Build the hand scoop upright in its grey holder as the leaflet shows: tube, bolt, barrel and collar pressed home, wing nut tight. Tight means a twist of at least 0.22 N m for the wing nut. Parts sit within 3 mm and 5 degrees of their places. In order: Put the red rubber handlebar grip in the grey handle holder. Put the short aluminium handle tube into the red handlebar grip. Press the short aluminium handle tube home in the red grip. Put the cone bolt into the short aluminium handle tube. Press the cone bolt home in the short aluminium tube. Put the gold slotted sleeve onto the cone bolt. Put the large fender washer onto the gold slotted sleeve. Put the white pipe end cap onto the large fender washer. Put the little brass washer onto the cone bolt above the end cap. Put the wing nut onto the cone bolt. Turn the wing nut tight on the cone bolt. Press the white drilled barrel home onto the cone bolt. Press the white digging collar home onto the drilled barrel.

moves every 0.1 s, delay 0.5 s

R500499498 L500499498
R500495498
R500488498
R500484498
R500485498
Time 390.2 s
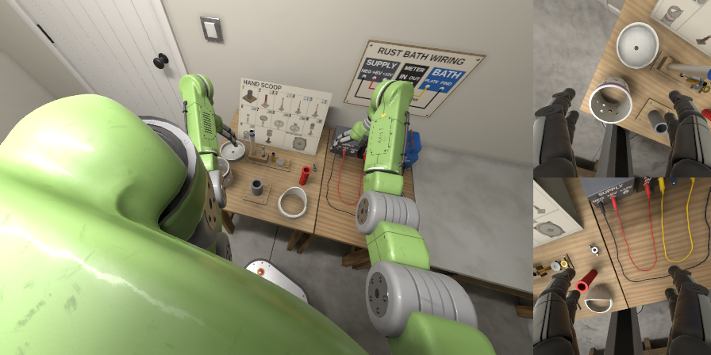C561 R581647359499600504585503448126t518426647i518574647m482574647r482426647e565603282 L450656376501600503598499519126t518574647i518426647m482426647r482574647e463610300 E536560

R500490498
hold
R500498498
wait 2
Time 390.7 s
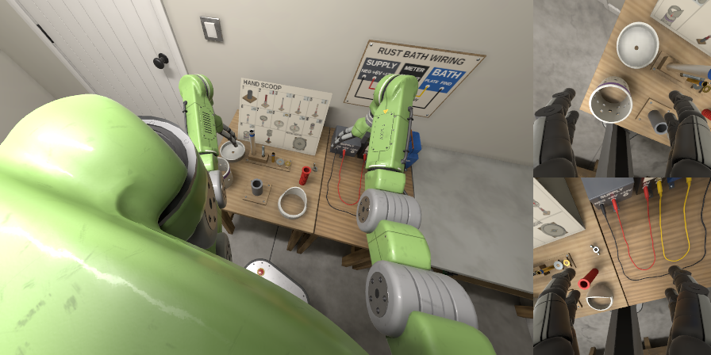C561 R581642359499600504585503448126t518426647i518574647m482574647r482426647e565601283 L450656376501600502598499519126t518574647i518426647m482426647r482574647e463609300 E536560

hold
hold
R501499496
hold
hold
R500498498
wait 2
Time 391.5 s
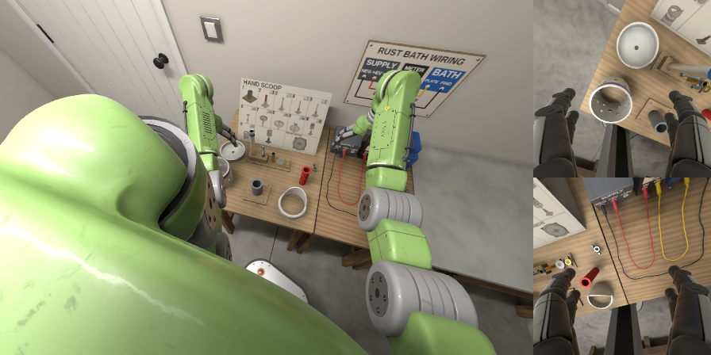C561 R581641358499600504585503448126t518426647i518574647m482574647r482426647e565600283 L450656376501600502598499519126t518574647i518426647m482426647r482574647e463609300 E536560

B501504508
B502511523
R498499499 L499500500 B503519540
B504525554
B505530564
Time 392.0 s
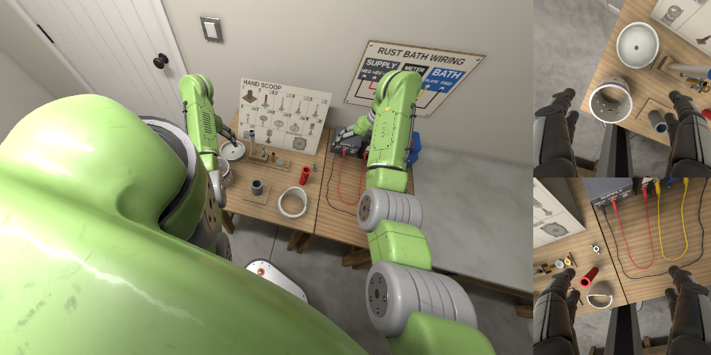C561 R581641358499600504585503448126t518426647i518574647m482574647r482426647e565600283 L450656376501600502598499519126t518574647i518426647m482426647r482574647e463609300 E536560

B505532568
B505532566
B504528560
B504522549
B503515534
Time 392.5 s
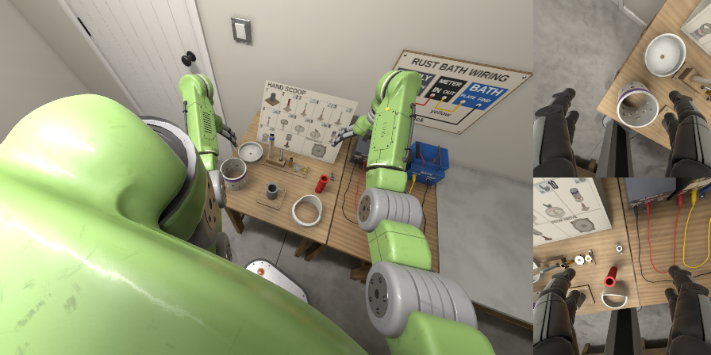C561 R580641358499600504585503448126t518426647i518574647m482574647r482426647e564600284 L450655376501600503598499519126t518574647i518426647m482426647r482574647e462610300 E536560

B501508516
hold
hold
hold
hold
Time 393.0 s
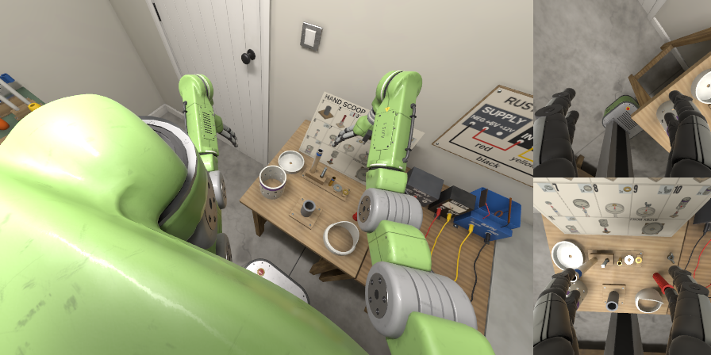C561 R581641357500600504585502448126t518426647i518574647m482574647r482426647e567601282 L451656375502600502598498519126t518574647i518426647m482426647r482574647e465609298 E536560

hold
hold
hold
hold
hold
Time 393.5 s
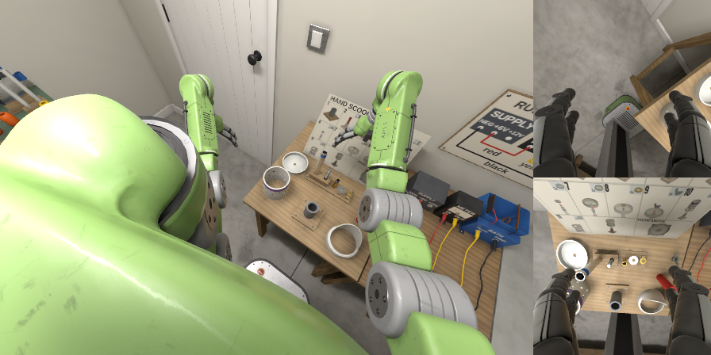C561 R580641358499600504585503448126t518426647i518574647m482574647r482426647e564600283 L450655376501600503598499519126t518574647i518426647m482426647r482574647e462610300 E536560

E499500
E486500
E458501
E426501
E404502
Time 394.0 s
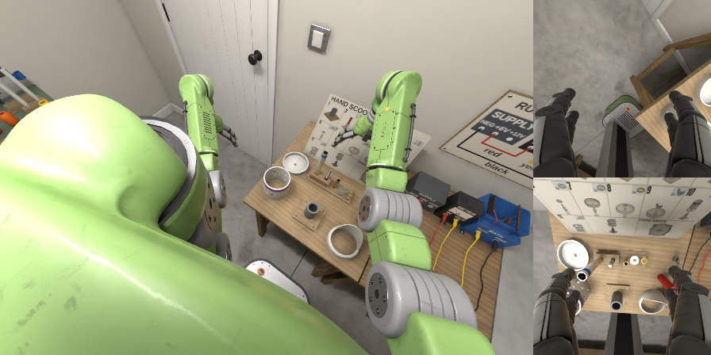C561 R581641358499600504585503448126t518426647i518574647m482574647r482426647e565600283 L450656376501600503598499519126t518574647i518426647m482426647r482574647e463609300 E536560

E401502
E420501
hold
hold
hold
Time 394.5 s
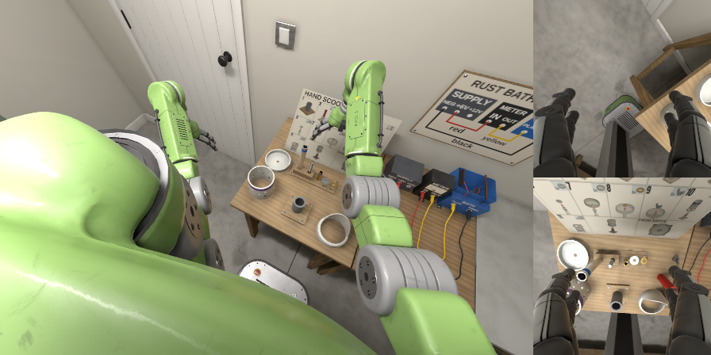C561 R547641374498600504596503471126t518426647i518574647m482574647r482426647e550600297 L417656359500600503591498542126t518574647i518426647m482426647r482574647e448609288 E522560

hold
hold
hold
hold
R504501495501500500500t500504500i500496500m500496500r500504500 L502496506502499503500
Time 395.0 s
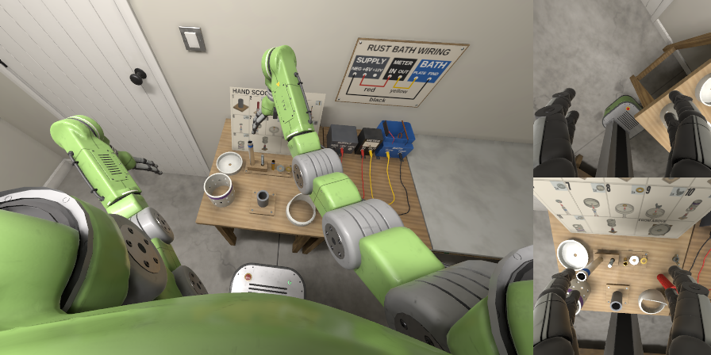C561 R506641381497600503600503498126t518426647i518574647m482574647r482426647e530600308 L385655331500600503576499565126t518574647i518426647m482426647r482574647e434609271 E506561

R508504492503501499500t500510500i500490500m500490500r500510500 L503493514505497506500
R511506489504502499500t500512500i500488500m500488500r500512500 L505490522507495509500
R513507488505502499500t500510500i500489500m500489500r500511500 L506488527509494512500
R516509486506502498500t500507500i500489500m500489500r500511500 L507487531510494513500
R518511484507502498500t500505500i500489500m500489500r500511500 L507487532511494513500
R519512483507502498500t500505500i500489500m500489500r500511500 L506486533512494513500
R519513483507503498500t500506500i500489500m500489500r500511500 L506487532512494513500
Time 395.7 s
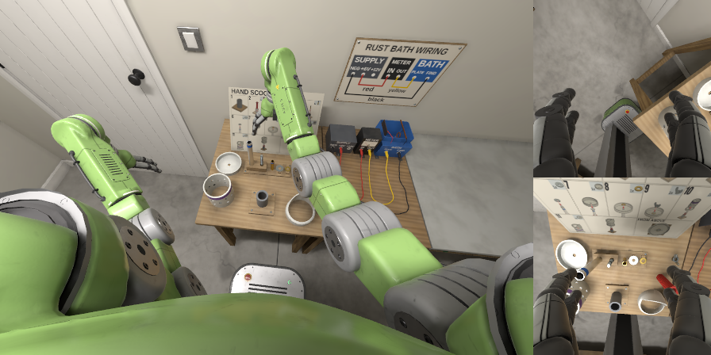C561 R509642379498600507600502497113t518435647i518564647m482564647r482436647e532606305 L385653337492599508573500569126t518574647i518426647m482426647r482574647e436611272 E506561

R520513482507503498500t500507500i500489500m500489500r500511500 L505488530511494512500
R520513482508503498500t500508500i500489500m500489500r500511500 L505489528511495510500
R520513482508503498500t500509500i500489500m500489500r500511500 L504490522509497508500
R519513482507503499500t500509500i500495500m500495500r500505500 L504493515507498507500
R519513482507502499500t500509500i500495500m500495500r500505500 L502496507
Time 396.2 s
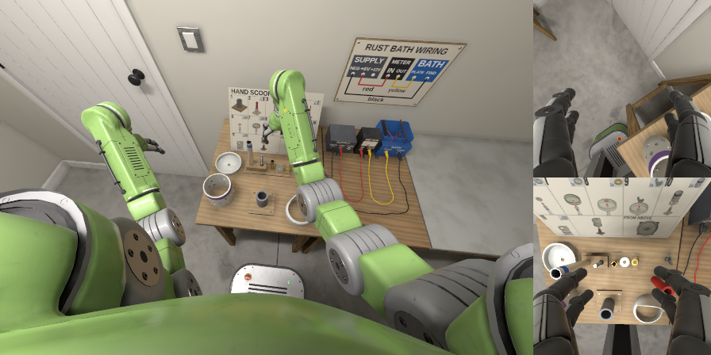C561 R517648372501598518600500493090t518444647i518550647m482550647r482450647e536620292 L387647353469592523565503576126t518574647i518426647m482426647r482574647e440617275 E506561

R520513482508502498500t500509500i500496500m500496500r500504500 L501498502
R520513482508503498500t500503500i500493499m500493499r500507499
R520513482508503499500t500514497i500477494m500477494r500523494
R520514482508503499500t500504500i500500499m500500499r500500499
R519513483508502499500t500502500i500505501m500505501r500495501
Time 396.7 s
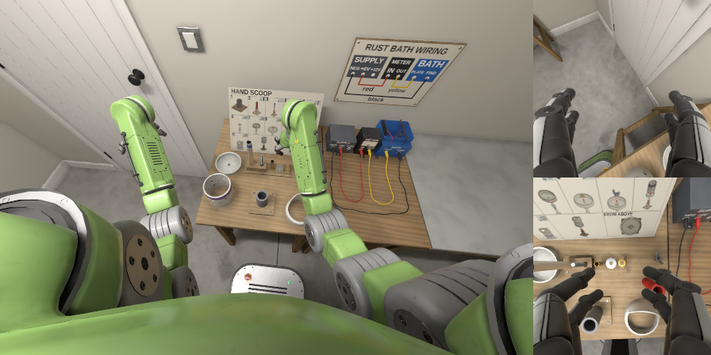C561 R528655363505594533599499488062t518459647i518536647m482536647r482464647e542633276 L388643366454582533559501581126t518574647i518426647m482426647r482574647e443619278 E506561

R518512484508502499500
R516510485507502499500
R513509487506502499500
R511507490505501499500
R509506492504501499500
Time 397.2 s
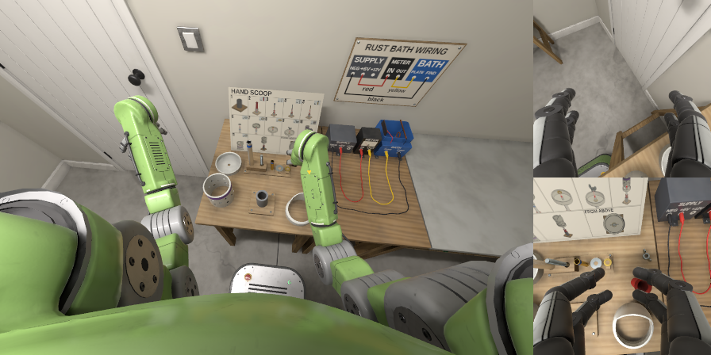C561 R537662355509589546599499483039t518470646i518524645m482524645r482476645e548641257 L388642366454582533559500581126t518574647i518426647m482426647r482574647e442619278 E506561

R507504493503501500500
R504502495
R502501498
hold
hold
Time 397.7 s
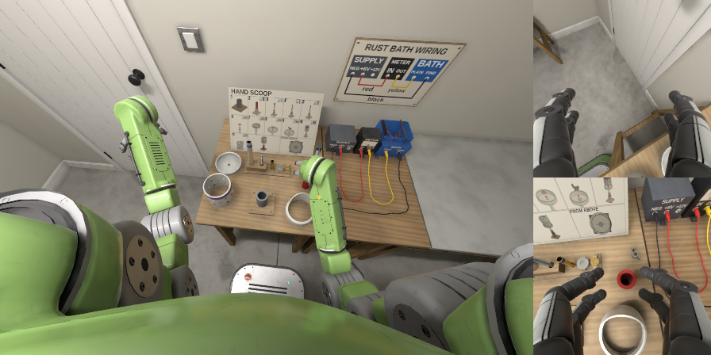C561 R545667349511583555598500480049t518467647i518532647m482532647r482468647e551644244 L388642367454582533559500581126t518574647i518426647m482426647r482574647e442619278 E506561

hold
hold
L501498497
R500500500
hold
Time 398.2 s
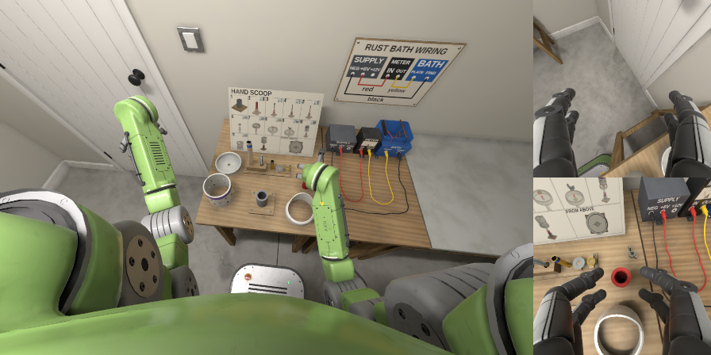C561 R546668348511582556598500480049t518467647i518532647m482532647r482468647e551644242 L388642367454582533559500581126t518574647i518426647m482426647r482574647e442619278 E506561

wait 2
R499508499
R498518499
R499524498
R500525498
R500524499
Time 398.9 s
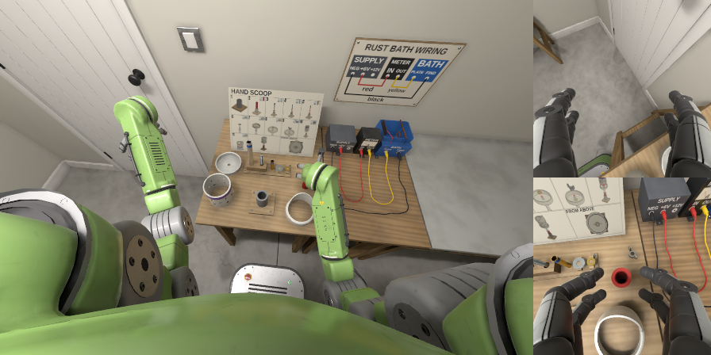C561 R546668348511582556598500480049t518467647i518532647m482532647r482468647e551644242 L388642366454582533559500581126t518574647i518426647m482426647r482574647e442619278 E506561

R500520499
R501511499
hold
hold
Rt500503500i500497500m500497500r500503500
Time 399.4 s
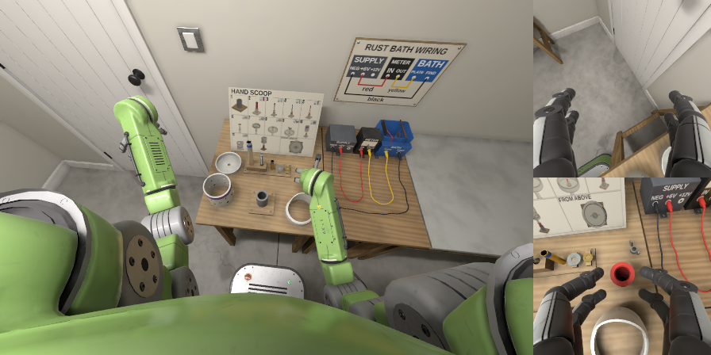C561 R545679348512582556598500480049t518467647i518532647m482532647r482468647e552645239 L388642366454582533559500581126t518574647i518426647m482426647r482574647e442619278 E506561

Rt500508500i500491500m500491500r500509500
Rt500512500i500488500m500488500r500512500
Rt500512500i500488500m500488500r500512500
Rt500506500i500495500m500495500r500505500
Rt500503499i500494498m500496498r500504498
Rt500505497i500488495m500493496r500507496
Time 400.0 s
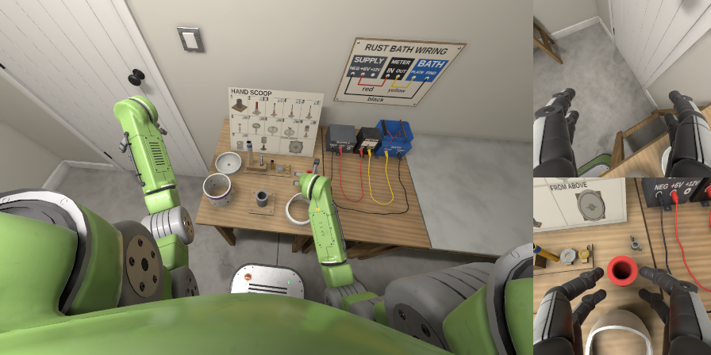C561 R545683348511582556598500480047t518469647i518531647m482531647r482469647e552645238 L388642366454582533559500581126t518574647i518426647m482426647r482574647e442619278 E506561

Rt500506497i500488495m500492496r500508496
Rt500509497i500487496m500491498r500509498
R500499499i500489497
Rt500509498i500490498m500497500r500503500
hold
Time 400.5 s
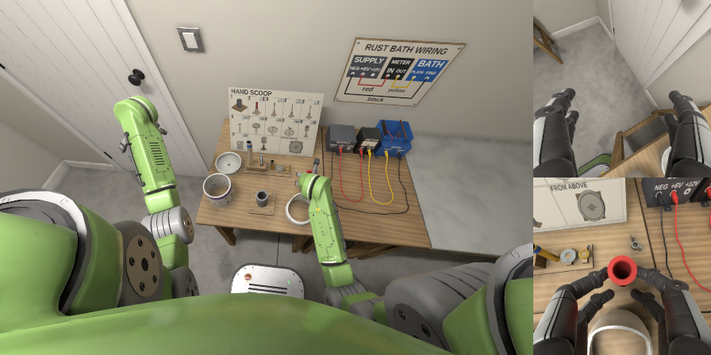C561 R545683348511582556598500480028t518478647i518522647m482519646r482481646e552645238 L388642366454582533559500581126t518574647i518426647m482426647r482574647e442619278 E506561

hold
R500488498500499500500t500509498i500488497m500498500r500502500
R498474496500496500500
R495463491500491500500
R491457486500486500500
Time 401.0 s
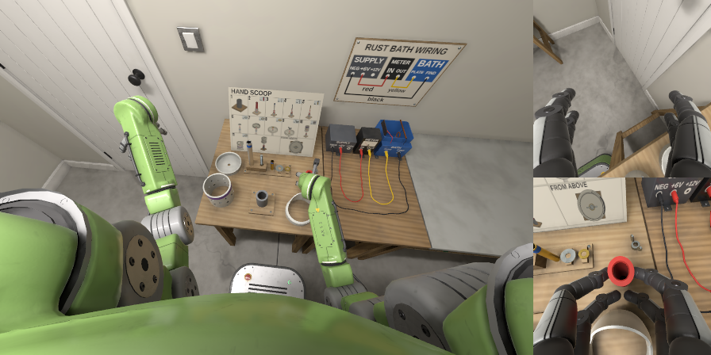C561 R545683348511582556598500480023t518480646i518519646m482509643r482491643e552645238 L388642366454582533559500581126t518574647i518426647m482426647r482574647e442619278 E506561

R488457482500482500500
R485462478500481500500
R479475472500481500500
R474489466500481500500
R472498463500481500500
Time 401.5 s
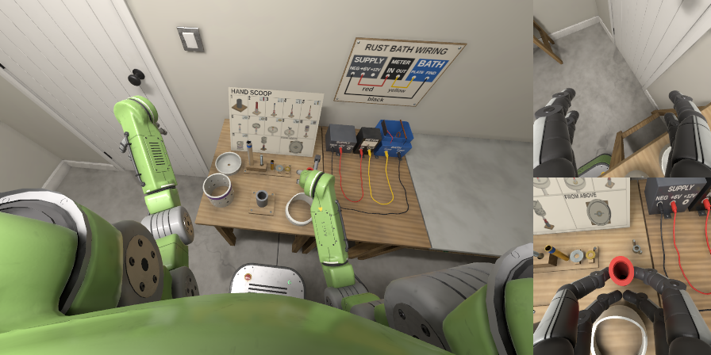C561 R543671346506582557599500489022t518481647i518519646m482508643r482492643e552644237 L388642366454582533559500581126t518574647i518426647m482426647r482574647e442619278 E506561

R473502463499483500500
R478503470499486500500
R484502478500490501500
R492501488500495501500
R497500496
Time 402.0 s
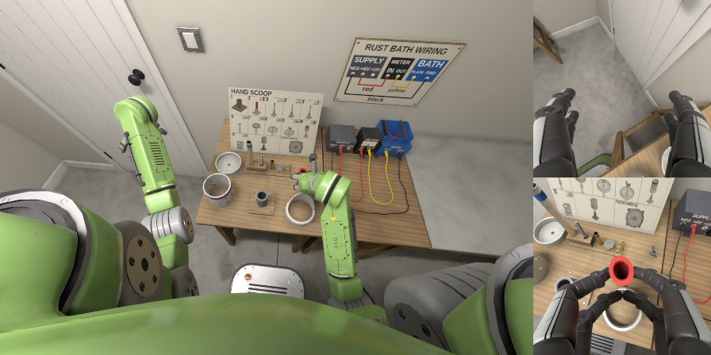C561 R532658331487582556597499523022t518481647i518519646m482508643r482492643e554643228 L388642366454582533559500581126t518574647i518426647m482426647r482574647e442619278 E506561

L500499499
hold
R499499499
R489500501500499500500
R478501505
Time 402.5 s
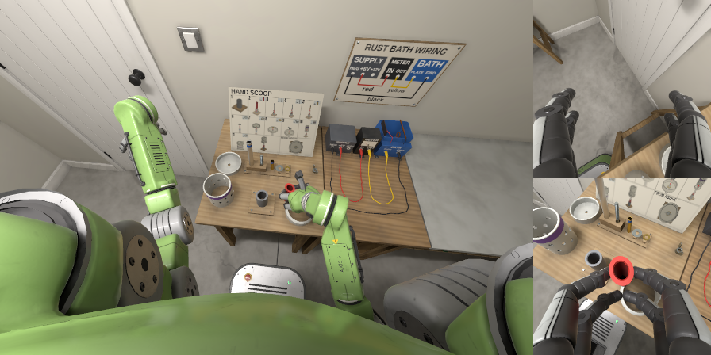C561 R523659320477582553591500540022t518481647i518519646m482508643r482492643e557641221 L388642366454582533559500581126t518574647i518426647m482426647r482574647e442619278 E506561

R471501508
R469501509
R468501508
R468500508
R472500507
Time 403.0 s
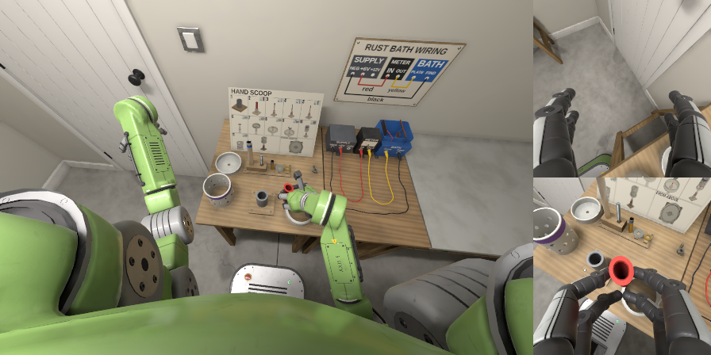C561 R519659321477582552591500541022t518481647i518519646m482508643r482492643e557642224 L388642366454582533559500581126t518574647i518426647m482426647r482574647e442619278 E506561

R478500505
R488500502
R497501500
R500504499
R501506499
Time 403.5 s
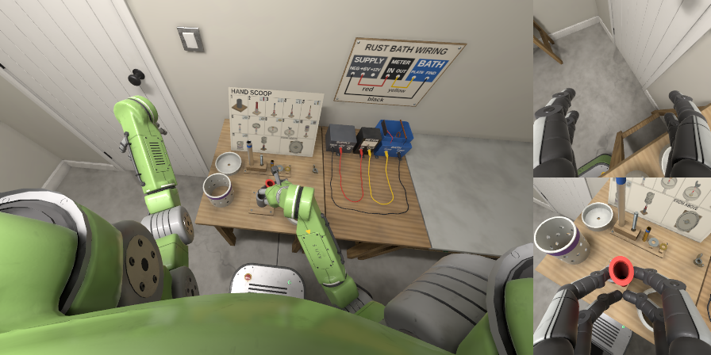C561 R503660326477582552591499541022t518481647i518519646m482508643r482492643e554643236 L388642366454582533559500581126t518574647i518426647m482426647r482574647e443619278 E506561

R501507499
R501507499
R501505498t500509497
hold
hold
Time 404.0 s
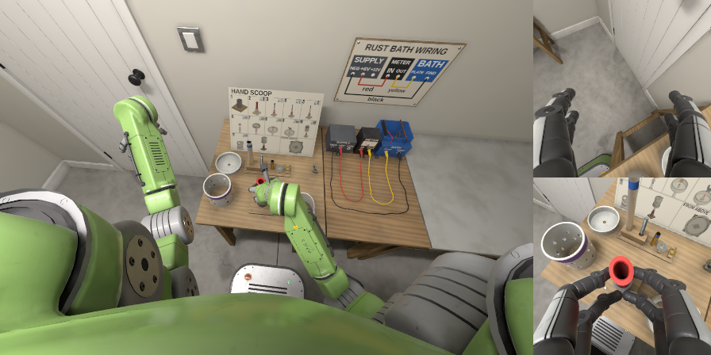C561 R498661327477582552591500541022t518481647i518519646m482508643r482492643e553643237 L388642366454582533559500581126t518574647i518426647m482426647r482574647e443619278 E506561

hold
R501510499
R501522499
R501529499
R500528499
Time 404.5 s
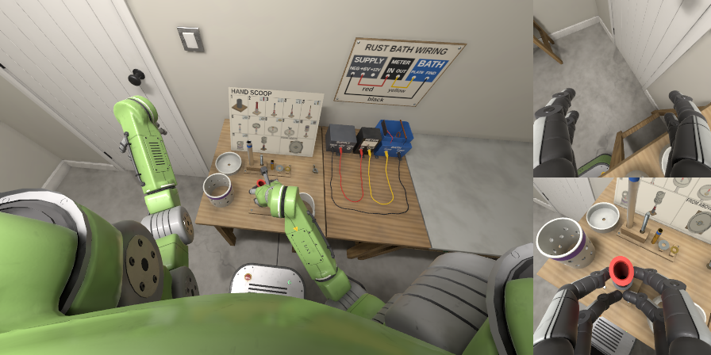C561 R498664327477582552591500541021t518481647i518519646m482508643r482492643e553644236 L388642366454582533559500581126t518574647i518426647m482426647r482574647e443619278 E506561

R500523499
R501516499
R501508499
hold
hold
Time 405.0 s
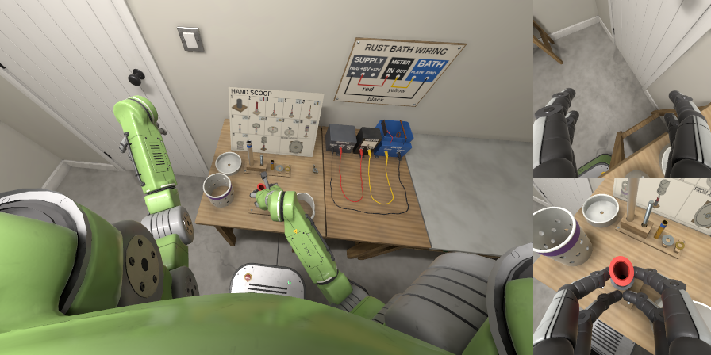C561 R498675327477582552591500541021t518481647i518519646m482508643r482492643e555644234 L388642366454582533559500581126t518574647i518426647m482426647r482574647e443619278 E506561

hold
Rt500504499i500494499
Rt501500500i500499500
Rt500499500i500501500m500501500r500499500
Rt500499499i500501499m500502500r500498500
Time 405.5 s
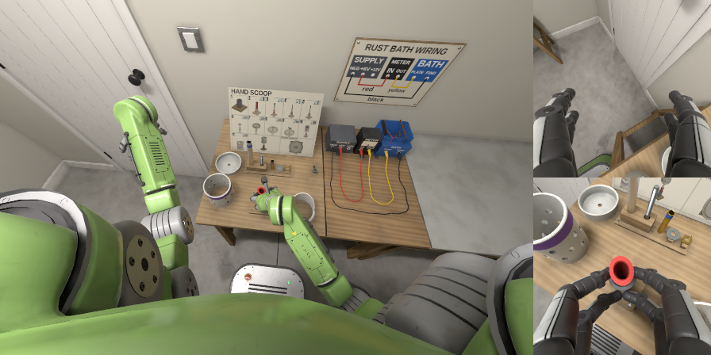C561 R498680327477582552591500541021t518481647i518519646m482508643r482492643e556644233 L388642366454582533559500581126t518574647i518426647m482426647r482574647e443619278 E506561

Rt499498499i500502499m500503500r500497500
Ri500502499m500504500r500496500
Rt500492500i500508500m500513502r500487502
Rt500487500i500512500m500519503r500481503
Rt500491500i500509500m500518503r500482503
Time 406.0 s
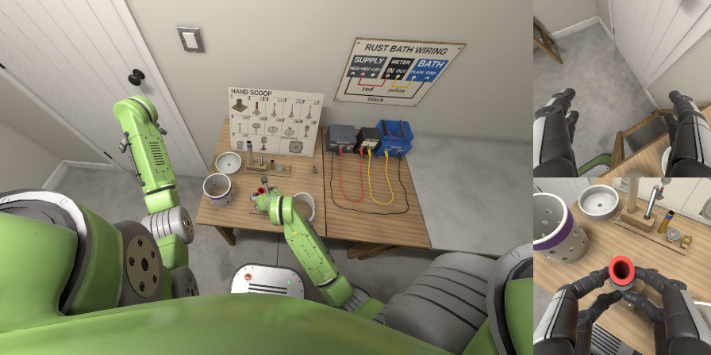C561 R498680327477582552591500541026t519479647i518521647m482508643r482492643e556644233 L388642366454582533559500581126t518574647i518426647m482426647r482574647e443619278 E506561

Rt500497500i500504500
Rm500506501r500494501
hold
hold
Rm500501500r500499500
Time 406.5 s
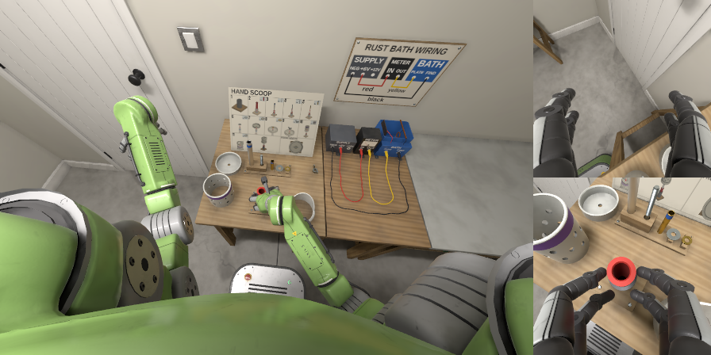C561 R498679327476582552591500541049t518467647i518532647m482528646r482472646e556644233 L388642366454582533559500581126t518574647i518426647m482426647r482574647e443619278 E506561

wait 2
R501490499
R501479499
R501472499
R500469500500501500500
R498468507500503500500
R495470516500504500500t500503500i500497500m500497500r500503500
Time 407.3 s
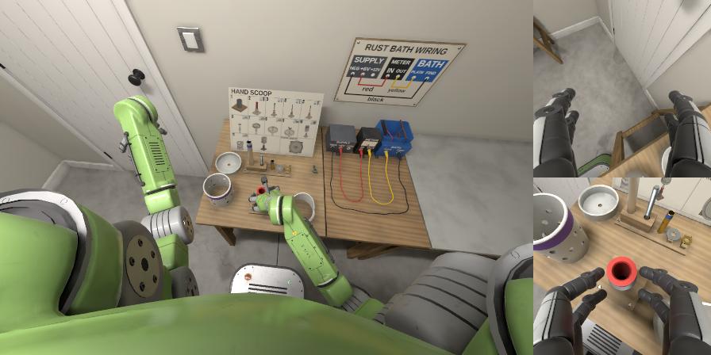C561 R498678327476582552591500541048t518468647i518532647m482532647r482468647e556644233 L388642366454582533559500581126t518574647i518426647m482426647r482574647e443619278 E506561

R491476529499504500500t500505500i500495500m500495500r500505500e475499535
R487481540499505500500t500505500i500495500m500495500r500505500e471496542
R486485545500506500500t500505500i500495500m500495500r500505500e471492544
R486486545500506500500t500501500i500498500m500498500r500502500e474488542
R486487544500505500500t500505498i500493498m500493498r500507498e476486540
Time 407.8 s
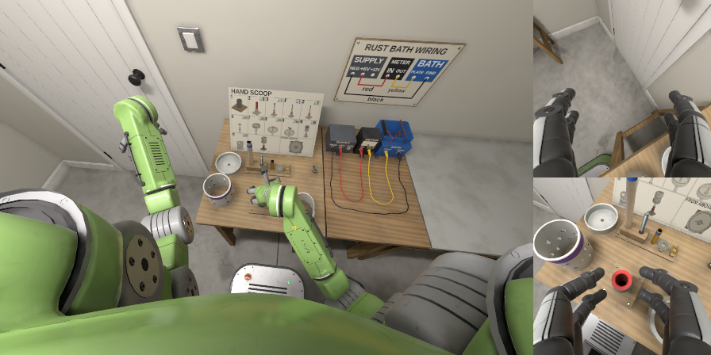C561 R497662331478582553592500538047t518469647i518532647m482532647r482469647e551643240 L388642366454582533559500581126t518574647i518426647m482426647r482574647e442619278 E506561

R487486544501505500500t500502500i500498500m500498500r500502500e477484539
R488487541501505500500t500503499i500497499m500496499r500504499e480483535
R489489537501504500500t500505499i500493498m500493498r500507498e483483531
R491491529501503500500t500499501i500501501m500501501r500499501e487486524
R494494520501503501500t500498501m500503501r500497501
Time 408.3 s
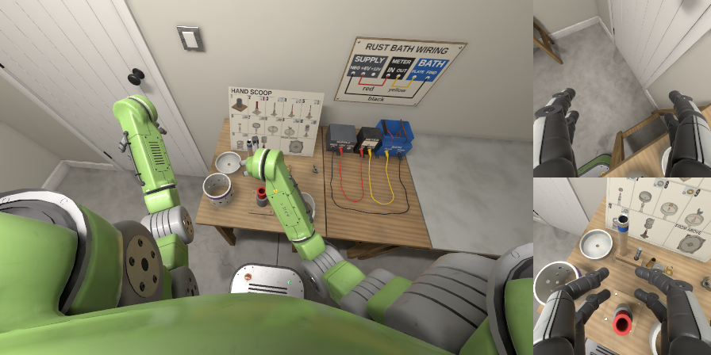C561 R489654354483583554596500529034t518475646i518525646m482525646r482475646e537638262 L388642366454582533559500581126t518574647i518426647m482426647r482574647e443619278 E506561

R498496509
R500498501
hold
hold
R501509499
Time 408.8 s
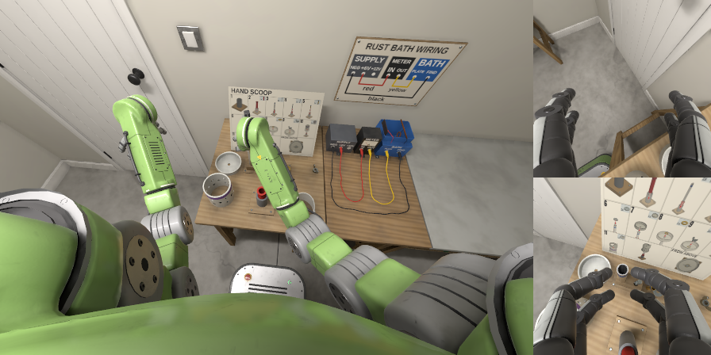C561 R484648372488582556598500522029t518477646i518522646m482522646r482478646e528629277 L388641366454582533559500581126t518574647i518426647m482426647r482574647e443619278 E506561

R501518500
R501522499
R501522499
R501521498
R502517498
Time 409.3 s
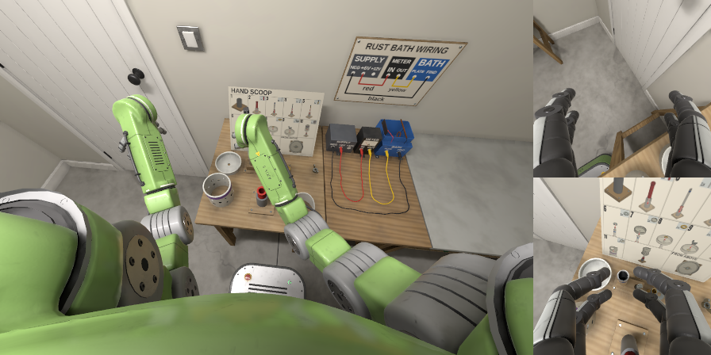C561 R483649373487582556598500522032t518476647i518524647m482524646r482476646e528630278 L388641366454582533559500581126t518574647i518426647m482426647r482574647e443619278 E506561

R501509498
R501503499
hold
Rt500503500i500497500m500498500r500502500
Rt500508500i500491500m500492500r500508500
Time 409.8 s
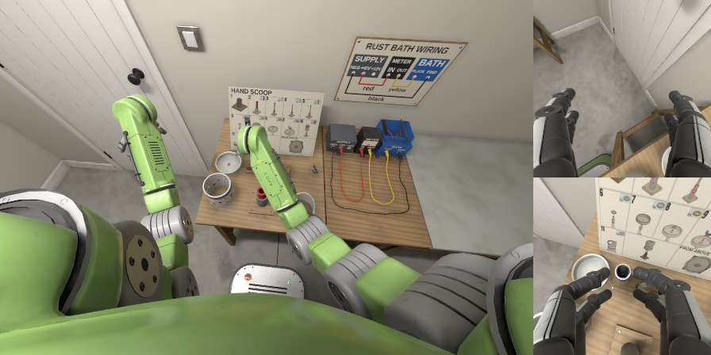C561 R484661373487582556598500521032t518476647i518524647m482524646r482476646e530632275 L388641366454582533559500581126t518574647i518426647m482426647r482574647e443619278 E506561

Rt500512500i500487500m500488500r500512500
Rt500510500m500489500r500511500
Rt500503498i500494497m500496498r500504498
Rt500507496i500486493m500492495r500508495
Rt500512493i500479489m500487492r500513492
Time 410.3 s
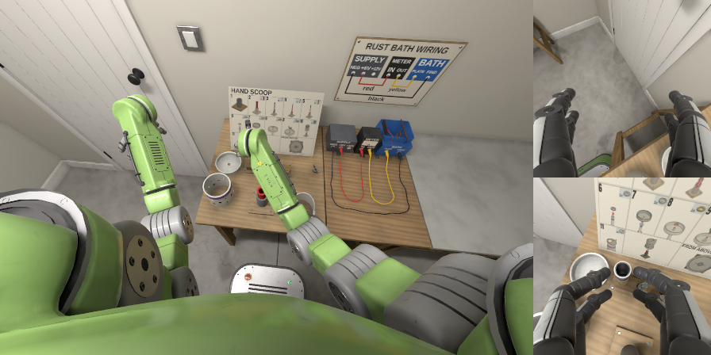C561 R484662373487582556598500522026t518479647i518521647m482522646r482478646e530633274 L388641366454582533559500581126t518574647i518426647m482426647r482574647e443619278 E506561

Rt500513494i500481491m500488494r500512494
Rt500515494i500480492m500491497r500509497
Ri500481492
hold
hold
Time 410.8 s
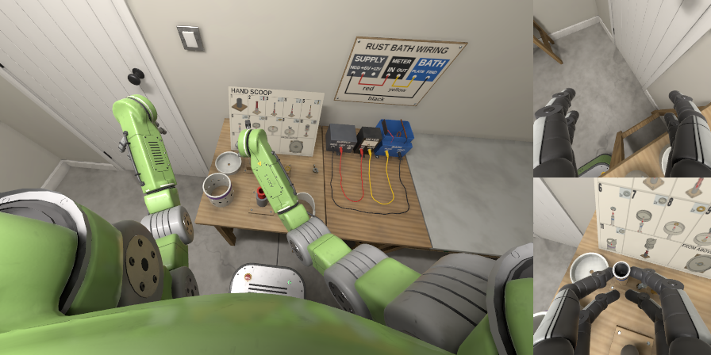C561 R484662373487582556598500522016t518484646i518516646m482507642r482493642e530633274 L388641366454582533559500581126t518574647i518426647m482426647r482574647e443619278 E506561

hold
hold
R501488499
R501477499
R501469498
R502467496
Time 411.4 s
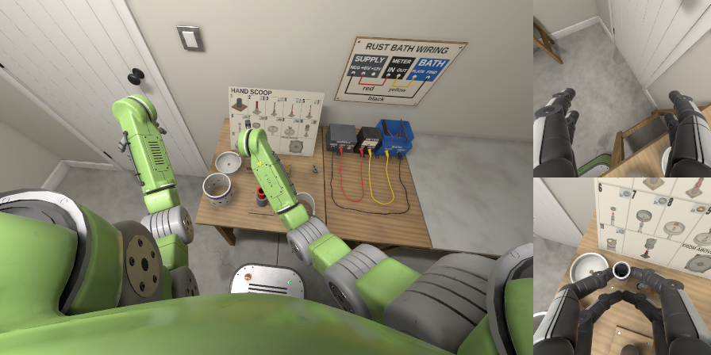C561 R484662373487582556598500522016t518484646i518516646m482506643r482494643e530633274 L388641366454582533559500581126t518574647i518426647m482426647r482574647e443619278 E506561

R504468489500499500500
R507470480500497500500
R510471469500496499500
R513472460500495499500
R514472456500495500500
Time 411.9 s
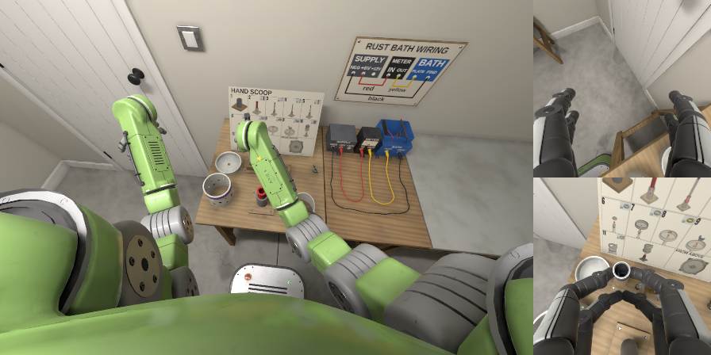C561 R484649372487582556598500522016t518484646i518516646m482506643r482494643e529630277 L388641366454582533559500581126t518574647i518426647m482426647r482574647e443619278 E506561

R514473456499495500500
R514476455499494499500
R515481454499494499500
R515490455499494500500
R514498458499495500500
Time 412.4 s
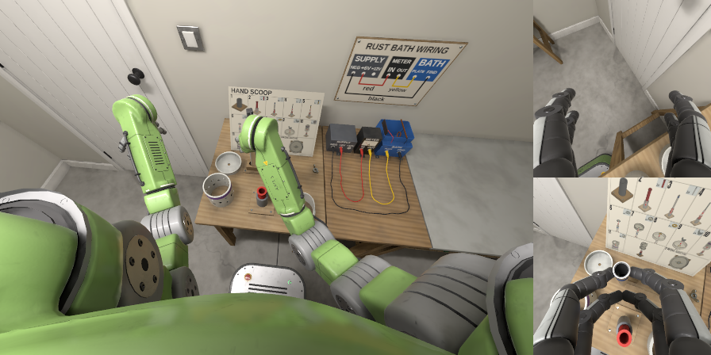C561 R489635356483581556596500529016t518484646i518516646m482506643r482494643e532632270 L388641366454582533559500581126t518574647i518426647m482426647r482574647e443619278 E506561

R511504466499496499500
R508506476499497499500
R504505488
hold
hold
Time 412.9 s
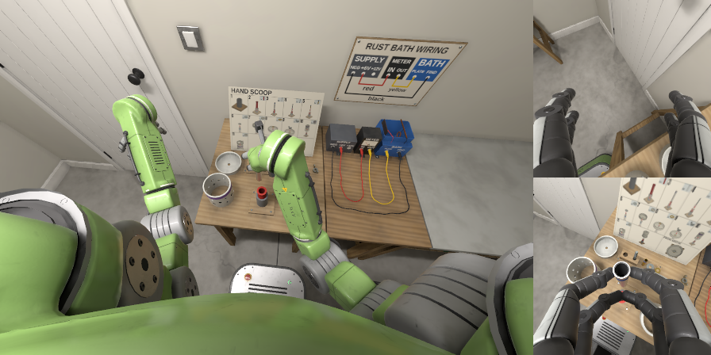C561 R496627333477581554592500539016t518484646i518516646m482506643r482494643e539634257 L388641366454582533559500581126t518574647i518426647m482426647r482574647e443619278 E506561

hold
R501502497
R501505497
R500506498
R500507499
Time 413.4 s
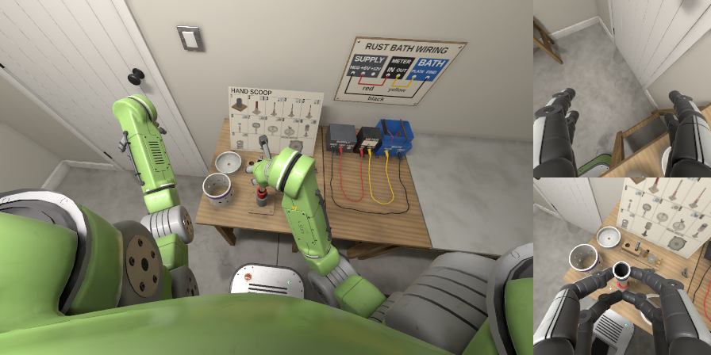C561 R498629327476582552591500541016t518484646i518516646m482506643r482494643e542635252 L388641366454582533559500581126t518574647i518426647m482426647r482574647e442619278 E506561

R501508499
R501508499
R501505498
R501501498
hold
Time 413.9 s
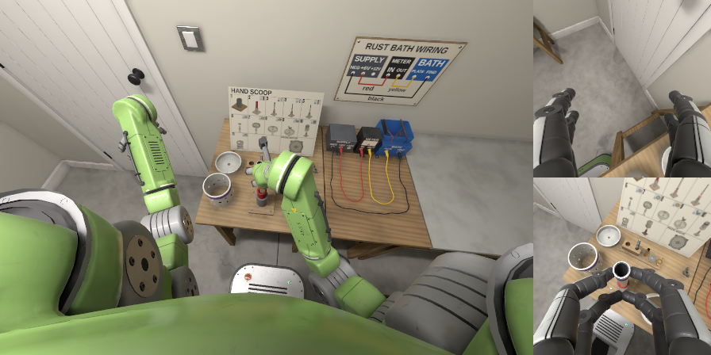C561 R498632327477582552591500541016t518484646i518516646m482506643r482494643e543636251 L388641366454582533559500581126t518574647i518426647m482426647r482574647e442619278 E506561

hold
R501510499
R501521499
R501529499
R501533499
R501534498
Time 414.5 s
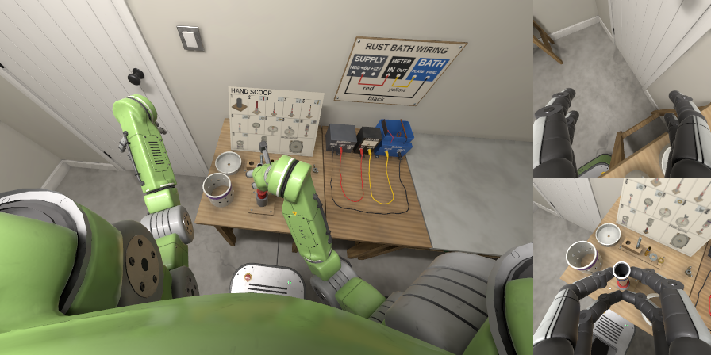C561 R498635327477582552591500541016t518484646i518516646m482506643r482494643e544638249 L388641366454582533559500581126t518574647i518426647m482426647r482574647e442619278 E506561

R501533498
R501528498
R501522498t500511496i500485494m500494497r500506497
R500511499t500504499i500495499m500498499r500502499
R500503499t500499500i500501500m500501500r500499500
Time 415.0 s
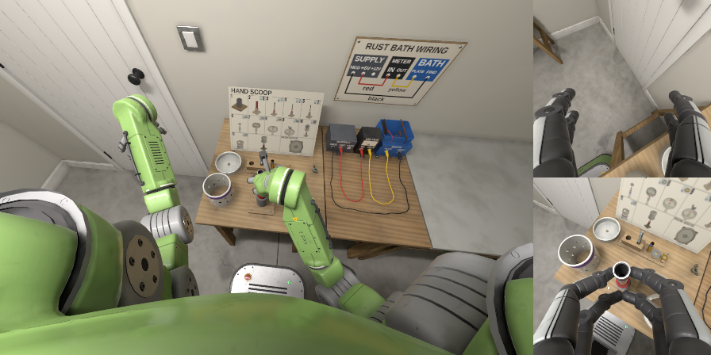C561 R498648327477582552591500541016t518484646i518516646m482506643r482494643e549642242 L388641366454582533559500581126t518574647i518426647m482426647r482574647e442619278 E506561

Rt500499500i500501500m500501500r500499500
Rt500498500i500501500m500502500r500498500
Rt500498500i500502500m500502500r500498500
Rt500496499i500504499m500504500r500496500
Rt500497499
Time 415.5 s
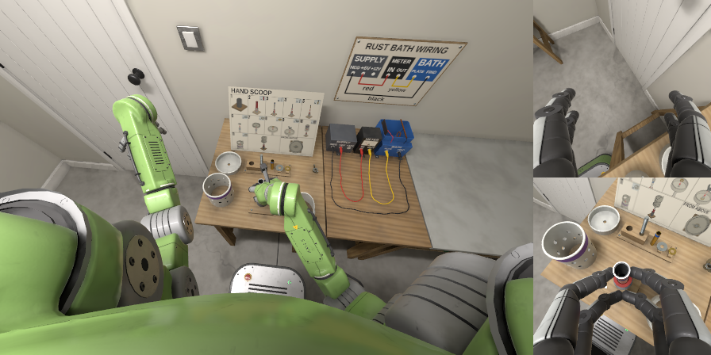C561 R498660327477582552591500541017t518484646i518517647m482506643r482494643e552643238 L388641366454582533559500581126t518574647i518426647m482426647r482574647e442619278 E506561

Rt500499500i500502500m500505501r500495501
Rt500500501m500507502r500493502
R501498499t500500501m500508503r500492503
R501492499t500499500m500507502r500493502
R501485499m500505502r500495502
R501482499m500503501
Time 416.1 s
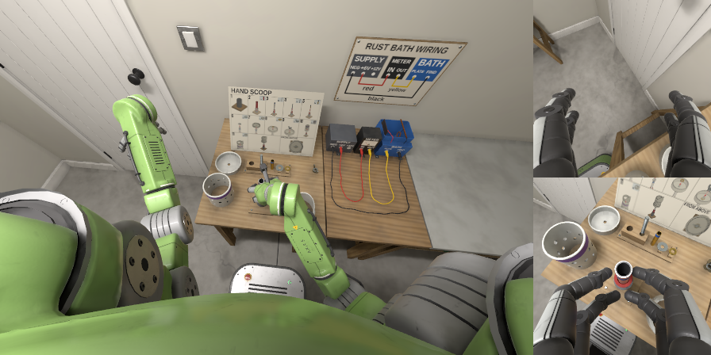C561 R498660327477582552591500541027t518479646i518522646m482512643r482489643e552643238 L388641366454582533559500581126t518574647i518426647m482426647r482574647e442619278 E506561

R501484500m500502501r500498501
R501491500
R501497499m500501500r500499500
hold
Rt500502500i500497500m500497500r500503500
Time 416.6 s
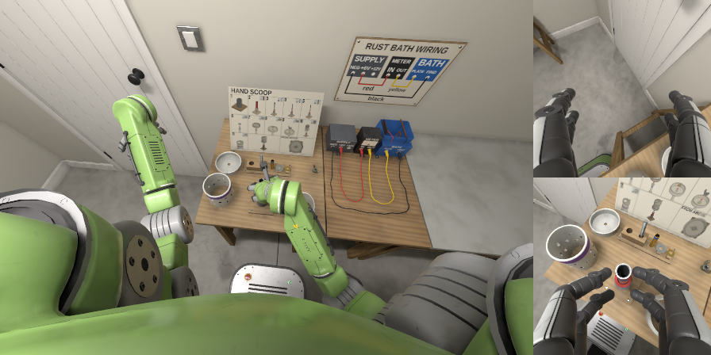C561 R498655327476582552591500541028t518478646i518522647m482520646r482480646e551643240 L388641366454582533559500581126t518574647i518426647m482426647r482574647e442619278 E506561

Rt500504500i500495500m500495500r500505500
Ri500495500
Rt500504500i500495500m500495500r500505500
Rt500504500i500495500m500495500r500505500
Rt500504500i500495500m500495500r500505500
Rt500504500i500495500m500495500r500505500
Rt500504500i500496500
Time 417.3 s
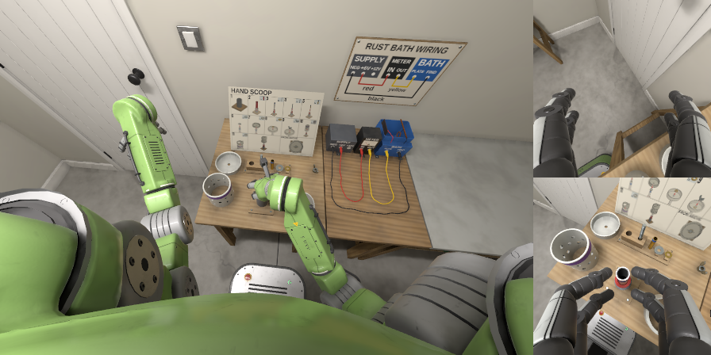C561 R498652327477582552591500541022t518481646i518519647m482518647r482482647e550642241 L388641366454582533559500581126t518574647i518426647m482426647r482574647e442619278 E506561

Rt501500500i500499500m500499500r500501500
Rt500504499i500493498m500493498r500507498
Rt500501500i500499500m500499500r500501500
R501503499t500503499i500495498m500495498r500505498
R501508499t500507497i500489495m500489495r500511495
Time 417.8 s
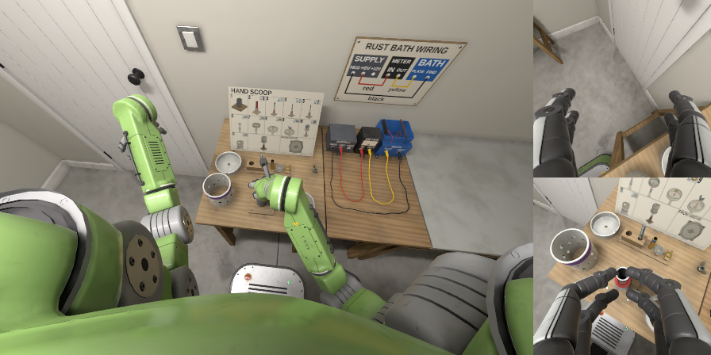C561 R498653327477582552591500541009t518487646i518512647m482512647r482488647e550642241 L388641366454582533559500581126t518574647i518426647m482426647r482574647e442619278 E506561

R501511499t500501501i500502501m500502501r500498501
R501511498
R501514498t499497503
R502517499t499495503
R502516499t498493504
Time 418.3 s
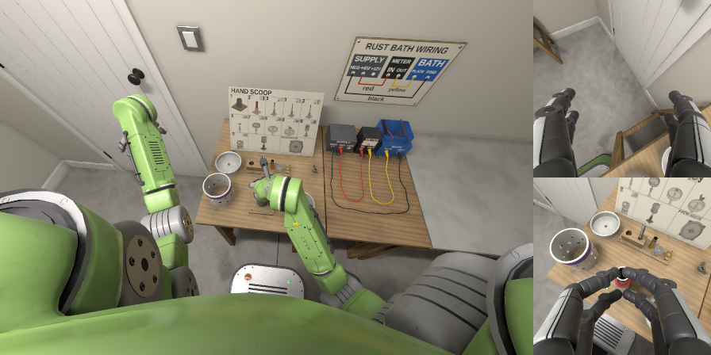C561 R498654327477582552591500541000t519491645i518505645m482506645r482494645e551642240 L388641366454582533559500581126t518574647i518426647m482426647r482574647e442619278 E506561

R502516499497500499500t498492504
Rt498491505i500502501
Rt497490505i500503501
R502514499t497486505i500506501m500503500r500497500
R502504499t497478505i500513501m500509500r500491500
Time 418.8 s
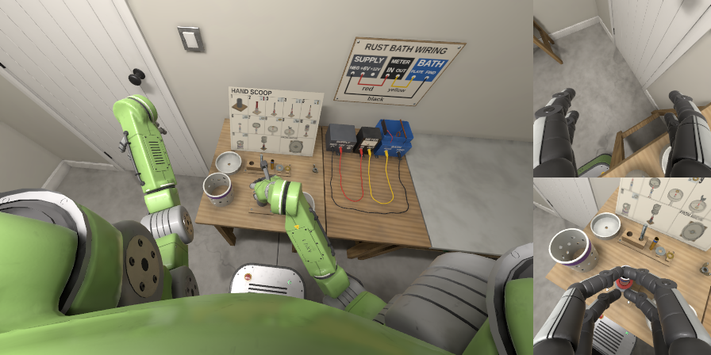C561 R498655328475580555591500541000t520495644i518508646m482510647r482491647e552643240 L388641367454582533559500581126t518574647i518426647m482426647r482574647e442619280 E506561

R502492500t497474505i500517501m500510500r500490500
R502478501t498485501i500519502
R502466502499502500500t501502498i500518502
R500468510499505500500t501508498i500502501
R499475522499509499500i500496500
R497491537499510499500t501504499i500493500
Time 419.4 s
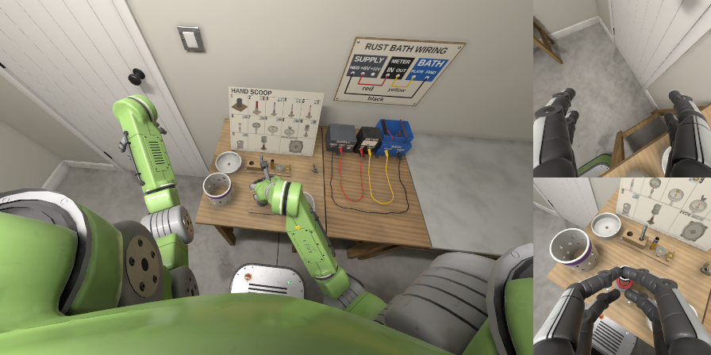C561 R498655327475581553591500542014t518480648i518510645m482514647r482486647e551643240 L388641367454582533559500581126t518574647i518426647m482426647r482574647e443619279 E506561

R497506548499511500500
R497516551500511500500
R497522549501511500500
R498528544501511500500
R498534538502510500500
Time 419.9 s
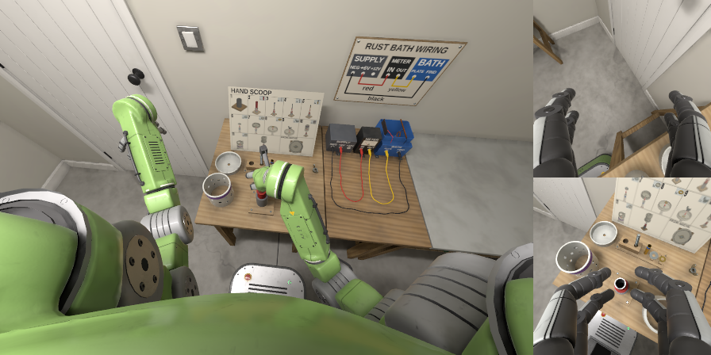C561 R497641334481582553594500533029t518479647i518523647m482520647r482480647e542638254 L388641366454582533559500581126t518574647i518426647m482426647r482574647e442619279 E506561

R498538531502510501500
R499539525502509501500
R499533519502507501500
R500524512502505501500
R500512505
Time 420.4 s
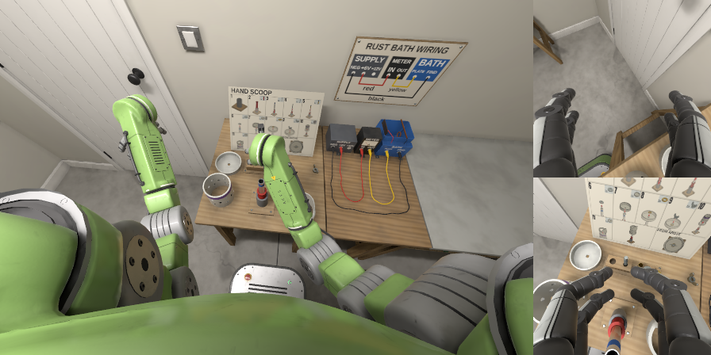C561 R496653360493583555599500514024t519480647i518520647m482520647r482480647e535636267 L388641366454582533559500581126t518574647i518426647m482426647r482574647e443619278 E506561

hold
R501500498
hold
R501501499
R500508500
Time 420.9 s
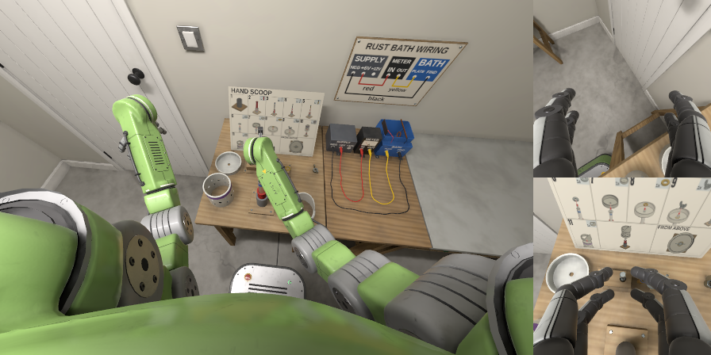C561 R495669371500582557600500500024t519480647i518520647m482520647r482480647e533635270 L388641366454582533559500581126t518574647i518426647m482426647r482574647e443619278 E506561

R501515500
R501519499500500500500
R501520498
R501518498
R501514499
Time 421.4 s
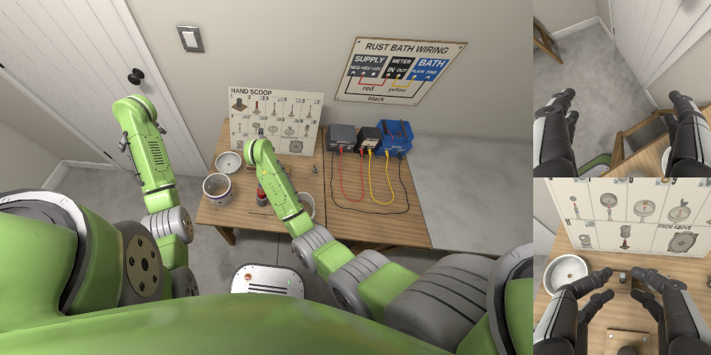C561 R495670372499582558600500500024t519480647i518520647m482520647r482480647e533636270 L388641366454582533559500581126t518574647i518426647m482426647r482574647e443619278 E506561

R501508499
hold
hold
Rt500503500i500497500m500497500r500503500
Rt500505500i500495500m500495500r500506500
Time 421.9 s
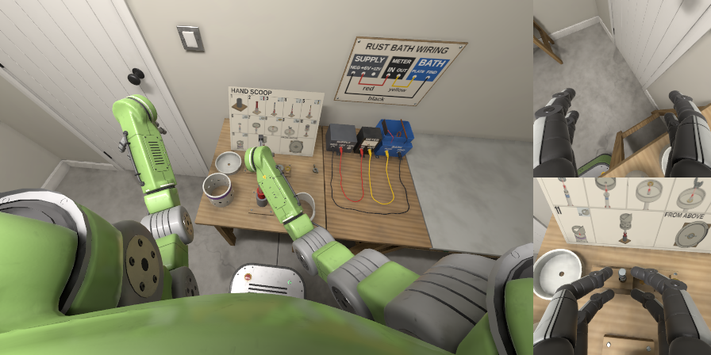C561 R495680372500582557600500500024t519480647i518520647m482520647r482480647e534637269 L388641366454582533559500581126t518574647i518426647m482426647r482574647e443619278 E506561

Ri500495500m500495500
R501500499t500505500i500494500m500495500r500506500
Rt500505500i500494500m500494500r500506500
Rt500505500i500494500m500495500r500506500
Rt500502500i500499500m500494500r500506500
Rt500499500m500494500r500506500
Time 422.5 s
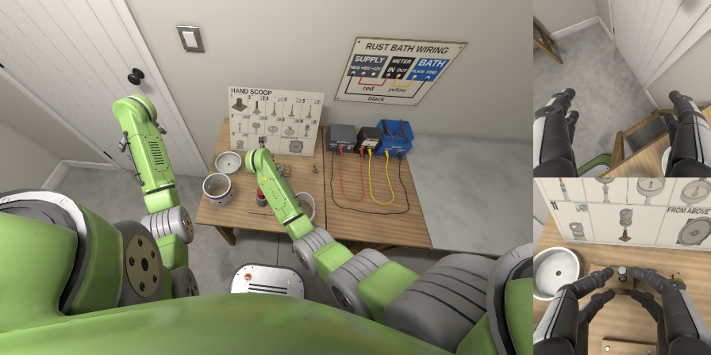C561 R495682372500582557600500500016t519484647i518516647m482516647r482484647e534637269 L388641366454582533559500581126t518574647i518426647m482426647r482574647e443619278 E506561

Rm500494500r500505500
Rt500504499i500494498m500497498r500504498
Rt500509497i500487495m500491495r500509495
Rt500513495i500482492m500486492r500515492
Rt500513494i500481491m500485492r500515492
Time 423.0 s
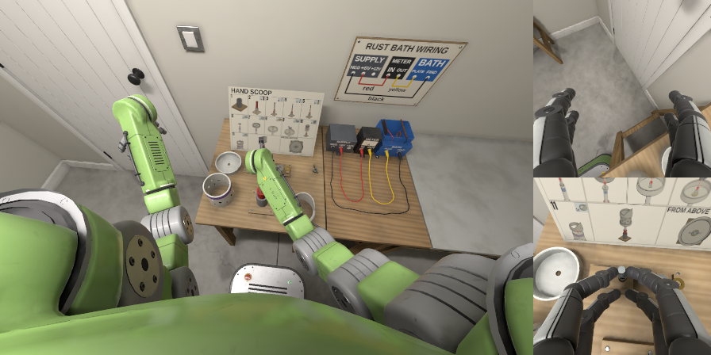C561 R495682372500582557600500500010t519487647i518513648m482510647r482492647e534637269 L388641366454582533559500581126t518574647i518426647m482426647r482574647e443619278 E506561

Rr500515492
hold
hold
Ri500482492
hold
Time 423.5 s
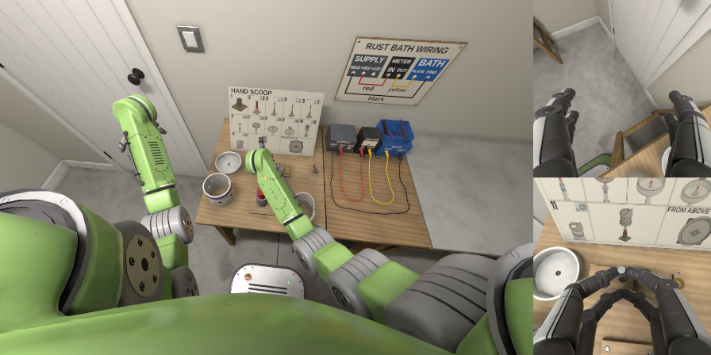C561 R495682372500582557600500500007t519489647i518511647m482506646r482495646e534637269 L388641366454582533559500581126t518574647i518426647m482426647r482574647e443619278 E506561

R501498499
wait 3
R501488499
R501477499
R501470499
R500469497
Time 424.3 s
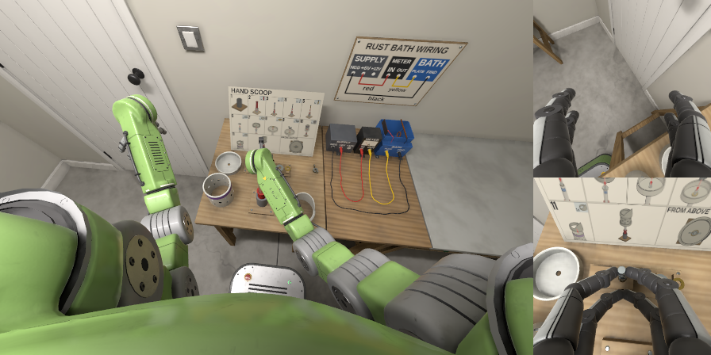C561 R495682372500582557600500500007t519489647i518511647m482506646r482495646e534637269 L388641366454582533559500581126t518574647i518426647m482426647r482574647e443619278 E506561

R501468493500498500500
R502467487500496499500
R503465478500494499500
R503462471500492500500
R503461467500491500500
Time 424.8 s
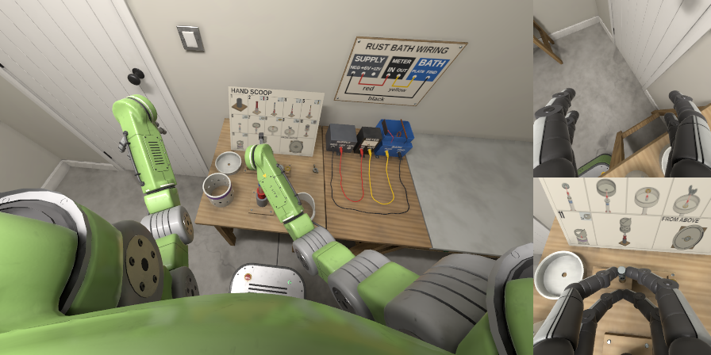C561 R495672372499582558600500500007t519489647i518511647m482506646r482495646e534636270 L388641366454582533559500581126t518574647i518426647m482426647r482574647e443619278 E506561

R503461467499491500500e503501491
R504461467499491500500e502499494
R504462467499490500500e501498496
R503464465499490499500
R503467462499490499500
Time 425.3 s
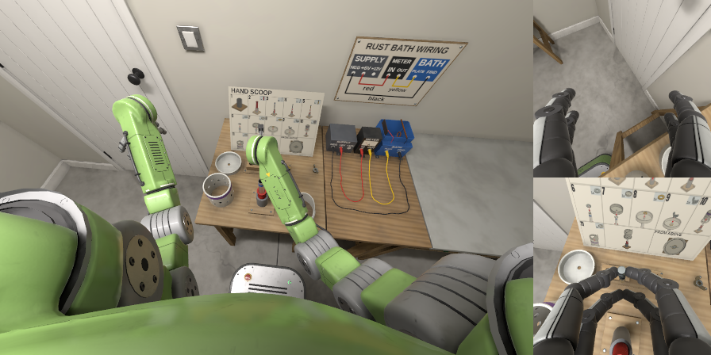C561 R496654361493581558599500511007t519489647i518511647m482506646r482495646e536636265 L388641366454582533559500581126t518574647i518426647m482426647r482574647e443619278 E506561

R504476460500490500500
R504486461500491500500
R504495468499493499500
R503500476499495499500
R502502487
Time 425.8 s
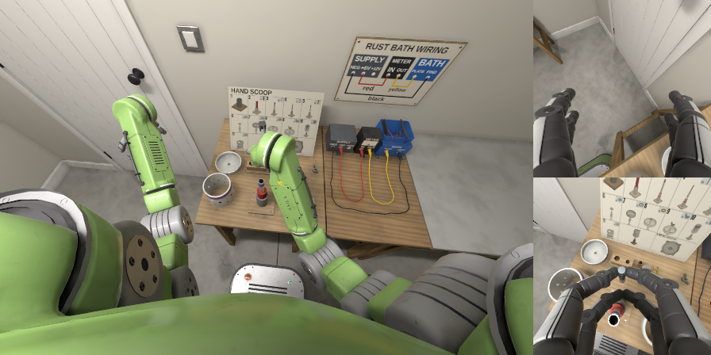C561 R497634343483582555596500529007t519489647i518511647m482506646r482495646e538635260 L388641366454582533559500581126t518574647i518426647m482426647r482574647e443619278 E506561

hold
hold
hold
hold
hold
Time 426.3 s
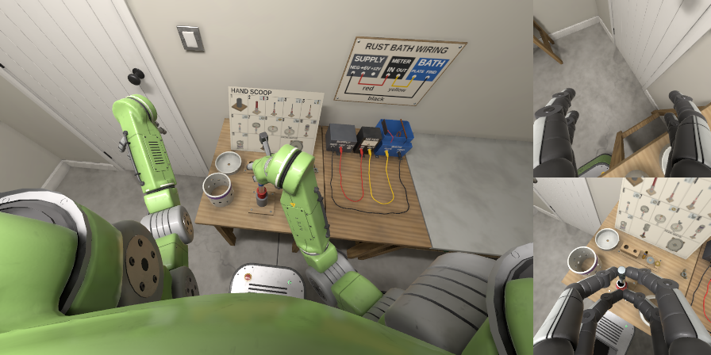C561 R498629327477582553591500541007t519489647i518511647m482506646r482495646e542636253 L388641366454582533559500581126t518574647i518426647m482426647r482574647e442619279 E506561

hold
R501500498
hold
hold
hold
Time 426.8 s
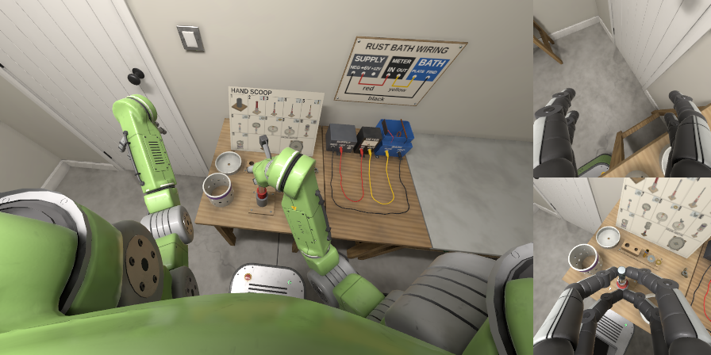C561 R498629327477582552591500541007t519489647i518511647m482506646r482495646e542636252 L388641366454582533559500581126t518574647i518426647m482426647r482574647e442619278 E506561

R500501499
R499503499
R499505499
R500507499
R501509499
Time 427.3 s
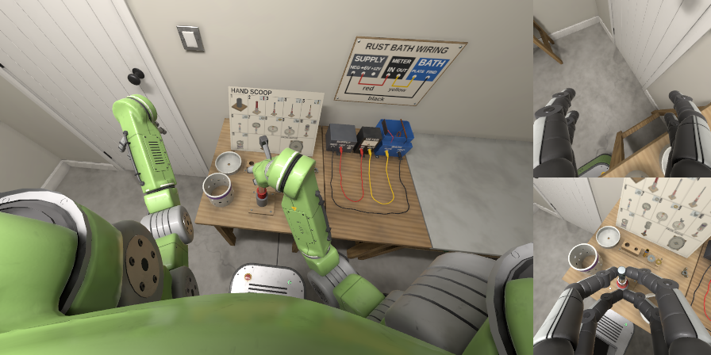C561 R498629327477582552591500541007t519489647i518511647m482506646r482495646e542636252 L388641366454582533559500581126t518574647i518426647m482426647r482574647e442619278 E506561

R501508499
R501504498
R501501498
hold
hold
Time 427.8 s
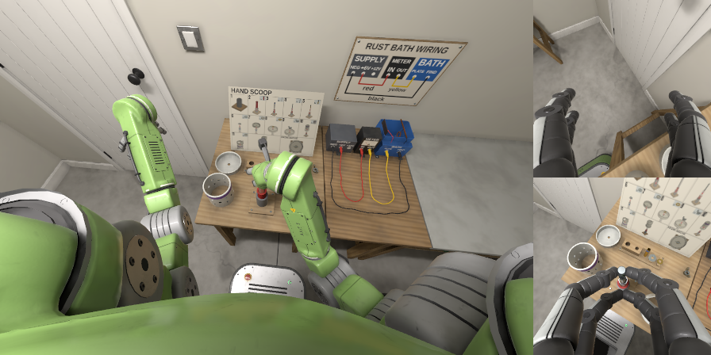C561 R498633327477582552591499541007t519489647i518511647m482506646r482495646e543637251 L388641366454582533559500581126t518574647i518426647m482426647r482574647e443619278 E506561

R501509499
R501519499
R501526499
R501529499
R501526498
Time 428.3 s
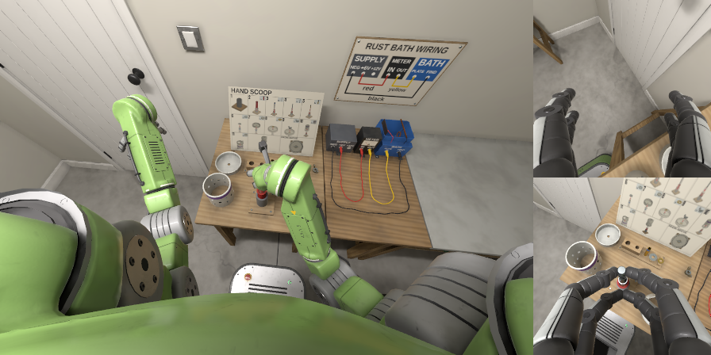C561 R498634327477582553591500541007t519489647i518511647m482506646r482495646e544638250 L388641366454582533559500581126t518574647i518426647m482426647r482574647e442619278 E506561

R501520498t500509496i500486494m500489495r500511495
R501511499t500503499i500495499m500496499r500504499
Rt500499500i500501500m500501500r500499500
Rt500499500i500501500m500501500r500499500
Rt500498499i500502499m500502499r500498499
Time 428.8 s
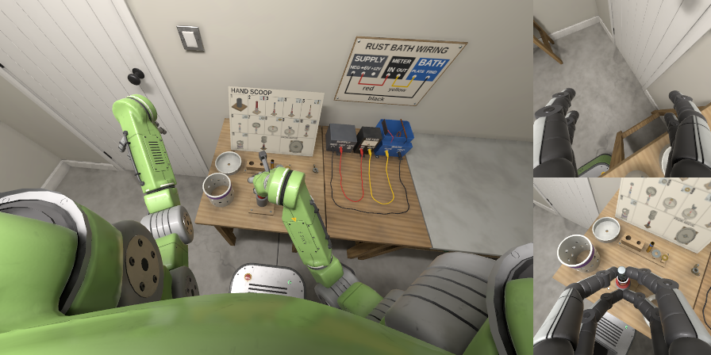C561 R498648327477582552591500541007t519489647i518511647m482506646r482495646e548642244 L388641366454582533559500581126t518574647i518426647m482426647r482574647e442619278 E506561

Rt500498499i500502499m500502499r500498499
Rt500495500i500505500m500507500r500493500
Ri500505500m500508501r500490501
Ri500503500m500507501r500491501
Rt500499500m500505501
R501498499
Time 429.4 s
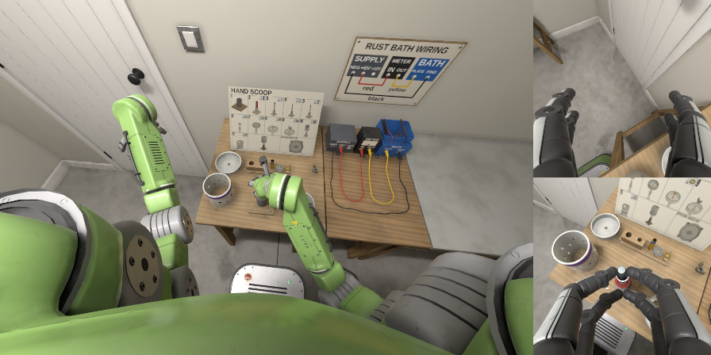C561 R498651327477582553591500541012t519486647i518514647m482508646r482493646e549642242 L388641366454582533559500581126t518574647i518426647m482426647r482574647e442619278 E506561

R501494499
R501489499500500501500r500499500
R501487499
R501488499
R500493498
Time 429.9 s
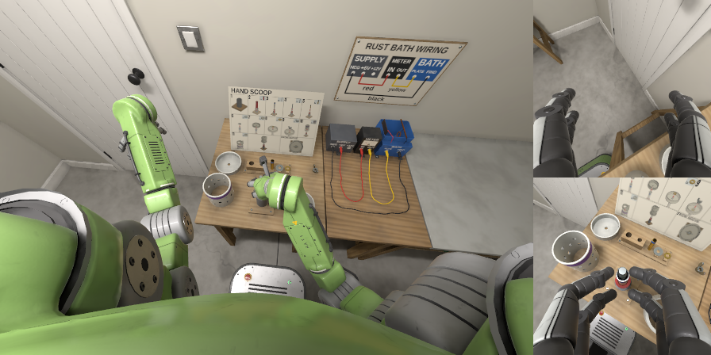C561 R498651327477582553591500541020t519482647i518518647m482517647r482483647e549642242 L388641366454582533559500581126t518574647i518426647m482426647r482574647e442619278 E506561

hold
R501499499
Rt500503500i500497500m500497500r500503500
Rt500505500i500495500m500495500r500505500
Rm500495500r500505500
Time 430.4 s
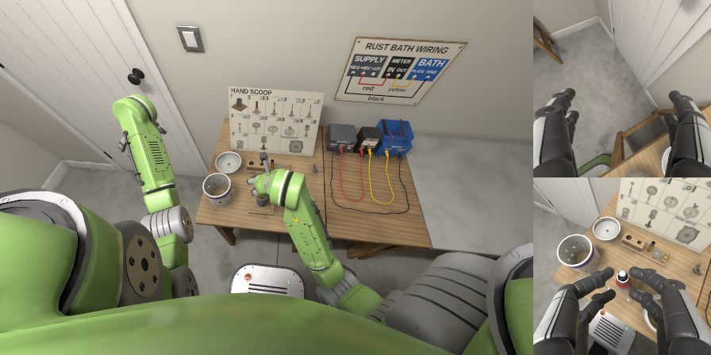C561 R498645327476582552591500541020t519482647i518518647m482518647r482482647e548641244 L388641366454582533559500581126t518574647i518426647m482426647r482574647e442619278 E506561

Rt500505500i500495500m500494500r500505500
Rt500505500i500495500m500494500r500505500
Rt500505500i500495500m500494500r500505500
Rt500505500i500495500m500494500r500505500
Rt500505500i500495500m500495500r500505500
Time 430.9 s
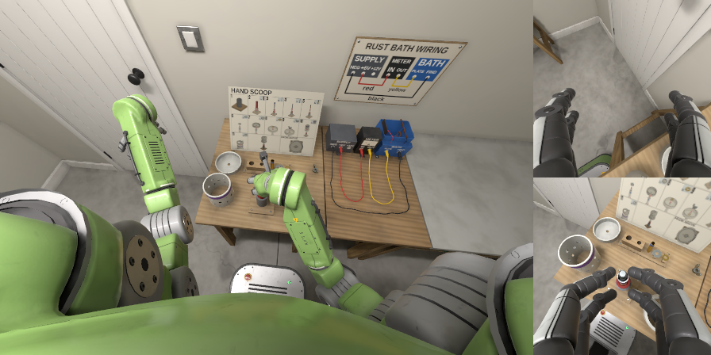C561 R498645327476582552591500541012t519486647i518514647m482514647r482486647e548641245 L388641366454582533559500581126t518574647i518426647m482426647r482574647e442619278 E506561

R501500499t500501499i500498499m500498499r500502499
R501503499t500505498i500493497m500492497r500508497
R501507499t500509496i500487494m500486493r500514494
R501509499t500512495i500483492m500482491r500518492
R501510498t500505498i500492497m500492497r500508497
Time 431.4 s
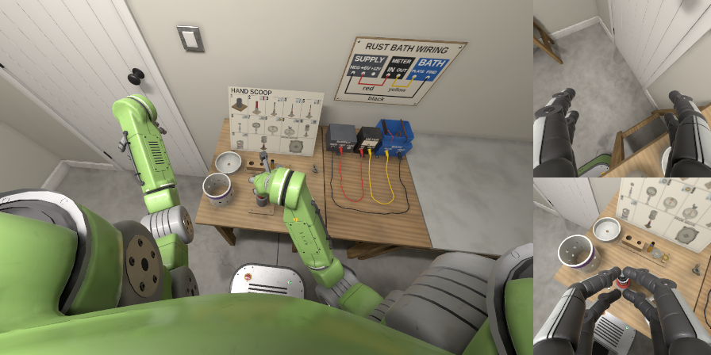C561 R498645327476582552591500541000t519493647i518508647m482507647r482492647e548641245 L388641366454582533559500581126t518574647i518426647m482426647r482574647e442619278 E506561

R501513498t499508496i500488494m500487494r500512494
R501515499t499511495i500483492m500483491r500517492
R500515499m500482491
hold
hold
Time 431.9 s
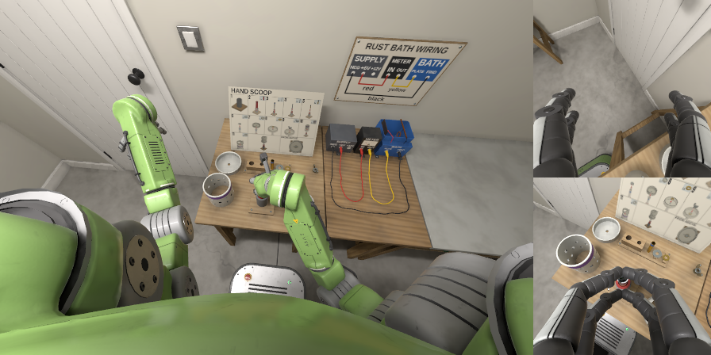C561 R498647328476581553591500541000t520495646i518507646m482505647r482494646e549642243 L388641366454582533559500581126t518574647i518426647m482426647r482574647e442619279 E506561

R501503499t499509496m500483491r500516492
R501492499t499503498i500489495m500491495r500509495
R500480500t499492500i500503498m500505498r500495498
R500469501t499485501i500513500m500515500r500486500
R502467505499501500500t499486501i500515501m500515501r500486501
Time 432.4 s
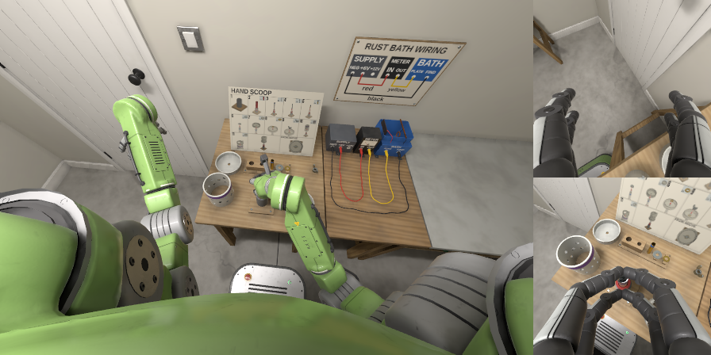C561 R497648328475580555591500541000t520496645i518508646m482505647r482494647e549642243 L388641367454582533559500581126t518574647i518426647m482426647r482574647e442619279 E506561

R504470512499503500500
R508485528499504499500
R511501542499504499500t500499500
R512511547499504500500m500501500r500499500
R512517545499504500500
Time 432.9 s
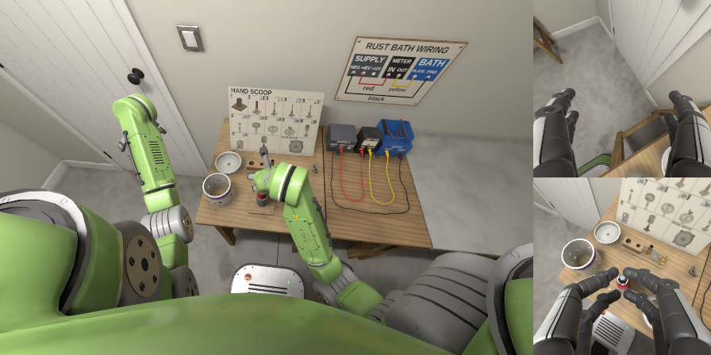C561 R498637328476582552591501541017t518483646i518516646m482515646r482484646e544639249 L388641366454582533559500581126t518574647i518426647m482426647r482574647e443619278 E506561

R511524540500504500500
R510531535500504500500
R508539527500504500500
R506544521500504500500
R505547517501504500500
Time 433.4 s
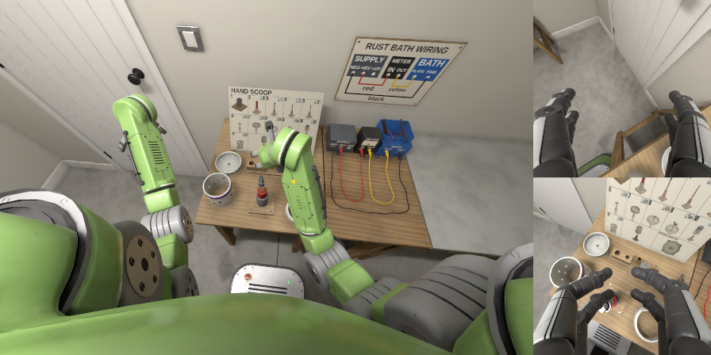C561 R503638349481584551594501534026t518479647i518521646m482521647r482480647e540635263 L388641366454582533559500581126t518574647i518426647m482426647r482574647e443619278 E506561

R504548516501504500500
R503546513500504500500
R503540511500503501500
R503532508501502501500
R502523505501502500500
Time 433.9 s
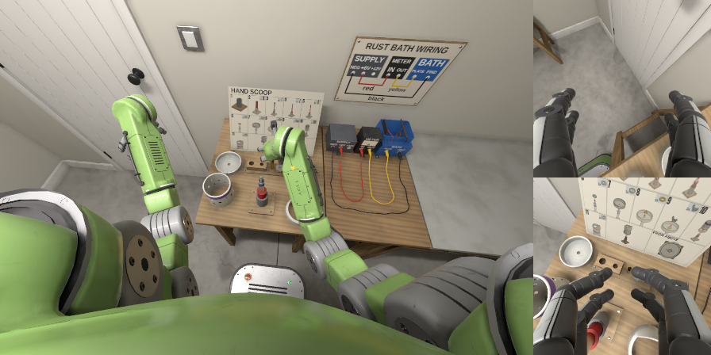C561 R506658364485585551596500527026t518479647i518521646m482521647r482479647e541637267 L388641366454582533559500581126t518574647i518426647m482426647r482574647e442619278 E506561

R502512502
hold
hold
R500500498
R500502498
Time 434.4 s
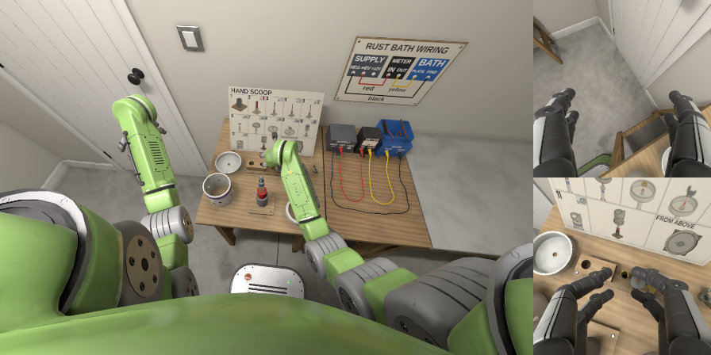C561 R508678370488585551598500522026t518479647i518521646m482521647r482479647e541639267 L388641366454582533559500581126t518574647i518426647m482426647r482574647e442619278 E506561

R501511498
R501521499
R501524499501500501500
R501521498
R502512498
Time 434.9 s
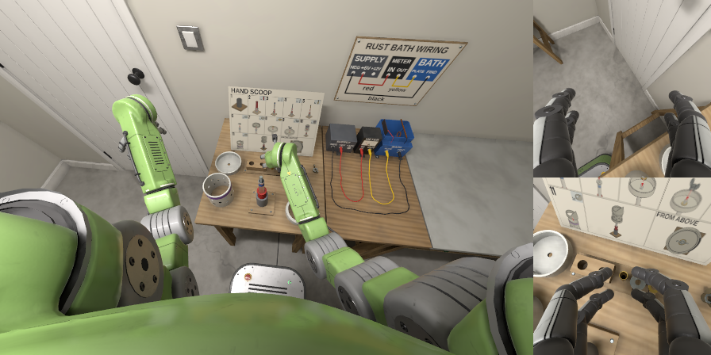C561 R508679371489585552598500521026t518479647i518521646m482521647r482479647e541639267 L388641366454582533559500581126t518574647i518426647m482426647r482574647e443619278 E506561

R501504499
R501500499
Rt500503500i500498500m500497500r500503500
Rt500505500i500496500m500494500r500505500
Rt500505500i500496500r500505500
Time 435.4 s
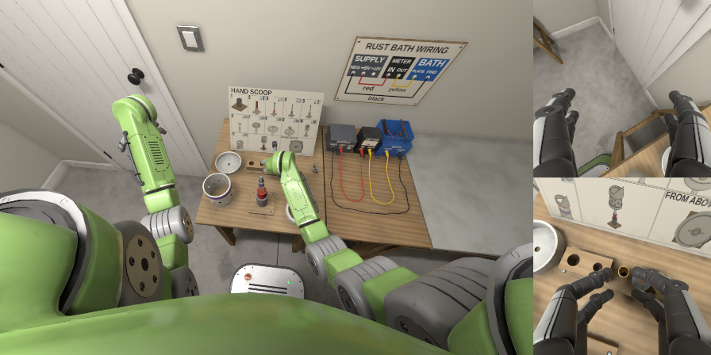C561 R508690370488585552598501521026t518479647i518521646m482521647r482479647e542640265 L388641366454582533559500581126t518574647i518426647m482426647r482574647e442619278 E506561

Rt500505500i500496500m500494500r500505500
Rt500505500i500496500m500494500r500505500
Rt500505500i500496500m500495500r500505500
Rt500501500i500498500r500504500
Rt500503499i500495498m500496498r500504498
Rt500506497i500490496m500492496r500508496
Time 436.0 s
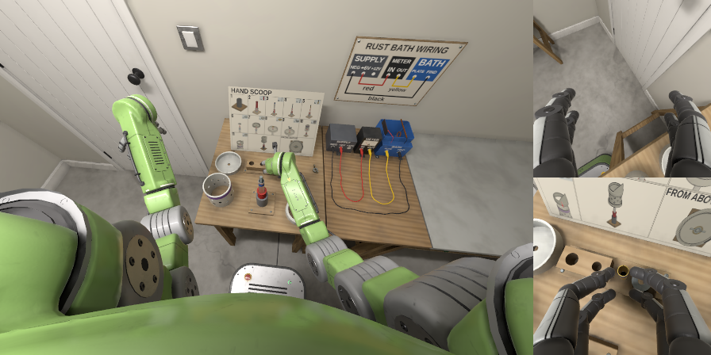C561 R508690370488584552598501521018t518484647i518518646m482516647r482484647e542640265 L388641366454582533559500581126t518574647i518426647m482426647r482574647e443619278 E506561

Rt500509495i500486494m500488494r500511494
Rt500509496i500487495m500491496r500509496
Rt500509496i500487495m500492496r500508497
Rm500492497
hold
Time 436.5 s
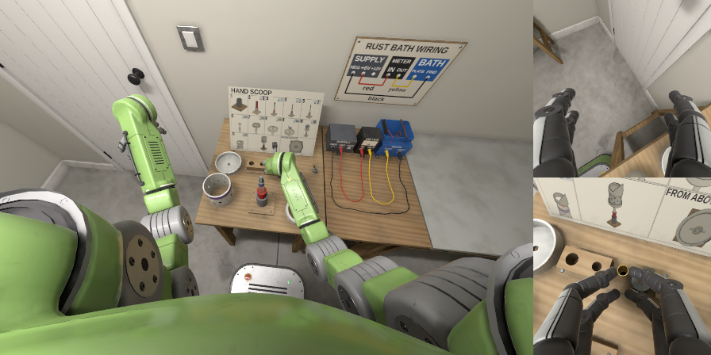C561 R508690370488584552598501521012t518487647i518515646m482508645r482491645e542640265 L388641366454582533559500581126t518574647i518426647m482426647r482574647e443619278 E506561

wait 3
R501499500
hold
hold
R500499499
hold
R501497499
R501489499
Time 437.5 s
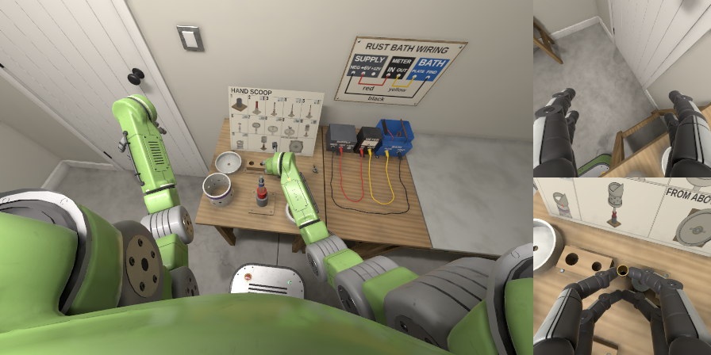C561 R508690371488584552598501521011t518488646i518515646m482505644r482494644e542640265 L388641366454582533559500581126t518574647i518426647m482426647r482574647e442619278 E506561

R501479499
R501472499
R501469498
R500467494
R498466489500498499500
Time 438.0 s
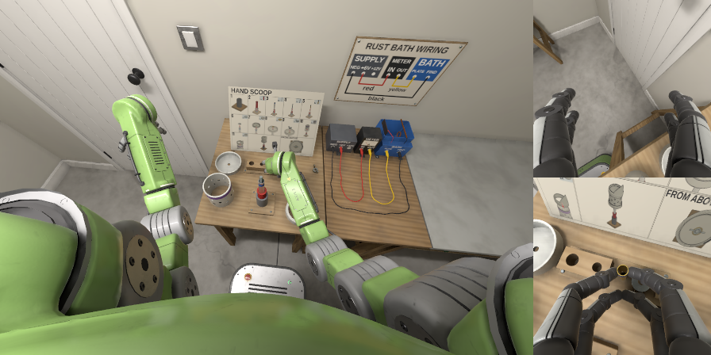C561 R508688371488584552598501521011t518488646i518515646m482505644r482494644e542640265 L388641366454582533559500581126t518574647i518426647m482426647r482574647e443619278 E506561

R496463483500497499500
R495460477500496500500
R494458473499495500500
R493458471499495500500e498499497
R493460470500495500500e497498498
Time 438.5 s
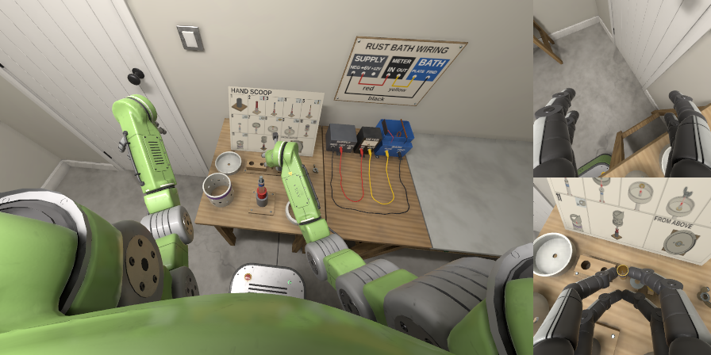C561 R508672368488584552597500522011t518488646i518515646m482505644r482494644e542639265 L388641366454582533559500581126t518574647i518426647m482426647r482574647e442619278 E506561

R493462468499495500500e497497497
R492463466499494500500e496496497
R491467463499494500500
R491472463499495500500
R492476466499496500500
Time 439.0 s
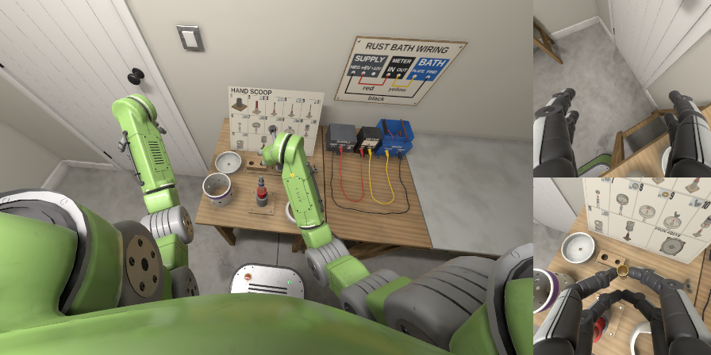C561 R504650355483584552595500530011t518488646i518515646m482505644r482494644e541638262 L388641366454582533559500581126t518574647i518426647m482426647r482574647e442618278 E506561

R493482473499497499500
R495487480499498499500
R498493489500499500500
R500498496500499500500
hold
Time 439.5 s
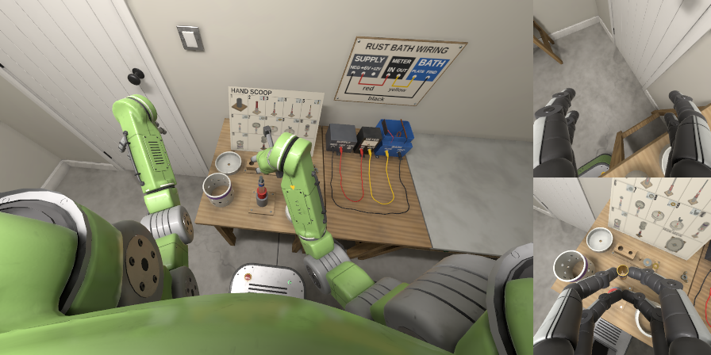C561 R500634336478584550592501539010t518488646i518515646m482505644r482494644e540636259 L388641366454582533559500581126t518574647i518426647m482426647r482574647e443619278 E506561

hold
R501500494
R501501488e505500491
R501502487e506499488 Le500499500
R500502489e505499490 Le500501500
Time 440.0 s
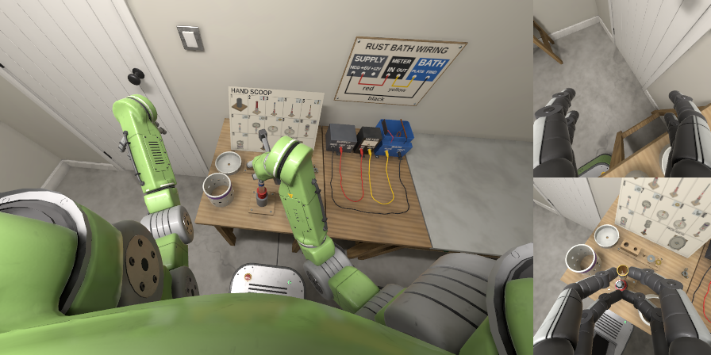C561 R498630331478584549591500541010t518488646i518515646m482505644r482494644e540635257 L388641366454582533559500581126t518574647i518426647m482426647r482574647e443619278 E506561

R500502493
R501502497
R501504499
R501506500
R501507499
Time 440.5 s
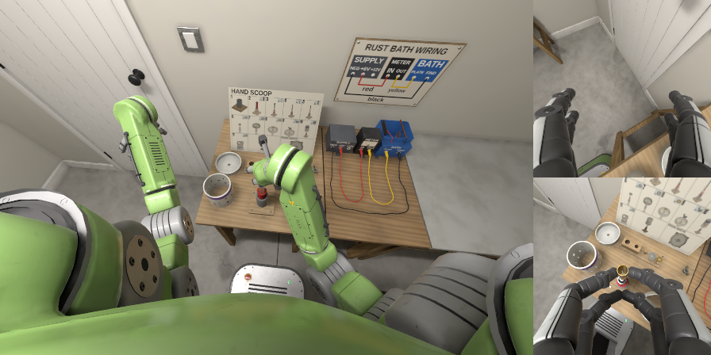C561 R498633327478584549591500541010t518488646i518515646m482505644r482494644e542636253 L388642366454582533559500581126t518574647i518426647m482426647r482574647e442620278 E506561

R501507498
R501504498
hold
R501500499
hold
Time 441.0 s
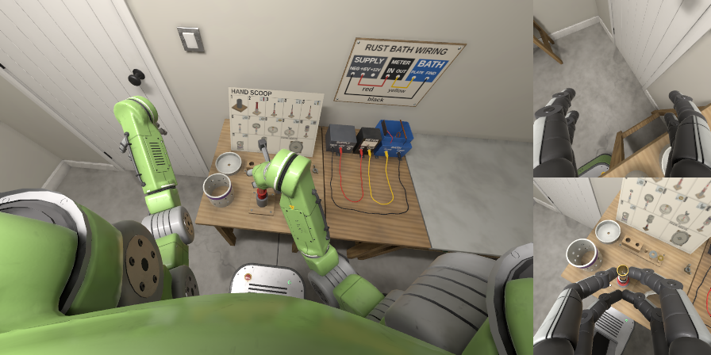C561 R498635327478584549591500541010t518488646i518515646m482505644r482494644e543637251 L388642366454582533559500581126t518574647i518426647m482426647r482574647e443620278 E506561

R501501499
R501508499
R501517499
R501524498
R501527498
R501525498
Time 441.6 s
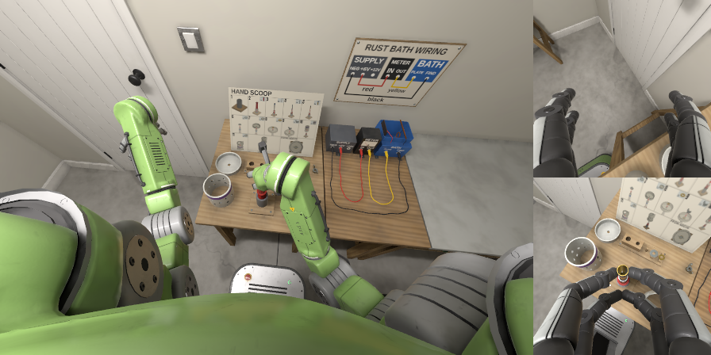C561 R498637327478584549591500541010t518488646i518515646m482505644r482494644e543637251 L388642366454582533559500581126t518574647i518426647m482426647r482574647e442620278 E506561

R501522499
R501518499
R501513498
R501506498
hold
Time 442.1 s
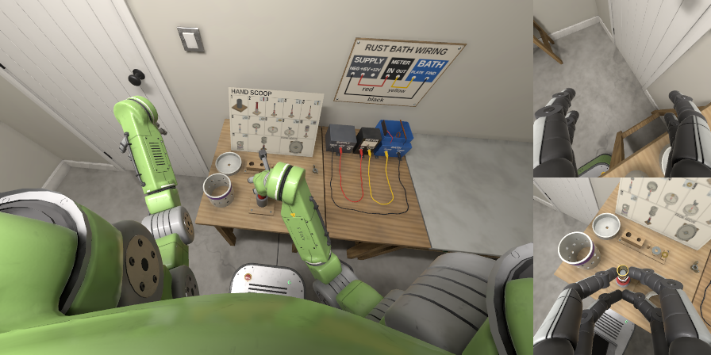C561 R498648327478585549591500541010t518488646i518515646m482505644r482494644e547641245 L388642366454582533559500581126t518574647i518426647m482426647r482574647e442620278 E506561

hold
Rt500506498i500490497m500494498r500506498
Rt500502499i500496499m500498499r500502499
Rt500499500i500501500m500501500r500499500
Rt500499500i500501500m500501500r500499500
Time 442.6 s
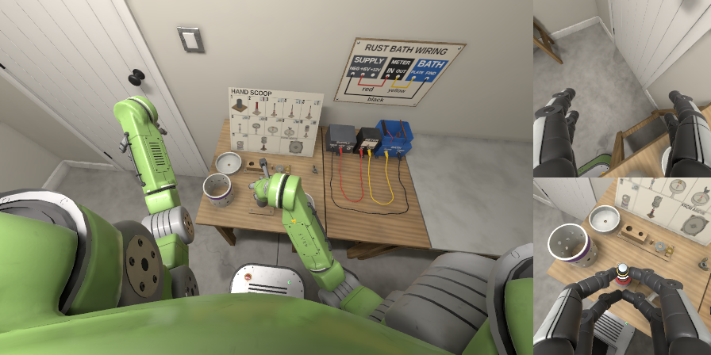C561 R498655326478584549591500541011t518488646i518515646m482505645r482493644e549642242 L388642366454582533559500581126t518574647i518426647m482426647r482574647e442620278 E506561

Rt500499500i500502500m500502500r500498500
Rt500498500i500502500m500502500r500498500
Rt500494499i500506499m500508500r500492500
Rt500494500i500505500m500511501r500491501
Ri500503500m500510501r500491501
Ri500500501
Rm500504501r500496501
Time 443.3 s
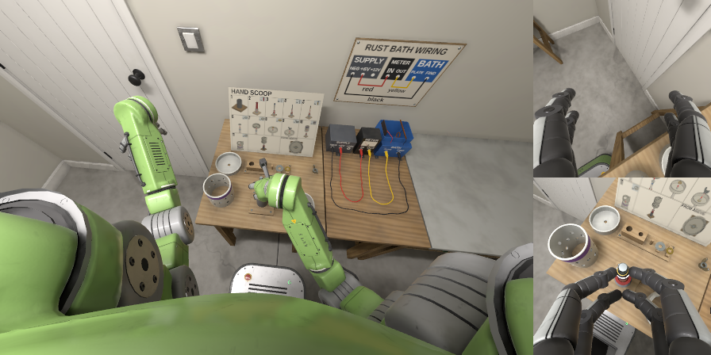C561 R498655327478584549591500541015t518486646i518517646m482508645r482491645e549642242 L388642366454582533559500581126t518574647i518426647m482426647r482574647e442620278 E506561

hold
hold
R501488499t500494500i500505499m500506500r500493500
R501476499500501500500t500489500i500510500m500511500r500489500
R500470499498504501500i500510500
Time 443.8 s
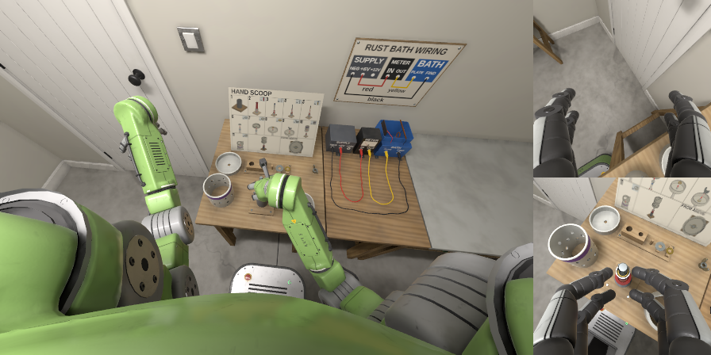C561 R498655327478584549591500541025t518480646i518521647m482519646r482481646e549642242 L388642366454582533559500581126t518574647i518426647m482426647r482574647e442620278 E506561

R500470499496509501500
R500475500493523500500
R499482500489536500500
R497488500490545500500
R497492501493548499500
R501495506497550498500
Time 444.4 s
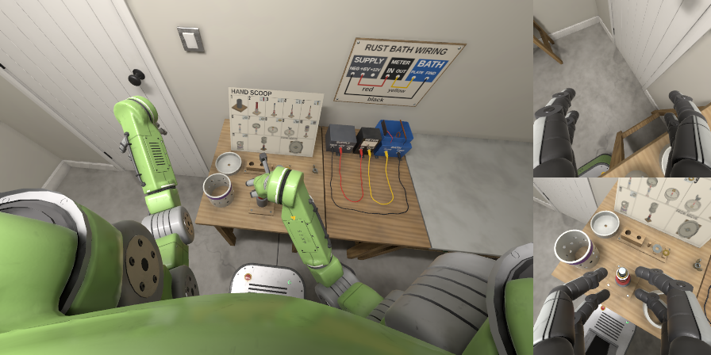C561 R498645327479585548593502537043t518470646i518529647m482529647r482471646e545639248 L388642366454582533559500581126t518574647i518426647m482426647r482574647e442620278 E506561

R506498513500548496500
R512503527503538496500
R518507540504526497500
R521511547503513498500
R522513548
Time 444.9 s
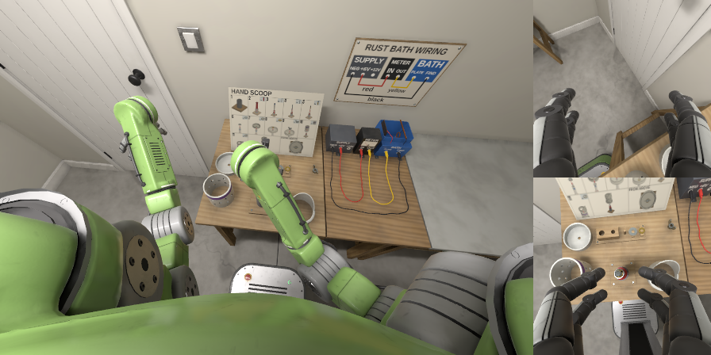C561 R498638327512592538594502465046t518469646i518531647m482531647r482469646e533622258 L388642366454582533559500581126t518574647i518426647m482426647r482574647e443620278 E506561

R521518545
R520524541501499501500
R517533534
R513541528
R510547522
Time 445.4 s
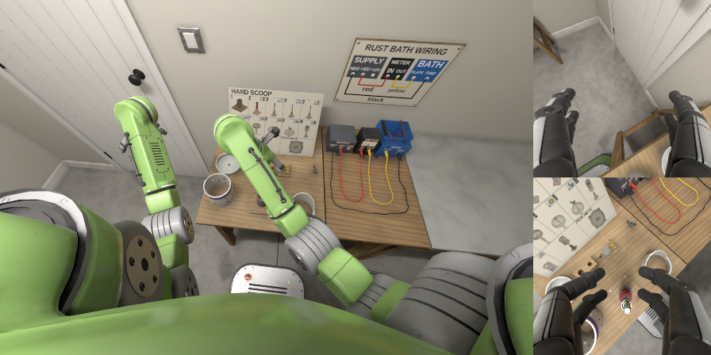C561 R506641346535589528564499423046t518469646i518531647m482531647r482469646e527618273 L388642366454582533559500581126t518574647i518426647m482426647r482574647e443620278 E506561

R508550517
R508552515
R507551514
R507548513
R506544512
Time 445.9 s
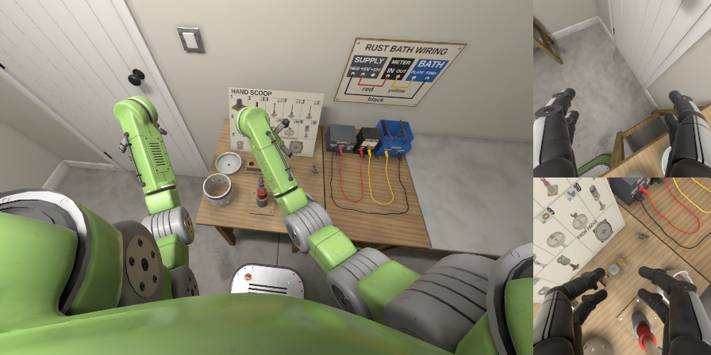C561 R514658365535589528563499423046t518469646i518531647m482531647r482469646e528624283 L388642366454582533559500581126t518574647i518426647m482426647r482574647e443620278 E506561

R505536509
R503525506
R502513503
hold
hold
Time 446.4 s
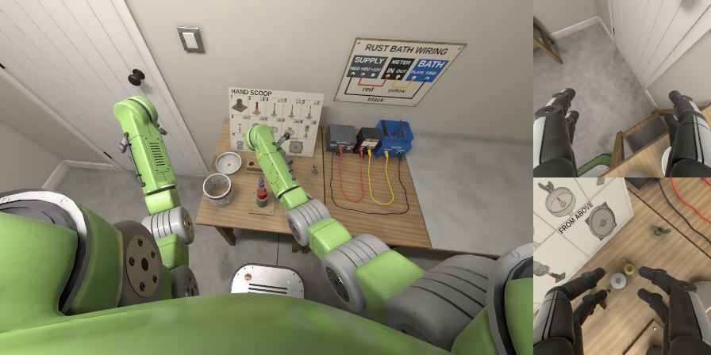C561 R518685373536589528563499423046t518469646i518531647m482531647r482469646e529625287 L388642366454582533559500581126t518574647i518426647m482426647r482574647e443620278 E506561

hold
R500505499
R500510500500499500500
R501511500
R501509499
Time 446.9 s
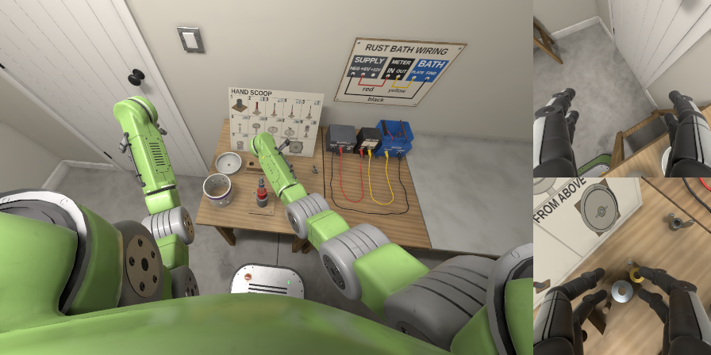C561 R519694376535589529564500423046t518469646i518531647m482531647r482469646e529624288 L388642366454582533559500581126t518574647i518426647m482426647r482574647e443620278 E506561

R501504499
R501501499501499500500
hold
Rt500502500i500497500m500497500r500502500
Rt500508500i500495500m500492500r500508500
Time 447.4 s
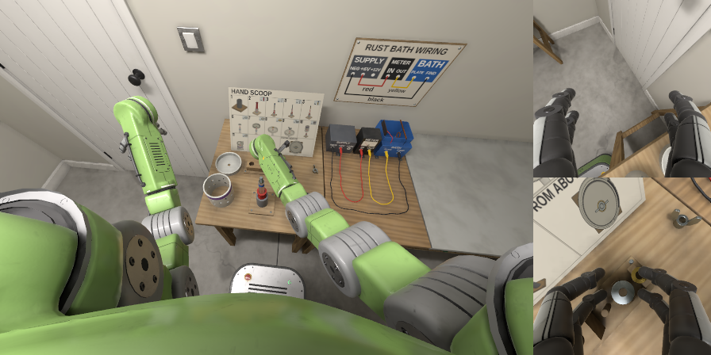C561 R519698376534589529565500424046t518469646i518531647m482531647r482469646e528623290 L388642366454582533559500581126t518574647i518426647m482426647r482574647e443620278 E506561

Rt500510500i500495500m500495500r500510500
Rt500504500i500495500m500495500r500504500
Rt500503500i500495500m500499500r500499500
Rt501500500i500498500m500499500r500501500
Rt500504499i500496498m500494498r500507498
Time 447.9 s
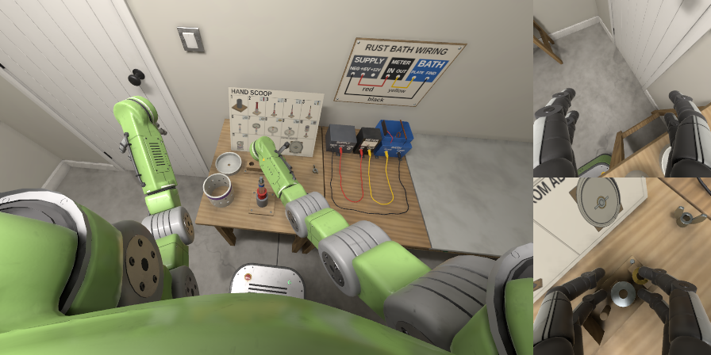C561 R519699377534589530565500424044t518470646i518530647m482530647r482470646e528623290 L388642366454582533559500581126t518574647i518426647m482426647r482574647e443620278 E506561

Rt500507498i500492497m500489497r500512497
Rt500509497i500489496m500486496r500515496
Rt500506498
Ri500495499
hold
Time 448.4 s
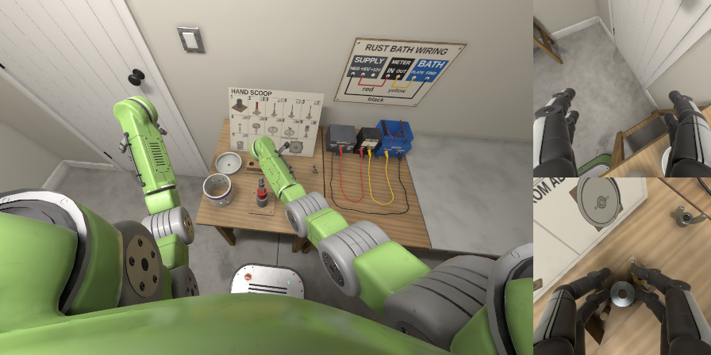C561 R519699377534589530565500424030t519478646i518523647m482526647r482475647e528623290 L388642366454582533559500581126t518574647i518426647m482426647r482574647e443620278 E506561

Rt500493503i500508504m500495500r500502500
hold
Rm500494500r500503500
Rm500493500r500505500
R501497498m500492499
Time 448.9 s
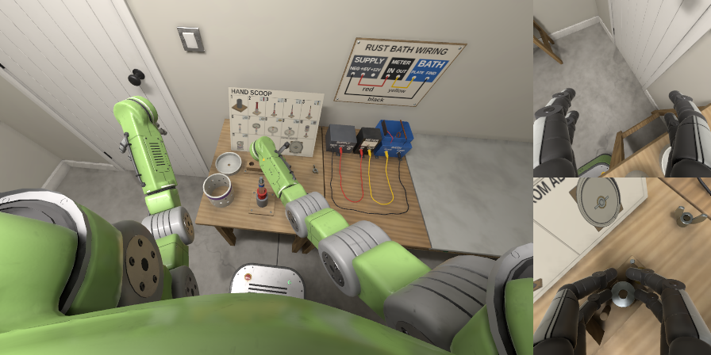C561 R519699377534589530565500424010t518486644i518513643m482525646r482477646e528623289 L388642366454582533559500581126t518574647i518426647m482426647r482574647e443620278 E506561

R501488499500499500500m500492499r500506499
R501478499500496500500m500492498r500507499
R501469498500491500500m500491498r500508498
R501466497500487500500r500509498
R499466494500484500500m500491497r500510497
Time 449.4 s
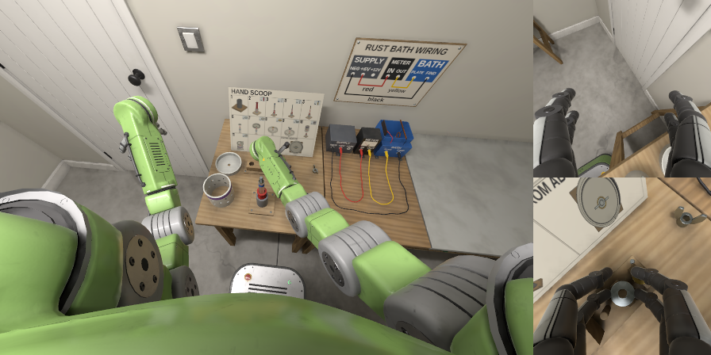C561 R519698377534589530565500424025t518480647i518520647m482524648r482475648e529624289 L388642366454582533559500581126t518574647i518426647m482426647r482574647e443620278 E506561

R497469491500482500500m500490497r500511497
R494472487500482500500
R491474484500482499500m500489497r500512497
R489475481500481499500m500489496
R488475479500481500500r500513496
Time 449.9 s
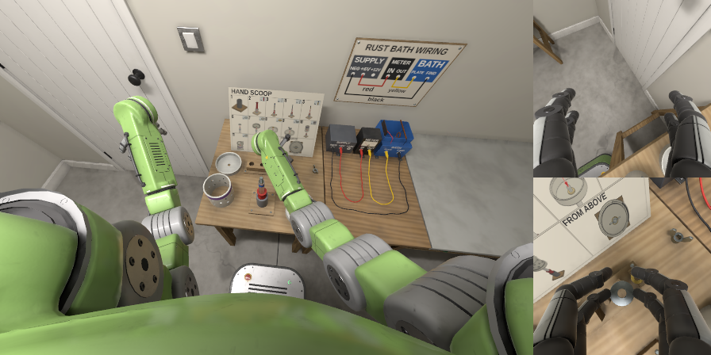C561 R518683376528589536578501438025t518480647i518521647m482523648r482475648e532628282 L388642366454582533559500581126t518574647i518426647m482426647r482574647e443620278 E506561

R488476478499482500500m500488496
R488477478499482500500m500488496r500514496
R487477479500482500500m500487496r500514496
R487476479500482500500r500515495
R487476478499482500500m500486495
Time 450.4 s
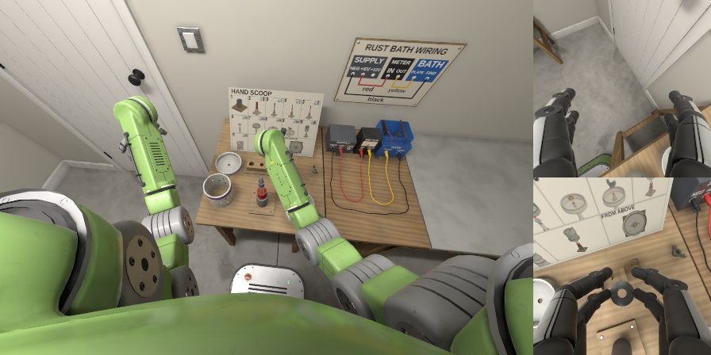C561 R513669367514589544595501468025t518480647i518521647m482523647r482476648e536633272 L388642366454582533559500581126t518574647i518426647m482426647r482574647e443620278 E506561

R488477478499481500500r500516495
R488477479500481500500m500485495
R487476479500482500500m500484495r500516495
R487477479499483500500
R489480481499484500500m500483495r500517495
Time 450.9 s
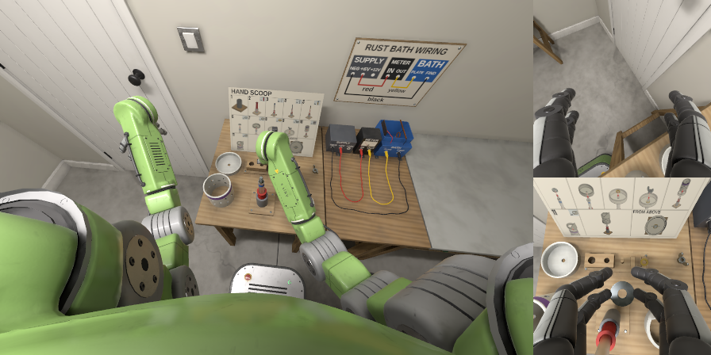C561 R505657356499589546600500501025t518480647i518521647m482524647r482476647e538633265 L388642366454582533559500581126t518574647i518426647m482426647r482574647e443620278 E506561

R492484485499487500500r500517494
R494488489500491500500m500482494r500518494
R497493494500495500500
Rm500481494r500518494
Rr500519494
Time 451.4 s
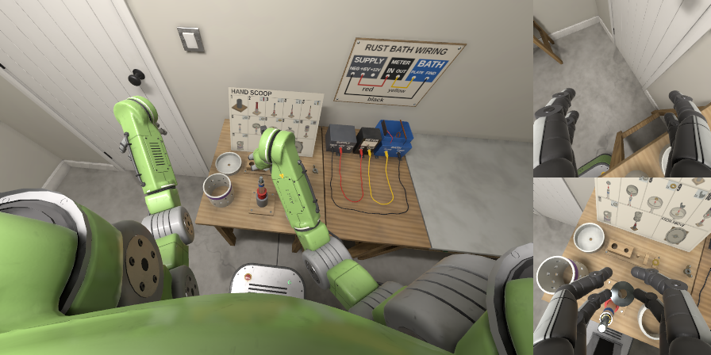C561 R498645345485589543594500533025t518480647i518521647m482524647r482477647e539631262 L388642366454582533559500581126t518574647i518426647m482426647r482574647e443620278 E506561

Rm500480494
R501500497
R499501490m500479493r500520493
R498502482
R498502479r500521493
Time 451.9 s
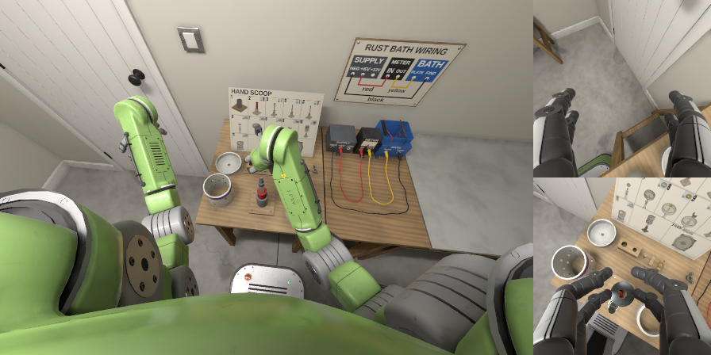C561 R496642343481589542591500542025t518480647i518521647m482524647r482477647e539630262 L388642366454582533559500581126t518574647i518426647m482426647r482574647e443620278 E506561

R498502481m500478493
R499502488m500478492
R500503496m500477492r500522492
R501505500
R501508499r500523492
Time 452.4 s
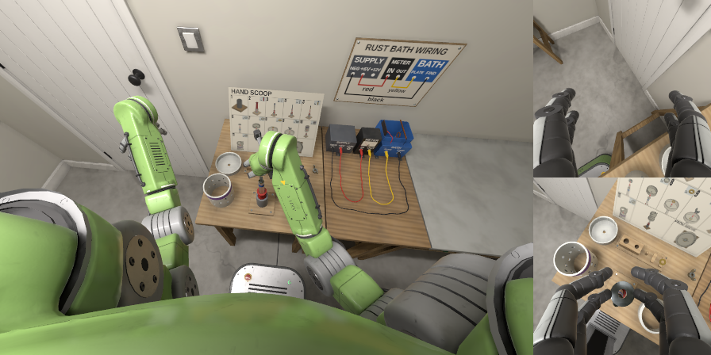C561 R495643337481589542591500542025t518480647i518521647m482524647r482477647e540631257 L388642366454582533559500581126t518574647i518426647m482426647r482574647e443620278 E506561

R501511499m500476491
R501512498
R501513498r500524492
R501512499m500475491
R501507499r500524491
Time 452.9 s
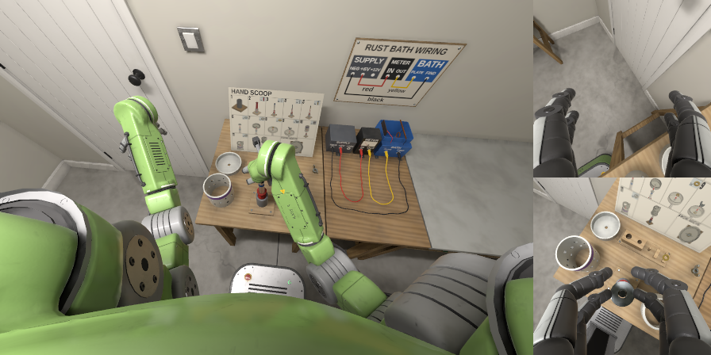C561 R495645334481589542591500541025t518480647i518521647m482523647r482477647e541633255 L388642366454582533559500581126t518574647i518426647m482426647r482574647e443620278 E506561

Rm500474490r500525491
hold
R501500499
Rt500497500i500503500m500476490r500523491
Rt500491500i500509500m500482492r500517492
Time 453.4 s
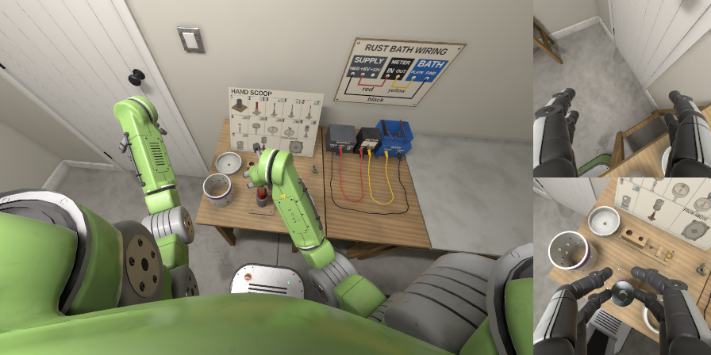C561 R495651335481589542591500542025t518480647i518521647m482523647r482477647e543635253 L388642366454582533559500581126t518574647i518426647m482426647r482574647e442620278 E506561

Rt500487500i500513500m500488493r500511494
Rm500490494r500509494
Rm500492495r500508495
Rm500494497r500506497
Rm500496498r500504498
Rm500498499r500503499
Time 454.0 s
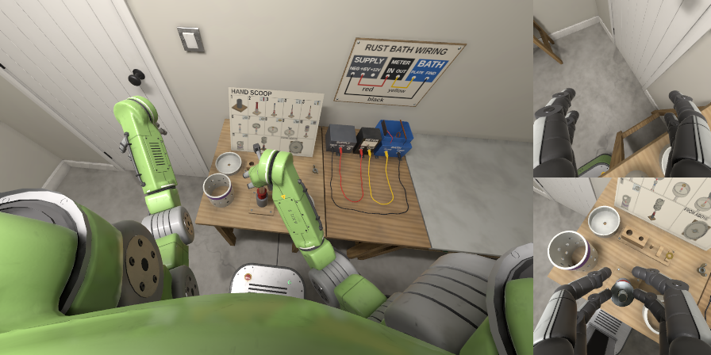C561 R495652334481589542591500542035t518474647i518525647m482523646r482476646e543635253 L388642366454582533559500581126t518574647i518426647m482426647r482574647e442620278 E506561

Rm500499500r500501500
Rm500501501r500499501
Rm500502501r500498501
Rm500504502r500496502
Rm500506502r500494502
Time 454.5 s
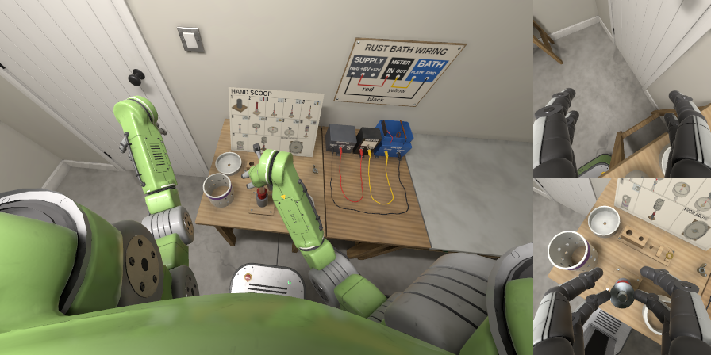C561 R495652334481589542591500542052t518466647i518534647m482524644r482475644e543635252 L388642366454582533559500581126t518574647i518426647m482426647r482574647e443620278 E506561

R501497499m500507502r500493502 L502500500
R501488499 L508505505500500499500
R501478499r500497500 L516512511499500498500
R504472500500501500500 L524520519498501498500
R510470503500502500500t500503500i500497500m500497500r500503500 L529525524497502497500
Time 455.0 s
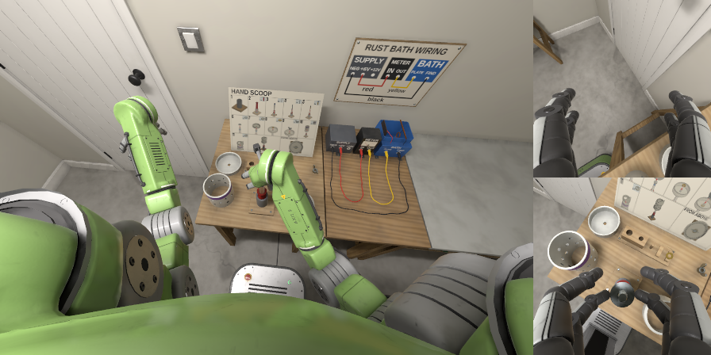C561 R495652334481589542591500542052t518466647i518534647m482528645r482472645e543635253 L388642366454582533559500581126t518574647i518426647m482426647r482574647e442620278 E506561

R521469507501505500500t500505500i500495500m500495500r500505500 L533527526497502496500
R531471511502508500500t500505500i500495500m500495500 L534529527497502496500
R540481514503509500500t500505500i500495500m500494500r500505500 L535529526497502496500
R546491517503510500500t500501500i500498500m500498500r500502500 L537529523498502496500
R548502517503511501500t500505499i500493498m500493498r500507498 L540530517498502496500
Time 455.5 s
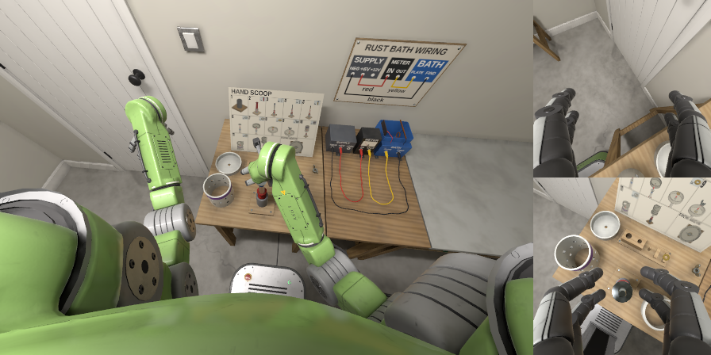C561 R496642335481589542591500541052t518466647i518534647m482533647r482466647e541631256 L396649373456584531559501581126t518574647i518426647m482426647r482574647e444620284 E506561

R548510517503510501500t500502500i500498500m500499500r500502500e511512500 L542530510497503496500e506500507
R547515517504510500500t500503499i500496499m500496499r500504499 L544528502497503495500
R546516517504510500500t500505499i500492499m500492499r500508499 L545527495498502495500
R543514515504509501500t500500501i500500501m500501500r500499500 L544526491498502496500
R539513513504508501500t500499501i500502501r500497501 L544527488497502496500
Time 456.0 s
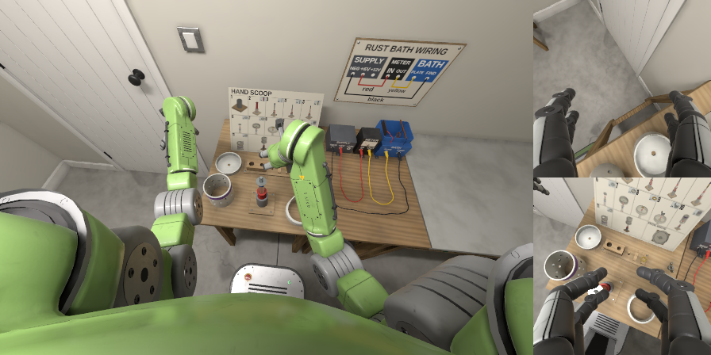C561 R515632343487587548596499526040t518472647i518528647m482527647r482472647e545629258 L414666386463589527562502579126t518574647i518426647m482426647r482574647e448619294 E506561

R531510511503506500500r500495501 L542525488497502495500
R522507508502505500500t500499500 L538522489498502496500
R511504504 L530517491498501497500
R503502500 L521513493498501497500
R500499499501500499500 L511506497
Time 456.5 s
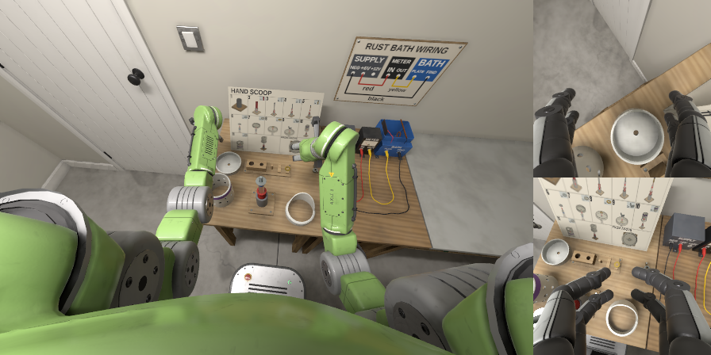C561 R541640353495583555600501508031t518476647i518523646m482523646r482477646e550634257 L440682385471593523565501576126t518574647i518426647m482426647r482574647e455621294 E506561

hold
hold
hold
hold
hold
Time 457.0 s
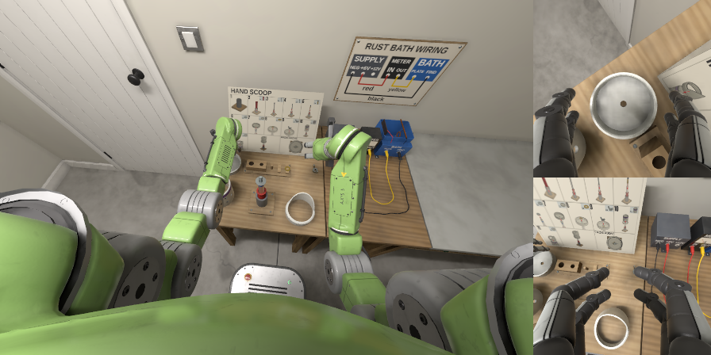C561 R547642355497582557600501504034t518475647i518525647m482525646r482475646e551635257 L454691381477595520567501575126t518574647i518426647m482426647r482574647e459623292 E506561

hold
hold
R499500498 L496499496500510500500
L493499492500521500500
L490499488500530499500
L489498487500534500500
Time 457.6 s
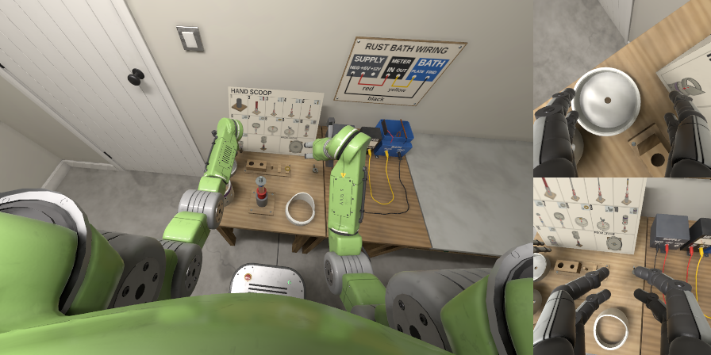C561 R547642356498582557600500504034t518475647i518525647m482525646r482475646e551635257 L454691382477595520567500574126t518574647i518426647m482426647r482574647e459623293 E506561

R500499499 L490499489501530500500
L493500492501523500500
L497500496501513501500
hold
L500499499500500500500
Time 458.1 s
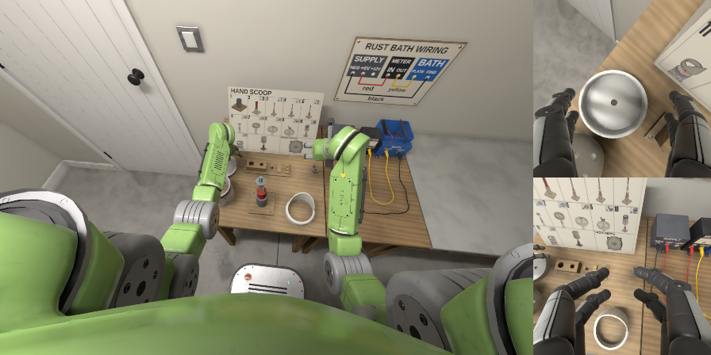C561 R547642355498582557600500504034t518475647i518525647m482525646r482475646e551635256 L451690378487595527591500542126t518574647i518426647m482426647r482574647e455626284 E506561

hold
L500501498
L501510498
L501520498
L500523499
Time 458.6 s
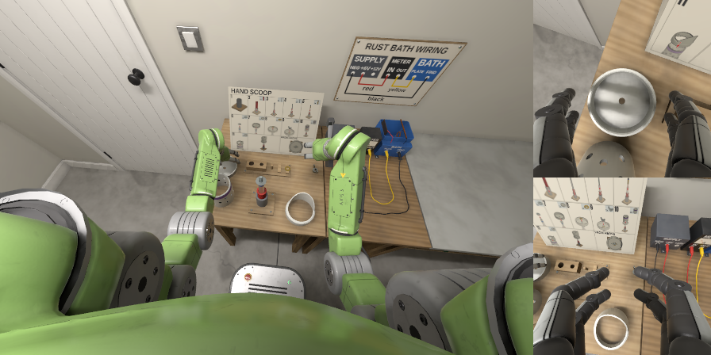C561 R547642356498582557600500504034t518475647i518525647m482525646r482475646e551635257 L449690376493595531598500522126t518574647i518426647m482426647r482574647e453627280 E506561

L500521499500500499500
L500513498
hold
hold
Lt500497500i500503500m500503500r500497500
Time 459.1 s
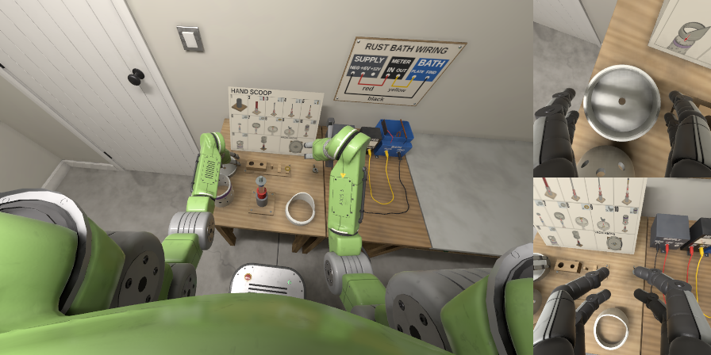C561 R547642356498582557600500504034t518475647i518525647m482525646r482475646e551635257 L449697376493595530598500522126t518574647i518426647m482426647r482574647e453629280 E506561

Lt500492500i500509500m500509500r500491500
Lt500490501i500508501m500508501r500492501
Lt500495501i500507502m500507502r500493502
Lt500490503i500516504m500515504r500485504
Lt500484504i500528505m500527505r500475505
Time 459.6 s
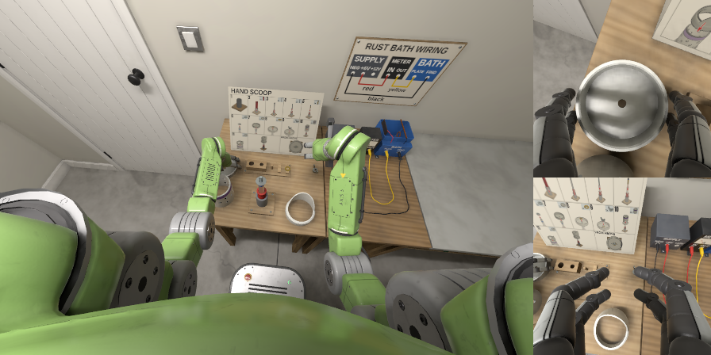C561 R547642356498582557600500504034t518475647i518525647m482525646r482475646e551635257 L449701376494595530598499522126t518573647i518427647m482427647r482573647e453629280 E506561

hold
Lt500484503i500526504m500524504
Lt500483503i500525504
hold
hold
L502490501
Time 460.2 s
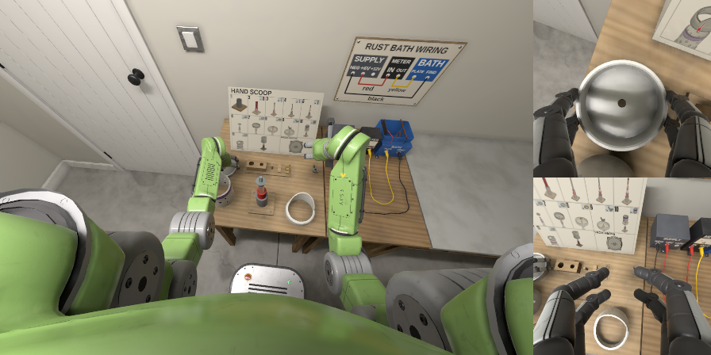C561 R547642356498582557600500504034t518475647i518525647m482525646r482475646e551635257 L449701376494595530598499522118t519567648i518434648m482435648r482566648e453629280 E506561

L506479503500502500500
L514469508500505500500
L522465511500508500500
L527461514500510501500
L529460513500511500500
L529459506500512500500
L529458498500513500500
L528460487500513500500
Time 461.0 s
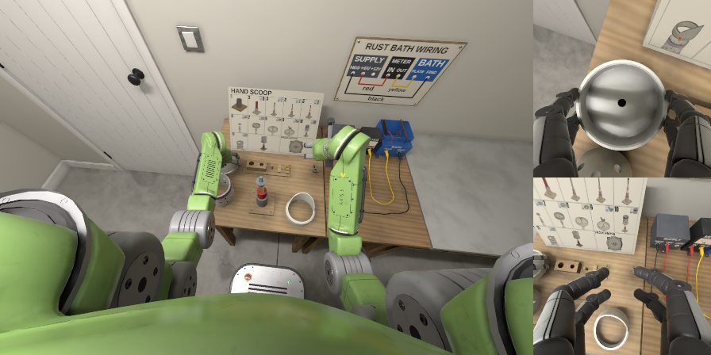C561 R547642355498582557600500504034t518475647i518525647m482525646r482475646e551635256 L453692378495595530599499517118t519567648i518433648m482434648r482565648e455626282 E506561

L525461478500512499500
L523463472500511499500
L522464469499511500500
L521465468499511500500
L521466469499511500500
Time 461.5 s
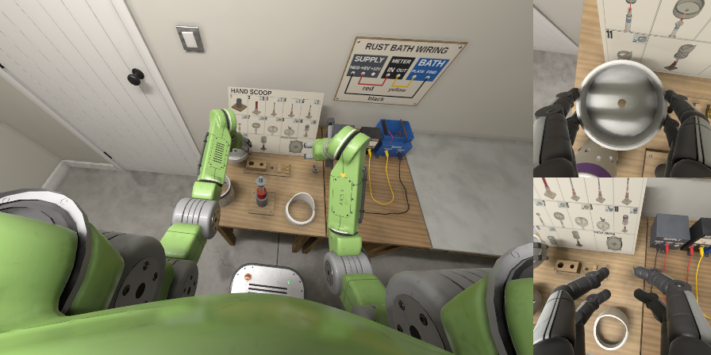C561 R547642355498582557600500504034t518475647i518525647m482525646r482475646e551635256 L469670381501595531600500495118t519567648i518433648m482434648r482565648e458620285 E506561

L519468471499511500500
L517471474499509500500
L514477479499507500500
L510483485499505500500
L505491491499503500500
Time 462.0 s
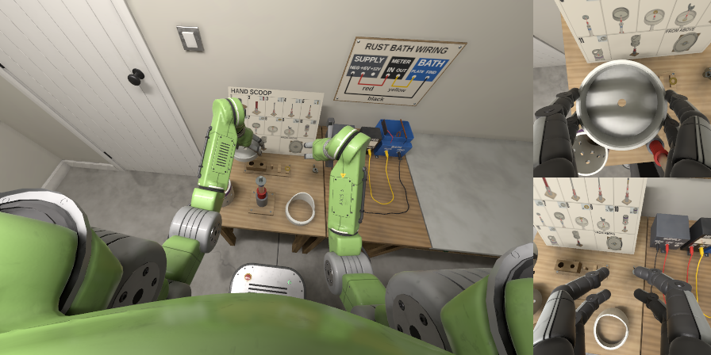C561 R547642356498582557600500504034t518475647i518525647m482525646r482475646e551635257 L481651367508595531597500474118t519567648i518433648m482434648r482565648e460616276 E506561

hold
hold
hold
hold
hold
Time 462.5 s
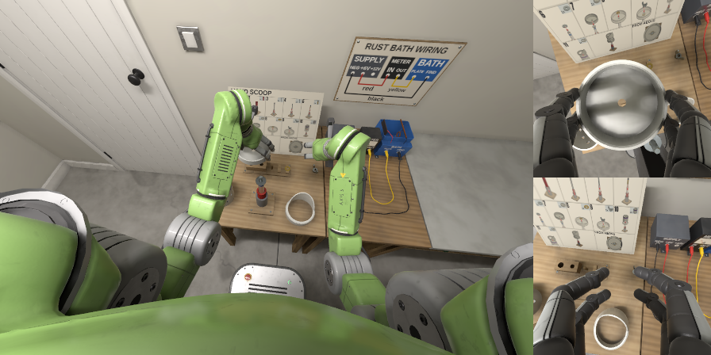C561 R547642356498582557600500504034t518475647i518525647m482525646r482475646e551635257 L489639356512595529592500461118t519567648i518433648m482434648r482565648e461612272 E506561

L500499498
hold
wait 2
L502500487
L505500475t499483503i501526504m501524503r501477503
L507501468
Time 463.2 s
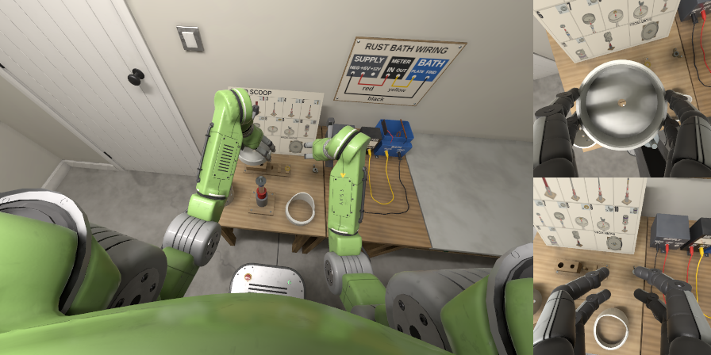C561 R547642356498582557600500504034t518475647i518525647m482525646r482475646e551635257 L489639356512595528592500461118t519567648i518433648m482434648r482565648e461612271 E506561

L508500466
L509501466
L508501467
L507502471
L506501476
L503501486
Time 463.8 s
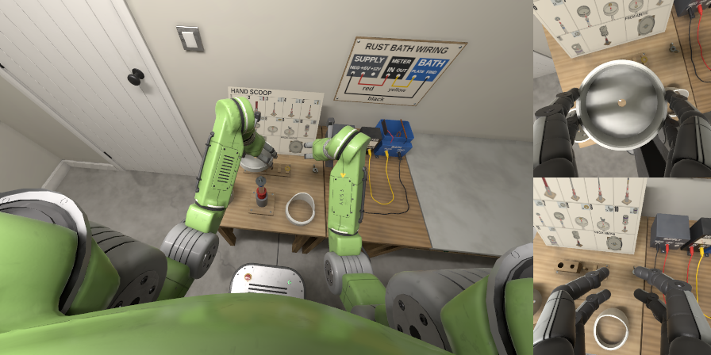C561 R547642356498582557600500504034t518475647i518525647m482525646r482475646e551635257 L491639346512595529592500461118t519567648i518434648m482434648r482565648e459614262 E506561

L501502494
L500505498
L500507499
L500509500
L500511499
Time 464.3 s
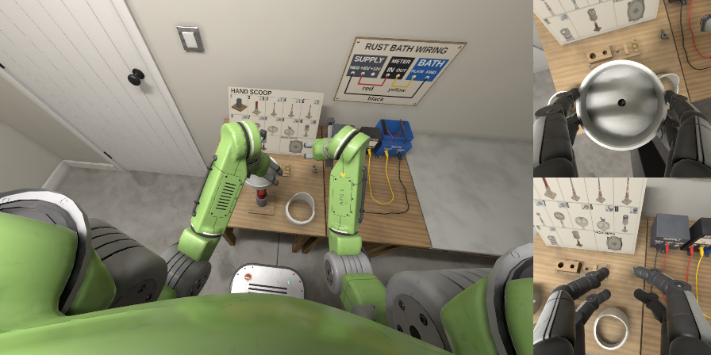C561 R547642356498582557600500504034t518475647i518525647m482525646r482475646e551635257 L495640331512595529592500461118t519567648i518434648m482434648r482565648e455616252 E506561

L500512499i501527504m501524503r501478503
L500511498
L500506498
L500501499i501526504m501523503r501478503
hold
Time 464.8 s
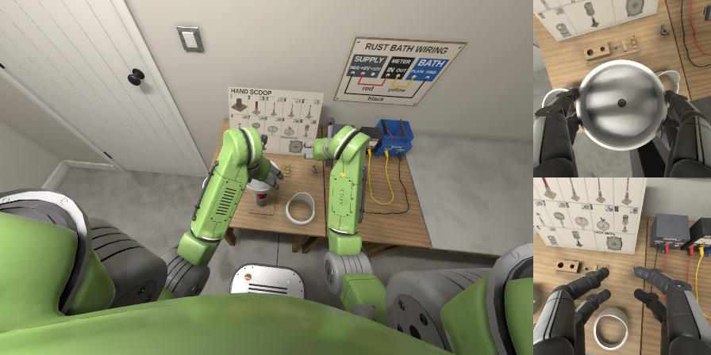C561 R547642356498582557600500504034t518475647i518525647m482525646r482475646e551635257 L496644331512595528592500461118t519567648i518434648m482434648r482565648e455618251 E506561

hold
Lt499487503i501520504m501517503r501483503
Lt500496501i500507501m500506501r500494501
Lt500501500i500499500m500499500r500501500
Lt500501500i500499500m500499500r500501500
Lt500502500i500498501m500498501r500502501
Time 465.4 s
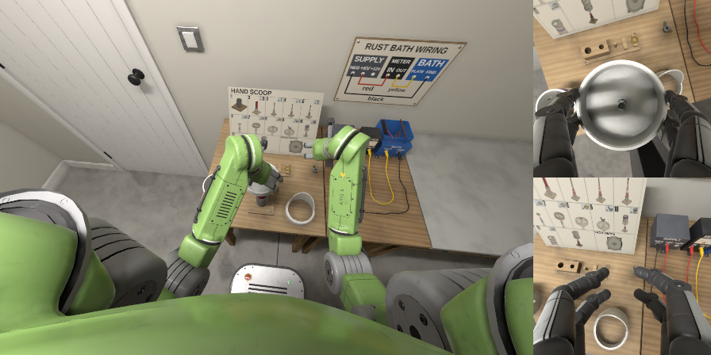C561 R547642356498582557600500504034t518475647i518525647m482525646r482475646e551635257 L496648331512595528592500461119t518568648i518433648m482434648r482566648e455619251 E506561

Lt500502500m500498501
Lt500503500
Lt500503500i500499500m500499500r500502500
Lm500499499r500502499
Lt500501500i500498499m500498499r500502499
Li500498499m500497499r500502499
Li500497499m500497499r500503499
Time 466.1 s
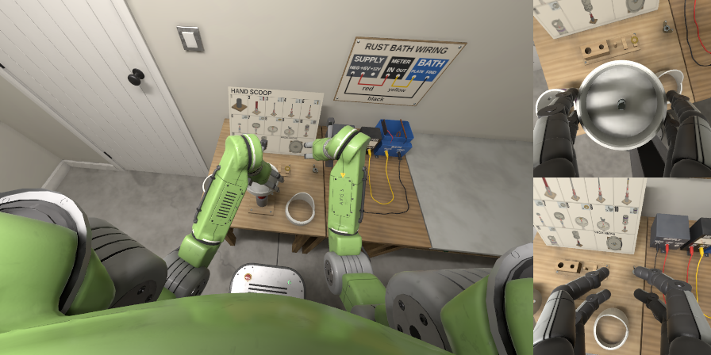C561 R547642356498582557600500504034t518475647i518525647m482525646r482475646e551635257 L496648331512595528592500461126t519573647i518430648m482430649r482569649e455619251 E506561

Lt500500499
R500498499 L500499499r500502499
R500492499 L500492499
R500486499 L499483499
R500485499 L499477499
R500487499 L500475498e504491506
R499492499 L500477499e504494507
L500482500e504495507
L500490499
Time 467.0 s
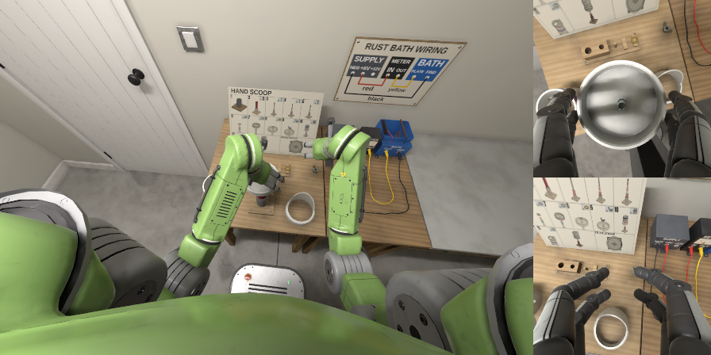C561 R547640356498582557600500504034t518475647i518525647m482525646r482475646e551634258 L496646331512595528592500461126t519573646i518426647m482427647r482573647e455618252 E506561

hold
hold
hold
B499498504
B495492514
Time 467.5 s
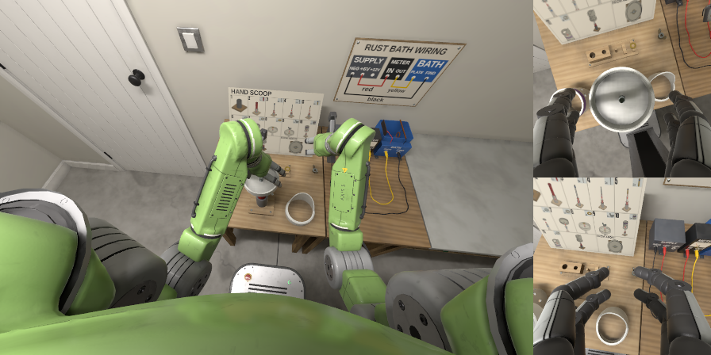C561 R547637356498582557600500504034t518475647i518525647m482525646r482475646e551633260 L496636331512595528592500461126t519574646i518426647m482427647r482574647e457615255 E506561

B489483529
B484474543
B480466555
L504498496 B477461564
B475457570
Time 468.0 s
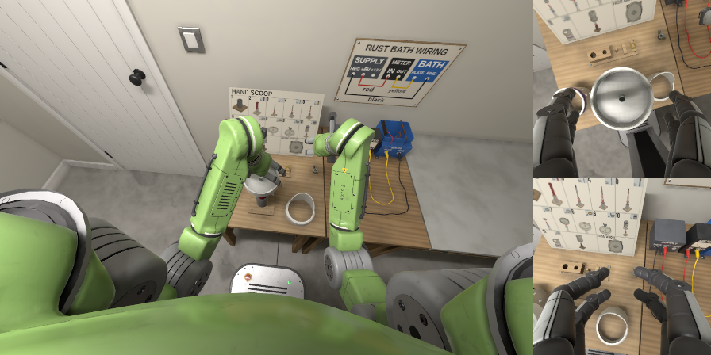C561 R547637355498582557600500504034t518475647i518525647m482525646r482475646e552633259 L496636330512595528592500461126t519574646i518426647m482427647r482574647e457615254 E506561

B475456573
B476457572
B478460566
R500500501 B480465558
B484472547
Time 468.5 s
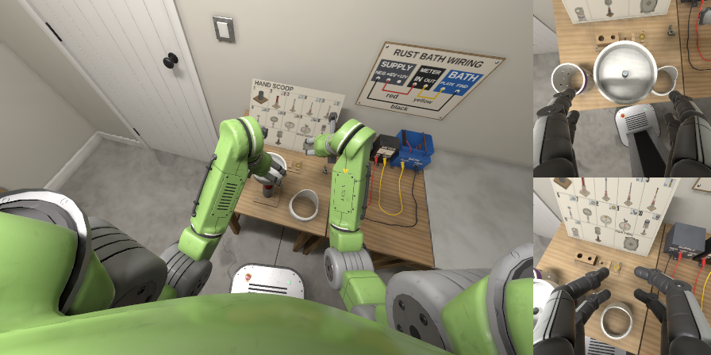C561 R547637356498582557600500504034t518475647i518525647m482525646r482475646e551633260 L496635331512595528592500461126t519574646i518426647m482427647r482574647e457615255 E506561

B488480533
B493489518
hold
hold
hold
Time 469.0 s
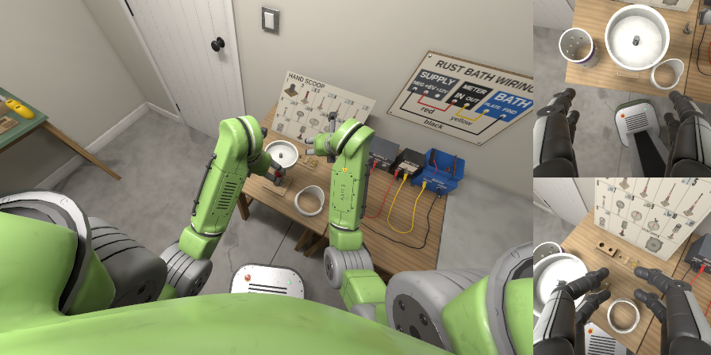C561 R546637356497582557600500504034t518475647i518525647m482525646r482475646e550633261 L495635331512595528592500461126t519574646i518426647m482427647r482574647e456615256 E506561

hold
hold
hold
hold
hold
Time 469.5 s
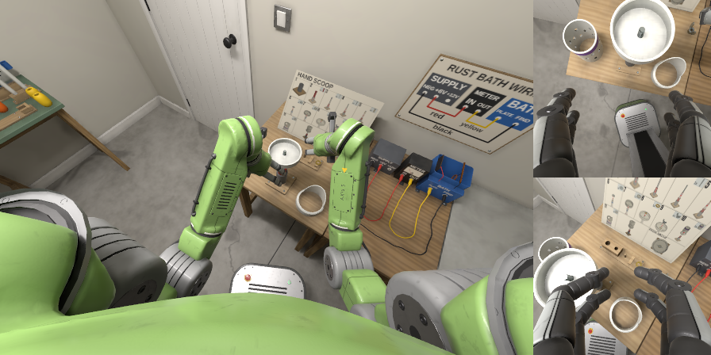C561 R547637356498582557600500504034t518475647i518525647m482525646r482475646e551633259 L496636331512595528592500461126t519574646i518426647m482427647r482574647e457615254 E506561

hold
R504506508499501500500 L493501502501496500500t500497501i500503500m500502500r500498500
R510514516498502500500 L486502504502492501500t500495502i500507502m500506502r500494502
R515522523496504501500 L480503507503488502500t500498500i500501500m500501500r500499500
R517528527496505501500 L476503509503485502500t500496501i500505502m500506502r500493502
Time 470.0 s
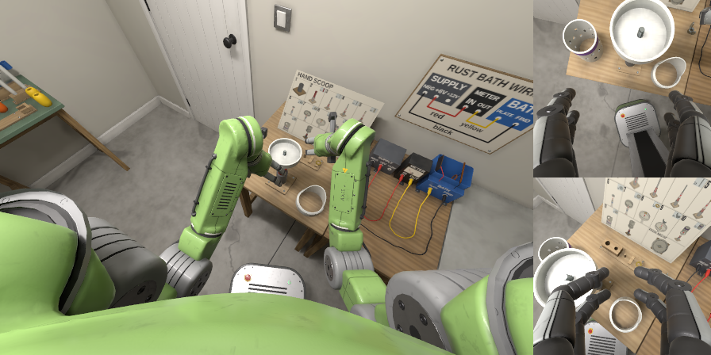C561 R547637356497582557600500504034t518475647i518525647m482525646r482475646e550633260 L495635331512595528592500461126t519574646i518426647m482427647r482574647e456615255 E506561

R518534529495505501500 L474504510504484502500t500490503i500515504m500515504r500484504
R517539528495505500500 L472505511505483502500t500499500i500501500m500501500r500499500
R515542524496506500500 L472505510506483502500t500495501i500508502m500508502r500492502
R513545520496506500500 L472504510506483501500t500507497i500490496m500490496r500510496
R511546518496506500500 L471505510506484501500r500508497
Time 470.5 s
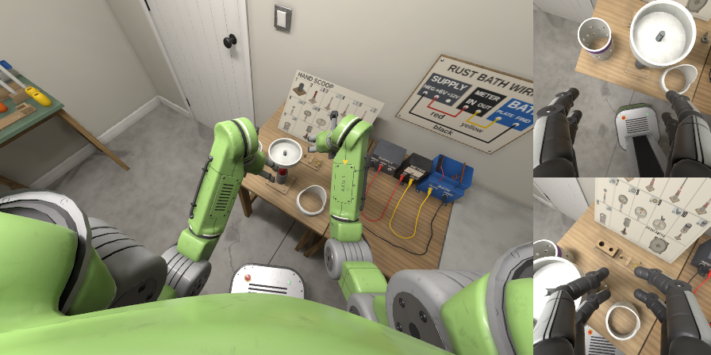C561 R554648367500586552600501498034t518475647i518525647m482525646r482475646e552633267 L486637334504594534598503480122t519569648i518431648m482432648r482568648e456617253 E506561

R511546517496506500500 L472505510507484501500
R510545516496505500500 L472504510508483501500
R509541515497505500500 L472505511508484500500t500501500
R507532511498504500500 L474505510508485500500
R505522507498503500500 L476503509508487500500
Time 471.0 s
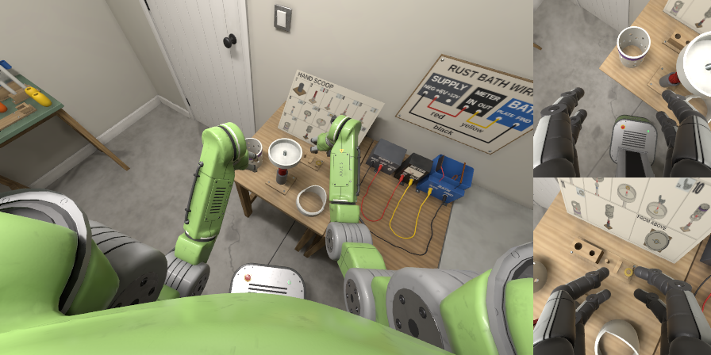C561 R560669378504590544599501488034t518475647i518525647m482525646r482475646e554632276 L472640340492591542600505508120t519569647i518432648m482433648r482567648e454622251 E506561

R502511503 L480503506506489500500
L486502504505492500500
L493500501
hold
hold
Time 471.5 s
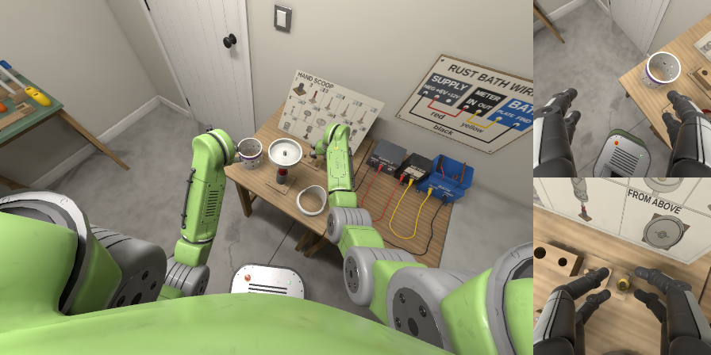C561 R565689385507593536598500480034t518475647i518525647m482525646r482475646e555629285 L457642346479584550593502536126t519571646i518429647m482429646r482571647e454627249 E506561

L500500499500500500500
R500501500
R500509500
R499517501
R499521501
R499519500
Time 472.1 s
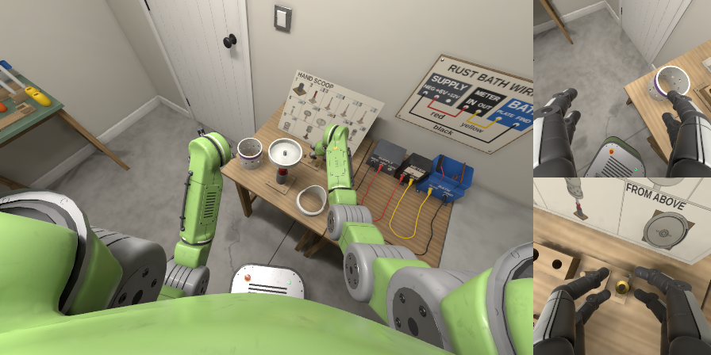C561 R565690386507593537598500480034t518475647i518525647m482525646r482475646e555629286 L453642348476582552590500543126t519571647i518429647m482429646r482571647e454628249 E506561

R500511499
R499503498501500500500
R500500498
Rt500503500i500497500m500498501r500501501
Rt500505500i500495500m500493501r500504501
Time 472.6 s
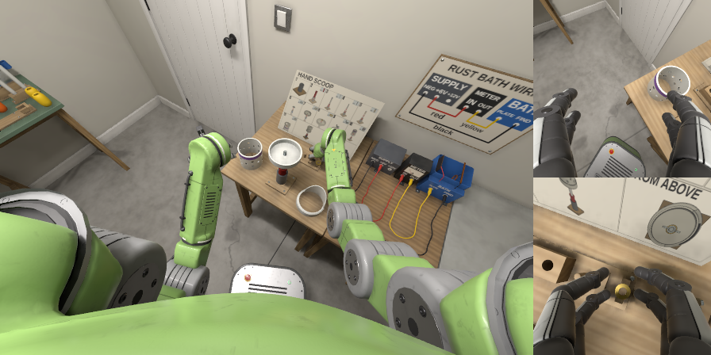C561 R565697387507593536598500480034t518475647i518525647m482525646r482475646e555628287 L453643348476582552590500543126t519571647i518429647m482429646r482571647e454628249 E506561

Rt500505500i500495500m500496500
Rt500505500i500495500m500494500r500505500
Rt500505500i500495500m500495500r500506500
Rt500503499i500495498m500494498r500505498
Rt500505498i500492497m500490496r500510496
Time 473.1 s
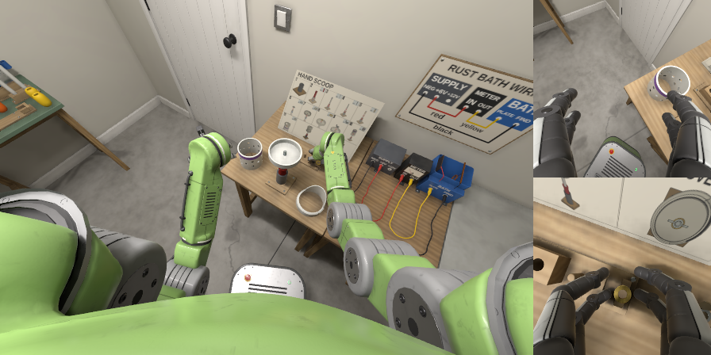C561 R565699387507593537598500480032t518476647i518524647m482525647r482476646e555629287 L453643348476582552590500543126t519571647i518429647m482429646r482571647e453628249 E506561

Rt500507496i500489495m500486494r500514494
Rt500506498i500491497
Ri500495498
Rt500501500
hold
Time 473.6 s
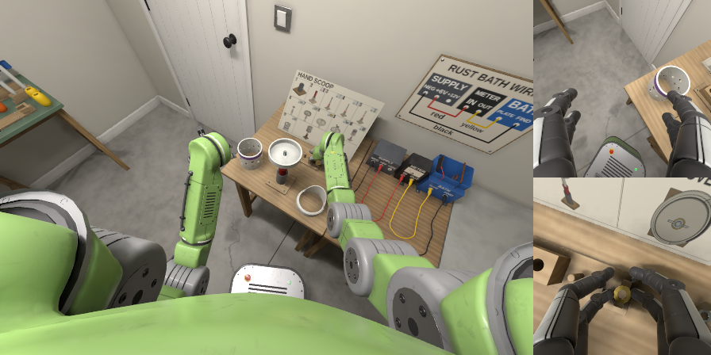C561 R565699386507593537598500480017t518483646i518516646m482519647r482481647e555629287 L453643348476582552590500543126t519571647i518429647m482429646r482571647e453628249 E506561

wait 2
R499489499
R498477499500499500500
R496466498500498500500
R494461496500497500500
R491455496500495500500
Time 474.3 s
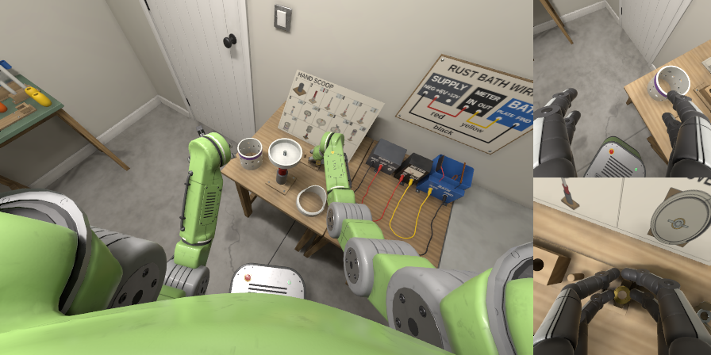C561 R565699386507593537598500480001t518490643i518507642m482518646r482481646e555629287 L453643348476582552590500543126t519571647i518429647m482429646r482571647e453628249 E506561

R490452496500494500500
R490450496499495500500
R489450496499495500500
R489450496499494500500r500513496
R488450495499494500500
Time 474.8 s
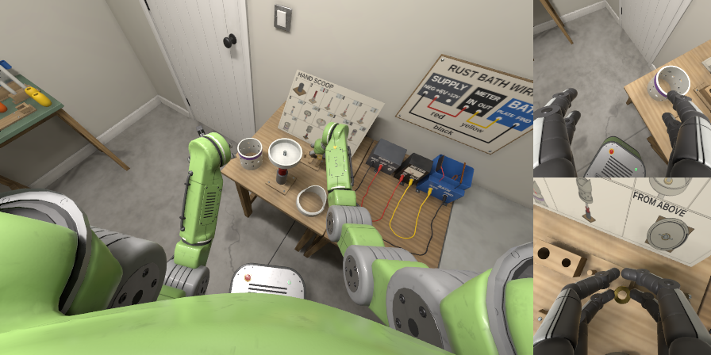C561 R562682385505592538599500485001t518490643i518507642m482518646r482481646e554629284 L453643348476582552590500543126t519571647i518429647m482429646r482571647e453628249 E506561

R483452493500494500500
R477456491500494500500
R469464489499494500500
R461473486499494500500
R456484484499494500500
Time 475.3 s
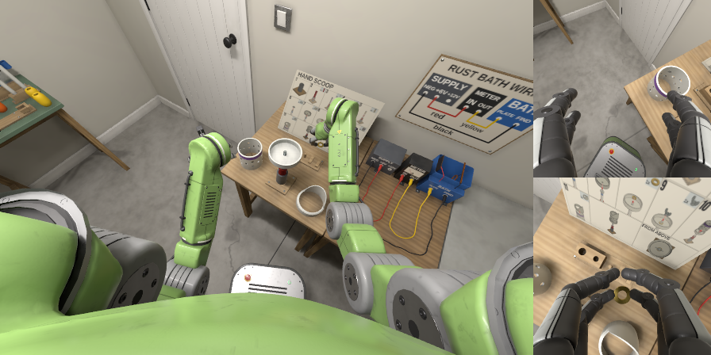C561 R556656383502592538600500495001t518490643i518507642m482518646r482481646e553624286 L453643348476582552590500543126t519571647i518429647m482429646r482571647e454628249 E506561

R454493484499494500500
R456501484499494500500
R462506486500495500500
R471508489500496500500
R480508492500497500500
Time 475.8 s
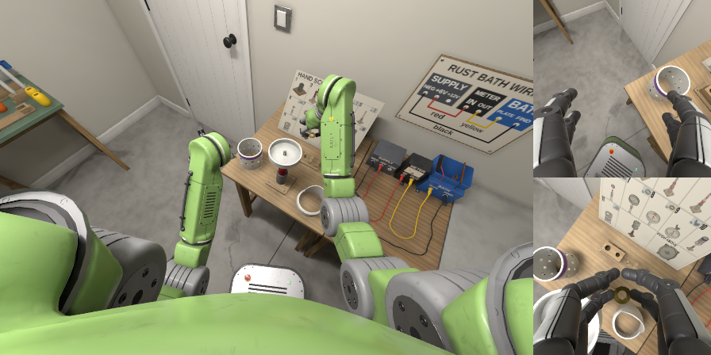C561 R539639377498592538600500506001t518490643i518507642m482518646r482481646e547619286 L453643348476582552590500543126t519571647i518429647m482429646r482571647e454628249 E506561

R490504495
hold
hold
R501500499
R500500498
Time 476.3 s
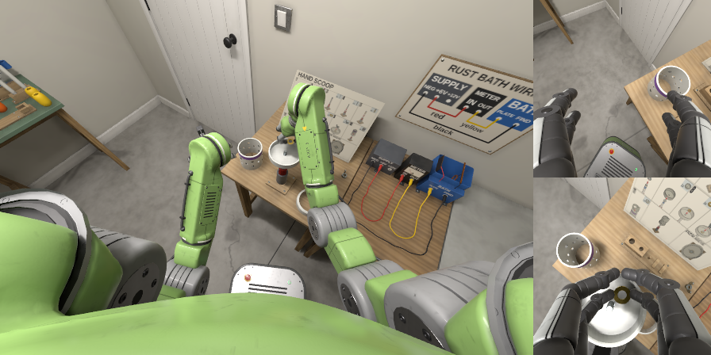C561 R521642371495593538599499514001t518490643i518507642m482518646r482481646e540622282 L453643348476582552590500543126t519571647i518429647m482429646r482571647e454628249 E506561

R498500492
R496501485
R496502483
R497502484
R498502490
R500502497
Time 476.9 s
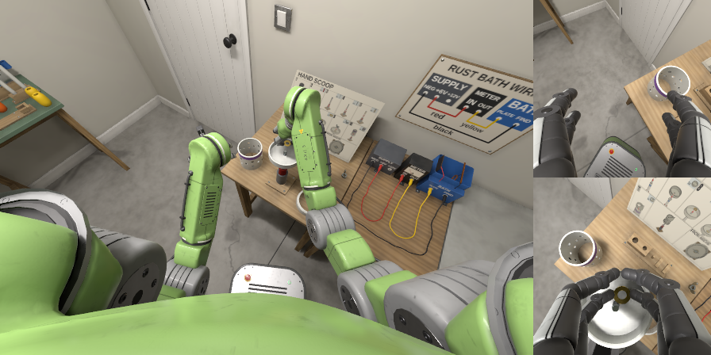C561 R519643369495593537599500514001t518490643i518507642m482518646r482481646e540622281 L453643348476582552590500543126t519571647i518429647m482429646r482571647e454628249 E506561

R500505500
R500507500
R500508499
R501508498
R501505498
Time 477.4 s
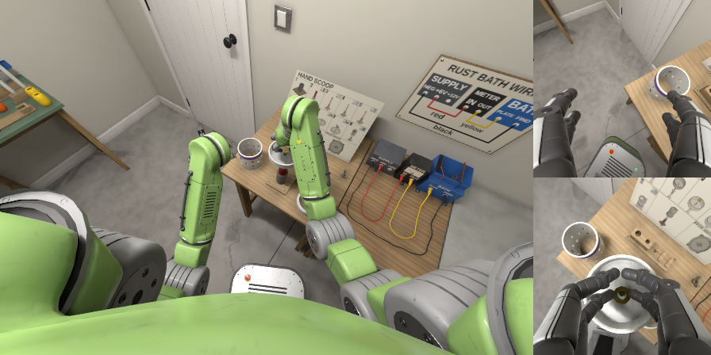C561 R518644364495592538599499515001t518490643i518507642m482518646r482481646e540625276 L453643348476582552590500543126t519571647i518429647m482429646r482571647e454628249 E506561

hold
R500500499
hold
hold
Rt500499500
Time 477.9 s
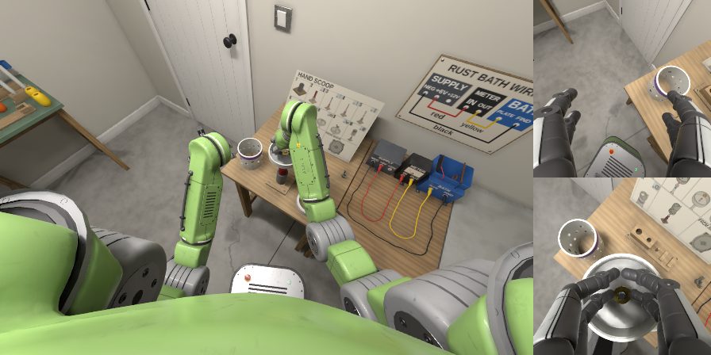C561 R518648364495593537599499514001t518490643i518507642m482518646r482481646e541626275 L453643348476582552590500543126t519571647i518429647m482429646r482571647e454628249 E506561

Rt500495501i500505502m500493497r500508497
Rt500487503i500515504m500503500r500498500
Rt500483502i500521504m500510500r500491500
Rt500486502m500511501r500489501
Rr500489501
Rr500492501
Rr500494500
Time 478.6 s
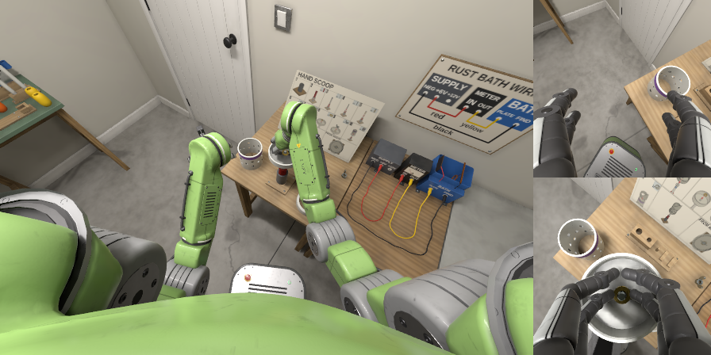C561 R518648364495593538599500514006t518487644i518509643m482519646r482481646e541626275 L453643348476582552590500543126t519571647i518429647m482429646r482571647e454628249 E506561

Rm500502500
hold
hold
Rt500497500i500504500m500504500r500497500
Rm500505500
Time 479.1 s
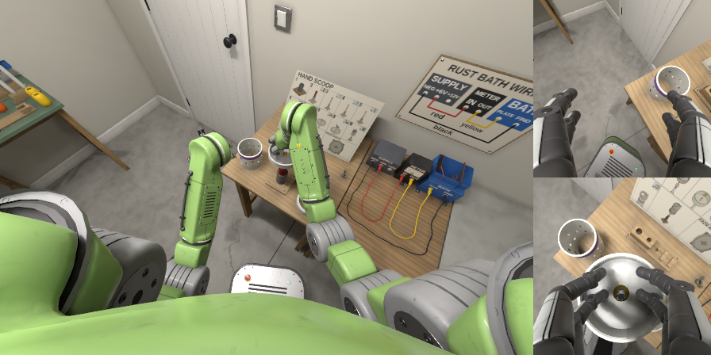C561 R518648364495593538599500514041t518471647i518528646m482529647r482470647e541626275 L453643348476582552590500543126t519571647i518429647m482429646r482571647e454628249 E506561

Rr500497500
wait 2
Rr500500501
hold
Rr500501501
Rm500500501
R501499499r500501500
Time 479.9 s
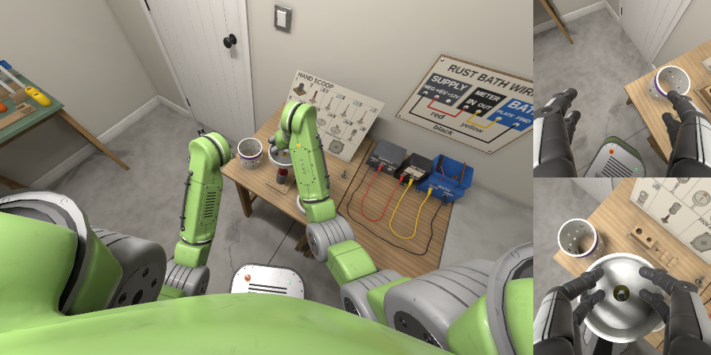C561 R518648364495593537599500514048t518468647i518532646m482533646r482466646e541626275 L453643348476582552590500543126t519571647i518429647m482429646r482571647e454628249 E506561

R501490499r500501500
R500478499m500498500
R500467500499501501500r500501500
R502463499497502501500t500502500i500498500m500497499r500503499
R516469500495504501500m500497499r500503499
R532481501494506501500t500506499i500492499m500492498r500508498
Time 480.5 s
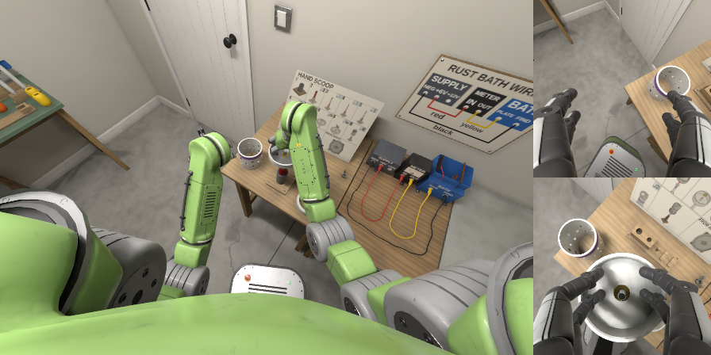C561 R518647364495593537599500514048t518468647i518532646m482534647r482467647e541626276 L453643348476582552590500543126t519571647i518429647m482429646r482571647e454628249 E506561

R543499501493507501500t500503500i500497500m500497500r500503500e517486504 Le500501501
R547514501494506501500t500504500i500496500m500496500r500504500e519494500 Le500502501
R549522501495505501500t500499500i500501501m500501501r500499501
R548524500495505501500
R547523500495506500500
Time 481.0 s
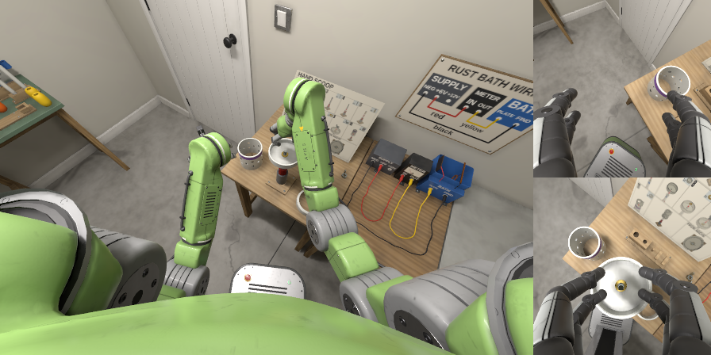C561 R522632364495594533599502510045t518470647i518530646m482531646r482469646e542616282 L454643348476582552590500543126t519571647i518429647m482429646r482571647e454628249 E506561

R547523500495506500500
R547524501495505500500
R544527501495505500500
R541531501495505500500
R538536500495506499500
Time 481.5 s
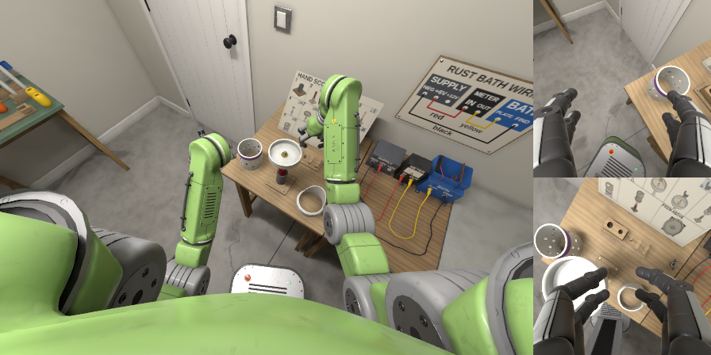C561 R547642365496597523600505499039t518472646i518527647m482527647r482472646e552617282 L453643348476582552590500543126t519571647i518429647m482429646r482571647e453629249 E506561

R533539500496506499500
R529543500496505499500
R526544500496505499500e511509507
R525544500496506499500 Le500498500
R524543500496505499500
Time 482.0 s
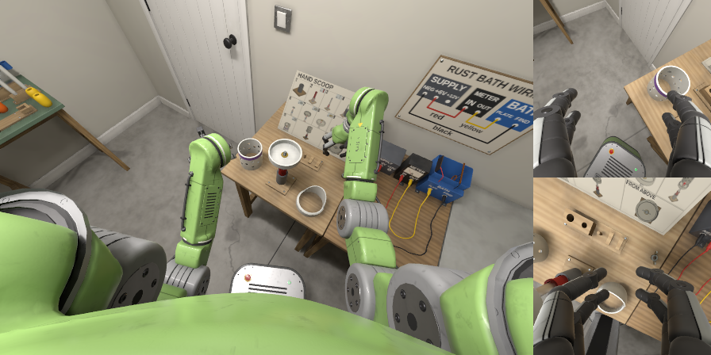C561 R573659365497599512599504488040t518472646i518527647m482528647r482472646e561619285 L453643348476582552590500543126t519571647i518429647m482429646r482571647e453629249 E506561

R522538501497504499500
R517531500498504499500
R511521500499503499500
R506512499
hold
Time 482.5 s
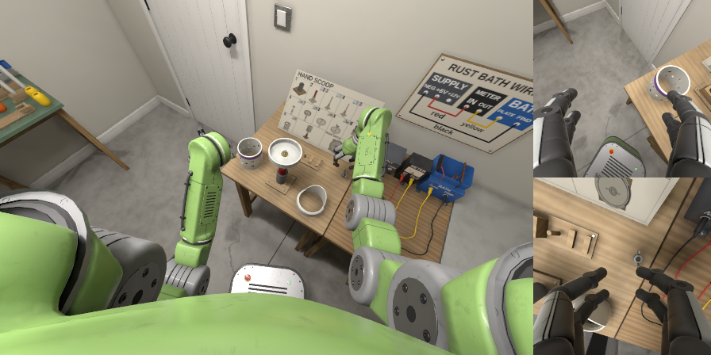C561 R586680366498600504598502478040t518472646i518527647m482528647r482472646e567620290 L453642348476582552590500543126t519571647i518429647m482429646r482571647e453627249 E506561

hold
hold
hold
R499499500
R499500500500499500500t500504500i500495500m500495500r500505500
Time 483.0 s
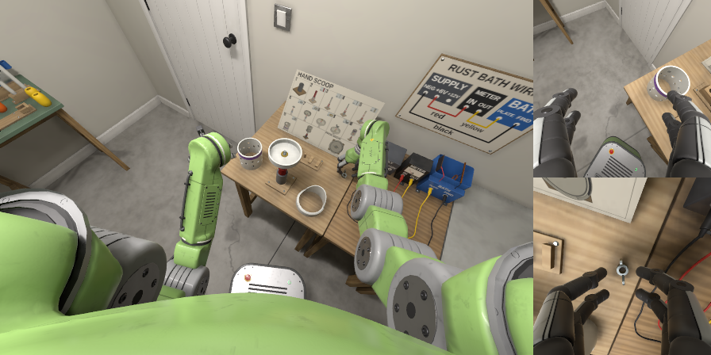C561 R594693366499600500596501474040t518472646i518527647m482528647r482472646e570619293 L453642347476582552590500543126t519571647i518429647m482429646r482571647e453628249 E506561

R499502501500497500500t500510500i500489500m500489500r500510500
R499506501500495500500t500506500i500496500m500496500r500504500
R500511501500494499500t500504499i500493498m500493498r500507498
R500514501501495499500t500501500i500498500m500498500r500501500
R499514500501497500500i500498500m500498500r500502500
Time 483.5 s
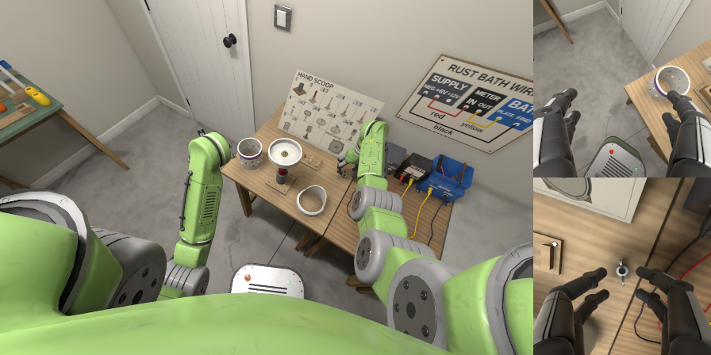C561 R593693366499600500597501474039t518472646i518527647m482527647r482473647e570619293 L453642348476582552590500543126t519571647i518429647m482429646r482571647e453628249 E506561

R499510499t500506498i500491497m500491497r500509497
R500504499t500513496i500481493m500482493r500519493
Rt500502501i500500501m500500501r500501501
Rt500500501i500499501m500499501r500501501
Rt500502500i500496499m500494499r500505499
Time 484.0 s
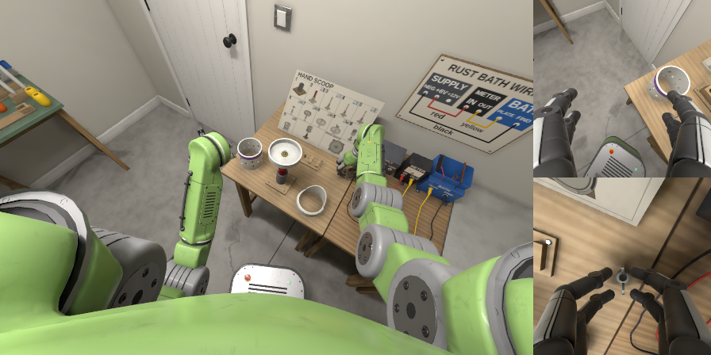C561 R593699367500600500598500482023t518480646i518519646m482519646r482480646e570618295 L453642348476582552590500543126t519571647i518429647m482429646r482571647e453628249 E506561

Rt500513495i500481492m500481492r500518492
Rt500498501i500503502m500503502r500497502
Rt500497502i500505503m500503502r500497502
Rt500503499i500496499m500494498r500506498
Rt500512495i500484492m500483492r500517492
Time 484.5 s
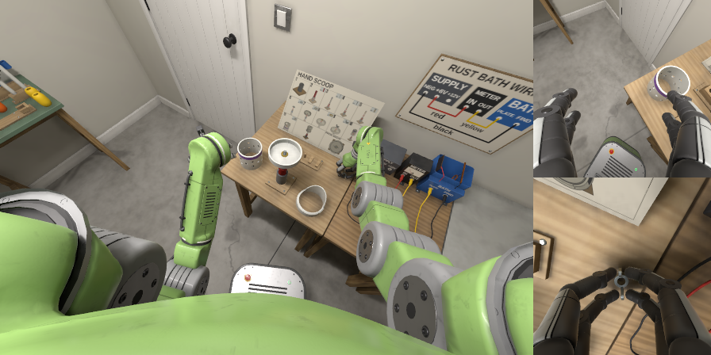C561 R593700367500600500598500482008t518486645i518510644m482511645r482489644e570618296 L453642348476582552590500543126t519571647i518429647m482429646r482571647e453628249 E506561

Rt500514494i500481490m500480490r500519491
Rt500511495i500484492m500482491
hold
hold
R497488498
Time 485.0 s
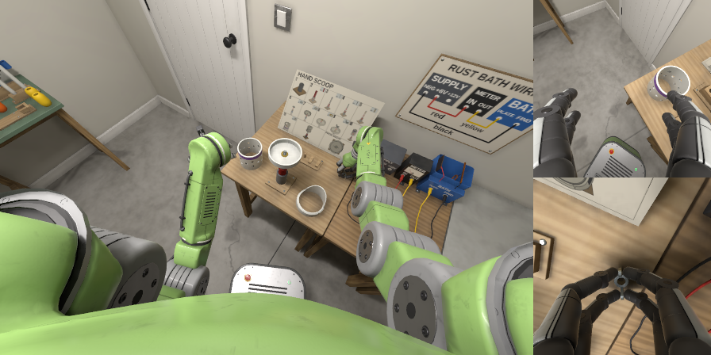C561 R593700367500600500598500482000t518490645i518506644m482508644r482491644e570618296 L453642348476582552590500543126t519571647i518429647m482429646r482571647e453628249 E506561

R493477498500498500500
R483469497500495500500
R474464497499492500500
R468461496499490500500
R465460496500490500500
R464460496499490500500
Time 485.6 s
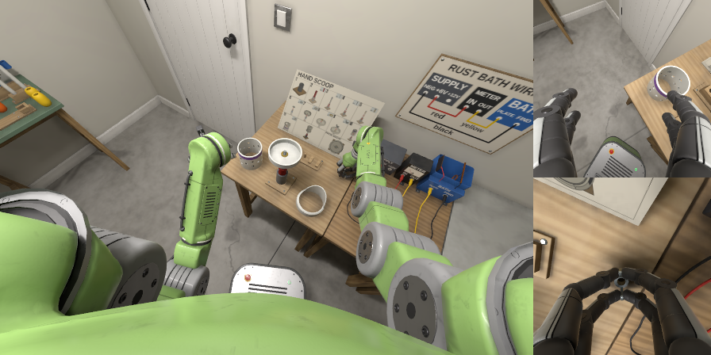C561 R593697367500600501598500483000t518491644i518506644m482507644r482492644e569619294 L453642347476582552590500543126t519571647i518429647m482429646r482571647e453628249 E506561

R465460497499489501500
R465459497499489501500
R465459496499489500500
R465459496499489500500
R465460496499489500500
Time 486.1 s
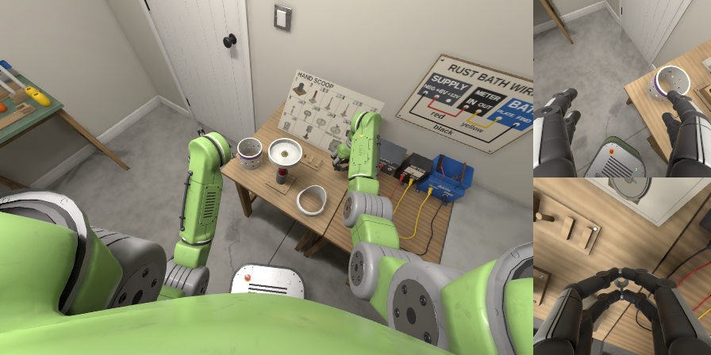C561 R578678365500600501600500498000t518491644i518506644m482507644r482492644e561619289 L453642348476582552590500543126t519571647i518429647m482429646r482571647e453628249 E506561

R465460496499490500500
R464460496499490501500
R464460496499489501500
R462463496499488500500
R457472495499488500500
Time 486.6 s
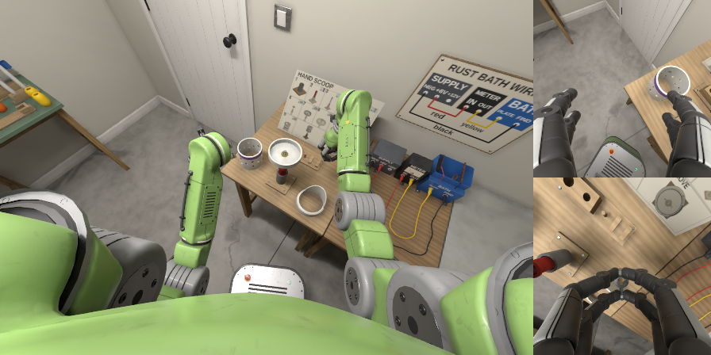C561 R560657364500600501598499518000t518491644i518506644m482507644r482492644e554612288 L453642348476582552590500543126t519571647i518429647m482429646r482571647e453628249 E506561

R453483494499488500500
R454497495500489500500
R458507496500490501500
R468511496500492501500
R479509497500495501500
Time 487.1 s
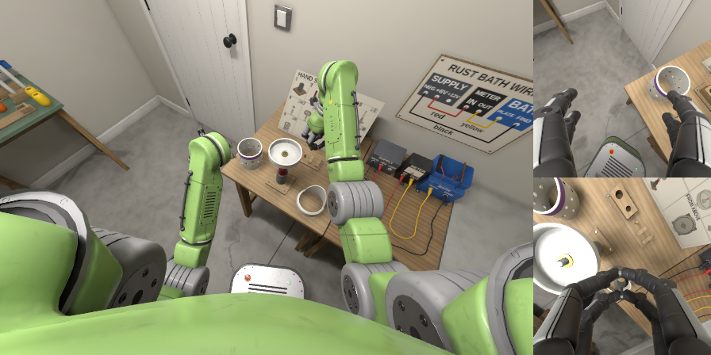C561 R540637362500600501593499538000t518491644i518506644m482507644r482492644e546598289 L453642348476582552590500543126t519571647i518429647m482429646r482571647e453628249 E506561

R489505497
R497501498500499500500
hold
Re503475493
hold
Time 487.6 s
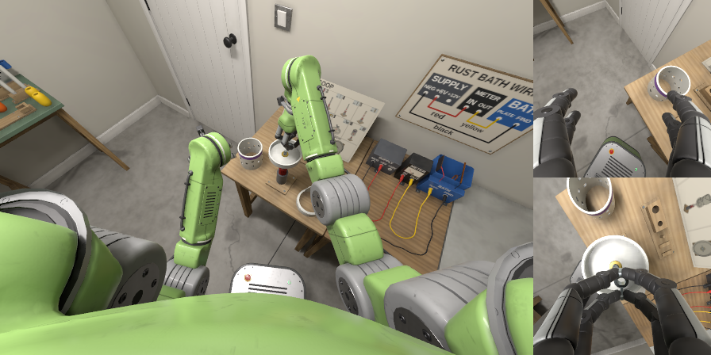C561 R519638360500600500584500554000t518490644i518506644m482507644r482492644e538598289 L454642348476582552590500543126t519571647i518429647m482429646r482571647e454628249 E506561

Ri500485493r500518491
Re503471492
Re503471492
R501499498 L501499499
hold
R501499499
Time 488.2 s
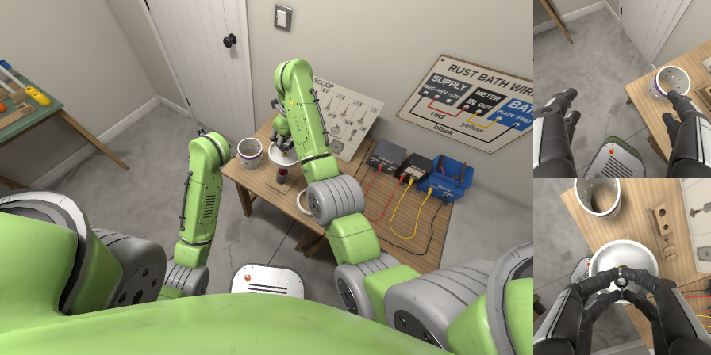C561 R517639360500600500584500555000t518491644i518506644m482507644r482492644e537599289 L453642348476582552590500543126t519571647i518429647m482429646r482571647e454628249 E506561

Re502474493
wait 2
R501502498
R501505498
R501507498e501504499
R500508498e501503498
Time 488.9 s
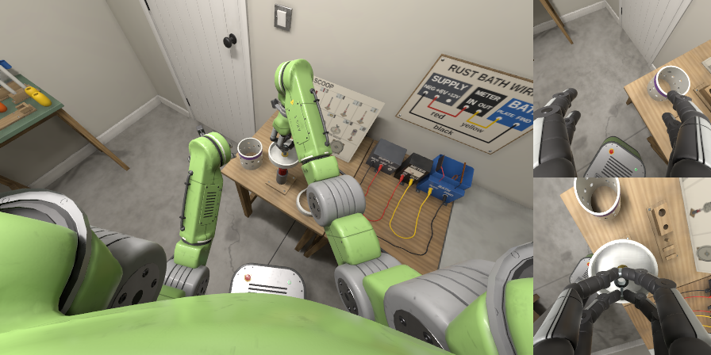C561 R518639360500600500584500555000t518490644i518506644m482507644r482492644e537599289 L454642348476582552590500543126t519571647i518429647m482429646r482571647e454628249 E506561

R500509498e501503498
R500509499e501503499
R501506499e501502500
Re501501500
hold
hold
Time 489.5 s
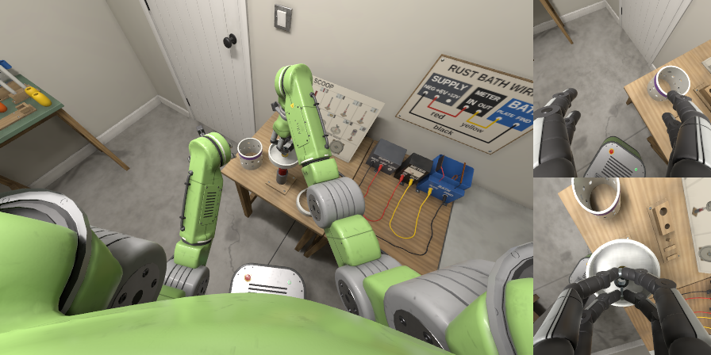C561 R518642360500600500584500555000t518490644i518506644m482507644r482492644e538601288 L454643348476582552590500543126t519571647i518429647m482429646r482571647e454628249 E506561

R500500499
R500501499500504500500e500496499 Le500501501
R500501499500523500500e501492498 Le500502501
R500501498500543500500
R501500498500553500500
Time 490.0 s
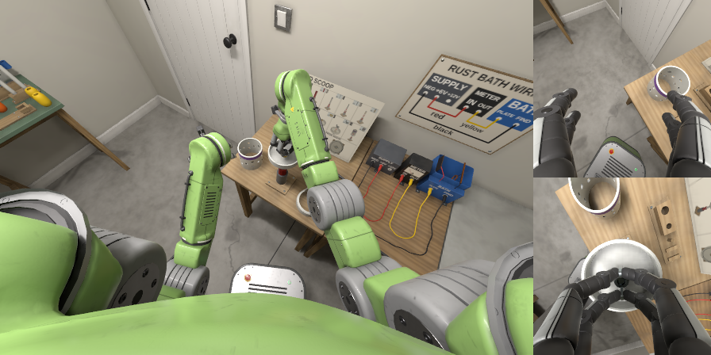C561 R518645360500600500584500555000t518490644i518506644m482507644r482492644e538601288 L454643348476582552590500543126t519571647i518429647m482429646r482571647e454628249 E506561

R500500499500555500500
R500500499500555500500
R500500499500555500500
R500500499500555500500e500505502 Le500501501
R500500499500555500500e500502502
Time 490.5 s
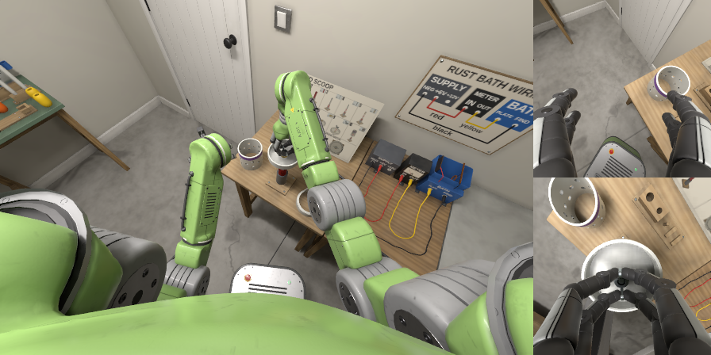C561 R518645360500600500600500505000t518490644i518505644m482507644r482492644e538602288 L454643348476582552590500543126t519571647i518429647m482429646r482571647e454629249 E506561

R500500499500554500500e500502502
R500500499500555500500e500500501 Le500498500
R500500499500555500500e500500501
R500500499500555501500e500499500 Le500500500
R500500499500555501500
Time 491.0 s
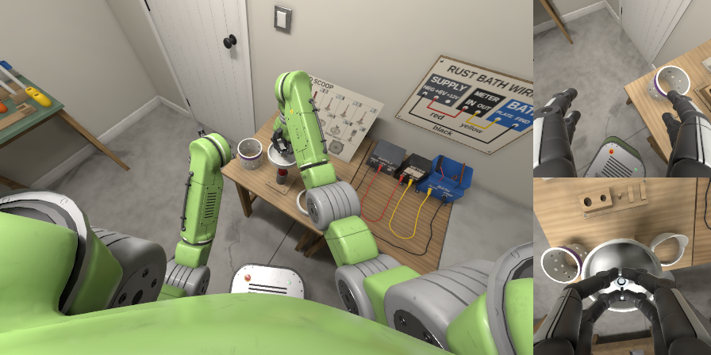C561 R518645360500600500548500412000t518490644i518505644m482507644r482492644e538605289 L454643348476582552590500543126t519571647i518429647m482429646r482571647e454629249 E506561

R500500499500555500500
R500500499500555500500
R500500499500551501500t500508497i500489495m500486494r500514494
R501500499500532501500t500503499i500496498m500495498r500505498
R501500499500512500500t500499500i500501500m500501500r500499500
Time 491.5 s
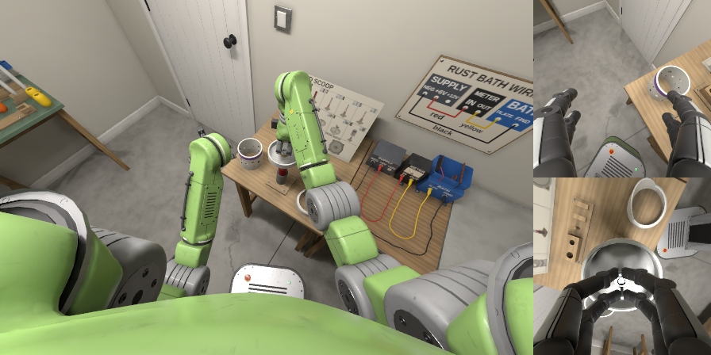C561 R518645360500600500459500409000t518490644i518505644m482507644r482492644e538606289 L454643348476582552590500543126t519571647i518429647m482429646r482571647e454629249 E506561

Rt500499500r500499500
Ri500501500m500501500r500499500
hold
hold
hold
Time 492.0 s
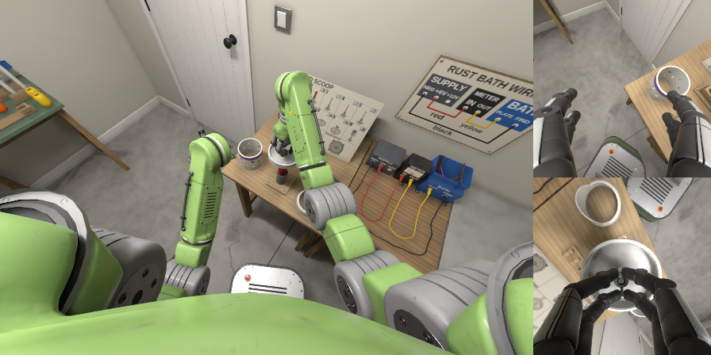C561 R518645360500600500410500456002t518489645i518507644m482509645r482491645e537609290 L454643348476582552590500543126t519571647i518429647m482429646r482571647e454629249 E506561

R501487498501490501500t500500499m500499499
R502478497502478501500
R502482497501462500500
R501494498500448499500t500500501i500504501m500503501r500498500
R501498499501441499500t500498502i500505501m500505502r500497501
R501500499501440499500t500497502i500506502m500505502r500496502
R500500499501439499500m500504501
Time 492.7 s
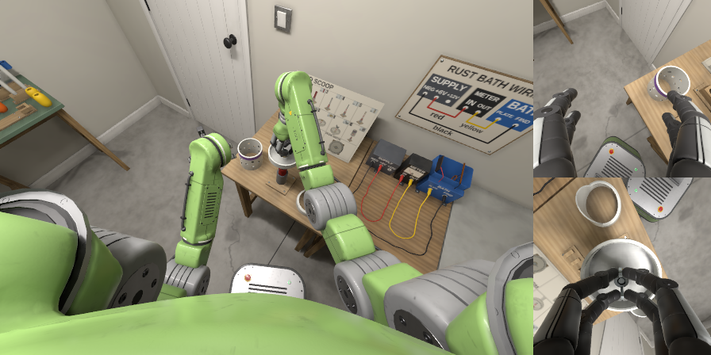C561 R518642360499600501415500447003t518489644i518508645m482509645r482490645e538606289 L454643348476582552590500543126t519571647i518429647m482429646r482571647e454629249 E506561

R500499499500439499500i500503501r500498501
R500499498500440499500
R500499498501440500500r500499500
R500499499501440500500
R501499499501440499500e501484497 Le500501501
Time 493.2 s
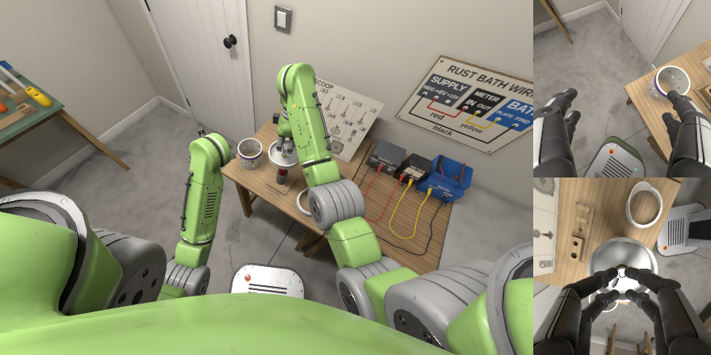C561 R518640359499600502509502400011t518486646i518513646m482513646r482487646e538599287 L454643348476582552590500543126t519571647i518429647m482429646r482571647e454629249 E506561

R501499499501440499500e501490498
R500499499501439500500
R501499499501440500500e500500501
R501500499501444499500
R500511499500465499500
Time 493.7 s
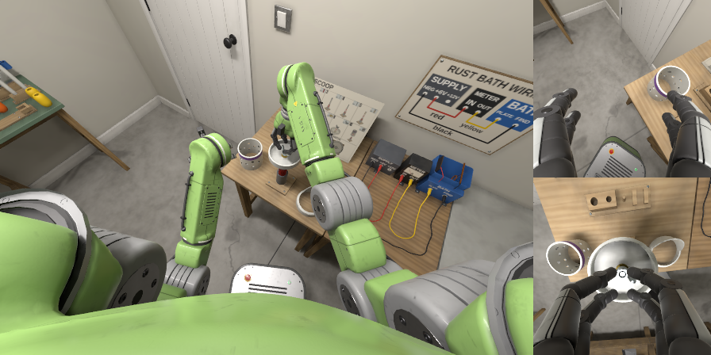C561 R518640359499600501589501454013t518486646i518515646m482515646r482485647e539592286 L454643348476582552590500543126t519571647i518429647m482429646r482571647e454629249 E506561

R500518499500491500500
R501515499500521500500
R500505499500543501500
R500500498500554501500
R501500498500556501500
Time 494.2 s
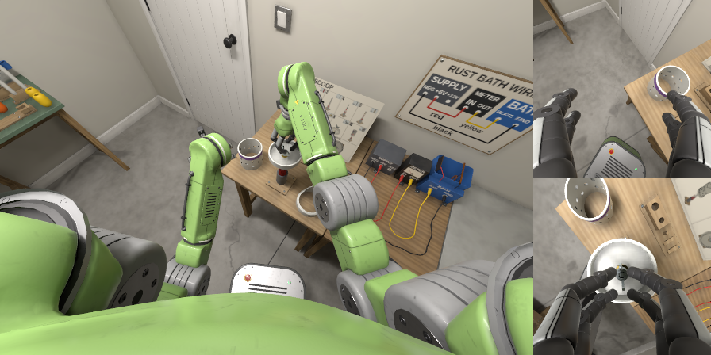C561 R518640359499600502584500555013t518486646i518515646m482515646r482485647e539591285 L454643348476582552590500543126t519571647i518429647m482429646r482571647e454629250 E506561

R500500499500556501500
R500499499499556501500m500499500
R500499499499556501500
R501500499499556501500m500499500
R501500499499555500500
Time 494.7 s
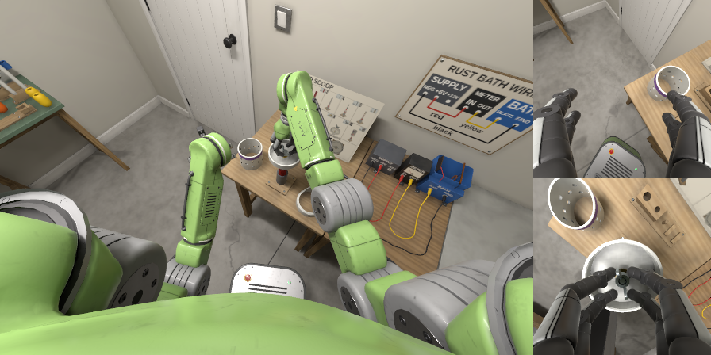C561 R518645359499600501600501499014t518485646i518515646m482515646r482485647e539598285 L454643348476582552590500543126t519571647i518429647m482429646r482571647e454630250 E506561

R500499498500555500500m500498500
R500499498500556501500
R500500499499556501500t500500501
R500499499499556501500m500498500e500503504
R500499499500556501500t500501500e500500501
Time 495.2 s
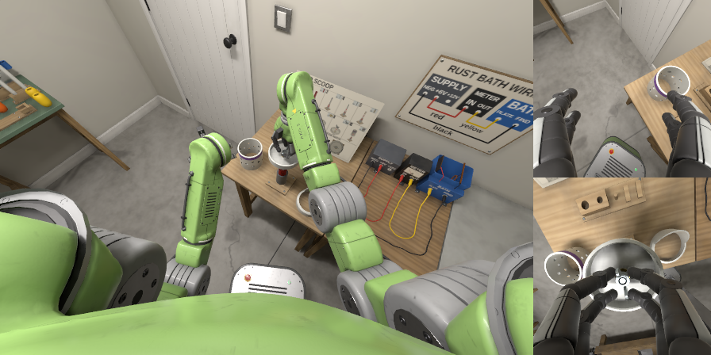C561 R518645359499600501550502413014t518485646i518515646m482516647r482485647e538603287 L454643348476582552590500543126t519571647i518429647m482429646r482571647e454630250 E506561

R500499499500556501500e500499501
R500498499499550501500e500495500 Le500501501
R501489499500523500500m500498499
R501481498500491500500t500502499
R500484498500464500500
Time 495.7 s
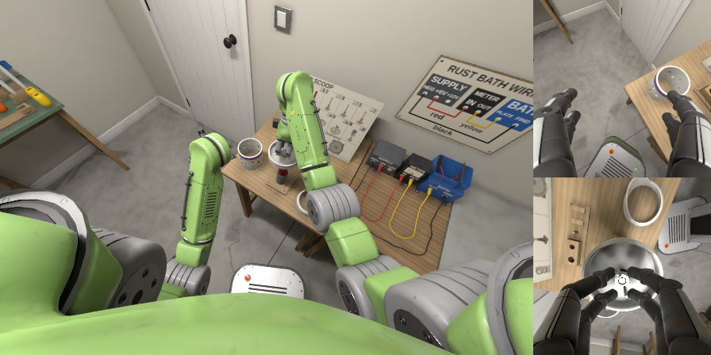C561 R518645359499600501451501413015t518484647i518515646m482516647r482485647e538607287 L454643348476582552590500543126t519571647i518429647m482429646r482571647e454630250 E506561

R501494499500448499500t500501500
R501499499501441499500t500499500m500501500
R500499499501440499500
R500499499501440499500
R500499498501439499500
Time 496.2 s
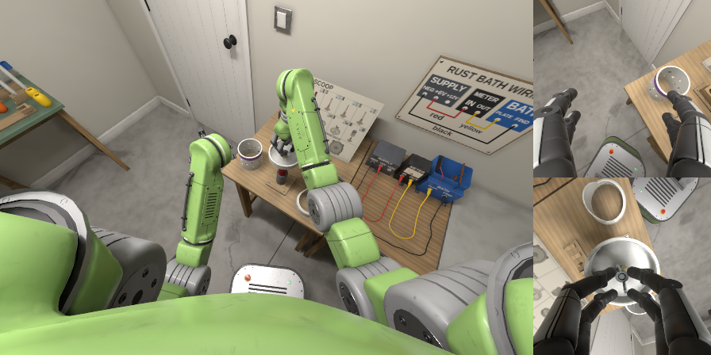C561 R518641359499600501422500437013t518486647i518515646m482514647r482485647e538601287 L454644348476582552590500543126t519571647i518429647m482429646r482571647e454630250 E506561

R501500498501439499500
R501499499501440499500
R501499499500440499500e501494500
R500499499500440500500e500500501 Le500497499
R500500499501439500500
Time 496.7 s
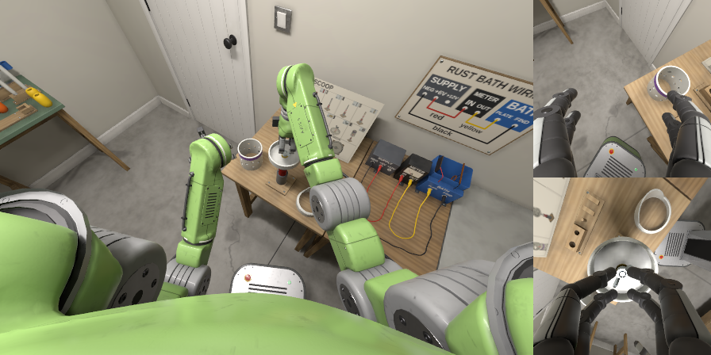C561 R518640359499600501520502402014t518485646i518515646m482515647r482485647e539595286 L454644348476582552590500543126t519571647i518429647m482429646r482571647e454630250 E506561

R501499499501440499500e500498501
R501499498501440499500
R500501499501444500500
R500511499500464500500
R500518499500491500500
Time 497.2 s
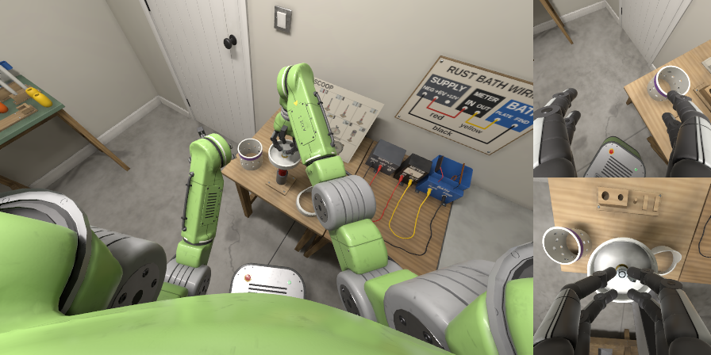C561 R518641359499600501597501475014t518485646i518515646m482515647r482485647e539593285 L454644348476582552590500543126t519571647i518429647m482429646r482571647e454630249 E506561

R500514499500521500500
R501505499500544500500
R501500499500554501500
R500500498500556501500t500501500
R500500498500556501500
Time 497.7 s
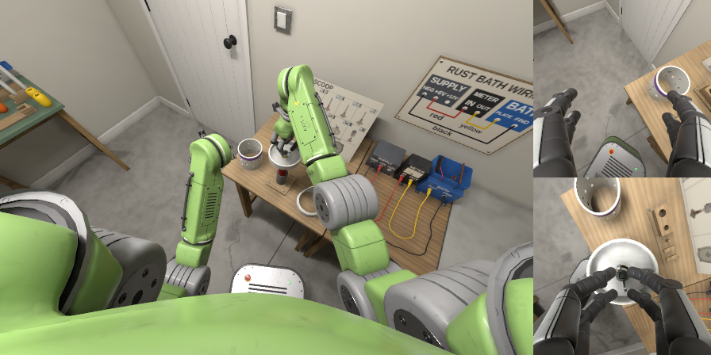C561 R518644359499600501581500558014t518485646i518515646m482515647r482485647e539592285 L454644348476582552590500543126t519571647i518429647m482429646r482571647e454630250 E506561

R500500499499556501500
R501500499499556501500m500498500
R500499499499555501500t500501500
R500500499499555500500
R500500499500556500500
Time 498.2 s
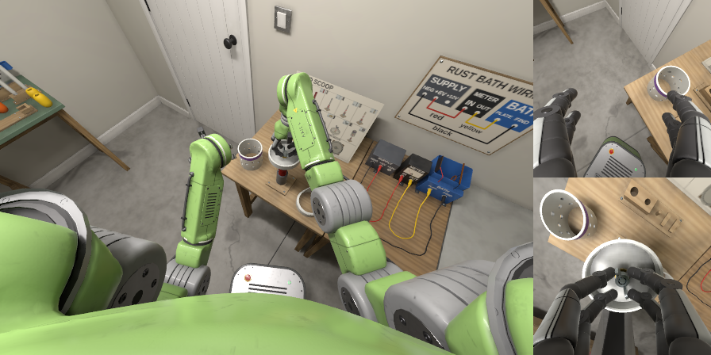C561 R518646359499600502598501478015t518484647i518515646m482516647r482485647e539599285 L454644348476582552590500543126t519571647i518429647m482429646r482571647e454630249 E506561

R500499499500556501500
R501499498499556501500t500502500m500498499
R501499499499556501500
R500499499500556501500t500502499e500502502 Le500501501
R500499499500555501500m500498499e500499501
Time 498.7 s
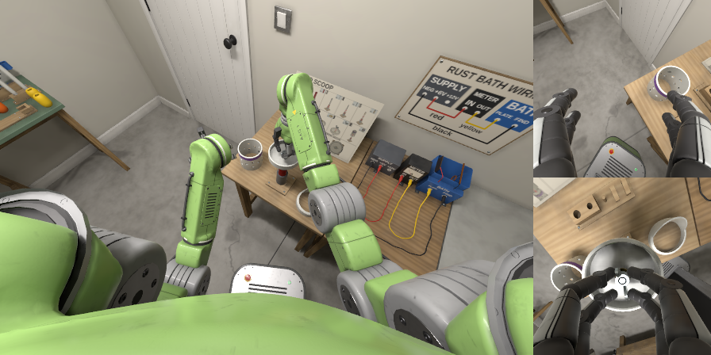C561 R518646359499600501531501405014t518485647i518515646m482516647r482485647e538604287 L454644348476582552590500543126t519571647i518429647m482429646r482571647e454630249 E506561

R500500498499551501500
R500499499499533500500e500500502 Le500501501
R500499499500513500500m500498499
hold
hold
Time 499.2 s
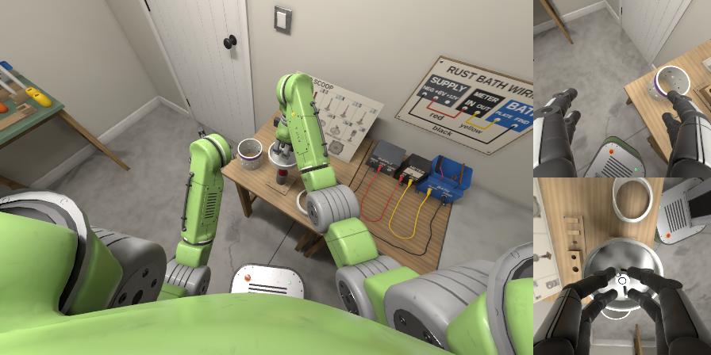C561 R518646359499600502434501425014t518485647i518515646m482516647r482485647e538607287 L454644348476582552590500543126t519571647i518429647m482429646r482571647e454630249 E506561

R501499499m500498500
R501494499500495500500
R501484499500486500500
R501481499500472500500m500499500
R500489498501456499500t500499500m500501500
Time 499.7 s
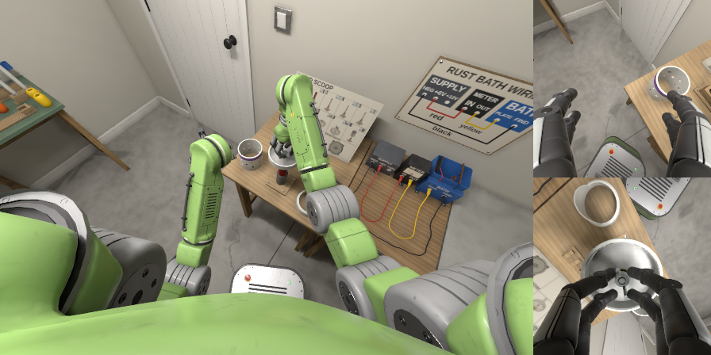C561 R518646359499600501410500457014t518485646i518515646m482515646r482485647e538608288 L454644348476582552590500543126t519571647i518429647m482429646r482571647e454631250 E506561

R500497498501444499500
R500499499500440499500m500502500
R501499499500440499500
R501499499501440500500
R500500498501440500500
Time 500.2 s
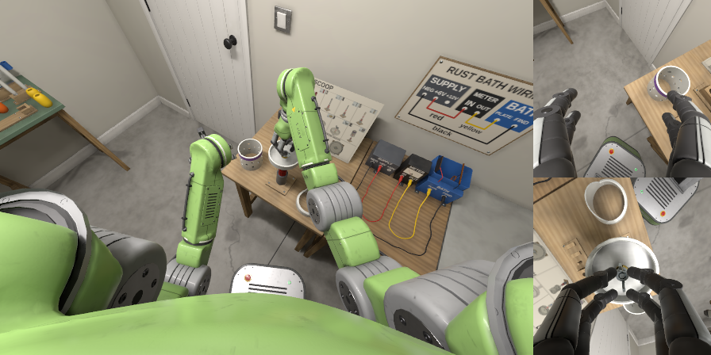C561 R518641359499600501427500432013t518486646i518515646m482513646r482485647e538602287 L454644348476582552590500543126t519571647i518429647m482429646r482571647e454631250 E506561

R500499499501440499500
R500499499501440499500
R500499499501440499500
R501499498501440499500e501498499
R501499498501440500500
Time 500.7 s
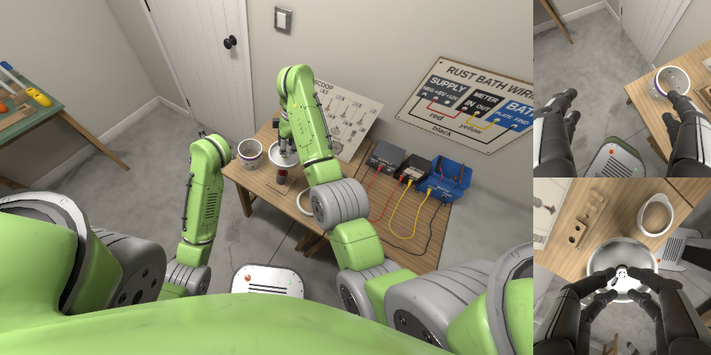C561 R518641359499600501529501404014t518485646i518515646m482515646r482485647e539596286 L454644348476582552590500543126t519571647i518429647m482429646r482571647e454631250 E506561

R501499499501439500500e500502501 Le500497500
R500499499501439499500
R500505499500451499500
R500515499500474500500
R501518499500503500500
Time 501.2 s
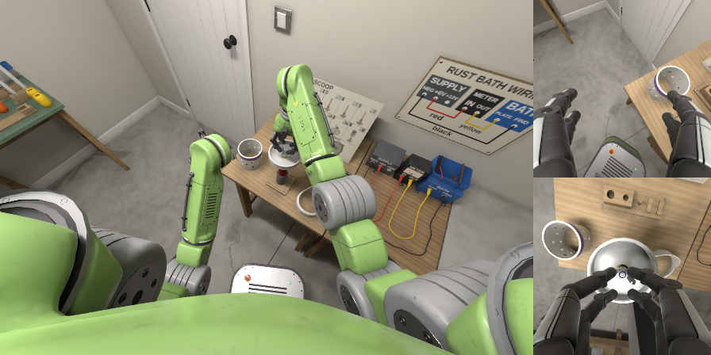C561 R518640359499600502599501484014t518485646i518515646m482515646r482485647e539592285 L454644348476582552590500543126t519571647i518429647m482429646r482571647e454630250 E506561

R501511499500532500500
R500502499500550501500e500509501
R500499499500556501500
R501499498500556501500m500499500
R501499499500556501500t500501500
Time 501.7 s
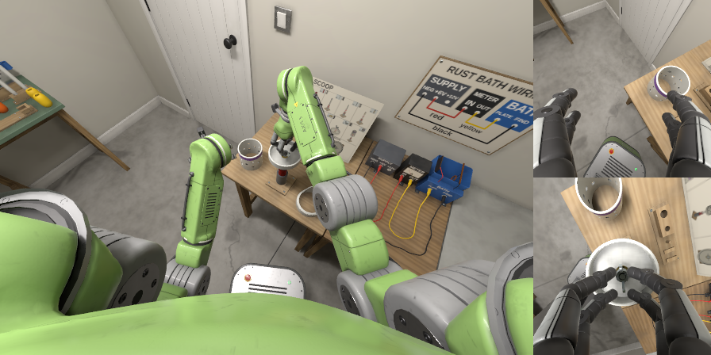C561 R518645359499600501582500558014t518485646i518515646m482515646r482485647e539594285 L454644348476582552590500543126t519571647i518429647m482429646r482571647e454630250 E506561

R500500499499556501500m500498500
R500500499499556501500
R500500499499555500500
R500500499499555500500
R500499499500556501500m500498500
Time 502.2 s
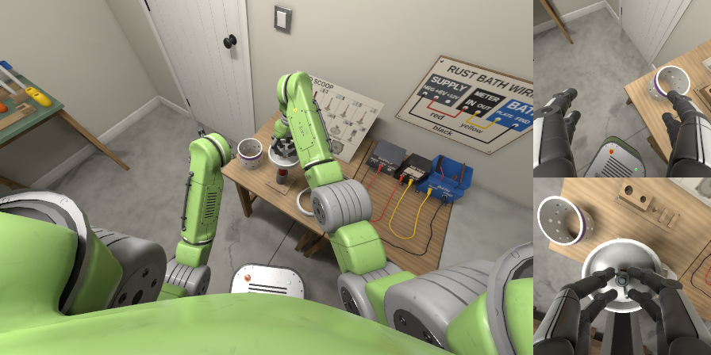C561 R518646359499600502595502470015t518484646i518515646m482516647r482485647e539599285 L454643348476582552590500543126t519571647i518429647m482429646r482571647e454630250 E506561

R501499498500556501500t500502500
R501500498499556501500m500497499
R500499499499556501500e499505504
R500499499499556501500e499501502
R500499499499556501500e500499501
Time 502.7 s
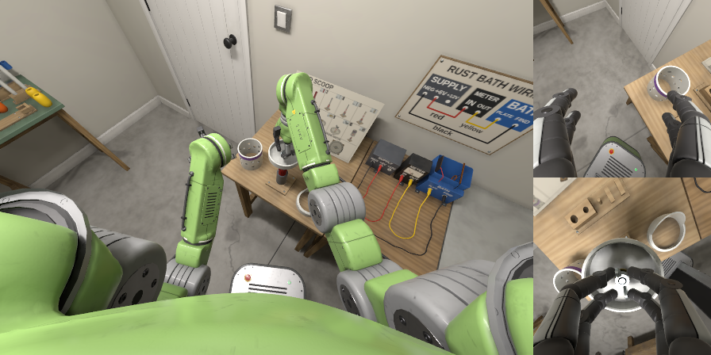C561 R518646359499600501523501403014t518484647i518515646m482516647r482485647e538604287 L454643348476582552590500543126t519571647i518429647m482429646r482571647e454630250 E506561

R500494499500540500500
R501484499500510500500e500486501 Le500501501
R501481499500479500500
R501489498500456499500t500500499m500499499
R500497498501444499500t500499500m500501500
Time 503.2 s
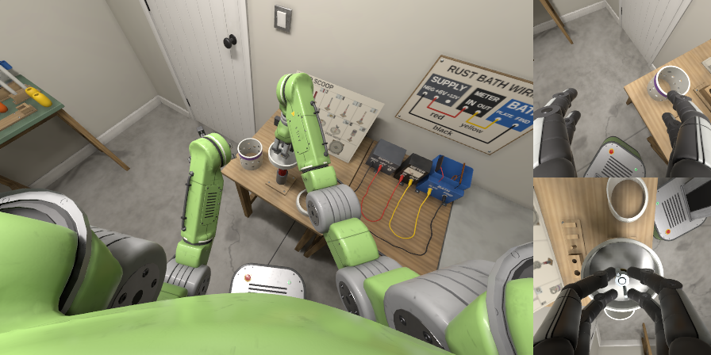C561 R518646359499600501428500431014t518485647i518515646m482515647r482485647e538607288 L454643348476582552590500543126t519571647i518429647m482429646r482571647e454629250 E506561

R500499499501440500500
R501500499501440499500
R501499499501440499500
R500499499501439499500
R500499499501440499500
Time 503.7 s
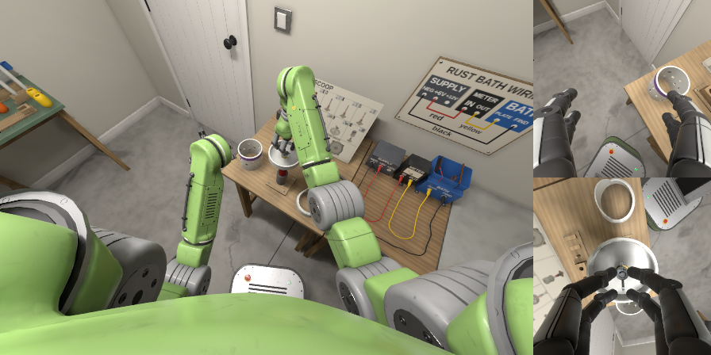C561 R518641359499600501443501418013t518486646i518515646m482513646r482485647e538600287 L454644348476582552590500543126t519571647i518429647m482429646r482571647e454631250 E506561

R500499498501440499500
R501499498501440499500
R501500499500439499500e500498501
R500499499500439499500
R500499499501440500500e500502501 Le500497499
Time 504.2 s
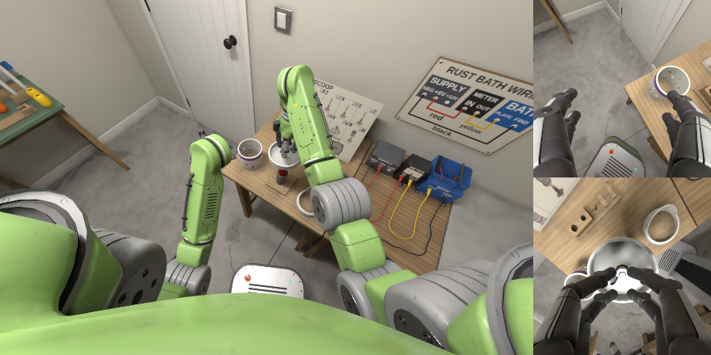C561 R518641359499600501549502413014t518485647i518515646m482514646r482485647e539595286 L454644348476582552590500543126t519571647i518429647m482429646r482571647e454631250 E506561

R500498499501440500500
R501505499501451499500
R501515499500474500500
R500518499500503500500
R500511499500531500500
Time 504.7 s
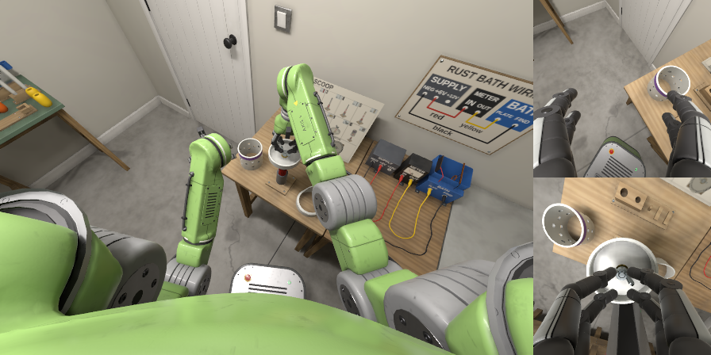C561 R518640359499600501600501506014t518485647i518515646m482514646r482485647e539591285 L454643348476582552590500543126t519571647i518429647m482429646r482571647e454630250 E506561

R500503499500549501500e500509501
R501500499500555501500
R501499498500556501500
R500499498499557501500
R500500499499556501500
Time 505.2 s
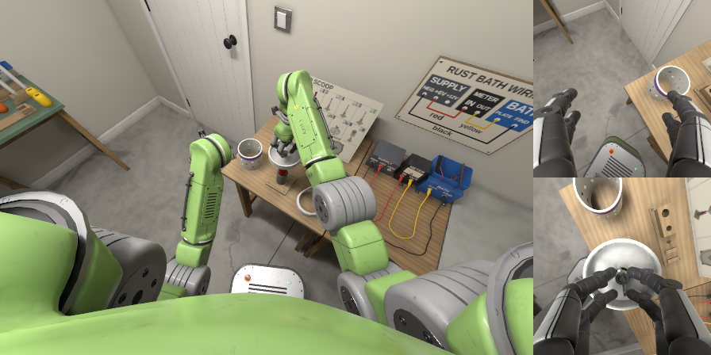C561 R518646360499600501587500549014t518485647i518515646m482515646r482485647e539595285 L454644348476582552590500543126t519571647i518429647m482429646r482571647e454630250 E506561

R500499499500556501500m500499500
R500499499500556501500
R501500499499556501500t500501499
R501499499499556501500m500498500
R500499499499555500500
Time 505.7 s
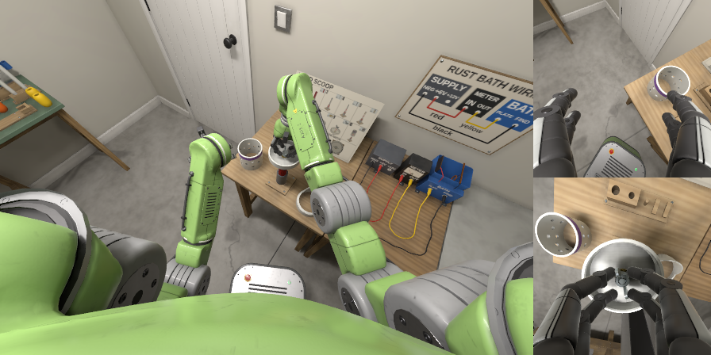C561 R518646359499600501587502451014t518484647i518515646m482516647r482485647e539599286 L454643348476582552590500543126t519571647i518429647m482429646r482571647e454630250 E506561

R500499499499556500500
R500499499500556501500t501502500
R500500499500556501500m500498499e500504502
R501499499499556501500m500497499e500499502
R501499498499545501500
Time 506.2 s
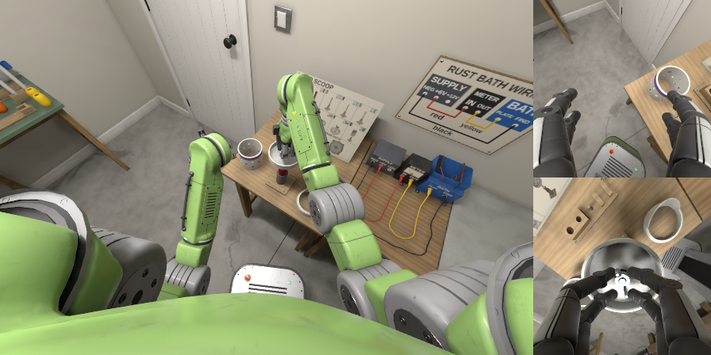C561 R518646359499600502502502400015t518484646i518515646m482516647r482485647e538605287 L454643348476582552590500543126t519571647i518429647m482429646r482571647e454630250 E506561

R501500498500523500500t500501499e500499500 Le500502501
R500499499500507500500m500498499
Rt499501499
hold
R501498499500498500500
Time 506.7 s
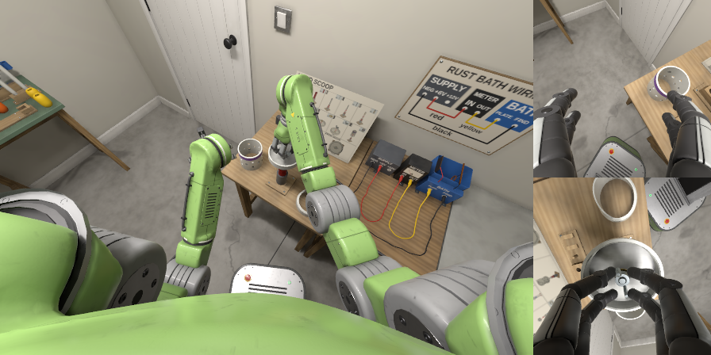C561 R518646359499600501413500451014t519485647i518515646m482515647r482485647e538608288 L454644348476582552590500543126t519571647i518429647m482429646r482571647e454630249 E506561

R501489499500491500500t500501500
R500480499501481500500
R500484498501464500500m500500499
R500494498500448499500t500499500m500501500
R501499499500441499500
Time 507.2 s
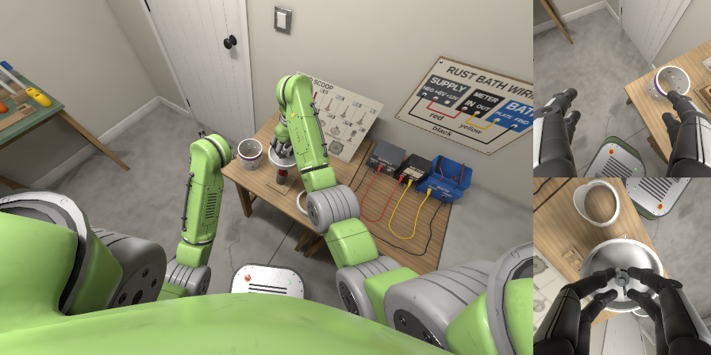C561 R518647359499600501410500456014t518485646i518515646m482515647r482485647e538607288 L454644348476582552590500543126t519571647i518429647m482429646r482571647e454630250 E506561

R501499499501440499500m500501501
R501500499501440499500
R500500498501440499500
R500499498501440500500
R500499499501440500500
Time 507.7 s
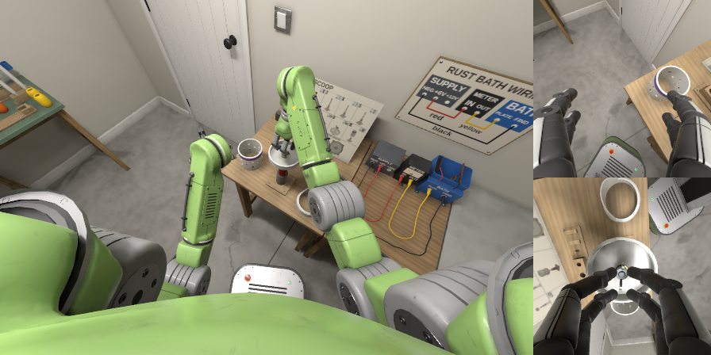C561 R518641359499600501453500412013t518486646i518515646m482514646r482485647e538600287 L454644348476582552590500543126t519571647i518429647m482429646r482571647e454630250 E506561

R500499499501439499500
R500499499501439499500e500495499
R501499499501440499500e500501500
R501499499501440499500
R501499499501440499500e500498500
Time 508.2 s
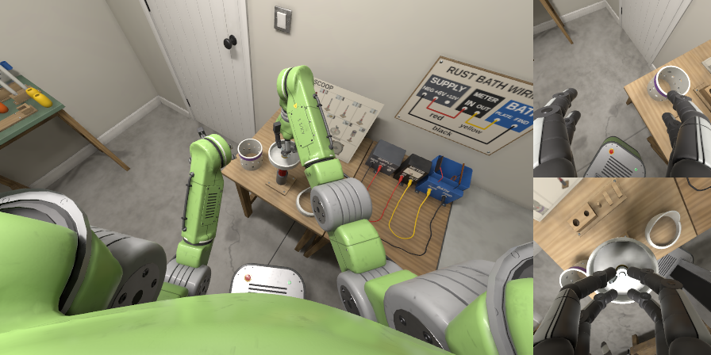C561 R518641359499600501558502419014t518485646i518515646m482515647r482485647e539594286 L454644348476582552590500543126t519571647i518429647m482429646r482571647e454630250 E506561

R500500499500442499500
R500509498500462500500 Le500497499
R500518499500488500500
R500516499500518501500
R500507499500542501500
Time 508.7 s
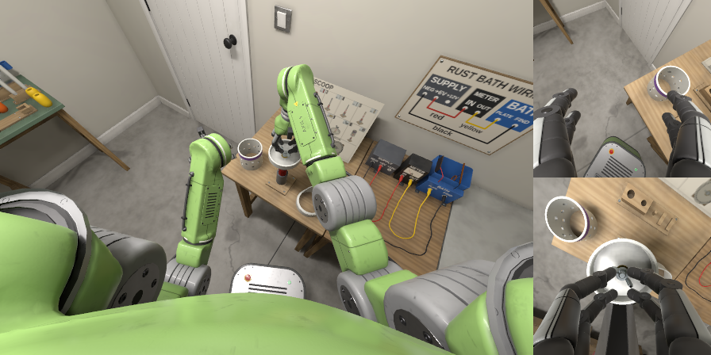C561 R518641359499600502598500517014t518485646i518515646m482515647r482485647e539592285 L454644348476582552590500543126t519571647i518429647m482429646r482571647e454630250 E506561

R501500499500554501500
R501499498500556501500
R500499498499556501500t500501501
R500500499499556501500
R500500499499556500500
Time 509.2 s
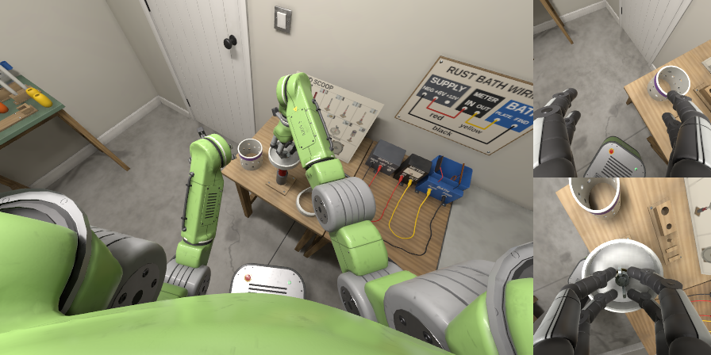C561 R518647360499600501591501541014t518485646i518515646m482515647r482485647e539595285 L454644348476582552590500543126t519571647i518429647m482429646r482571647e454630249 E506561

R501500498499556500500
R500499499500556501500m500498499
R500499499500556501500t500501499
R500499499499555501500
R501499499499556501500m500498499
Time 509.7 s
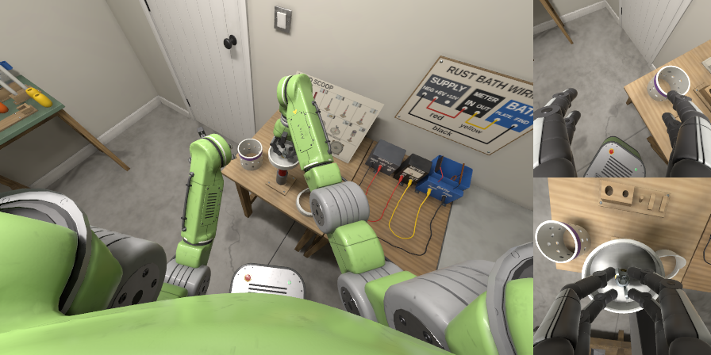C561 R518647360499600501582502442014t518484647i518515646m482516647r482485647e539601286 L454644348476582552590500543126t519571647i518429647m482429646r482571647e454630249 E506561

R501499499499556500500t500502499
R500499499499555500500e499504503
R500499499500555501500m500498499e500502502
R500498499500552501500e500499501
R501489498500527500500
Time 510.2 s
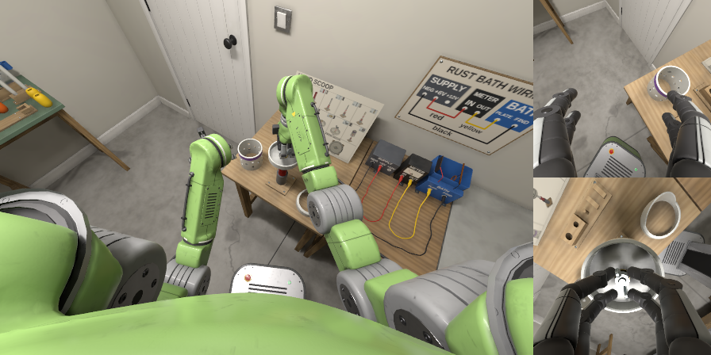C561 R518647359499600501492501400015t518484647i518515646m482516647r482485647e538607287 L454644348476582552590500543126t519571647i518429647m482429646r482571647e454630249 E506561

R501480498500495500500
R500484498500466500500m500498500
R500493499500448499500t501500500m500500501
R500499499501441499500t500499500m500501501
R501500499501440499500
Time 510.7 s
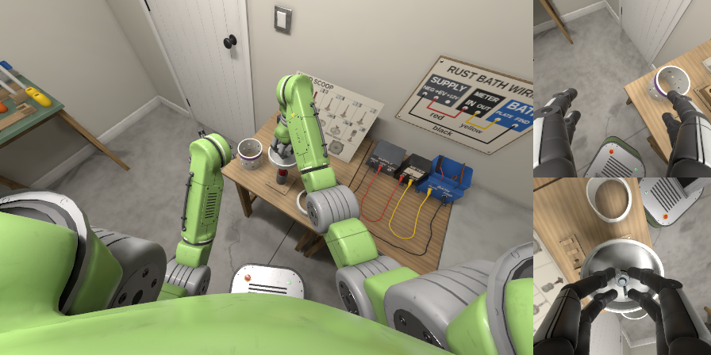C561 R518646359499600501414500450014t518485647i518515646m482515646r482485647e538607288 L454644348476582552590500543126t519571647i518429647m482429646r482571647e454630249 E506561

R501500499501440499500
R501499499501440499500
R500499499501439499500
R500499499501439499500
R500499498501440499500
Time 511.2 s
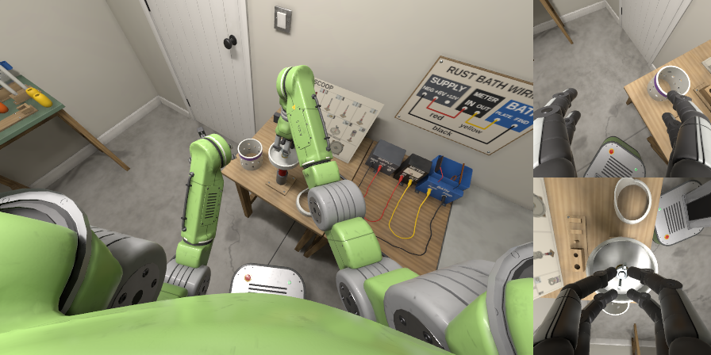C561 R518641359499600502473501404013t519486646i518515646m482514647r482485647e538600287 L454644348476582552590500543126t519571647i518429647m482429646r482571647e454630249 E506561

R501499498500440499500
R501500499500440499500e500496500
R501499499501440500500e500501501
R500499499501440500500
R500500499501442499500
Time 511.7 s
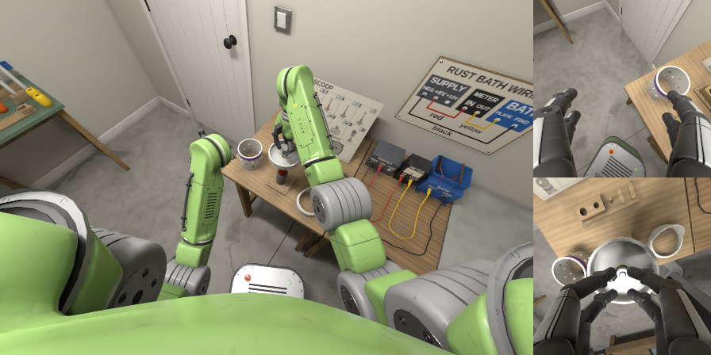C561 R518641359499600502575502434014t518485646i518515646m482515647r482485647e539594285 L454644348476582552590500543126t519571647i518429647m482429646r482571647e454630249 E506561

R500510499500462499500
R500518499500488500500
R501515499500518501500
R501506499500542501500
R501501499500554501500
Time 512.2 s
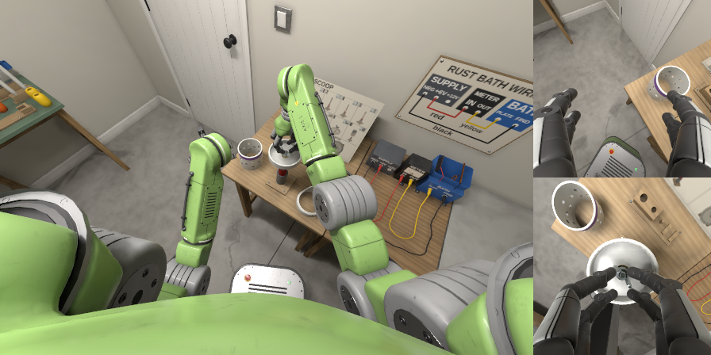C561 R518641359499600501592500538014t518485646i518515646m482515647r482485647e539590285 L454643348476582552590500543126t519571647i518429647m482429646r482571647e454630250 E506561

R500500498500556501500
R500499498499556501500
R500499499499556501500
R500500499499556500500t500501501
R501500499500555500500m500498499e499506502
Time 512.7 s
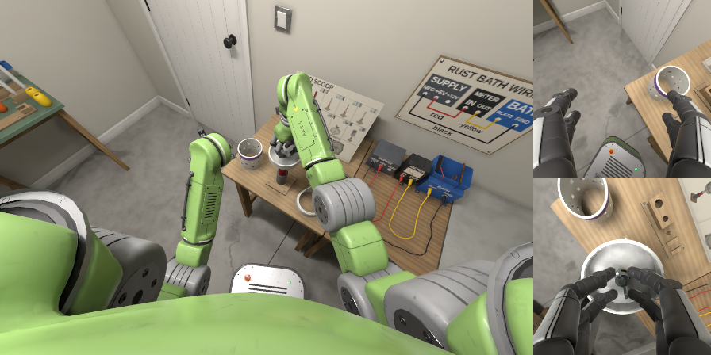C561 R518646360499600501598501521014t518484646i518515646m482516647r482485647e539596285 L454643348476582552590500543126t519571647i518429647m482429646r482571647e454630250 E506561

R500499499500556501500
R500499499500556501500
R500499499499556501500m500498499
R501500499499556501500t500502499
R501499499499556501500
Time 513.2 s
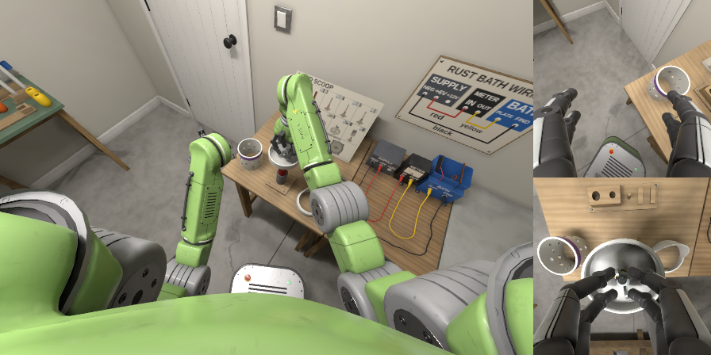C561 R518646359499600501568501427015t518484647i518515646m482516647r482485647e539601286 L454643348476582552590500543126t519571647i518429647m482429646r482571647e454630250 E506561

R500499498499555501500m500497499
R500499498499555501500e499505502
R500499499500553501500
R500499499500535500500e500500501 Le500501501
R500499499500514500500
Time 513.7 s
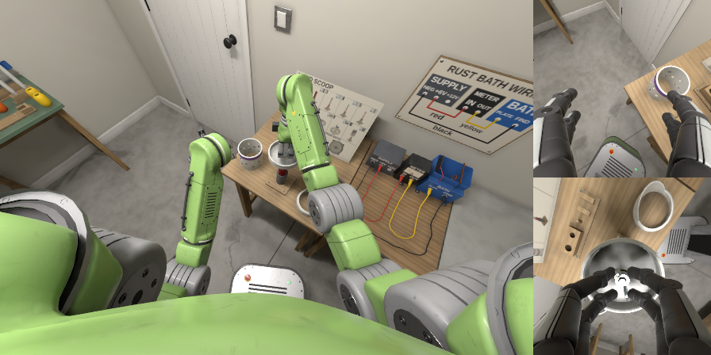C561 R518646359499600501471501404014t518485647i518515646m482516647r482485647e538606287 L454643348476582552590500543126t519571647i518429647m482429646r482571647e454630250 E506561

Rt501501499e500499501 Le500497499
hold
hold
R501489498500490500500t500501499
R501480498500478500500
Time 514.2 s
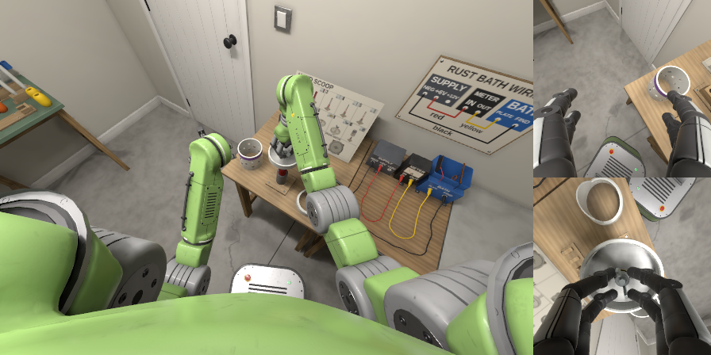C561 R518647359499600502410500456014t518485647i518515646m482515646r482485647e538608287 L454644348476582552590500543126t519571647i518429647m482429646r482571647e454630250 E506561

R501484499500462499500m500499500
R500494499500448499500t499499501m500501501
R500499499501441499500m500502501
R500499499501439499500
R500499498501440499500
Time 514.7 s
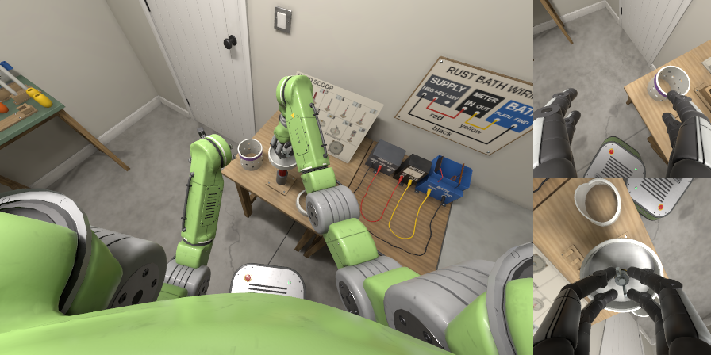C561 R518644359499600502415500447013t519486646i518515646m482514646r482485647e538605287 L454644348476582552590500543126t519571647i518429647m482429646r482571647e454630249 E506561

R501499498501440500500
R501500499501440499500
R501499499501439499500
R500499499500439499500
R500499499500440499500
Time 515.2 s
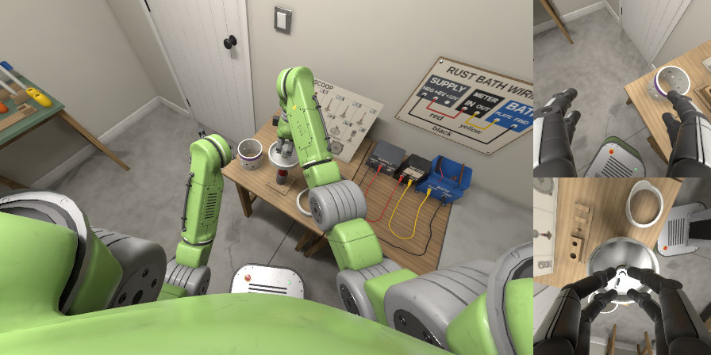C561 R518642359499600501497501400014t518485647i518515646m482515647r482485647e538598286 L454644348476582552590500543126t519571647i518429647m482429646r482571647e454630249 E506561

R500499499501440500500e500498500
R500499499501440500500e501503500
R501499498501440499500e500502500
R501501499501443499500
R500512499500464500500
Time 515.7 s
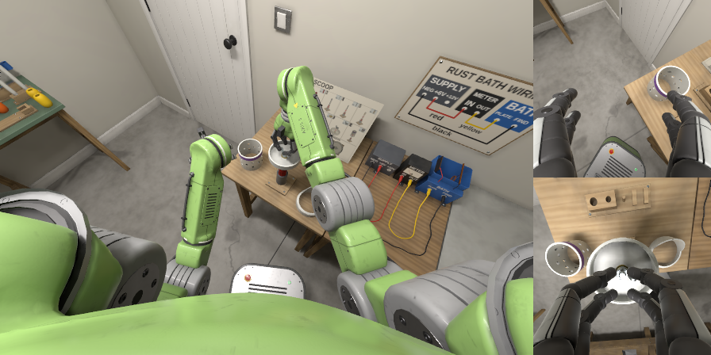C561 R518642359499600501589501454014t518485647i518515646m482515647r482485647e539592285 L454644348476582552590500543126t519571647i518429647m482429646r482571647e454630249 E506561

R500521499500487500500t500503500i500498500m500497500r500503500
R500516499t500505500i500495500m500495500r500505500
R501506499t500505500m500495500r500505500
Rt500505500i500495500m500494500r500505500
Rt500501500i500495500m500499500r500505500
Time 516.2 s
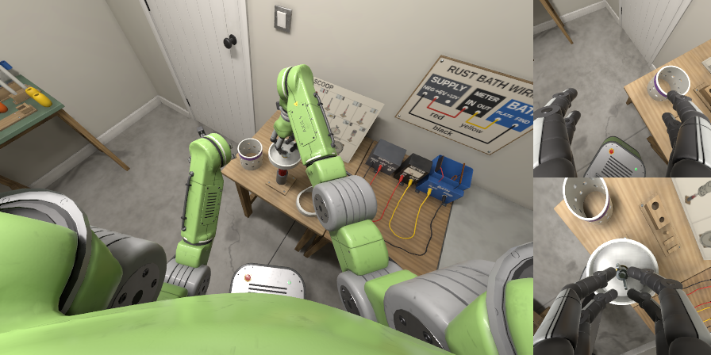C561 R518642359499600501584500555014t518485647i518515646m482515647r482485647e539592285 L454643348476582552590500543126t519571647i518429647m482429646r482571647e454630250 E506561

Ri500495500r500505500
Ri500495500r500505500
Rt500514494i500484492m500480491r500517492
Rt500525486i500468478m500465478r500532478
Rt500533478i500459466m500455466r500541465
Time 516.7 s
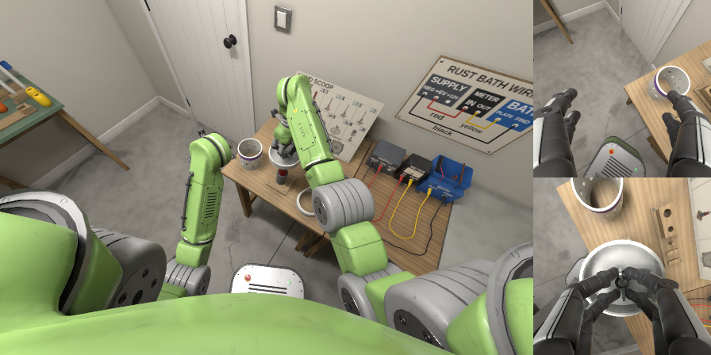C561 R518647359499600501581500559004t518490647i518510647m482510647r482491647e539595285 L454643348476582552590500543126t519571647i518429647m482429646r482571647e454630250 E506561

Ri500460467m500457467r500541466
Rt500530479i500460468r500540467
Rt501530480r500539468
hold
hold
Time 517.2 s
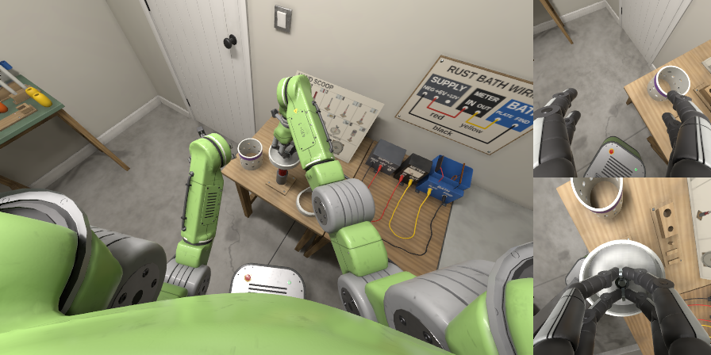C561 R518648359499600501581500558000t518492646i518506646m482509646r482495646e539595285 L454643348476582552590500543126t519571647i518429647m482429646r482571647e454630250 E506561

hold
hold
R500497498
hold
R500497499
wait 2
R500498498500503500500
R500501499500522501500
R500504499500542501500
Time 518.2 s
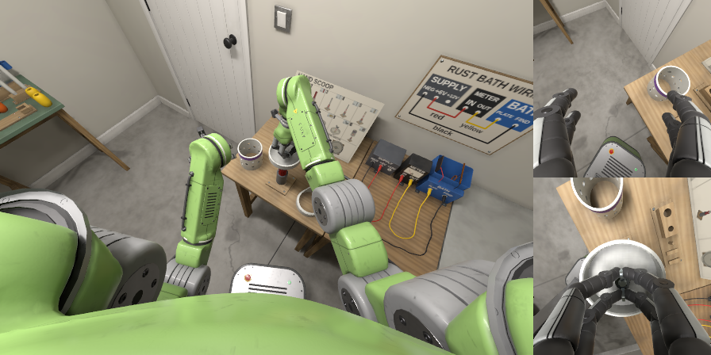C561 R518647359499600501581500558000t519493646i518506646m482508646r482495646e539595284 L454643348476582552590500543126t519571647i518429647m482429646r482571647e454630249 E506561

R501506498499552501500
R501508498499554501500
R501511498499554501500
R501514498499554500500
R501516498498554501500
R501518498498554501500
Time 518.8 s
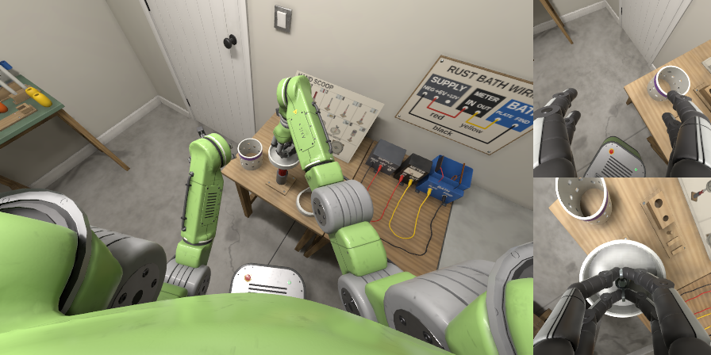C561 R518648360499600502598501521000t519493646i518506646m482508646r482495646e539598285 L454643348476582552590500543126t519571647i518429647m482429646r482571647e454630250 E506561

R501519497497554501500
R501519497497554501500
R501520497497554501500
R501520497497554501500
R501521497497554502500
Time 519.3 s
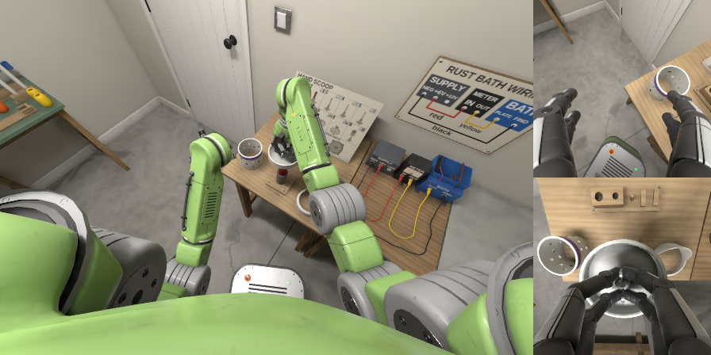C561 R518648361498600504571504429000t519493645i518506645m482508645r482494645e539604287 L454643348476582552590500543126t519571647i518429647m482429646r482571647e454630251 E506561

R501521497497554502500
R501520497496554502500
R500520497496554502500t500529481i500461471
R501520497497554502500
R501521497498554502500
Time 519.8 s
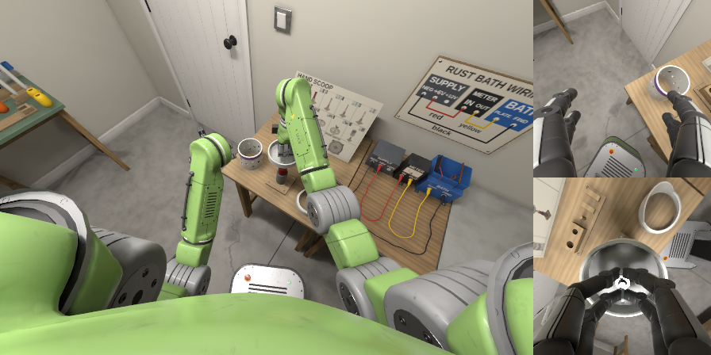C561 R518649362499600504478504402000t519493645i518506645m482508645r482494645e538609289 L454643349476582552590500543126t519571647i518429647m482429646r482571647e454630251 E506561

R501520497498554501500
R501520497497554501500
R501520498497554502500
R502520498498554502500
R502520498498554501500
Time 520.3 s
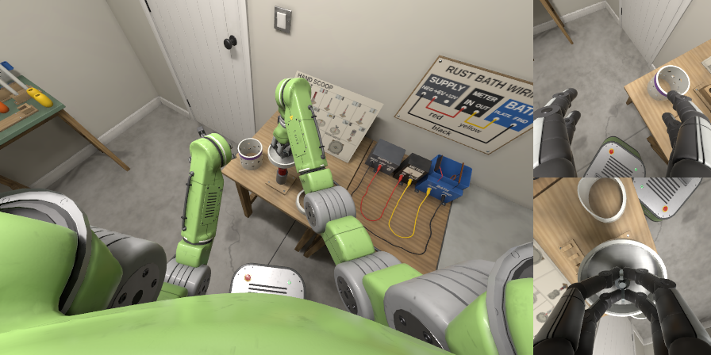C561 R518649362499600503406500466000t519493645i518506644m482508645r482494645e538613291 L454643349476582552590500543126t519571647i518429647m482429646r482571647e454630251 E506561

R502519497497554501500
R502519497497554501500
R502519498497554500500
R501519496497550501500
R500519496497544501500
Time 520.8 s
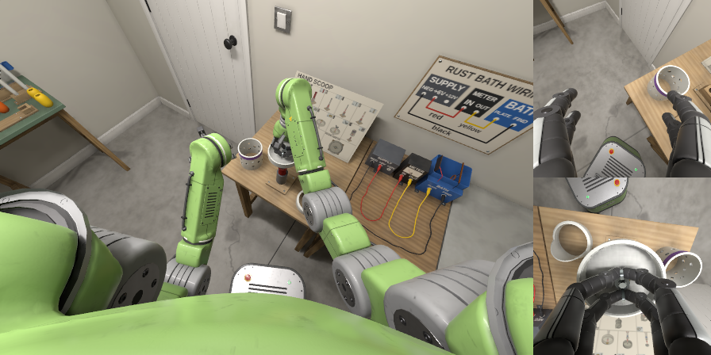C561 R518649362498600503420497560000t519493645i518506644m482508645r482495645e537617292 L454643349476582552590500543126t519571647i518429647m482429646r482571647e454630252 E506561

R501519496497539501500
R501519496497533501500
R501519496497521501500r500537472
hold
hold
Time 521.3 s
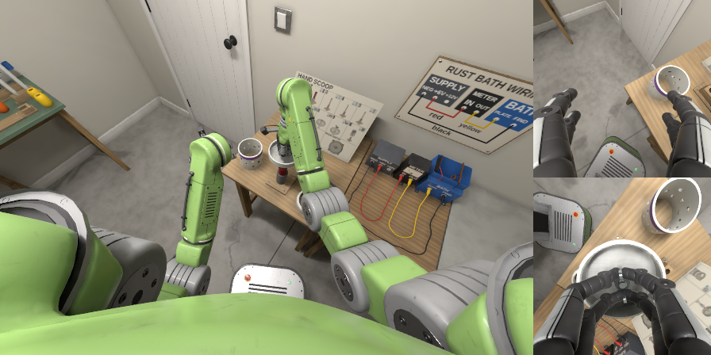C561 R518649362499600504500496600000t518492645i518505644m482509645r482496644e537618293 L454643349476582552590500543126t519571647i518429647m482429646r482571647e454630252 E506561

hold
R501509496
R501501495t500525487i500470481m500465479r500530481
R502500497t500509497i500488495m500487495r500512495
Rt500499500i500499500m500501500r500501499
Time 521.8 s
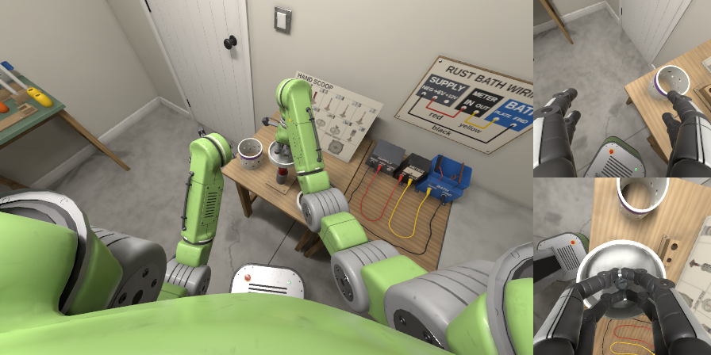C561 R518649362499600504536496593000t518491645i518505644m482510645r482497643e537618293 L454643349476582552590500543126t519571647i518429647m482429646r482571647e454630252 E506561

Rt500498499i500500499m500501500r500500499
Rt500498499i500501499m500501500r500500499
Rt500498500i500501499m500502500r500499499
Rt500495500i500507500m500505500r500494500
Rt500491501i500513501m500509500r500487501
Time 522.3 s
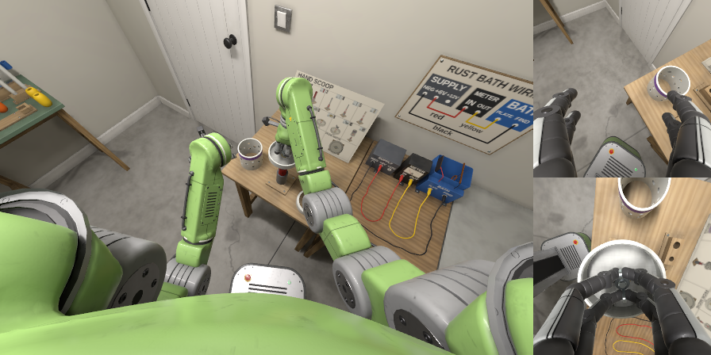C561 R518648360499600502537499593000t518491646i518506645m482510646r482495645e538615290 L454643348476582552590500543126t519571647i518429647m482429646r482571647e454630250 E506561

Rt500493501r500487502
Ri500508502r500491502
Ri500503501m500502500
hold
hold
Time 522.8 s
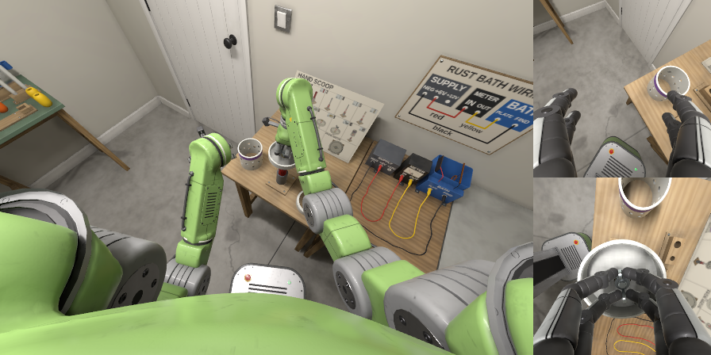C561 R518649359499600501538499593009t518486646i518510645m482514646r482491645e538615290 L454643348476582552590500543126t519571647i518429647m482429646r482571647e454630250 E506561

hold
hold
hold
R500501500
hold
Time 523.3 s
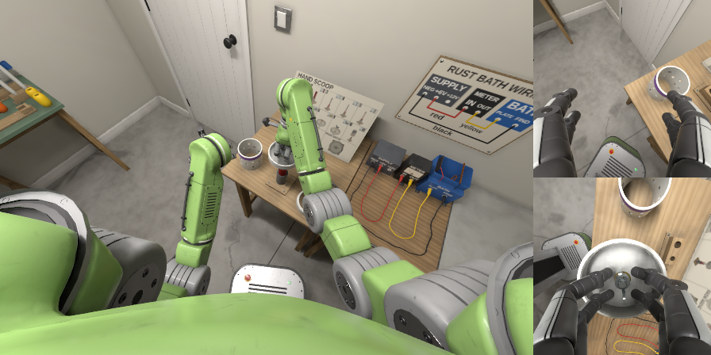C561 R518649359499600501538499593024t518480647i518520646m482521646r482480647e538616289 L454643348476582552590500543126t519571647i518429647m482429646r482571647e454630250 E506561

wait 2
R501490498t501494500i500506500m500505500r500494500
R501481498t501489500i500511500m500511500r500489500
R501474498500496499500t500484500i500516500m500516500r500484500
R501472498501490499500t500483500i500518500m500518500r500482500 L501500500
R500472498502480498500t500482500i500519500m500519500r500481500 L505504506500501500500
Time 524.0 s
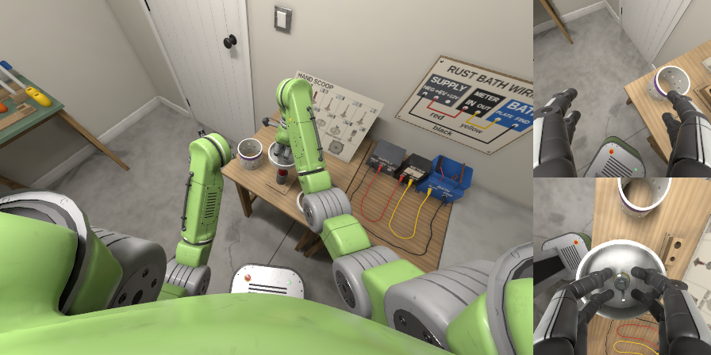C561 R518649360499600501538499593024t518480647i518520646m482521646r482480647e538616290 L454643348476582552590500543126t519571647i518429647m482429646r482571647e454630250 E506561

R501476498503470496500t500482500i500519500m500519500r500481500 L510509514500503500500
R504482497503463495500t500482500i500519500m500519500r500481500 L515514522499505500500
R508488495503460494500t500482500i500519500m500519500r500481500 L519518528499506499500
R512493493503459493500t500482500i500519500m500519500r500481500 L523520531499506499500
R515497492502459492500t500485500i500516500m500516500r500484500 L524521533500507500500
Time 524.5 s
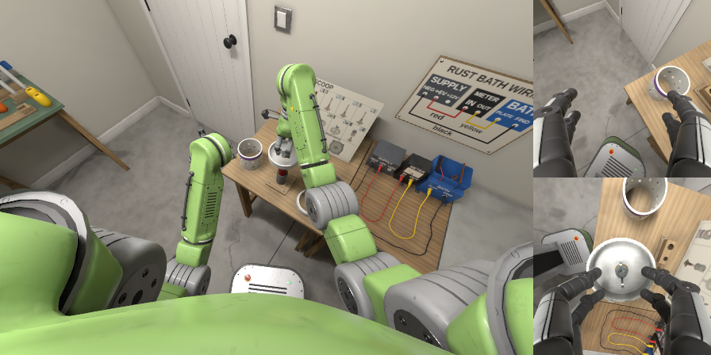C561 R518637359500600503522497597066t518459647i518541647m482541647r482459647e537604289 L454644349476582552591500542126t519571647i518429647m482429646r482571647e454630251 E506561

R517500491501459492500r500490499 L524521534500508500500
R518502490501459491500 L524521534500508499500
R519503490500459490500e508500481 L524521534500507499500
R519504490500459489500e507505483 L523522533501507499500e505499515
R520505490499460488500e507512485 L521520530501507499500e508496523
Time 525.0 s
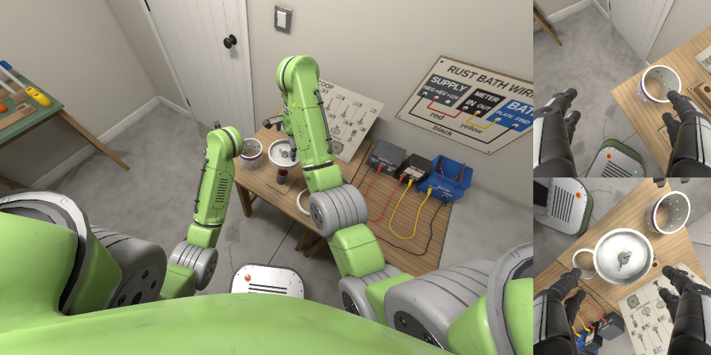C561 R523631357506599512451493587125t518430647i518570647m482570647r482430647e539600282 L464654364481583552594501533126t519571647i518429646m482429646r482571647e458631263 E506561

R520506489499460488500 L519518527500507499500e508497524
R520505489498460487500 L515512522500505499500
R519505489498460486500 L511509514501504499500
R519505489497460486500 L506504507
R519506489496461485500
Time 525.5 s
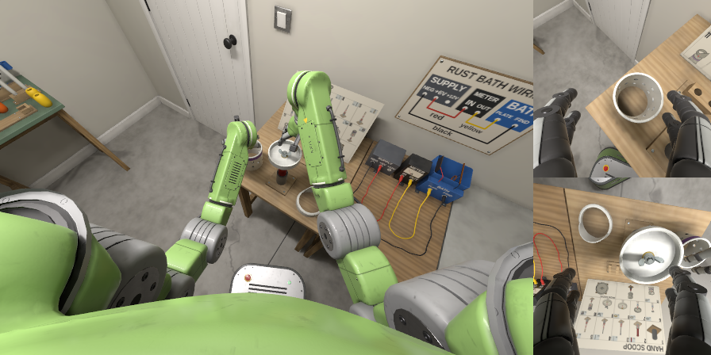C561 R534632352513597521403509521126t518426647i518574647m482574647r482426647e543603272 L477666384489584553598501519126t519571647i518429646m482429646r482571647e462629277 E506561

R520505490496461484500
R520505490496462484500
R519506490495462484500
R520506489495462483500
R520506489495462482500
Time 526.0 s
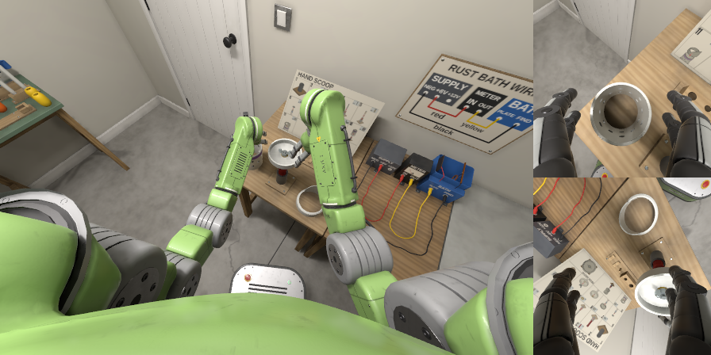C561 R544635348519594528416530456126t518426647i518574647m482574647r482426647e547605260 L481670390492584554599500515126t519571647i518429646m482429646r482571647e464628283 E506561

R520505489494463481500
R519505490493463480500
R519505490493464480500
R519506490493464480500
R519506489492465479500
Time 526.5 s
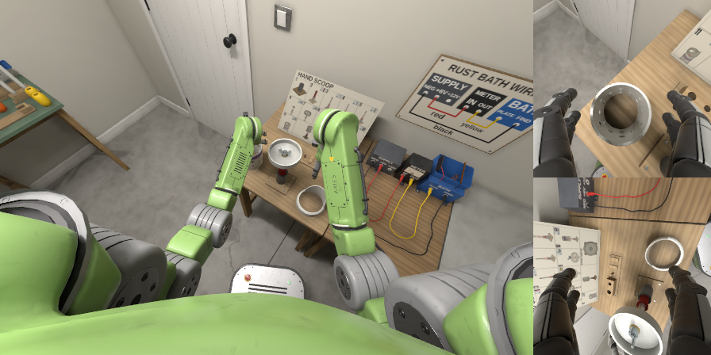C561 R555638343524590536477541412126t518426647i518574647m482574647r482426647e550609249 L481670390492584554599500515126t519571647i518429646m482429646r482571647e464628283 E506561

R518505490493468480500
R515504492494472482500
R512503493495479486500
R508502495496486490500
R505501497497492494500
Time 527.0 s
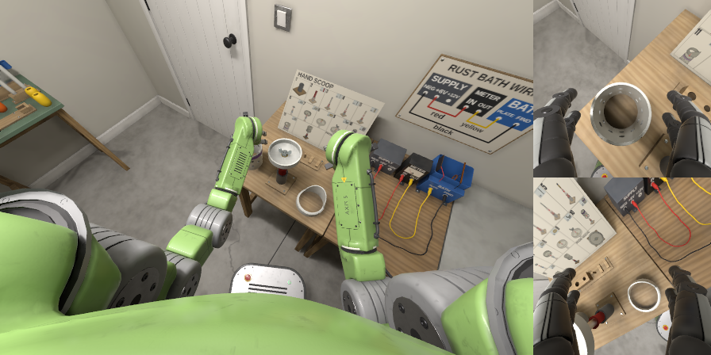C561 R566641338530585543551523417126t518426647i518574647m482574647r482426647e552611238 L481670390492584554599500515126t519571647i518429646m482429646r482571647e464628283 E506561

hold
hold
hold
hold
hold
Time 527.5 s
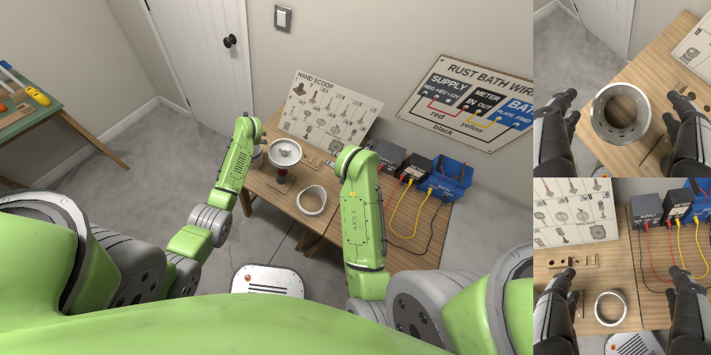C561 R572643336534582547580502440126t518426647i518574647m482574647r482426647e552610232 L481670390492584554599500515126t519571647i518429646m482429646r482571647e464628284 E506561

R499499498
hold
R499499499
R499499499
hold
L500501498
L500507495
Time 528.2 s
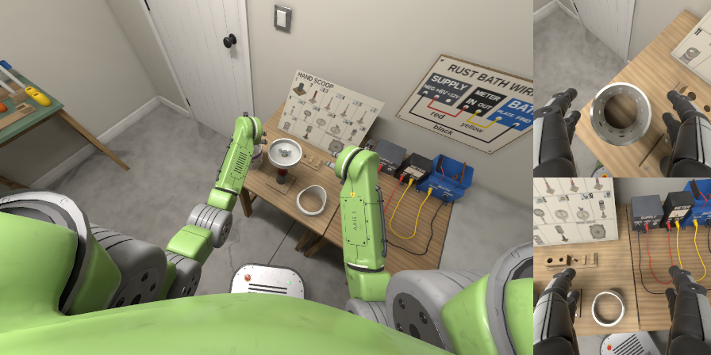C561 R571642336534582547580501440126t518426647i518574647m482574647r482426647e552610232 L481670390492584554599500515126t519571647i518429646m482429646r482571647e464628283 E506561

L500516491500500501500
L500523493
L500525497
L500524499
L500521499
L499512499
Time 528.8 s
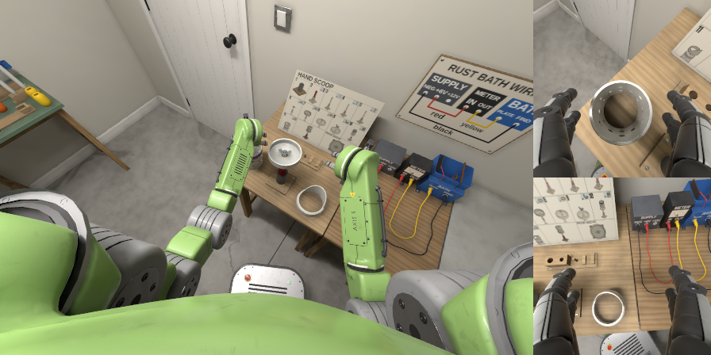C561 R571642336534582547580501440126t518426647i518574647m482574647r482426647e552610232 L481673389492584554599500515126t519571647i518429646m482429646r482571647e464629282 E506561

hold
hold
Lt500496500i500503500m500503500r500497500
Lt500491500i500509500m500509500r500492500
Lt500488500i500512500m500512500r500488500
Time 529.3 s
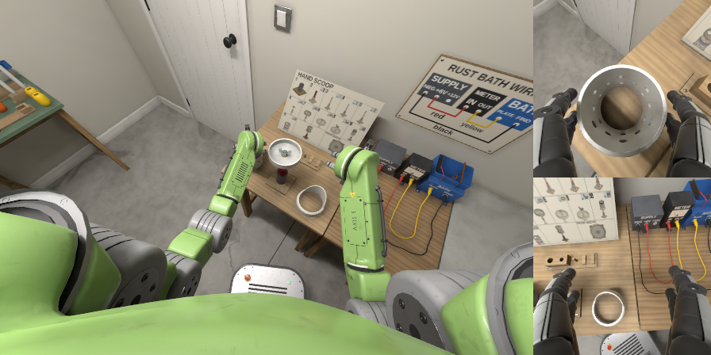C561 R571642336534582547580501440126t518426647i518574647m482574647r482426647e552610232 L481685388491584554599501515126t519571647i518429646m482429646r482571647e464631281 E506561

Lt500490500i500512500m500512500r500489500
Lt500493500i500505500m500505500r500491500
Lt500499502i500510502m500510502r500490502
Lt500484503i500532501m500532501r500469501
Lt500469502i500553495m500553495r500449496
Lt500463499i500556492m500557492r500443492
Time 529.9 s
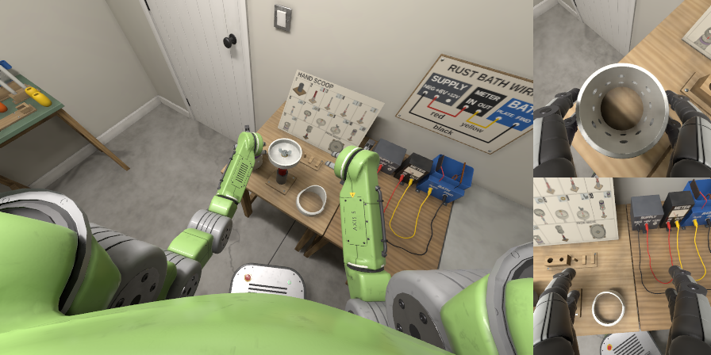C561 R571642336534582547580501440126t518426647i518574647m482574647r482426647e552610232 L481684388492584554599501515107t519562647i518438647m482438647r482562647e463631281 E506561

hold
hold
L500487499t500465500i500556492
L501474498501502500500
L504459497501505500500
L505451494500507500500
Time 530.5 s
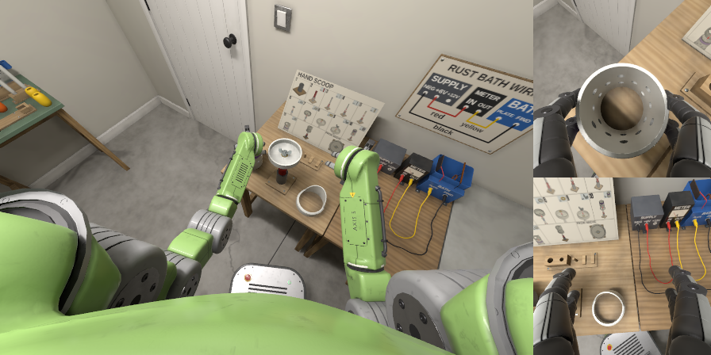C561 R571642336534582547580501440126t518426647i518574647m482574647r482426647e552610232 L481684388492584554599501515103t519560648i518441647m482441647r482560647e464631281 E506561

L506444493500509500500
L507443493500509500500
L507443494500509500500
L507444494500510500500
L506443494500510500500
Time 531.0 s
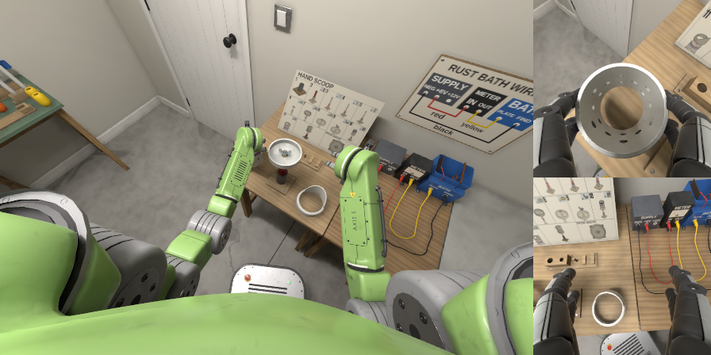C561 R571642336534582547580501440126t518426647i518574647m482574647r482426647e552610231 L483673387494584554600500510103t519560648i518441647m482441647r482559647e463629279 E506561

L507442493499509500500
L508442492500510500500
L512445490500510500500
L520454483500511500500
L529464475500512500500
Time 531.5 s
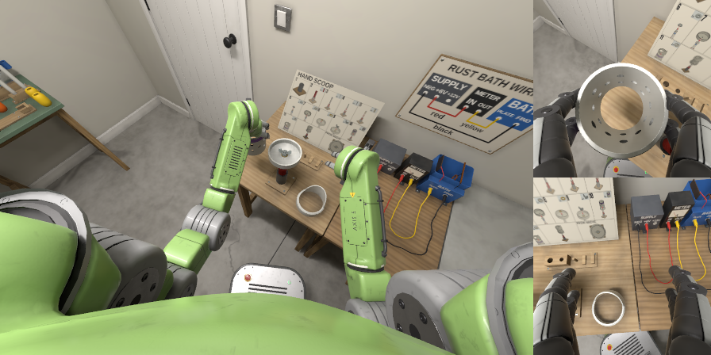C561 R571642336534582547580501440126t518426647i518574647m482574647r482426647e552610232 L487641383505584555600501490103t519560648i518441647m482441647r482559647e464621282 E506561

L536482468499511500500
L540498466499510500500
L539510467500510500500
L534515471500509499500
L525516478500507499500
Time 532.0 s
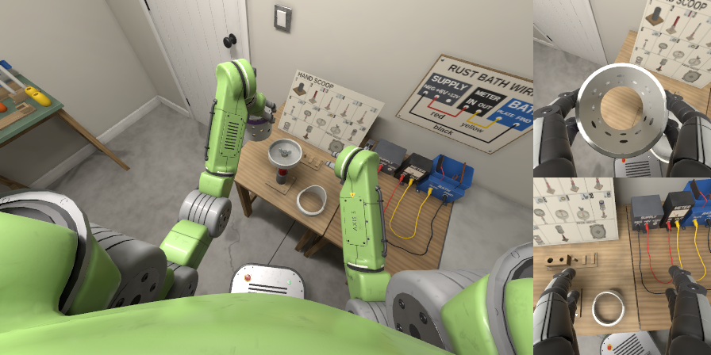C561 R571642336534582547580501440126t518426647i518574647m482574647r482426647e552610231 L494617377514584553596501473103t519560648i518441647m482441647r482559647e467611286 E506561

L517513485500505500500
L508507491
hold
hold
hold
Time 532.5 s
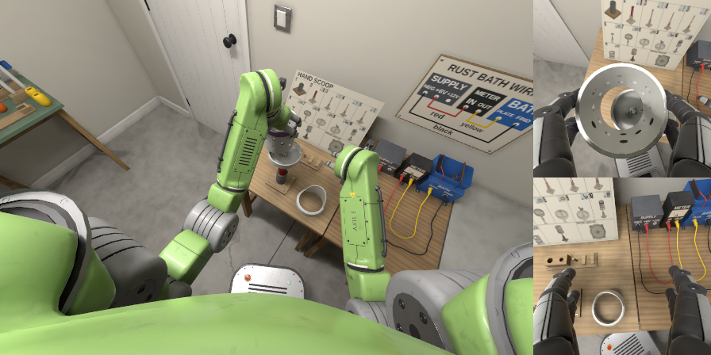C561 R571642336534582547580501440126t518426647i518574647m482574647r482426647e551610232 L514620362523584549590501457103t519560648i518441647m482441647r482559647e470615277 E506561

L498501499
L498504499
L499506499t499466500r501444492
L499506499
L499507498
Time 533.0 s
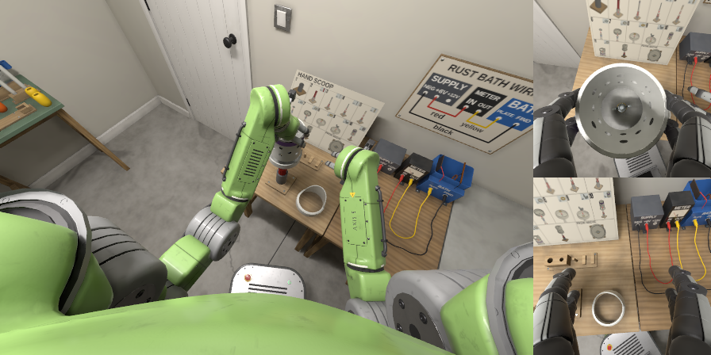C561 R571642336534582547580501440126t518426647i518574647m482574647r482426647e552610232 L517623359524584549589501454103t519560648i518441647m482441647r482559647e470616276 E506561

L499508498
hold
hold
hold
hold
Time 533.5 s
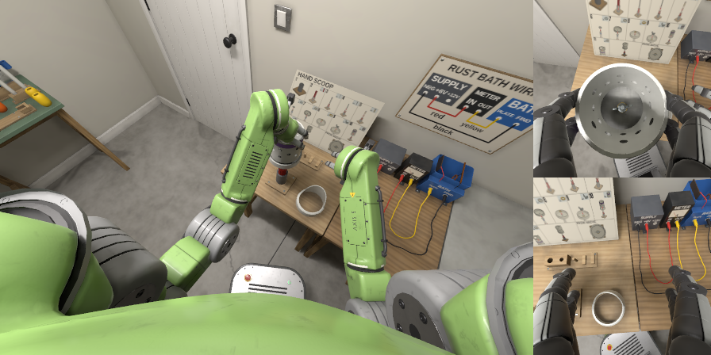C561 R571642336534582547580501440126t518426647i518574647m482574647r482426647e552610232 L517626359524584548589501454103t518560648i518441647m482441647r482559647e469618275 E506561

L500505499
L500511499
L499513498
L499511498
L499515499
L499519500499500500500
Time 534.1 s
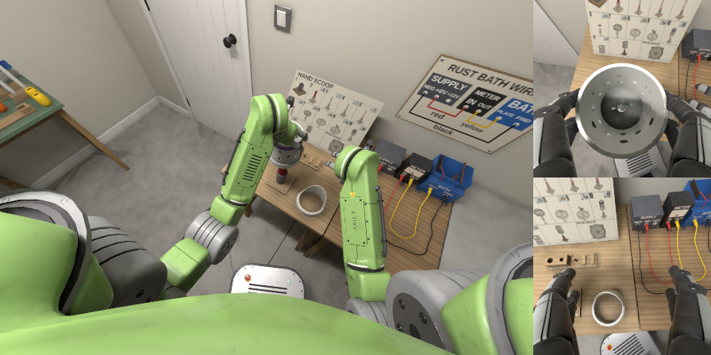C561 R571642336534582547580501440126t518426647i518574647m482574647r482426647e552610232 L517628359524584549589501454103t518560648i518441647m482441647r482559647e469619274 E506561

L499519500
hold
hold
L500509501
L499502501t500474501i500543497m500544497r500457497
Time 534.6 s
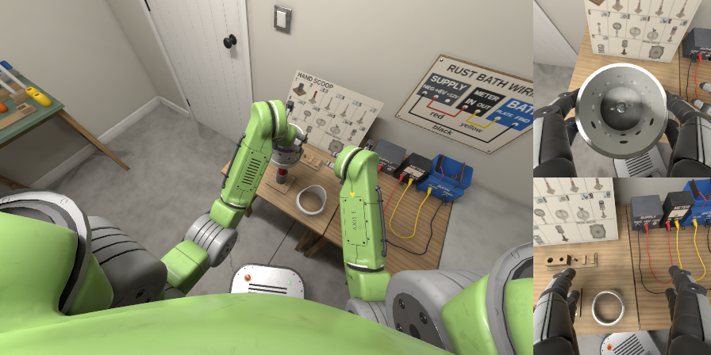C561 R571642336534582547580501440126t518426647i518574647m482574647r482426647e552611233 L517631360525583550589500454103t519560648i518441647m482440647r482559647e468621274 E506561

L500501502t500491502i500515502m500515502r500485502
L500501501t500501500i500499500m500499500r500501500
Lt500501500i500499500m500499500r500501500
Lt500501500i500499500m500499500r500501500
Lt500501500i500499500m500499500r500502500
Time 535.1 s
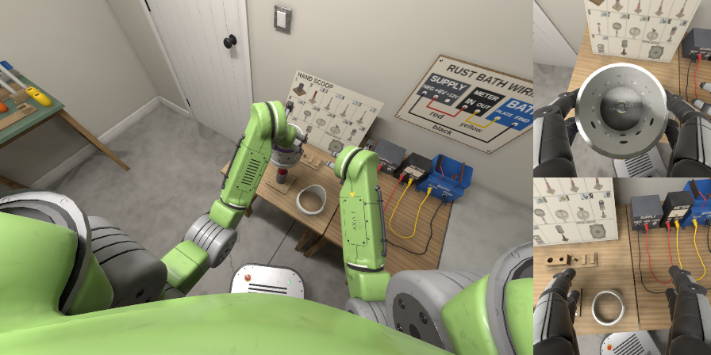C561 R571642336534582547580501440126t518426647i518574647m482574647r482426647e552611233 L517631359525584549589500454103t519560648i518441647m482441647r482559647e468621274 E506561

Lt500505500i500495500m500495500r500505500
Lt499507500i500492500m500492500r500507500
Li500494500m500494500
hold
Lt500500499
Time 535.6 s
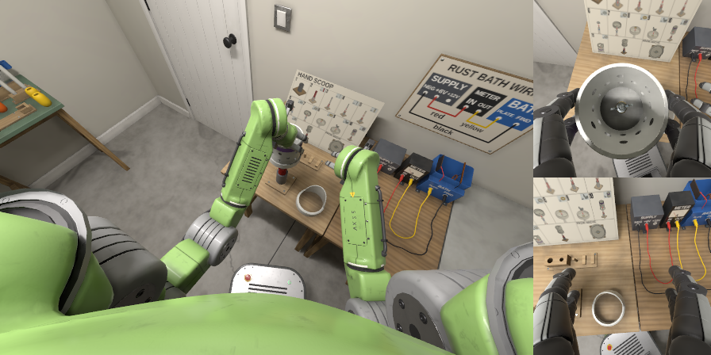C561 R571642336534582547580501440126t518426647i518574647m482574647r482426647e552610232 L517631359525584548589500454109t519563647i518438647m482438646r482562647e468620274 E506561

Lt500499500
hold
hold
hold
R497504499502508506500 L499488499
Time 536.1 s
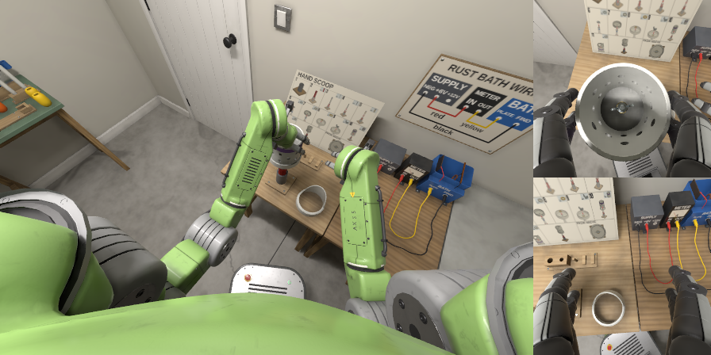C561 R571642336534582547580501440126t518426647i518574647m482574647r482426647e552610232 L517631359525584548589500454124t518570647i518430647m482430646r482569647e468621273 E506561

R494509498503517512500 L499477499
R492513498503526518500 L499470499
R490516498503533521500 L499468499
R489518499503537523500 L499463500500498500500
R488520498502540523500 L497461501500496500500
R488520498501542521500 L484468505500493501500
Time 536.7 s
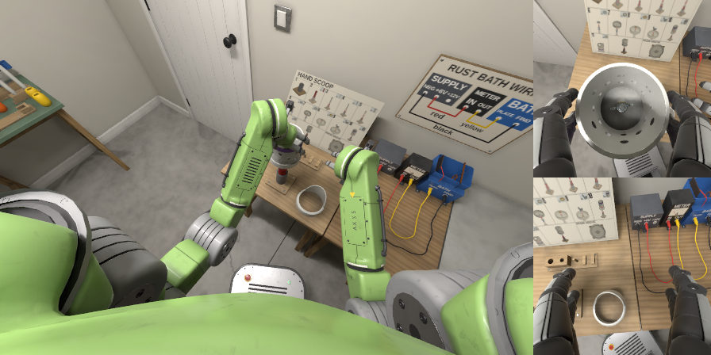C561 R571644336533583545574507434126t518426647i518574647m482574647r482426647e552611233 L517628359525584548589500454123t518570647i518430647m482430646r482569647e469618275 E506561

R488519498500542520500 L469481510499490500500
R488519498499543518500 L458497514500490500500
R488520498497543517500 L454510516500491500500
R487520498496544515500 L453517517500492500500
R488520498496545514500 L453518517500492500500
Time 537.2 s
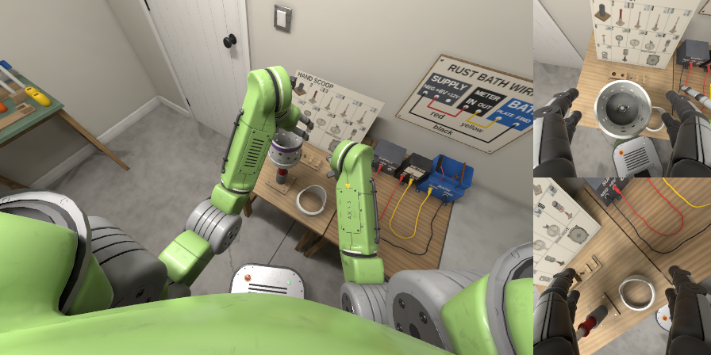C561 R565654335523592531511529405126t518426647i518574647m482574647r482426647e551615242 L516610360523584550591500458123t518570647i518431647m482430646r482569647e472608280 E506561

R489519499495545512500 L454519516501492501500
R489520498493545510500 L455520516501492501500
R488520498492545508500 L457523515501492500500
R489520498491545507500 L458527514501492500500
R490518498491542505500 L461531513502492500500
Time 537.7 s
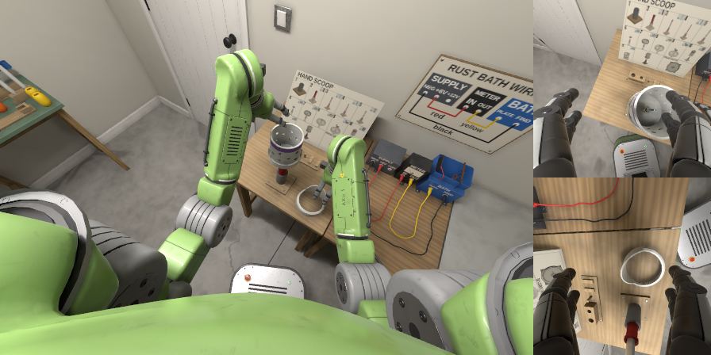C561 R558665334511599513431517429126t518426647i518574647m482574647r482426647e552620251 L493612368515584552596499473123t518570647i518431647m482430646r482569647e464611281 E506561

R490516498491537503500e501512516 L464534512502492500500e494509497
R492513498492529502500 L468534511501493500500
R495509499494521501500 L472532509502494500500
R498504499497511501500 L479525507502495500500
R499502498499504500500 L485519504501496500500
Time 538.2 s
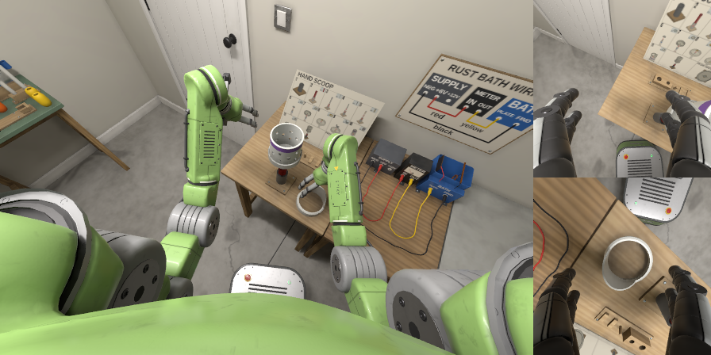C561 R552676333498600494400498504126t518426647i518574647m482574647r482426647e552624260 L469625377507584555599500488123t518570647i518431647m482430646r482569647e457618280 E506561

L492509501
R500499499
hold
hold
hold
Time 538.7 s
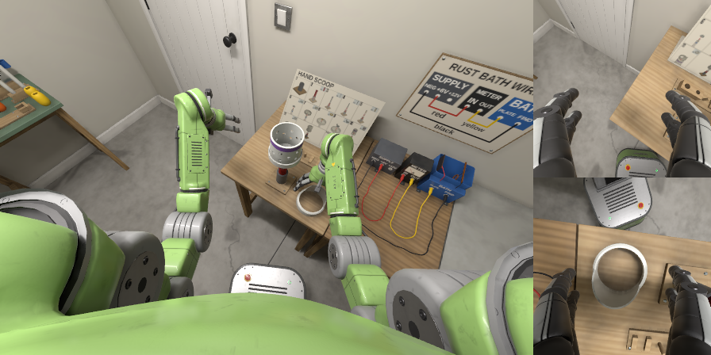C561 R549680332491599485410498544126t518426647i518574647m482574647r482426647e552626264 L454640382502583556600499499123t518570647i518431647m482430646r482569647e453623277 E506561

hold
L500499500
hold
L501499499
hold
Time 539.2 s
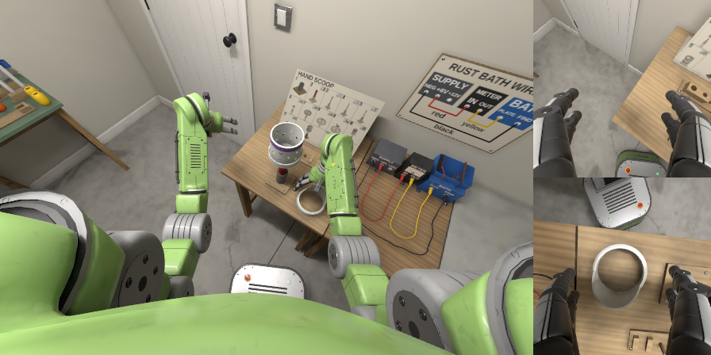C561 R549680332492599486410499544126t518426647i518574647m482574647r482426647e552626264 L453642383501582557600499500123t518570647i518431647m482430646r482569647e453623277 E506561

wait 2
R501501499500504500500
R502503499500508500500
R503505499500511500500
R503506498500514500500
R502508498499514500500
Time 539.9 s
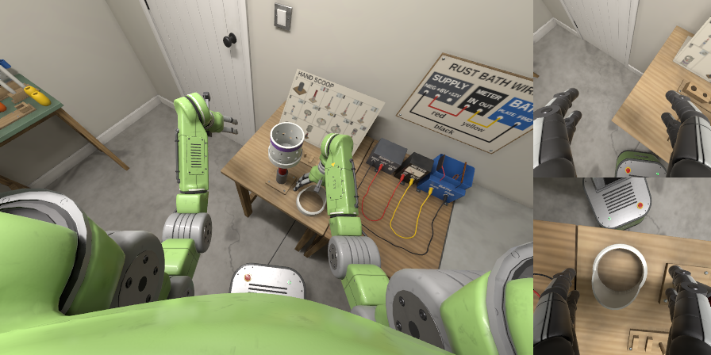C561 R549680332492599486410499544126t518426647i518574647m482574647r482426647e552626264 L453642383501582557600499500123t518570647i518431647m482430646r482569647e453623277 E506561

R502511498499512500500
R501517499500507500500
R501523499
R500525499
R500525499
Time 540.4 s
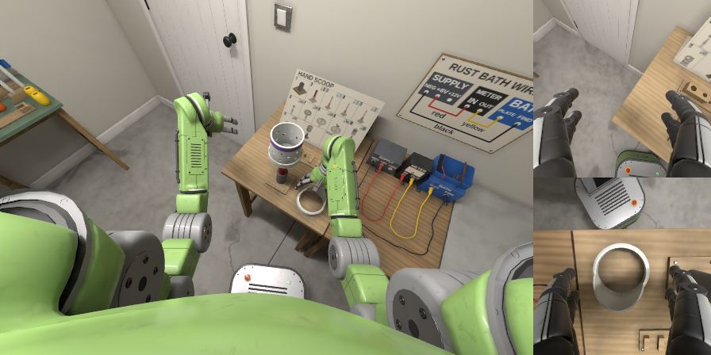C561 R550683332489599487420499560126t518426647i518574647m482574647r482426647e553628263 L453642383501582557600499500123t518570647i518431647m482430646r482569647e453623277 E506561

R500523499
R500518499
R500510499
hold
hold
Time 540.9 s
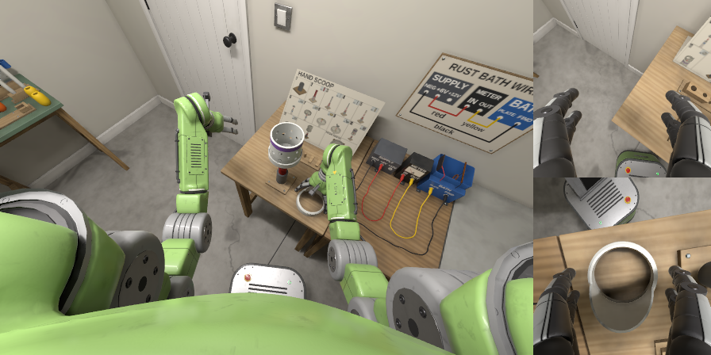C561 R550694332488598487425500566126t518426647i518574647m482574647r482426647e553633263 L453642383501582557600499500123t518570647i518431647m482430646r482569647e453623277 E506561

Rt500503500i500497500m500497500r500503500
Rt500508500i500491500m500491500r500509500
Rt500511500i500489500m500489500r500512500
Rt500507500i500495500m500495500r500505500
Rt500507503i500487504m500487504r500513504
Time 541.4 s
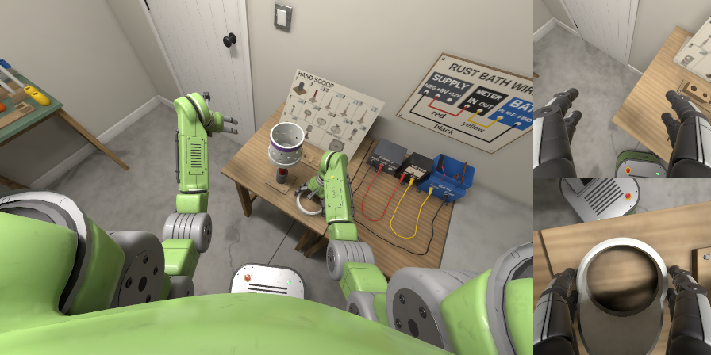C561 R550701332488598487425500566126t518426647i518574647m482574647r482426647e553634263 L453642383501582557600499500123t518570647i518431647m482430646r482569647e453623277 E506561

Rt500522505i500463505m500464505r500535505
Rt500537503i500441499m500442499r500557499
Rt500538502r500557498
hold
hold
R501489500500502500500
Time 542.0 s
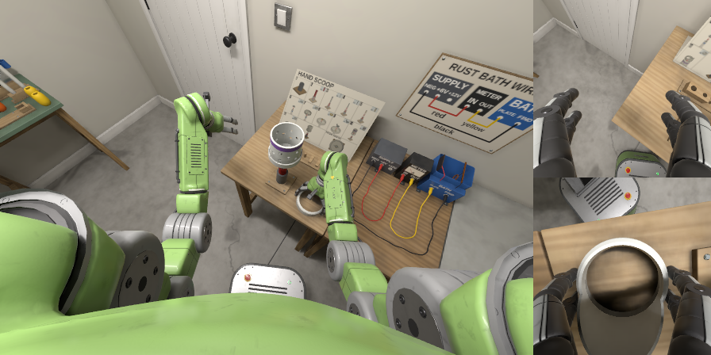C561 R550701332488598487425500566118t519433648i518567647m482566647r482434647e553634263 L453642383501582557600499500123t518570647i518431647m482430646r482569647e453623277 E506561

R502477502500504500500
R504466507500508500500
R506460510500513500500
R507456514500516500500
R507455515500518500500
R508455515500518500500
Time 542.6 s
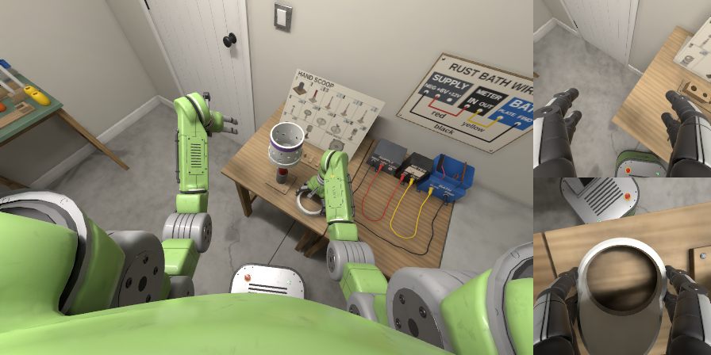C561 R551695332488598488428500569115t519434648i518565648m482564648r482435648e553633263 L453642383501582557600499500123t518570647i518431647m482430646r482569647e453623277 E506561

R508456515499518500500e505478518
R507455515499518500500e505472517 Le500505503
R507455515500517500500
R508456514500517500500
R508454515500518500500
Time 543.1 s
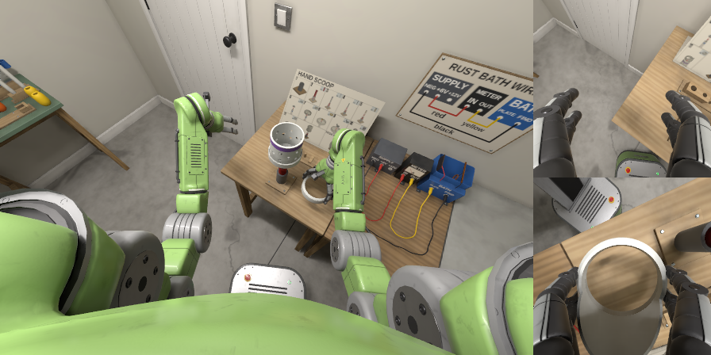C561 R554674340485599492450499586115t519434648i518565648m482564648r482435648e555626269 L453642383501582557600499500123t518570647i518431647m482430646r482569647e453623277 E506561

R508455514500518500500
R508455514500517500500
R507455514500517500500
R507454514500518500500
R507455514500518500500
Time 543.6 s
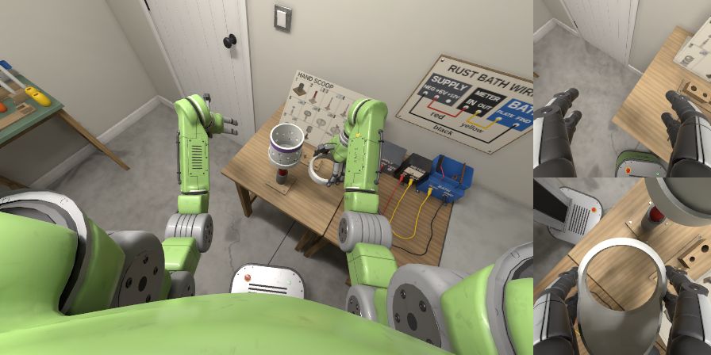C561 R558651348483598497481500598115t519434648i518565648m482564648r482435648e558613277 L453643383501582557600499500123t518570647i518431647m482430646r482569647e453625278 E506561

R507455514500517500500
R505456514500517500500
R499458513501517500500
R482467509501516500500
R466479504501513499500
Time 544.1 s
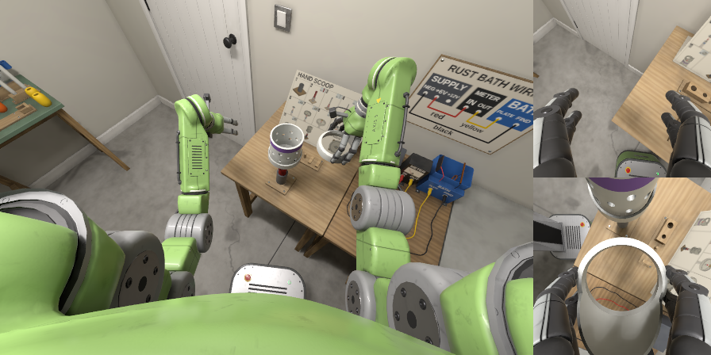C561 R562628357482598502514500599115t519434648i518565648m482564648r482435648e560594284 L453643383501582557600499500123t518570647i518431647m482430646r482569647e453625278 E506561

R454494499500507499500
R450505495500502500500t498537501i501443497m501444497r501556497
R449511493i501443497m501444497r501556497
R450513493i501443498m501444498r501556498
R454512493i501443498m501444498r501556498
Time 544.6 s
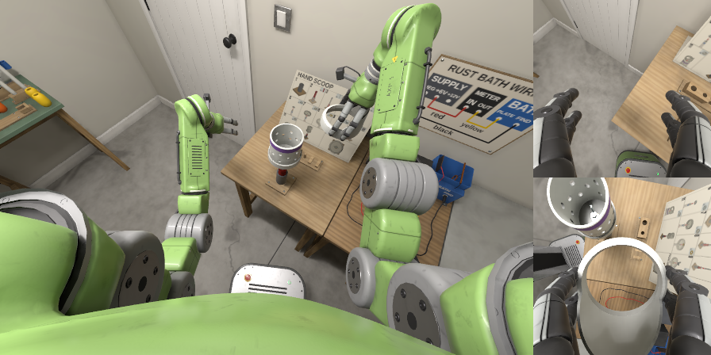C561 R556609363484598508543500590115t519434648i518565648m482564648r482435648e557580288 L453643383501582557600499500123t518570647i518431647m482430646r482569647e453625277 E506561

R459510493i501443498m501444498r501556498
R467508494i501443497m501444497r501556497e487509501
R477505496i501443497m501444497r501556497e491504500
R489502497i501443497m501444497r501556497e496501501 L500499499
R497500498i501443497m501444497r501556497e499500501
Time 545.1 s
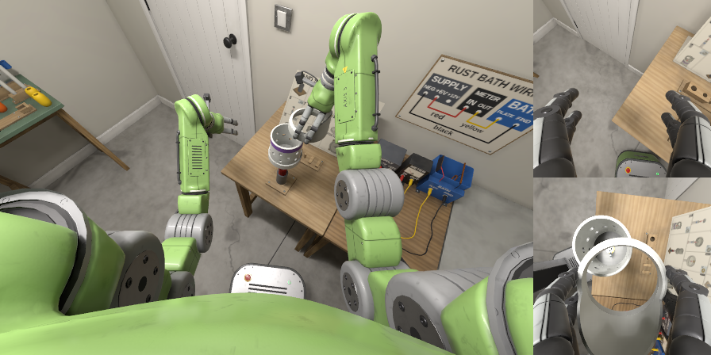C561 R530615360485598508544500590115t519434648i518565648m482565648r482435648e547588287 L453643383501582557600499500123t518570647i518431647m482430646r482569647e453625278 E506561

Ri501443497m501444497r501556497e500500502
Ri502443497m502444497r502556497
Ri502443497m502444497r502556497
Ri502443497m502444497r502556497
Ri502443497m502444497r502556497
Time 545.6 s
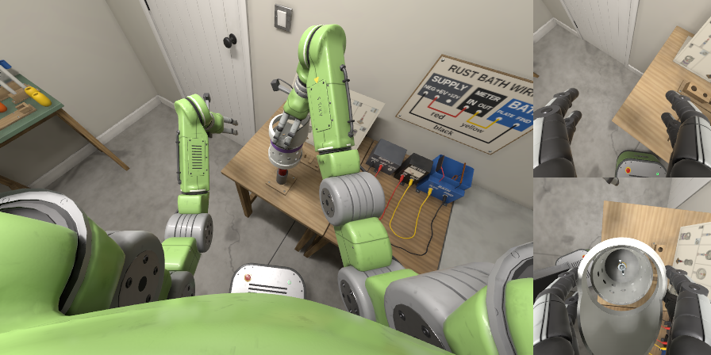C561 R519617359484598508544500590115t519434648i518565648m482565648r482435648e542590286 L453643383501582557600499500123t518570647i518431647m482430646r482569647e453625278 E506561

R501499498i502443497m502444497r502556497
Ri502443497m502444497r502556497
Ri502443497m502444497r502556497
Ri502443497m502444497r502556497
R501499499i502442497m502444497r502556497
Ri502442497m502444497r502556497
R500500498i502442497m502444497r502556497
R500503498i502442497m502444497r502556497
R500506498i502442497m502444497r502556497
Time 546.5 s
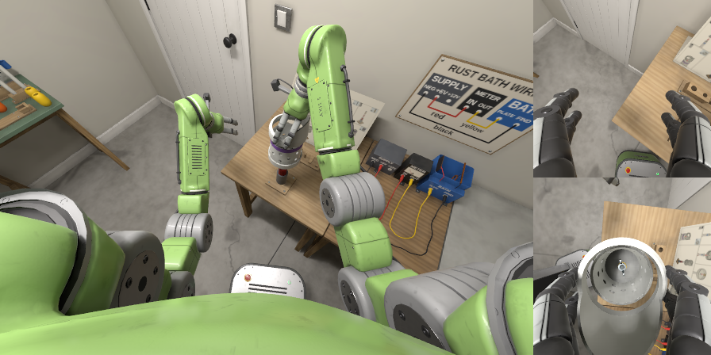C561 R519617359484598508544500590115t519434648i518565648m482565648r482435648e542591286 L453643383501582557600499500123t518570647i518431647m482430646r482569647e453625278 E506561

R500507499i502442497m502444497r502556497
R500507499i502442497m502444497r502556497
R500508499i502442497m502444497r502556497
R500507498i502442497m502444497r502556497
Ri502442497m502444497r502556497
Ri502442497m502444497r502556497
Ri502442497m502444497r502556497
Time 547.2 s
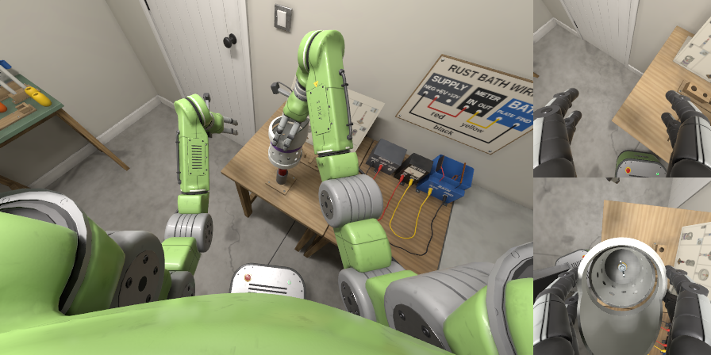C561 R519620359484598508544500590115t519434648i518565648m482565648r482435648e542593286 L453643383501582557600499500123t518570647i518431647m482430646r482569647e453625278 E506561

R501499499i502442497m502444497r502556497
R501502499i502442497m502444497r502556497
R501507499i502442497m502444497r502556497
R501511498i502442497m502444497r502555497
R501511498i502442497m502444497r502555497e501507500
R500512498t499538502i502442498m502444498r502556498e501506499
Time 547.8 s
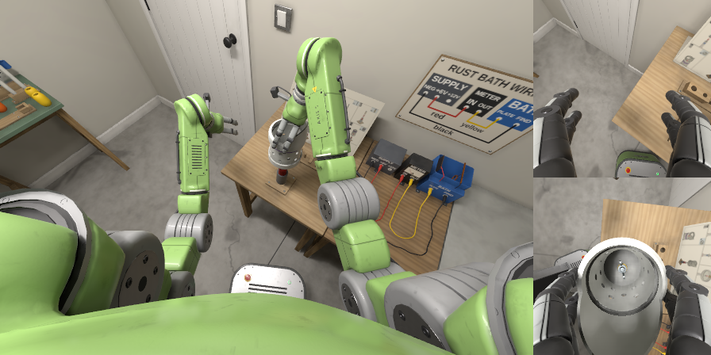C561 R519623359484598508544500590115t519434648i518565648m482565648r482435648e542595286 L453643383501582557600499500123t518570647i518431647m482430646r482569647e453625278 E506561

R500516499i502442498m502444498r502556498
R501517500t500537502i500443498m500443497r500557497
R501517500
hold
hold
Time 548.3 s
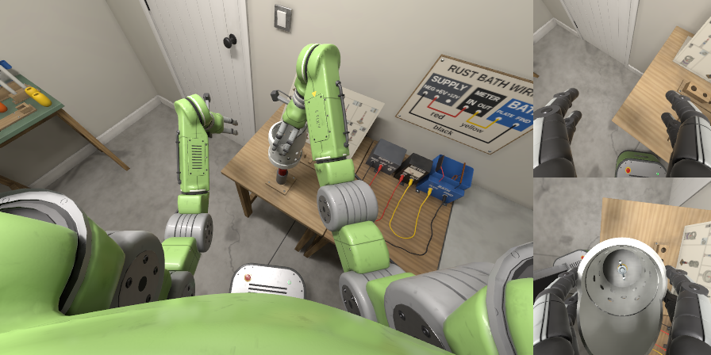C561 R519626360484598509544499590115t519434648i518565648m482565648r482435648e542598286 L453643383501582557600499500123t518570647i518431647m482430646r482569647e453625279 E506561

hold
R501509500
R501502500t499528503i500457502m500457501r500544501
R501502500t500509502i500485503m500485503r500515503
Rt500499500i500501500m500501500r500499500
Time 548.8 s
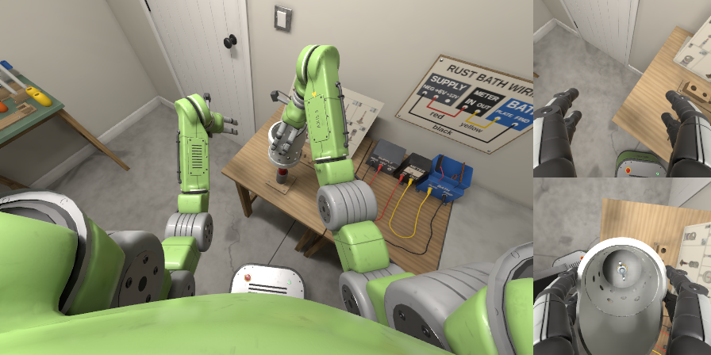C561 R519626360484598509544499590115t520434648i518565648m482564648r482435648e542598287 L453643384501582557600499500123t518570647i518431647m482430646r482569647e453625280 E506561

R501502497t500499500i500501500m500501500r500499500
Rt500499500i500502500m500502500r500499500
Rt500499501i500502501m500502501r500499501
Rt500497500r500498501
R500500499t500497500
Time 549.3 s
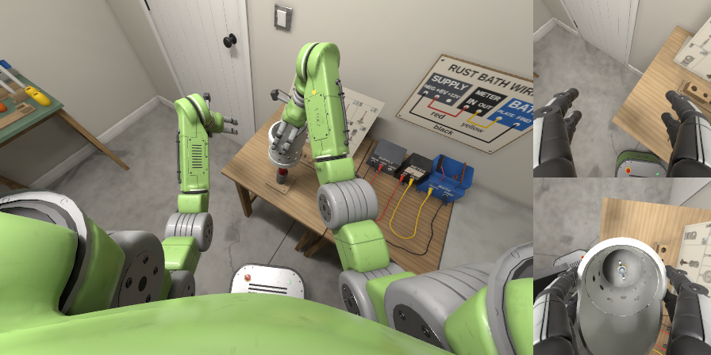C561 R519625359484598508544500590118t520433648i518566648m482565648r482434648e542597286 L453643383501582557600499500123t518570647i518431647m482430646r482569647e453625278 E506561

R500499499t500496500i500501500m500501500r500498500
Rm500502499
hold
Rt499500499
Ri500501499
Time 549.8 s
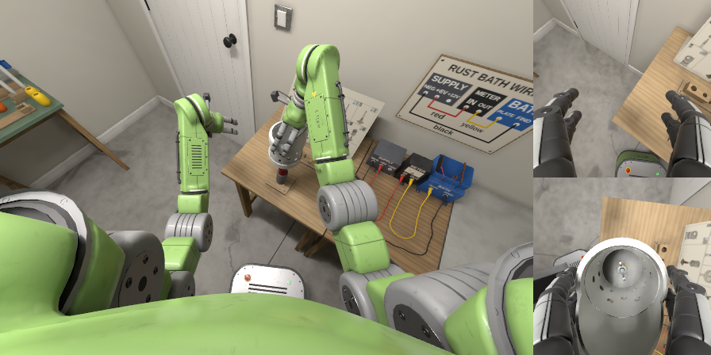C561 R519626359484598508544500590125t520429648i518570649m482569649r482430648e542597285 L453643383501582557600499500123t518570647i518431647m482430646r482569647e453625278 E506561

Ri500502499m500502499r500499499
Rm500502499r500498499
R500498499i500502499m500502499
R500488498500499500500i500502499m500502499r500498499
R499478497501496500500
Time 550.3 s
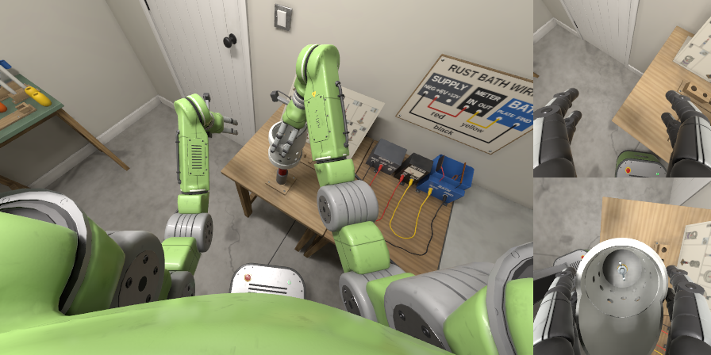C561 R519626359484598508544500590126t519427647i518571648m482571648r482429648e542597285 L453643383501582557600499500123t518570647i518431647m482430646r482569647e453625278 E506561

R495478494503488499500
R490485490505480498500
R487492488506476497500
R486497488506474497500
R486500488506473497500
R487500488506473497500
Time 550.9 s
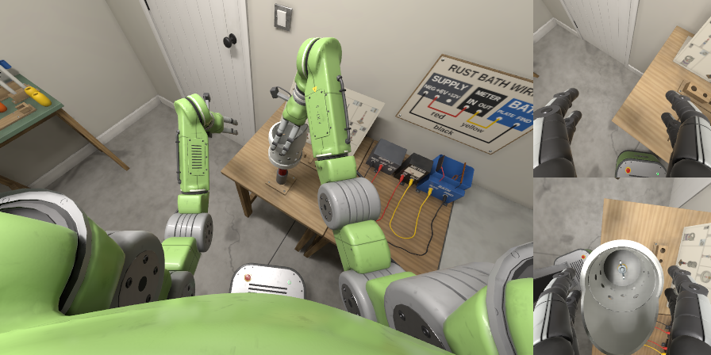C561 R518620359484598508540499592126t519426647i518573647m482574646r482427647e542592285 L453643383501582557600499500123t518570647i518431647m482430646r482569647e453625278 E506561

R487500488506473496500
R487500488506473496500e495506494 Le500499501
R487500488505473496500e495509496 Le500498501
R487500488505473496500e496507494
R486500488506474496500e495506493 Le500499501
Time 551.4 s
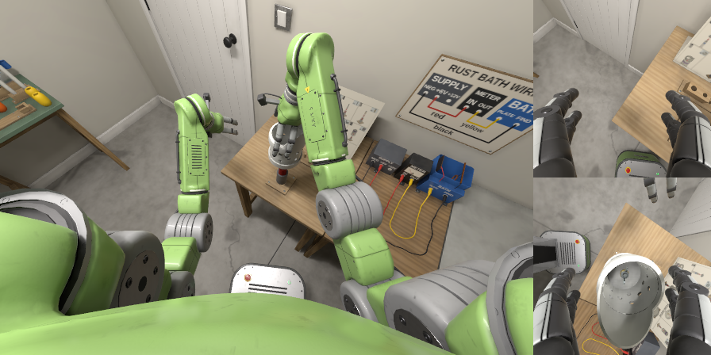C561 R511617353484598512494487599126t519426647i518574647m482574646r482426647e540592279 L453643383501582557600499500123t518570647i518431647m482430646r482569647e453625278 E506561

R486500488506474496500e495508494 Le500498501
R487500488506473495500
R487500488506473495500
R487500488506474495500
R487500487505474495500
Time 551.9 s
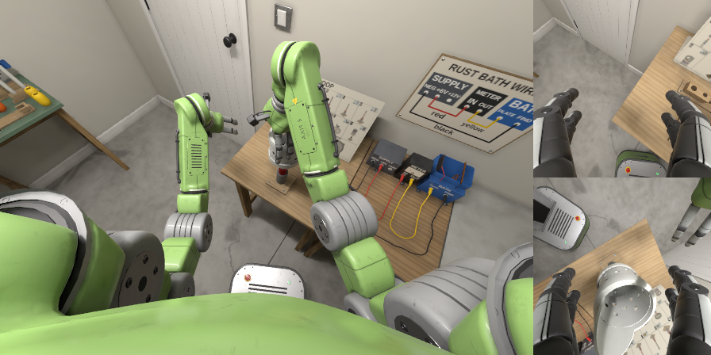C561 R504617347485598515446479581126t519426647i518574647m482574646r482426647e537595275 L453642383501582557600499500123t518570647i518431647m482430646r482569647e453624278 E506561

R488500487505473495500
R489500489506474494500
R491500489506474494500
R493500489506474494500
R495500489506474494500
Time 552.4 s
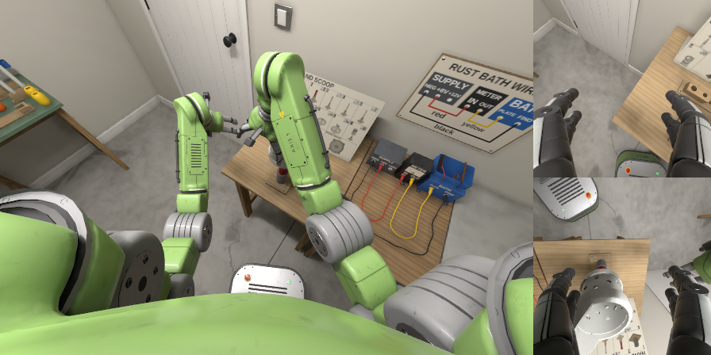C561 R496617342486597519412479543126t519426647i518574647m482574646r482426647e535596270 L453642383501582557600499500123t518570647i518431647m482430646r482569647e453624278 E506561

R496500489505474493500
R498500490505474493500
R500500490505474493500
R503500490506473493500
R504500491506474493500
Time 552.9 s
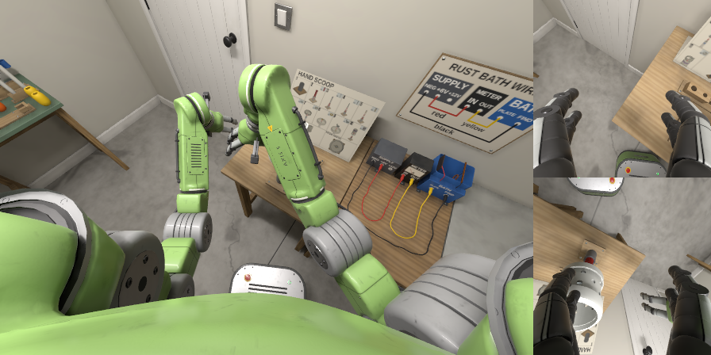C561 R491617336486596523401487493126t519426647i518574647m482574646r482426647e534598266 L453642383501582557600499500123t518570647i518431647m482430646r482569647e453624278 E506561

R506500492505474493500
R508499492505474492500
R510500492505474492500
R512500492505474492500
R514500492506474491500
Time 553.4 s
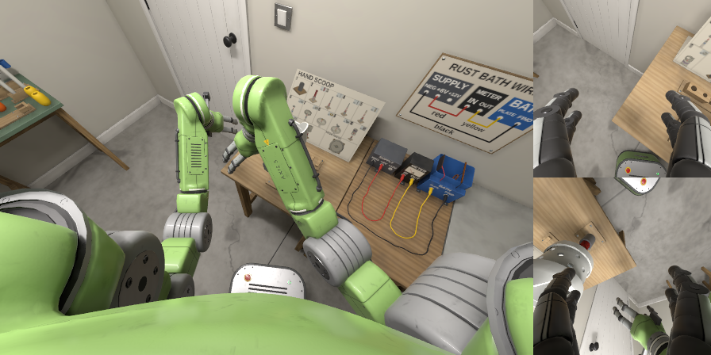C561 R491617331486596526416503446126t519426647i518574647m482574646r482426647e535601262 L453642383501582557600499500123t518570647i518431647m482430646r482569647e453624278 E506561

R515499492506474491500
R516500493505475491500
R517500493505475491500
R517500493505474491500
R517499493505474491500
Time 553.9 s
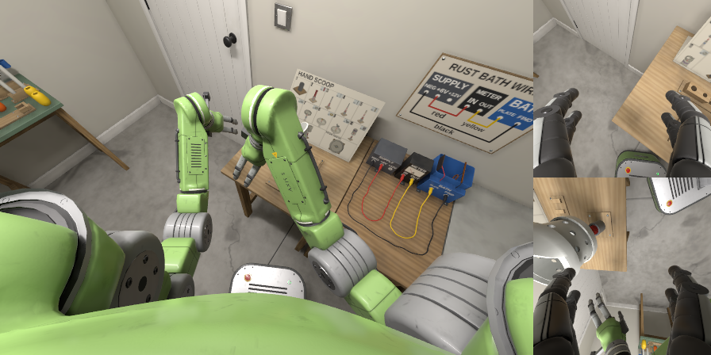C561 R495617328486595529453520414126t519426647i518574647m482574646r482426647e539605258 L453642383501582557600499500123t518570647i518431647m482430646r482569647e453624278 E506561

R517500493505474490500
R517500493505475490500
R517500493505475490500
R517500493506475490500
R517500493506475489500
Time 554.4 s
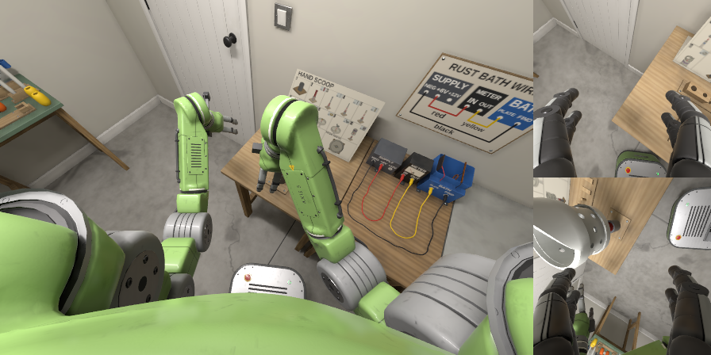C561 R504617325487594533502533406126t519426647i518574647m482574646r482426647e543608253 L453642383501582557600499500123t518570647i518431647m482430646r482569647e453624278 E506561

R517500493505475489500
R517499493505475489500
R517499493505475489500
R516500493505475489500
R516500494505475488500
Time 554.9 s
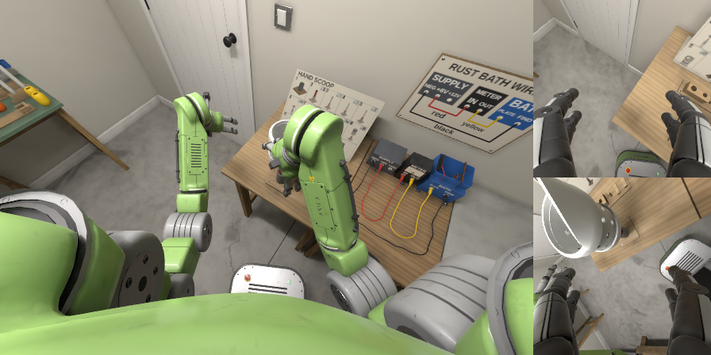C561 R513618322487592537550538422126t519426647i518574647m482574646r482426647e548610246 L453642383501582557600499500123t518570647i518431647m482430646r482569647e453624278 E506561

R516501494505475488500
R516501493505476488500
R515502493505476488500
R514502494505475488500
R513504494504475488500
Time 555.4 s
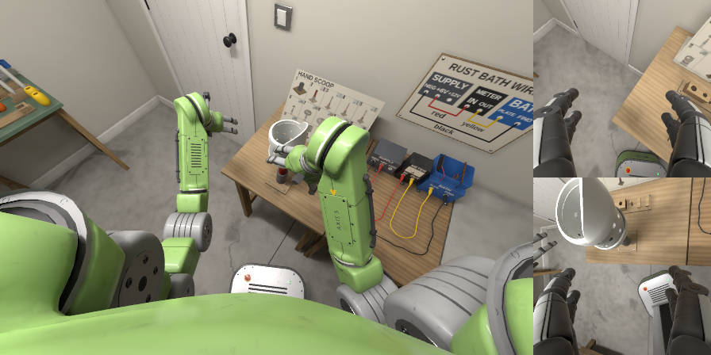C561 R522618319488591540586530459126t519426647i518574647m482574646r482426647e551611239 L453642383501582557600499500123t518570647i518431647m482430646r482569647e453624278 E506561

R512505494504476488500
R511506495505477488500
R509507496505479489500
R505507497504483491500
R503506498502488493500
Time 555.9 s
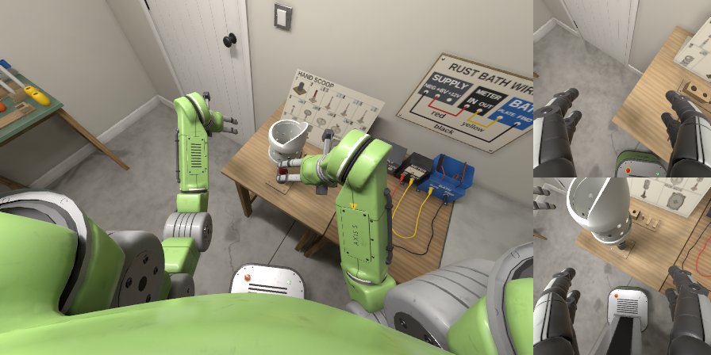C561 R530618316489590543599510505126t519426647i518574647m482574646r482426647e554611231 L453642383501582557600499500123t518570647i518431647m482430646r482569647e453624278 E506561

R501503499501493496500
hold
hold
hold
hold
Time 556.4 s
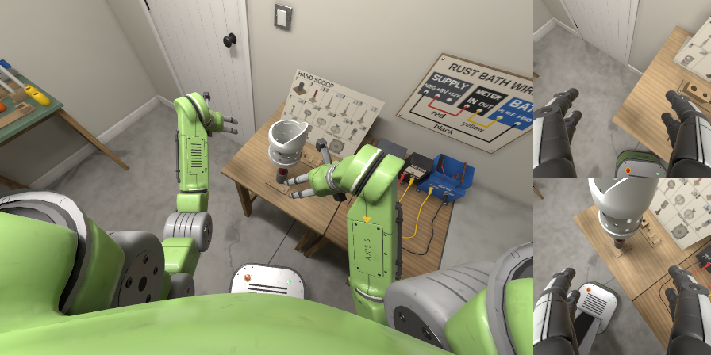C561 R534622315489588546590490542126t519426647i518574647m482574646r482426647e555612225 L453642383501582557600499500123t518570647i518431647m482430646r482569647e453624278 E506561

hold
hold
hold
hold
hold
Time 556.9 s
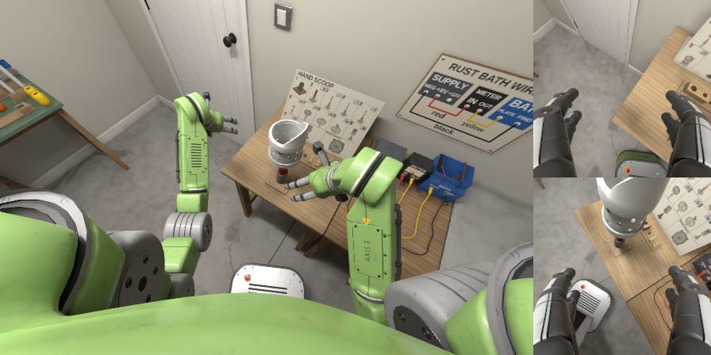C561 R534623315489588546588487545126t519426647i518574647m482574646r482426647e555612225 L453642383501582557600499500123t518570647i518431647m482430646r482569647e453624278 E506561

hold
hold
hold
hold
hold
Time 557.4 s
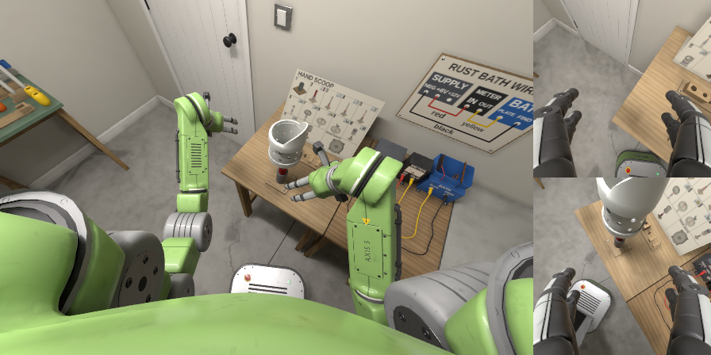C561 R534623315489588546588488545126t519426647i518574647m482574646r482426647e555612225 L453642383501582557600499500123t518570647i518431647m482430646r482569647e453624278 E506561

done
